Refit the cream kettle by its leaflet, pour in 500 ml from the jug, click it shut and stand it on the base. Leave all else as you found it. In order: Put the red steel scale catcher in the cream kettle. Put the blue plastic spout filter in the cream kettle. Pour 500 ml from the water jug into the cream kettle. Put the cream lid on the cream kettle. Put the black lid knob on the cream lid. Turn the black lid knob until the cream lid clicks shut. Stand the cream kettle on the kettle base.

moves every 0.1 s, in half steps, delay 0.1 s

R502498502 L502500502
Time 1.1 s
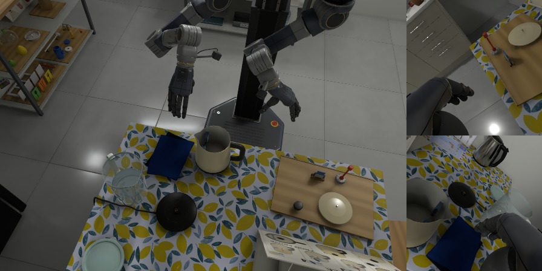C557 R491715430500600500477500403096t515488623i521606624m504606625r487607622l472604602e461711506 L575721422496600497403496524096t515512623i521394624m504394625r487393622l472396602e562712494

hold
Li501500500r500511501l500502501
Li502500500m501500500r500542494l502524507
Lm502500500r502564467l506554496
Li502500500m502500500r503553447l507562468
Lr502525453l504539454
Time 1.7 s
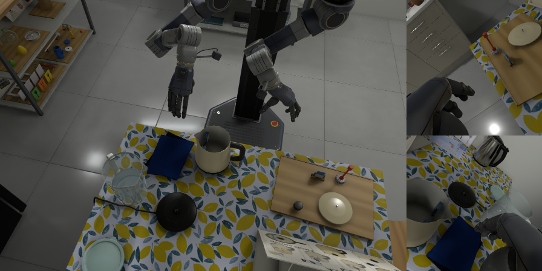C557 R491715430500600500477500403096t515488623i521606624m504606625r487607622l472604602e461711506 L575721422496600497403496524096t515512623i523394624m505394625r488448604l476435606e562712494

Lr501504475l502513464
hold
Lt500499500i500501500m500501500r500500497l501500494
R491496505496502502500 L510498497498504500500t500491501i500512501m500509500e498498502
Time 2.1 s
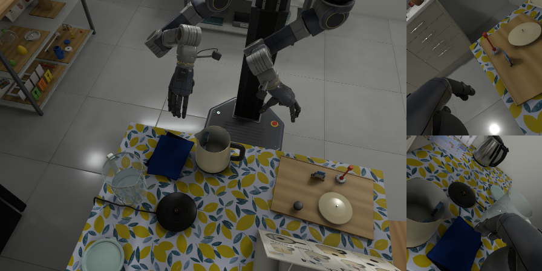C557 R491715430500600500477500403096t515488623i521606624m504606625r487607622l472604602e461711506 L575721422496600497403496524096t515512623i524395624m506394625r490460568l478461564e562712494

R471494511492508503500 L521498490498512498500t500489501i500515501m500512500e495494509
R448490522487514506500 L534496482496520496500t500485501i500514500m500512500e494492515
R425484529483518508500 L545496473493528495500t500487500i500512500m500512500e494492517
R411482534479520508500 L555496468493534493500t500487500i500512500m500512500e501502510
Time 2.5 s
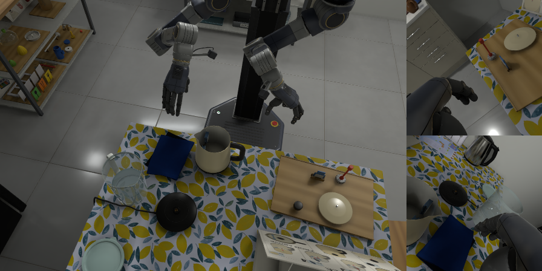C557 R482713433497600493469492405096t515488623i521606624m504606625r487607622l472604602e462714516 L580720418497600495406499535076t515499624i524411625m506406625r490460566l479461560e561710497

R407482535477522511500 L558498465491536491500t500486500i500513500m500512500e514518498
R409484532479522510500 L560498465491536491500t500487500i500512500m500512500
R413484530479522510500 L560496463491536493500t500489500i500505500m500512500
R427486526483518508500 L558496463491536493500t500498500i500505500m500505500
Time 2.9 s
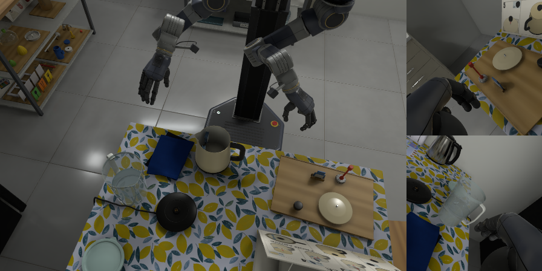C557 R461710439487597478456474414096t515488623i521606624m504606625r487607622l472604602e469720531 L592719410501600490419506559044t515483624i524426625m506421625r490460566l479461560e564715495

R448490520487512506500e523512530 L558498465491536493500t500498500m500505500
R471494511492508503500 L558498465491536493500t500501500i500501500m500501500
L558498465491534493500t500493499i500503499m500504499r500499499l500500499
R500498502 L558498465491534493500t500497500i500501500m500502500r500499500
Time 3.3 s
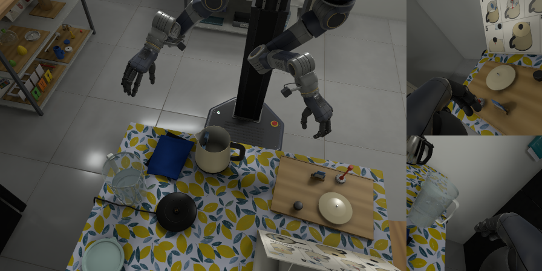C557 R450708443482594471450466421096t515488623i521606624m504606625r487607622l472604602e472722535 L605719402503599484439514578038t515480624i524428625m506427625r490460566l479461560e570719489

L560498465491536493500t500494499i500503499m500503499r500500499
L558496465491536493500t501490498i499505499m500506499r500500497l501500497
R504498502 L558496465491536493500t500501500i500499500m500499500r500500501l501500500
L560498465493536493500i500497501m500498501r500500501l500500501
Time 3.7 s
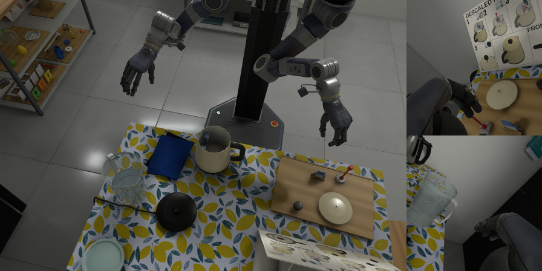C557 R450708443482594471450466421096t515488623i521606624m504606625r487607622l472604602e472722535 L616718394503598478460521589028t515474623i524432624m506431624r490460565l479461559e574721481

L562502463495536493500
L560510461502534496500e537484419
L560518459512532497500e538472409
L552526464520524498500
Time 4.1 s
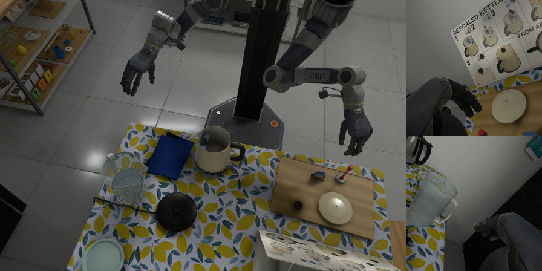C557 R451708442482594471450466421096t515488623i521606624m504606625r487607622l472604602e473722535 L630720384501597477489523597033t515477624i524429625m506429625r490460566l478461560e584719459

L541534471528512501500
L526530481526504501500
L515520490520502500500
L508510497512500499500
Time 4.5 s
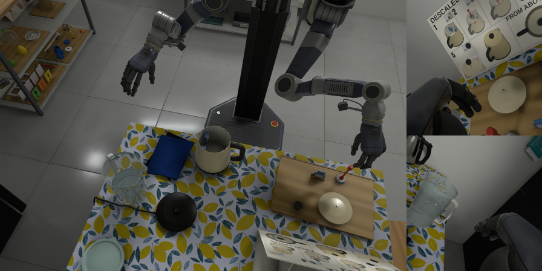C557 R451708442482594471450466421096t515488623i521606624m504606625r487607622l472604602e473722535 L638727379499600496498504600033t515477624i524429625m506429625r490460566l478461560e591714448

L504502500
hold
hold
hold
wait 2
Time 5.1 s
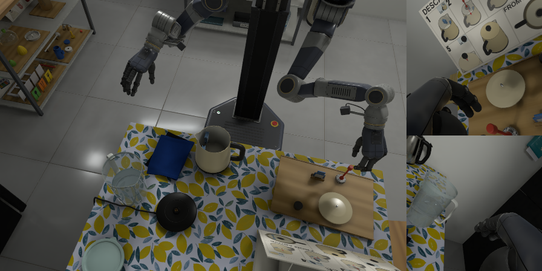C557 R451708442482594471450466421096t515488623i521606624m504606625r487607622l472604602e473722535 L639727379500600500498500600033t515477624i524429625m506429625r490460566l478461560e591713448

R502498502 L502500504
hold
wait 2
L502514500
L502530500
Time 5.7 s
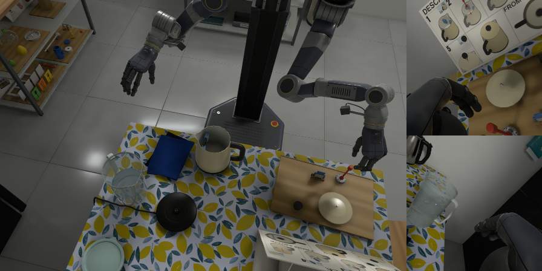C557 R451708442482594471450466421096t515488623i521606624m504606625r487607622l472604602e473722535 L639728379500600500498500600033t515477624i524429625m506429625r490460566l478461560e591713448

L502540500
L500540500
L500534500
L500526500e497506508
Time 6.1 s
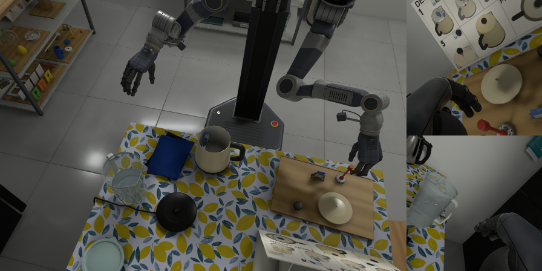C557 R451708442482594471450466421096t515488623i521606624m504606625r487607622l472604602e472722535 L639736378500600500498500600033t515477624i524429625m506429625r490460566l478461560e592717451

L502516502
hold
hold
R502498504 Lt500496500i500504500m500504500
Li500505500m500505500
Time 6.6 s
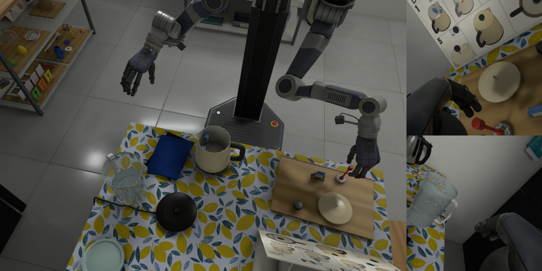C557 R451708442482594471450466421096t515488623i521606624m504606625r487607622l472604602e472722535 L639739378500600500498500600033t515477624i524429625m506429625r490460566l478461560e591718453

Lt500496500i500505500m500505500
Lt500497500i500505500m500505500
Lt500497500i500505500m500505500
Lt500497500i500505500m500505500
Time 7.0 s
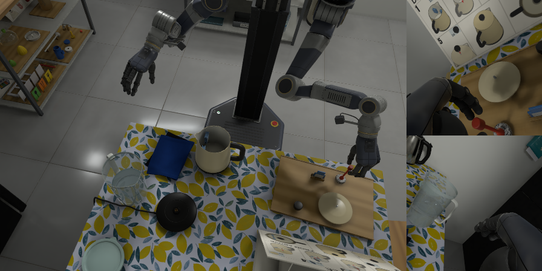C557 R451708443482594471450466421096t515488623i521606624m504606625r487607622l472604602e472722535 L639739378500600500498500600022t515473624i524435625m506435625r490460566l478461560e591718453

Lt500497500i500505500m500505500
Lt500497500i500505500m500505500
Lt500497500i500505500m500505500
Lt500496500i500505500m500505500
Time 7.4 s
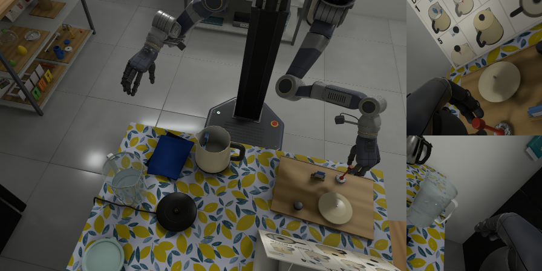C557 R451708443482594471450466421096t515488623i521606624m504606625r487607622l472604602e472722535 L639739378500600500498500600014t515470624i524441626m506441626r490460566l478461560e591718453

Lt500496500i500506500m500505500
Lt500501500i500501499
Lt500496499i499503499m500502499l501500499
Lt501491497i499504498m500503497r500500497l501500497
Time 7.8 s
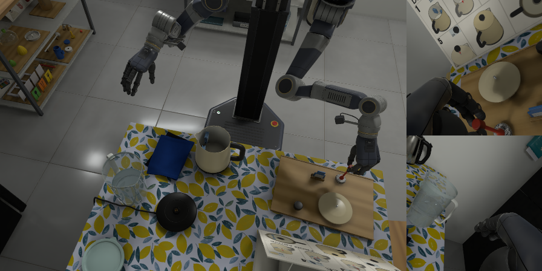C557 R451708443482594471450466421096t515488623i521606624m504606625r487607622l472604602e472722535 L639739378500600500498500600010t515470625i524444626m506445626r490460566l478461560e591718453

Li499503499m500501498
Lt500493498r500500497
Lt500495499r500500497l500500497
hold
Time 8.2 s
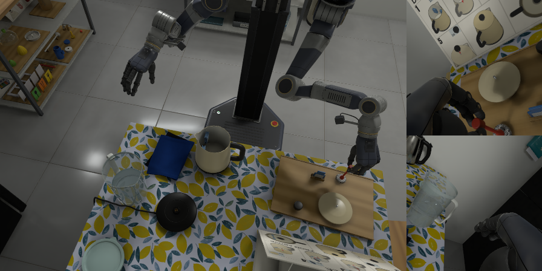C557 R451708443482594471450466421096t515488623i521606624m504606625r487607622l472604602e472722535 L639739378500600500498500600008t515467624i524443626m506445625r490460563l479461557e591718453

Lr500500497
L500496502t501494498r500499498l500499498
L500480502i499504498
L500458500r500499499
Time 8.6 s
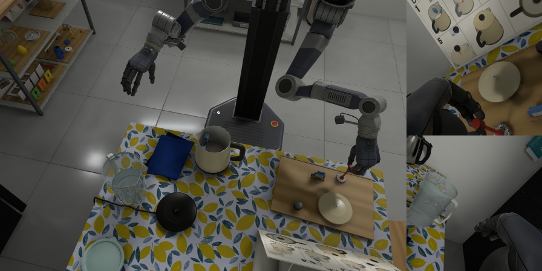C557 R451708443482594471450466421096t515488623i521606624m504606625r487607622l472604602e472722535 L639739378500600500498500600008t515467624i524444626m506445625r490460560l479460554e591718452

L498432500500502502500r500499499l500499499
L490414503500504502500i499505499
L469414508500512500500t501494499r500499498l500499499e486458469
L445424512502520500500t501493499
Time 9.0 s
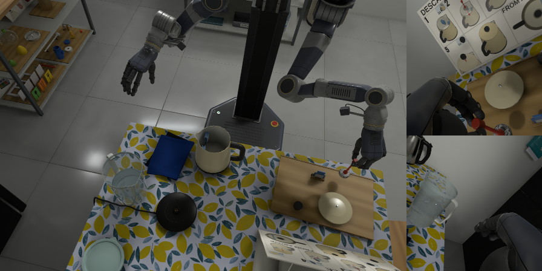C557 R451708443482594471450466421096t515488623i521606624m504606625r487607622l472604602e472722535 L638726378499600500499500600008t515467624i524443625m506445625r490459559l478459553e591712447

L421444517500528500500m500503499
L408464519500534500500t501492498i499505498r499499499l500499499
L404474521500534500500
L404476521500534502500e464492520
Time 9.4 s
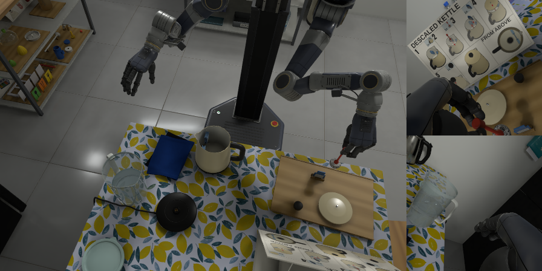C557 R451708443482594471450466421096t515488623i521606624m504606625r487607622l472604602e473722535 L619712382500600500523500597008t515467624i524444626m506445625r490458557l478458552e584708448

L402478519500536502500e464488518
L402478519500536502500
L404478521502534500500
L404476519500534500500
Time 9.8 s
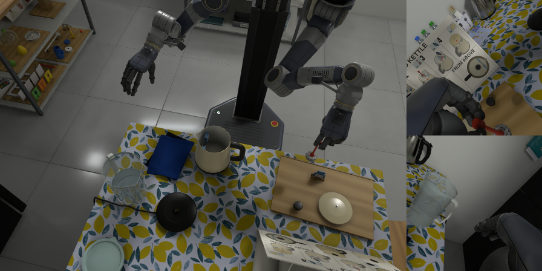C557 R451708443482594471450466421096t515488623i521606624m504606625r487607622l472604602e473722535 L599708386500600500545500589008t515467624i524444626m506445625r490457557l478458551e578706451

L404476519500536502500
L404478521500536502500e468480518
L404480521500532502500
L402480519500528502500
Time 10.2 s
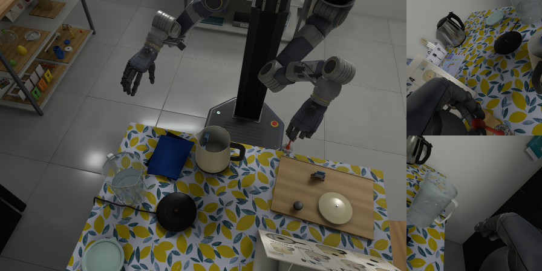C557 R451708443482594471450466421096t515488623i521606624m504606625r487607622l472604602e473722535 L577703390500600500567500574008t515467624i524444626m506445625r490457557l478458551e571703455

L402484519500524500500
L404486521500520500500
L404490521500514502500e471486529
L404494521500508502500e470486534
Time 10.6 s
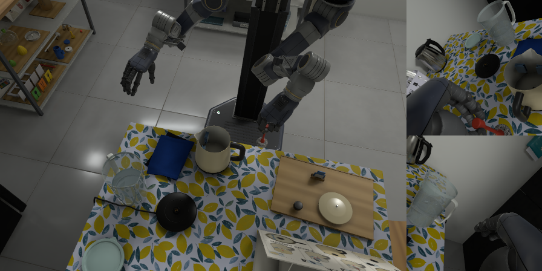C557 R451708443482594471450466421096t515488623i521606624m504606625r487607622l472604602e473722535 L555700394501600501580499560008t515467624i524444626m506445625r490457557l478458551e566700460

L402496521
L404498519
L408498519
L415496518
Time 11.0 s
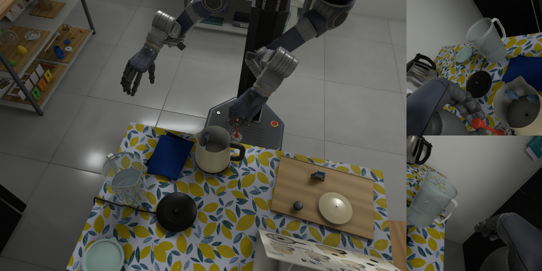C557 R451708443482594471449466421096t515488623i521606624m504606625r487607622l472604602e473722535 L533699398500600501582499557008t515467624i524444626m506445625r490457557l478458551e560698467

L435498515
L459498511
L483498506
hold
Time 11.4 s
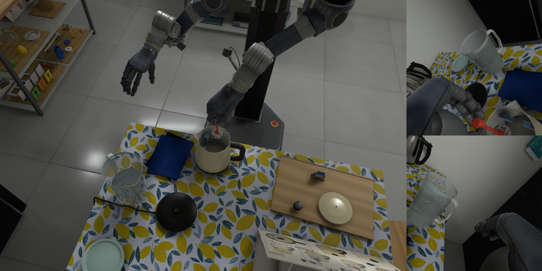C557 R451708443482594471450466421096t515488623i521606624m504606625r487607622l472604602e473722535 L517699402500600501582499557008t515467624i524444626m506445625r490457557l478458551e557696470

hold
L502500502
hold
L502510502498500502500
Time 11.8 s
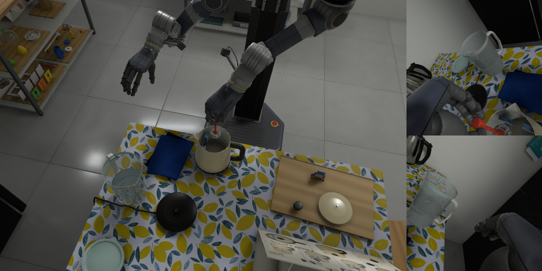C557 R451708443482594471450466421096t515488623i521606624m504606625r487607622l472604602e473722535 L517699402500600501582500557008t515467624i524444626m506445625r490457557l478458551e557696470

L504528502e504518514
L506552501498500504500e510534521
L506574501497500506500e521550526
L504586502496500504500
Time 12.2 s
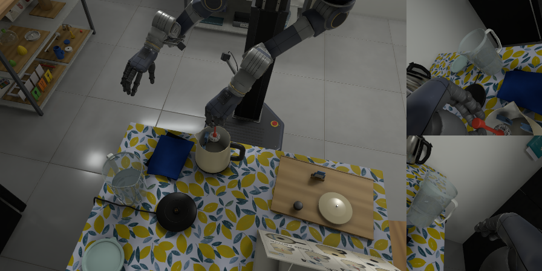C557 R451708443482594471450466421096t515488623i521606624m504606625r487607622l472604602e473722535 L517708402497600500582502557008t515467624i524444626m506445625r490457557l478458551e560703474

L502592502
L502584502
L502568502
L502552502
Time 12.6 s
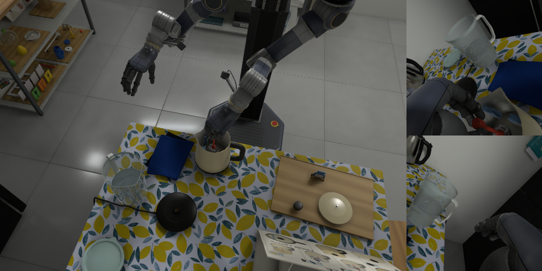C557 R451708443482594471450466421096t515488623i521606624m504606625r487607622l472604602e473722535 L517725401496600498582504557008t515467624i524444626m506445625r490457557l478458551e565711478

L502540502
L502530502m500502500r500499499
L502526502e503506508
L502520502t501496499i499503499m500501500
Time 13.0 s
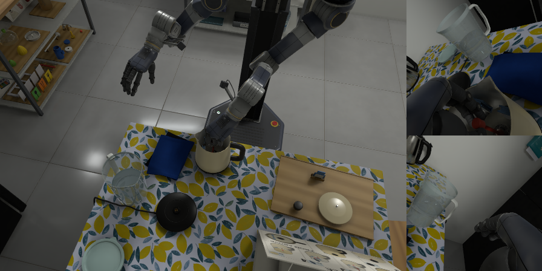C557 R451708443482594471450466421096t515488623i521606624m504606625r487607622l472604602e473722535 L517735401496600498582504557008t515467624i524444626m506445626r490457556l478458551e568716480

Lt500501500i500501500m500500499r500501500
Lt500502500i500499500m500499499
Lt500503500i500497500m500497500
Lt500503500i500496500m500496500
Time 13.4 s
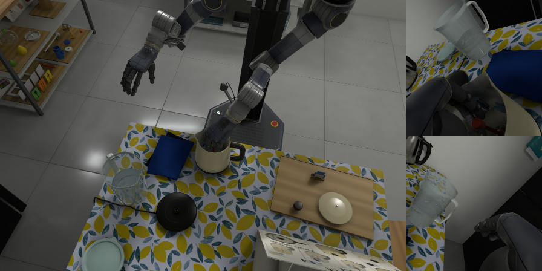C557 R451708443482594471450466421096t515488623i521606624m504606625r487607622l472604602e473722535 L517737402496600498582504557011t515469624i524443626m506444625r490458556l478458551e568716481

Lt500505500i500492500m500491500r500501502l500501501
Lt500502500r500501504l501502505
Ll500501503
Lt500499500r500501506l501502505
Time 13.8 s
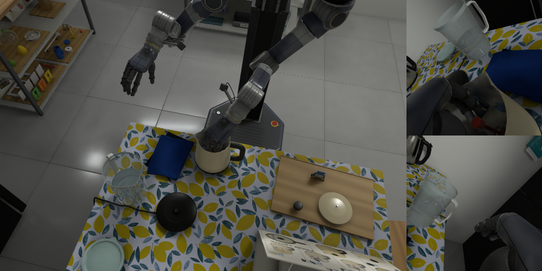C557 R451708443482594471450466421096t515488623i521606624m504606625r487607622l472604602e473722535 L517737401496600498582504557023t515473624i524435626m506435625r490459559l478460554e568716481

Ll501501504
Lr500501505
Lr500500502
Lr500500502l500500501
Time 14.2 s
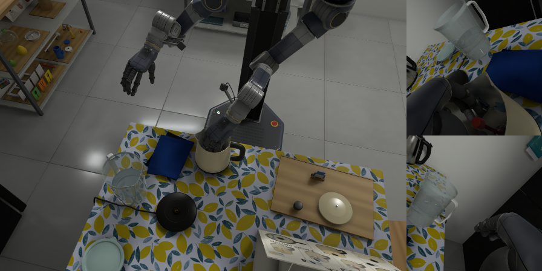C557 R451708443482594471450466421096t515488623i521606624m504606625r487607622l472604602e473722535 L517737401496600498582504557023t515472624i524434626m506434625r490460564l479461558e568716481

Ll500500501
hold
L502488502
L502468502
L510442499t500497499i499503499m500501499
L520418498498496502500t500493499i499505499m500503499r500500498l500500498
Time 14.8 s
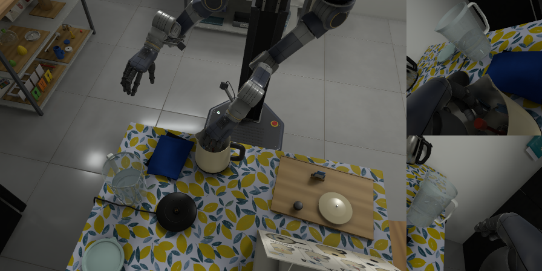C557 R451708443482594471450466421096t515488623i521606624m504606625r487607622l472604602e473722535 L517733402496600498582504557023t515472624i524434626m506434625r490460566l479461559e567714479

L543420493496490502500t500498500i499502500m500501500r500501500l501500500
L577442487494484503500t500496499i500502499m500502500r500500498l500500499e497494492
L599468483492482503500t500503501i500498500m500499501r500500501l500500501
L607488482492480503500l500500501
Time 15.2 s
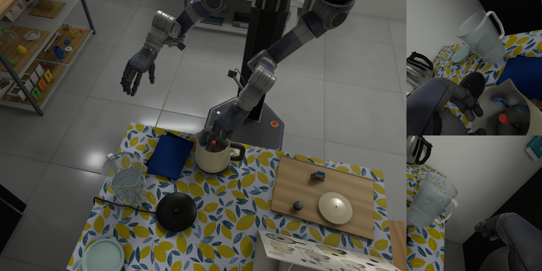C557 R451708443482594471450466421096t515488623i521606624m504606625r487607622l472604602e473722535 L527719399495600495578507563016t515468624i523438625m506436625r490460565l479461559e566712478

L610498479492478503500
L608500480492478503500e524522497
L608500480492478503500e522518496
L609500482492478503500e523518491
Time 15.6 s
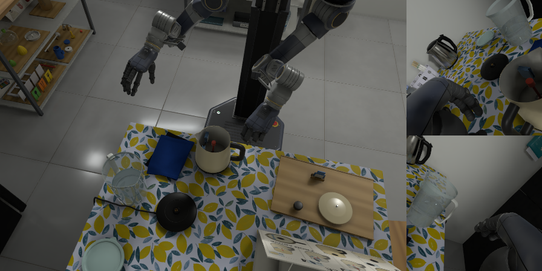C557 R451708443482594471450466421096t515488623i521606624m504606625r487607622l472604602e473722535 L553718394493599487565514575019t515470624i523436625m506436625r490460566l479461560e572719477

L609500482493478505500e525516489
L608500480493478505500e525514487
L608500480490478503500e522510483
L609500482490478503500e520508482
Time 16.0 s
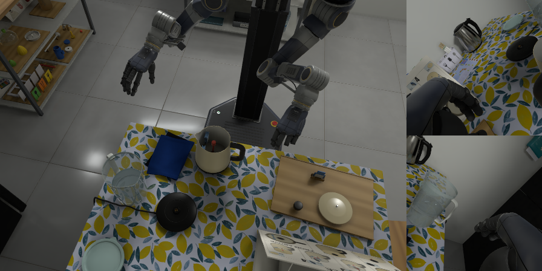C557 R451708443482594471450466421096t515488623i521606624m504606625r487607622l472604602e473722535 L577718389493598480550521584019t515470625i523436625m506436625r490460566l479461560e578722474

L607506482494480503500
L606514480498480502500
L600528479504482500500
L590548480512484499500e520498467
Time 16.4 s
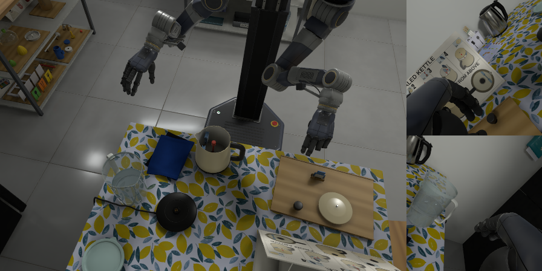C557 R451708443482594471450466421096t515488623i521606624m504606625r487607622l472604602e473722535 L597719385494597475538525589019t515470625i523436625m506436625r490460566l479461560e582723470

L577568483520488498500e519496470
L559578485528494495500
L539572490528498495500
L523554493520498496500
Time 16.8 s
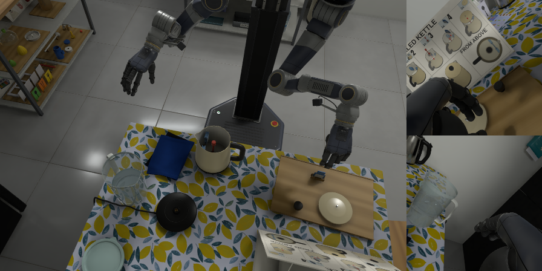C557 R451708443482594471450466421096t515488623i521606624m504606625r487607622l472604602e473722535 L614733381498599490530511595019t515470625i523436625m506436625r490460566l479461560e587722463

L512532497512500497500
L504512502
L502502502
hold
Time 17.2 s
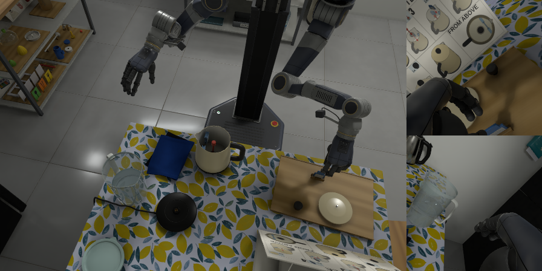C557 R451708443482594471450466421096t515488623i521606624m504606625r487607622l472604602e473722535 L617741380500600500531500595019t515470625i523436625m506436625r490460566l479461560e589722460

hold
L502512500
L504528500500498500500
L504534500
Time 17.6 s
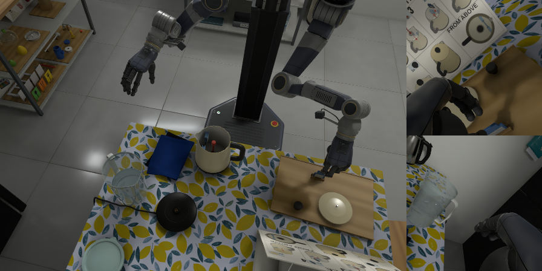C557 R451708443482594471450466421096t515488623i521606624m504606625r487607622l472604602e473722535 L618745380500600500530500595019t515470625i523436625m506436625r490460566l479461560e589723462

L504534500
L502530502e499506510
L502522502
L500512500
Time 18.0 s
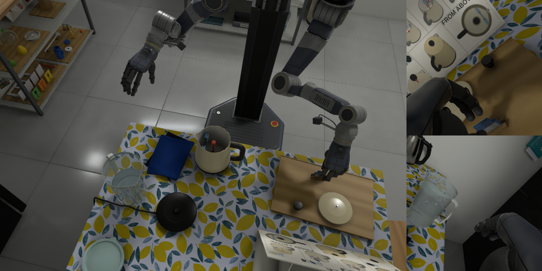C557 R451708443482594471450466421096t515488623i521606624m504606625r487607622l472604602e472722535 L618751379500600500530500595019t515470625i523436625m506436625r490460566l479461560e590725464

L502504502
hold
Lt500495500i500503500m500504500
Lt500494500i500504500m500505500
Lm500505500
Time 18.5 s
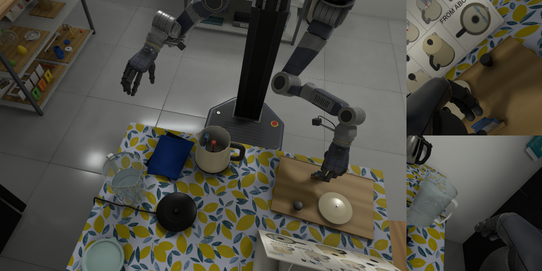C557 R451708443482594471450466421096t515488623i521606624m504606625r487607622l472604602e472722535 L618752379500600500530500595018t515470625i523436625m506436625r490460566l479461560e590725464

Lt500495500i500504500m500505500
Lt500495500i500504500m500505500
Lt500495500i500504500m500505500
Lt500495500i500504500m500505500
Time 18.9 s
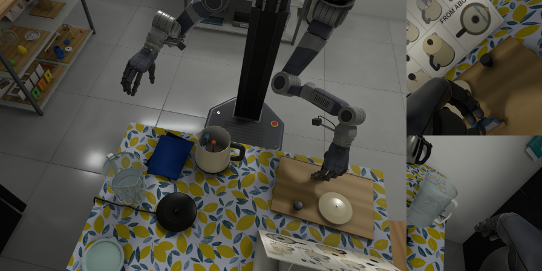C557 R451708443482594471450466421096t515488623i521606624m504606625r487607622l472604602e472722535 L618752379500600500530500595006t515463625i523442625m506443625r490460566l479461560e590725464

Lt500499500i500504501m500501500
Lt500500499i500505500
Lt500494498i500501499m500503498
Lt501487496i499503498m500506497r500500498l500500498
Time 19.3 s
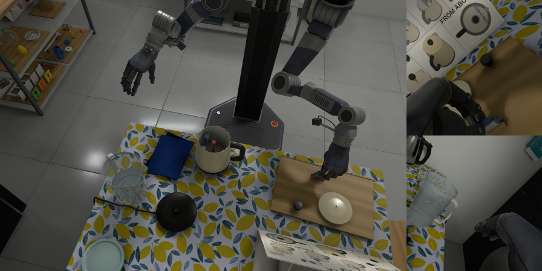C557 R451708443482594471450466421096t515488623i521606624m504606625r487607622l472604602e472722535 L618752379500600500530500595002t515462625i524445626m506445626r490460566l479461560e590725464

Lt502480493i498505497m499509496r500500497l501500497
Lt502481493i498508497m499510496
Lr500500497l501499497
Lm499510495r500500497
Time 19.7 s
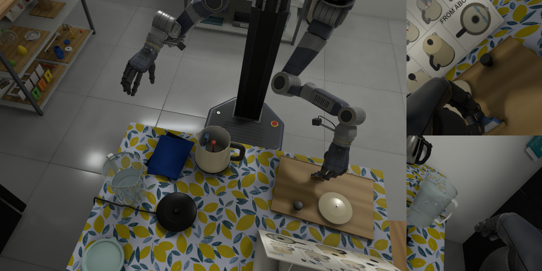C557 R451708443482594471450466421096t515488623i521606624m504606625r487607622l472604602e472722535 L618752379500600500530500595000t515459624i523445625m506445626r490460563l479461557e590725464

Ll500500498
Lr500500497l500500498
L500496502
L502480502r500499497l500499498
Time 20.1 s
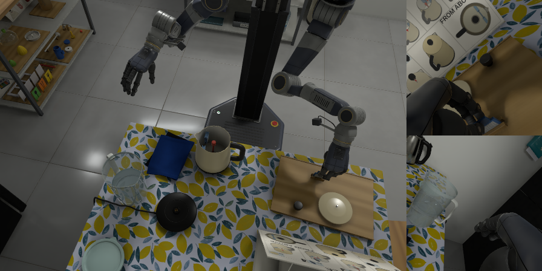C557 R451708443482594471450466421096t515488623i521606624m504606625r487607622l472604602e472722535 L618752380500600500530500595000t515459625i523445625m505446626r490460559l479460554e590725464

L502456502
L502430502
L500408502r500499498l500499498
L502398502e486454449
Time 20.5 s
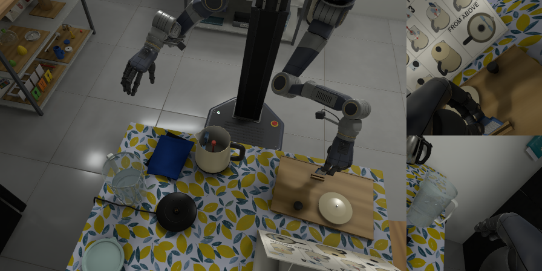C557 R451708443482594471450466421096t515488623i521606624m504606625r487607622l472604602e473722535 L618737380500600500530500596000t515459624i523445625m505446626r490459557l478459552e589721458

L500396502e486448445
L488396503500506500500r499498499e490448449
L473404507500514500500e489452457
L449432514500524500500e484466480
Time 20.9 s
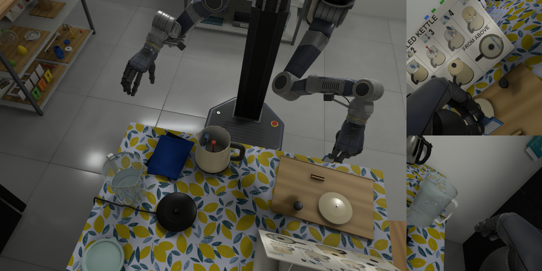C557 R451708443482594471450466421096t515488623i521606624m504606625r487607622l472604602e473722535 L616717380500600499533501594000t515459624i523445625m505446625r490458556l478458551e586712450

L428464518500532500500
L417484517500536502500
L417496517502536502500
L418500519502536500500
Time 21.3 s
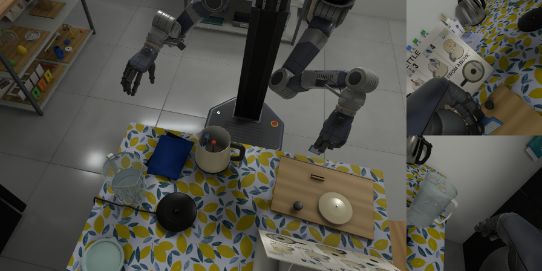C557 R451708443482594471450466421096t515488623i521606624m504606625r487607622l472604602e473722535 L600710383500600499554500584000t515459624i523445625m505446625r490457556l478458551e582708448

L418500519500536500500e474498519
L418500519500536502500e474494519
L418498519500536502500e478494517
L420498519500536500500
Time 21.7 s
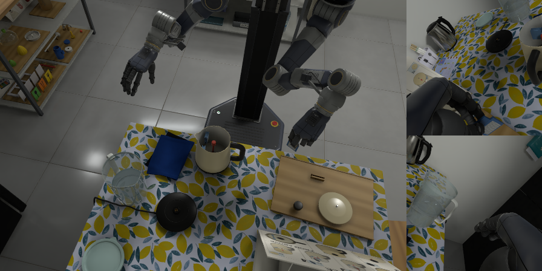C557 R451708443482594471450466421096t515488623i521606624m504606625r487607622l472604602e473722535 L579710388500600500578500563000t515459624i523445625m505446625r490457556l478458551e576707454

L418500519500536500500
L420500519500536502500
L420498519500536502500
L418498519498536502500
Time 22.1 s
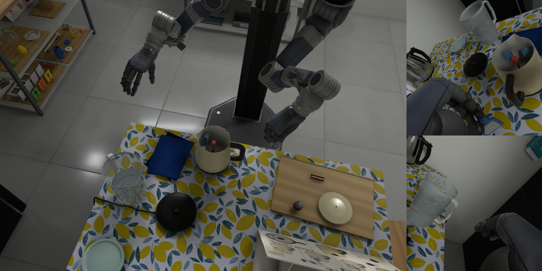C557 R451708443482594471450466421096t515488623i521606624m504606625r487607622l472604602e473722535 L562710391500600500591500542000t515459624i523445625m505446625r490457556l478458551e573706456

L419498517498536502500t501483493i498509496e479482508
L420500519500536500500
L420498519500536500500
L420498519500536502500
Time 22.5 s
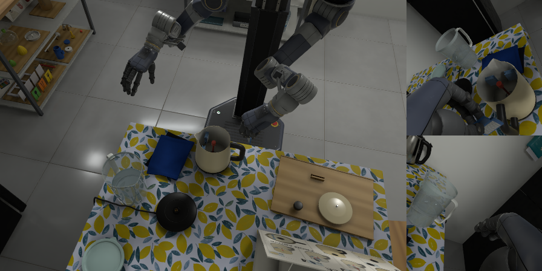C557 R451708443482594471450466421096t515488623i521606624m504606625r487607622l472604602e473722535 L544710395501600500599499515000t515459624i523445625m505446625r490457556l478458551e569703457

L419498517500536502500
L416506520498536502500
L414514520498532502500e482472500
L418530519500524502500
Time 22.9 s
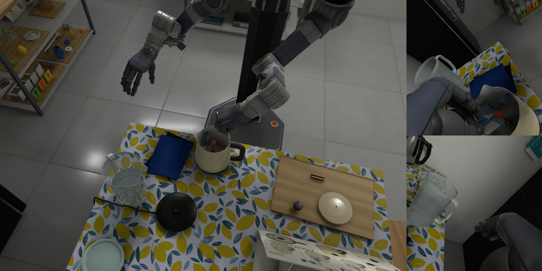C557 R451708443482594471450466421096t515488623i521606624m504606625r487607622l472604602e473722535 L522712400500600500599500485000t515459624i523445625m505446625r490457556l478458551e565696457

L428544518500516500500
L449546514498508500500
L471534507498502502500
L488518503
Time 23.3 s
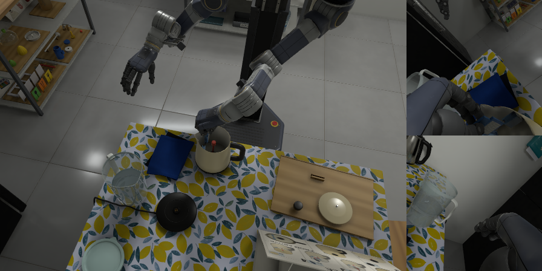C557 R451708443482594471450466421096t515488623i521606624m504606625r487607622l472604602e473722535 L510721403501600500597499477000t515459624i523445625m505446625r490457556l478458551e564695458

hold
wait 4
L504498502
hold
L504498502
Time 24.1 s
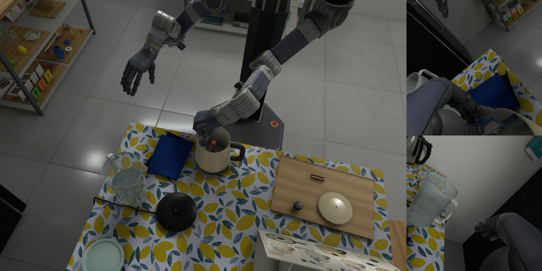C557 R451708443482594471450466421096t515488623i521606624m504606625r487607622l472604602e473722535 L509721403500600500597500477000t515459624i523445625m505446625r490457556l478458551e564696458

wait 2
L502504502499502506500
L502510500499504510500
L502514500499504506500
L502516502498502504500
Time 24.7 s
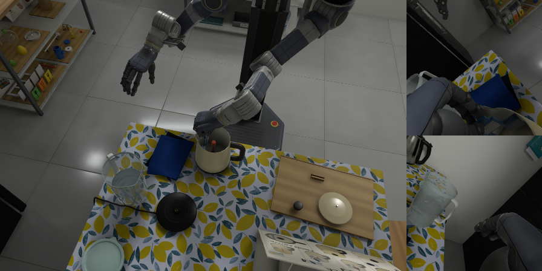C557 R451708443482594471450466421096t515488623i521606624m504606625r487607622l472604602e473722535 L509723403496600499597504476000t515459624i523445625m505446625r490457556l478458551e564697459

L502518502
L502518502
L502520502
L502522502t501487496i499507498m500507497
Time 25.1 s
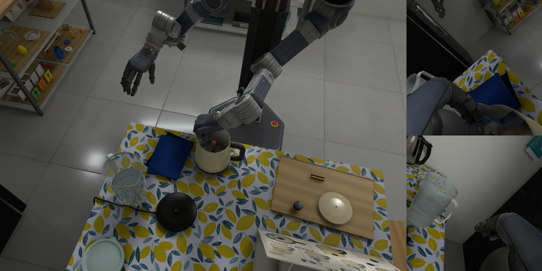C557 R451708443482594471450466421096t515488623i521606624m504606625r487607622l472604602e473722535 L509727402494600499597505475000t515459624i523445625m505446625r490457556l478458551e565699459

Lt500496499i500502499m500502499
L502502502t500501500i500499500m500499500
Lt500502500i500498500m500498500
Lt500502500i500497500m500497500
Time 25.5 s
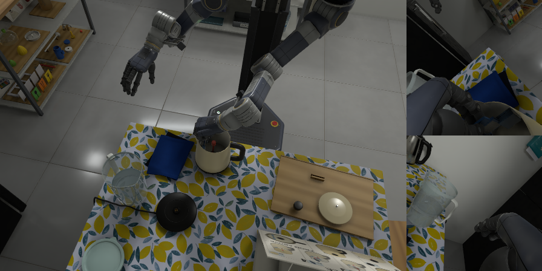C557 R451708443482594471450466421096t515488623i521606624m504606625r487607622l472604602e473722535 L509730402494600499597505475002t515461625i523444625m506445626r490457556l478458551e566701460

hold
hold
Li500501500
hold
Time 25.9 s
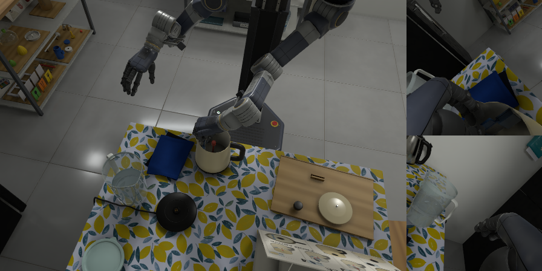C557 R451708443482594471450466421096t515488623i521606624m504606625r487607622l472604602e473722535 L509730402494600499597505475005t514463625i523443625m506443626r490457556l478458551e566701460

hold
L502484502t500508500i500494500m499492500r500502502l500501502
L502468502m500490499r500501504l500501503
L502450502i500494500m501494499r500502507l501503504
L504440502m501498500l501501505
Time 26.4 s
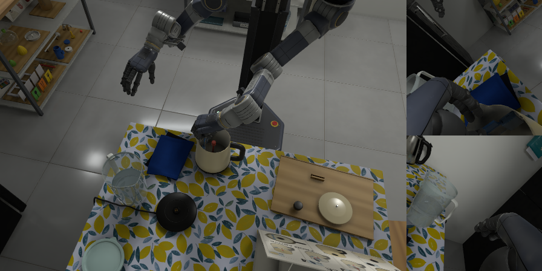C557 R451708443482594471450466421096t515488623i521606624m504606625r487607622l472604602e473722535 L509725403494600499597505475017t514469625i523438625m505435625r490458558l478459553e565699459

L504434500r500500504e487464489
L502436502i501499500m500501500r500500502l500500503
L500450504m500501500r500500502
L502466502r500500502l500500502
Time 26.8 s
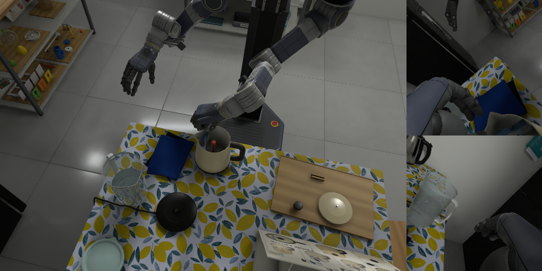C557 R451708443482594471450466421096t515488623i521606624m504606625r487607622l472604602e473722535 L509712403494600499597505475020t515470625i524436625m506435625r490459564l478461558e563693458

L504482500r500500502
Ll501500501
Lr500501501
hold
B501500500
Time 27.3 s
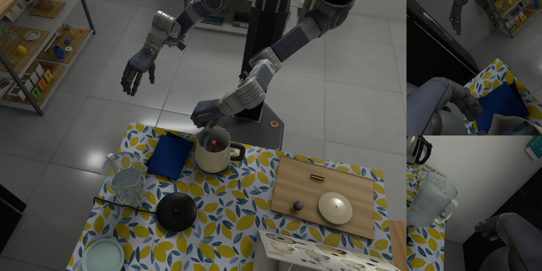C557 R451708443482594471450466421096t515488623i521606624m504606625r487607622l472604602e473722535 L509709402494600499597505475020t515470625i524436625m506436625r490460566l479461559e562690456

B508504498
R502498500 B521510494
B533515490
B538517489
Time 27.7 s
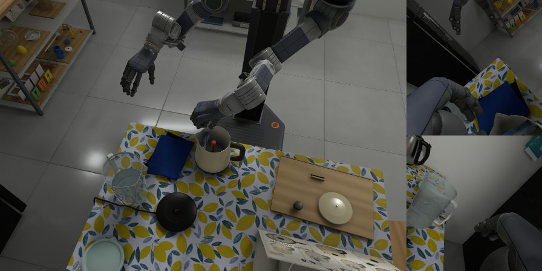C557 R450707441482594471449466421096t515488623i521606624m504606625r487607622l472604602e473722532 L508708400495600498596505474020t515470625i524436625m506436625r490460566l479461559e563690452

B534515491
B524510494
hold
hold
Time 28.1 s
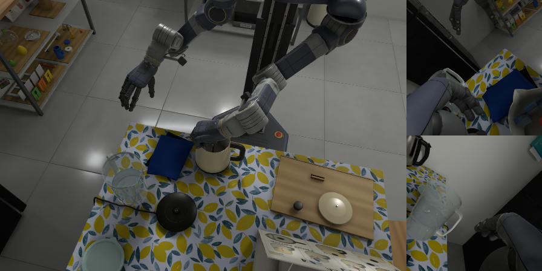C557 R451708425481594473447467422096t515488623i521606624m504606625r487607622l472604602e476722519 L508710383494600500596506472020t515470625i524436625m506436625r490460566l479461559e563690437

hold
hold
hold
hold
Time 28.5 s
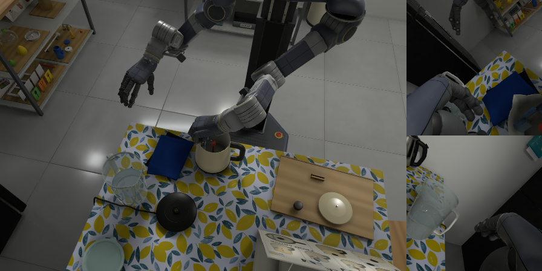C557 R451708428481594472447466423096t515488623i521606624m504606625r487607622l472604602e476722519 L508708386494600499596505471020t515470625i524436625m506436625r490460566l479461559e563690437

L502498502
hold
hold
hold
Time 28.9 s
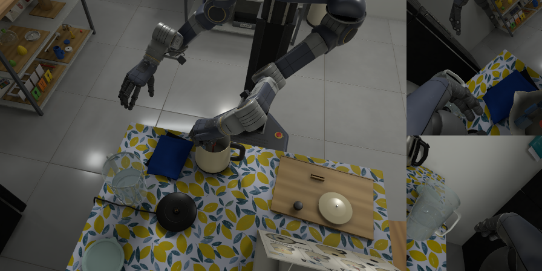C557 R451708427481594472447466422096t515488623i521606624m504606625r487607622l472604602e476722519 L508709385494600499596505471020t515470625i524436625m506436625r490460566l479461559e563690437

Rt501500500i500501500
Rt520512503i501507497m500504500r500501500
Rt550542495i502517492m500514497r499509497l499502499
Rt559572477i504532479m500534488r498516493l495508495
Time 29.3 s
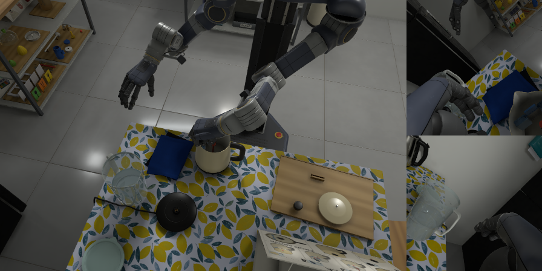C557 R451708427481594472447466423096t519490624i521606624m504607625r487607622l472604602e476722519 L508709385494600499596505471020t515470625i524436625m506436625r490460566l479461559e563690437

Rt536590458i505530478m500534485r496530483l491514489
Rt496580455m500529482l490515486
Rt478550470r497520484l493510490
Rt482520489i500503496m501508492l496506493
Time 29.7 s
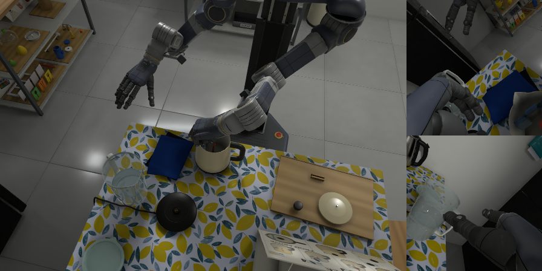C557 R451708427481594472447466423036t572591580i526637604m504647608r484637606l463618591e476722519 L508709385494600499596505471020t515470625i524436625m506436625r490460566l479461559e563690437

Rt492505498i499494503m501499501r499504495l498503497
Rt501499501i498472510m501478513r501490507l500499500
Rt504496503i497452505m500453514r503464515l503480511
Rt503496504i498455497m500445504r503447509l506460510
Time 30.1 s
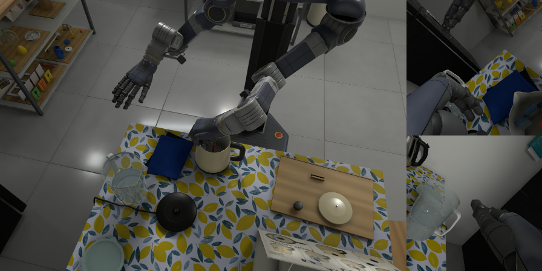C557 R451708427481594472447466423013t560601576i525620613m505638614r483637604l461620589e476722519 L508709385494600499596505471020t515470625i524436625m506436625r490460566l479461559e563690437

Rt503496503i499473493m500460496r503449498l506456503
Rt503497502m500480495l504469494
Rt502498501i500495497m500491497r501488495l502485493
Rm500495497r500496498
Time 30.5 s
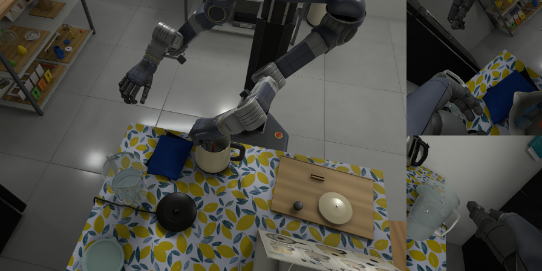C557 R451708427481594472447466423000t564597580i523583607m505588613r487580607l468572594e476722519 L508709385494600499596505471020t515470625i524436625m506436625r490460566l479461559e563690437

R502498500m500497498 L506498501500498500500
R497498494494502497500 L522498501498492502500
R490498487487506491500 L540500501498484504500
R483498478481510488500 L560502499498476504500
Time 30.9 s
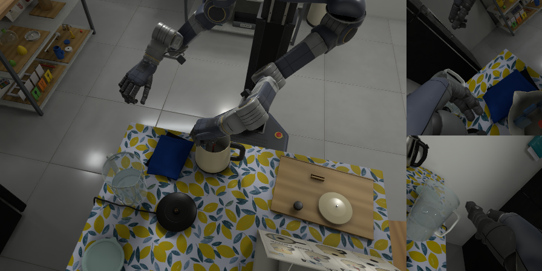C557 R450708426483593469445465424000t564596580i523580605m505584611r487578606l468569591e477723518 L511709385493600498597506476020t515470625i524436625m506436625r490460566l479461559e564694439

R478498470476512485500 L576502497499468506500
R476500466474512483500 L584502498497466506500
R476500466472512483500 L588502498497464506500e515544528
R474500467472512483500 L589504500499464506500e515538526
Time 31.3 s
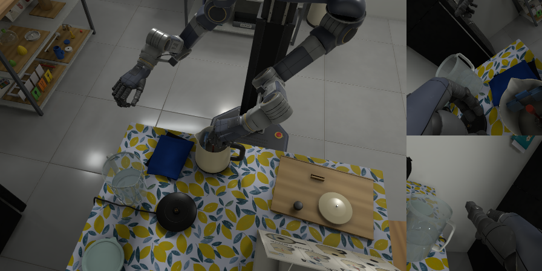C557 R445708418491588454434460436000t564596580i523580605m505584611r487578606l468569591e482727515 L527709384489599494599511499020t515470625i524436625m506436625r490460566l479461559e567705445

R474500467472512483500 L587504500498464504500e517536522
R476500466472514483500 L586502498496464504500e518532518
R476500465472514483500 L586502496497464506500e518530516
R476500465470512483500 L586504498497464506500e518528516
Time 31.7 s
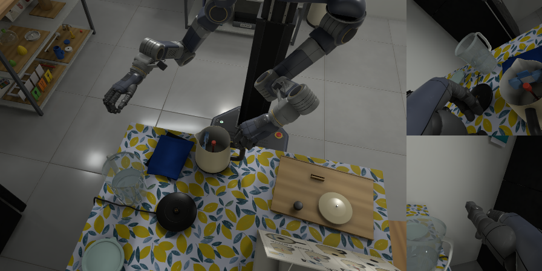C557 R439708410496577437423458452000t564596580i523580605m505584611r487578606l468569591e485729511 L546710383487598488595516527020t515470625i524436625m506436625r490460566l479461559e571713450

R476500466470514481500 L586504498498464504500
R478500466472514481500 L586502498498464504500
R478500464472512483500 L586502496497464506500
R476500465472514483500 L586504498497464506500
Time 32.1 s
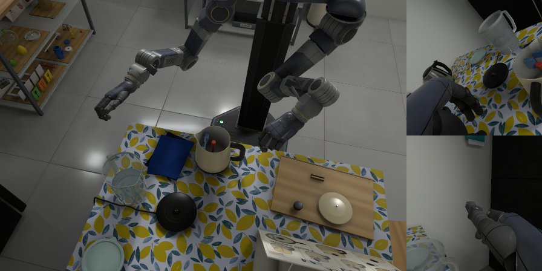C557 R434707401500562422413461469000t564596580i523580605m505584611r487578606l468569591e488731506 L565711382486597482583521551020t515470625i524436625m506436625r490460566l479461559e576718453

R476500466472514483500 L586504498497464506500e513514511
R476502466472514483500 L586504498497464506500
R476502465472514483500 L584504498497464506500
R478502464472512481500 L584502498497464506500
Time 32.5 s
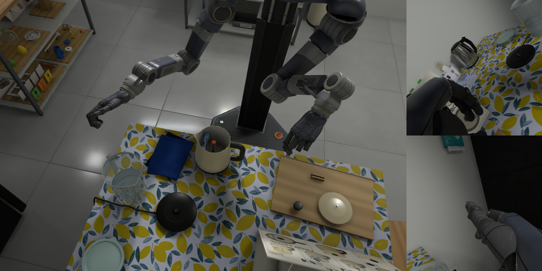C557 R427708392498544410406468486000t564596580i523580605m505584611r487578606l468569591e490732500 L583712381487596476564527572020t515470625i524436625m506436625r490460566l479461559e579722455

R478500464472512483500 L586502498499462506500e510508499
R478500464472514483500 L586504498499462506500e508506497
R478500464472514481500 L584504498496464504500e510506497
R478502462472514481500 L582502499496466504500e509504495
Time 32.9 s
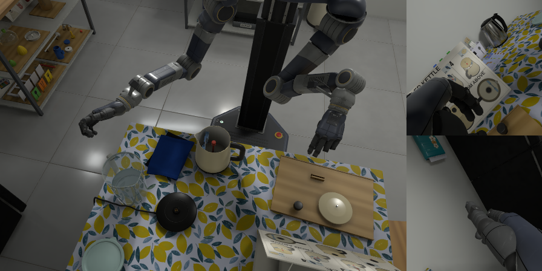C557 R422707385495527404402479499000t564596580i523580605m505584611r487578606l468569591e491732494 L600712380489595471543531585020t515470625i524436625m506436625r490460566l479461559e581723454

R478508462472514483500 L574502498496468504500e507502493
R481524460474512485500 L556502498498476504500
R485540459478512486500 L538502500498484502500
R492550465485508490500 L520500502498492500500
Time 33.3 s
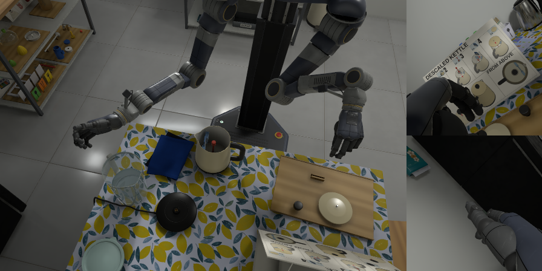C557 R417710376488507401401493511000t564596580i523580605m505584611r487578606l468569591e496731481 L615713379492594467522534592020t515470625i524436625m506436625r490460566l479461559e583724453

R499556472491504493500 L508500503500498500500
R499558478496504496500
R503568477
R505570477
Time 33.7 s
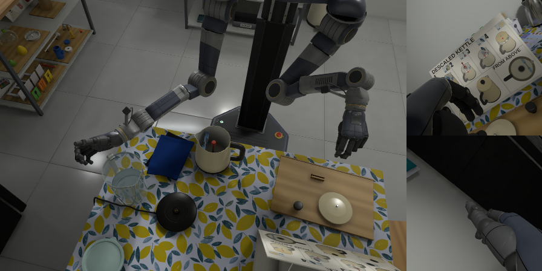C557 R416722368485500401401499515000t564596580i523580605m505584611r487578606l468569591e507728466 L618713379493594466518534592020t515470625i524436625m506436625r490460566l479461559e583724452

R504556483
R501536492e499478474
R502516498e498486484
Re499494492
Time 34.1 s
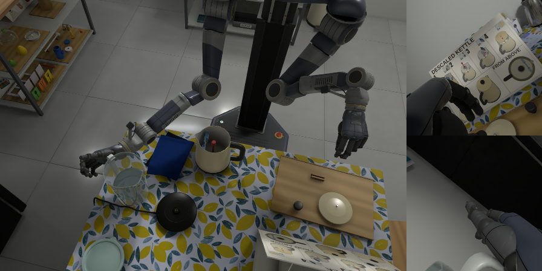C557 R416734364484500401401499516000t564596580i523580605m505584611r487578606l468569591e510723458 L618713379493594467518534592020t515470625i524436625m506436625r490460566l479461559e583724452

hold
R500498502t500500499
hold
hold
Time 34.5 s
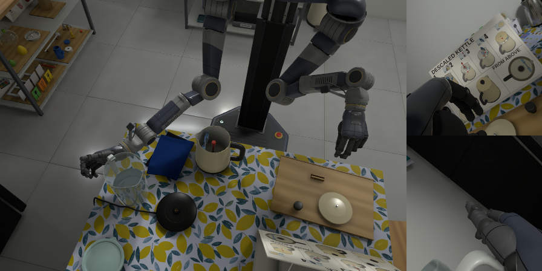C557 R417735364485500401401499515000t564596580i523580605m505584611r487578606l468569591e510722457 L618713379493594467518534592020t515470625i524436625m506436625r490460566l479461559e583724453

R509498505t501499500
R519498508
R525496511
R527496511498500500500
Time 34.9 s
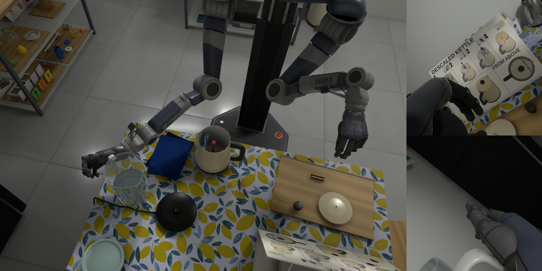C557 R419735364485500401401500515000t565595579i523580605m505584611r487578606l468569591e513724459 L618713379493594467518534592020t515470625i524436625m506436625r490460566l479461559e583724453

R527498511
R527496511
R527496511500502500500t499500501
R525498509
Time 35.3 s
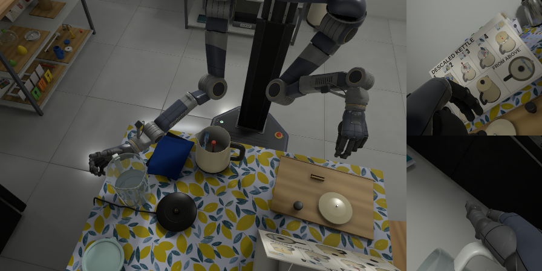C557 R425735367485500401401500515000t565595579i523580605m505584611r487578606l468569591e519727462 L618713379493594467518534592020t515470625i524436625m506436625r490460566l479461559e583724453

R517498506t499501501
hold
hold
Rt500500499i500495498m500495498r500495498l501496498
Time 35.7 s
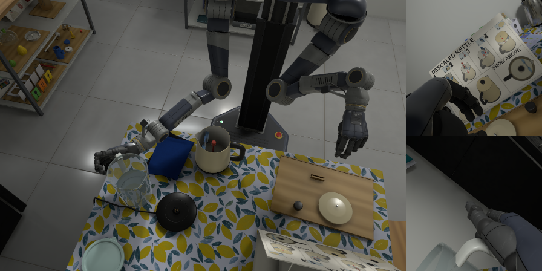C557 R428735368484500401401500516000t564596580i523580605m505584611r487578606l468569591e521727463 L618713379493594467518534592020t515470625i524436625m506436625r490460566l479461559e583724453

Ri500487493m500485492r501487492l502489493
Ri499487493r501487492
Ri499489492m500487491r501488491l501491493
Ri500490491m500489490r500489490l501492492
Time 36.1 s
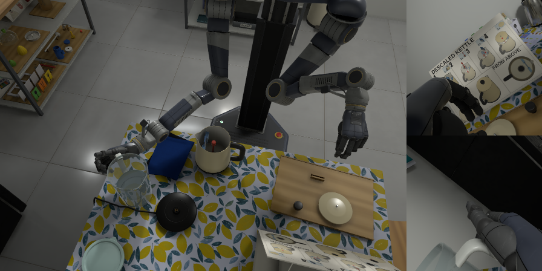C557 R428735367484500401401500516000t564596579i523569599m505572605r487567599l470560586e521727463 L618713379493594467518534592020t515470625i524436625m506436625r490460566l479461559e583724453

R502498502i500492490m500490490r500491490l500493491
Ri500493490m500491489r500492489l500494491
Ri500494490m500493489r500494489l500496491
Ri500494490m500494488r500494489l501496491
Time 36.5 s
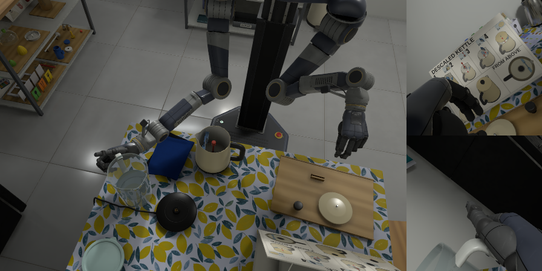C557 R428735368484500401401500516000t564596579i522558586m505558591r488554585l470551574e521727463 L618713379493594467518534592020t515470625i524436625m506436625r490460566l479461559e583724453

Ri500494489m500494488r500494488l500496491
Ri500494489m500494488r500494488l500496491
Ri500495489m500494488r500495489l500497491
Ri500500501m501500500r500500501l500500501
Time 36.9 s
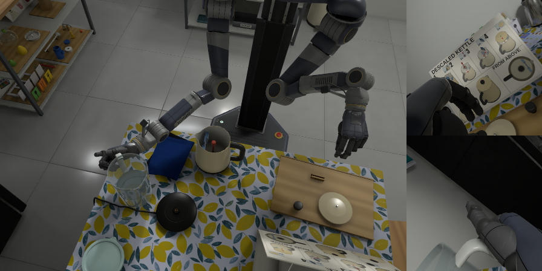C557 R428735367484499401401500516000t564596579i522550572m505551575r488547570l471545564e521727463 L618713379493594467518534592020t515470625i524436625m506436625r490460566l479461559e583724453

Ri500501500m501500500r500501500l500501500
Ri500500499m500500499r500501500l500501500
Ri500500499m499500499r500500499l500500499
Ri500500498m499500498r500500499
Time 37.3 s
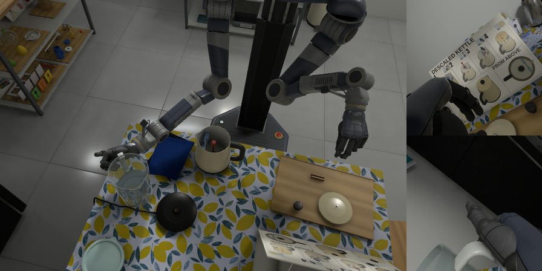C557 R428735368484500401401500516000t564596579i522550571m506550574r488547569l471546563e521727463 L618713379493594467518534592020t515470625i524436625m506436625r490460566l479461559e583724453

Ri500500499m500500498r500500499l500500499
Ri500500497r500500498
Rm500500497r500500498
Ri500500501m500500501r500500501l500500502
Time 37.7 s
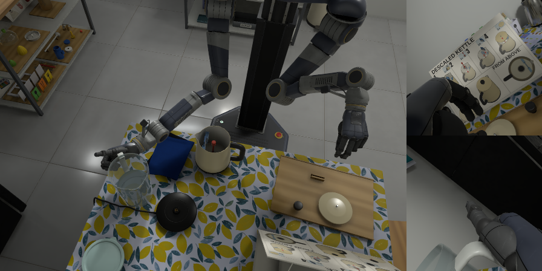C557 R428735368484500401401500516000t564596579i522550568m505550571r488547567l471546561e521727463 L618713379493594467518534592020t515470625i524436625m506436625r490460566l479461559e583724453

Ri500503515m500503516r500503515l500503512
Ri500520532m500522536r500521534l499513524
Ri500526531m500529535r500526533l497518526
Rm500526522r499524521l497519517
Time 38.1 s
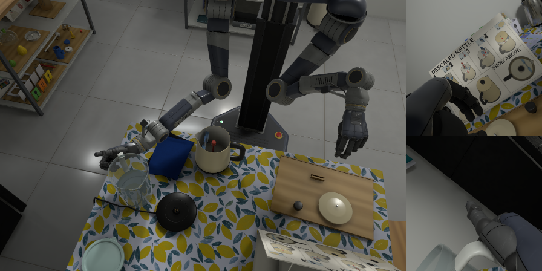C557 R428735368484500401401500516000t564596579i522558591m505558596r488555591l470551579e521727463 L618713379493594467518534592020t515470625i524436625m506436625r490460566l479461559e583724453

Ri501511506m500514507
Rt501500501i501508503m500509503r499509503l499507502
hold
R505496506500502500500
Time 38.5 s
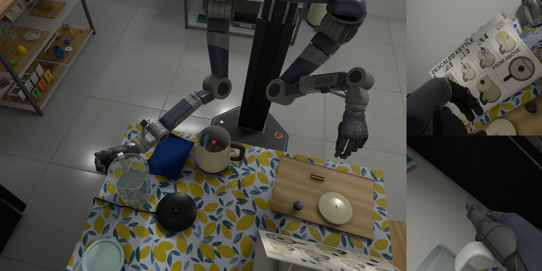C557 R428735368484500401401500516000t564596580i523576603m505579610r487574604l468567590e521727463 L618713379493594467518534592020t515470625i524436625m506436625r490460566l479461559e583724453

R512494517500508500500t499500500r500501501
R519492522500512500500t500499500
R526494515500514500500t500500499
R527494509500514500500
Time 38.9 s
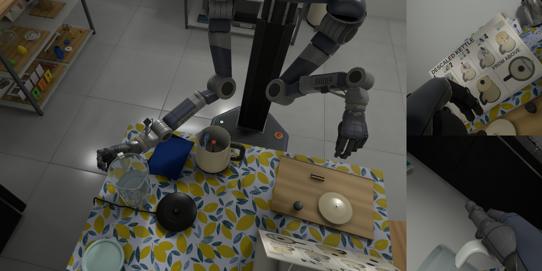C557 R430734371478500402402500522000t564596580i523580604m505583611r487578606l468569591e530725460 L618713379493594467518534592020t515470625i524436625m506436625r490460566l479461559e583724453

R527498505500512500500
R521500504500510500500
R512500503
hold
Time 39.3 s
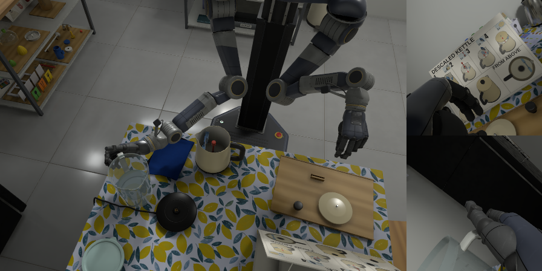C557 R435734372470500405405500530000t565596579i523580604m505584611r487578606l468569591e537720456 L618713379493594467518534592020t515470625i524436625m506436625r490460566l479461559e583724453

hold
Ri499491496m500490495r501491495l501492496
Ri499487493m500486492r501487492l502489493
Ri499487493m500486492r501487492l502490493
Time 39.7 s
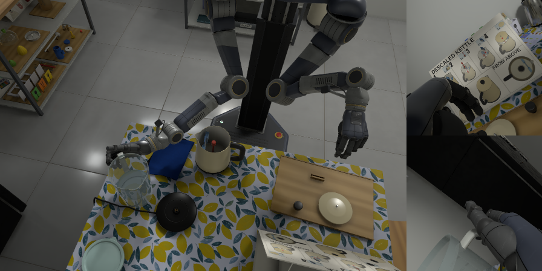C557 R435734372470500405405500530000t565596579i523576602m505578608r487573603l469565589e537720456 L618713379493594467518534592020t515470625i524436625m506436625r490460566l479461559e583724453

Ri500489491m500488491r500488491l500503502
Ri500491491m500489490r500490490
Ri500492490m500491489r500491490
R500498502i500493490m500492489r500493489
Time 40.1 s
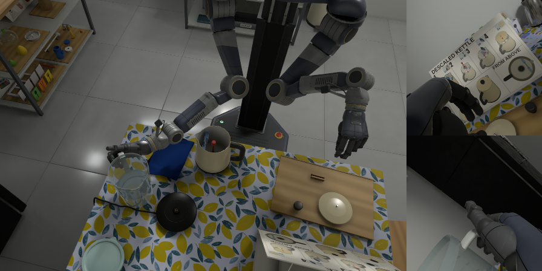C557 R435734372470500405405500530000t565596579i522560589m505561594r488557589l469565590e537720456 L618713379493594467518534592020t515470625i524436625m506436625r490460566l479461559e583724453

Ri500494490m500494489r500494489
Ri500494490m500493488r500494489
Ri500494489m500493488r500494488
Ri500495489m500494488r500495488
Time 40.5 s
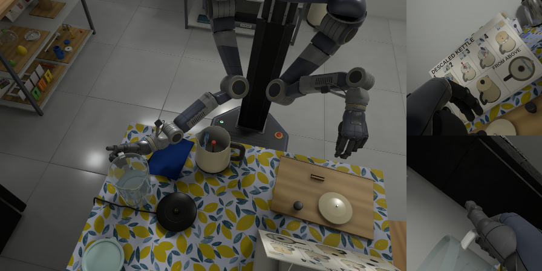C557 R435734372470500405405500530000t565596579i522553578m505553581r488550577l469565590e537720456 L618713379493594467518534592020t515470625i524436625m506436625r490460566l479461559e583724453

Ri500499497m500499497r500499497l500497497
Rt498501500r500501500l500496497
Rt497501500i500500499m500500499r501500500
Rt496502500i500500499m500500499r500500499l500497498
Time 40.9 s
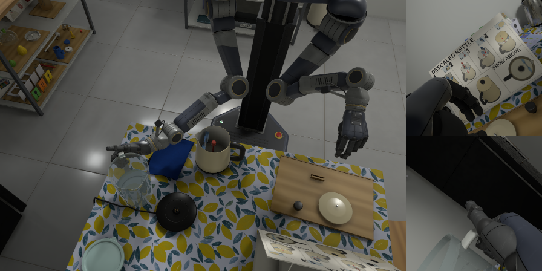C557 R435734371470500405405500530000t564596579i522550573m505551576r488548571l469562587e537720456 L618713379493594467518534592020t515470625i524436625m506436625r490460566l479461559e583724453

Rt496502500i500500498m500500498l500497498
Rt495502499i500500498m500500498r500500499l501497498
Rm500500497r500500498l501497498
Ri500500498
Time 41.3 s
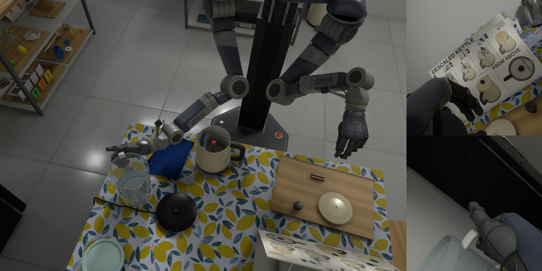C557 R435734371470500405405500530000t559599579i522550571m505550573r488547570l470559585e537720456 L618713379493594467518534592020t515470625i524436625m506436625r490460566l479461559e583724453

Rt497501499i500500498m500500497r500500498
Ri500500498r500500498l500499499
Rt497501500i500500498m500500497r500500498l500499499
Ri500500498r500500498
Ri500500498m500500497r500500498l500499499
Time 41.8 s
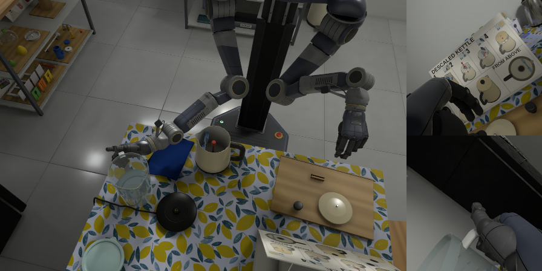C557 R435734371470500405405500530000t555600578i522549569m505550569r488548567l470557583e537720456 L618713379493594467518534592020t515470625i524436625m506436625r490460566l479461559e583724453

R500488504i500500498r500500498l500499499
R500478504i500500498m500500497r500500498
R502468504i501500498r500500498l500499499
R502468504i501500498m500500498r500500498l500499499
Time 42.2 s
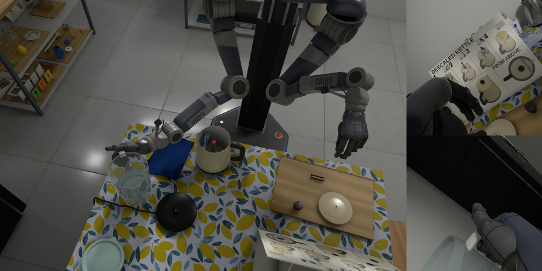C557 R435731372470500405405500530000t554600578i522549567m505550566r488548565l470556582e538720456 L618713379493594467518534592020t515470625i524436625m506436625r490460566l479461559e583724453

R502462504i500500498m500500498r500500498
R503454506i500500497m500500498l500499499
R503440510m500500498r500500498
R505430511i501501497m500500498
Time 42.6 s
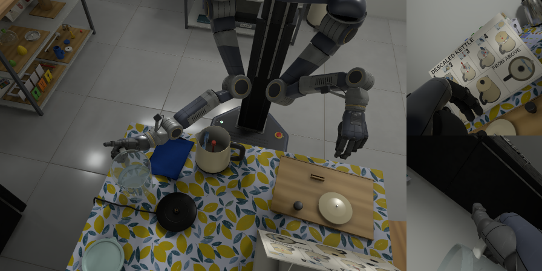C557 R435724372470500405405499530000t554600578i522546566m505549564r488549563l470555581e540720456 L618713379493594467518534592020t515470625i524436625m506436625r490460566l479461559e583724453

R505438511i501501497m500500498r500500498l500499499
R505454507i501501497m500500498
R501474506m500501498r500500498l500499499
R500488504500500496500i500501497m500501498l500499499
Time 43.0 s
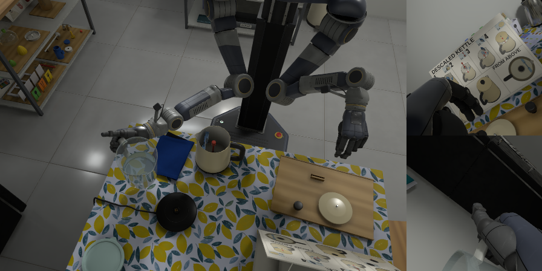C557 R436714374470500405405499530000t554600578i522544564m505548563r488548562l470554580e541719457 L618713379493594466518534592020t515470625i524436625m506436625r490460566l479461559e583724453

Rm500501498
R502494504500500496500i500502497m500501498r500500498l500499499
Ri501502497m500501498
R504490502500494496500m500501498l500499499
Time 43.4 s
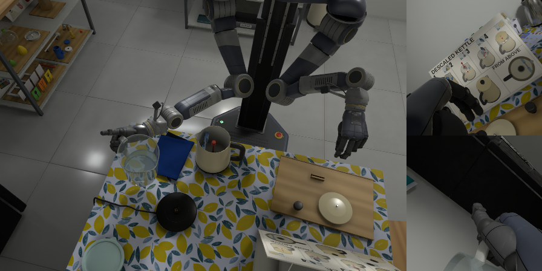C557 R436713374470500405405499530000t554600578i522543562m505548561r488548561l470554579e541719457 L618713379493594467518534592020t515470625i524436625m506436625r490460566l479461559e583724453

R512486501500488498500i501502497m500501498r500500498
R517484504502484498500i501502497m500501498l500499499
R521482504502480498500m500501498
R523482503500478500500i501502497m500501498r500500498l500499499
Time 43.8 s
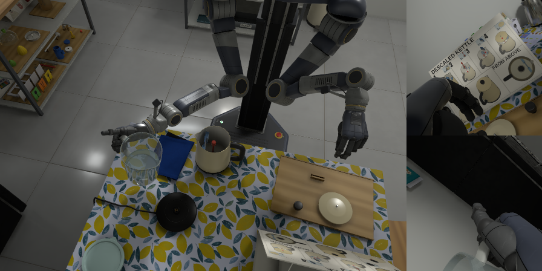C557 R438711374479500402402499521000t554600578i522542560m505547560r488547560l470553578e534729467 L618713379493594467518534592020t515470625i524436625m506436625r490460566l479461559e583724453

R524484501500478500500i501502497m500501498e435538562
R524484499502478498500m500501498l500499499e436528554
R524482499502478498500i501502497m500501498r500500498e443518545
R524480499502478500500t503499500m500501498l500499499e450512538
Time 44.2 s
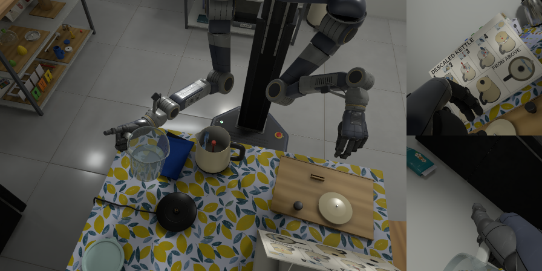C557 R443708373495500400400497505000t554600578i522542559m505546558r488547559l470552577e520735480 L618713379493594467518534592020t515470625i524436625m506436625r490460566l479461559e583724453

R524480501502478500500t505498501m500501498e455506529
R526482499502476500500t508497501m500501498r500500498e459504525
R524482499500476500500t508496501m500501498l500499499e462500518
R522482499502478500500t506497501m500501498
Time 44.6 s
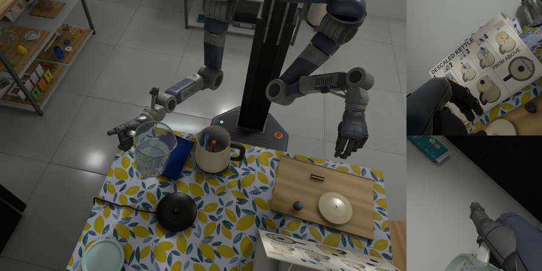C557 R449706373512500401401495488000t560598579i522541558m505546557r488546558l470552577e511736486 L618713379493594467518534592020t515470625i524436625m506436625r490460566l479461559e583724453

R522480499502478500500m500501498
R524480499502476500500m500501498r500501498l501499499
R522482501502478500500m500501498
R522482501502478498500m500501498
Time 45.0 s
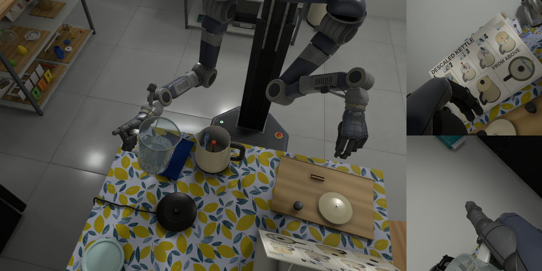C557 R454703372526501404404493474000t565595580i522541557m505545556r488546558l470551576e507736488 L618713379493594467518534592020t515470625i524436625m506436625r490460566l479461559e583724453

R522482499502478498500m500501498l500499499
R522482499502478500500m500501498
R522482501504478502500m500501498
R520484500504480500500m500501498l500499499
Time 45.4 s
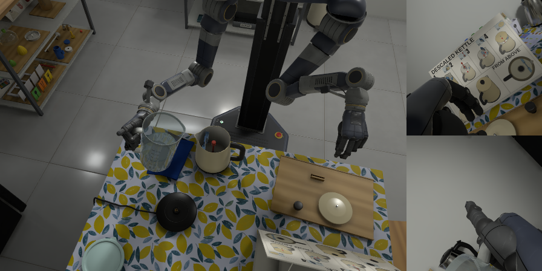C557 R459700372544501410410491457000t565595580i522541557m505545555r488546557l471550575e502735487 L618713379493594467518534592020t515470625i524436625m506436625r490460566l479461559e583724453

R516488500504484500500m500501498
R508492501
Rl500499499
hold
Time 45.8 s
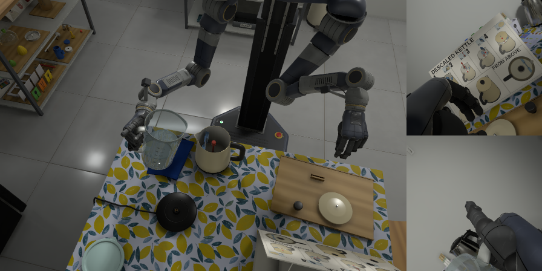C557 R462698372551502414415491449000t565595580i522541557m505544554r488546557l471549574e500734487 L618713379493594467518534592020t515470625i524436625m506436625r490460566l479461559e583724453

hold
R511496505503500506500l500499499
R519496506501502512500
R523498505502502514500
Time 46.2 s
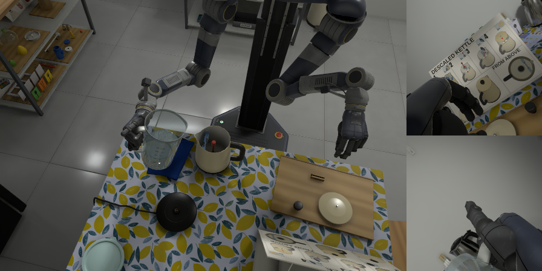C557 R463698372551503414415489449000t565595580i522541557m505544554r488546557l471549573e501734487 L618713379493594467518534592020t515470625i524436625m506436625r490460566l479461559e583724453

R523498505502502514500l500499499
R525498505500504516500
R525496505498504516500
R525498507500502516500r499500498l500499499
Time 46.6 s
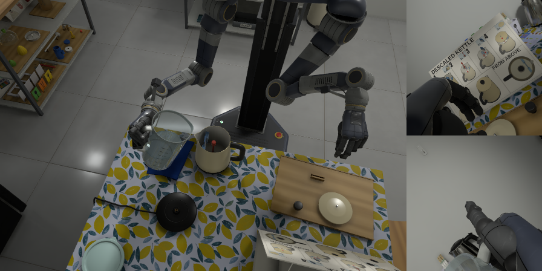C557 R468699373548508413416476452000t565595580i522541557m505544554r488546557l471548572e505736490 L618713379493594467518534592020t515470625i524436625m506436625r490460566l479461559e583724453

R523496507500502516500
R523498507500504516500
R523498505498504518500r500501498l500499499
R523498505498502518500
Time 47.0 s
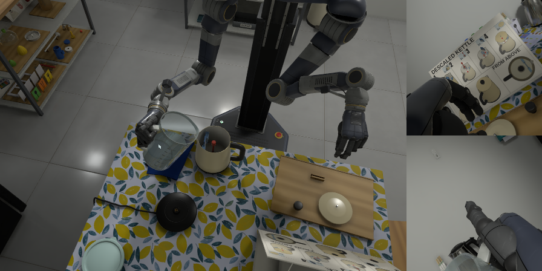C557 R472699374544511411418464455000t565595580i522541557m505544553r487545556l471547572e508737492 L618713379493594467518534592020t515470625i524436625m506436625r490460566l479461559e583724453

R519496508498502514500
R515496508495502513500r500501498l500500499
R513496509495502513500
R511494509497502510500
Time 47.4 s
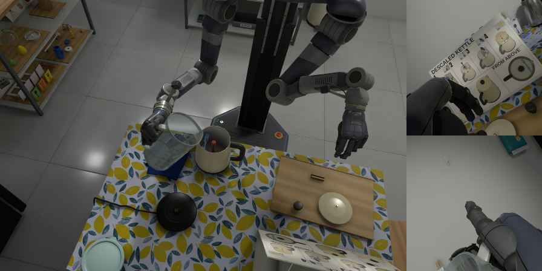C557 R476699375542512410422454458000t565595580i522541557m505544553r487545556l471547571e509737494 L618713379493594467518534592020t515470625i524436625m506436625r490460566l479461559e583724453

R509492509495500511500l500500499
R507494509495500511500r500501498
R505496509495502511500
R507494509493502511500l500500499
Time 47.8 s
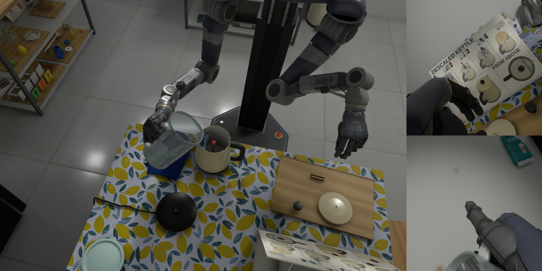C557 R477698376540510409425446462000t565595580i522542557m505544553r488545555l471547570e511738495 L618713379493594467518534592020t515470625i524436625m506436625r490460566l479461559e583724453

R509494509493502511500r500501498
R509494509495500511500
R507494509495500511500l500500499
R507494509493502511500r500501498
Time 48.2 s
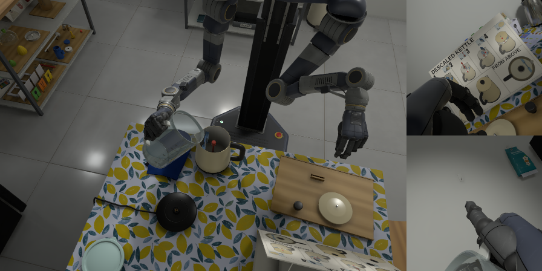C557 R478697378538507408429438466000t565595580i522542557m505544553r488544555l471547569e513738496 L618713379493594467518534592020t515470625i524436625m506436625r490460566l479461559e583724453

R509494509493502511500
R509492509495502511500l500500499
R507492509495502511500r500501498
R507492509493500511500
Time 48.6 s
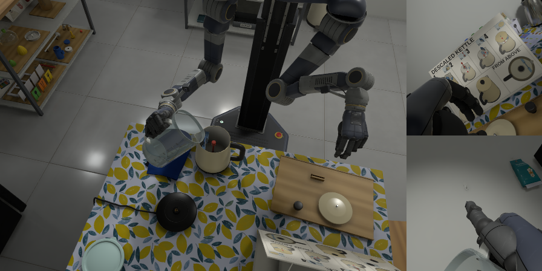C557 R479696380535503407434430473000t565595580i522542557m505544553r488544554l471547567e515738497 L618713379493594467518534592020t515470625i524436625m506436625r490460566l479461559e583724453

R509494509493500511500l500500499
R509494509495502511500r500501498
R509492507495502511500
R509490509493502513500l500500499
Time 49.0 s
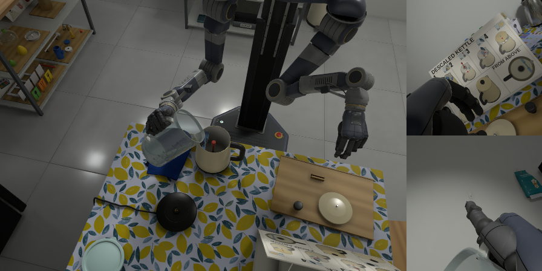C557 R480695381534500406438425477000t565595580i522542557m505544553r488544553l471547567e516739497 L618713379493594467518534592020t515470625i524436625m506436625r490460566l479461559e583724453

R507492509493502513500r500501498
R509492509493500511500l500500499
R509492507493500511500l500500499
R507492507493502511500r499501498
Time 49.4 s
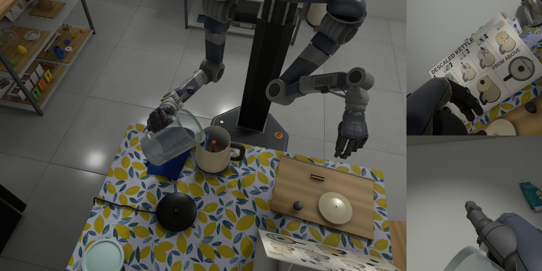C557 R482694383533496406444419483000t565595580i522542557m505544553r488543551l471547566e517739497 L618713379493594467518534592020t515470625i524436625m506436625r490460566l479461559e583724453

R507492509493502511500l500500499
R509492507497500510500
R509492505499500510500r500501498l500500499
R509494505499500508500
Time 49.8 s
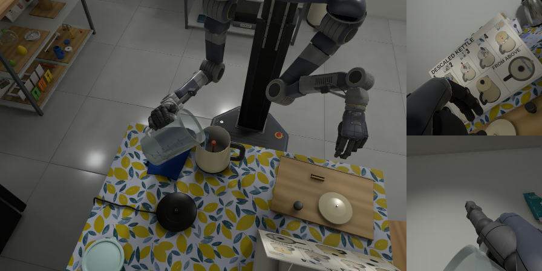C557 R483693384533494406450414488000t565595580i522542557m505544553r487543550l471547565e517739497 L618713379493594467518534592020t515470625i524436625m506436625r490460566l479461559e583724453

R506494503499500506500l500500499
R506494501501500508500r500501498
R508494503501500508500l500500499
R508494503501500508500
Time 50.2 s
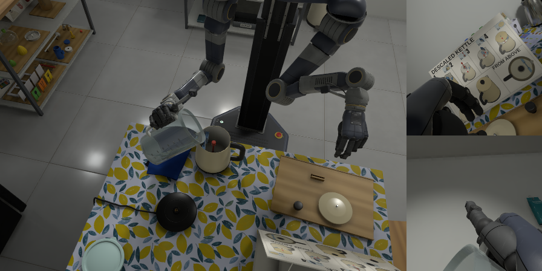C557 R484693384533493406453412490000t565595580i522543557m505544553r487542549l471547564e517739497 L618713379493594467518534592020t515470625i524436625m506436625r490460566l479461559e583724453

R506494503501500508500r500501498l500500499
R506494503501500508500
R506494503501500508500l500500499
R508492503501500508500r500501498
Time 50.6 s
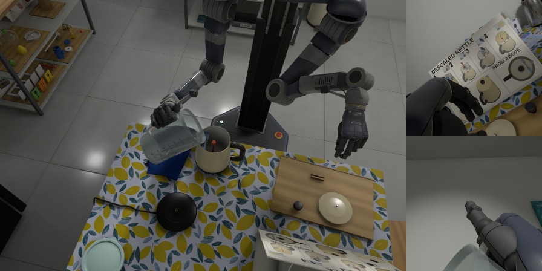C557 R485693384533494406457410491000t565595580i522543557m505544553r488542548l471546563e517739497 L618713379493594467518534592020t515470625i524436625m506436625r490460566l479461559e583724453

R508492503499500508500
R508494503499498510500l500500499
R506496503
R506494503503500508500
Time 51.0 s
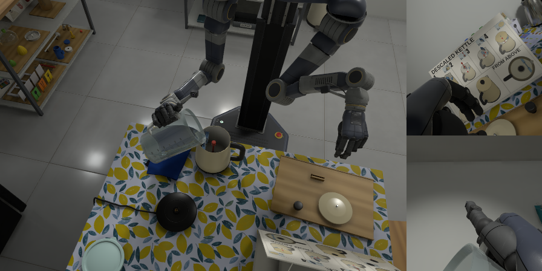C557 R486692385534494406461408492000t565595580i522543557m505544553r488542547l471546563e516739497 L618713379493594467518534592020t515470625i524436625m506436625r490460566l479461559e583724453

R506494503501500508500l500500499
R506494503501500508500
hold
R506494503501500506500l500500499
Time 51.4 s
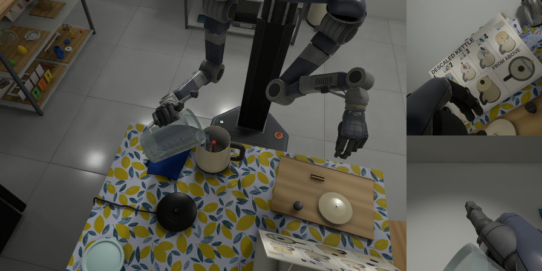C557 R487692385534495406464407492000t565595580i522543557m505544553r488542547l471545562e516738497 L618713379493594467518534592020t515470625i524436625m506436625r490460566l479461559e583724453

R506494503501500506500
R506494503501500506500
R506496503501500508500l500500499
R506496503501500508500
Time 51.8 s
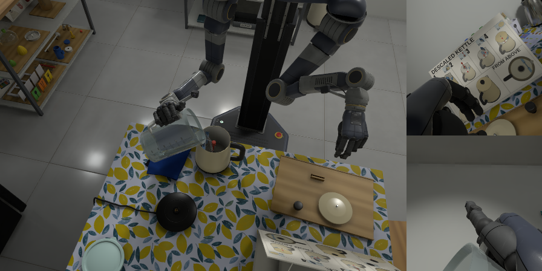C557 R487692385534495406467406493000t565595580i522543557m505544553r488542547l471545562e516738497 L618713379493594467518534592020t515470625i524436625m506436625r490460566l479461559e583724453

R506494503501500506500
R506494503501500506500l500500499
R506496501501500508500
R506496501
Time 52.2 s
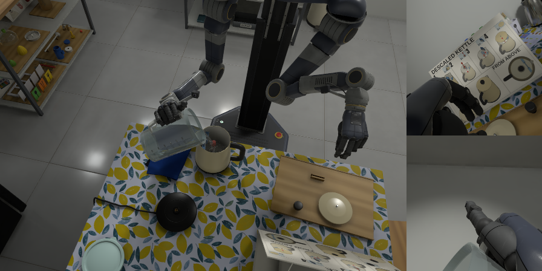C557 R488692385534496406469405493000t565595580i522543557m505544553r488542547l471545561e516739497 L618713379493594467518534592020t515470625i524436625m506436625r490460566l479461559e583724453

R506494503501500506500l500500499
R506494503501500506500
R506496503501500508500
R506496503l500500499
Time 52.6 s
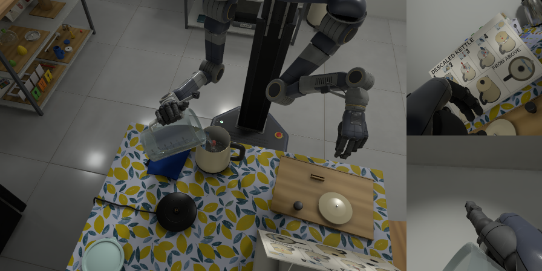C557 R489692385534496406472404494000t565595580i522543557m505544553r488542547l471544560e516738497 L618713379493594467518534592020t515470625i524436625m506436625r490460566l479461559e583724453

R506494503501500506500
R506494503501500506500
R506494503501500508500l500500499
R506496503501500508500
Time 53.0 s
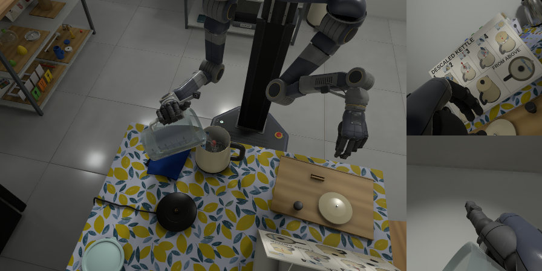C557 R490691386534497406474404494000t565595580i522543557m505544553r488542547l471544560e516738497 L618713379493594467518534592020t515470625i524436625m506436625r490460566l479461559e583724453

R506496501
R506496501501500506500l500500499
R506494503501498508500
R506496503i500501499
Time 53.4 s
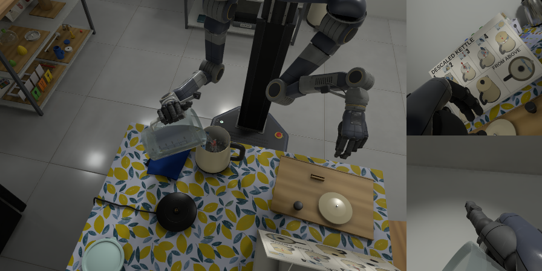C557 R491691386534497406478403495000t565595580i522543557m505544553r488542547l471543559e516738496 L618713379493594467518534592020t515470625i524436625m506436625r490460566l479461559e583724453

R506496503501500506500l500500499
R506496503501500506500
R506494503501500506500i501501499
R506494503501500508500l500500499
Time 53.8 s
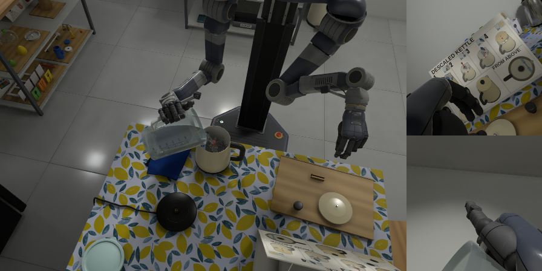C557 R492691386534498406480402495000t565595580i522543557m505544553r488542547l471543559e516738496 L618713379493594467518534592020t515470625i524436625m506436625r490460566l479461559e583724453

R506496503
Ri500501499
R502496502500500504500l500500499
R502496502
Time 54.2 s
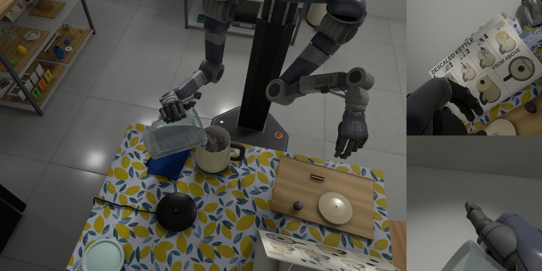C557 R492691386535498406482402495000t565595580i523544556m505544553r488542547l471543558e516738496 L618713379493594467518534592020t515470625i524436625m506436625r490460566l479461559e583724453

hold
Ri501501500l500500499
hold
hold
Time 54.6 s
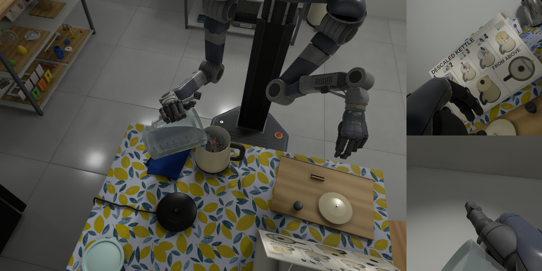C557 R492691386535498406483402495000t565595580i523544556m505544553r488542547l471542557e516738496 L618713379493594467518534592020t515470625i524436625m506436625r490460566l479461559e583724453

Rl500500499
Ri500501499
hold
Rl500500499
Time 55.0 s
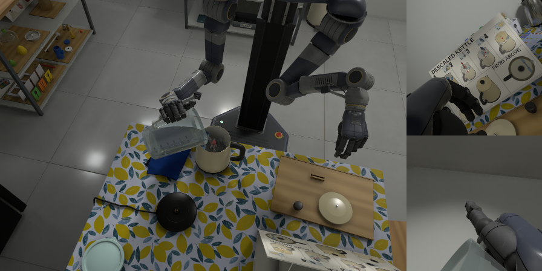C557 R492691386535498406483402495000t565595580i523544557m505544553r488542547l471542556e516738496 L618713379493594467518534592020t515470625i524436625m506436625r490460566l479461559e583724453

R504496502500500504500i500501499
R506496503
R506496503501500506500l500500499
R506496503501500506500
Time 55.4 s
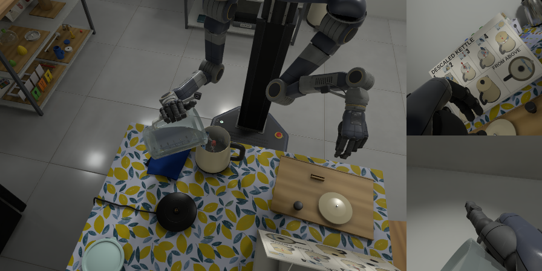C557 R493691386535498406483401496000t565595580i522544556m505544553r488542547l471542556e516738496 L618713379493594467518534592020t515470625i524436625m506436625r490460566l479461559e583724453

R506494503501500506500
R506496503501500506500l500500499
R506496503499500506500
R506496503499500506500
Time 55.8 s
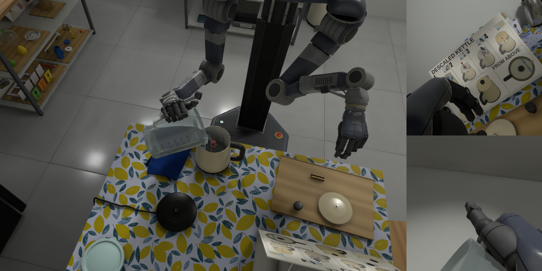C557 R494691386534499406486401496000t565595580i522544556m505544553r488542547l471541555e516738496 L618713379493594467518534592020t515470625i524436625m506436625r490460566l479461559e583724453

R506496503501500508500l500500499
R506496503501500508500
R506496503
R506496503499500506500l500500499
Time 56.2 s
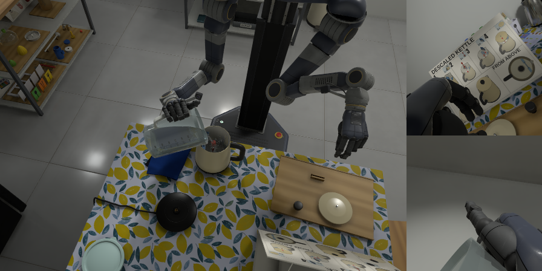C557 R495691386534499406490401497000t565595580i522545556m505544553r488542547l471541554e516738496 L618713379493594467518534592020t515470625i524436625m506436625r490460566l479461559e583724453

hold
hold
Rl500500499
hold
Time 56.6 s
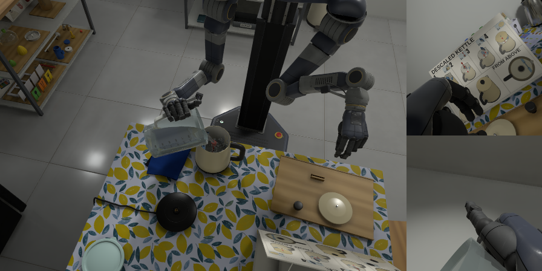C557 R495691387534499406491400498000t565595580i522545556m505544553r488542547l472541553e516738496 L618713379493594467518534592020t515470625i524436625m506436625r490460566l479461559e583724453

hold
Rl500500499
hold
hold
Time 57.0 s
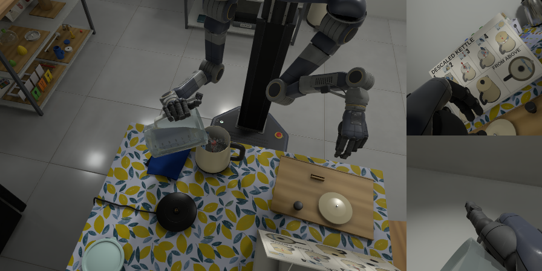C557 R495691387534499406491400498000t565595580i522545556m505544553r488542547l472541553e516738496 L618713379493594467518534592020t515470625i524436625m506436625r490460566l479461559e583724453

Rl500500499
hold
hold
Rl500500499
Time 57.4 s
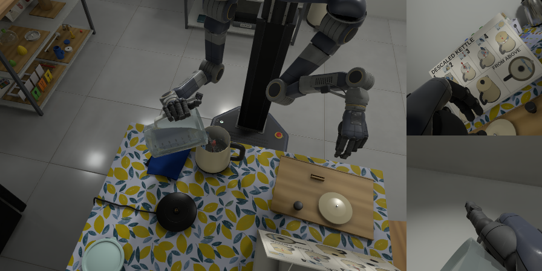C557 R495691387534499406491400498000t565595580i522545556m505544553r488542547l472540552e516738496 L618713379493594467518534592020t515470625i524436625m506436625r490460566l479461559e583724453

hold
hold
Rl500500499
hold
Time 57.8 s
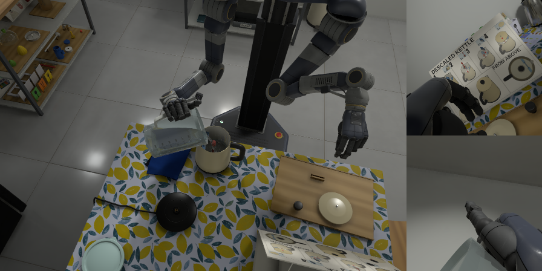C557 R495691387534499406491400498000t565595580i522545556m505544553r488542547l472540551e516738496 L618713379493594467518534592020t515470625i524436625m506436625r490460566l479461559e583724453

hold
hold
Rl500500499
hold
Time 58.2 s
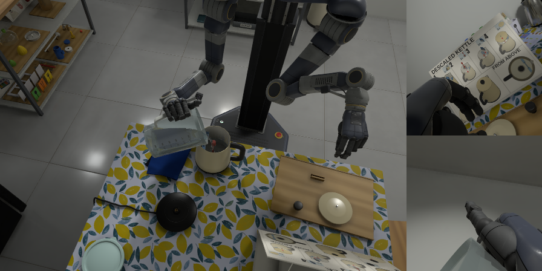C557 R495691387534499406491400498000t565595580i522545556m505544553r488542547l472540550e516738496 L618713379493594467518534592020t515470625i524436625m506436625r490460566l479461559e583724453

hold
hold
Rl500500499
hold
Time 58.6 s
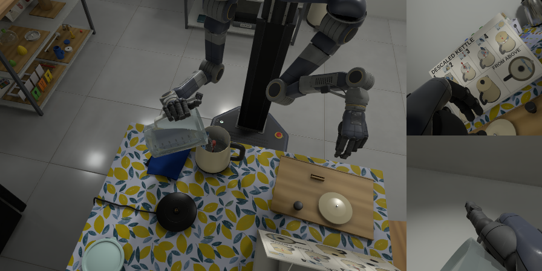C557 R495691387534499406491400498000t565595580i522545556m505544553r488542547l472540550e516738496 L618713379493594467518534592020t515470625i524436625m506436625r490460566l479461559e583724453

Ri500501499
hold
hold
Ri501501499
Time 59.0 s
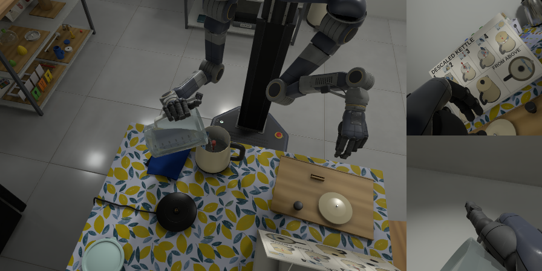C557 R495691387534499406491400498000t565595580i522545556m505544553r488542547l472540549e516738496 L618713379493594467518534592020t515470625i524436625m506436625r490460566l479461559e583724453

hold
hold
hold
hold
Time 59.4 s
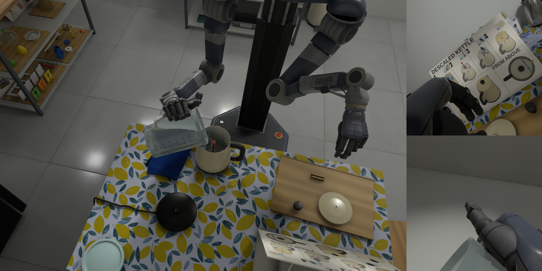C557 R495691387534499406491400498000t565595580i523545556m505544553r488542547l472540549e516738496 L618713379493594467518534592020t515470625i524436625m506436625r490460566l479461559e583724453

hold
hold
hold
hold
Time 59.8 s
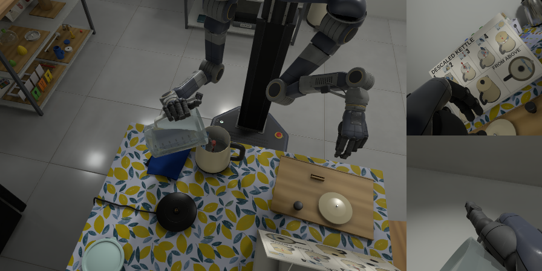C557 R495691387534499406491400498000t565595580i523545556m505544553r488542547l472540549e516738496 L618713379493594467518534592020t515470625i524436625m506436625r490460566l479461559e583724453

hold
hold
hold
hold
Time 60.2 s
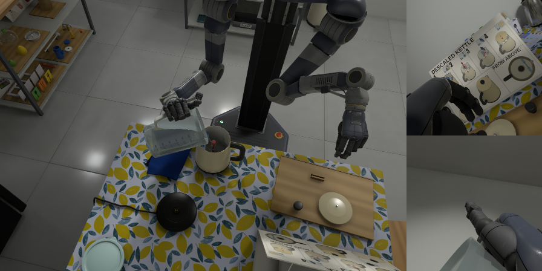C557 R495691387534499406491400498000t565595580i523545556m505544553r488542547l472540549e516738496 L618713379493594467518534592020t515470625i524436625m506436625r490460566l479461559e583724453

hold
hold
hold
hold
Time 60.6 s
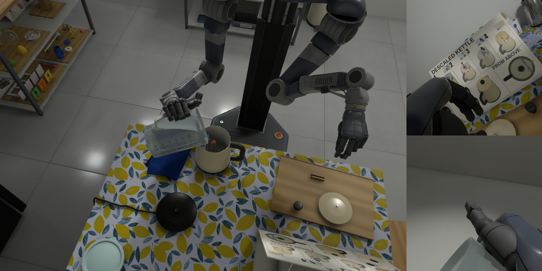C557 R495691387534499406491400498000t565595580i523545556m505544553r488542547l472540549e516738496 L618713379493594467518534592020t515470625i524436625m506436625r490460566l479461559e583724453

hold
hold
hold
hold
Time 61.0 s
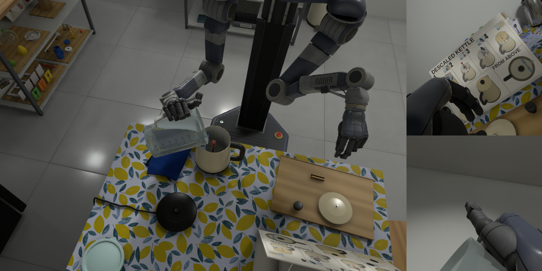C557 R495691387534499406491400498000t565595580i523545556m505544553r488542547l472540549e516738496 L618713379493594467518534592020t515470625i524436625m506436625r490460566l479461559e583724453

hold
hold
hold
hold
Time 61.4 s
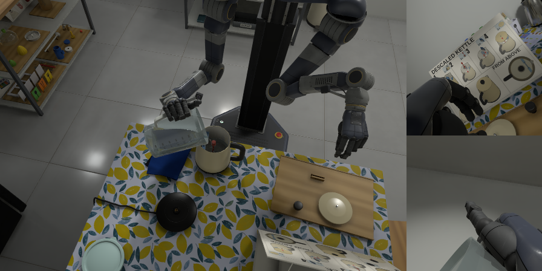C557 R495691387534499406491400498000t565595580i523545556m505544553r488542547l472540549e516738496 L618713379493594467518534592020t515470625i524436625m506436625r490460566l479461559e583724453

hold
hold
hold
hold
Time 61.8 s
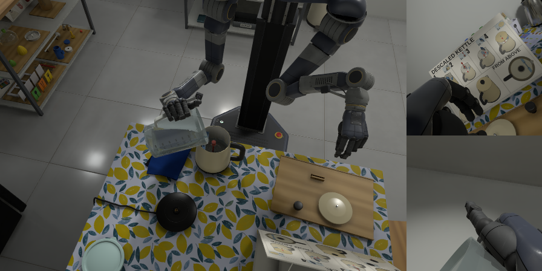C557 R495691387534499406491400498000t565595580i523545556m505544553r488542547l472540549e516738496 L618713379493594467518534592020t515470625i524436625m506436625r490460566l479461559e583724453

hold
hold
hold
hold
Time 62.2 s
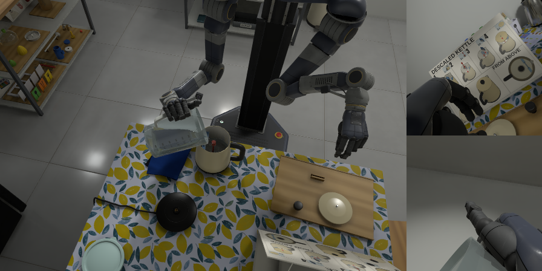C557 R495691387534499406491400498000t565595580i523545556m505544553r488542547l472540549e516738496 L618713379493594467518534592020t515470625i524436625m506436625r490460566l479461559e583724453

hold
hold
hold
hold
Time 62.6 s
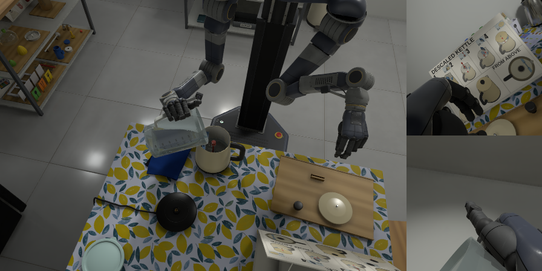C557 R495691387534499406491400498000t565595580i523545556m505544553r488542547l472540549e516738496 L618713379493594467518534592020t515470625i524436625m506436625r490460566l479461559e583724453

hold
hold
hold
hold
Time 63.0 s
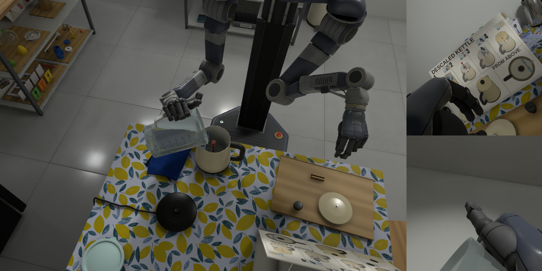C557 R495691387534499406491400498000t565595580i523545556m505544553r488542547l472540549e516738496 L618713379493594467518534592020t515470625i524436625m506436625r490460566l479461559e583724453

hold
hold
hold
hold
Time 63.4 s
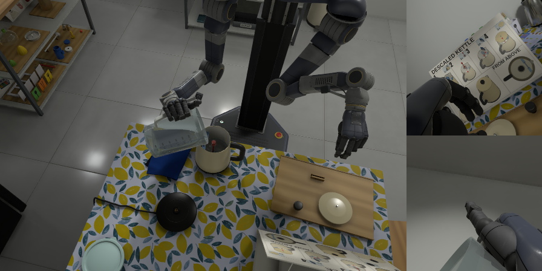C557 R495691387534499406491400498000t565595580i523545556m505544553r488542547l472540549e516738496 L618713379493594467518534592020t515470625i524436625m506436625r490460566l479461559e583724453

hold
hold
hold
hold
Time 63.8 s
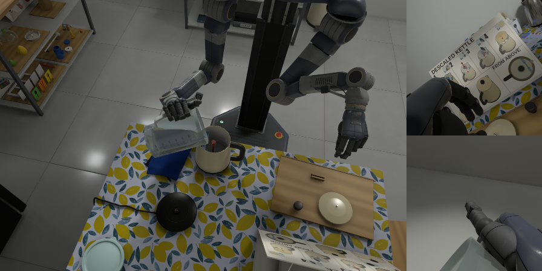C557 R495691387534499406491400498000t565595580i523545556m505544553r488542547l472540549e516738496 L618713379493594467518534592020t515470625i524436625m506436625r490460566l479461559e583724453

hold
hold
hold
hold
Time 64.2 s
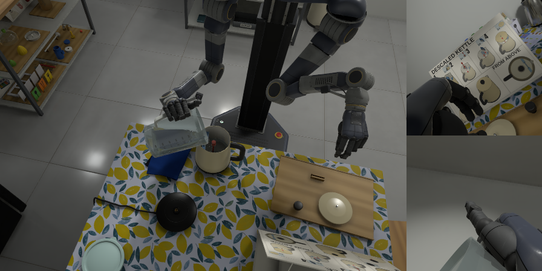C557 R495691387534499406491400498000t565595580i523545556m505544553r488542547l472540549e516738496 L618713379493594467518534592020t515470625i524436625m506436625r490460566l479461559e583724453

hold
hold
hold
hold
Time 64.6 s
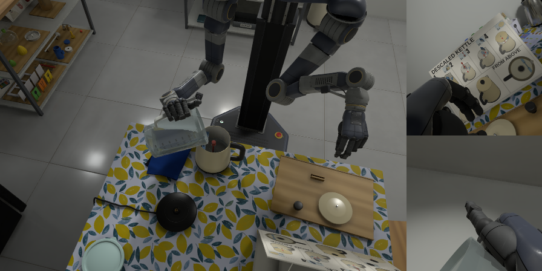C557 R495691387534499406491400498000t565595580i523545556m505544553r488542547l472540549e516738496 L618713379493594467518534592020t515470625i524436625m506436625r490460566l479461559e583724453

hold
hold
hold
hold
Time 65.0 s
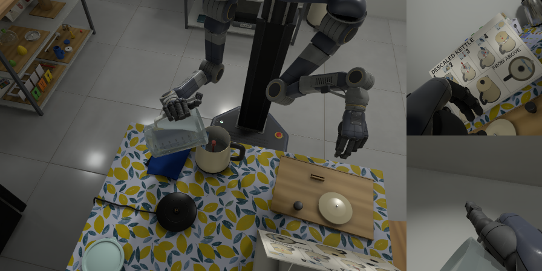C557 R495691387534499406491400498000t565595580i523545556m505544553r488542547l472540549e516738496 L618713379493594467518534592020t515470625i524436625m506436625r490460566l479461559e583724453

hold
hold
hold
hold
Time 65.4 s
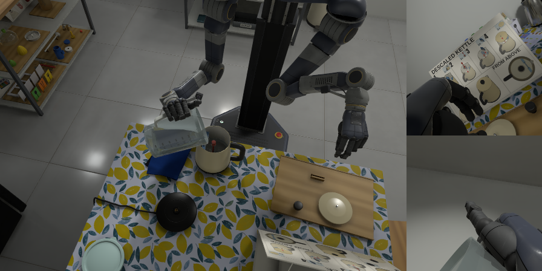C557 R495691387534499406491400498000t565595580i523545556m505544553r488542547l472540549e516738496 L618713379493594467518534592020t515470625i524436625m506436625r490460566l479461559e583724453

hold
hold
hold
hold
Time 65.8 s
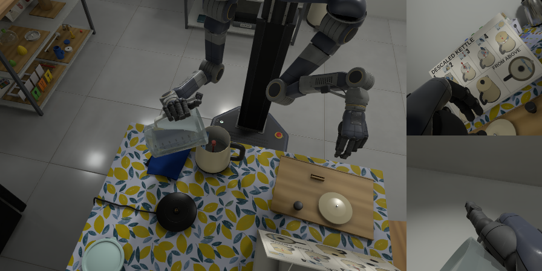C557 R495691387534499406491400498000t565595580i523545556m505544553r488542547l472540549e516738496 L618713379493594467518534592020t515470625i524436625m506436625r490460566l479461559e583724453

hold
hold
hold
hold
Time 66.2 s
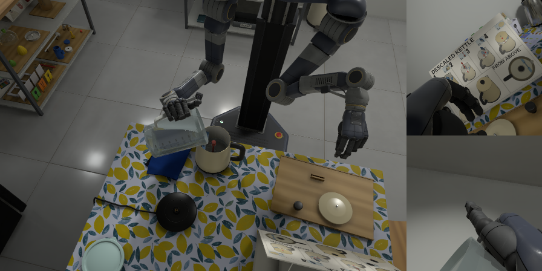C557 R495691387534499406491400498000t565595580i523545556m505544553r488542547l472540549e516738496 L618713379493594467518534592020t515470625i524436625m506436625r490460566l479461559e583724453

hold
hold
hold
hold
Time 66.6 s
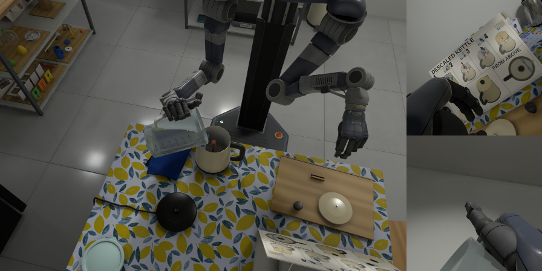C557 R495691387534499406491400498000t565595580i523545556m505544553r488542547l472540549e516738496 L618713379493594467518534592020t515470625i524436625m506436625r490460566l479461559e583724453

hold
hold
hold
hold
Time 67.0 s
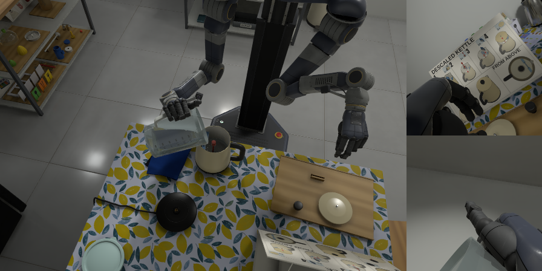C557 R495691387534499406491400498000t565595580i523545556m505544553r488542547l472540549e516738496 L618713379493594467518534592020t515470625i524436625m506436625r490460566l479461559e583724453

hold
hold
hold
hold
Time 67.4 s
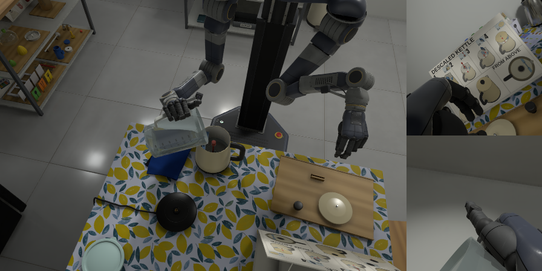C557 R495691387534499406491400498000t565595580i523545556m505544553r488542547l472540549e516738496 L618713379493594467518534592020t515470625i524436625m506436625r490460566l479461559e583724453

hold
hold
hold
hold
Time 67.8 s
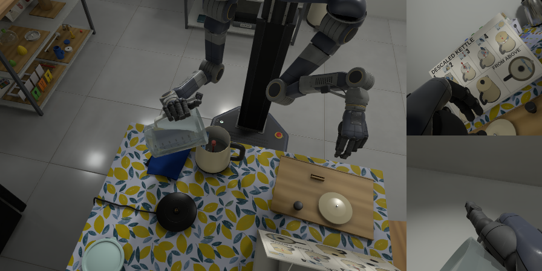C557 R495691387534499406491400498000t565595580i523545556m505544553r488542547l472540549e516738496 L618713379493594467518534592020t515470625i524436625m506436625r490460566l479461559e583724453

hold
hold
hold
hold
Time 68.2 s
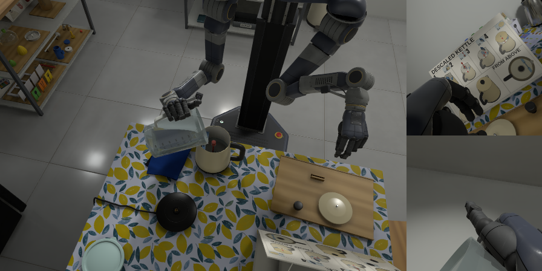C557 R495691387534499406491400498000t565595580i523545556m505544553r488542547l472540549e516738496 L618713379493594467518534592020t515470625i524436625m506436625r490460566l479461559e583724453

hold
hold
hold
hold
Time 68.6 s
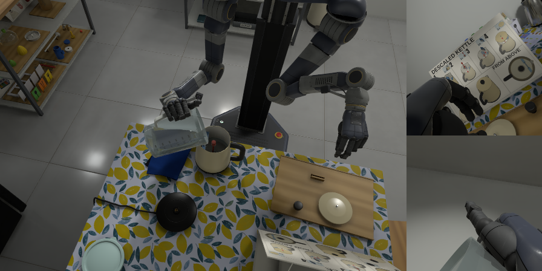C557 R495691387534499406491400498000t565595580i523545556m505544553r488542547l472540549e516738496 L618713379493594467518534592020t515470625i524436625m506436625r490460566l479461559e583724453

hold
hold
hold
hold
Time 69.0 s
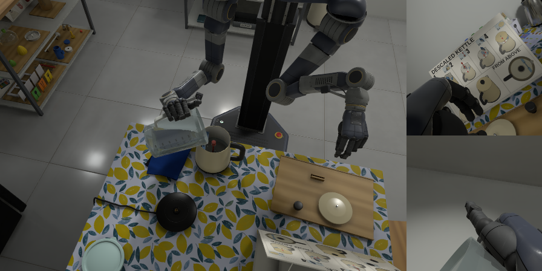C557 R495691387534499406491400498000t565595580i523545556m505544553r488542547l472540549e516738496 L618713379493594467518534592020t515470625i524436625m506436625r490460566l479461559e583724453

hold
hold
hold
hold
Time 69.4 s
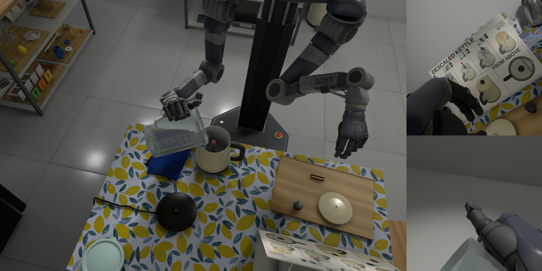C557 R495691387534499406491400498000t565595580i523545556m505544553r488542547l472540549e516738496 L618713379493594467518534592020t515470625i524436625m506436625r490460566l479461559e583724453

hold
R496496500502500496500
R490496499503500490500
R488496497503500488500
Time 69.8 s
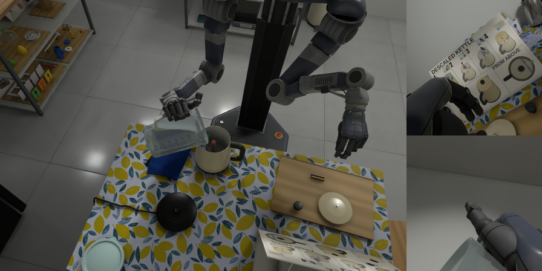C557 R495690386534499406490401497000t565595580i523545556m505544553r488542547l472540549e516738496 L618713379493594467518534592020t515470625i524436625m506436625r490460566l479461559e583724453

R488494497503500488500
R486494500505500487500
R486494500505500487500
R486494500503500488500
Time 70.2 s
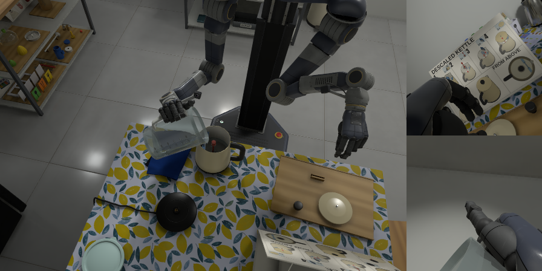C557 R491690386534497406477403495000t565595580i523545556m505544553r488542547l472540549e516738496 L618713379493594467518534592020t515470625i524436625m506436625r490460566l479461559e583724453

R486496500503500488500
R486496498502502486500
R488496497502502486500
R488494499504500485500
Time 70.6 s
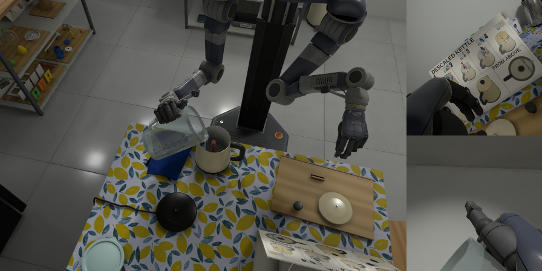C557 R487689385533494406466406494000t565595580i523545556m505544553r488542547l472540549e516738496 L618713379493594467518534592020t515470625i524436625m506436625r490460566l479461559e583724453

R486492500504500483500
R486492498504500481500
R486492498506500481500
R486490500506500481500
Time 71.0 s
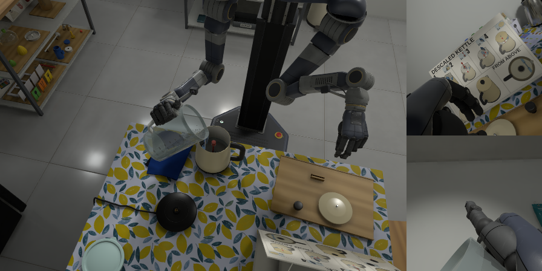C557 R484688384533493406455411491000t565595580i523545556m505544553r488542547l472540549e516738496 L618713379493594467518534592020t515470625i524436625m506436625r490460566l479461559e583724453

R488490499504502481500
R490486499504502481500
R490484499506500481500
R492482499506500481500l500500499
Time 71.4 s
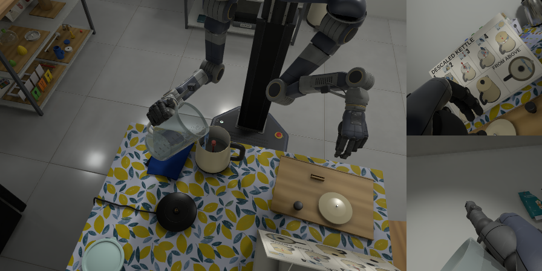C557 R481686383531491405440421488000t565595580i523545556m505544553r488542547l472540549e516738496 L618713379493594467518534592020t515470625i524436625m506436625r490460566l479461559e583724453

R492482501504500481500
R492482501504500481500
R490482501504500481500
R492484499504500483500
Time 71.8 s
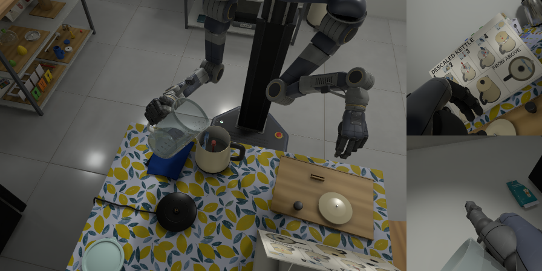C557 R478683383530489405429431486000t565595580i523545556m505544553r488542547l472540548e515738496 L618713379493594467518534592020t515470625i524436625m506436625r490460566l479461559e583724453

R494488501504500485500
R498492500
R502496502502500498500
R502498502
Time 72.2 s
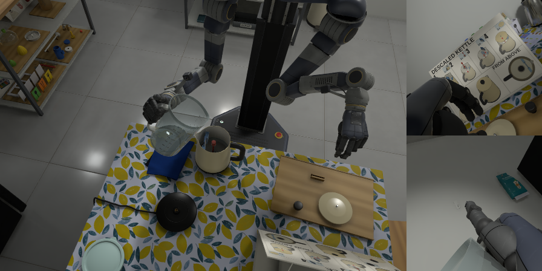C557 R477681383529488405424437485000t565595580i523545556m505544553r488542547l472540548e515738496 L618713379493594467518534592020t515470625i524436625m506436625r490460566l479461559e583724453

hold
hold
hold
hold
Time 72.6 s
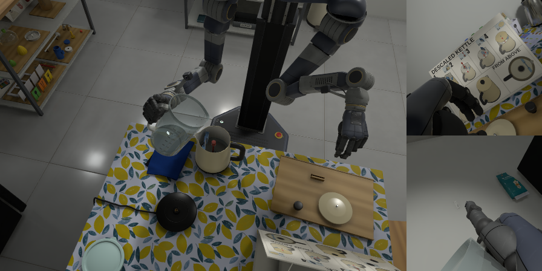C557 R477681383529488405424437485000t565595580i523545556m505544553r488542547l472540548e515738496 L618713379493594467518534592020t515470625i524436625m506436625r490460566l479461559e583724453

R488506497502506496500
R469516491501512490500
R456524487499516488500
R446528484498518486500
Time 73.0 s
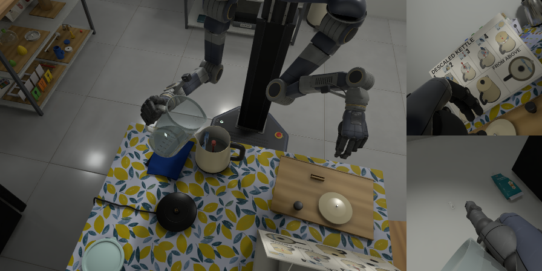C557 R472683381523487404420441489000t565595580i523545556m505544553r488542547l472540548e516738493 L618713379493594467518534592020t515470625i524436625m506436625r490460566l479461559e583724453

R440530483500520484500
R438528483500522482500e531492450
R440530483500522482500e539486439
R442530482500522484500e539480435
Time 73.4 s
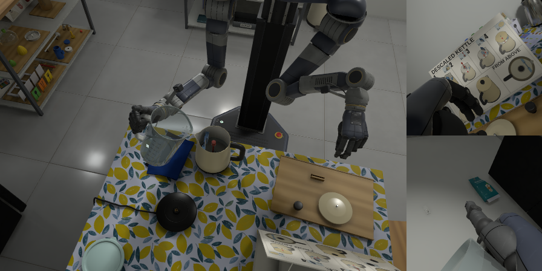C557 R459689378508484402414450501000t565595580i523545556m505544553r488542547l472540548e520737486 L618713379493594467518534592020t515470625i524436625m506436625r490460566l479461559e583724453

R440528485500522484500e536474429
R438528485500522482500e534466424
R438530483500522482500e529458418
R440530483500522482500e523448415
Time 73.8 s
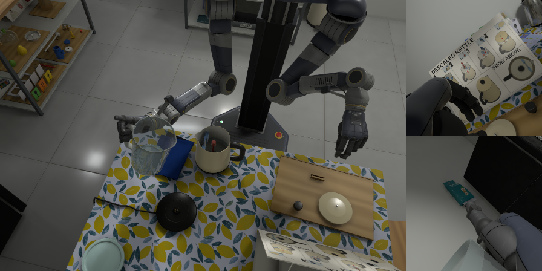C557 R445696374490483402410460516000t565595580i523545556m505544553r488542547l472540548e528732471 L618713379493594467518534592020t515470625i524436625m506436625r490460566l479461559e583724453

R440528483498520482500e514438414
R440528483498520482500e504430413
R440536483500522482500e489428419
R444544482500520482500
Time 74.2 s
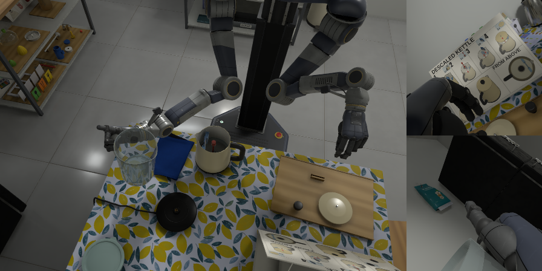C557 R430704369473483405409472531000t565595580i523545556m505544553r488542547l472540548e530719453 L618713379493594467518534592020t515470625i524436625m506436625r490460566l479461559e583724453

R456554487500516484500
R469562493501510488500
R484552498501506494500
R494536501
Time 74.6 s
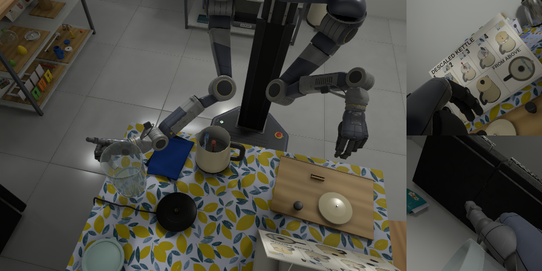C557 R420717366460486409411481542000t565595580i523545556m505544553r488542547l472540548e523709443 L618713379493594467518534592020t515470625i524436625m506436625r490460566l479461559e583724453

R500518502
R502504504500500496500
hold
hold
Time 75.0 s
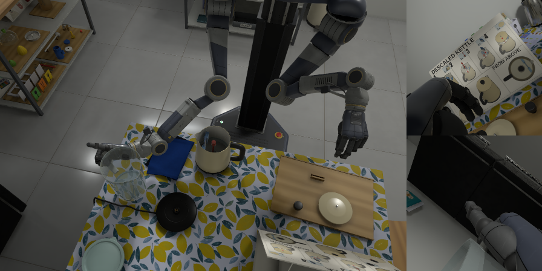C557 R419722366459486410412482543000t565595580i523545556m505544553r488542547l472540548e519709443 L618713379493594467518534592020t515470625i524436625m506436625r490460566l479461559e583724453

hold
hold
hold
R500494502
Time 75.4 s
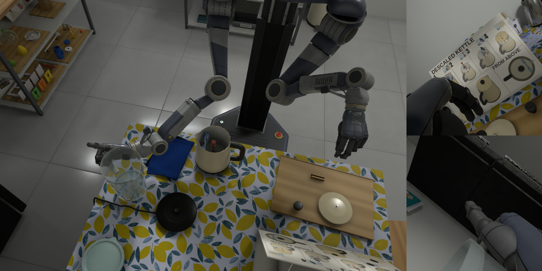C557 R419722366459486410412482543000t565595580i523545556m505544553r488542547l472540548e520709443 L618713379493594467518534592020t515470625i524436625m506436625r490460566l479461559e583724453

hold
hold
R502496502500500496500
hold
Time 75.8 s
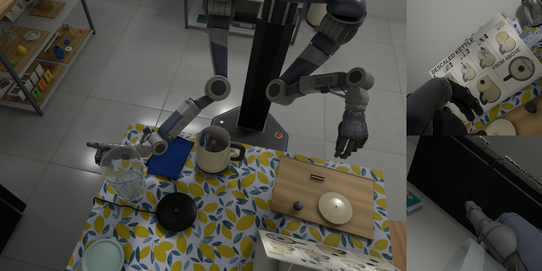C557 R418722366459486410412482543000t565595580i523545556m505544553r488542547l472540548e520709443 L618713379493594467518534592020t515470625i524436625m506436625r490460566l479461559e583724453

R502504502
R500516502
R500522502
R502518502
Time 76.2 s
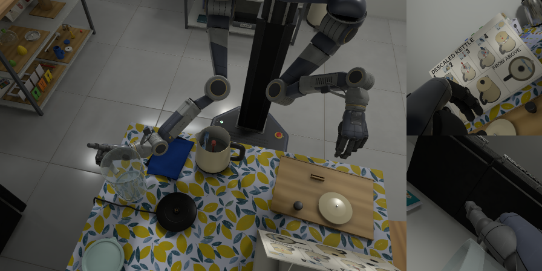C557 R418724366459486410411483543000t565595580i523545556m505544553r488542547l472540548e518710444 L618713379493594467518534592020t515470625i524436625m506436625r490460566l479461559e583724453

R502514504
R502510502
R502508502500500500500i500500502m500500502r500499503l500499502
Ri499502521m500500524r501498523l500501519
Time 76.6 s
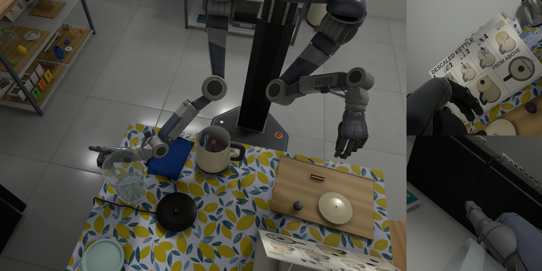C557 R419728366459486410412483543000t565595580i523545556m505544553r488542547l472540548e516710444 L618713379493594467518534592020t515470625i524436625m506436625r490460566l479461559e583724453

Ri500521543m500518548r500513546l499516537
Ri501536544m500539553r499534551l497529538
R500498502i502542530r498536536l496529525
Ri501525510m500526513l497516507
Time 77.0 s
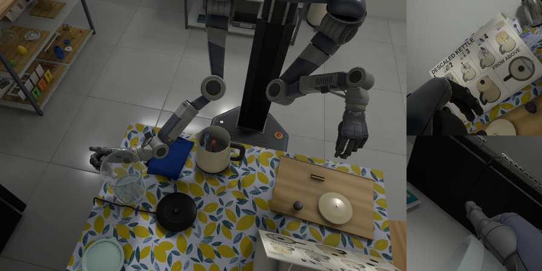C557 R419728366459486410412483543000t565595580i523567601m505566605r488558597l470557587e516710444 L618713379493594467518534592020t515470625i524436625m506436625r490460566l479461559e583724453

Ri500507501m500511503r500511505l499506501
Ri500498499r500506502l500502500
hold
hold
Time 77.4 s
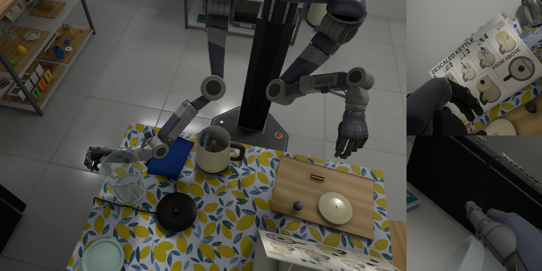C557 R419728366459486410412483543000t565595580i523582605m505583611r487576606l468568591e516710444 L618713379493594467518534592020t515470625i524436625m506436625r490460566l479461559e583724453

hold
hold
Re495486489
Re494476483
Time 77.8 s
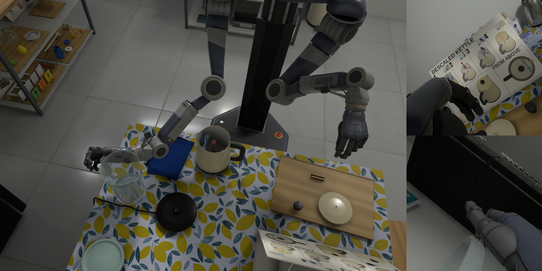C557 R419729366459486410412483543000t565595580i523581605m505584611r487578606l468568591e516709443 L618713379493594467518534592020t515470625i524436625m506436625r490460566l479461559e583724453

Re492476483
Re492478485
R498496504e488482485
R485496510e481490494
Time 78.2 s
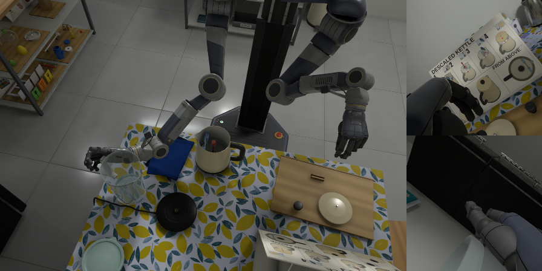C557 R419729366459486410411483543000t565595580i523581605m505584611r487578606l468568591e515704440 L618713379493594467518534592020t515470625i524436625m506436625r490460566l479461559e583724453

R472494515e476498501
R468486518
R472472517
R483444512
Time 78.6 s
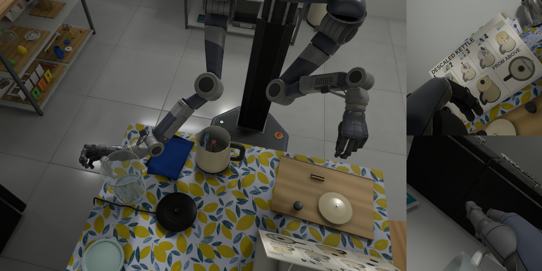C557 R412727369459486410411483543000t565595580i523581605m505584611r487578606l468568591e512703440 L618713379493594467518534592020t515470625i524436625m506436625r490460566l479461559e583724453

R495420507
R498408504
R497406508500498500500
R500410520502492500500
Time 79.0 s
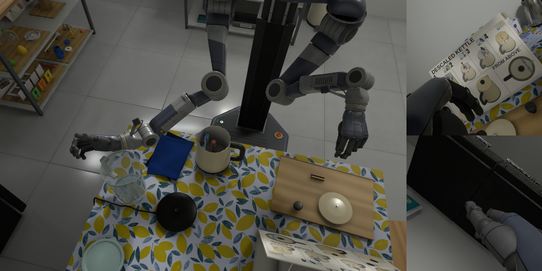C557 R411710370459487410411483543000t564595580i523581605m505584611r487578606l468568591e520698436 L618713379493594467518534592020t515470625i524436625m506436625r490460566l479461559e583724453

R501422530504488500500
R504452532504486498500
R503478530504488498500
R503490530504488498500e475578565
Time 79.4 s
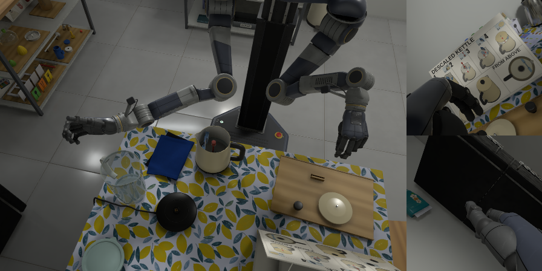C557 R411697374466490406408482535000t564595580i524581605m505584611r487578606l468568591e524707442 L618713379493594467518534592020t515470625i524436625m506436625r490460566l479461559e583724453

R507490527502488498500e471570564
R509492527500488498500e483542542
R510494537504482498500e498512514
R512500553507474495500
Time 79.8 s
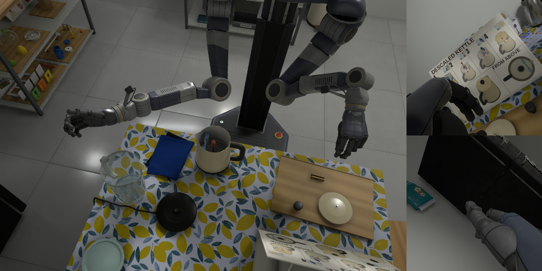C557 R413695381476493403405483525000t564595580i524581605m505584611r487578606l468568591e520720454 L618713379493594467518534592020t515470625i524436625m506436625r490460566l479461559e583724453

R513508565511470495500
R514510569511468495500
R514510567511466495500
R513508565511466495500
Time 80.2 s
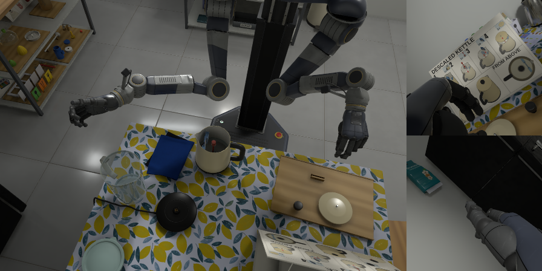C557 R416697395498502400401486501000t564595580i524581605m505584611r487578606l468568591e516723458 L618713379493594467518534592020t515470625i524436625m506436625r490460566l479461559e583724453

R513506565511466495500
R515506565511466495500
R515506565509466495500
R515506565509466495500
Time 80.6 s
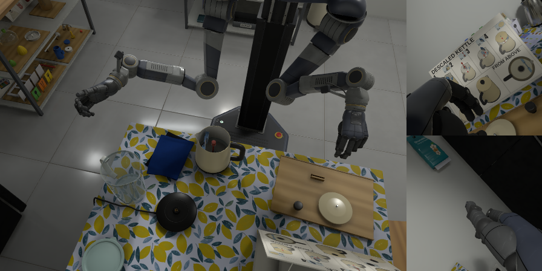C557 R420700409524510403403492476000t564595580i524581605m505584611r487578606l468568591e505724462 L618713379493594467518534592020t515470625i524436625m506436625r490460566l479461559e583724453

R515506563510468497500
R513504561510470497500e443484509
R512502549508474497500
R510502533506480497500
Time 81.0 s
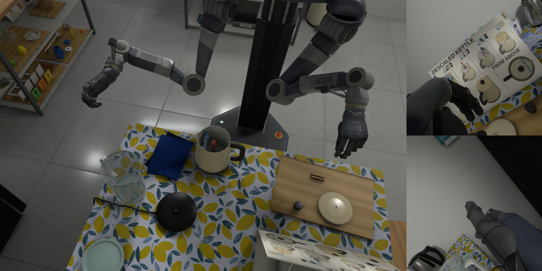C557 R424702421543515411410497456000t564595580i524581605m505584611r487578606l468568591e496723464 L618713379493594467518534592020t515470625i524436625m506436625r490460566l479461559e583724453

R506500519504488500500
hold
hold
hold
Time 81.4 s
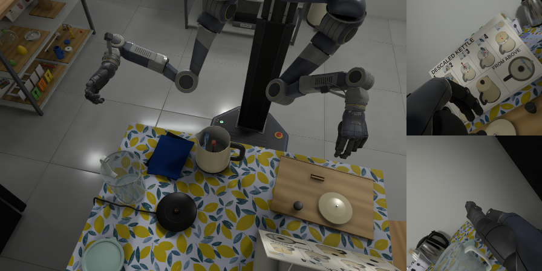C557 R425702426552518416415500448000t564595580i524581605m505584611r487578606l468568591e491721465 L618713379493594467518534592020t515470625i524436625m506436625r490460566l479461559e583724453

Lt500502500i499497501m500501500
Lt500511502i498487503m499508494
Lt500526501i496474502m499521474
Lt501535499i494466499m500520458
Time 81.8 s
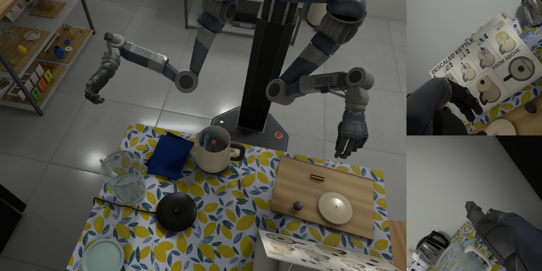C557 R425702426552518416415500448000t564595580i524581605m505584611r487578606l468568591e491721465 L618713379493594467518534592024t514473625i523431627m506438624r490460566l479461559e583724453

Lt501532497i494472496m501512461
Li495483496m501500476
Lm501499489
hold
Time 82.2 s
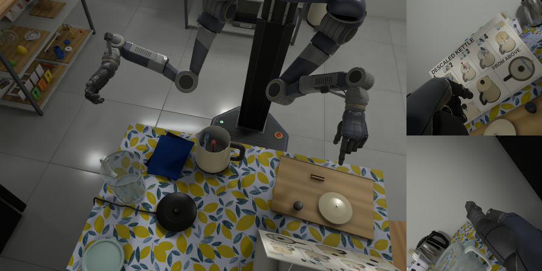C557 R425702426552518416415500448000t564595580i524581605m505584611r487578606l468568591e491721465 L618713379493594467518534592070t515511623i516395624m506457578r490460566l479461559e583724453

Lt499500500i500501500m500500498
L507498491t500491502i500509502
L511496473500498500500t500484501i500511501
L518496450502494500500t500487501i499516501
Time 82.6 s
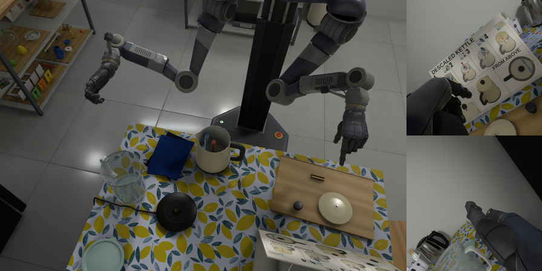C557 R425702426552518416415500448000t564595580i524581605m505584611r487578606l468568591e491721465 L618713377493594467518534592065t515508624i516400625m506456575r490460566l479461559e583723450

L526496429504492500500t500490500i500513500
L529506416506492499500t500489500i500513500
L530522414510492499500t500488500i500512500e506470445
L526548427514492498500t500489500i500512500e508480463
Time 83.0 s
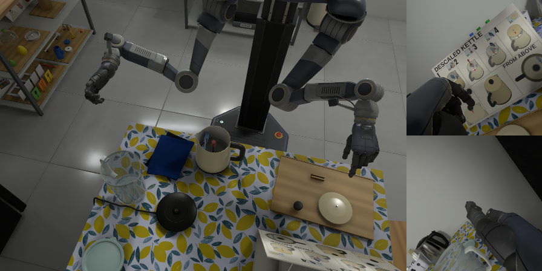C557 R425702426552518416415500448000t564595580i524581605m505584611r487578606l468568591e491721465 L623713364495595470514531594044t515495625i515415625m506456575r490460566l479461559e584718440

L520572445518494498500t500490500i500512500e512496483
L512588464520496498500t500491500i500512500e514508496
L506596481520498496500t500491500i500507500e513514507
L503596492520500498500t500490500i500505500e511516511
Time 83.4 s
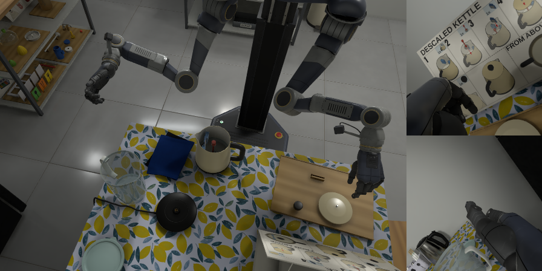C557 R425702426552518416415500448000t564595580i524581605m505584611r487578606l468568591e491721465 L627728351498599483510517598023t515481625i515430625m506456575r490460566l479461559e587716434

L503592494518500498500t500499499i500503499e513512507
L504576496516500498500t500494498i501510498m500500498r500500498l500500499
L502552498512500499500t500498500i500502500m500500499r501500500l500500501
L502528500t500491499i500506499m500500499r500500499l500500499
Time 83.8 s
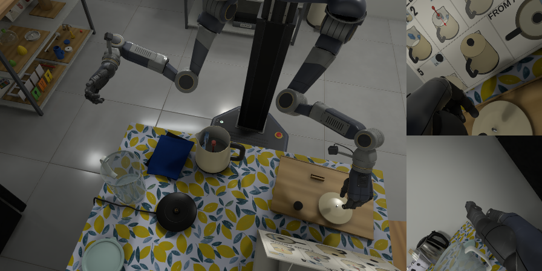C557 R425702426552518416415500448000t564595580i524581605m505584611r487578606l468568591e491721465 L627747349499600498510502599013t515475624i516436625m506456574r490460566l479461559e590718435

Lt501487497i501508497m500500497r500500497l500500497
L500500502t499500500i500499500m500500501r500500501l501500500
Lt500504501i499494501r500500501l500500501
hold
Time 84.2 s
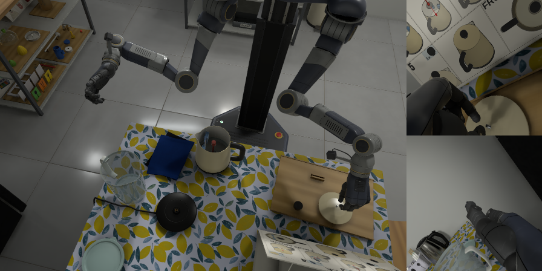C557 R425702426552518416415500448000t564595580i524581605m505584611r487578606l468568591e491721465 L627751349500600500510500599000t516464622i516444623m506456572r490460564l479461557e590719435

Lt500503501i499496501l500500501
L502502502
L502516500502498500500
L502528500
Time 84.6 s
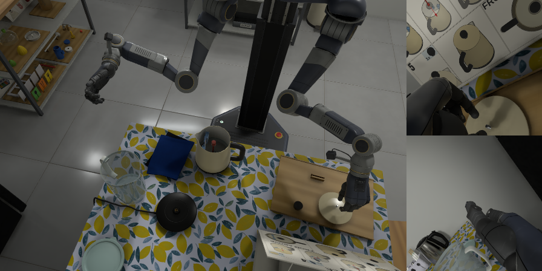C557 R425702426552518416415500448000t564595580i524581605m505584611r487578606l468568591e491721465 L627752349500600500510500599010t515471624i515436625m506456574r490460566l479461560e590719436

L502528502
L502522502
hold
hold
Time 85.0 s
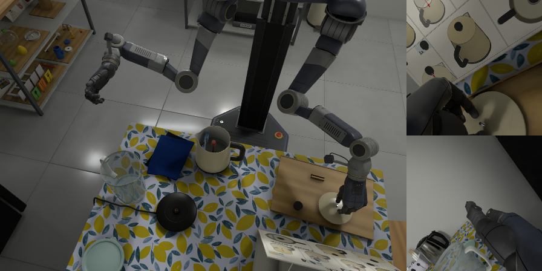C557 R425702426552518416415500448000t564595580i524581605m505584611r487578606l468568591e491721465 L627757349500600501509499600010t515471624i515436625m506456574r490460566l479461560e591721437

Lt500499500
Lt500495500i500504500
hold
Lt500495500i500504500
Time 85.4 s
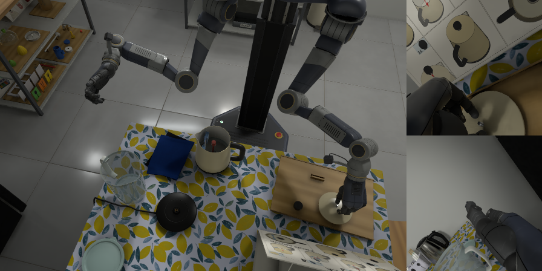C557 R425702426552518416415500448000t564595580i524581605m505584611r487578606l468568591e491721465 L627757349500600501510499600009t515470624i515436625m506456574r490460566l479461560e591721437

Lt500496500i501504500
Lt500496500i501504500
Lt500496500i501504500
Lt500495500i500504500
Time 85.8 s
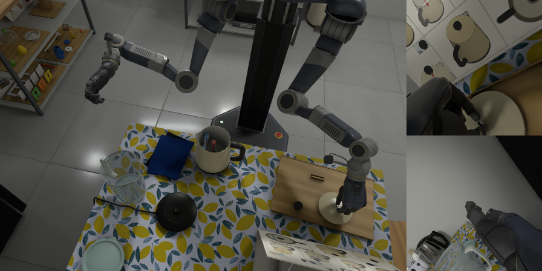C557 R425702426552518416415500448000t564595580i524581605m505584611r487578606l468568591e491721465 L627757349500600501510499600000t515464625i516442625m506456574r490460566l479461560e591721437

Lt500495500i500504500
Lt500494500i500504500
Lt500497499i500502500
Lt501493497i501505498m500500499r500500499l500500499
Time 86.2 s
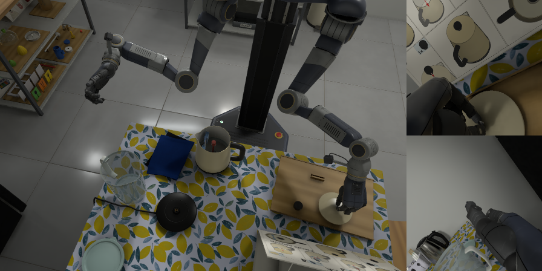C557 R425702426552518416415500448000t564595580i524581605m505584611r487578606l468568591e491721465 L627757349500600501510499600000t515462626i516445626m506456574r490460566l479461560e591721437

Lt501492497i501506498m500500497r500500497l500500497
R502498502
Lm500500497r500500497
Lm500500497r500499498l501499498
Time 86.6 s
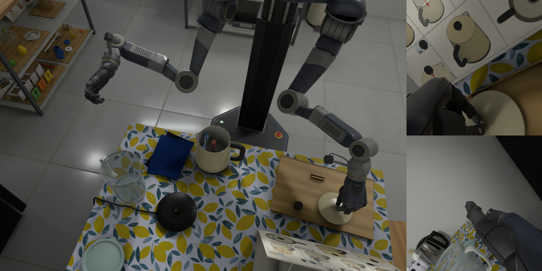C557 R425702426552518416415500448000t564595580i524581605m505584611r487578606l468568591e491721465 L627757349500600501510499600000t515461625i516446626m506456572r490460563l479461557e591721437

Lm500500497r500499498
hold
hold
L500480502
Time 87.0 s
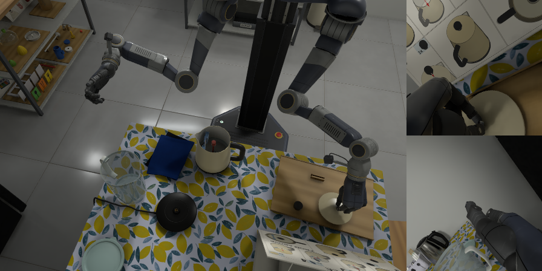C557 R425702426552518416415500448000t564595580i524581605m505584611r487578606l468568591e491721465 L627757349500600501510499600000t515461625i516446626m506456569r490459561l479460555e591721437

L500456502
L500430500t500496499e487474473
L502412502e486466465
L502404502e490462463
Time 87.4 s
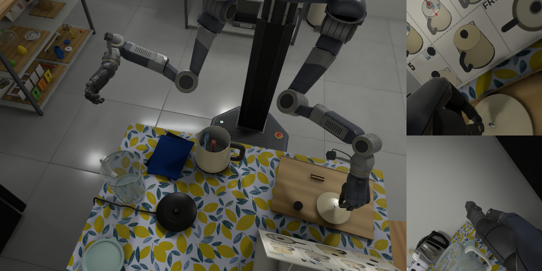C557 R425702426552518416415500448000t564595580i524581605m505584611r487578606l468568591e491721465 L627746349500600500510500600000t515458624i516447625m506456568r490459561l479460555e589716432

L502404502e494460462
L496404504500502500500t501495498m500500499r500499499l500500499e492458463
L487408510500506500500t501494498i501505498e488458469
L462426520500510500500t500496499i500504499
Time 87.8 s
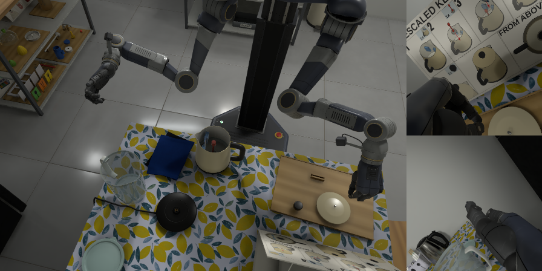C557 R425702426552518416415500448000t564595580i524581605m505584611r487578606l468568591e491721465 L627727349500600500510500599000t515458624i516447625m506456568r490459561l479460555e587709426

L439448531500516500500
L424472537500520500500
L416492540502522502500
L414502542502524502500i501504499m500500501e467512544
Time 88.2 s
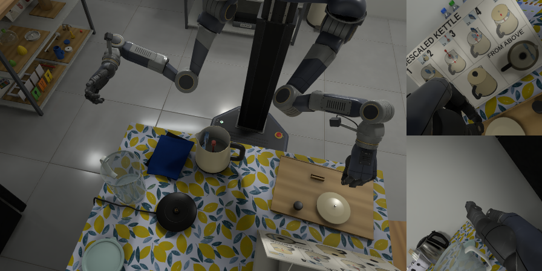C557 R425702426552518416415500448000t564595580i524581605m505584611r487578606l468568591e491721465 L612715356501600500523500597000t515458624i516447626m506456567r490458560l479460554e581707430

L414502542500524500500e467512546
L416502542500522500500
L416502542500522502500
L416502542500524502500
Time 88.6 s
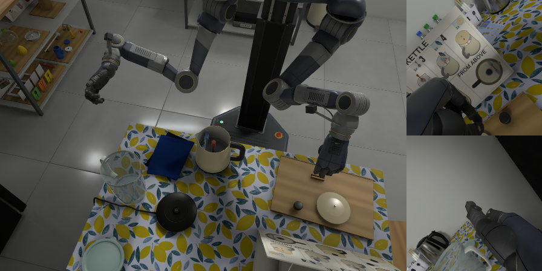C557 R425702426552518416415500448000t564595580i524581605m505584611r487578606l468568591e491721465 L595715364501600500538500593000t515458624i517447626m506456568r490458560l479460554e575710438

L416502542500524500500
L414502542502522500500e481504544
L414502542502522502500e481502542
L416500542500524502500e484504540
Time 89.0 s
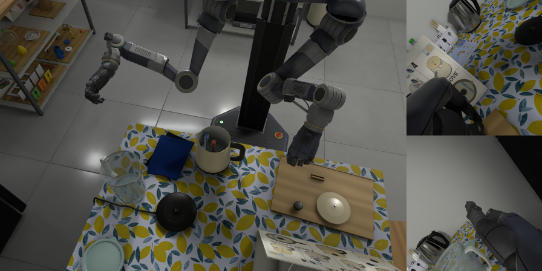C557 R425702426552518416415500448000t564595580i524581605m505584611r487578606l468568591e491721465 L573716375501600500555499583000t515458624i517447626m506456568r490458560l479460554e571713451

L416500542500524500500e488504538
L416500542500522500500e488502536
L416502542500522502500e490502533
L416502542500524502500e489500531
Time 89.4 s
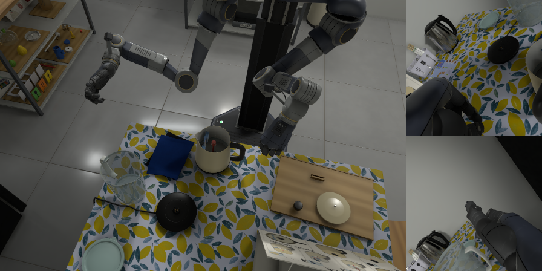C557 R425702426552518416415500448000t564595580i524581605m505584611r487578606l468568591e491721465 L554717384501600500569499572000t515458624i517447626m506456568r490458560l479460554e568714459

L416502542500524500500
L416500542500522502500
L414500542500522502500
L416500542500522502500
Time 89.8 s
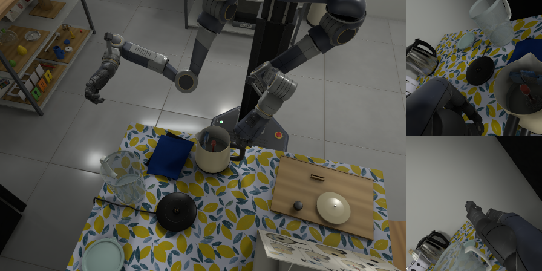C557 R425702426552518416415500448000t564595580i524581605m505584611r487578606l468568591e491721465 L537717392500600500580500560000t515458624i517447626m506456568r490458560l479460554e567713464

L422500539498522500500t500497498e486488518
L439500531500516500500i500503498e488488515
L460500523500512502500e493490509
L481500510
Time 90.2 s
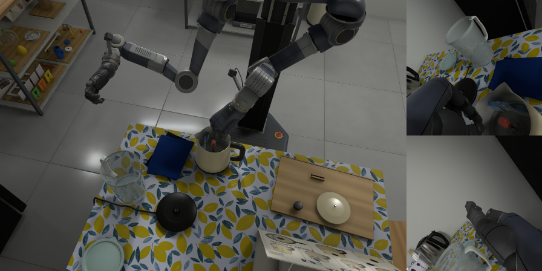C557 R425702426552518416415500448000t564595580i524581605m505584611r487578606l468568591e491721465 L520717400501600500588499547000t515458624i517447626m506456568r490458560l479460554e564711468

Li501503499
hold
hold
L504502500505500506500
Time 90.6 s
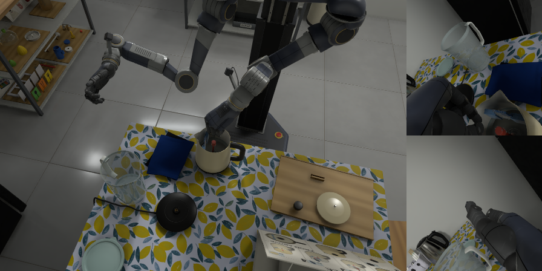C557 R425702426552518416415500448000t564595580i524581605m505584611r487578606l468568591e491721465 L517718401500600500589500545000t515458623i517446625m506456568r490458560l479460554e564710468

L506506497509500511500
L507510493516500514500
L507514491520500518500
L507514493516500516500
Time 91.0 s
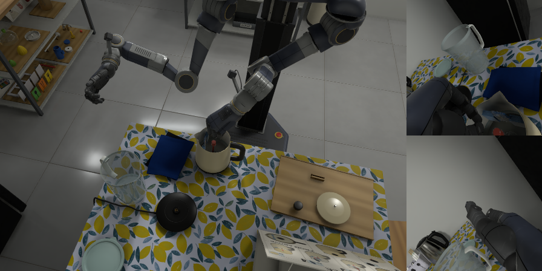C557 R425702426552518416415500448000t564595580i524581605m505584611r487578606l468568591e491721465 L517719400491599509589504545000t515458623i517447625m506456568r490458560l479460554e564710466

L506514497511500511500
L504514500
L502514500502500502500i500503499l500500501
L502508500t501501500i500499500m500500501r500501502
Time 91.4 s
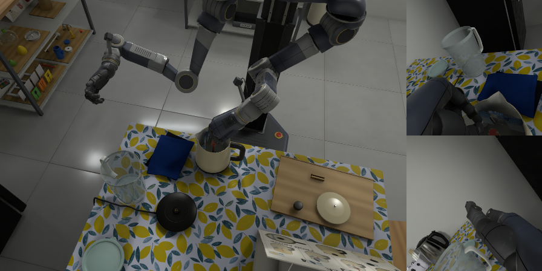C557 R425702426552518416415500448000t564595580i524581605m505584611r487578606l468568591e491721465 L518723400485597516589506545000t515458623i517447625m506456568r490458560l479460554e565711466

Lt500509501i499492501m500500504r500502503l500501503
Lt500514501i499487501m500500502r500501505l501502503
Lt500513500m500500502l501501503
Lt500508500i499493500m500500502r500500502l500500502
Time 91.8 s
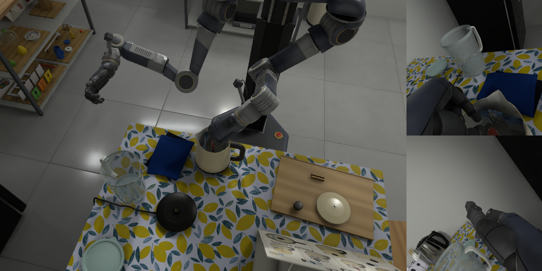C557 R425702426552518416415500448000t564595580i524581605m505584611r487578606l468568591e491721465 L517724399485597517589506546002t515465624i516440626m506456571r490460563l479461557e565712466

Lt500503500r500500501
Lm500500502l500500501
hold
Lt500499500m500500501
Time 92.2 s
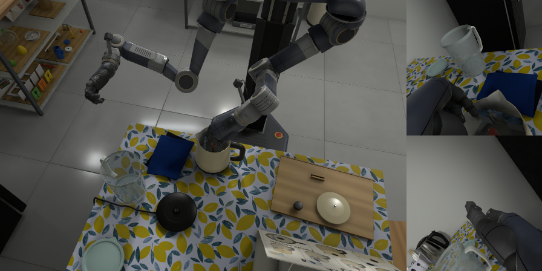C557 R425702426552518416415500448000t564595580i524581605m505584611r487578606l468568591e491721465 L518724399485597517589506546013t515473624i515433626m506456573r490460566l479461559e565712466

hold
hold
L502502504496500496500
L501506506491500493500
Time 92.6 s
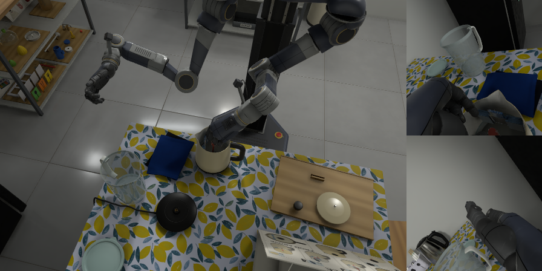C557 R425702426552518416415500448000t564595580i524581605m505584611r487578606l468568591e491721465 L518724399485598516589506546012t515472624i515433626m506456574r490460566l479461559e565712466

L501508506489500491500
L501508506487500489500
L499510508487498489500
L499512508489498489500
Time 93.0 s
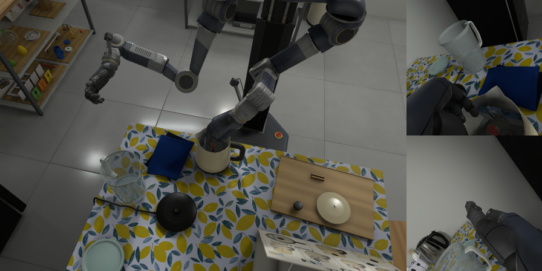C557 R425702426552518416415500448000t564595580i524581605m505584611r487578606l468568591e491721465 L517726400492599507589503545012t515472624i515433626m506456574r490460566l479461559e567714469

L501508506489500489500
L500506504491500491500
hold
L502500502
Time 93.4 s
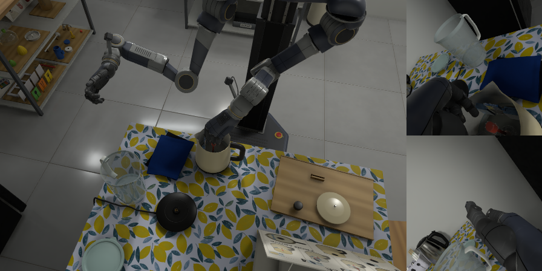C557 R425702426552518416415500448000t564595580i524581605m505584611r487578606l468568591e491721465 L517728401500600500589500546012t515472624i515433626m506456574r490460566l479461559e568716470

hold
hold
L504480502
L512458499498498500500i500501500e481480494
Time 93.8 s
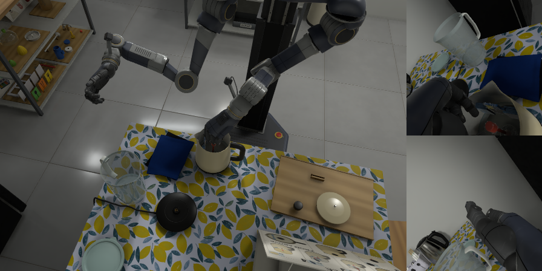C557 R425702426552518416415500448000t564595580i524581605m505584611r487578606l468568591e491721465 L517728401500600500589500546012t515472624i515433626m506456574r490460566l479461559e568715470

L535446488496492500500t500496499i500505498m500500499r500500499l500499499
L560446475496484502500t500499500i500501500m499500500r499500500l500499500
L581464465494478505500t500497499i500504499m500500499
L594488459493474505500t500496499i500504499m500500497r500499498l500500498
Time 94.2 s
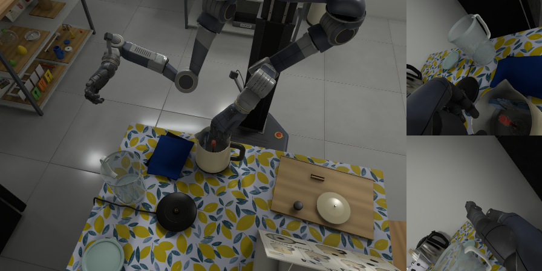C557 R425702426552518416415500448000t564595580i524581605m505584611r487578606l468568591e491721465 L526717396498600497584503553009t515470624i515436625m506456574r490460565l479461559e566713467

L600500456493474505500r500500497e517518490
L600500456493474505500t500502501i500497501m500500502r500500501l500500501e515514488
L598500459493472505500m500500502r500500502l500500502e516514484
L598500459493472505500i499495501m500500502r500500502e518512480
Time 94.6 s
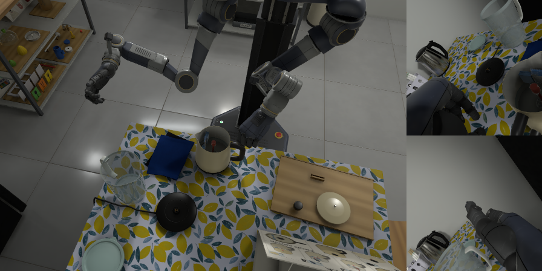C557 R425702426552518416415500448000t564595580i524581605m505584611r487578606l468568591e491721465 L545716388495600492574509567005t515467623i516439624m506456571r490460564l478461557e570717465

L600498456493474505500m500500501r500500501e516510478
L600498456493472505500e515506474
L600500456493472505500e515506474
L598500459493474505500e515504470
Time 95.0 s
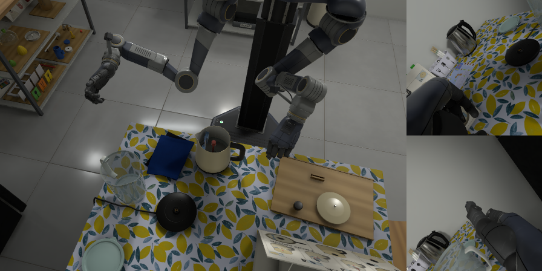C557 R425702426552518416415500448000t564595580i524581605m505584611r487578606l468568591e491721465 L566716377494599485557516581010t515471624i515434625m506457574r490460566l478461559e573719461

L598500459493472505500e513502468
L598500457493472505500e512498466
L598500457493472505500e514496464
L598502457493474505500e514496462
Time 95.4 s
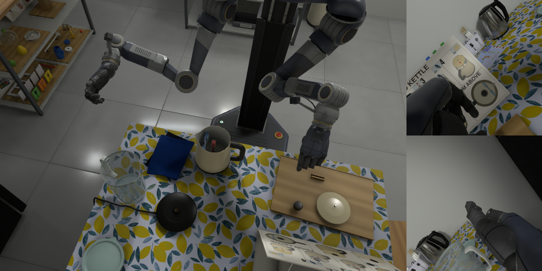C557 R425702426552518416415500448000t564595580i524581605m505584611r487578606l468568591e491721465 L588716367494597478538522590010t515471624i515434625m506457574r490460566l478461559e576719453

L596512459494474503500e516496462
L594524459498476502500e520498464
L582546462504480502500e523500469
L571566466512484499500
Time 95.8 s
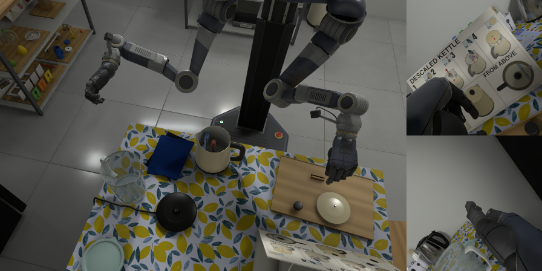C557 R425702426552518416415500448000t564595580i524581605m505584611r487578606l468568591e491721465 L609719357495597474520526595010t515471624i515434625m506457574r490460566l478461559e580718445

L553586474518490498500
L538596482520496498500
L529596487522498498500e521506488
L523588489522498498500e516500484
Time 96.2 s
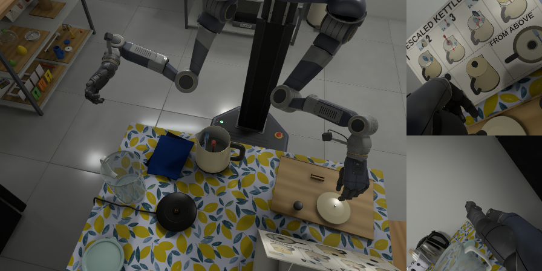C557 R425702426552518416415500448000t564595580i524581605m505584611r487578606l468568591e491721465 L622740351498599489512511599010t515471624i515434625m506457574r490460566l478461559e587719439

L517568492516500496500e515500486
L511546495510500497500
L506522497
hold
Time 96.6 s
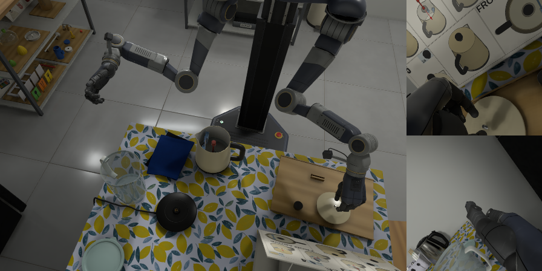C557 R425702426552518416415500448000t564595580i524581605m505584611r487578606l468568591e491721465 L625753350500600500512500599010t515471624i515434625m506457574r490460566l478461559e589720437

L500498502500500500500
hold
L502500502
L502508502
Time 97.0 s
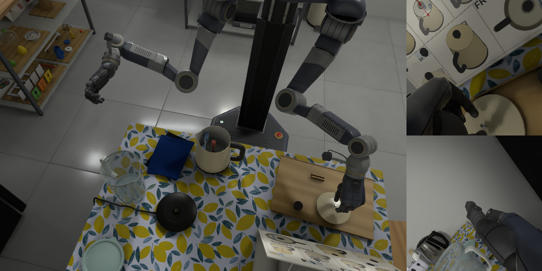C557 R425702426552518416415500448000t564595580i524581605m505584611r487578606l468568591e491721465 L625754350500600500512500599010t515471624i515434625m506457574r490460566l478461559e589720437

L502514502
L502516502
L502514502
hold
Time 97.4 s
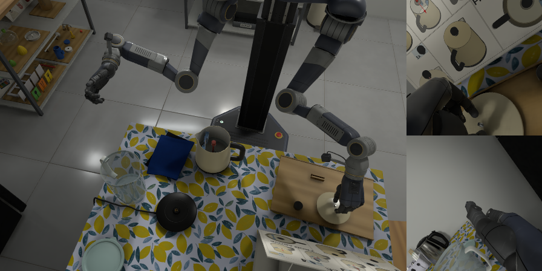C557 R425702426552518416415500448000t564595580i524581605m505584611r487578606l468568591e491721465 L625757350500600500512500599010t515471624i515434625m506457574r490460566l478461559e590721438

hold
Lt500496500i500503500
Lt500495500
Lt500495500i501504500
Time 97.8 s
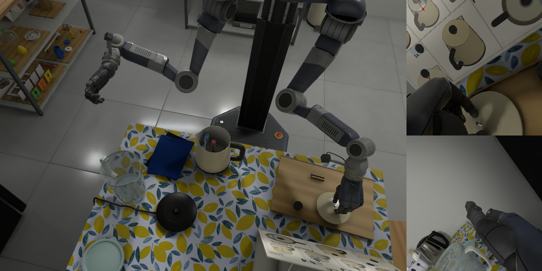C557 R425702426552518416415500448000t564595580i524581605m505584611r487578606l468568591e491721465 L625757350500600500512500599009t515469624i515435626m506457574r490460566l478461559e590721438

Lt500496500i501505500
Lt500496500i501505500
Lt500496500i501506500
Lt500495500i501507500
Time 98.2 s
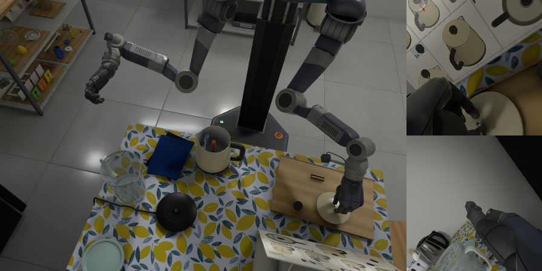C557 R425702426552518416415500448000t564595580i524581605m505584611r487578606l468568591e491721465 L625757349500600500512500599003t515465625i516437626m506457574r490460566l478461559e590721438

Lt500495500i501507500
Lt500500499i501510499
Lt500497499i501507498
Lt500493497i501509496m500500498r500500498l501500498
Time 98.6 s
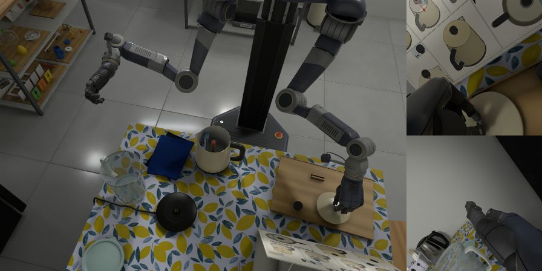C557 R425702426552518416415500448000t564595580i524581605m505584611r487578606l468568591e491721465 L625757350500600500512500599000t515462625i516442627m506457574r490460566l478461559e590721438

Li501507497m500500497r500500497
Lt501491498i501507497m500500497l501500497
Lm500500497r500500497
Lm500500497r500500497l500500498
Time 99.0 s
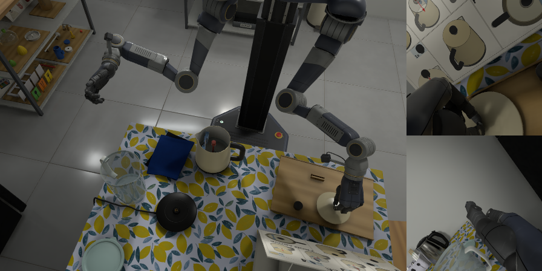C557 R425702426552518416415500448000t564595580i524581605m505584611r487578606l468568591e491721465 L625757350500600500512500599000t515462624i516445626m506456571r490460563l479461557e590721438

hold
Lm500500497r500499498l500499498
hold
hold
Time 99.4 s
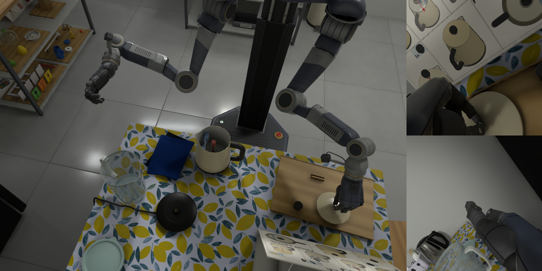C557 R425702426552518416415500448000t564595580i524581605m505584611r487578606l468568591e491721465 L625757350500600500512500599000t515461625i516445626m506456568r490459561l479460555e590721438

L500492500m500500499r500499498l500500499
L500480500
L500466502
L501458506
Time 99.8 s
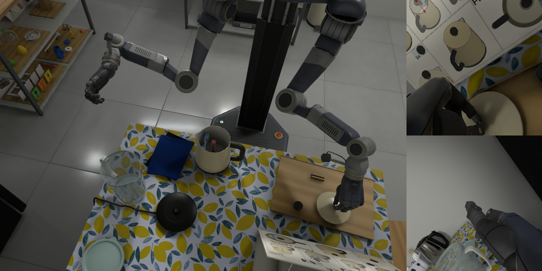C557 R425702426552518416415500448000t564595580i524581605m505584611r487578606l468568591e491721465 L625755349500600500512500599000t515461625i516445626m506456567r490459559l478460554e590720437

L499458508
L499464506
L498480504
L500494502
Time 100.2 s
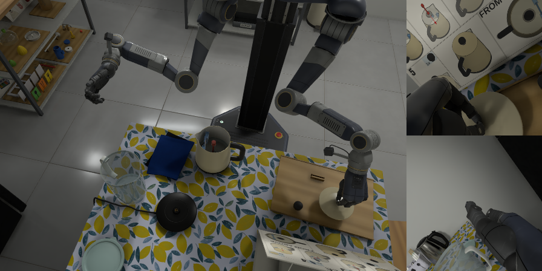C557 R425702426552518416415500448000t564595580i524581605m505584611r487578606l468568591e491721465 L624746351500600500512500599000t515461625i516445626m506456567r490458559l478460554e588718436

Le495494494
L502498502
hold
L500496502
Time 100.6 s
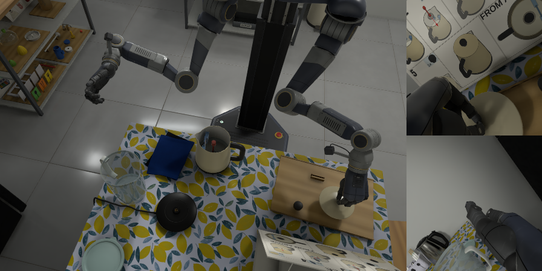C557 R425702426552518416415500448000t564595580i524581605m505584611r487578606l468568591e491721465 L624746351500600500512500599000t515461625i516445626m506456567r490458559l478460554e588718435

L494480505
L489458507
L481436510
L474422515500502500500
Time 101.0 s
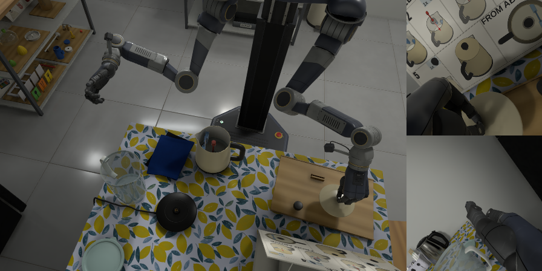C557 R425702426552518416415500448000t564595580i524581605m505584611r487578606l468568591e491721465 L623742351500600500512500599000t515461625i516445626m506456567r490458559l478460554e587717435

L464416520500504500500e473468489
L454420523500506502500
L443432529500510502500
L435446534502514500500
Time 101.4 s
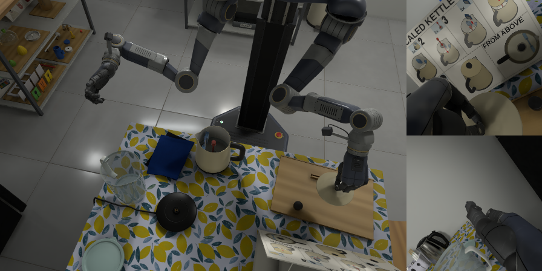C557 R425702426552518416415500448000t564595580i524581605m505584611r487578606l468568591e491721465 L615724355500600499514501599000t515461625i516445626m506456567r490458559l478460554e581711433

L428460536502518500500
L422474539500522500500e469496530
L418488540500524500500e472502537
L416496540500524502500e479508543
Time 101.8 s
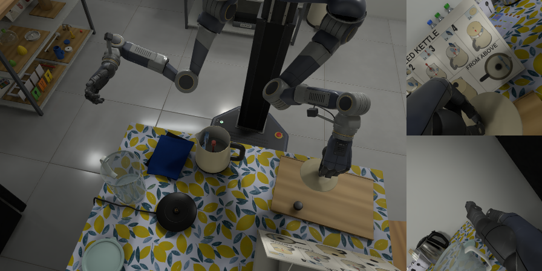C557 R425702426552518416415500448000t564595580i524581605m505584611r487578606l468568591e491721465 L596715364500600499530500595000t515461625i516445626m506456567r490458559l478460554e573710441

L416500542500524502500e483510544
L418502542500526500500e485508542
L418500542502526500500
L416500542502524502500
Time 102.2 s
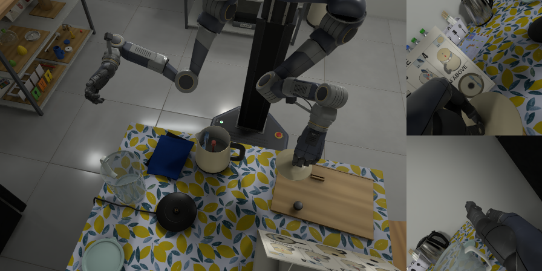C557 R425702426552518416415500448000t564595580i524581605m505584611r487578606l468568591e491721465 L577715373500600499547500588000t515461625i516445626m506456567r490458559l478460554e570712450

L416502542500524502500
L418502540500526502500
L418500540500526500500e488498534
L418500542500524500500e486496534
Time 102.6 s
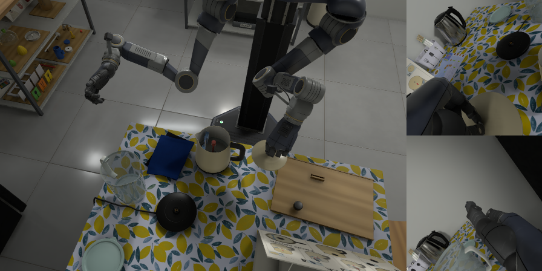C557 R425702426552518416415500448000t564595580i524581605m505584611r487578606l468568591e491721465 L560716381500600500561500579000t515461625i516445626m506456567r490458559l478460554e569713457

L416500542500524502500e489498529
L416500542500526502500e491496525
L418500540500526502500e491494523
L418500542500524502500e490492521
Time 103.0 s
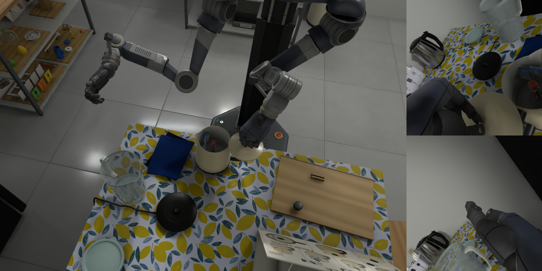C557 R425702426552518416415500448000t564595580i524581605m505584611r487578606l468568591e491721465 L541716390500600500575500566000t515461625i516445626m506456567r490458559l478460554e566713464

L420500541500524500500e488492517
L424500537500524500500e487490514
L439500529500518502500e491490509
L460498521498512502500e495494507
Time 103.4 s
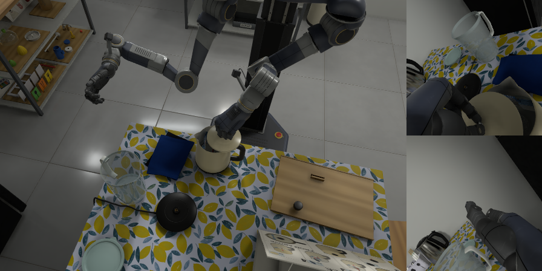C557 R425702426552518416415500448000t564595580i524581605m505584611r487578606l468568591e491721465 L523717398500600500586500550000t515461625i516445626m506456567r490458559l478460554e564711468

L483498512
L497498506500502500500
L502498502
hold
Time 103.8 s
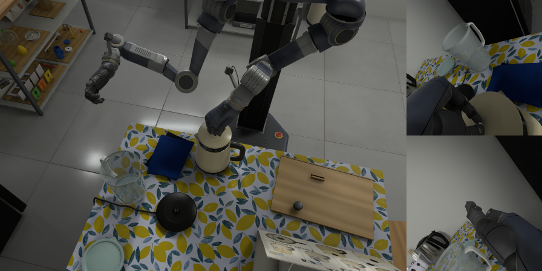C557 R425702426552518416415500448000t564595580i524581605m505584611r487578606l468568591e491721465 L517717401500600500589500545000t515461625i516445626m506456567r490458559l478460554e563710469

L504500500500500502500
L504512502
L504522502500500502500
L504524502502500502500
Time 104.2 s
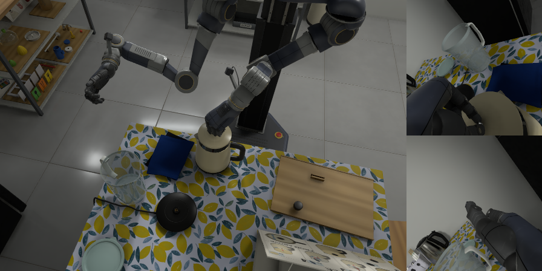C557 R425702426552518416415500448000t564595580i524581605m505584611r487578606l468568591e491721465 L517719401499600500589501545000t515461625i516445626m506456567r490458559l478460554e564711469

L504522502502500502500
L502518502500500502500
L502514502t501494498i501505498
L502508502t500498500i500502500
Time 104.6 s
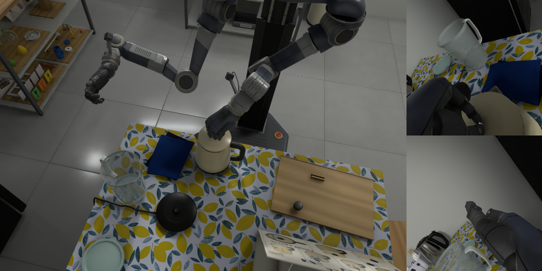C557 R425702426552518416415500448000t564595580i524581605m505584611r487578606l468568591e491721465 L517723401498600501589501545000t515461625i516445626m506456567r490458559l478460554e566713470

Lt500501500i500499500
Lt500503500i500498500
Lt500504499i500497499
Lt500504500i499496500
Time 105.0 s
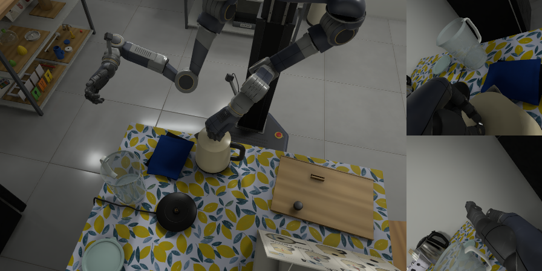C557 R425702426552518416415500448000t564595580i524581605m505584611r487578606l468568591e491721465 L517724401498600501589501545000t515463625i516443626m507456567r490458559l478460554e567714470

Lt500509500i499491500m500500502r500501503l500500502
Li499493500r500502503l500500503
Lm500500502r500502504l500500503
Lm500500502r500501503l500500503
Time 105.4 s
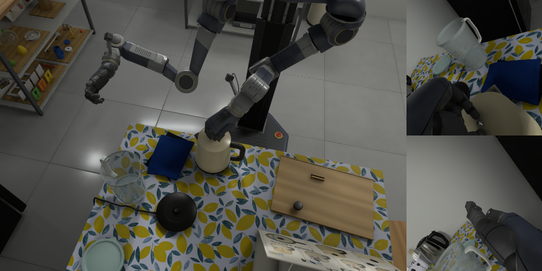C557 R425702426552518416415500448000t564595580i524581605m505584611r487578606l468568591e491721465 L517724401498600501589501545009t515470625i515436626m507456568r490459561l478460555e566714470

Lm500500502
Lm500500502r500500502
Lm500500502r500500502l501500501
Lm500500502r500499502l501501502
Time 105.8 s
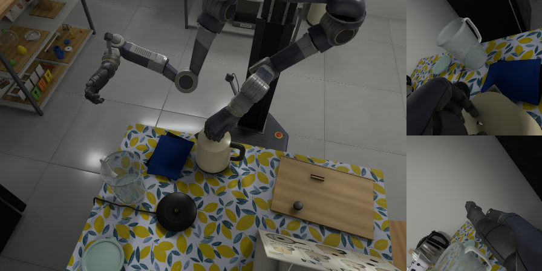C557 R425702426552518416415500448000t564595580i524581605m505584611r487578606l468568591e491721465 L517724401498600501589501545012t515472625i515434626m507456571r490461564l478460558e566714470

Lm500500502
Lm500500502l500501501
Lm499500502
hold
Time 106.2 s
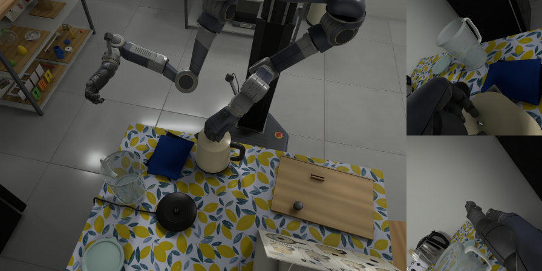C557 R425702426552518416415500448000t564595580i524581605m505584611r487578606l468568591e491721465 L517724401498600501589501545012t515472625i515434626m507457573r490460566l479461560e566714470

L502502502
L502506502m500500501
L502508502500500498500
L502508502
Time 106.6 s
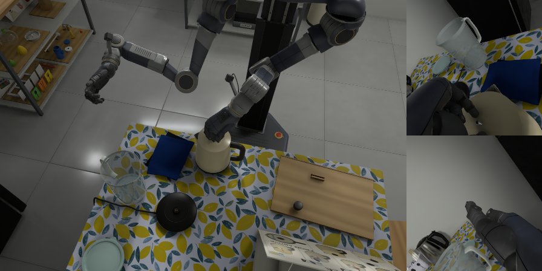C557 R425702426552518416415500448000t564595580i524581605m505584611r487578606l468568591e491721465 L517725401498600501589501545012t515472625i515434626m506457574r490460566l478461560e567714470

L502512502500500498500t500499500
L502516502
L502520502t501499500
L502522502500500496500
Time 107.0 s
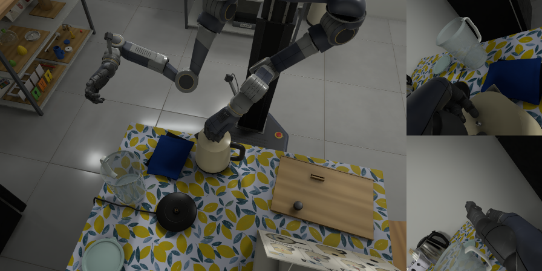C557 R425702426552518416415500448000t564595580i524581605m505584611r487578606l468568591e491721465 L517725401498600500589501545012t515472625i515434626m506457574r490460566l478461560e567715470

Li500501500
L502522502t501498500
hold
hold
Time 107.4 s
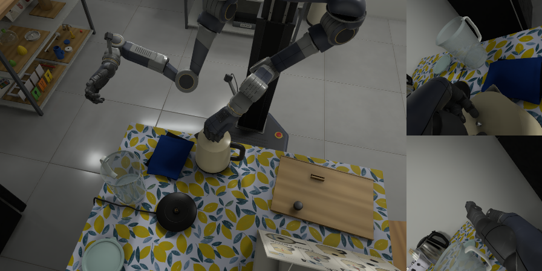C557 R425702426552518416415500448000t564595580i524581605m505584611r487578606l468568591e491721465 L517725401499600499589501546012t515473625i515435625m506457574r490460566l478461560e567715470

L504502504
L506480501t501501500i500496500
L513446492500496502500t500512500i500487499e479472490
L530422484496492504500i500488500e474464483
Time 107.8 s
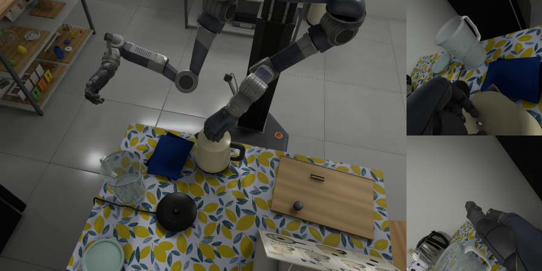C557 R425703425552518416415500448000t564595580i524581605m505584611r487578606l468568591e491721465 L517722401500600500589500546012t515472625i515433625m506457574r490460566l478461560e565712469

L555436470494486505500e485478478
L575462455493480505500i500498500e499494476
L584482446493476507500
L588496446493474507500
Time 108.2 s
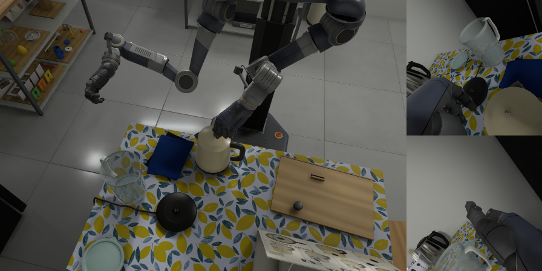C557 R425702426551518416415500448000t564595580i524581605m505584611r487578606l468568591e491721465 L530710393496600495582506556029t515483625i515423625m506457575r490460566l478461560e564710464

L588500446493474507500
L589500448493474507500e514510478
L589500448491476507500e512506479
L588500446491476507500
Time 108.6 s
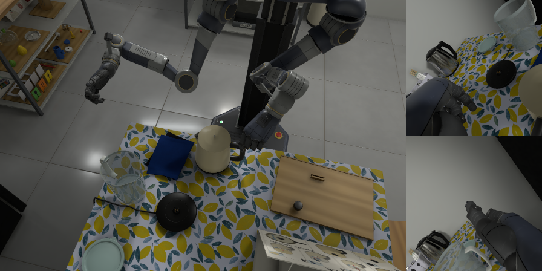C557 R425702426552518416415500448000t564595580i524581605m505584611r487578606l468568591e491721465 L549710380492599489569514571029t515483625i515423625m506457575r490460566l478461560e567712459

L586500446491474507500
L586500446493474507500
L586504446493474505500
L587510448493476505500e513500470
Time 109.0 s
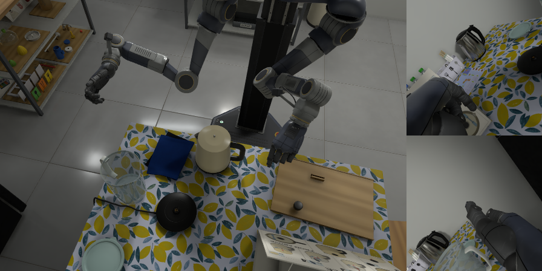C557 R425702426552518416415500448000t564595580i524581605m505584611r487578606l468568591e491721465 L565711369490598482555521581029t515483625i515423625m506457575r490460566l478461560e570713454

L583528450496478504500
L573546453502480502500
L560566463508484497500
L543582473513490494500
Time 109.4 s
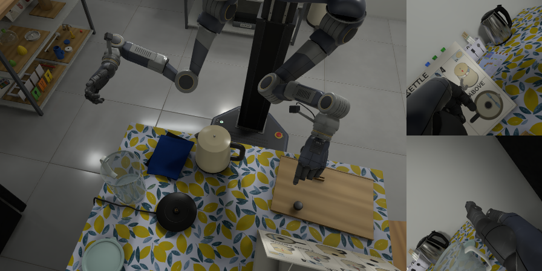C557 R425702426552518416415500448000t564595580i524581605m505584611r487578606l468568591e491721465 L583717357491597479540523588029t515483625i515423625m506457575r490460566l478461560e574715448

L530594480517496494500e519512494
L521596486517498492500e516510496
L515594490517498492500e516512496
L513586492517500494500e515510492
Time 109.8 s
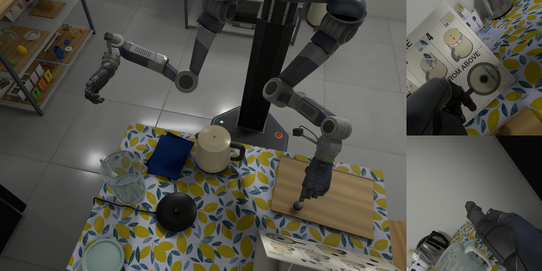C557 R425702426552518416415500448000t564595580i524581605m505584611r487578606l468568591e491721465 L590737352496599490537510592029t515483625i515423625m506457575r490460566l478461560e579718446

L511566495513500494500e513504490
L510542497507500495500
L504520500
L502504502500500500500
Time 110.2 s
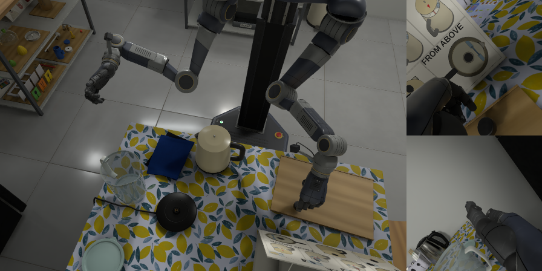C557 R425702426552518416415500448000t564595580i524581605m505584611r487578606l468568591e491721465 L593753351501600501537499593029t515483625i515423625m506457575r490460566l478461560e582719444

hold
hold
L502514498
L504528496498498502500
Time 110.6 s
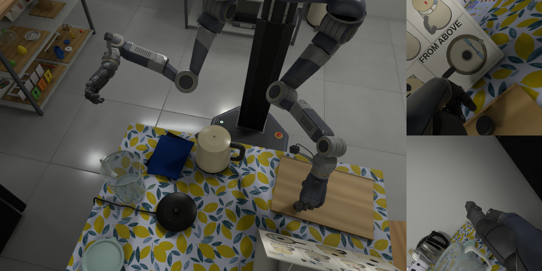C557 R425702426552518416415500448000t564595580i524581605m505584611r487578606l468568591e491721465 L592753351501600501537499593029t515483625i515423625m506457575r490460566l478461560e582719444

L504530498
L502526500
L502514502
hold
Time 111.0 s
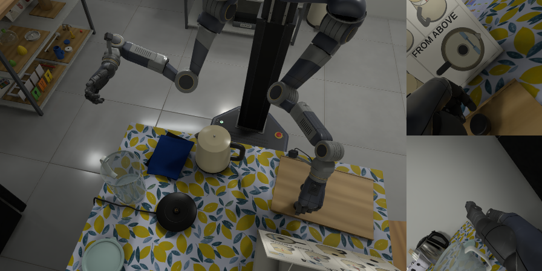C557 R425702426552518416415500448000t564595580i524581605m505584611r487578606l468568591e491721465 L593759350500600501536499593029t515483625i515423625m506457575r490460566l478461560e583721445

hold
Lt500495500i500504500
Lt500494500
Lt500494500i500505500
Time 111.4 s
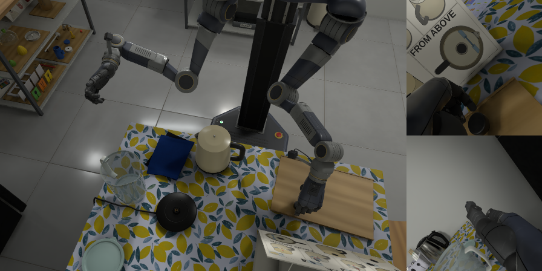C557 R425702426552518416415500448000t564595580i524581605m505584611r487578606l468568591e491721465 L593759350500600501536500593026t515481625i515424625m506457575r490460566l478461560e584721446

Lt500495500i500504500
Lt500496500i500504500
Lt500496500i500504500
Lt500495500i500504500
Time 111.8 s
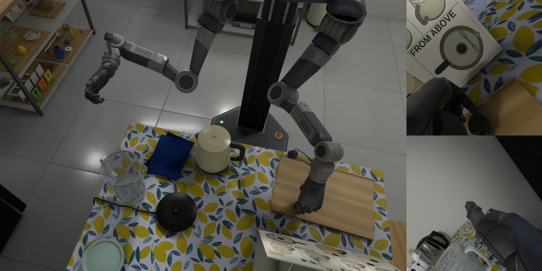C557 R425702426552518416415500448000t564595580i524581605m505584611r487578606l468568591e491721465 L593759350500600501536500593018t515475625i515429625m506457574r490460566l478461560e584721446

Lt500495500i500504500
Lt500498499i500502499
Lt500494498i500506498m500500498r500500499l500500499
Lt501490497i501510497m500500497r500500497l501500497
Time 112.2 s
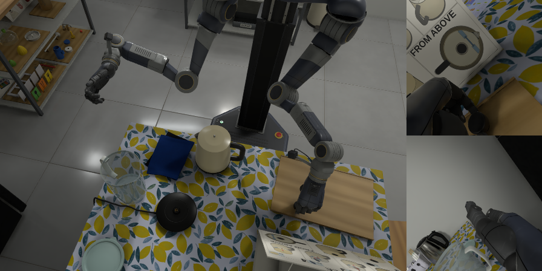C557 R425702426552518416415500448000t564595580i524581605m505584611r487578606l468568591e491721465 L593759350500600501536500593015t515473625i515430626m506457574r490460566l478461560e584721446

Li501509498
Lm500500497r500500497
Lm500500497r500500497l501499497
Lm500500497
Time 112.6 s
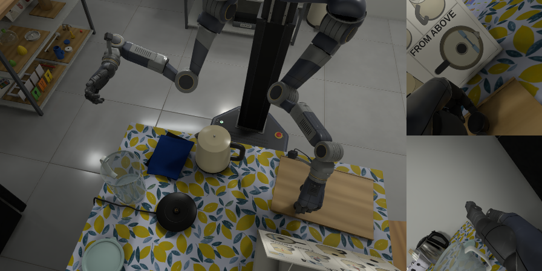C557 R425702426552518416415500448000t564595580i524581605m505584611r487578606l468568591e491721465 L593759350500600501536500593014t515473624i515431625m506457571r490460562l479461557e584721446

Lm500500497r500500497
Lm500500497r500500497l500500498
L502496500
L502478500m500500497r500499497l500500498
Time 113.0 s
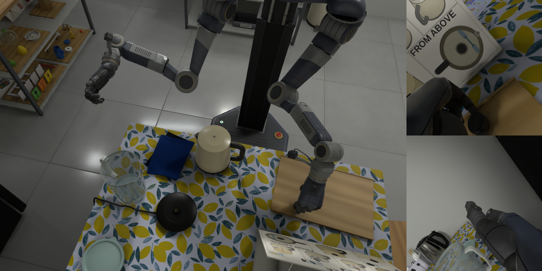C557 R425702426552518416415500448000t564595580i524581605m505584611r487578606l468568591e491721465 L593759350500600501536500593014t515473624i515431625m506457567r491460560l479460554e584721446

L500456502
L500430502e482476482
L502410502m500499498r499499499l500499499e477466472
L502396502e478462466
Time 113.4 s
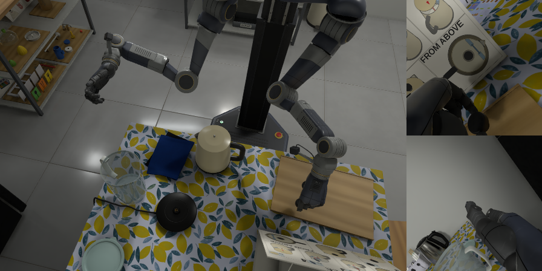C557 R425702426552518416415500448000t564595580i524581605m505584611r487578606l468568591e491721465 L592750350500600500536500593014t515473624i515431625m506457565r491459557l479460552e581719444

L500394504500500500500e480458466
L487400514500494500500m500499499r500498499l500499499e473460479
L468410524500488500500
L444434541500480500500
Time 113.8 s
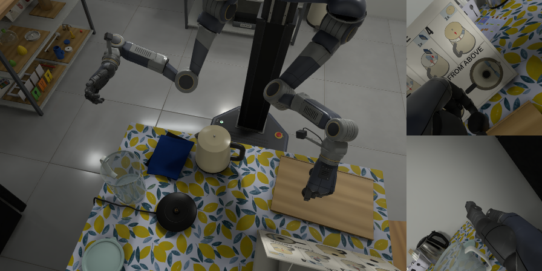C557 R425702426552518416415500448000t564595580i524581605m505584611r487578606l468568591e491721465 L591728351500600500534500594014t515473624i515431625m506455563r490458556l478459551e576710438

L425462553500474500500
L416482560500470500500
L414488560502468500500e470504574
L414490560502468500500e474500569
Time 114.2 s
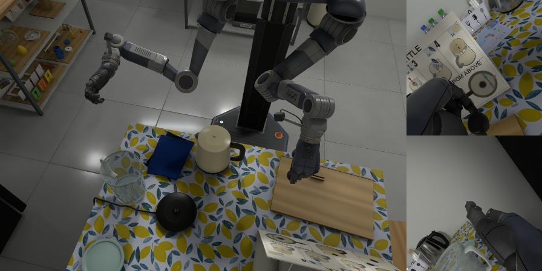C557 R425702426552518416415500448000t564595580i524581605m505584611r487578606l468568591e491721465 L573718364500600499513501599015t515473624i515431625m506455562r490457556l478458551e567710453

L414492560500470500500e479498565
L414494560500470500500
L414492560500468502500
L414490560500468502500
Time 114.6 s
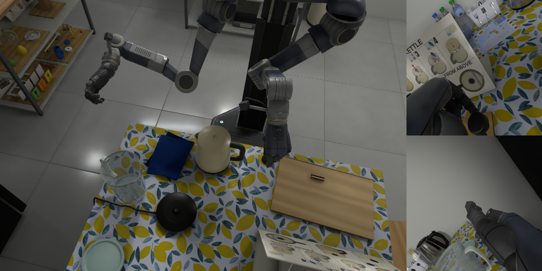C557 R425702426552518416415500448000t564595580i524581605m505584611r487578606l468568591e491721465 L554716377500600499489501599015t515473624i515431625m506455562r490457556l478458551e563709467

L414490560502468500500
L414492560502468500500
L414492560500470502500e472462523
L418490558500470502500
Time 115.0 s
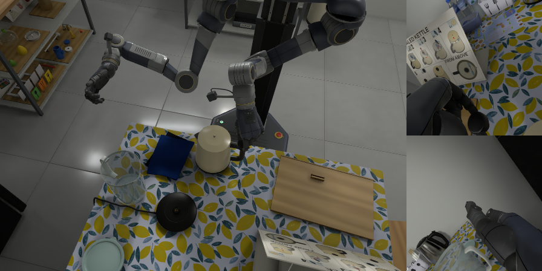C557 R425702426552518416415500448000t564595580i524581605m505584611r487578606l468568591e491721465 L537714388500600500468500595015t515473624i515431625m506455562r490457556l478458551e560706472

L424490553500472500500
L444494541500480500500
L465496526500486502500
L483496514
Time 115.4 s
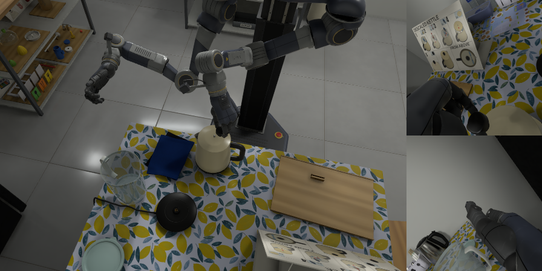C557 R425702426552518416415500448000t564595580i524581605m505584611r487578606l468568591e491721465 L519713400500600499449501586015t515473624i515431625m506455562r490457556l478458551e555696475

hold
hold
L502500502
L502502502
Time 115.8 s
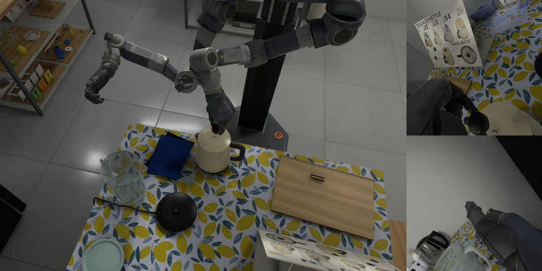C557 R425702426552518416415500448000t564595580i524581605m505584611r487578606l468568591e491721465 L518713401500600499448500585015t515473624i515431625m506455562r490457556l478458551e554696475

L500512504
L498522504
L498526504
L498522504
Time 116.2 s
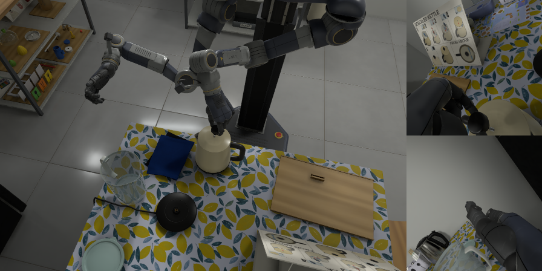C557 R425702426552518416415500448000t564595580i524581605m505584611r487578606l468568591e491721465 L517715402500600499448500585015t515473624i515431625m506455562r490457556l478458551e555697475

L500516504
L502514502
L504512502
L504510502
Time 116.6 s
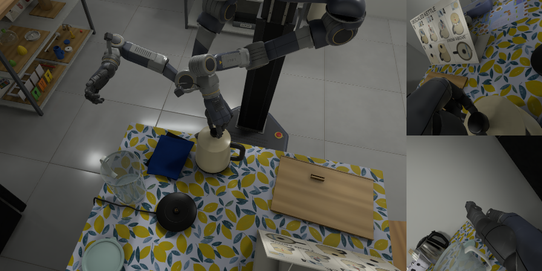C557 R425702426552518416415500448000t564595580i524581605m505584611r487578606l468568591e491721465 L517720402500600499448500585015t515473624i515431625m506455562r490457556l478458551e556699476

L502506502
hold
hold
L502498502500522500500i501510498e506508513
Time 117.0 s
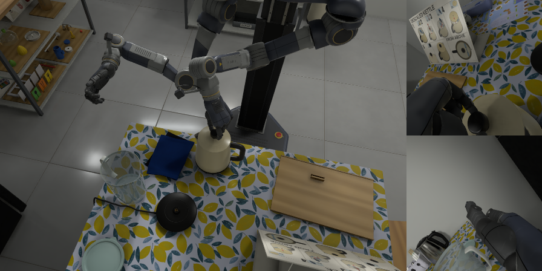C557 R425702426552518416415500448000t564595580i524581605m505584611r487578606l468568591e491721465 L517721402500600499448500585015t515472624i515431625m506455562r490457556l478458551e556700476

L502500502500550500500i501511498
L504500504500576500500t501490498
L504500504500598500500
L504500502500606500500t500491498
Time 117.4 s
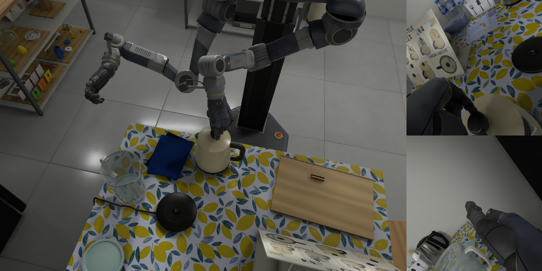C557 R425702426552518416415500448000t564595580i524581605m505584611r487578606l468568591e491721465 L517721402500600500480500598014t516472624i515431625m506455562r490457556l478458551e560705480

L504500502500608500500
L504500502500610500500t500493498i502510498e511516477
L504500502500610500500i502509498
L504500502500608500500t499494498
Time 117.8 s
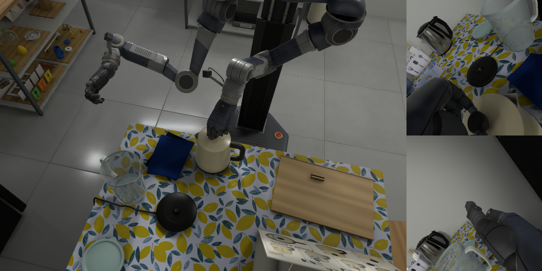C557 R425702426552518416415500448000t564595580i524581605m505584611r487578606l468568591e491721465 L517721402500600500558500582014t516472624i515430625m506455562r490457556l478458551e565713478

L504500502500608500500
L502500502500610500500t500492498i501511498e487470423
L504500502502610500500t501491498
L504500502502610500500
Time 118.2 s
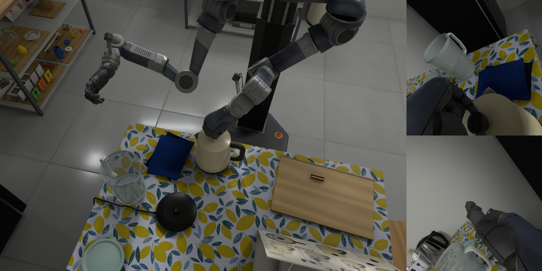C557 R425702426552518416415500448000t564595580i524581605m505584611r487578606l468568591e491721465 L517721402500600499600500502015t514473624i515431625m506455562r490457556l478458551e563707459

L504500500502604502500
L504500500502574502500e499462440
L504500502500544500500t501491498i502509498
L502496500498530500500t501492498e514492464
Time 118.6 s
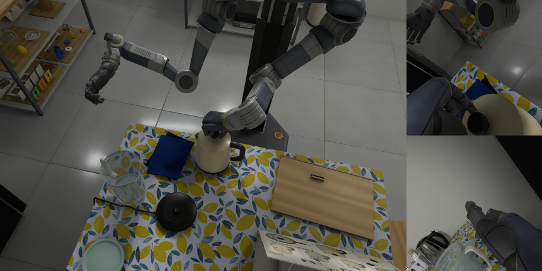C557 R425702426551518416415500448000t564595580i524581605m505584611r487578606l468568591e491721465 L517721401499600500581500441015t515472624i515431625m506455562r490457556l478458551e563700446

L502496500498528500500i502508498e540510443
L504500502500528500500i501508498e549512438
L504500502502528500500e538496445
L504500502502528500500t501491498i501510498e527486455
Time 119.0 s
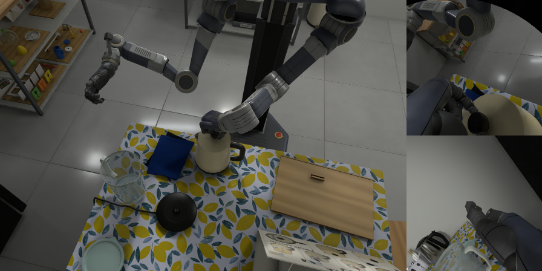C557 R425702426552518416415500448000t564595580i524581605m505584611r487578606l468568591e491721465 L517721401500600499567499426015t515473624i515431625m506455562r490457556l478458551e570702437

L502500502500532500500t501495499i501506499e521476457
L502498502500542500500t500499500i500501500e519460454
L504498502500528502500t500501500i500498500e518472464
L504500502500488502500t500502500i500497500
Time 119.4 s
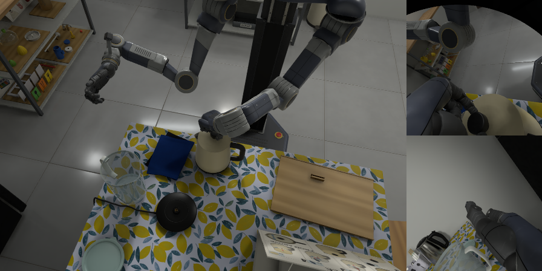C557 R425702426552518416415500448000t564595580i524581605m505584611r487578606l468568591e491721465 L517721401500600500543499410016t515473624i515430625m506455562r490457556l478458551e576695425

L502500502500448500500t500504500i501497500
L504498504500416500500i500497500
L504498504500396502500t500505500i500499500m500501504r500501502l500501501
L502500504500392502500i500499500m500501506r500502506l501502505
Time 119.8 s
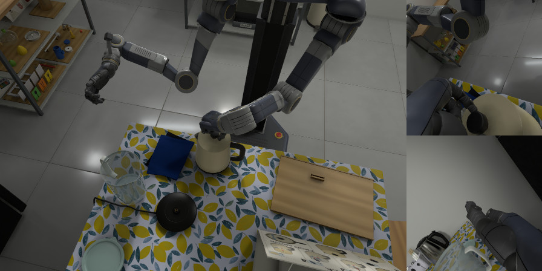C557 R425702426552518416415500448000t564595580i524581605m505584611r487578606l468568591e491721465 L517722401500600500579500438021t514477624i515427625m506455563r490457556l478458551e581710432

L500498504500392500500r500502504l500501504
L500498504500392500500m500500506r500503504l500501503
L502498504500392500500t501501500m500500506r500502504l501502503
L502498504500392500500m500501505l501502503
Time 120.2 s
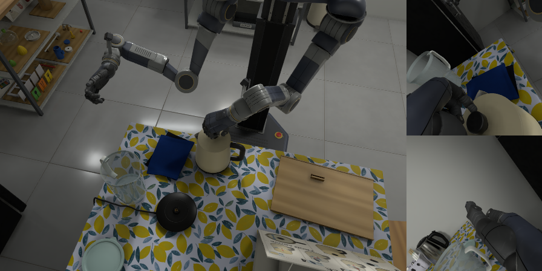C557 R425702426552518416415500448000t564595580i524581605m505584611r487578606l468568591e491721465 L517722402500600500600500506024t514480624i515426625m506456569r490459561l478460555e585720441

L500498504500392500500
L498498502500392500500r500500502l500500502e474500539
L498500502500392500500
L498500502498392498500r500499501
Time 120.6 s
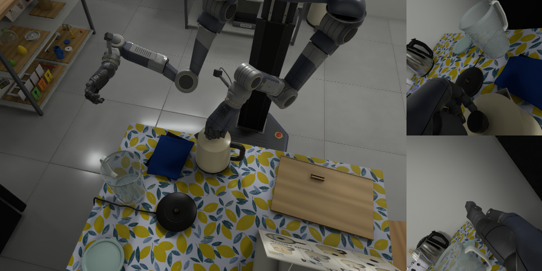C557 R425702426552518416415500448000t564595580i524581605m505584611r487578606l468568591e491721465 L517722402499600501555500584024t515480624i515426625m506457574r490461565l479462558e581722453

L500498502500390498500t500499500i500501500r500499501l500499501
L500498502500390498500t500494499i500505499m500500499r500499500l500499500
L500498502500402498500t500496500i500504500m500500501r500500501l500499501
L500496504500424498500t500497500i500504500
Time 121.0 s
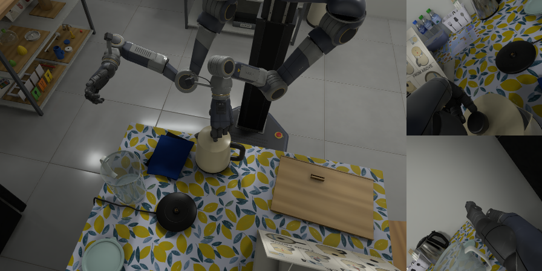C557 R425702426552518416415500448000t564595580i524581605m505584611r487578606l468568591e491721465 L517722402499600500485500599022t515479624i515427625m506457574r490460566l479461559e572716455

L500496504500460500500t500498501e471468507
L502498502500510500500t500501500i499500500e496502519
L504500502500554500500t500497499i500504499m500500499r500500499l500500499e524534515
L504500502500586500500t500493498i501509498m500500497r500500497l500500497
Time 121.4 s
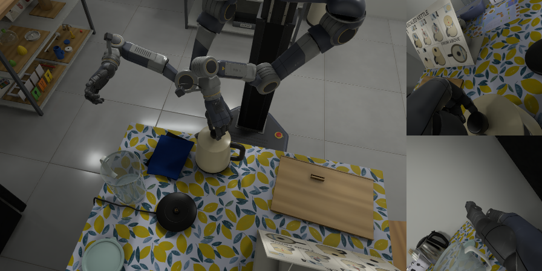C557 R425702426552518416415500448000t564595580i524581605m505584611r487578606l468568591e491721465 L517722402499600500463500593018t515476624i515429625m506457575r490460566l479461560e568713458

L504500502500602500500t501491498i502511498l501500497
L504500504500608500500t500492499m500500497r500500497
L504498504498610500500i501510498m500500497r500500497l501499498
L502498504498608500500m500500497l501500498
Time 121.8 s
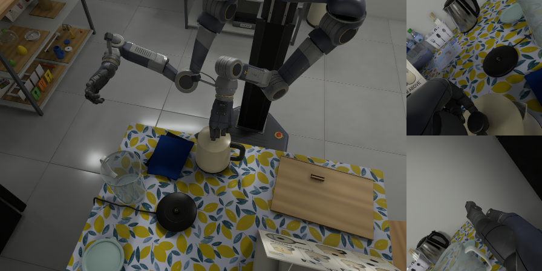C557 R425702426552518416415500448000t564595580i524581605m505584611r487578606l468568591e491721465 L517722402500600500538500593014t516472623i516430625m506457571r491460563l479461557e579722456

L502500502500608500500i501511498m500500497r500500497l500500498
L504500502500610500500m500500497r500500497l500500498
L504500502500610500500m500500497l500500498
L504500502502608500500t501493498m500500497r500499497l500499498
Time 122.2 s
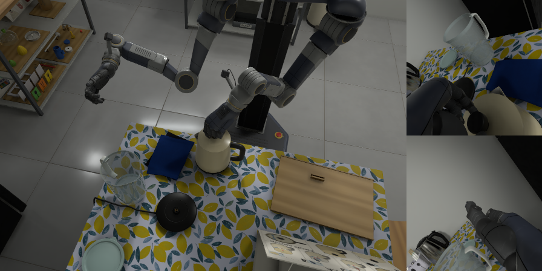C557 R425702426552518416415500448000t564595580i524581605m505584611r487578606l468568591e491721465 L517722402500600499594500535013t515472624i515430625m506457567r491460560l479460554e583721447

L504500502502608500500
L504500502500610500500m500499498l500499498
L502500502500610500500m500499498r499499499
L502500500502608500500
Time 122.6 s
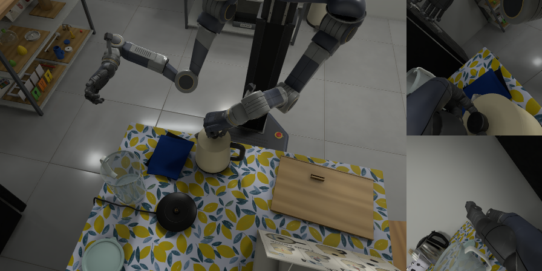C557 R425702426551518416415500448000t564595580i524581605m505584611r487578606l468568591e491721465 L517722401500600499593500464014t515472623i515431625m506457565r491459557l479459552e581713436

L504500500502598500500t501495499i501505499r500499500
L504498502500576500500t500499500i500499500m500501501r501500500l500500501
L504498502500538500500t500501500i500498500
L504498502500490500500t500503500i500497500r500501500
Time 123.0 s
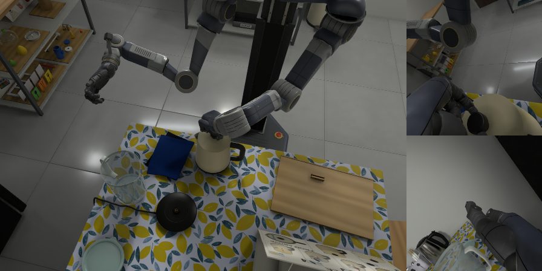C557 R425702426551518416415500448000t564595580i524581605m505584611r487578606l468568591e491721465 L517722401500600500546500411015t515473624i515431625m506456563r491459557l478459552e576697426

L504500502498448500500t500504500i500496500
L504500504498414502500
L502500504500396502500t500503500m500500503r500500502l500500501
L502498504500392500500t500503500m500500506r500502503l501502503
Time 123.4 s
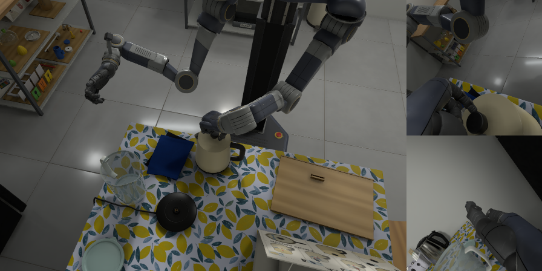C557 R425702426552518416415500448000t564595580i524581605m505584611r487578606l468568591e491721465 L517722401500600499572500431020t515477624i515427625m506457564r491460557l478459552e579706430

L502498504500392500500m500500506r500500506l500501503
L502498504500392502500t500502501m500500506r499500504
L502498504500392500500m500500504r499500503l500500502
L500498504500392500500r500500502
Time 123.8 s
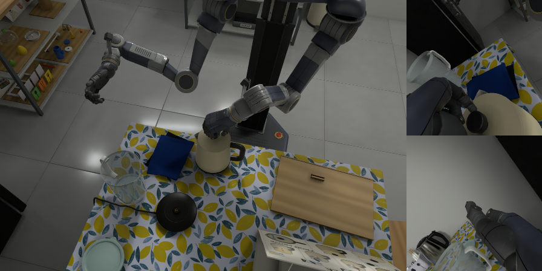C557 R425702426552518416415500448000t564595580i524581605m505584611r487578606l468568591e491721465 L518722402500600500600500506023t515480624i515426625m506457571r491460562l478460555e584720442

L500500504500392500500m500499502r500500502l500500502
L498500504500392500500r500500502l500500502
L498498502500392500500r500500502
L498498502500392500500
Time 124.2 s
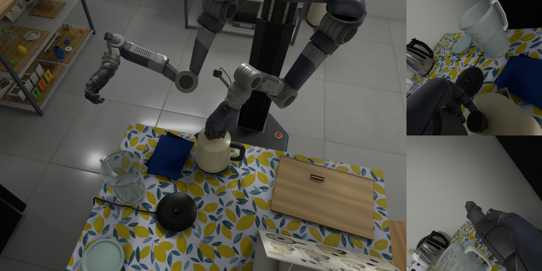C557 R425702426552518416415500448000t564595580i524581605m505584611r487578606l468568591e491721465 L517722402500600500563500578024t515480625i515426625m507456574r490460564l478460558e583723451

L500498502500392498500t500497500i500502500r500499501l501501501
L500498502500390498500t500493499i501507499m500500498r500499499l501500500
L500498502500400498500t500495500i500505500m499500500r500499500l501500501
L500498502500424498500t500496500i500504500l500500501
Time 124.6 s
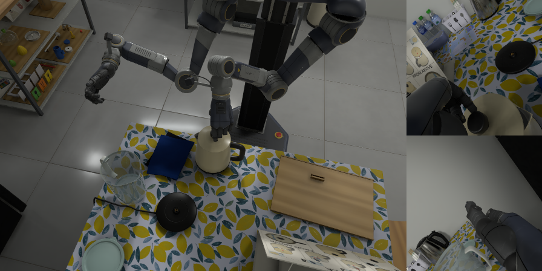C557 R425702426552518416415500448000t564595580i524581605m505584611r487578606l468568591e491721465 L517722402499600500476500597019t515476624i515429625m507456573r490460565l479461559e569713455

L502498502500452498500t500499500i500501500m500500501e463460508
L502498502500478500500t501495499i501505499m500500499r500500499l500500499
L502498504t501491498i501509498m500500497r500500497l500500497
Li501510498l501500497
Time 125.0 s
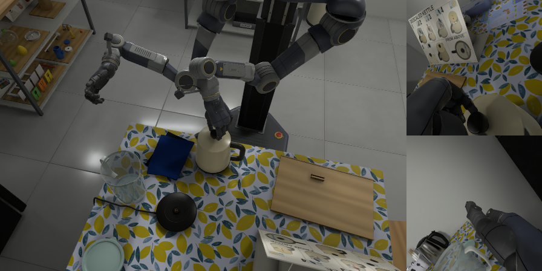C557 R425702426552518416415500448000t564595580i524581605m505584611r487578606l468568591e491721465 L517722402500600499448500585016t515474624i515430625m506456574r490459566l479461559e564708456

Lt500491498i501511498m500500497r500500497
L502498502500510500500t500491498i501511498m500500497r500500497l501499498
L502498504500532500500t500490498m500500497l500500498e510520517
L502500504500558500500m500500497r500500497l500500498
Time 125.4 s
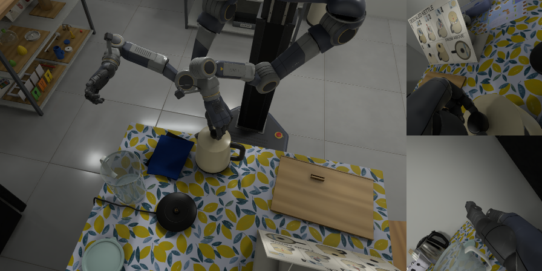C557 R425702426552518416415500448000t564595580i524581605m505584611r487578606l468568591e491721465 L517722402500600499450500587014t515472624i516431625m506456570r490459562l479461556e565709456

L504500504500586500500t500491498m500500497r500500497l500500498
L504500502500604500500t500494498i501510498m500500497l500499498
L504500502500608500500t500495499i501508498m500500497r500499497l500499498
L504500502500608500500t500496499i501507499m500499498
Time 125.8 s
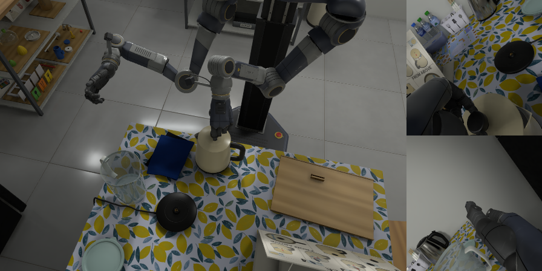C557 R425702426552518416415500448000t564595580i524581605m505584611r487578606l468568591e491721465 L517722402500600500508500600014t516472624i515431625m506456566r491460559l479460553e574719458

L504500502500608500500t499496499r499499499l500499499
L504500502500610500500t499495498i501508498r499498499
L504500502500610500500t499495499
L504500502500608502500
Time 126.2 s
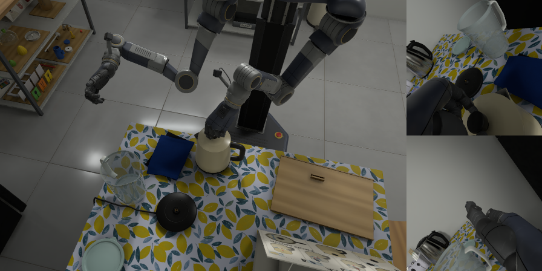C557 R425702426552518416415500448000t564595580i524581605m505584611r487578606l468568591e491721465 L517722402501600499585500553014t515472624i515430625m506455564r490458557l478459552e582722450

L504500500502608502500t500493499i501511498
L504500500502610500500t501491498i502511498m500500499l500500499
L504500500502610500500t501490498i502512498
L504500500502608500500t501491498i502511498
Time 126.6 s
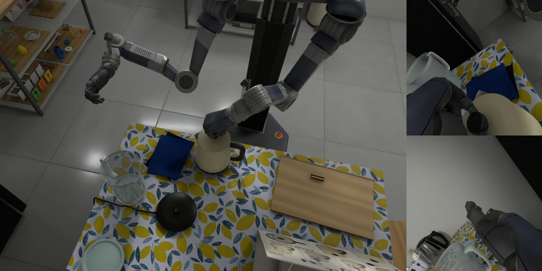C557 R425702426551518416415500448000t564595580i524581605m505584611r487578606l468568591e491721465 L517722401500600499596500473014t515472624i515431625m506455563r490457556l478459551e580713437

L502498500500608500500i501510498
L502498502500598500500t500495499i501505499
L504498502500576500500t500499500i500501500
L504498502500540500500t499501500i500498500
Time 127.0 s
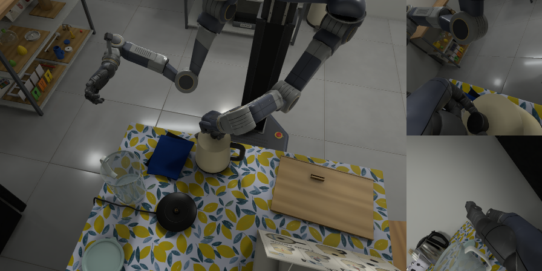C557 R425702426551518416415500448000t564595580i524581605m505584611r487578606l468568591e491721465 L517722401500600499557500418014t515473624i515431625m506455563r490457556l478459551e577700428

L504500502500490500500t500503500i500497500
L504500502500446502500t499504500i500496500
L504500502500414502500t500506500i500496500m500500502r500501502l500500501
L502498504500398500500i500498500m500500506r500502503l500501504
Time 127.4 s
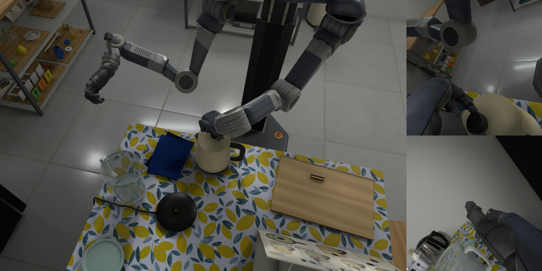C557 R425702426552518416415500448000t564595580i524581605m505584611r487578606l468568591e491721465 L517722401500600500558500419019t515476624i515428625m506455563r490457556l478459551e577701428

L502498504500392500500m500502507r500503505l501503504
L502498504500392500500m500501507r500501506l501502505
L502498504500392500500m500500505l500500503
L502498504500392502500m500499504r500500504l501500503
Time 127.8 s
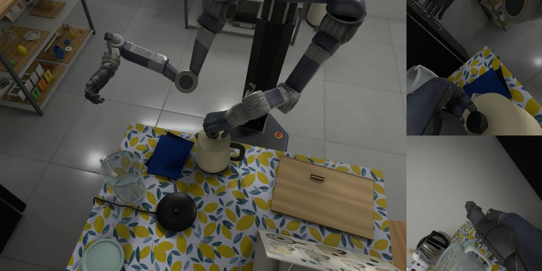C557 R425702426552518416415500448000t564595580i524581605m505584611r487578606l468568591e491721465 L518722402500600500600500496024t515480624i515426625m506457571r490460562l478461556e584720443

L500498504500392502500m500500502r500500502
L500498504500392500500m500500502r500500502l501500502
L498500504500392498500m500500501r500500501
L498500502500392498500l500500501
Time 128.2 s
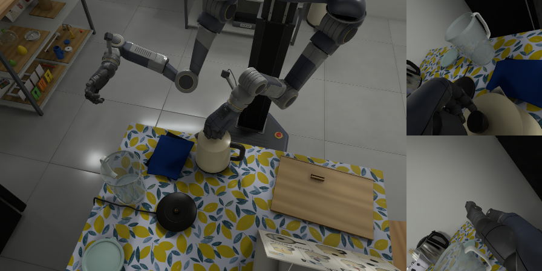C557 R425702426552518416415500448000t564595580i524581605m505584611r487578606l468568591e491721465 L518722402499600500571500571024t515480624i515426625m506457574r490459565l479461559e583723452

L498498502500392500500
L500498502500390500500t500498500i500503500
L500498502500390498500t501493499i501507499m500500499r500500499l500500499
L500498502500402498500t500495500i500505500m500500501r500500501l500500501
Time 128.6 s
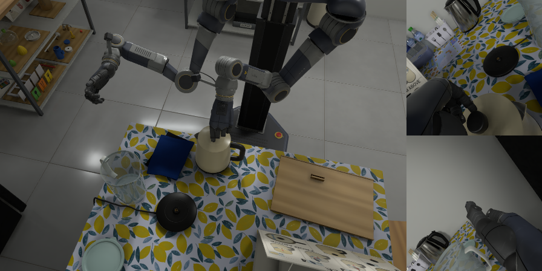C557 R425702426552518416415500448000t564595580i524581605m505584611r487578606l468568591e491721465 L517722402498600500506500600024t515480624i515426626m506457574r490460566l479461559e575719455

L500498502500424498500t500496500i500505500m500500501
L502498502500460498500t500501500i500501500m500500501r500500501l500500501e467466512
L502498504500510498500t500497499i500505499m500500498r500500498l501500498
L502498504500554500500t501492498i501509497m500500497r500500497
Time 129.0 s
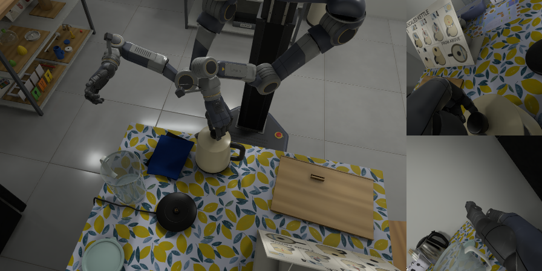C557 R425702426552518416415500448000t564595580i524581605m505584611r487578606l468568591e491721465 L517722402500600500452500588017t515475624i515430626m506457575r490460567l478461560e565709457

L504500502500586500500i501510497m500500497r500500497l501499497
L504500502500604500500t500491498i501512497m500500497r500500497l501500497
L504498504500608500500i501511498m500500497r500500497
L502498504500608500500m500500497r500500497l500500498
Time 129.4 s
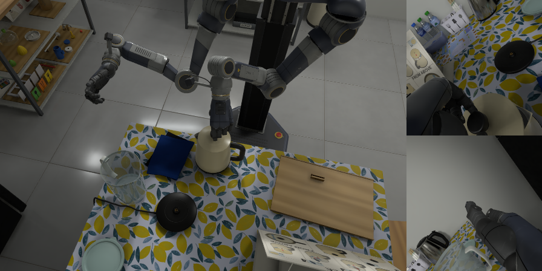C557 R425702426552518416415500448000t564595580i524581605m505584611r487578606l468568591e491721465 L517722402500600500508500600014t516473623i515431625m506457571r490460563l479461557e574719457

L504498502500608500500t500493499m500500497r500500497l500500498
L504498502500608500500m500500497l500500498
L504500502500608500500m500500497r500499497l500499498
L504500502500610500500
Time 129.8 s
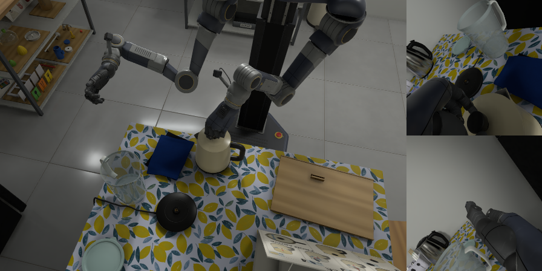C557 R425702426552518416415500448000t564595580i524581605m505584611r487578606l468568591e491721465 L517722402501600500578500562014t515472624i514431625m506457567r490460560l479461554e582723452

L504500502502610500500m500500497r500499498l500499498
L504500502502610500500
L504500502502610500500i502510498m500499498r500499498l500499499
L504500500502608500500t501493498l500499499
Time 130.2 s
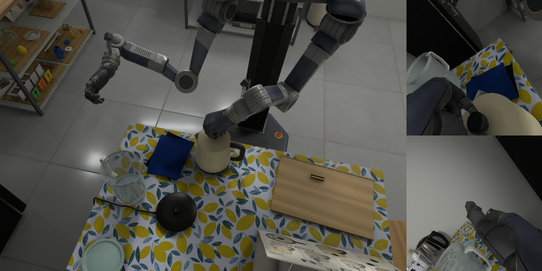C557 R425702426551518416415500448000t564595580i524581605m505584611r487578606l468568591e491721465 L517722402500600499599499484014t515472624i514431625m506457564r490459558l478460552e582717440

L504500500502608500500t501494498i502509498m500499499
L504498502500598500500t501496499i501505499
L504498502500576500500t500499500i500501500m500501500r500500501l500501501
L504498502500538500500t500501500i500498500
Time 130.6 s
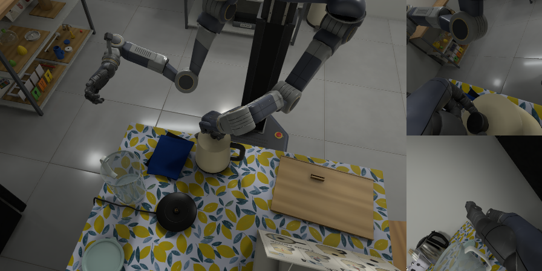C557 R425702426551518416415500448000t564595580i524581605m505584611r487578606l468568591e491721465 L517722401500600499551499414015t515473624i515431625m506455563r490458556l478459551e576697426

L504498502500490502500t500502500i500497500
L504500502500448502500t500504500i500496500
L504500502500414500500t500504500i500496500
L502498504500396500500t500504500i500498500m500500504r500502503l501500502
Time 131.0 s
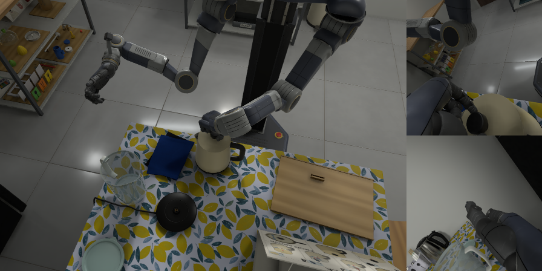C557 R425702426552518416415500448000t564595580i524581605m505584611r487578606l468568591e491721465 L517722401500600500565500424019t515476624i515427625m506457563r490458557l478460552e579706430

L502498504500392500500t500503500m500500506r500503503l501500503
L502498504500392500500m500500508r500501506l501501503
L502498504500392502500t500502501m500500506l501502503
L500500504500392502500m500500505r500500503l501502503
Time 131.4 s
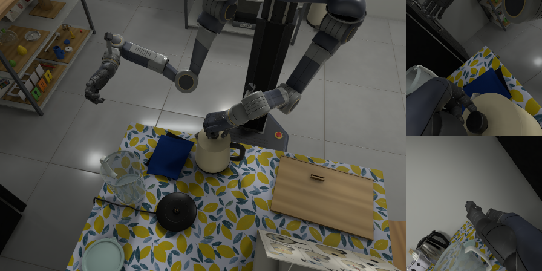C557 R425702426552518416415500448000t564595580i524581605m505584611r487578606l468568591e491721465 L518722402500600500600500496023t515479624i515426625m506457570r490460562l479460555e585720442

L500500504500392500500r500500502e496526555
L500498504500392500500r500500502l500500502
L500498504500392500500
L498498502500392498500
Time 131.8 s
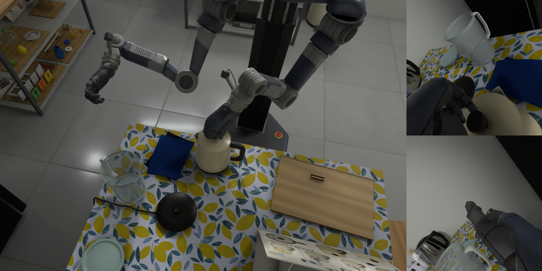C557 R425702426552518416415500448000t564595580i524581605m505584611r487578606l468568591e491721465 L517722402499600500577500563025t515481625i515426625m506457574r490460565l479462558e584724451

L498498502500392498500r500500501l500500501
L498498502500392498500t500497500i500502500l500499501
L500498502500390498500t501492499i501506499m500500499r500500499l500499500
L500498502500400498500t500494500i500505500m500500501r499500500l500500501
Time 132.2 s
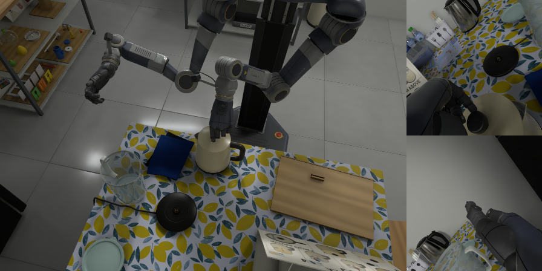C557 R425702426552518416415500448000t564595580i524581605m505584611r487578606l468568591e491721465 L517722402499600500506500600024t515480625i515426625m506457574r490460566l479461559e575719455

L500498502500424498500t500496500i500504500
L502498502500452498500t500499500i500501500m500500501e464460506
L502498504500478500500t501495499i501505499m500499498r500499498l500499499
L502498504t501491497i501509498m500500497r500500497l501500497
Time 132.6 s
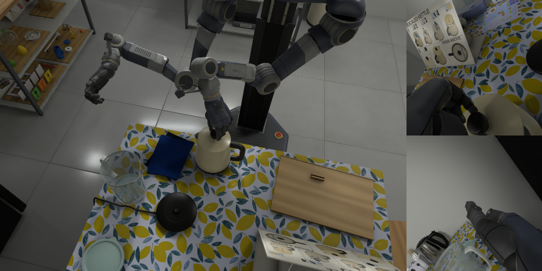C557 R425702426551518416415500448000t564595580i524581605m505584611r487578606l468568591e491721465 L517722402500600500450500586016t515475625i515430625m507457574r490460566l479461560e565709457

Lm500500497l501499497
Lt501491498i501511498m500500497r500500497
L502498502500510500500t500491498m500500497r500500497l501499497
L502498502500532500500m500500497
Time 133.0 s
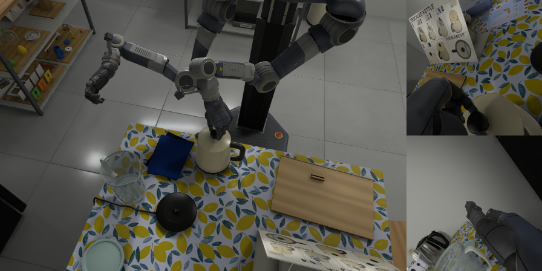C557 R425702426552518416415500448000t564595580i524581605m505584611r487578606l468568591e491721465 L517722402500600500447500585014t515472624i515431625m507457571r490460563l479460557e564708457

L504498502500558500500m500500497r500500497l500500498
L504500502500586500500m500500497r500499497l500500498
L504500504500602500500
L504500504500608500500m500500497r500499498l500499498
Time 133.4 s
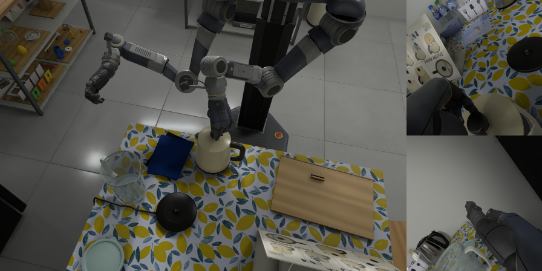C557 R425702426552518416415500448000t564595580i524581605m505584611r487578606l468568591e491721465 L517722402500600500487500599014t515472624i515431625m507456567r490460559l479460554e571716457

L504500502500610500500
L504500502500608500500
L504500502500608500500t500492498m500499498r500499499l500499499
L504500502500610500500
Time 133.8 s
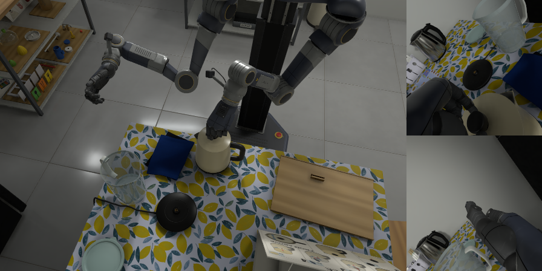C557 R425702426552518416415500448000t564595580i524581605m505584611r487578606l468568591e491721465 L517722402500600500564500577013t515472624i515430625m507456564r490459557l478459552e582723453

L504500502502608500500
L504500500502608500500t500493499m500499500r500499499l500500499
L504500500502610500500e484454444
L504500500502610500500i501510498
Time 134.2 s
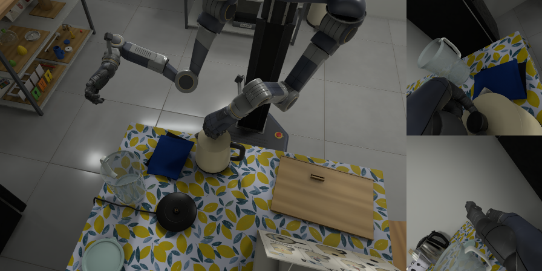C557 R425702426552518416415500448000t564595580i524581605m505584611r487578606l468568591e491721465 L517722402500600499600500494014t515472624i515431625m507455563r490458556l478458551e582717440

L502500500502608500500i501509498
L502500500500608500500t501494498i501507498
L504500500500598500500t500497499i501504499
L504498502500576500500t500499500i500501500
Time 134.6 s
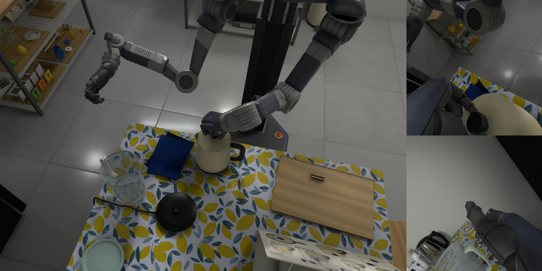C557 R425702426551518416415500448000t564595580i524581605m505584611r487578606l468568591e491721465 L517722401500600499571499429015t515473624i515431625m507455563r490458556l478458551e579705430

L504498502500540500500t500501500i500499500
L504498502500490500500t500503500i500498500
L504500502500446502500t499504500i500496500
L504500504500414502500t500506500i500495500m500501502r500501502l500501501
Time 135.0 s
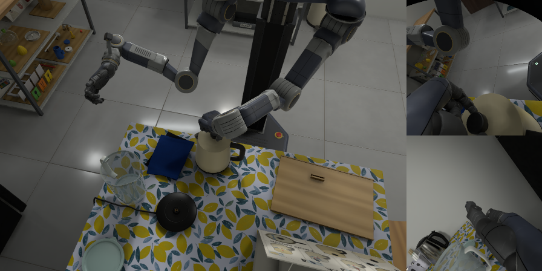C557 R425702426552518416415500448000t564595580i524581605m505584611r487578606l468568591e491721465 L517722401500600500552500415018t515475624i515429625m507455563r490458556l478458551e578701427

L502498504500398500500i500497500m500501506r500501504l501501504
L502498504500392500500i500499500m500502507l501502506
L502500504500392500500t500502500m500501507r500501507
L502500504500392502500m500500506r500501505l500500502
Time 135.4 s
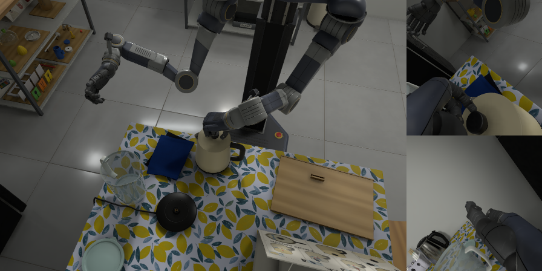C557 R425702426552518416415500448000t564595580i524581605m505584611r487578606l468568591e491721465 L518722401500600500597500476024t515480624i515425625m507457569r490459560l478460555e583717439

L500498504500392502500r500501505l500500502
L500498504500392500500
L500498504500392500500
L498498504500392500500l500500502
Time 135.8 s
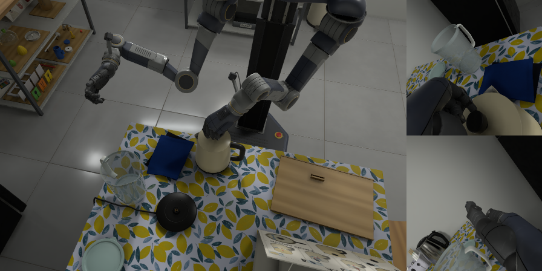C557 R425702426552518416415500448000t564595580i524581605m505584611r487578606l468568591e491721465 L518722402500600500589500546025t515481624i515425625m507456574r490460565l478460557e585723448

L498498502500392498500e461486533
L498498502500392498500
L498500502500390498500t500499500i500501500
L500498502500390498500t501494499i501506499m500500499r500500499l501500499
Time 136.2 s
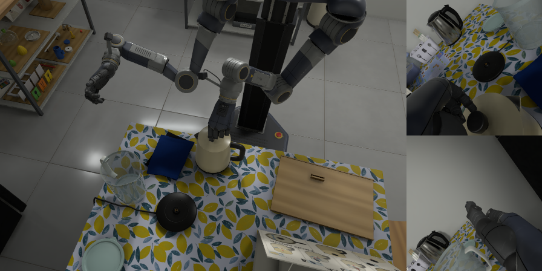C557 R425702426552518416415500448000t564595580i524581605m505584611r487578606l468568591e491721465 L517722402499600500516500599025t515481624i515425625m507456574r490460566l478460559e575719456

L500498502500402498500t500495500i500505500m500500501r500500501l501501500
L500498502500424498500
L502498502500450500500t500498501i500498501r500500501e466462506
L502496504500478500500t500501500i500501500
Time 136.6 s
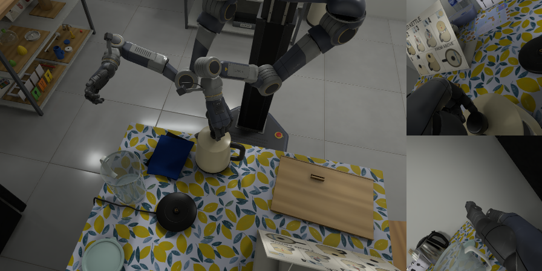C557 R425702426551518416415500448000t564595580i524581605m505584611r487578606l468568591e491721465 L517722402500600500456500590018t515476624i515429625m507456574r490460566l479461559e566710456

Lt501495499i501507499m500500498r500500498l500499499
Lt501490498i501512498m500500497r500500497l500500497
Lt501489498i501513497m500500497l501500497
L502500502m500500497r500500497l501500497
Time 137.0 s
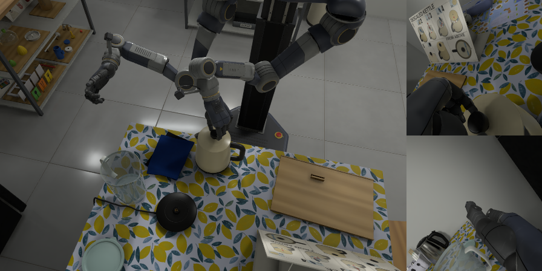C557 R425702426552518416415500448000t564595580i524581605m505584611r487578606l468568591e491721465 L517722402500600500447500585014t515473624i515431625m507456572r490460564l479461558e564708457

L502500502500510500500i501512497m500500497r500500497l501499497
L502500502500532500500t501491498m500500497
L502500504500558500500m500500497r500500497l500500498
L504500504500586500500t500491498m500500497r500500497l500500498
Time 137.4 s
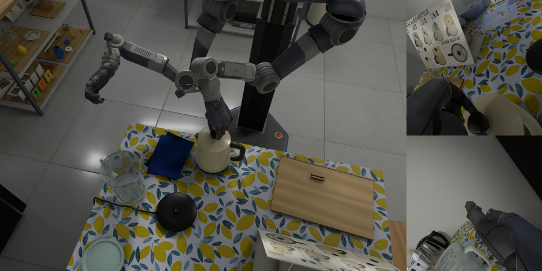C557 R425702426552518416415500448000t564595580i524581605m505584611r487578606l468568591e491721465 L517722402500600500463500593014t516472624i514431625m507456569r491460561l479460554e568713457

L504500502500604500500
L504500502500608500500t499492498m500500497r499499498l500499498
L504500504500608500500
L504500504500608500500m500500497r499499498
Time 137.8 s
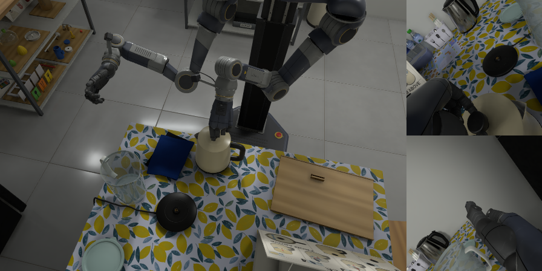C557 R425702426552518416415500448000t564595580i524581605m505584611r487578606l468568591e491721465 L517722402500600500528500596014t516472624i514431625m507456566r491460558l479460553e577721456

L504500502500608502500
L504500502500610502500m500499498r500499499l500499499
L504500502500610500500
L504500500500608500500
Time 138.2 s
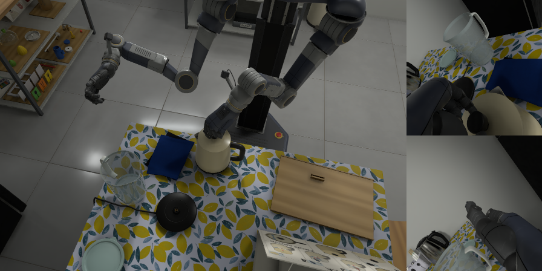C557 R425702426552518416415500448000t564595580i524581605m505584611r487578606l468568591e491721465 L517722402500600499590500544014t515472624i514431625m507456563r490459557l479459551e583723449

L504500500502608500500r500498499e485456443
L504500500502610500500
L502500500502610500500
L502500500502608500500
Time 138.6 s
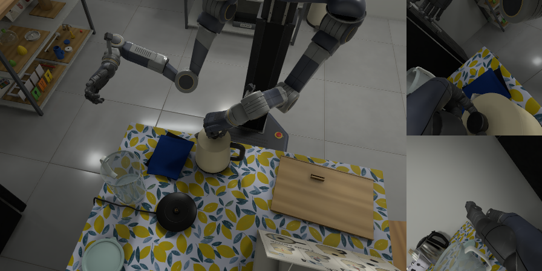C557 R425702426551518416415500448000t564595580i524581605m505584611r487578606l468568591e491721465 L517722401500600499589499454014t515472624i514431625m507455562r490457556l478458551e580709433

L504500500500598500500t500495499i501506499
L504500502500576502500t500499500i500501500
L504500502500538502500t500501500i500498500
L504500502500490500500t499502500i500497500
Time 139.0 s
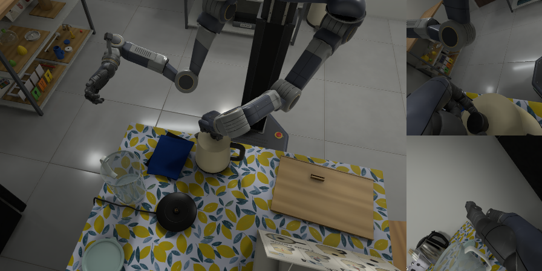C557 R425702426551518416415500448000t564595580i524581605m505584611r487578606l468568591e491721465 L517722401500600500543500410016t515473624i514430625m507455562r490457556l478458551e576696425

L504500502500446500500t499504500i500496500
L504498502500414500500
L502498504500398500500t500504500m500501503r500502502l500501502
L502498504500392502500t500503500m500501505r500502504l500501504
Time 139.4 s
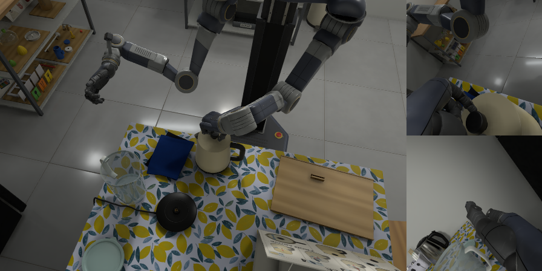C557 R425702426552518416415500448000t564595580i524581605m505584611r487578606l468568591e491721465 L518722401500600500579500439021t514477624i514426625m507455562r490457556l478458551e581710433

L502500504500392502500t500503500m500502507l500501503
L502498504500392500500i501500500m499501507r500501507l501501505
L500498504500392500500m499500506
L500498504500392500500l501501504e496526555
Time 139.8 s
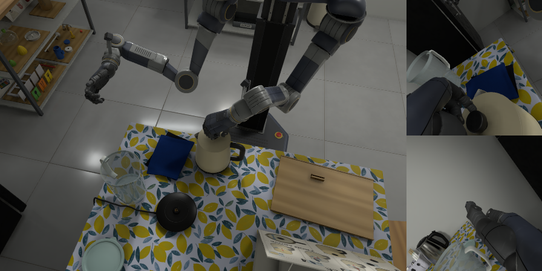C557 R425702426552518416415500448000t564595580i524581605m505584611r487578606l468568591e491721465 L518722402500600500599500517023t514480624i515426625m506457571r490460562l479460556e585722446

L500498504500392500500r500500502
L498498504500392500500m500500502l500500502
L498500502500392498500r500500501l500500501
L500498502500392498500
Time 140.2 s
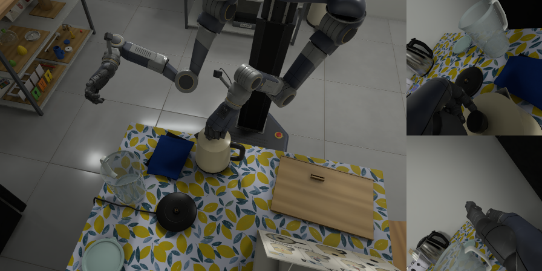C557 R425702426552518416415500448000t564595580i524581605m505584611r487578606l468568591e491721465 L517722402499600501555500584024t514480624i515426625m506457574r490460565l479461559e580723454

L500498502500392498500t501499500i500501500
L498498502500390498500t501495499i500506499m500500499r500500499l500500499
L498498502500400498500t501496500i500505500m500499500r500500501l500500501
L500498502500424498500
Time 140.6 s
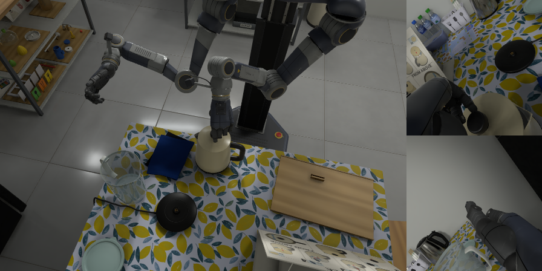C557 R425702426552518416415500448000t564595580i524581605m505584611r487578606l468568591e491721465 L517723402499600500485499599022t515479624i515427625m506457574r490460566l479461559e572716456

L502498502500452498500t500498501i500498500r500500501l500500501
L502498504500478500500t500498501
Lt500499500i500504499r500500499l500500499
Lt500495499i500509499m500500497r500500497l500500498
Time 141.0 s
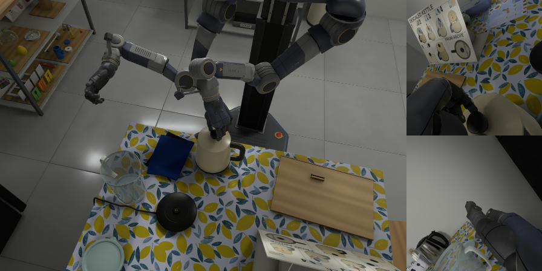C557 R425702426552518416415500448000t564595580i524581605m505584611r487578606l468568591e491721465 L517722402500600500448500585018t515475624i516428625m506456574r490460566l479461560e565708456

Lt500499500i499500500m500501500r499500500l501500500
Lt500497500i500501500r500500501
L502498502500510500500t500492499i501506499m500500499r500500499l500500499
L502498502500532500500t501485496i502514497m500500497r500500497l500500497
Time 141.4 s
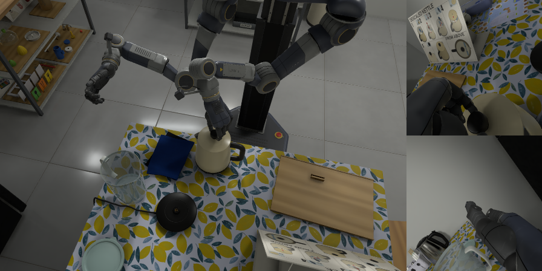C557 R425702426552518416415500448000t564595580i524581605m505584611r487578606l468568591e491721465 L517722402500600500447500585016t515474624i515429625m506457574r490460566l479461559e565708456

L504500502500558500500t501482494i502518495
L504500502500584500500m500500497r500500497l501499497
L504498502498592500500t500482495i503519495m500500497r500500497
L502498502498576500500t498482495m500500497l501499498
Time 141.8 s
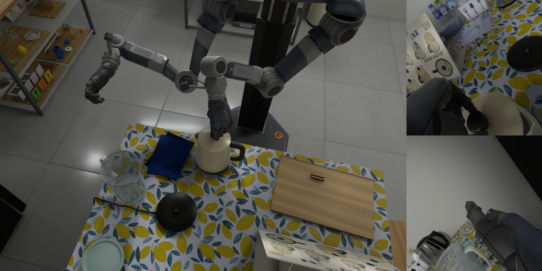C557 R425702426552518416415500448000t564595580i524581605m505584611r487578606l468568591e491721465 L517723402500600500486500599012t518470624i514430625m506457570r490460563l479461556e572716456

L502498502500550500500t496483495m500500497r500500497l500500498
L500498502500524500500
Lt493484495m500500497r500499497l500500498
L502498502
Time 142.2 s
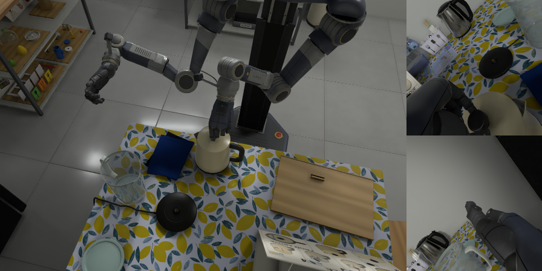C557 R425702426552518416415500448000t564595580i524581605m505584611r487578606l468568591e491721465 L517722402500600500526500597012t521470624i514430625m506457567r490460559l479460554e578721455

Lt492484494i504521494m500499497r500499498l500499498
hold
hold
Lt492483494m500499499r500499499l500499499
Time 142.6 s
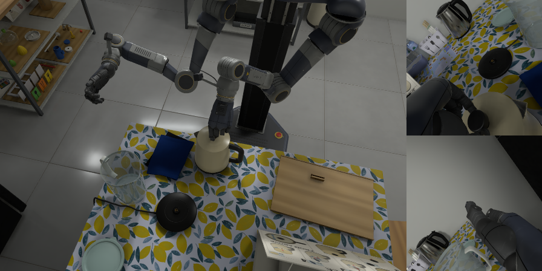C557 R425702426552518416415500448000t564595580i524581605m505584611r487578606l468568591e491721465 L517722402500600500526500597012t520470624i515430625m506456563r490459557l478459552e578721455

hold
hold
Lt493482494r499498499
hold
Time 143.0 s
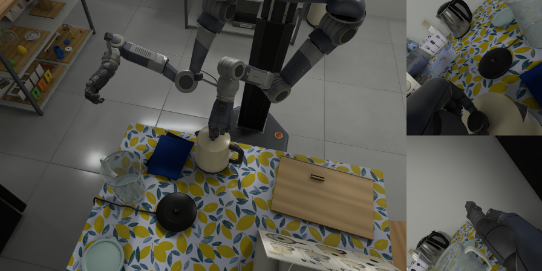C557 R425702426552518416415500448000t564595580i524581605m505584611r487578606l468568591e491721465 L517722402500600500526500597013t518471624i515430625m506455563r490458556l478458551e578721455

hold
hold
hold
hold
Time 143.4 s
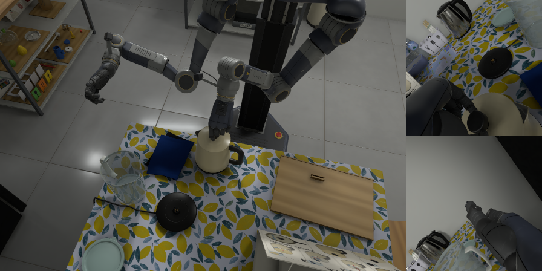C557 R425702426552518416415500448000t564595580i524581605m505584611r487578606l468568591e491721465 L517722402500600500526500597013t517471624i515430625m506455563r490457555l478458551e578721455

hold
Lt493482494
hold
hold
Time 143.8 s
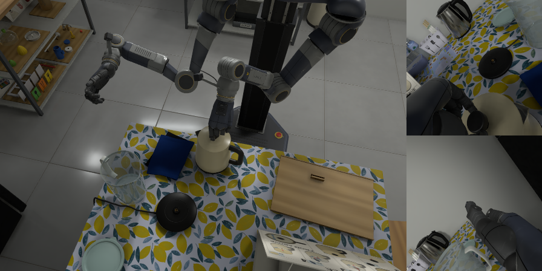C557 R425702426552518416415500448000t564595580i524581605m505584611r487578606l468568591e491721465 L517722402500600500526500597013t516471624i515430625m506455563r490457555l478458551e578721455

hold
hold
hold
hold
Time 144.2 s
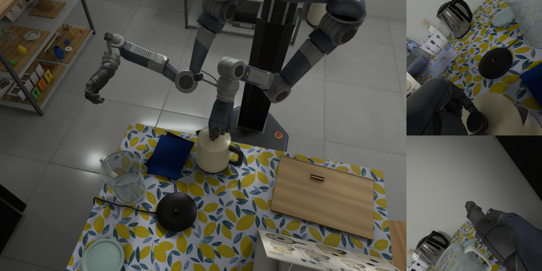C557 R425702426552518416415500448000t564595580i524581605m505584611r487578606l468568591e491721465 L517722402500600500526500597013t515471624i515430625m506455563r490457555l478458551e578721455

hold
hold
hold
hold
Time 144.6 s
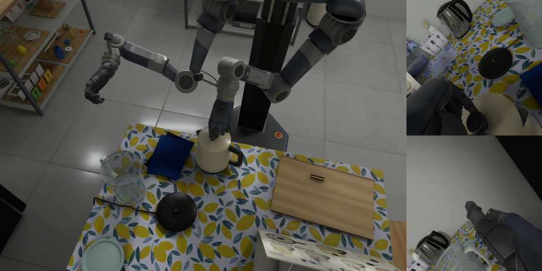C557 R425702426552518416415500448000t564595580i524581605m505584611r487578606l468568591e491721465 L517722402500600500526500597013t514471624i515430625m506455563r490457555l478458551e578721455

hold
hold
Lt497483494
hold
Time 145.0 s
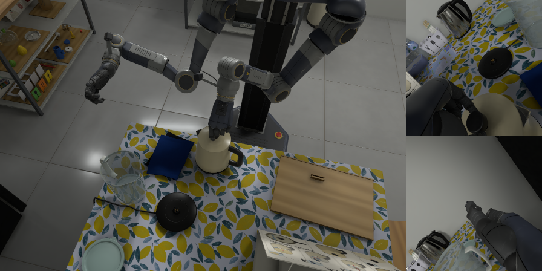C557 R425702426552518416415500448000t564595580i524581605m505584611r487578606l468568591e491721465 L517722402500600500526500597013t514471624i515430625m506455563r490457555l478458551e578721455

Lt497485495i503517495
Lt498494499i501507499
Lt500501500i500499500
Lt500502500i500498500
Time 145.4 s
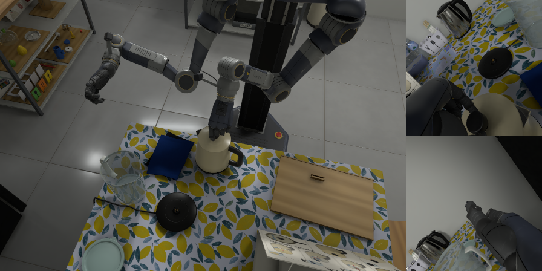C557 R425702426552518416415500448000t564595580i524581605m505584611r487578606l468568591e491721465 L517722402500600500526500597014t514471624i515430625m506455563r490457555l478458551e578721455

Lt500503500i500497500
Lt499504500i500496500
Lt500508500i500495500m500501504r500502504l500501503
Li500497500m500502507
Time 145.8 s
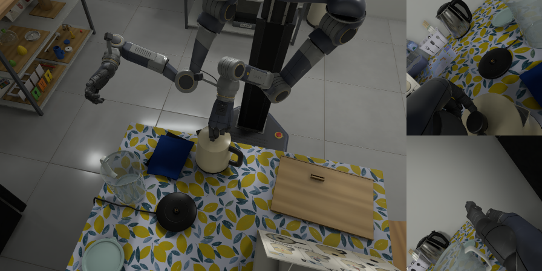C557 R425702426552518416415500448000t564595580i524581605m505584611r487578606l468568591e491721465 L517722402500600500526500596020t514475624i515426625m506455563r490457555l478458551e578721455

Li500499500m500501508r500502507l501502506
Li500501500m500500507r500500504l501501503
L502498502t500503500i500499500m500500505r500500503
L502484502t500505500i500497500r500500502l500500502
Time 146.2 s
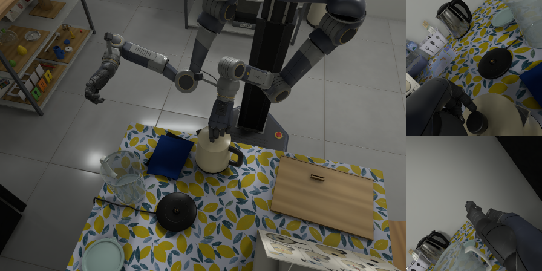C557 R425702426552518416415500448000t564595580i524581605m505584611r487578606l468568591e491721465 L517722402500600500526500596026t514481624i515424625m506456571r490459562l478460556e578721455

L502462502r500500502
L502440500r500500502
L504426500r500500502l500500501
L504432502t501500500
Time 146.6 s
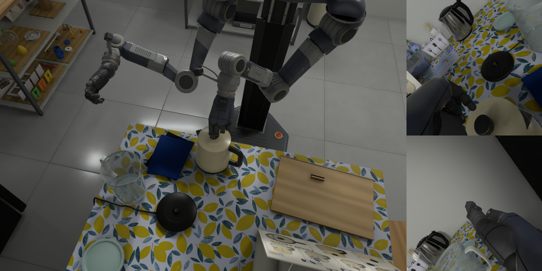C557 R425702426552518416415500448000t564595580i524581605m505584611r487578606l468568591e491721465 L517713402500600500526500596032t514486624i515421625m506457574r490459564l478460558e572715452

L502450502l501500501
L502472502r500501501
hold
Ll500501501
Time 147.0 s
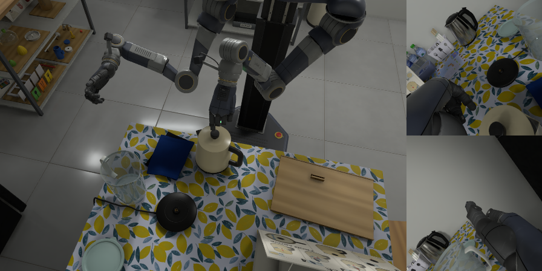C557 R425702426552518416415500448000t564595580i524581605m505584611r487578606l468568591e491721465 L517704402500600500526500596032t515486624i515421625m506457574r490459566l479460559e569711451

hold
hold
B499495492
B496486476
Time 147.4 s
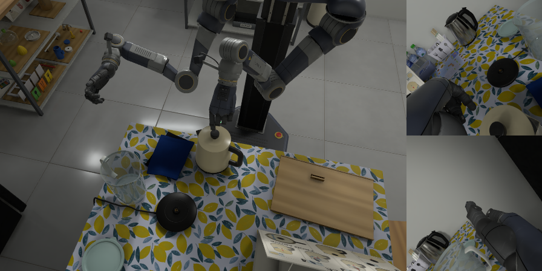C557 R425702426551518416415500448000t564595580i524581605m505584611r487578606l468568591e490721466 L517704402500600500527500596032t515486624i515421625m506457574r490460566l478461560e568711451

B493476459
B491469447
B490465442
B490466444
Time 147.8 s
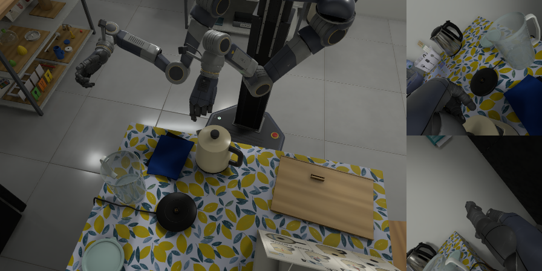C557 R409702448542518411409500458000t564595580i524581605m505584611r487578606l468568591e478721480 L498704414500600500537500593032t515486624i515421625m506457574r490460566l478461560e555711457

B491472453
B494482468
B498493486
hold
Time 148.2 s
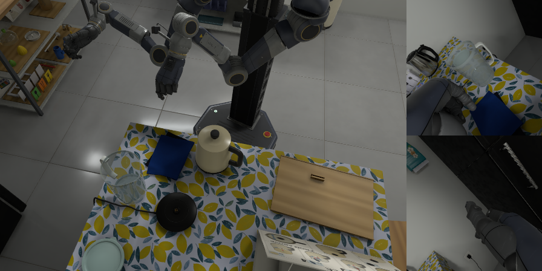C557 R390703481529517406404500471000t564595580i524581605m505584611r487578606l468568591e465721502 L473704435501600499550501587032t515486624i515421625m506457574r490460566l478461560e537711468

hold
hold
hold
hold
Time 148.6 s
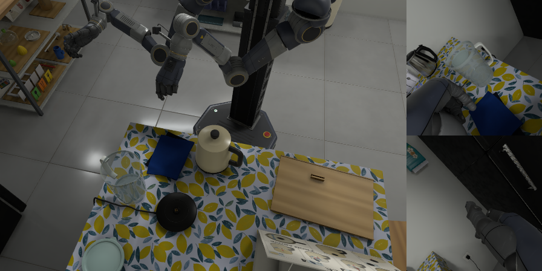C557 R391702480528518406404500471000t564595580i524581605m505584611r487578606l468568591e465721502 L474704434500600500550500587032t515486624i515421625m506457574r490460566l478461560e537711468

hold
hold
hold
hold
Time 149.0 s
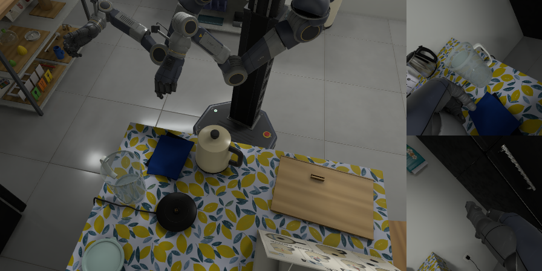C557 R391702481528518406404500471000t564595580i524581605m505584611r487578606l468568591e465721502 L474704435500600500550500586032t515486624i515421625m506457574r490460566l478461560e537711468

Li500499500
Lt516492501i500489500m500499506r500500501
Lt541473494i503470495m498490531r500500517l500500504
Lt553450478i506451484m497448551r497473548l497492530
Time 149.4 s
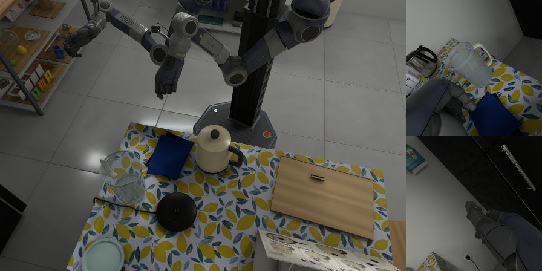C557 R391702481528518406404500471000t564595580i524581605m505584611r487578606l468568591e465721502 L474704435500600500550500586032t518485624i515419625m506457575r490460566l478461560e537711468

Lt538435461i509451476m498404531r493421546l488457544
Lt502432454i509470482m500404501r493401517l481426527
Lt485454468i506486489r496423488l481428500
Lt485479485i503494494m501482487r499465481l491462488
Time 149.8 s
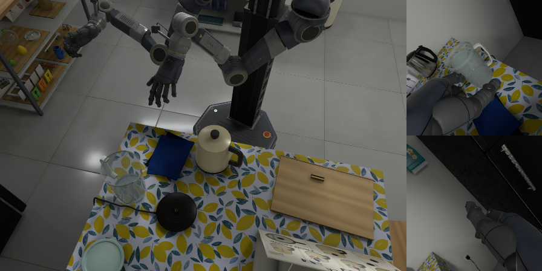C557 R391702481528518406404500471000t564595580i524581605m505584611r487578606l468568591e465721502 L474704435500600500550500586031t570408580i525363604m504360615r483377614l463408604e537711468

Lt494496499i500504502m500496495r500489490l497489492
Lt502503502i498527512m500516508r501506503
Lt503504504i497549509m500542512r502532513l504513506
Lt503504504i498546501m501553504r503553510l508533506
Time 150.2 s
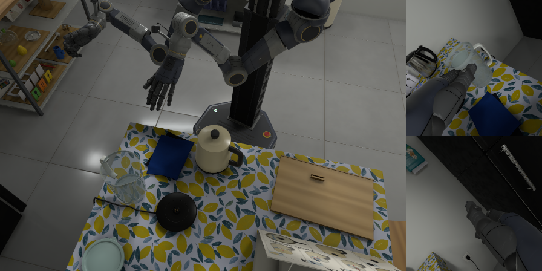C557 R391702481528518406404500471000t564595580i524581605m505584611r487578606l468568591e465721502 L474704435500600500550500586015t560399576i525377610m504360612r483363604l458385592e537711468

Lt503503502i499533492m501542496r503546500l509542499
Lt503503502m500523494r502532492l506529495
Lm500510497r501514494l503513495
Lt502502501m500506498l501505497
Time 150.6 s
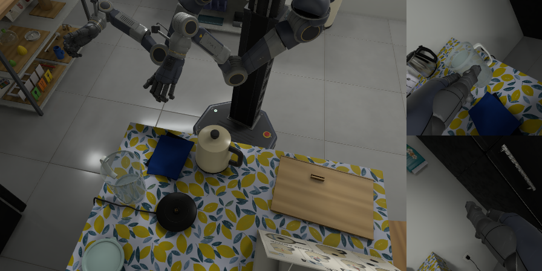C557 R391702481528518406404500471000t564595580i524581605m505584611r487578606l468568591e465721502 L474704435500600500550500586000t563402579i523418606m505410613r486415608l467426594e537711468

L504498500
L515500492503500506500m500501499
L528502485506500513500
L543506473510498521500
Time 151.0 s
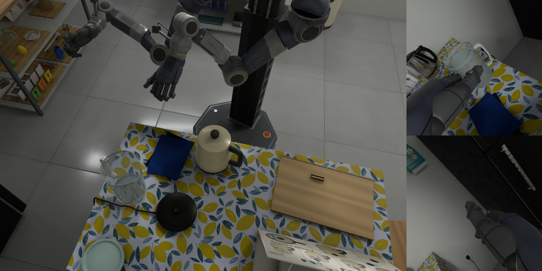C557 R391702481528518406404500471000t564595580i524581605m505584611r487578606l468568591e465721502 L475704434498600500550500586000t565404580i523420605m505416611r487421606l468431591e538712468

L554506466515498526500
L560508463516498530500
L562510461516498532500
L562510461516498532500
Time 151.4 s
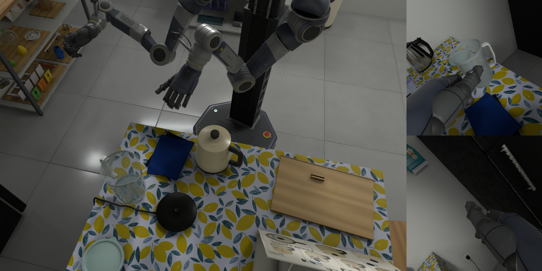C557 R391702481528518406404500471000t564595580i524581605m505584611r487578606l468568591e465721502 L486706426476596511549502587000t565404580i523420605m505416611r487421606l468431591e549723466

L562510461516498530500
L562510461516498530500
L562510461516498532500
L562510461516498532500
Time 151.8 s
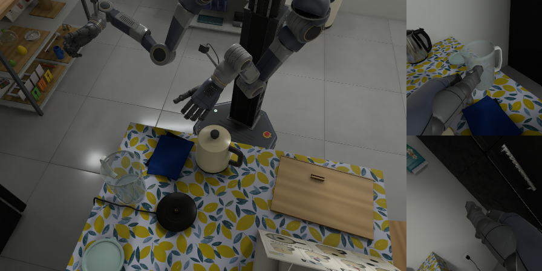C557 R391702481528518406404500471000t564595580i524581605m505584611r487578606l468568591e465721502 L497707419456588521547503588000t565404580i523420605m505416611r487421606l468431591e557728466

L562512461516496530500
L562512461516498530500
L560512461518498532500
L560512461518498532500
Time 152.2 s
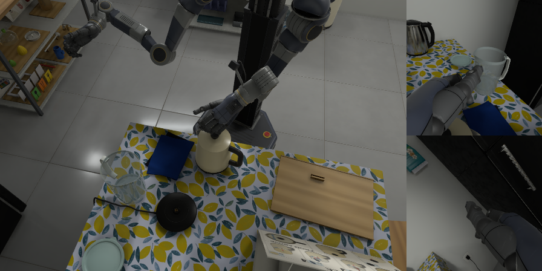C557 R391702481528518406404500471000t564595580i524581605m505584611r487578606l468568591e465721502 L511710409434569531545503589000t565404580i523420605m505416611r487421606l468431591e569734467

L560512463516498532500
L560512463516498532500e514504500
L560512463516498532500
L560512463516498530500
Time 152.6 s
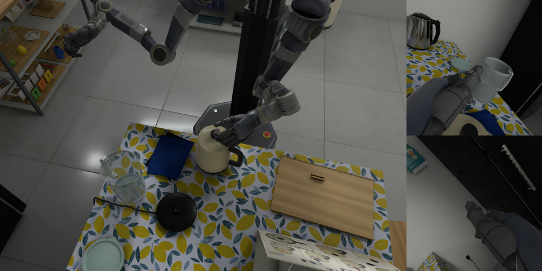C557 R391702481528518406404500471000t564595580i524581605m505584611r487578606l468568591e465721502 L523712400419546537543502590000t565404580i523420605m505416611r487421606l468431591e573735467

L560514463516498530500
L558514463516498532500
L554518464516498532500
L547536469516498530500
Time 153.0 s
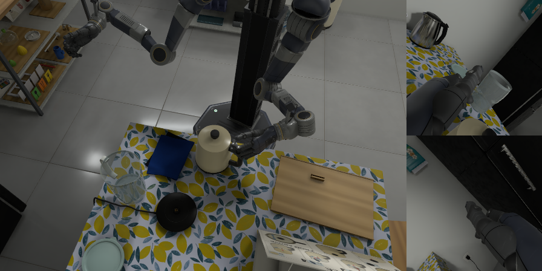C557 R391702481528518406404500471000t564595580i524581605m505584611r487578606l468568591e465721502 L535714392411521540541502591000t565404580i523420605m505416611r487421606l468431591e573735464

L535556474513498527500
L517570486510498519500
L496578498507498511500
L483582508e504504518
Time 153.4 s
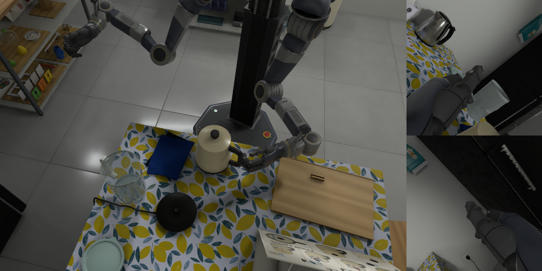C557 R391702481528518406404500471000t564595580i524581605m505584611r487578606l468568591e465721502 L541726387408501539539500592000t565404580i523420605m505416611r487421606l468431591e575735465

L479576510500500500500
L481558510
L487542508
L494522505
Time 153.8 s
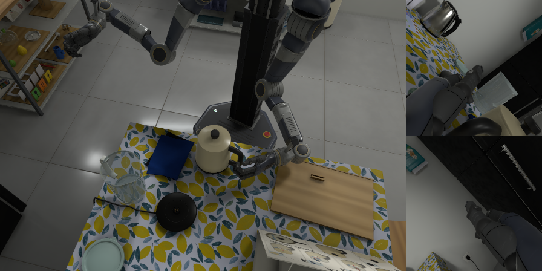C557 R391702481528518406404500471000t564595580i524581605m505584611r487578606l468568591e465721502 L537740389408500539539500592000t565404580i523420605m505416611r487421606l468431591e576736467

hold
hold
hold
L502496514
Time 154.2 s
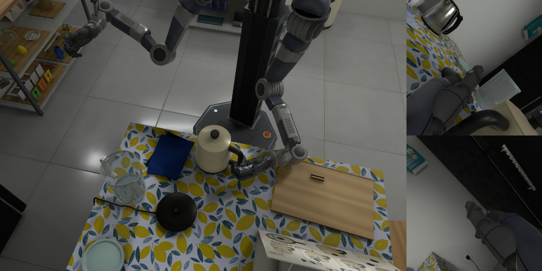C557 R391702481528518406404500471000t564595580i524581605m505584611r487578606l468568591e465721502 L536743389408500539539500592000t565404580i523420605m505416611r487421606l468431591e576736467

L501496526500498500500
L498498532
L492498533
L489498529
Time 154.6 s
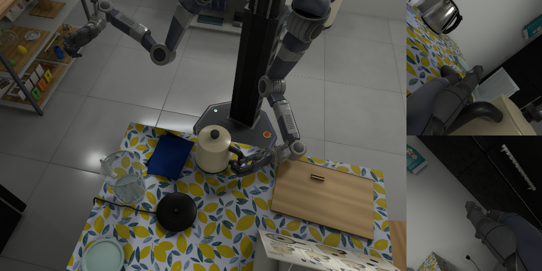C557 R391702481528518406404500471000t564595580i524581605m505584611r487578606l468568591e465721502 L535743394408500538538500592000t565404580i523420605m505416611r487421606l468431591e580738474

L493500525
L498500516l500502499
hold
hold
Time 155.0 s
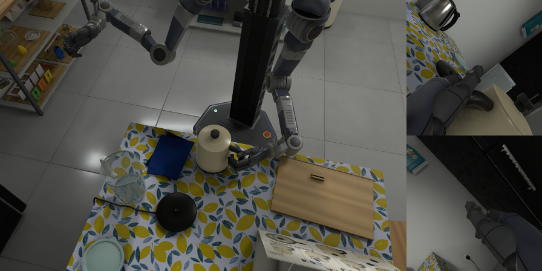C557 R391702481528518406404500471000t564595580i524581605m505584611r487578606l468568591e465721502 L533742399408500539539500592000t565404580i523420605m505416611r487421606l468431591e588739480

L502500500i500511494m500513494r501512493
Li499513493m500515492r501514492
Li499512492m500514492r501513492
Li500511491m500512490r500511491
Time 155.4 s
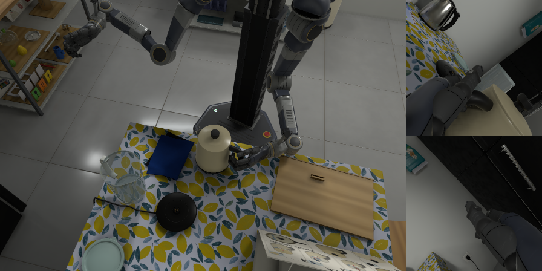C557 R391702481528518406404500471000t564595580i524581605m505584611r487578606l468568591e465721502 L533742399408500539539500592000t565404580i523429600m505426606r488431601l469432591e588739480

Li500509491m500510490r500510490
Li500508490m500509489r500509490
Li500501499m500507489r500507489
Li500498502m500507489r500506489
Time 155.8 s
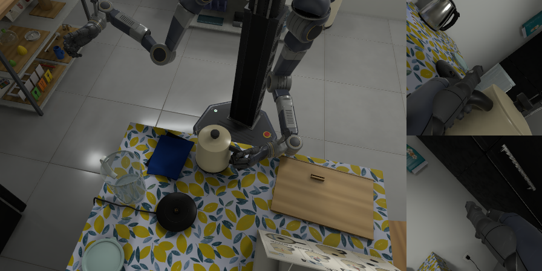C557 R391702481528518406404500471000t564595580i524581605m505584611r487578606l468568591e465721502 L533742399408500539539500592000t565404580i522440590m505439594r488444589l469432591e588739480

Lm500507488r500506489l500499500
Li500501499m500506490r500502496l500502499
Lt499500500i500501498m500500499l500505496
Li500502498m500500499r500500499
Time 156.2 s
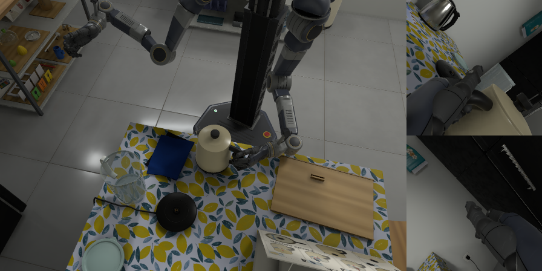C557 R391702481528518406404500471000t564595580i524581605m505584611r487578606l468568591e465721503 L533742399408500539539500592000t565404580i522439591m505448580r488450577l469432591e588739480

Lt498499500i500502497m500500499l500504497
Lt496498499i500503497l500504498
Lt496498499i500503497m500501497r500501498l500504498
Li500502497l500504498
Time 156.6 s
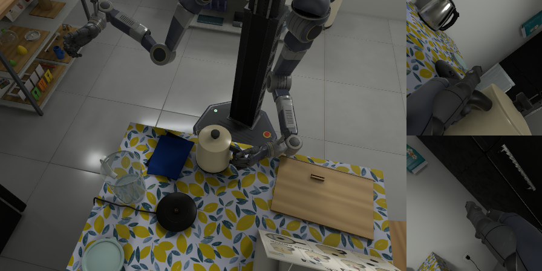C557 R391702481528518406404500471000t564595580i524581605m505584611r487578606l468568591e465721503 L533742399408500539539500592000t561403579i522442588m505449579r488450577l469437587e588739480

Lt496499499i500502497m500501497r500501498
Lt496498499m500501497r500501498
Lt496499499i500502497r500501498
Lt497499500m500501497r500501498l500501499
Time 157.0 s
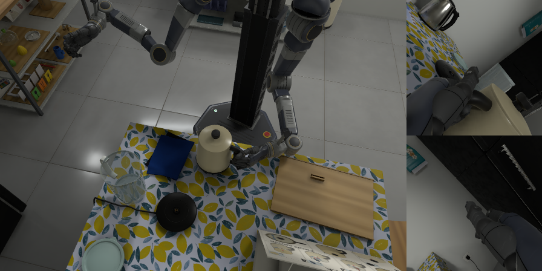C557 R391702481528518406404500471000t564595580i524581605m505584611r487578606l468568591e465721502 L533742399408500539539500592000t557401578i522444585m505451577r488451575l470440586e588739480

Li500502497r500501498
Lm500500497r500501498l500501499
Li500502497m500500497r500501498l500501499
Lr500501498
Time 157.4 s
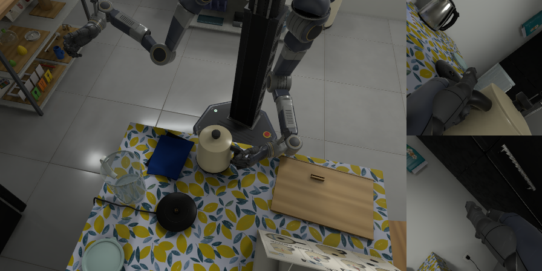C557 R391702481528518406404500471000t564595580i524581605m505584611r487578606l468568591e465721502 L533742399408500539539500592000t554400578i522446583m505452574r488452573l470441585e588739480

Li500501497m500500497l500501499
Li500501497m500500497r500500498l500501499
Li500501497
Li500501497m500500497r500500498l500501499
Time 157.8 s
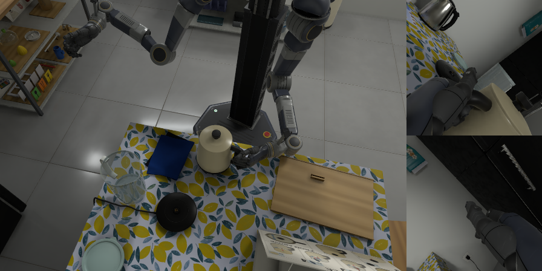C557 R391702481528518406404500471000t564595580i524581605m505584611r487578606l468568591e465721502 L533742399408500539539500592000t554400578i522448581m505453572r488453572l470442584e588739480

L502490496502496504500i500501497r500500498
L497478492503492510500i500501497m500500497l500501499
L493466491504488514500i500501497m500500497r500500498l500501499
L493462491504488514500i500501497r500500498
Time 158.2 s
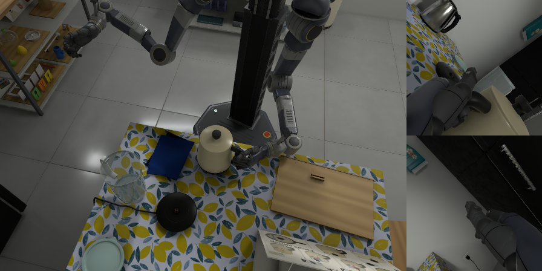C557 R391702481528518406404500471000t564595580i524581605m505584611r487578606l468568591e465721502 L532741398407497536536500593000t554400578i522450579m505454570r488453571l470442583e589739481

L491460491504488514500i500501497m500500497r500500498l500501499
L489458489504488514500i500501497r500500498
L484460482503486512500m500500497r500500498l500501499
L481464474501482512500i500501496r500500498l500501499
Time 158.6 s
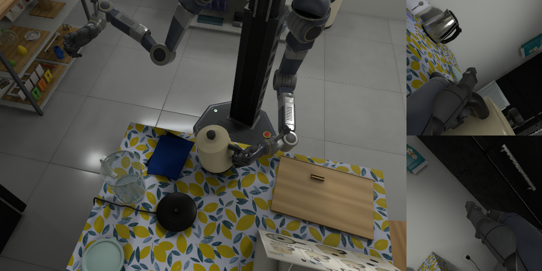C557 R391702481528518406404500471000t564595580i524581605m505584611r487578606l468568591e465721502 L530733395405488527527501596000t554400578i522452578m505455568r488453569l470443582e595739483

L471474461501478510500m500500497r500500498
L464482448501474506500r500500498l500501499
L459486440500472504500i500501496m500500497r500500498
L459488438500470504500r500500498l500501499
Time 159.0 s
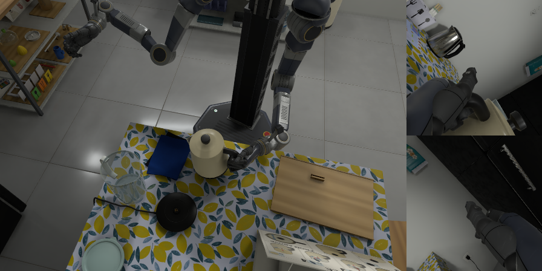C557 R391702481528518406404500471000t564595580i524581605m505584611r487578606l468568591e465721502 L523729385402484512512501599000t554400578i522453577m505456566r488454567l470444581e591739482

L459488438502470504500m500500497r500500498e428490482
L459488438502470504500r500500498l500501499e421486481
L457486438500470502500i500500496r500500498
L457486438500470502500i500500496m500500497r500500498l500501499
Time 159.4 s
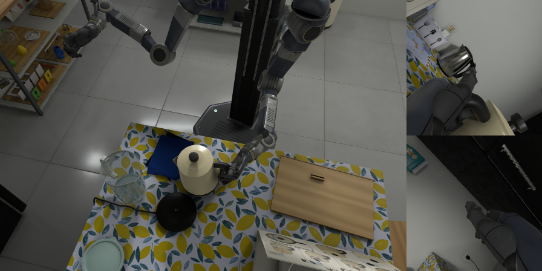C557 R391702481528518406404500471000t564595580i524581605m505584611r487578606l468568591e465721502 L514727370402483490490501599000t554400578i522455577m505457565r488455566l470445580e576737477

L457486438500470504500i500500496r500500498
L457488438500472504500i500500496l500501499
L459490442498472502500i500500496m500499497r500500498
L462496448498474502500l500501499
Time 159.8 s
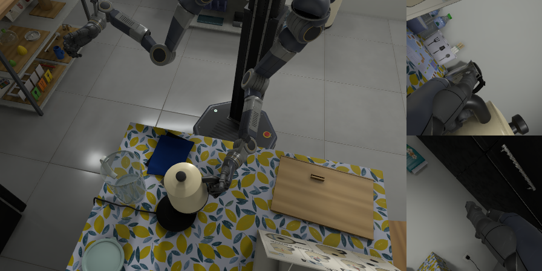C557 R391702481528518406404500471000t564595580i524581605m505584611r487578606l468568591e465721502 L503727353407483466466501594000t554400578i522456576m505458563r488455565l470446579e554727470

L472508465500482504500i500500496r500500498
L486518483500492504500i500500496m500499497r500500498l500501499
L498514496
Lr500500498l500501499
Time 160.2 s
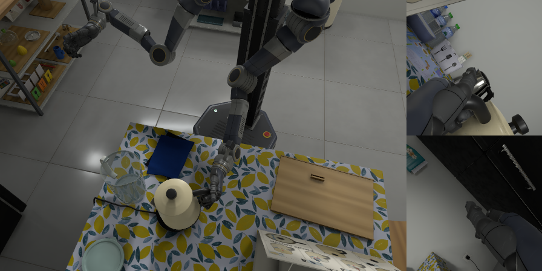C557 R391702481528518406404500471000t564595580i524581605m505584611r487578606l468568591e465721502 L498731346412484456455501589000t554400578i522456575m505458562r488456565l470447578e546719464

Li500500496m500499497r500500498
Lr500500498l500501499
Li500500496m500499497r500500498
L504494502499500506500r500500498
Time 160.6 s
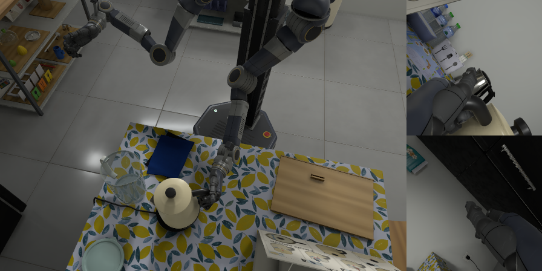C557 R391702481528518406404500471000t564595580i524581605m505584611r487578606l468568591e465721503 L498731346412484456455501590000t554400578i522457574m505459561r488457564l470448577e545719464

Lm500499497r500500498l501501499
L503494506497500510500i500500496r500500498
L501494508494500515500r500499498
L501496508492500517500m500499497r500499498l500501499
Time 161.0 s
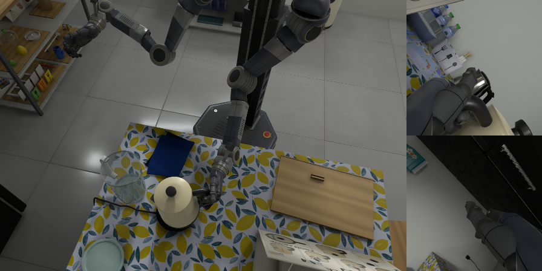C557 R391702481528518406404500471000t564595580i524581605m505584611r487578606l468568591e465721503 L498731346412481456455501589000t554400578i522458574m505459560r488458563l471448576e545719464

L503496508492500515500i501500496r500499498
L505498507493500513500i501500496l500501499
L503500506i501500496r500499498l500501499
L502502504i500500495m500499497
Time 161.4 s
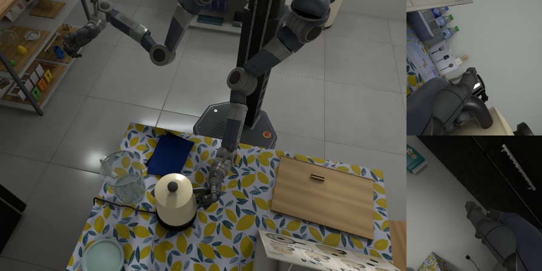C557 R391702481528518406404500471000t564595580i524581605m505584611r487578606l468568591e465721503 L498732347414471457455502589000t554400578i522459572m505459559r488458562l471449575e545718461

L502504502r500499498l500501499
L502506502r500499498
L500506502i500499495m500499497r500499498l500501499
L500508502r500499498
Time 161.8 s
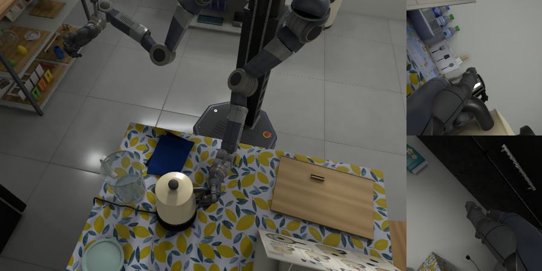C557 R391702481528518406404500471000t564595580i524581605m505584611r487578606l468568591e465721503 L498734347414471458455503589000t554400578i522460571m505460558r488459561l471450574e546718459

L500510502i500500496r500499498l500501499
Lm500499497r500499498
Li500500497l500501499
Li500500497r500499498
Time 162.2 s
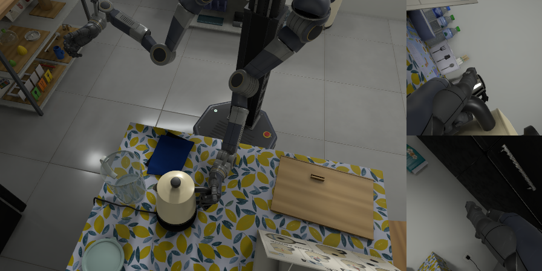C557 R391702481528518406404500471000t564595580i524581605m505584611r487578606l468568591e465721502 L499735347415470458455503589000t554400578i522461567m505461556r488459560l471451573e546718458

Lm500499498l500501499
L498500502i500500497r499499498
L498494502r499499498l500501499
L498488500i500500497
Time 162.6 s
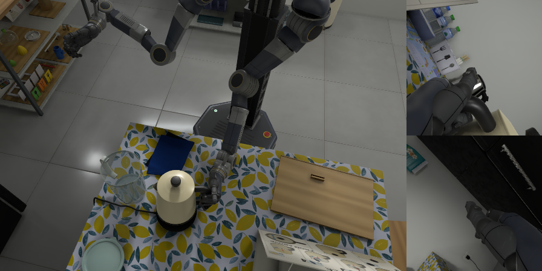C557 R391702481528518406404500471000t564595580i524581605m505584611r487578606l468568591e465721502 L499735347415470458455503589000t554400578i522463566m505461555r488460559l471452572e546718458

L500484498r500499498
L502482496i501499496l500501499
L504480496i501499496r500499498
L506480495r500499498
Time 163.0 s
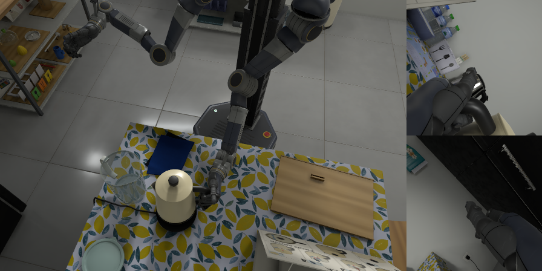C557 R391702481528518406404500471000t564595580i524581605m505584611r487578606l468568591e464721503 L498734346414471458455503589000t554400578i521464566m505462555r488461558l471453572e546718458

Li500499496r500499498l500500499
L504490500503500506500r500499498
hold
Li501499496r500499497l500500499
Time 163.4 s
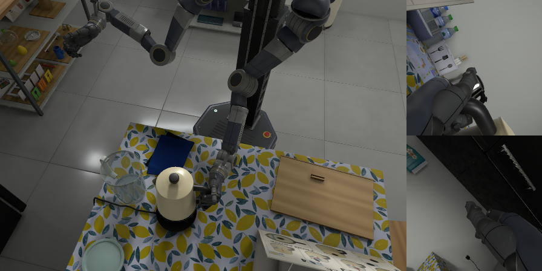C557 R391702481528518406404500471000t564595580i524581605m505584611r487578606l468568591e464721503 L499732346414471458455503589000t554400578i521464564m505462554r488461557l471453571e546718458

hold
hold
L502492502r500499498l500500499
L502492504r500499498
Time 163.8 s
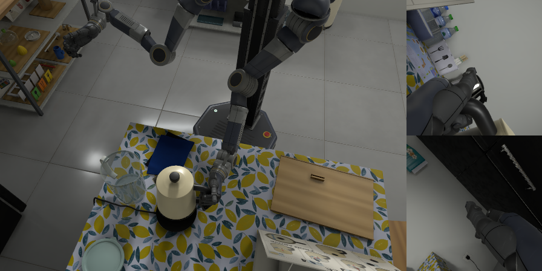C557 R391702481528518406404500471000t564595580i524581605m505584611r487578606l468568591e464721503 L499732346414470458455503589000t554400578i522465564m505462554r488462556l471453570e546718458

hold
Lr500499498l500500499
hold
Lr500499498
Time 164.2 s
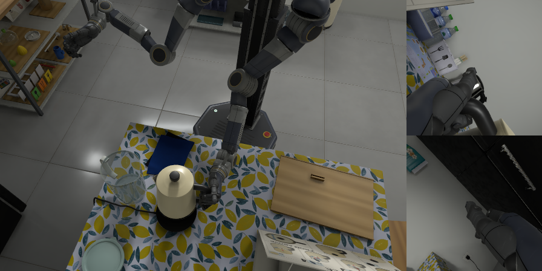C557 R391702481528518406404500471000t564595580i524581605m505584611r487578606l468568591e465721503 L499732346414470458455503589000t554400578i522465564m505462554r488462555l471453569e546718459

L502492496504498504500l500500499
L503492492504496504500r500499498
L503492490505494506500
L503494490507494505500r500499498l500500499
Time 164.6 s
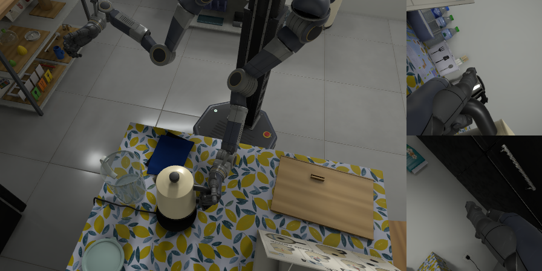C557 R391702481528518406404500471000t564595580i524581605m505584611r487578606l468568591e465721503 L499732345415471457454502589000t554400578i522465563m506462554r488462555l471453568e545717458

L501494490506494503500
L503494490504494504500
L503492490504494504500r500499498l500500499
L503492490506494503500
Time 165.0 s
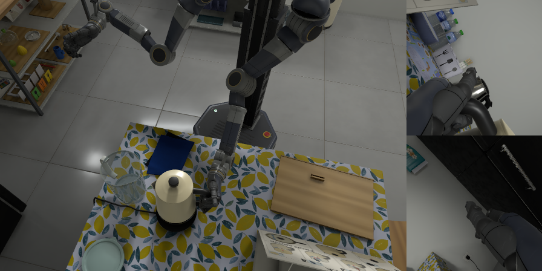C557 R391702481528518406404500471000t564595580i524581605m505584611r487578606l468568591e465721503 L499732342417472452450500587000t554400578i522465563m506462554r488462554l471453567e544715456

L503492492
L503494492504496504500l500500499
hold
L502492500503498506500r500499498
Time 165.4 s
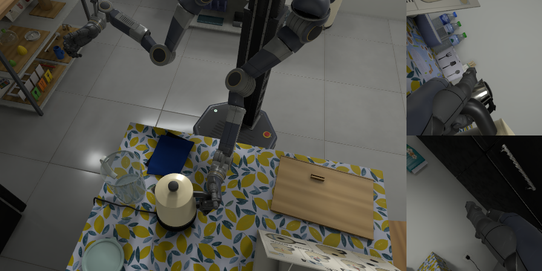C557 R391702481528518406404500471000t564595580i524581605m505584611r487578606l468568591e465721503 L499732339419474448446498584000t554400578i522465563m506462554r488462554l471453566e542713455

hold
hold
Ll500500499
hold
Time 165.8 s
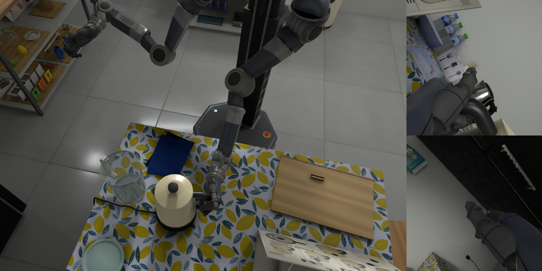C557 R391702481528518406404500471000t564595580i524581605m505584611r487578606l468568591e465721503 L499732339419474447446498584000t554400578i522465564m506462554r488462554l471453566e542713455

hold
L502498502
L502502502
L502504500
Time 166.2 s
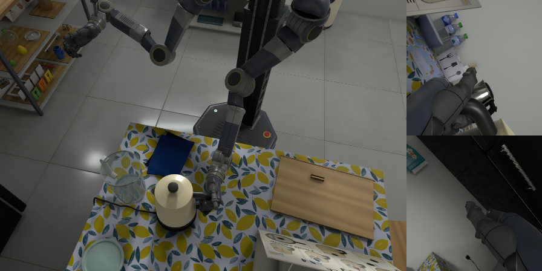C557 R391702481528518406404500471000t564595580i524581605m505584611r487578606l468568591e465721503 L499732339419474447446498584000t554400578i522465564m506462554r488462554l471453566e543713454

L502504500
L504504500
L504504502
L502504502
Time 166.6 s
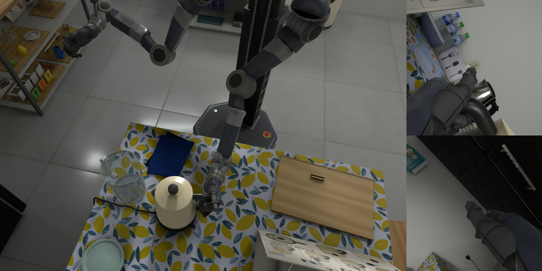C557 R391702481528518406404500471000t564595580i524581605m505584611r487578606l468568591e465721503 L499735339419474447446498584000t554400578i522465564m506462554r488462554l471453566e543713452

L502502502
L502500502
hold
hold
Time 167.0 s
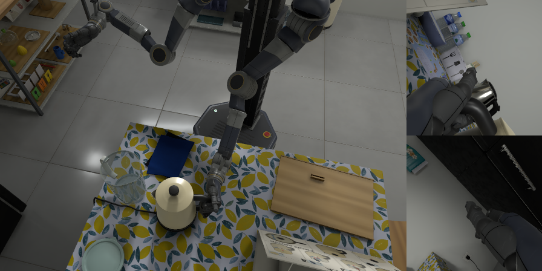C557 R391702481528518406404500471000t564595580i524581605m505584611r487578606l468568591e465721503 L499736338419474447446497584000t554400578i522464564m506462554r488462554l471453566e544713451

L502494502
hold
hold
hold
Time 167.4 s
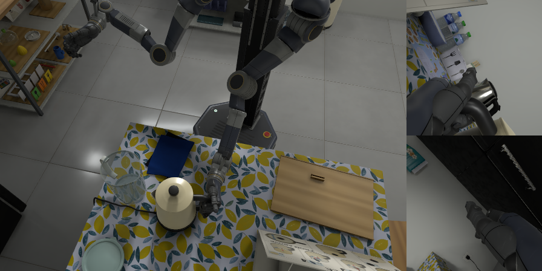C557 R391702481528518406404500471000t564595580i524581605m505584611r487578606l468568591e465721503 L499736338419474447446497584000t554400578i522464564m506462554r488462554l471453566e544713451

L504498502498500500500i500499497m500498499r500499499
Lt503501500i500495512m500499515r500499513l500500506
Lt507503501i500479532m499486540r500487537l499491517
Lt508503502i501460539m499456555r499464549l498480523
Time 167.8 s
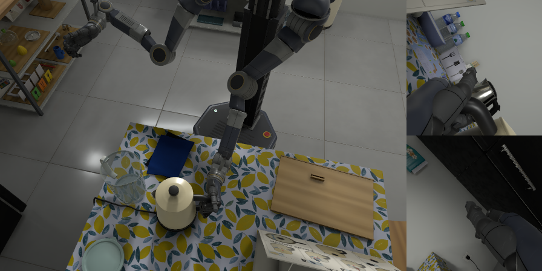C557 R391702481528518406404500471000t564595580i524581605m505584611r487578606l468568591e465721503 L499736339419474448446499584000t555400578i522464565m506463556r488463556l471453567e544713451

Lt507503501i501459528m500456540r499463537l498478518
L500500502502500502500t504502501i502470511m500465519r499473517l498486508
Li501488502r499489504l499494502
Lm500495501r499494501
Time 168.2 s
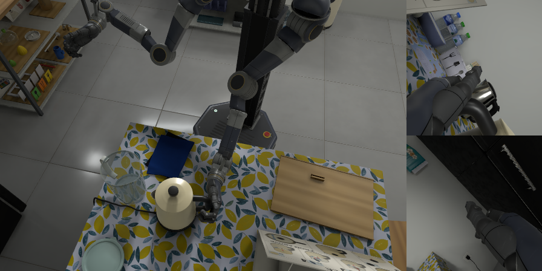C557 R391702481528518406404500471000t564595580i524581605m505584611r487578606l468568591e465721502 L499736339419473447446498584000t563404580i523420604m505419610r487427605l469432591e544713451

L504498502
L518498498500500498500m500499500
L533498492i500501500
L545492485
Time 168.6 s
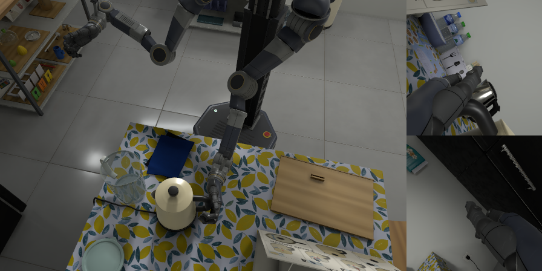C557 R391702481528518406404500471000t564595580i524581605m505584611r487578606l468568591e465721502 L501736338419474447446498584000t564404580i523419605m505416611r487422606l468431591e544714451

L554480480
L557460491
L557446510
L555438526
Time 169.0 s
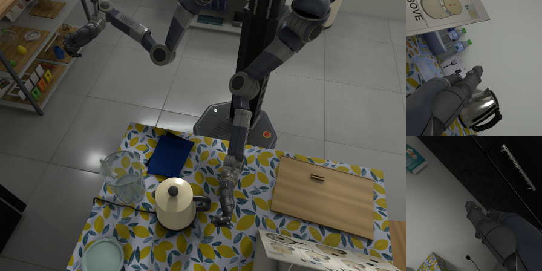C557 R391702481528518406404500471000t564595580i524581605m505584611r487578606l468568591e465721502 L513730335419474447446498584000t564404580i523420605m505416611r487422606l468431591e546718457

L556434534
L557430542
L558430550
L554432552
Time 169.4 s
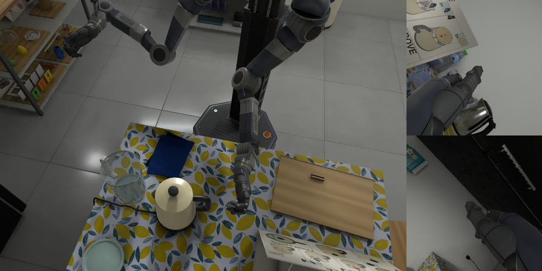C557 R391702481528518406404500471000t564595580i524581605m505584611r487578606l468568591e465721502 L525716343419475447446498584000t564404580i523420605m505416611r487422606l468431591e555728471

L548436549
L537450538e580534517
L527468523e559522505
L515482510e526508501
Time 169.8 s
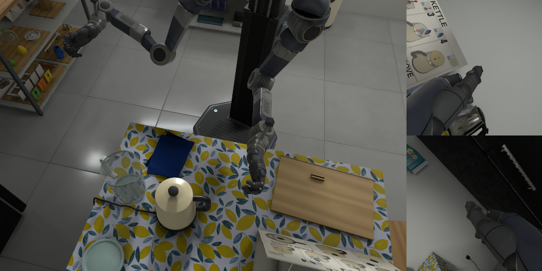C557 R391702481528518406404500471000t564595580i524581605m505584611r487578606l468568591e465721502 L533704353419475447446498584000t564404580i523420605m505416611r487422606l468431591e573736476

Le504500500
hold
hold
hold
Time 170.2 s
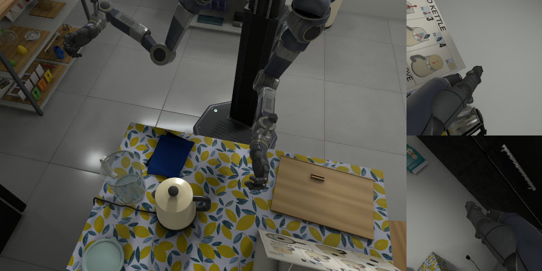C557 R391702481528518406404500471000t564595580i524581605m505584611r487578606l468568591e465721502 L534702354419474447446498584000t564404580i523420605m505416611r487422606l468431591e573736476

hold
L502500500
L502502500
hold
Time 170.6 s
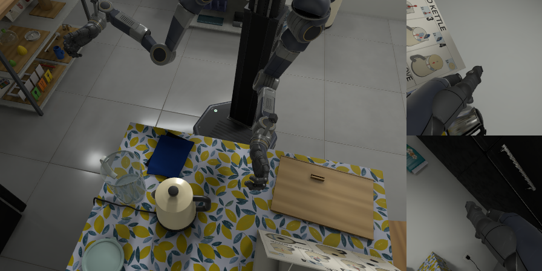C557 R391702481528518406404500471000t564595580i524581605m505584611r487578606l468568591e465721502 L534702353419474447446498584000t564404580i523420605m505416611r487422606l468431591e573736476

hold
hold
hold
hold
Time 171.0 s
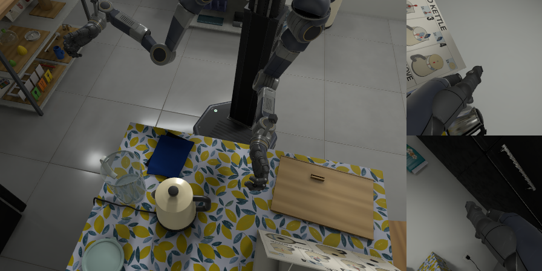C557 R391702481528518406404500471000t564595580i524581605m505584611r487578606l468568591e465721502 L534703353419474447446498584000t564404580i523420605m505416611r487422606l468431591e573736476

hold
hold
hold
hold
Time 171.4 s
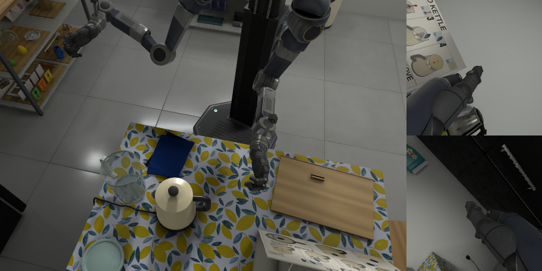C557 R391702481528518406404500471000t564595580i524581605m505584611r487578606l468568591e465721502 L534703353419474447446498584000t564404580i523420605m505416611r487422606l468431591e573736476

hold
hold
hold
hold
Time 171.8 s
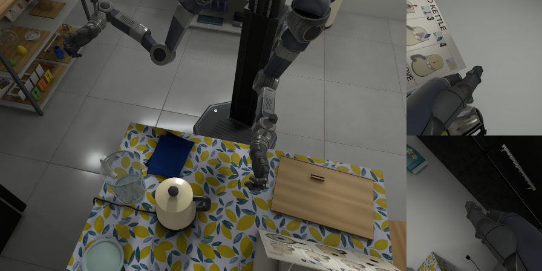C557 R391702481528518406404500471000t564595580i524581605m505584611r487578606l468568591e465721502 L534703353419474447446498584000t564404580i523420605m505416611r487422606l468431591e573736476

hold
hold
hold
hold
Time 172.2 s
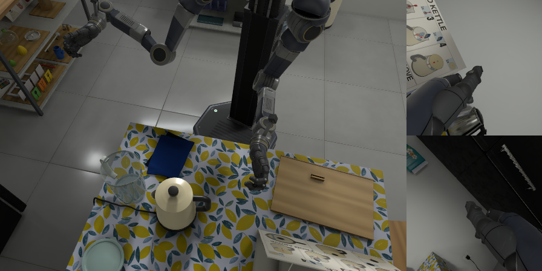C557 R391702481528518406404500471000t564595580i524581605m505584611r487578606l468568591e465721502 L534703353419474447446498584000t564404580i523420605m505416611r487422606l468431591e573736476

done
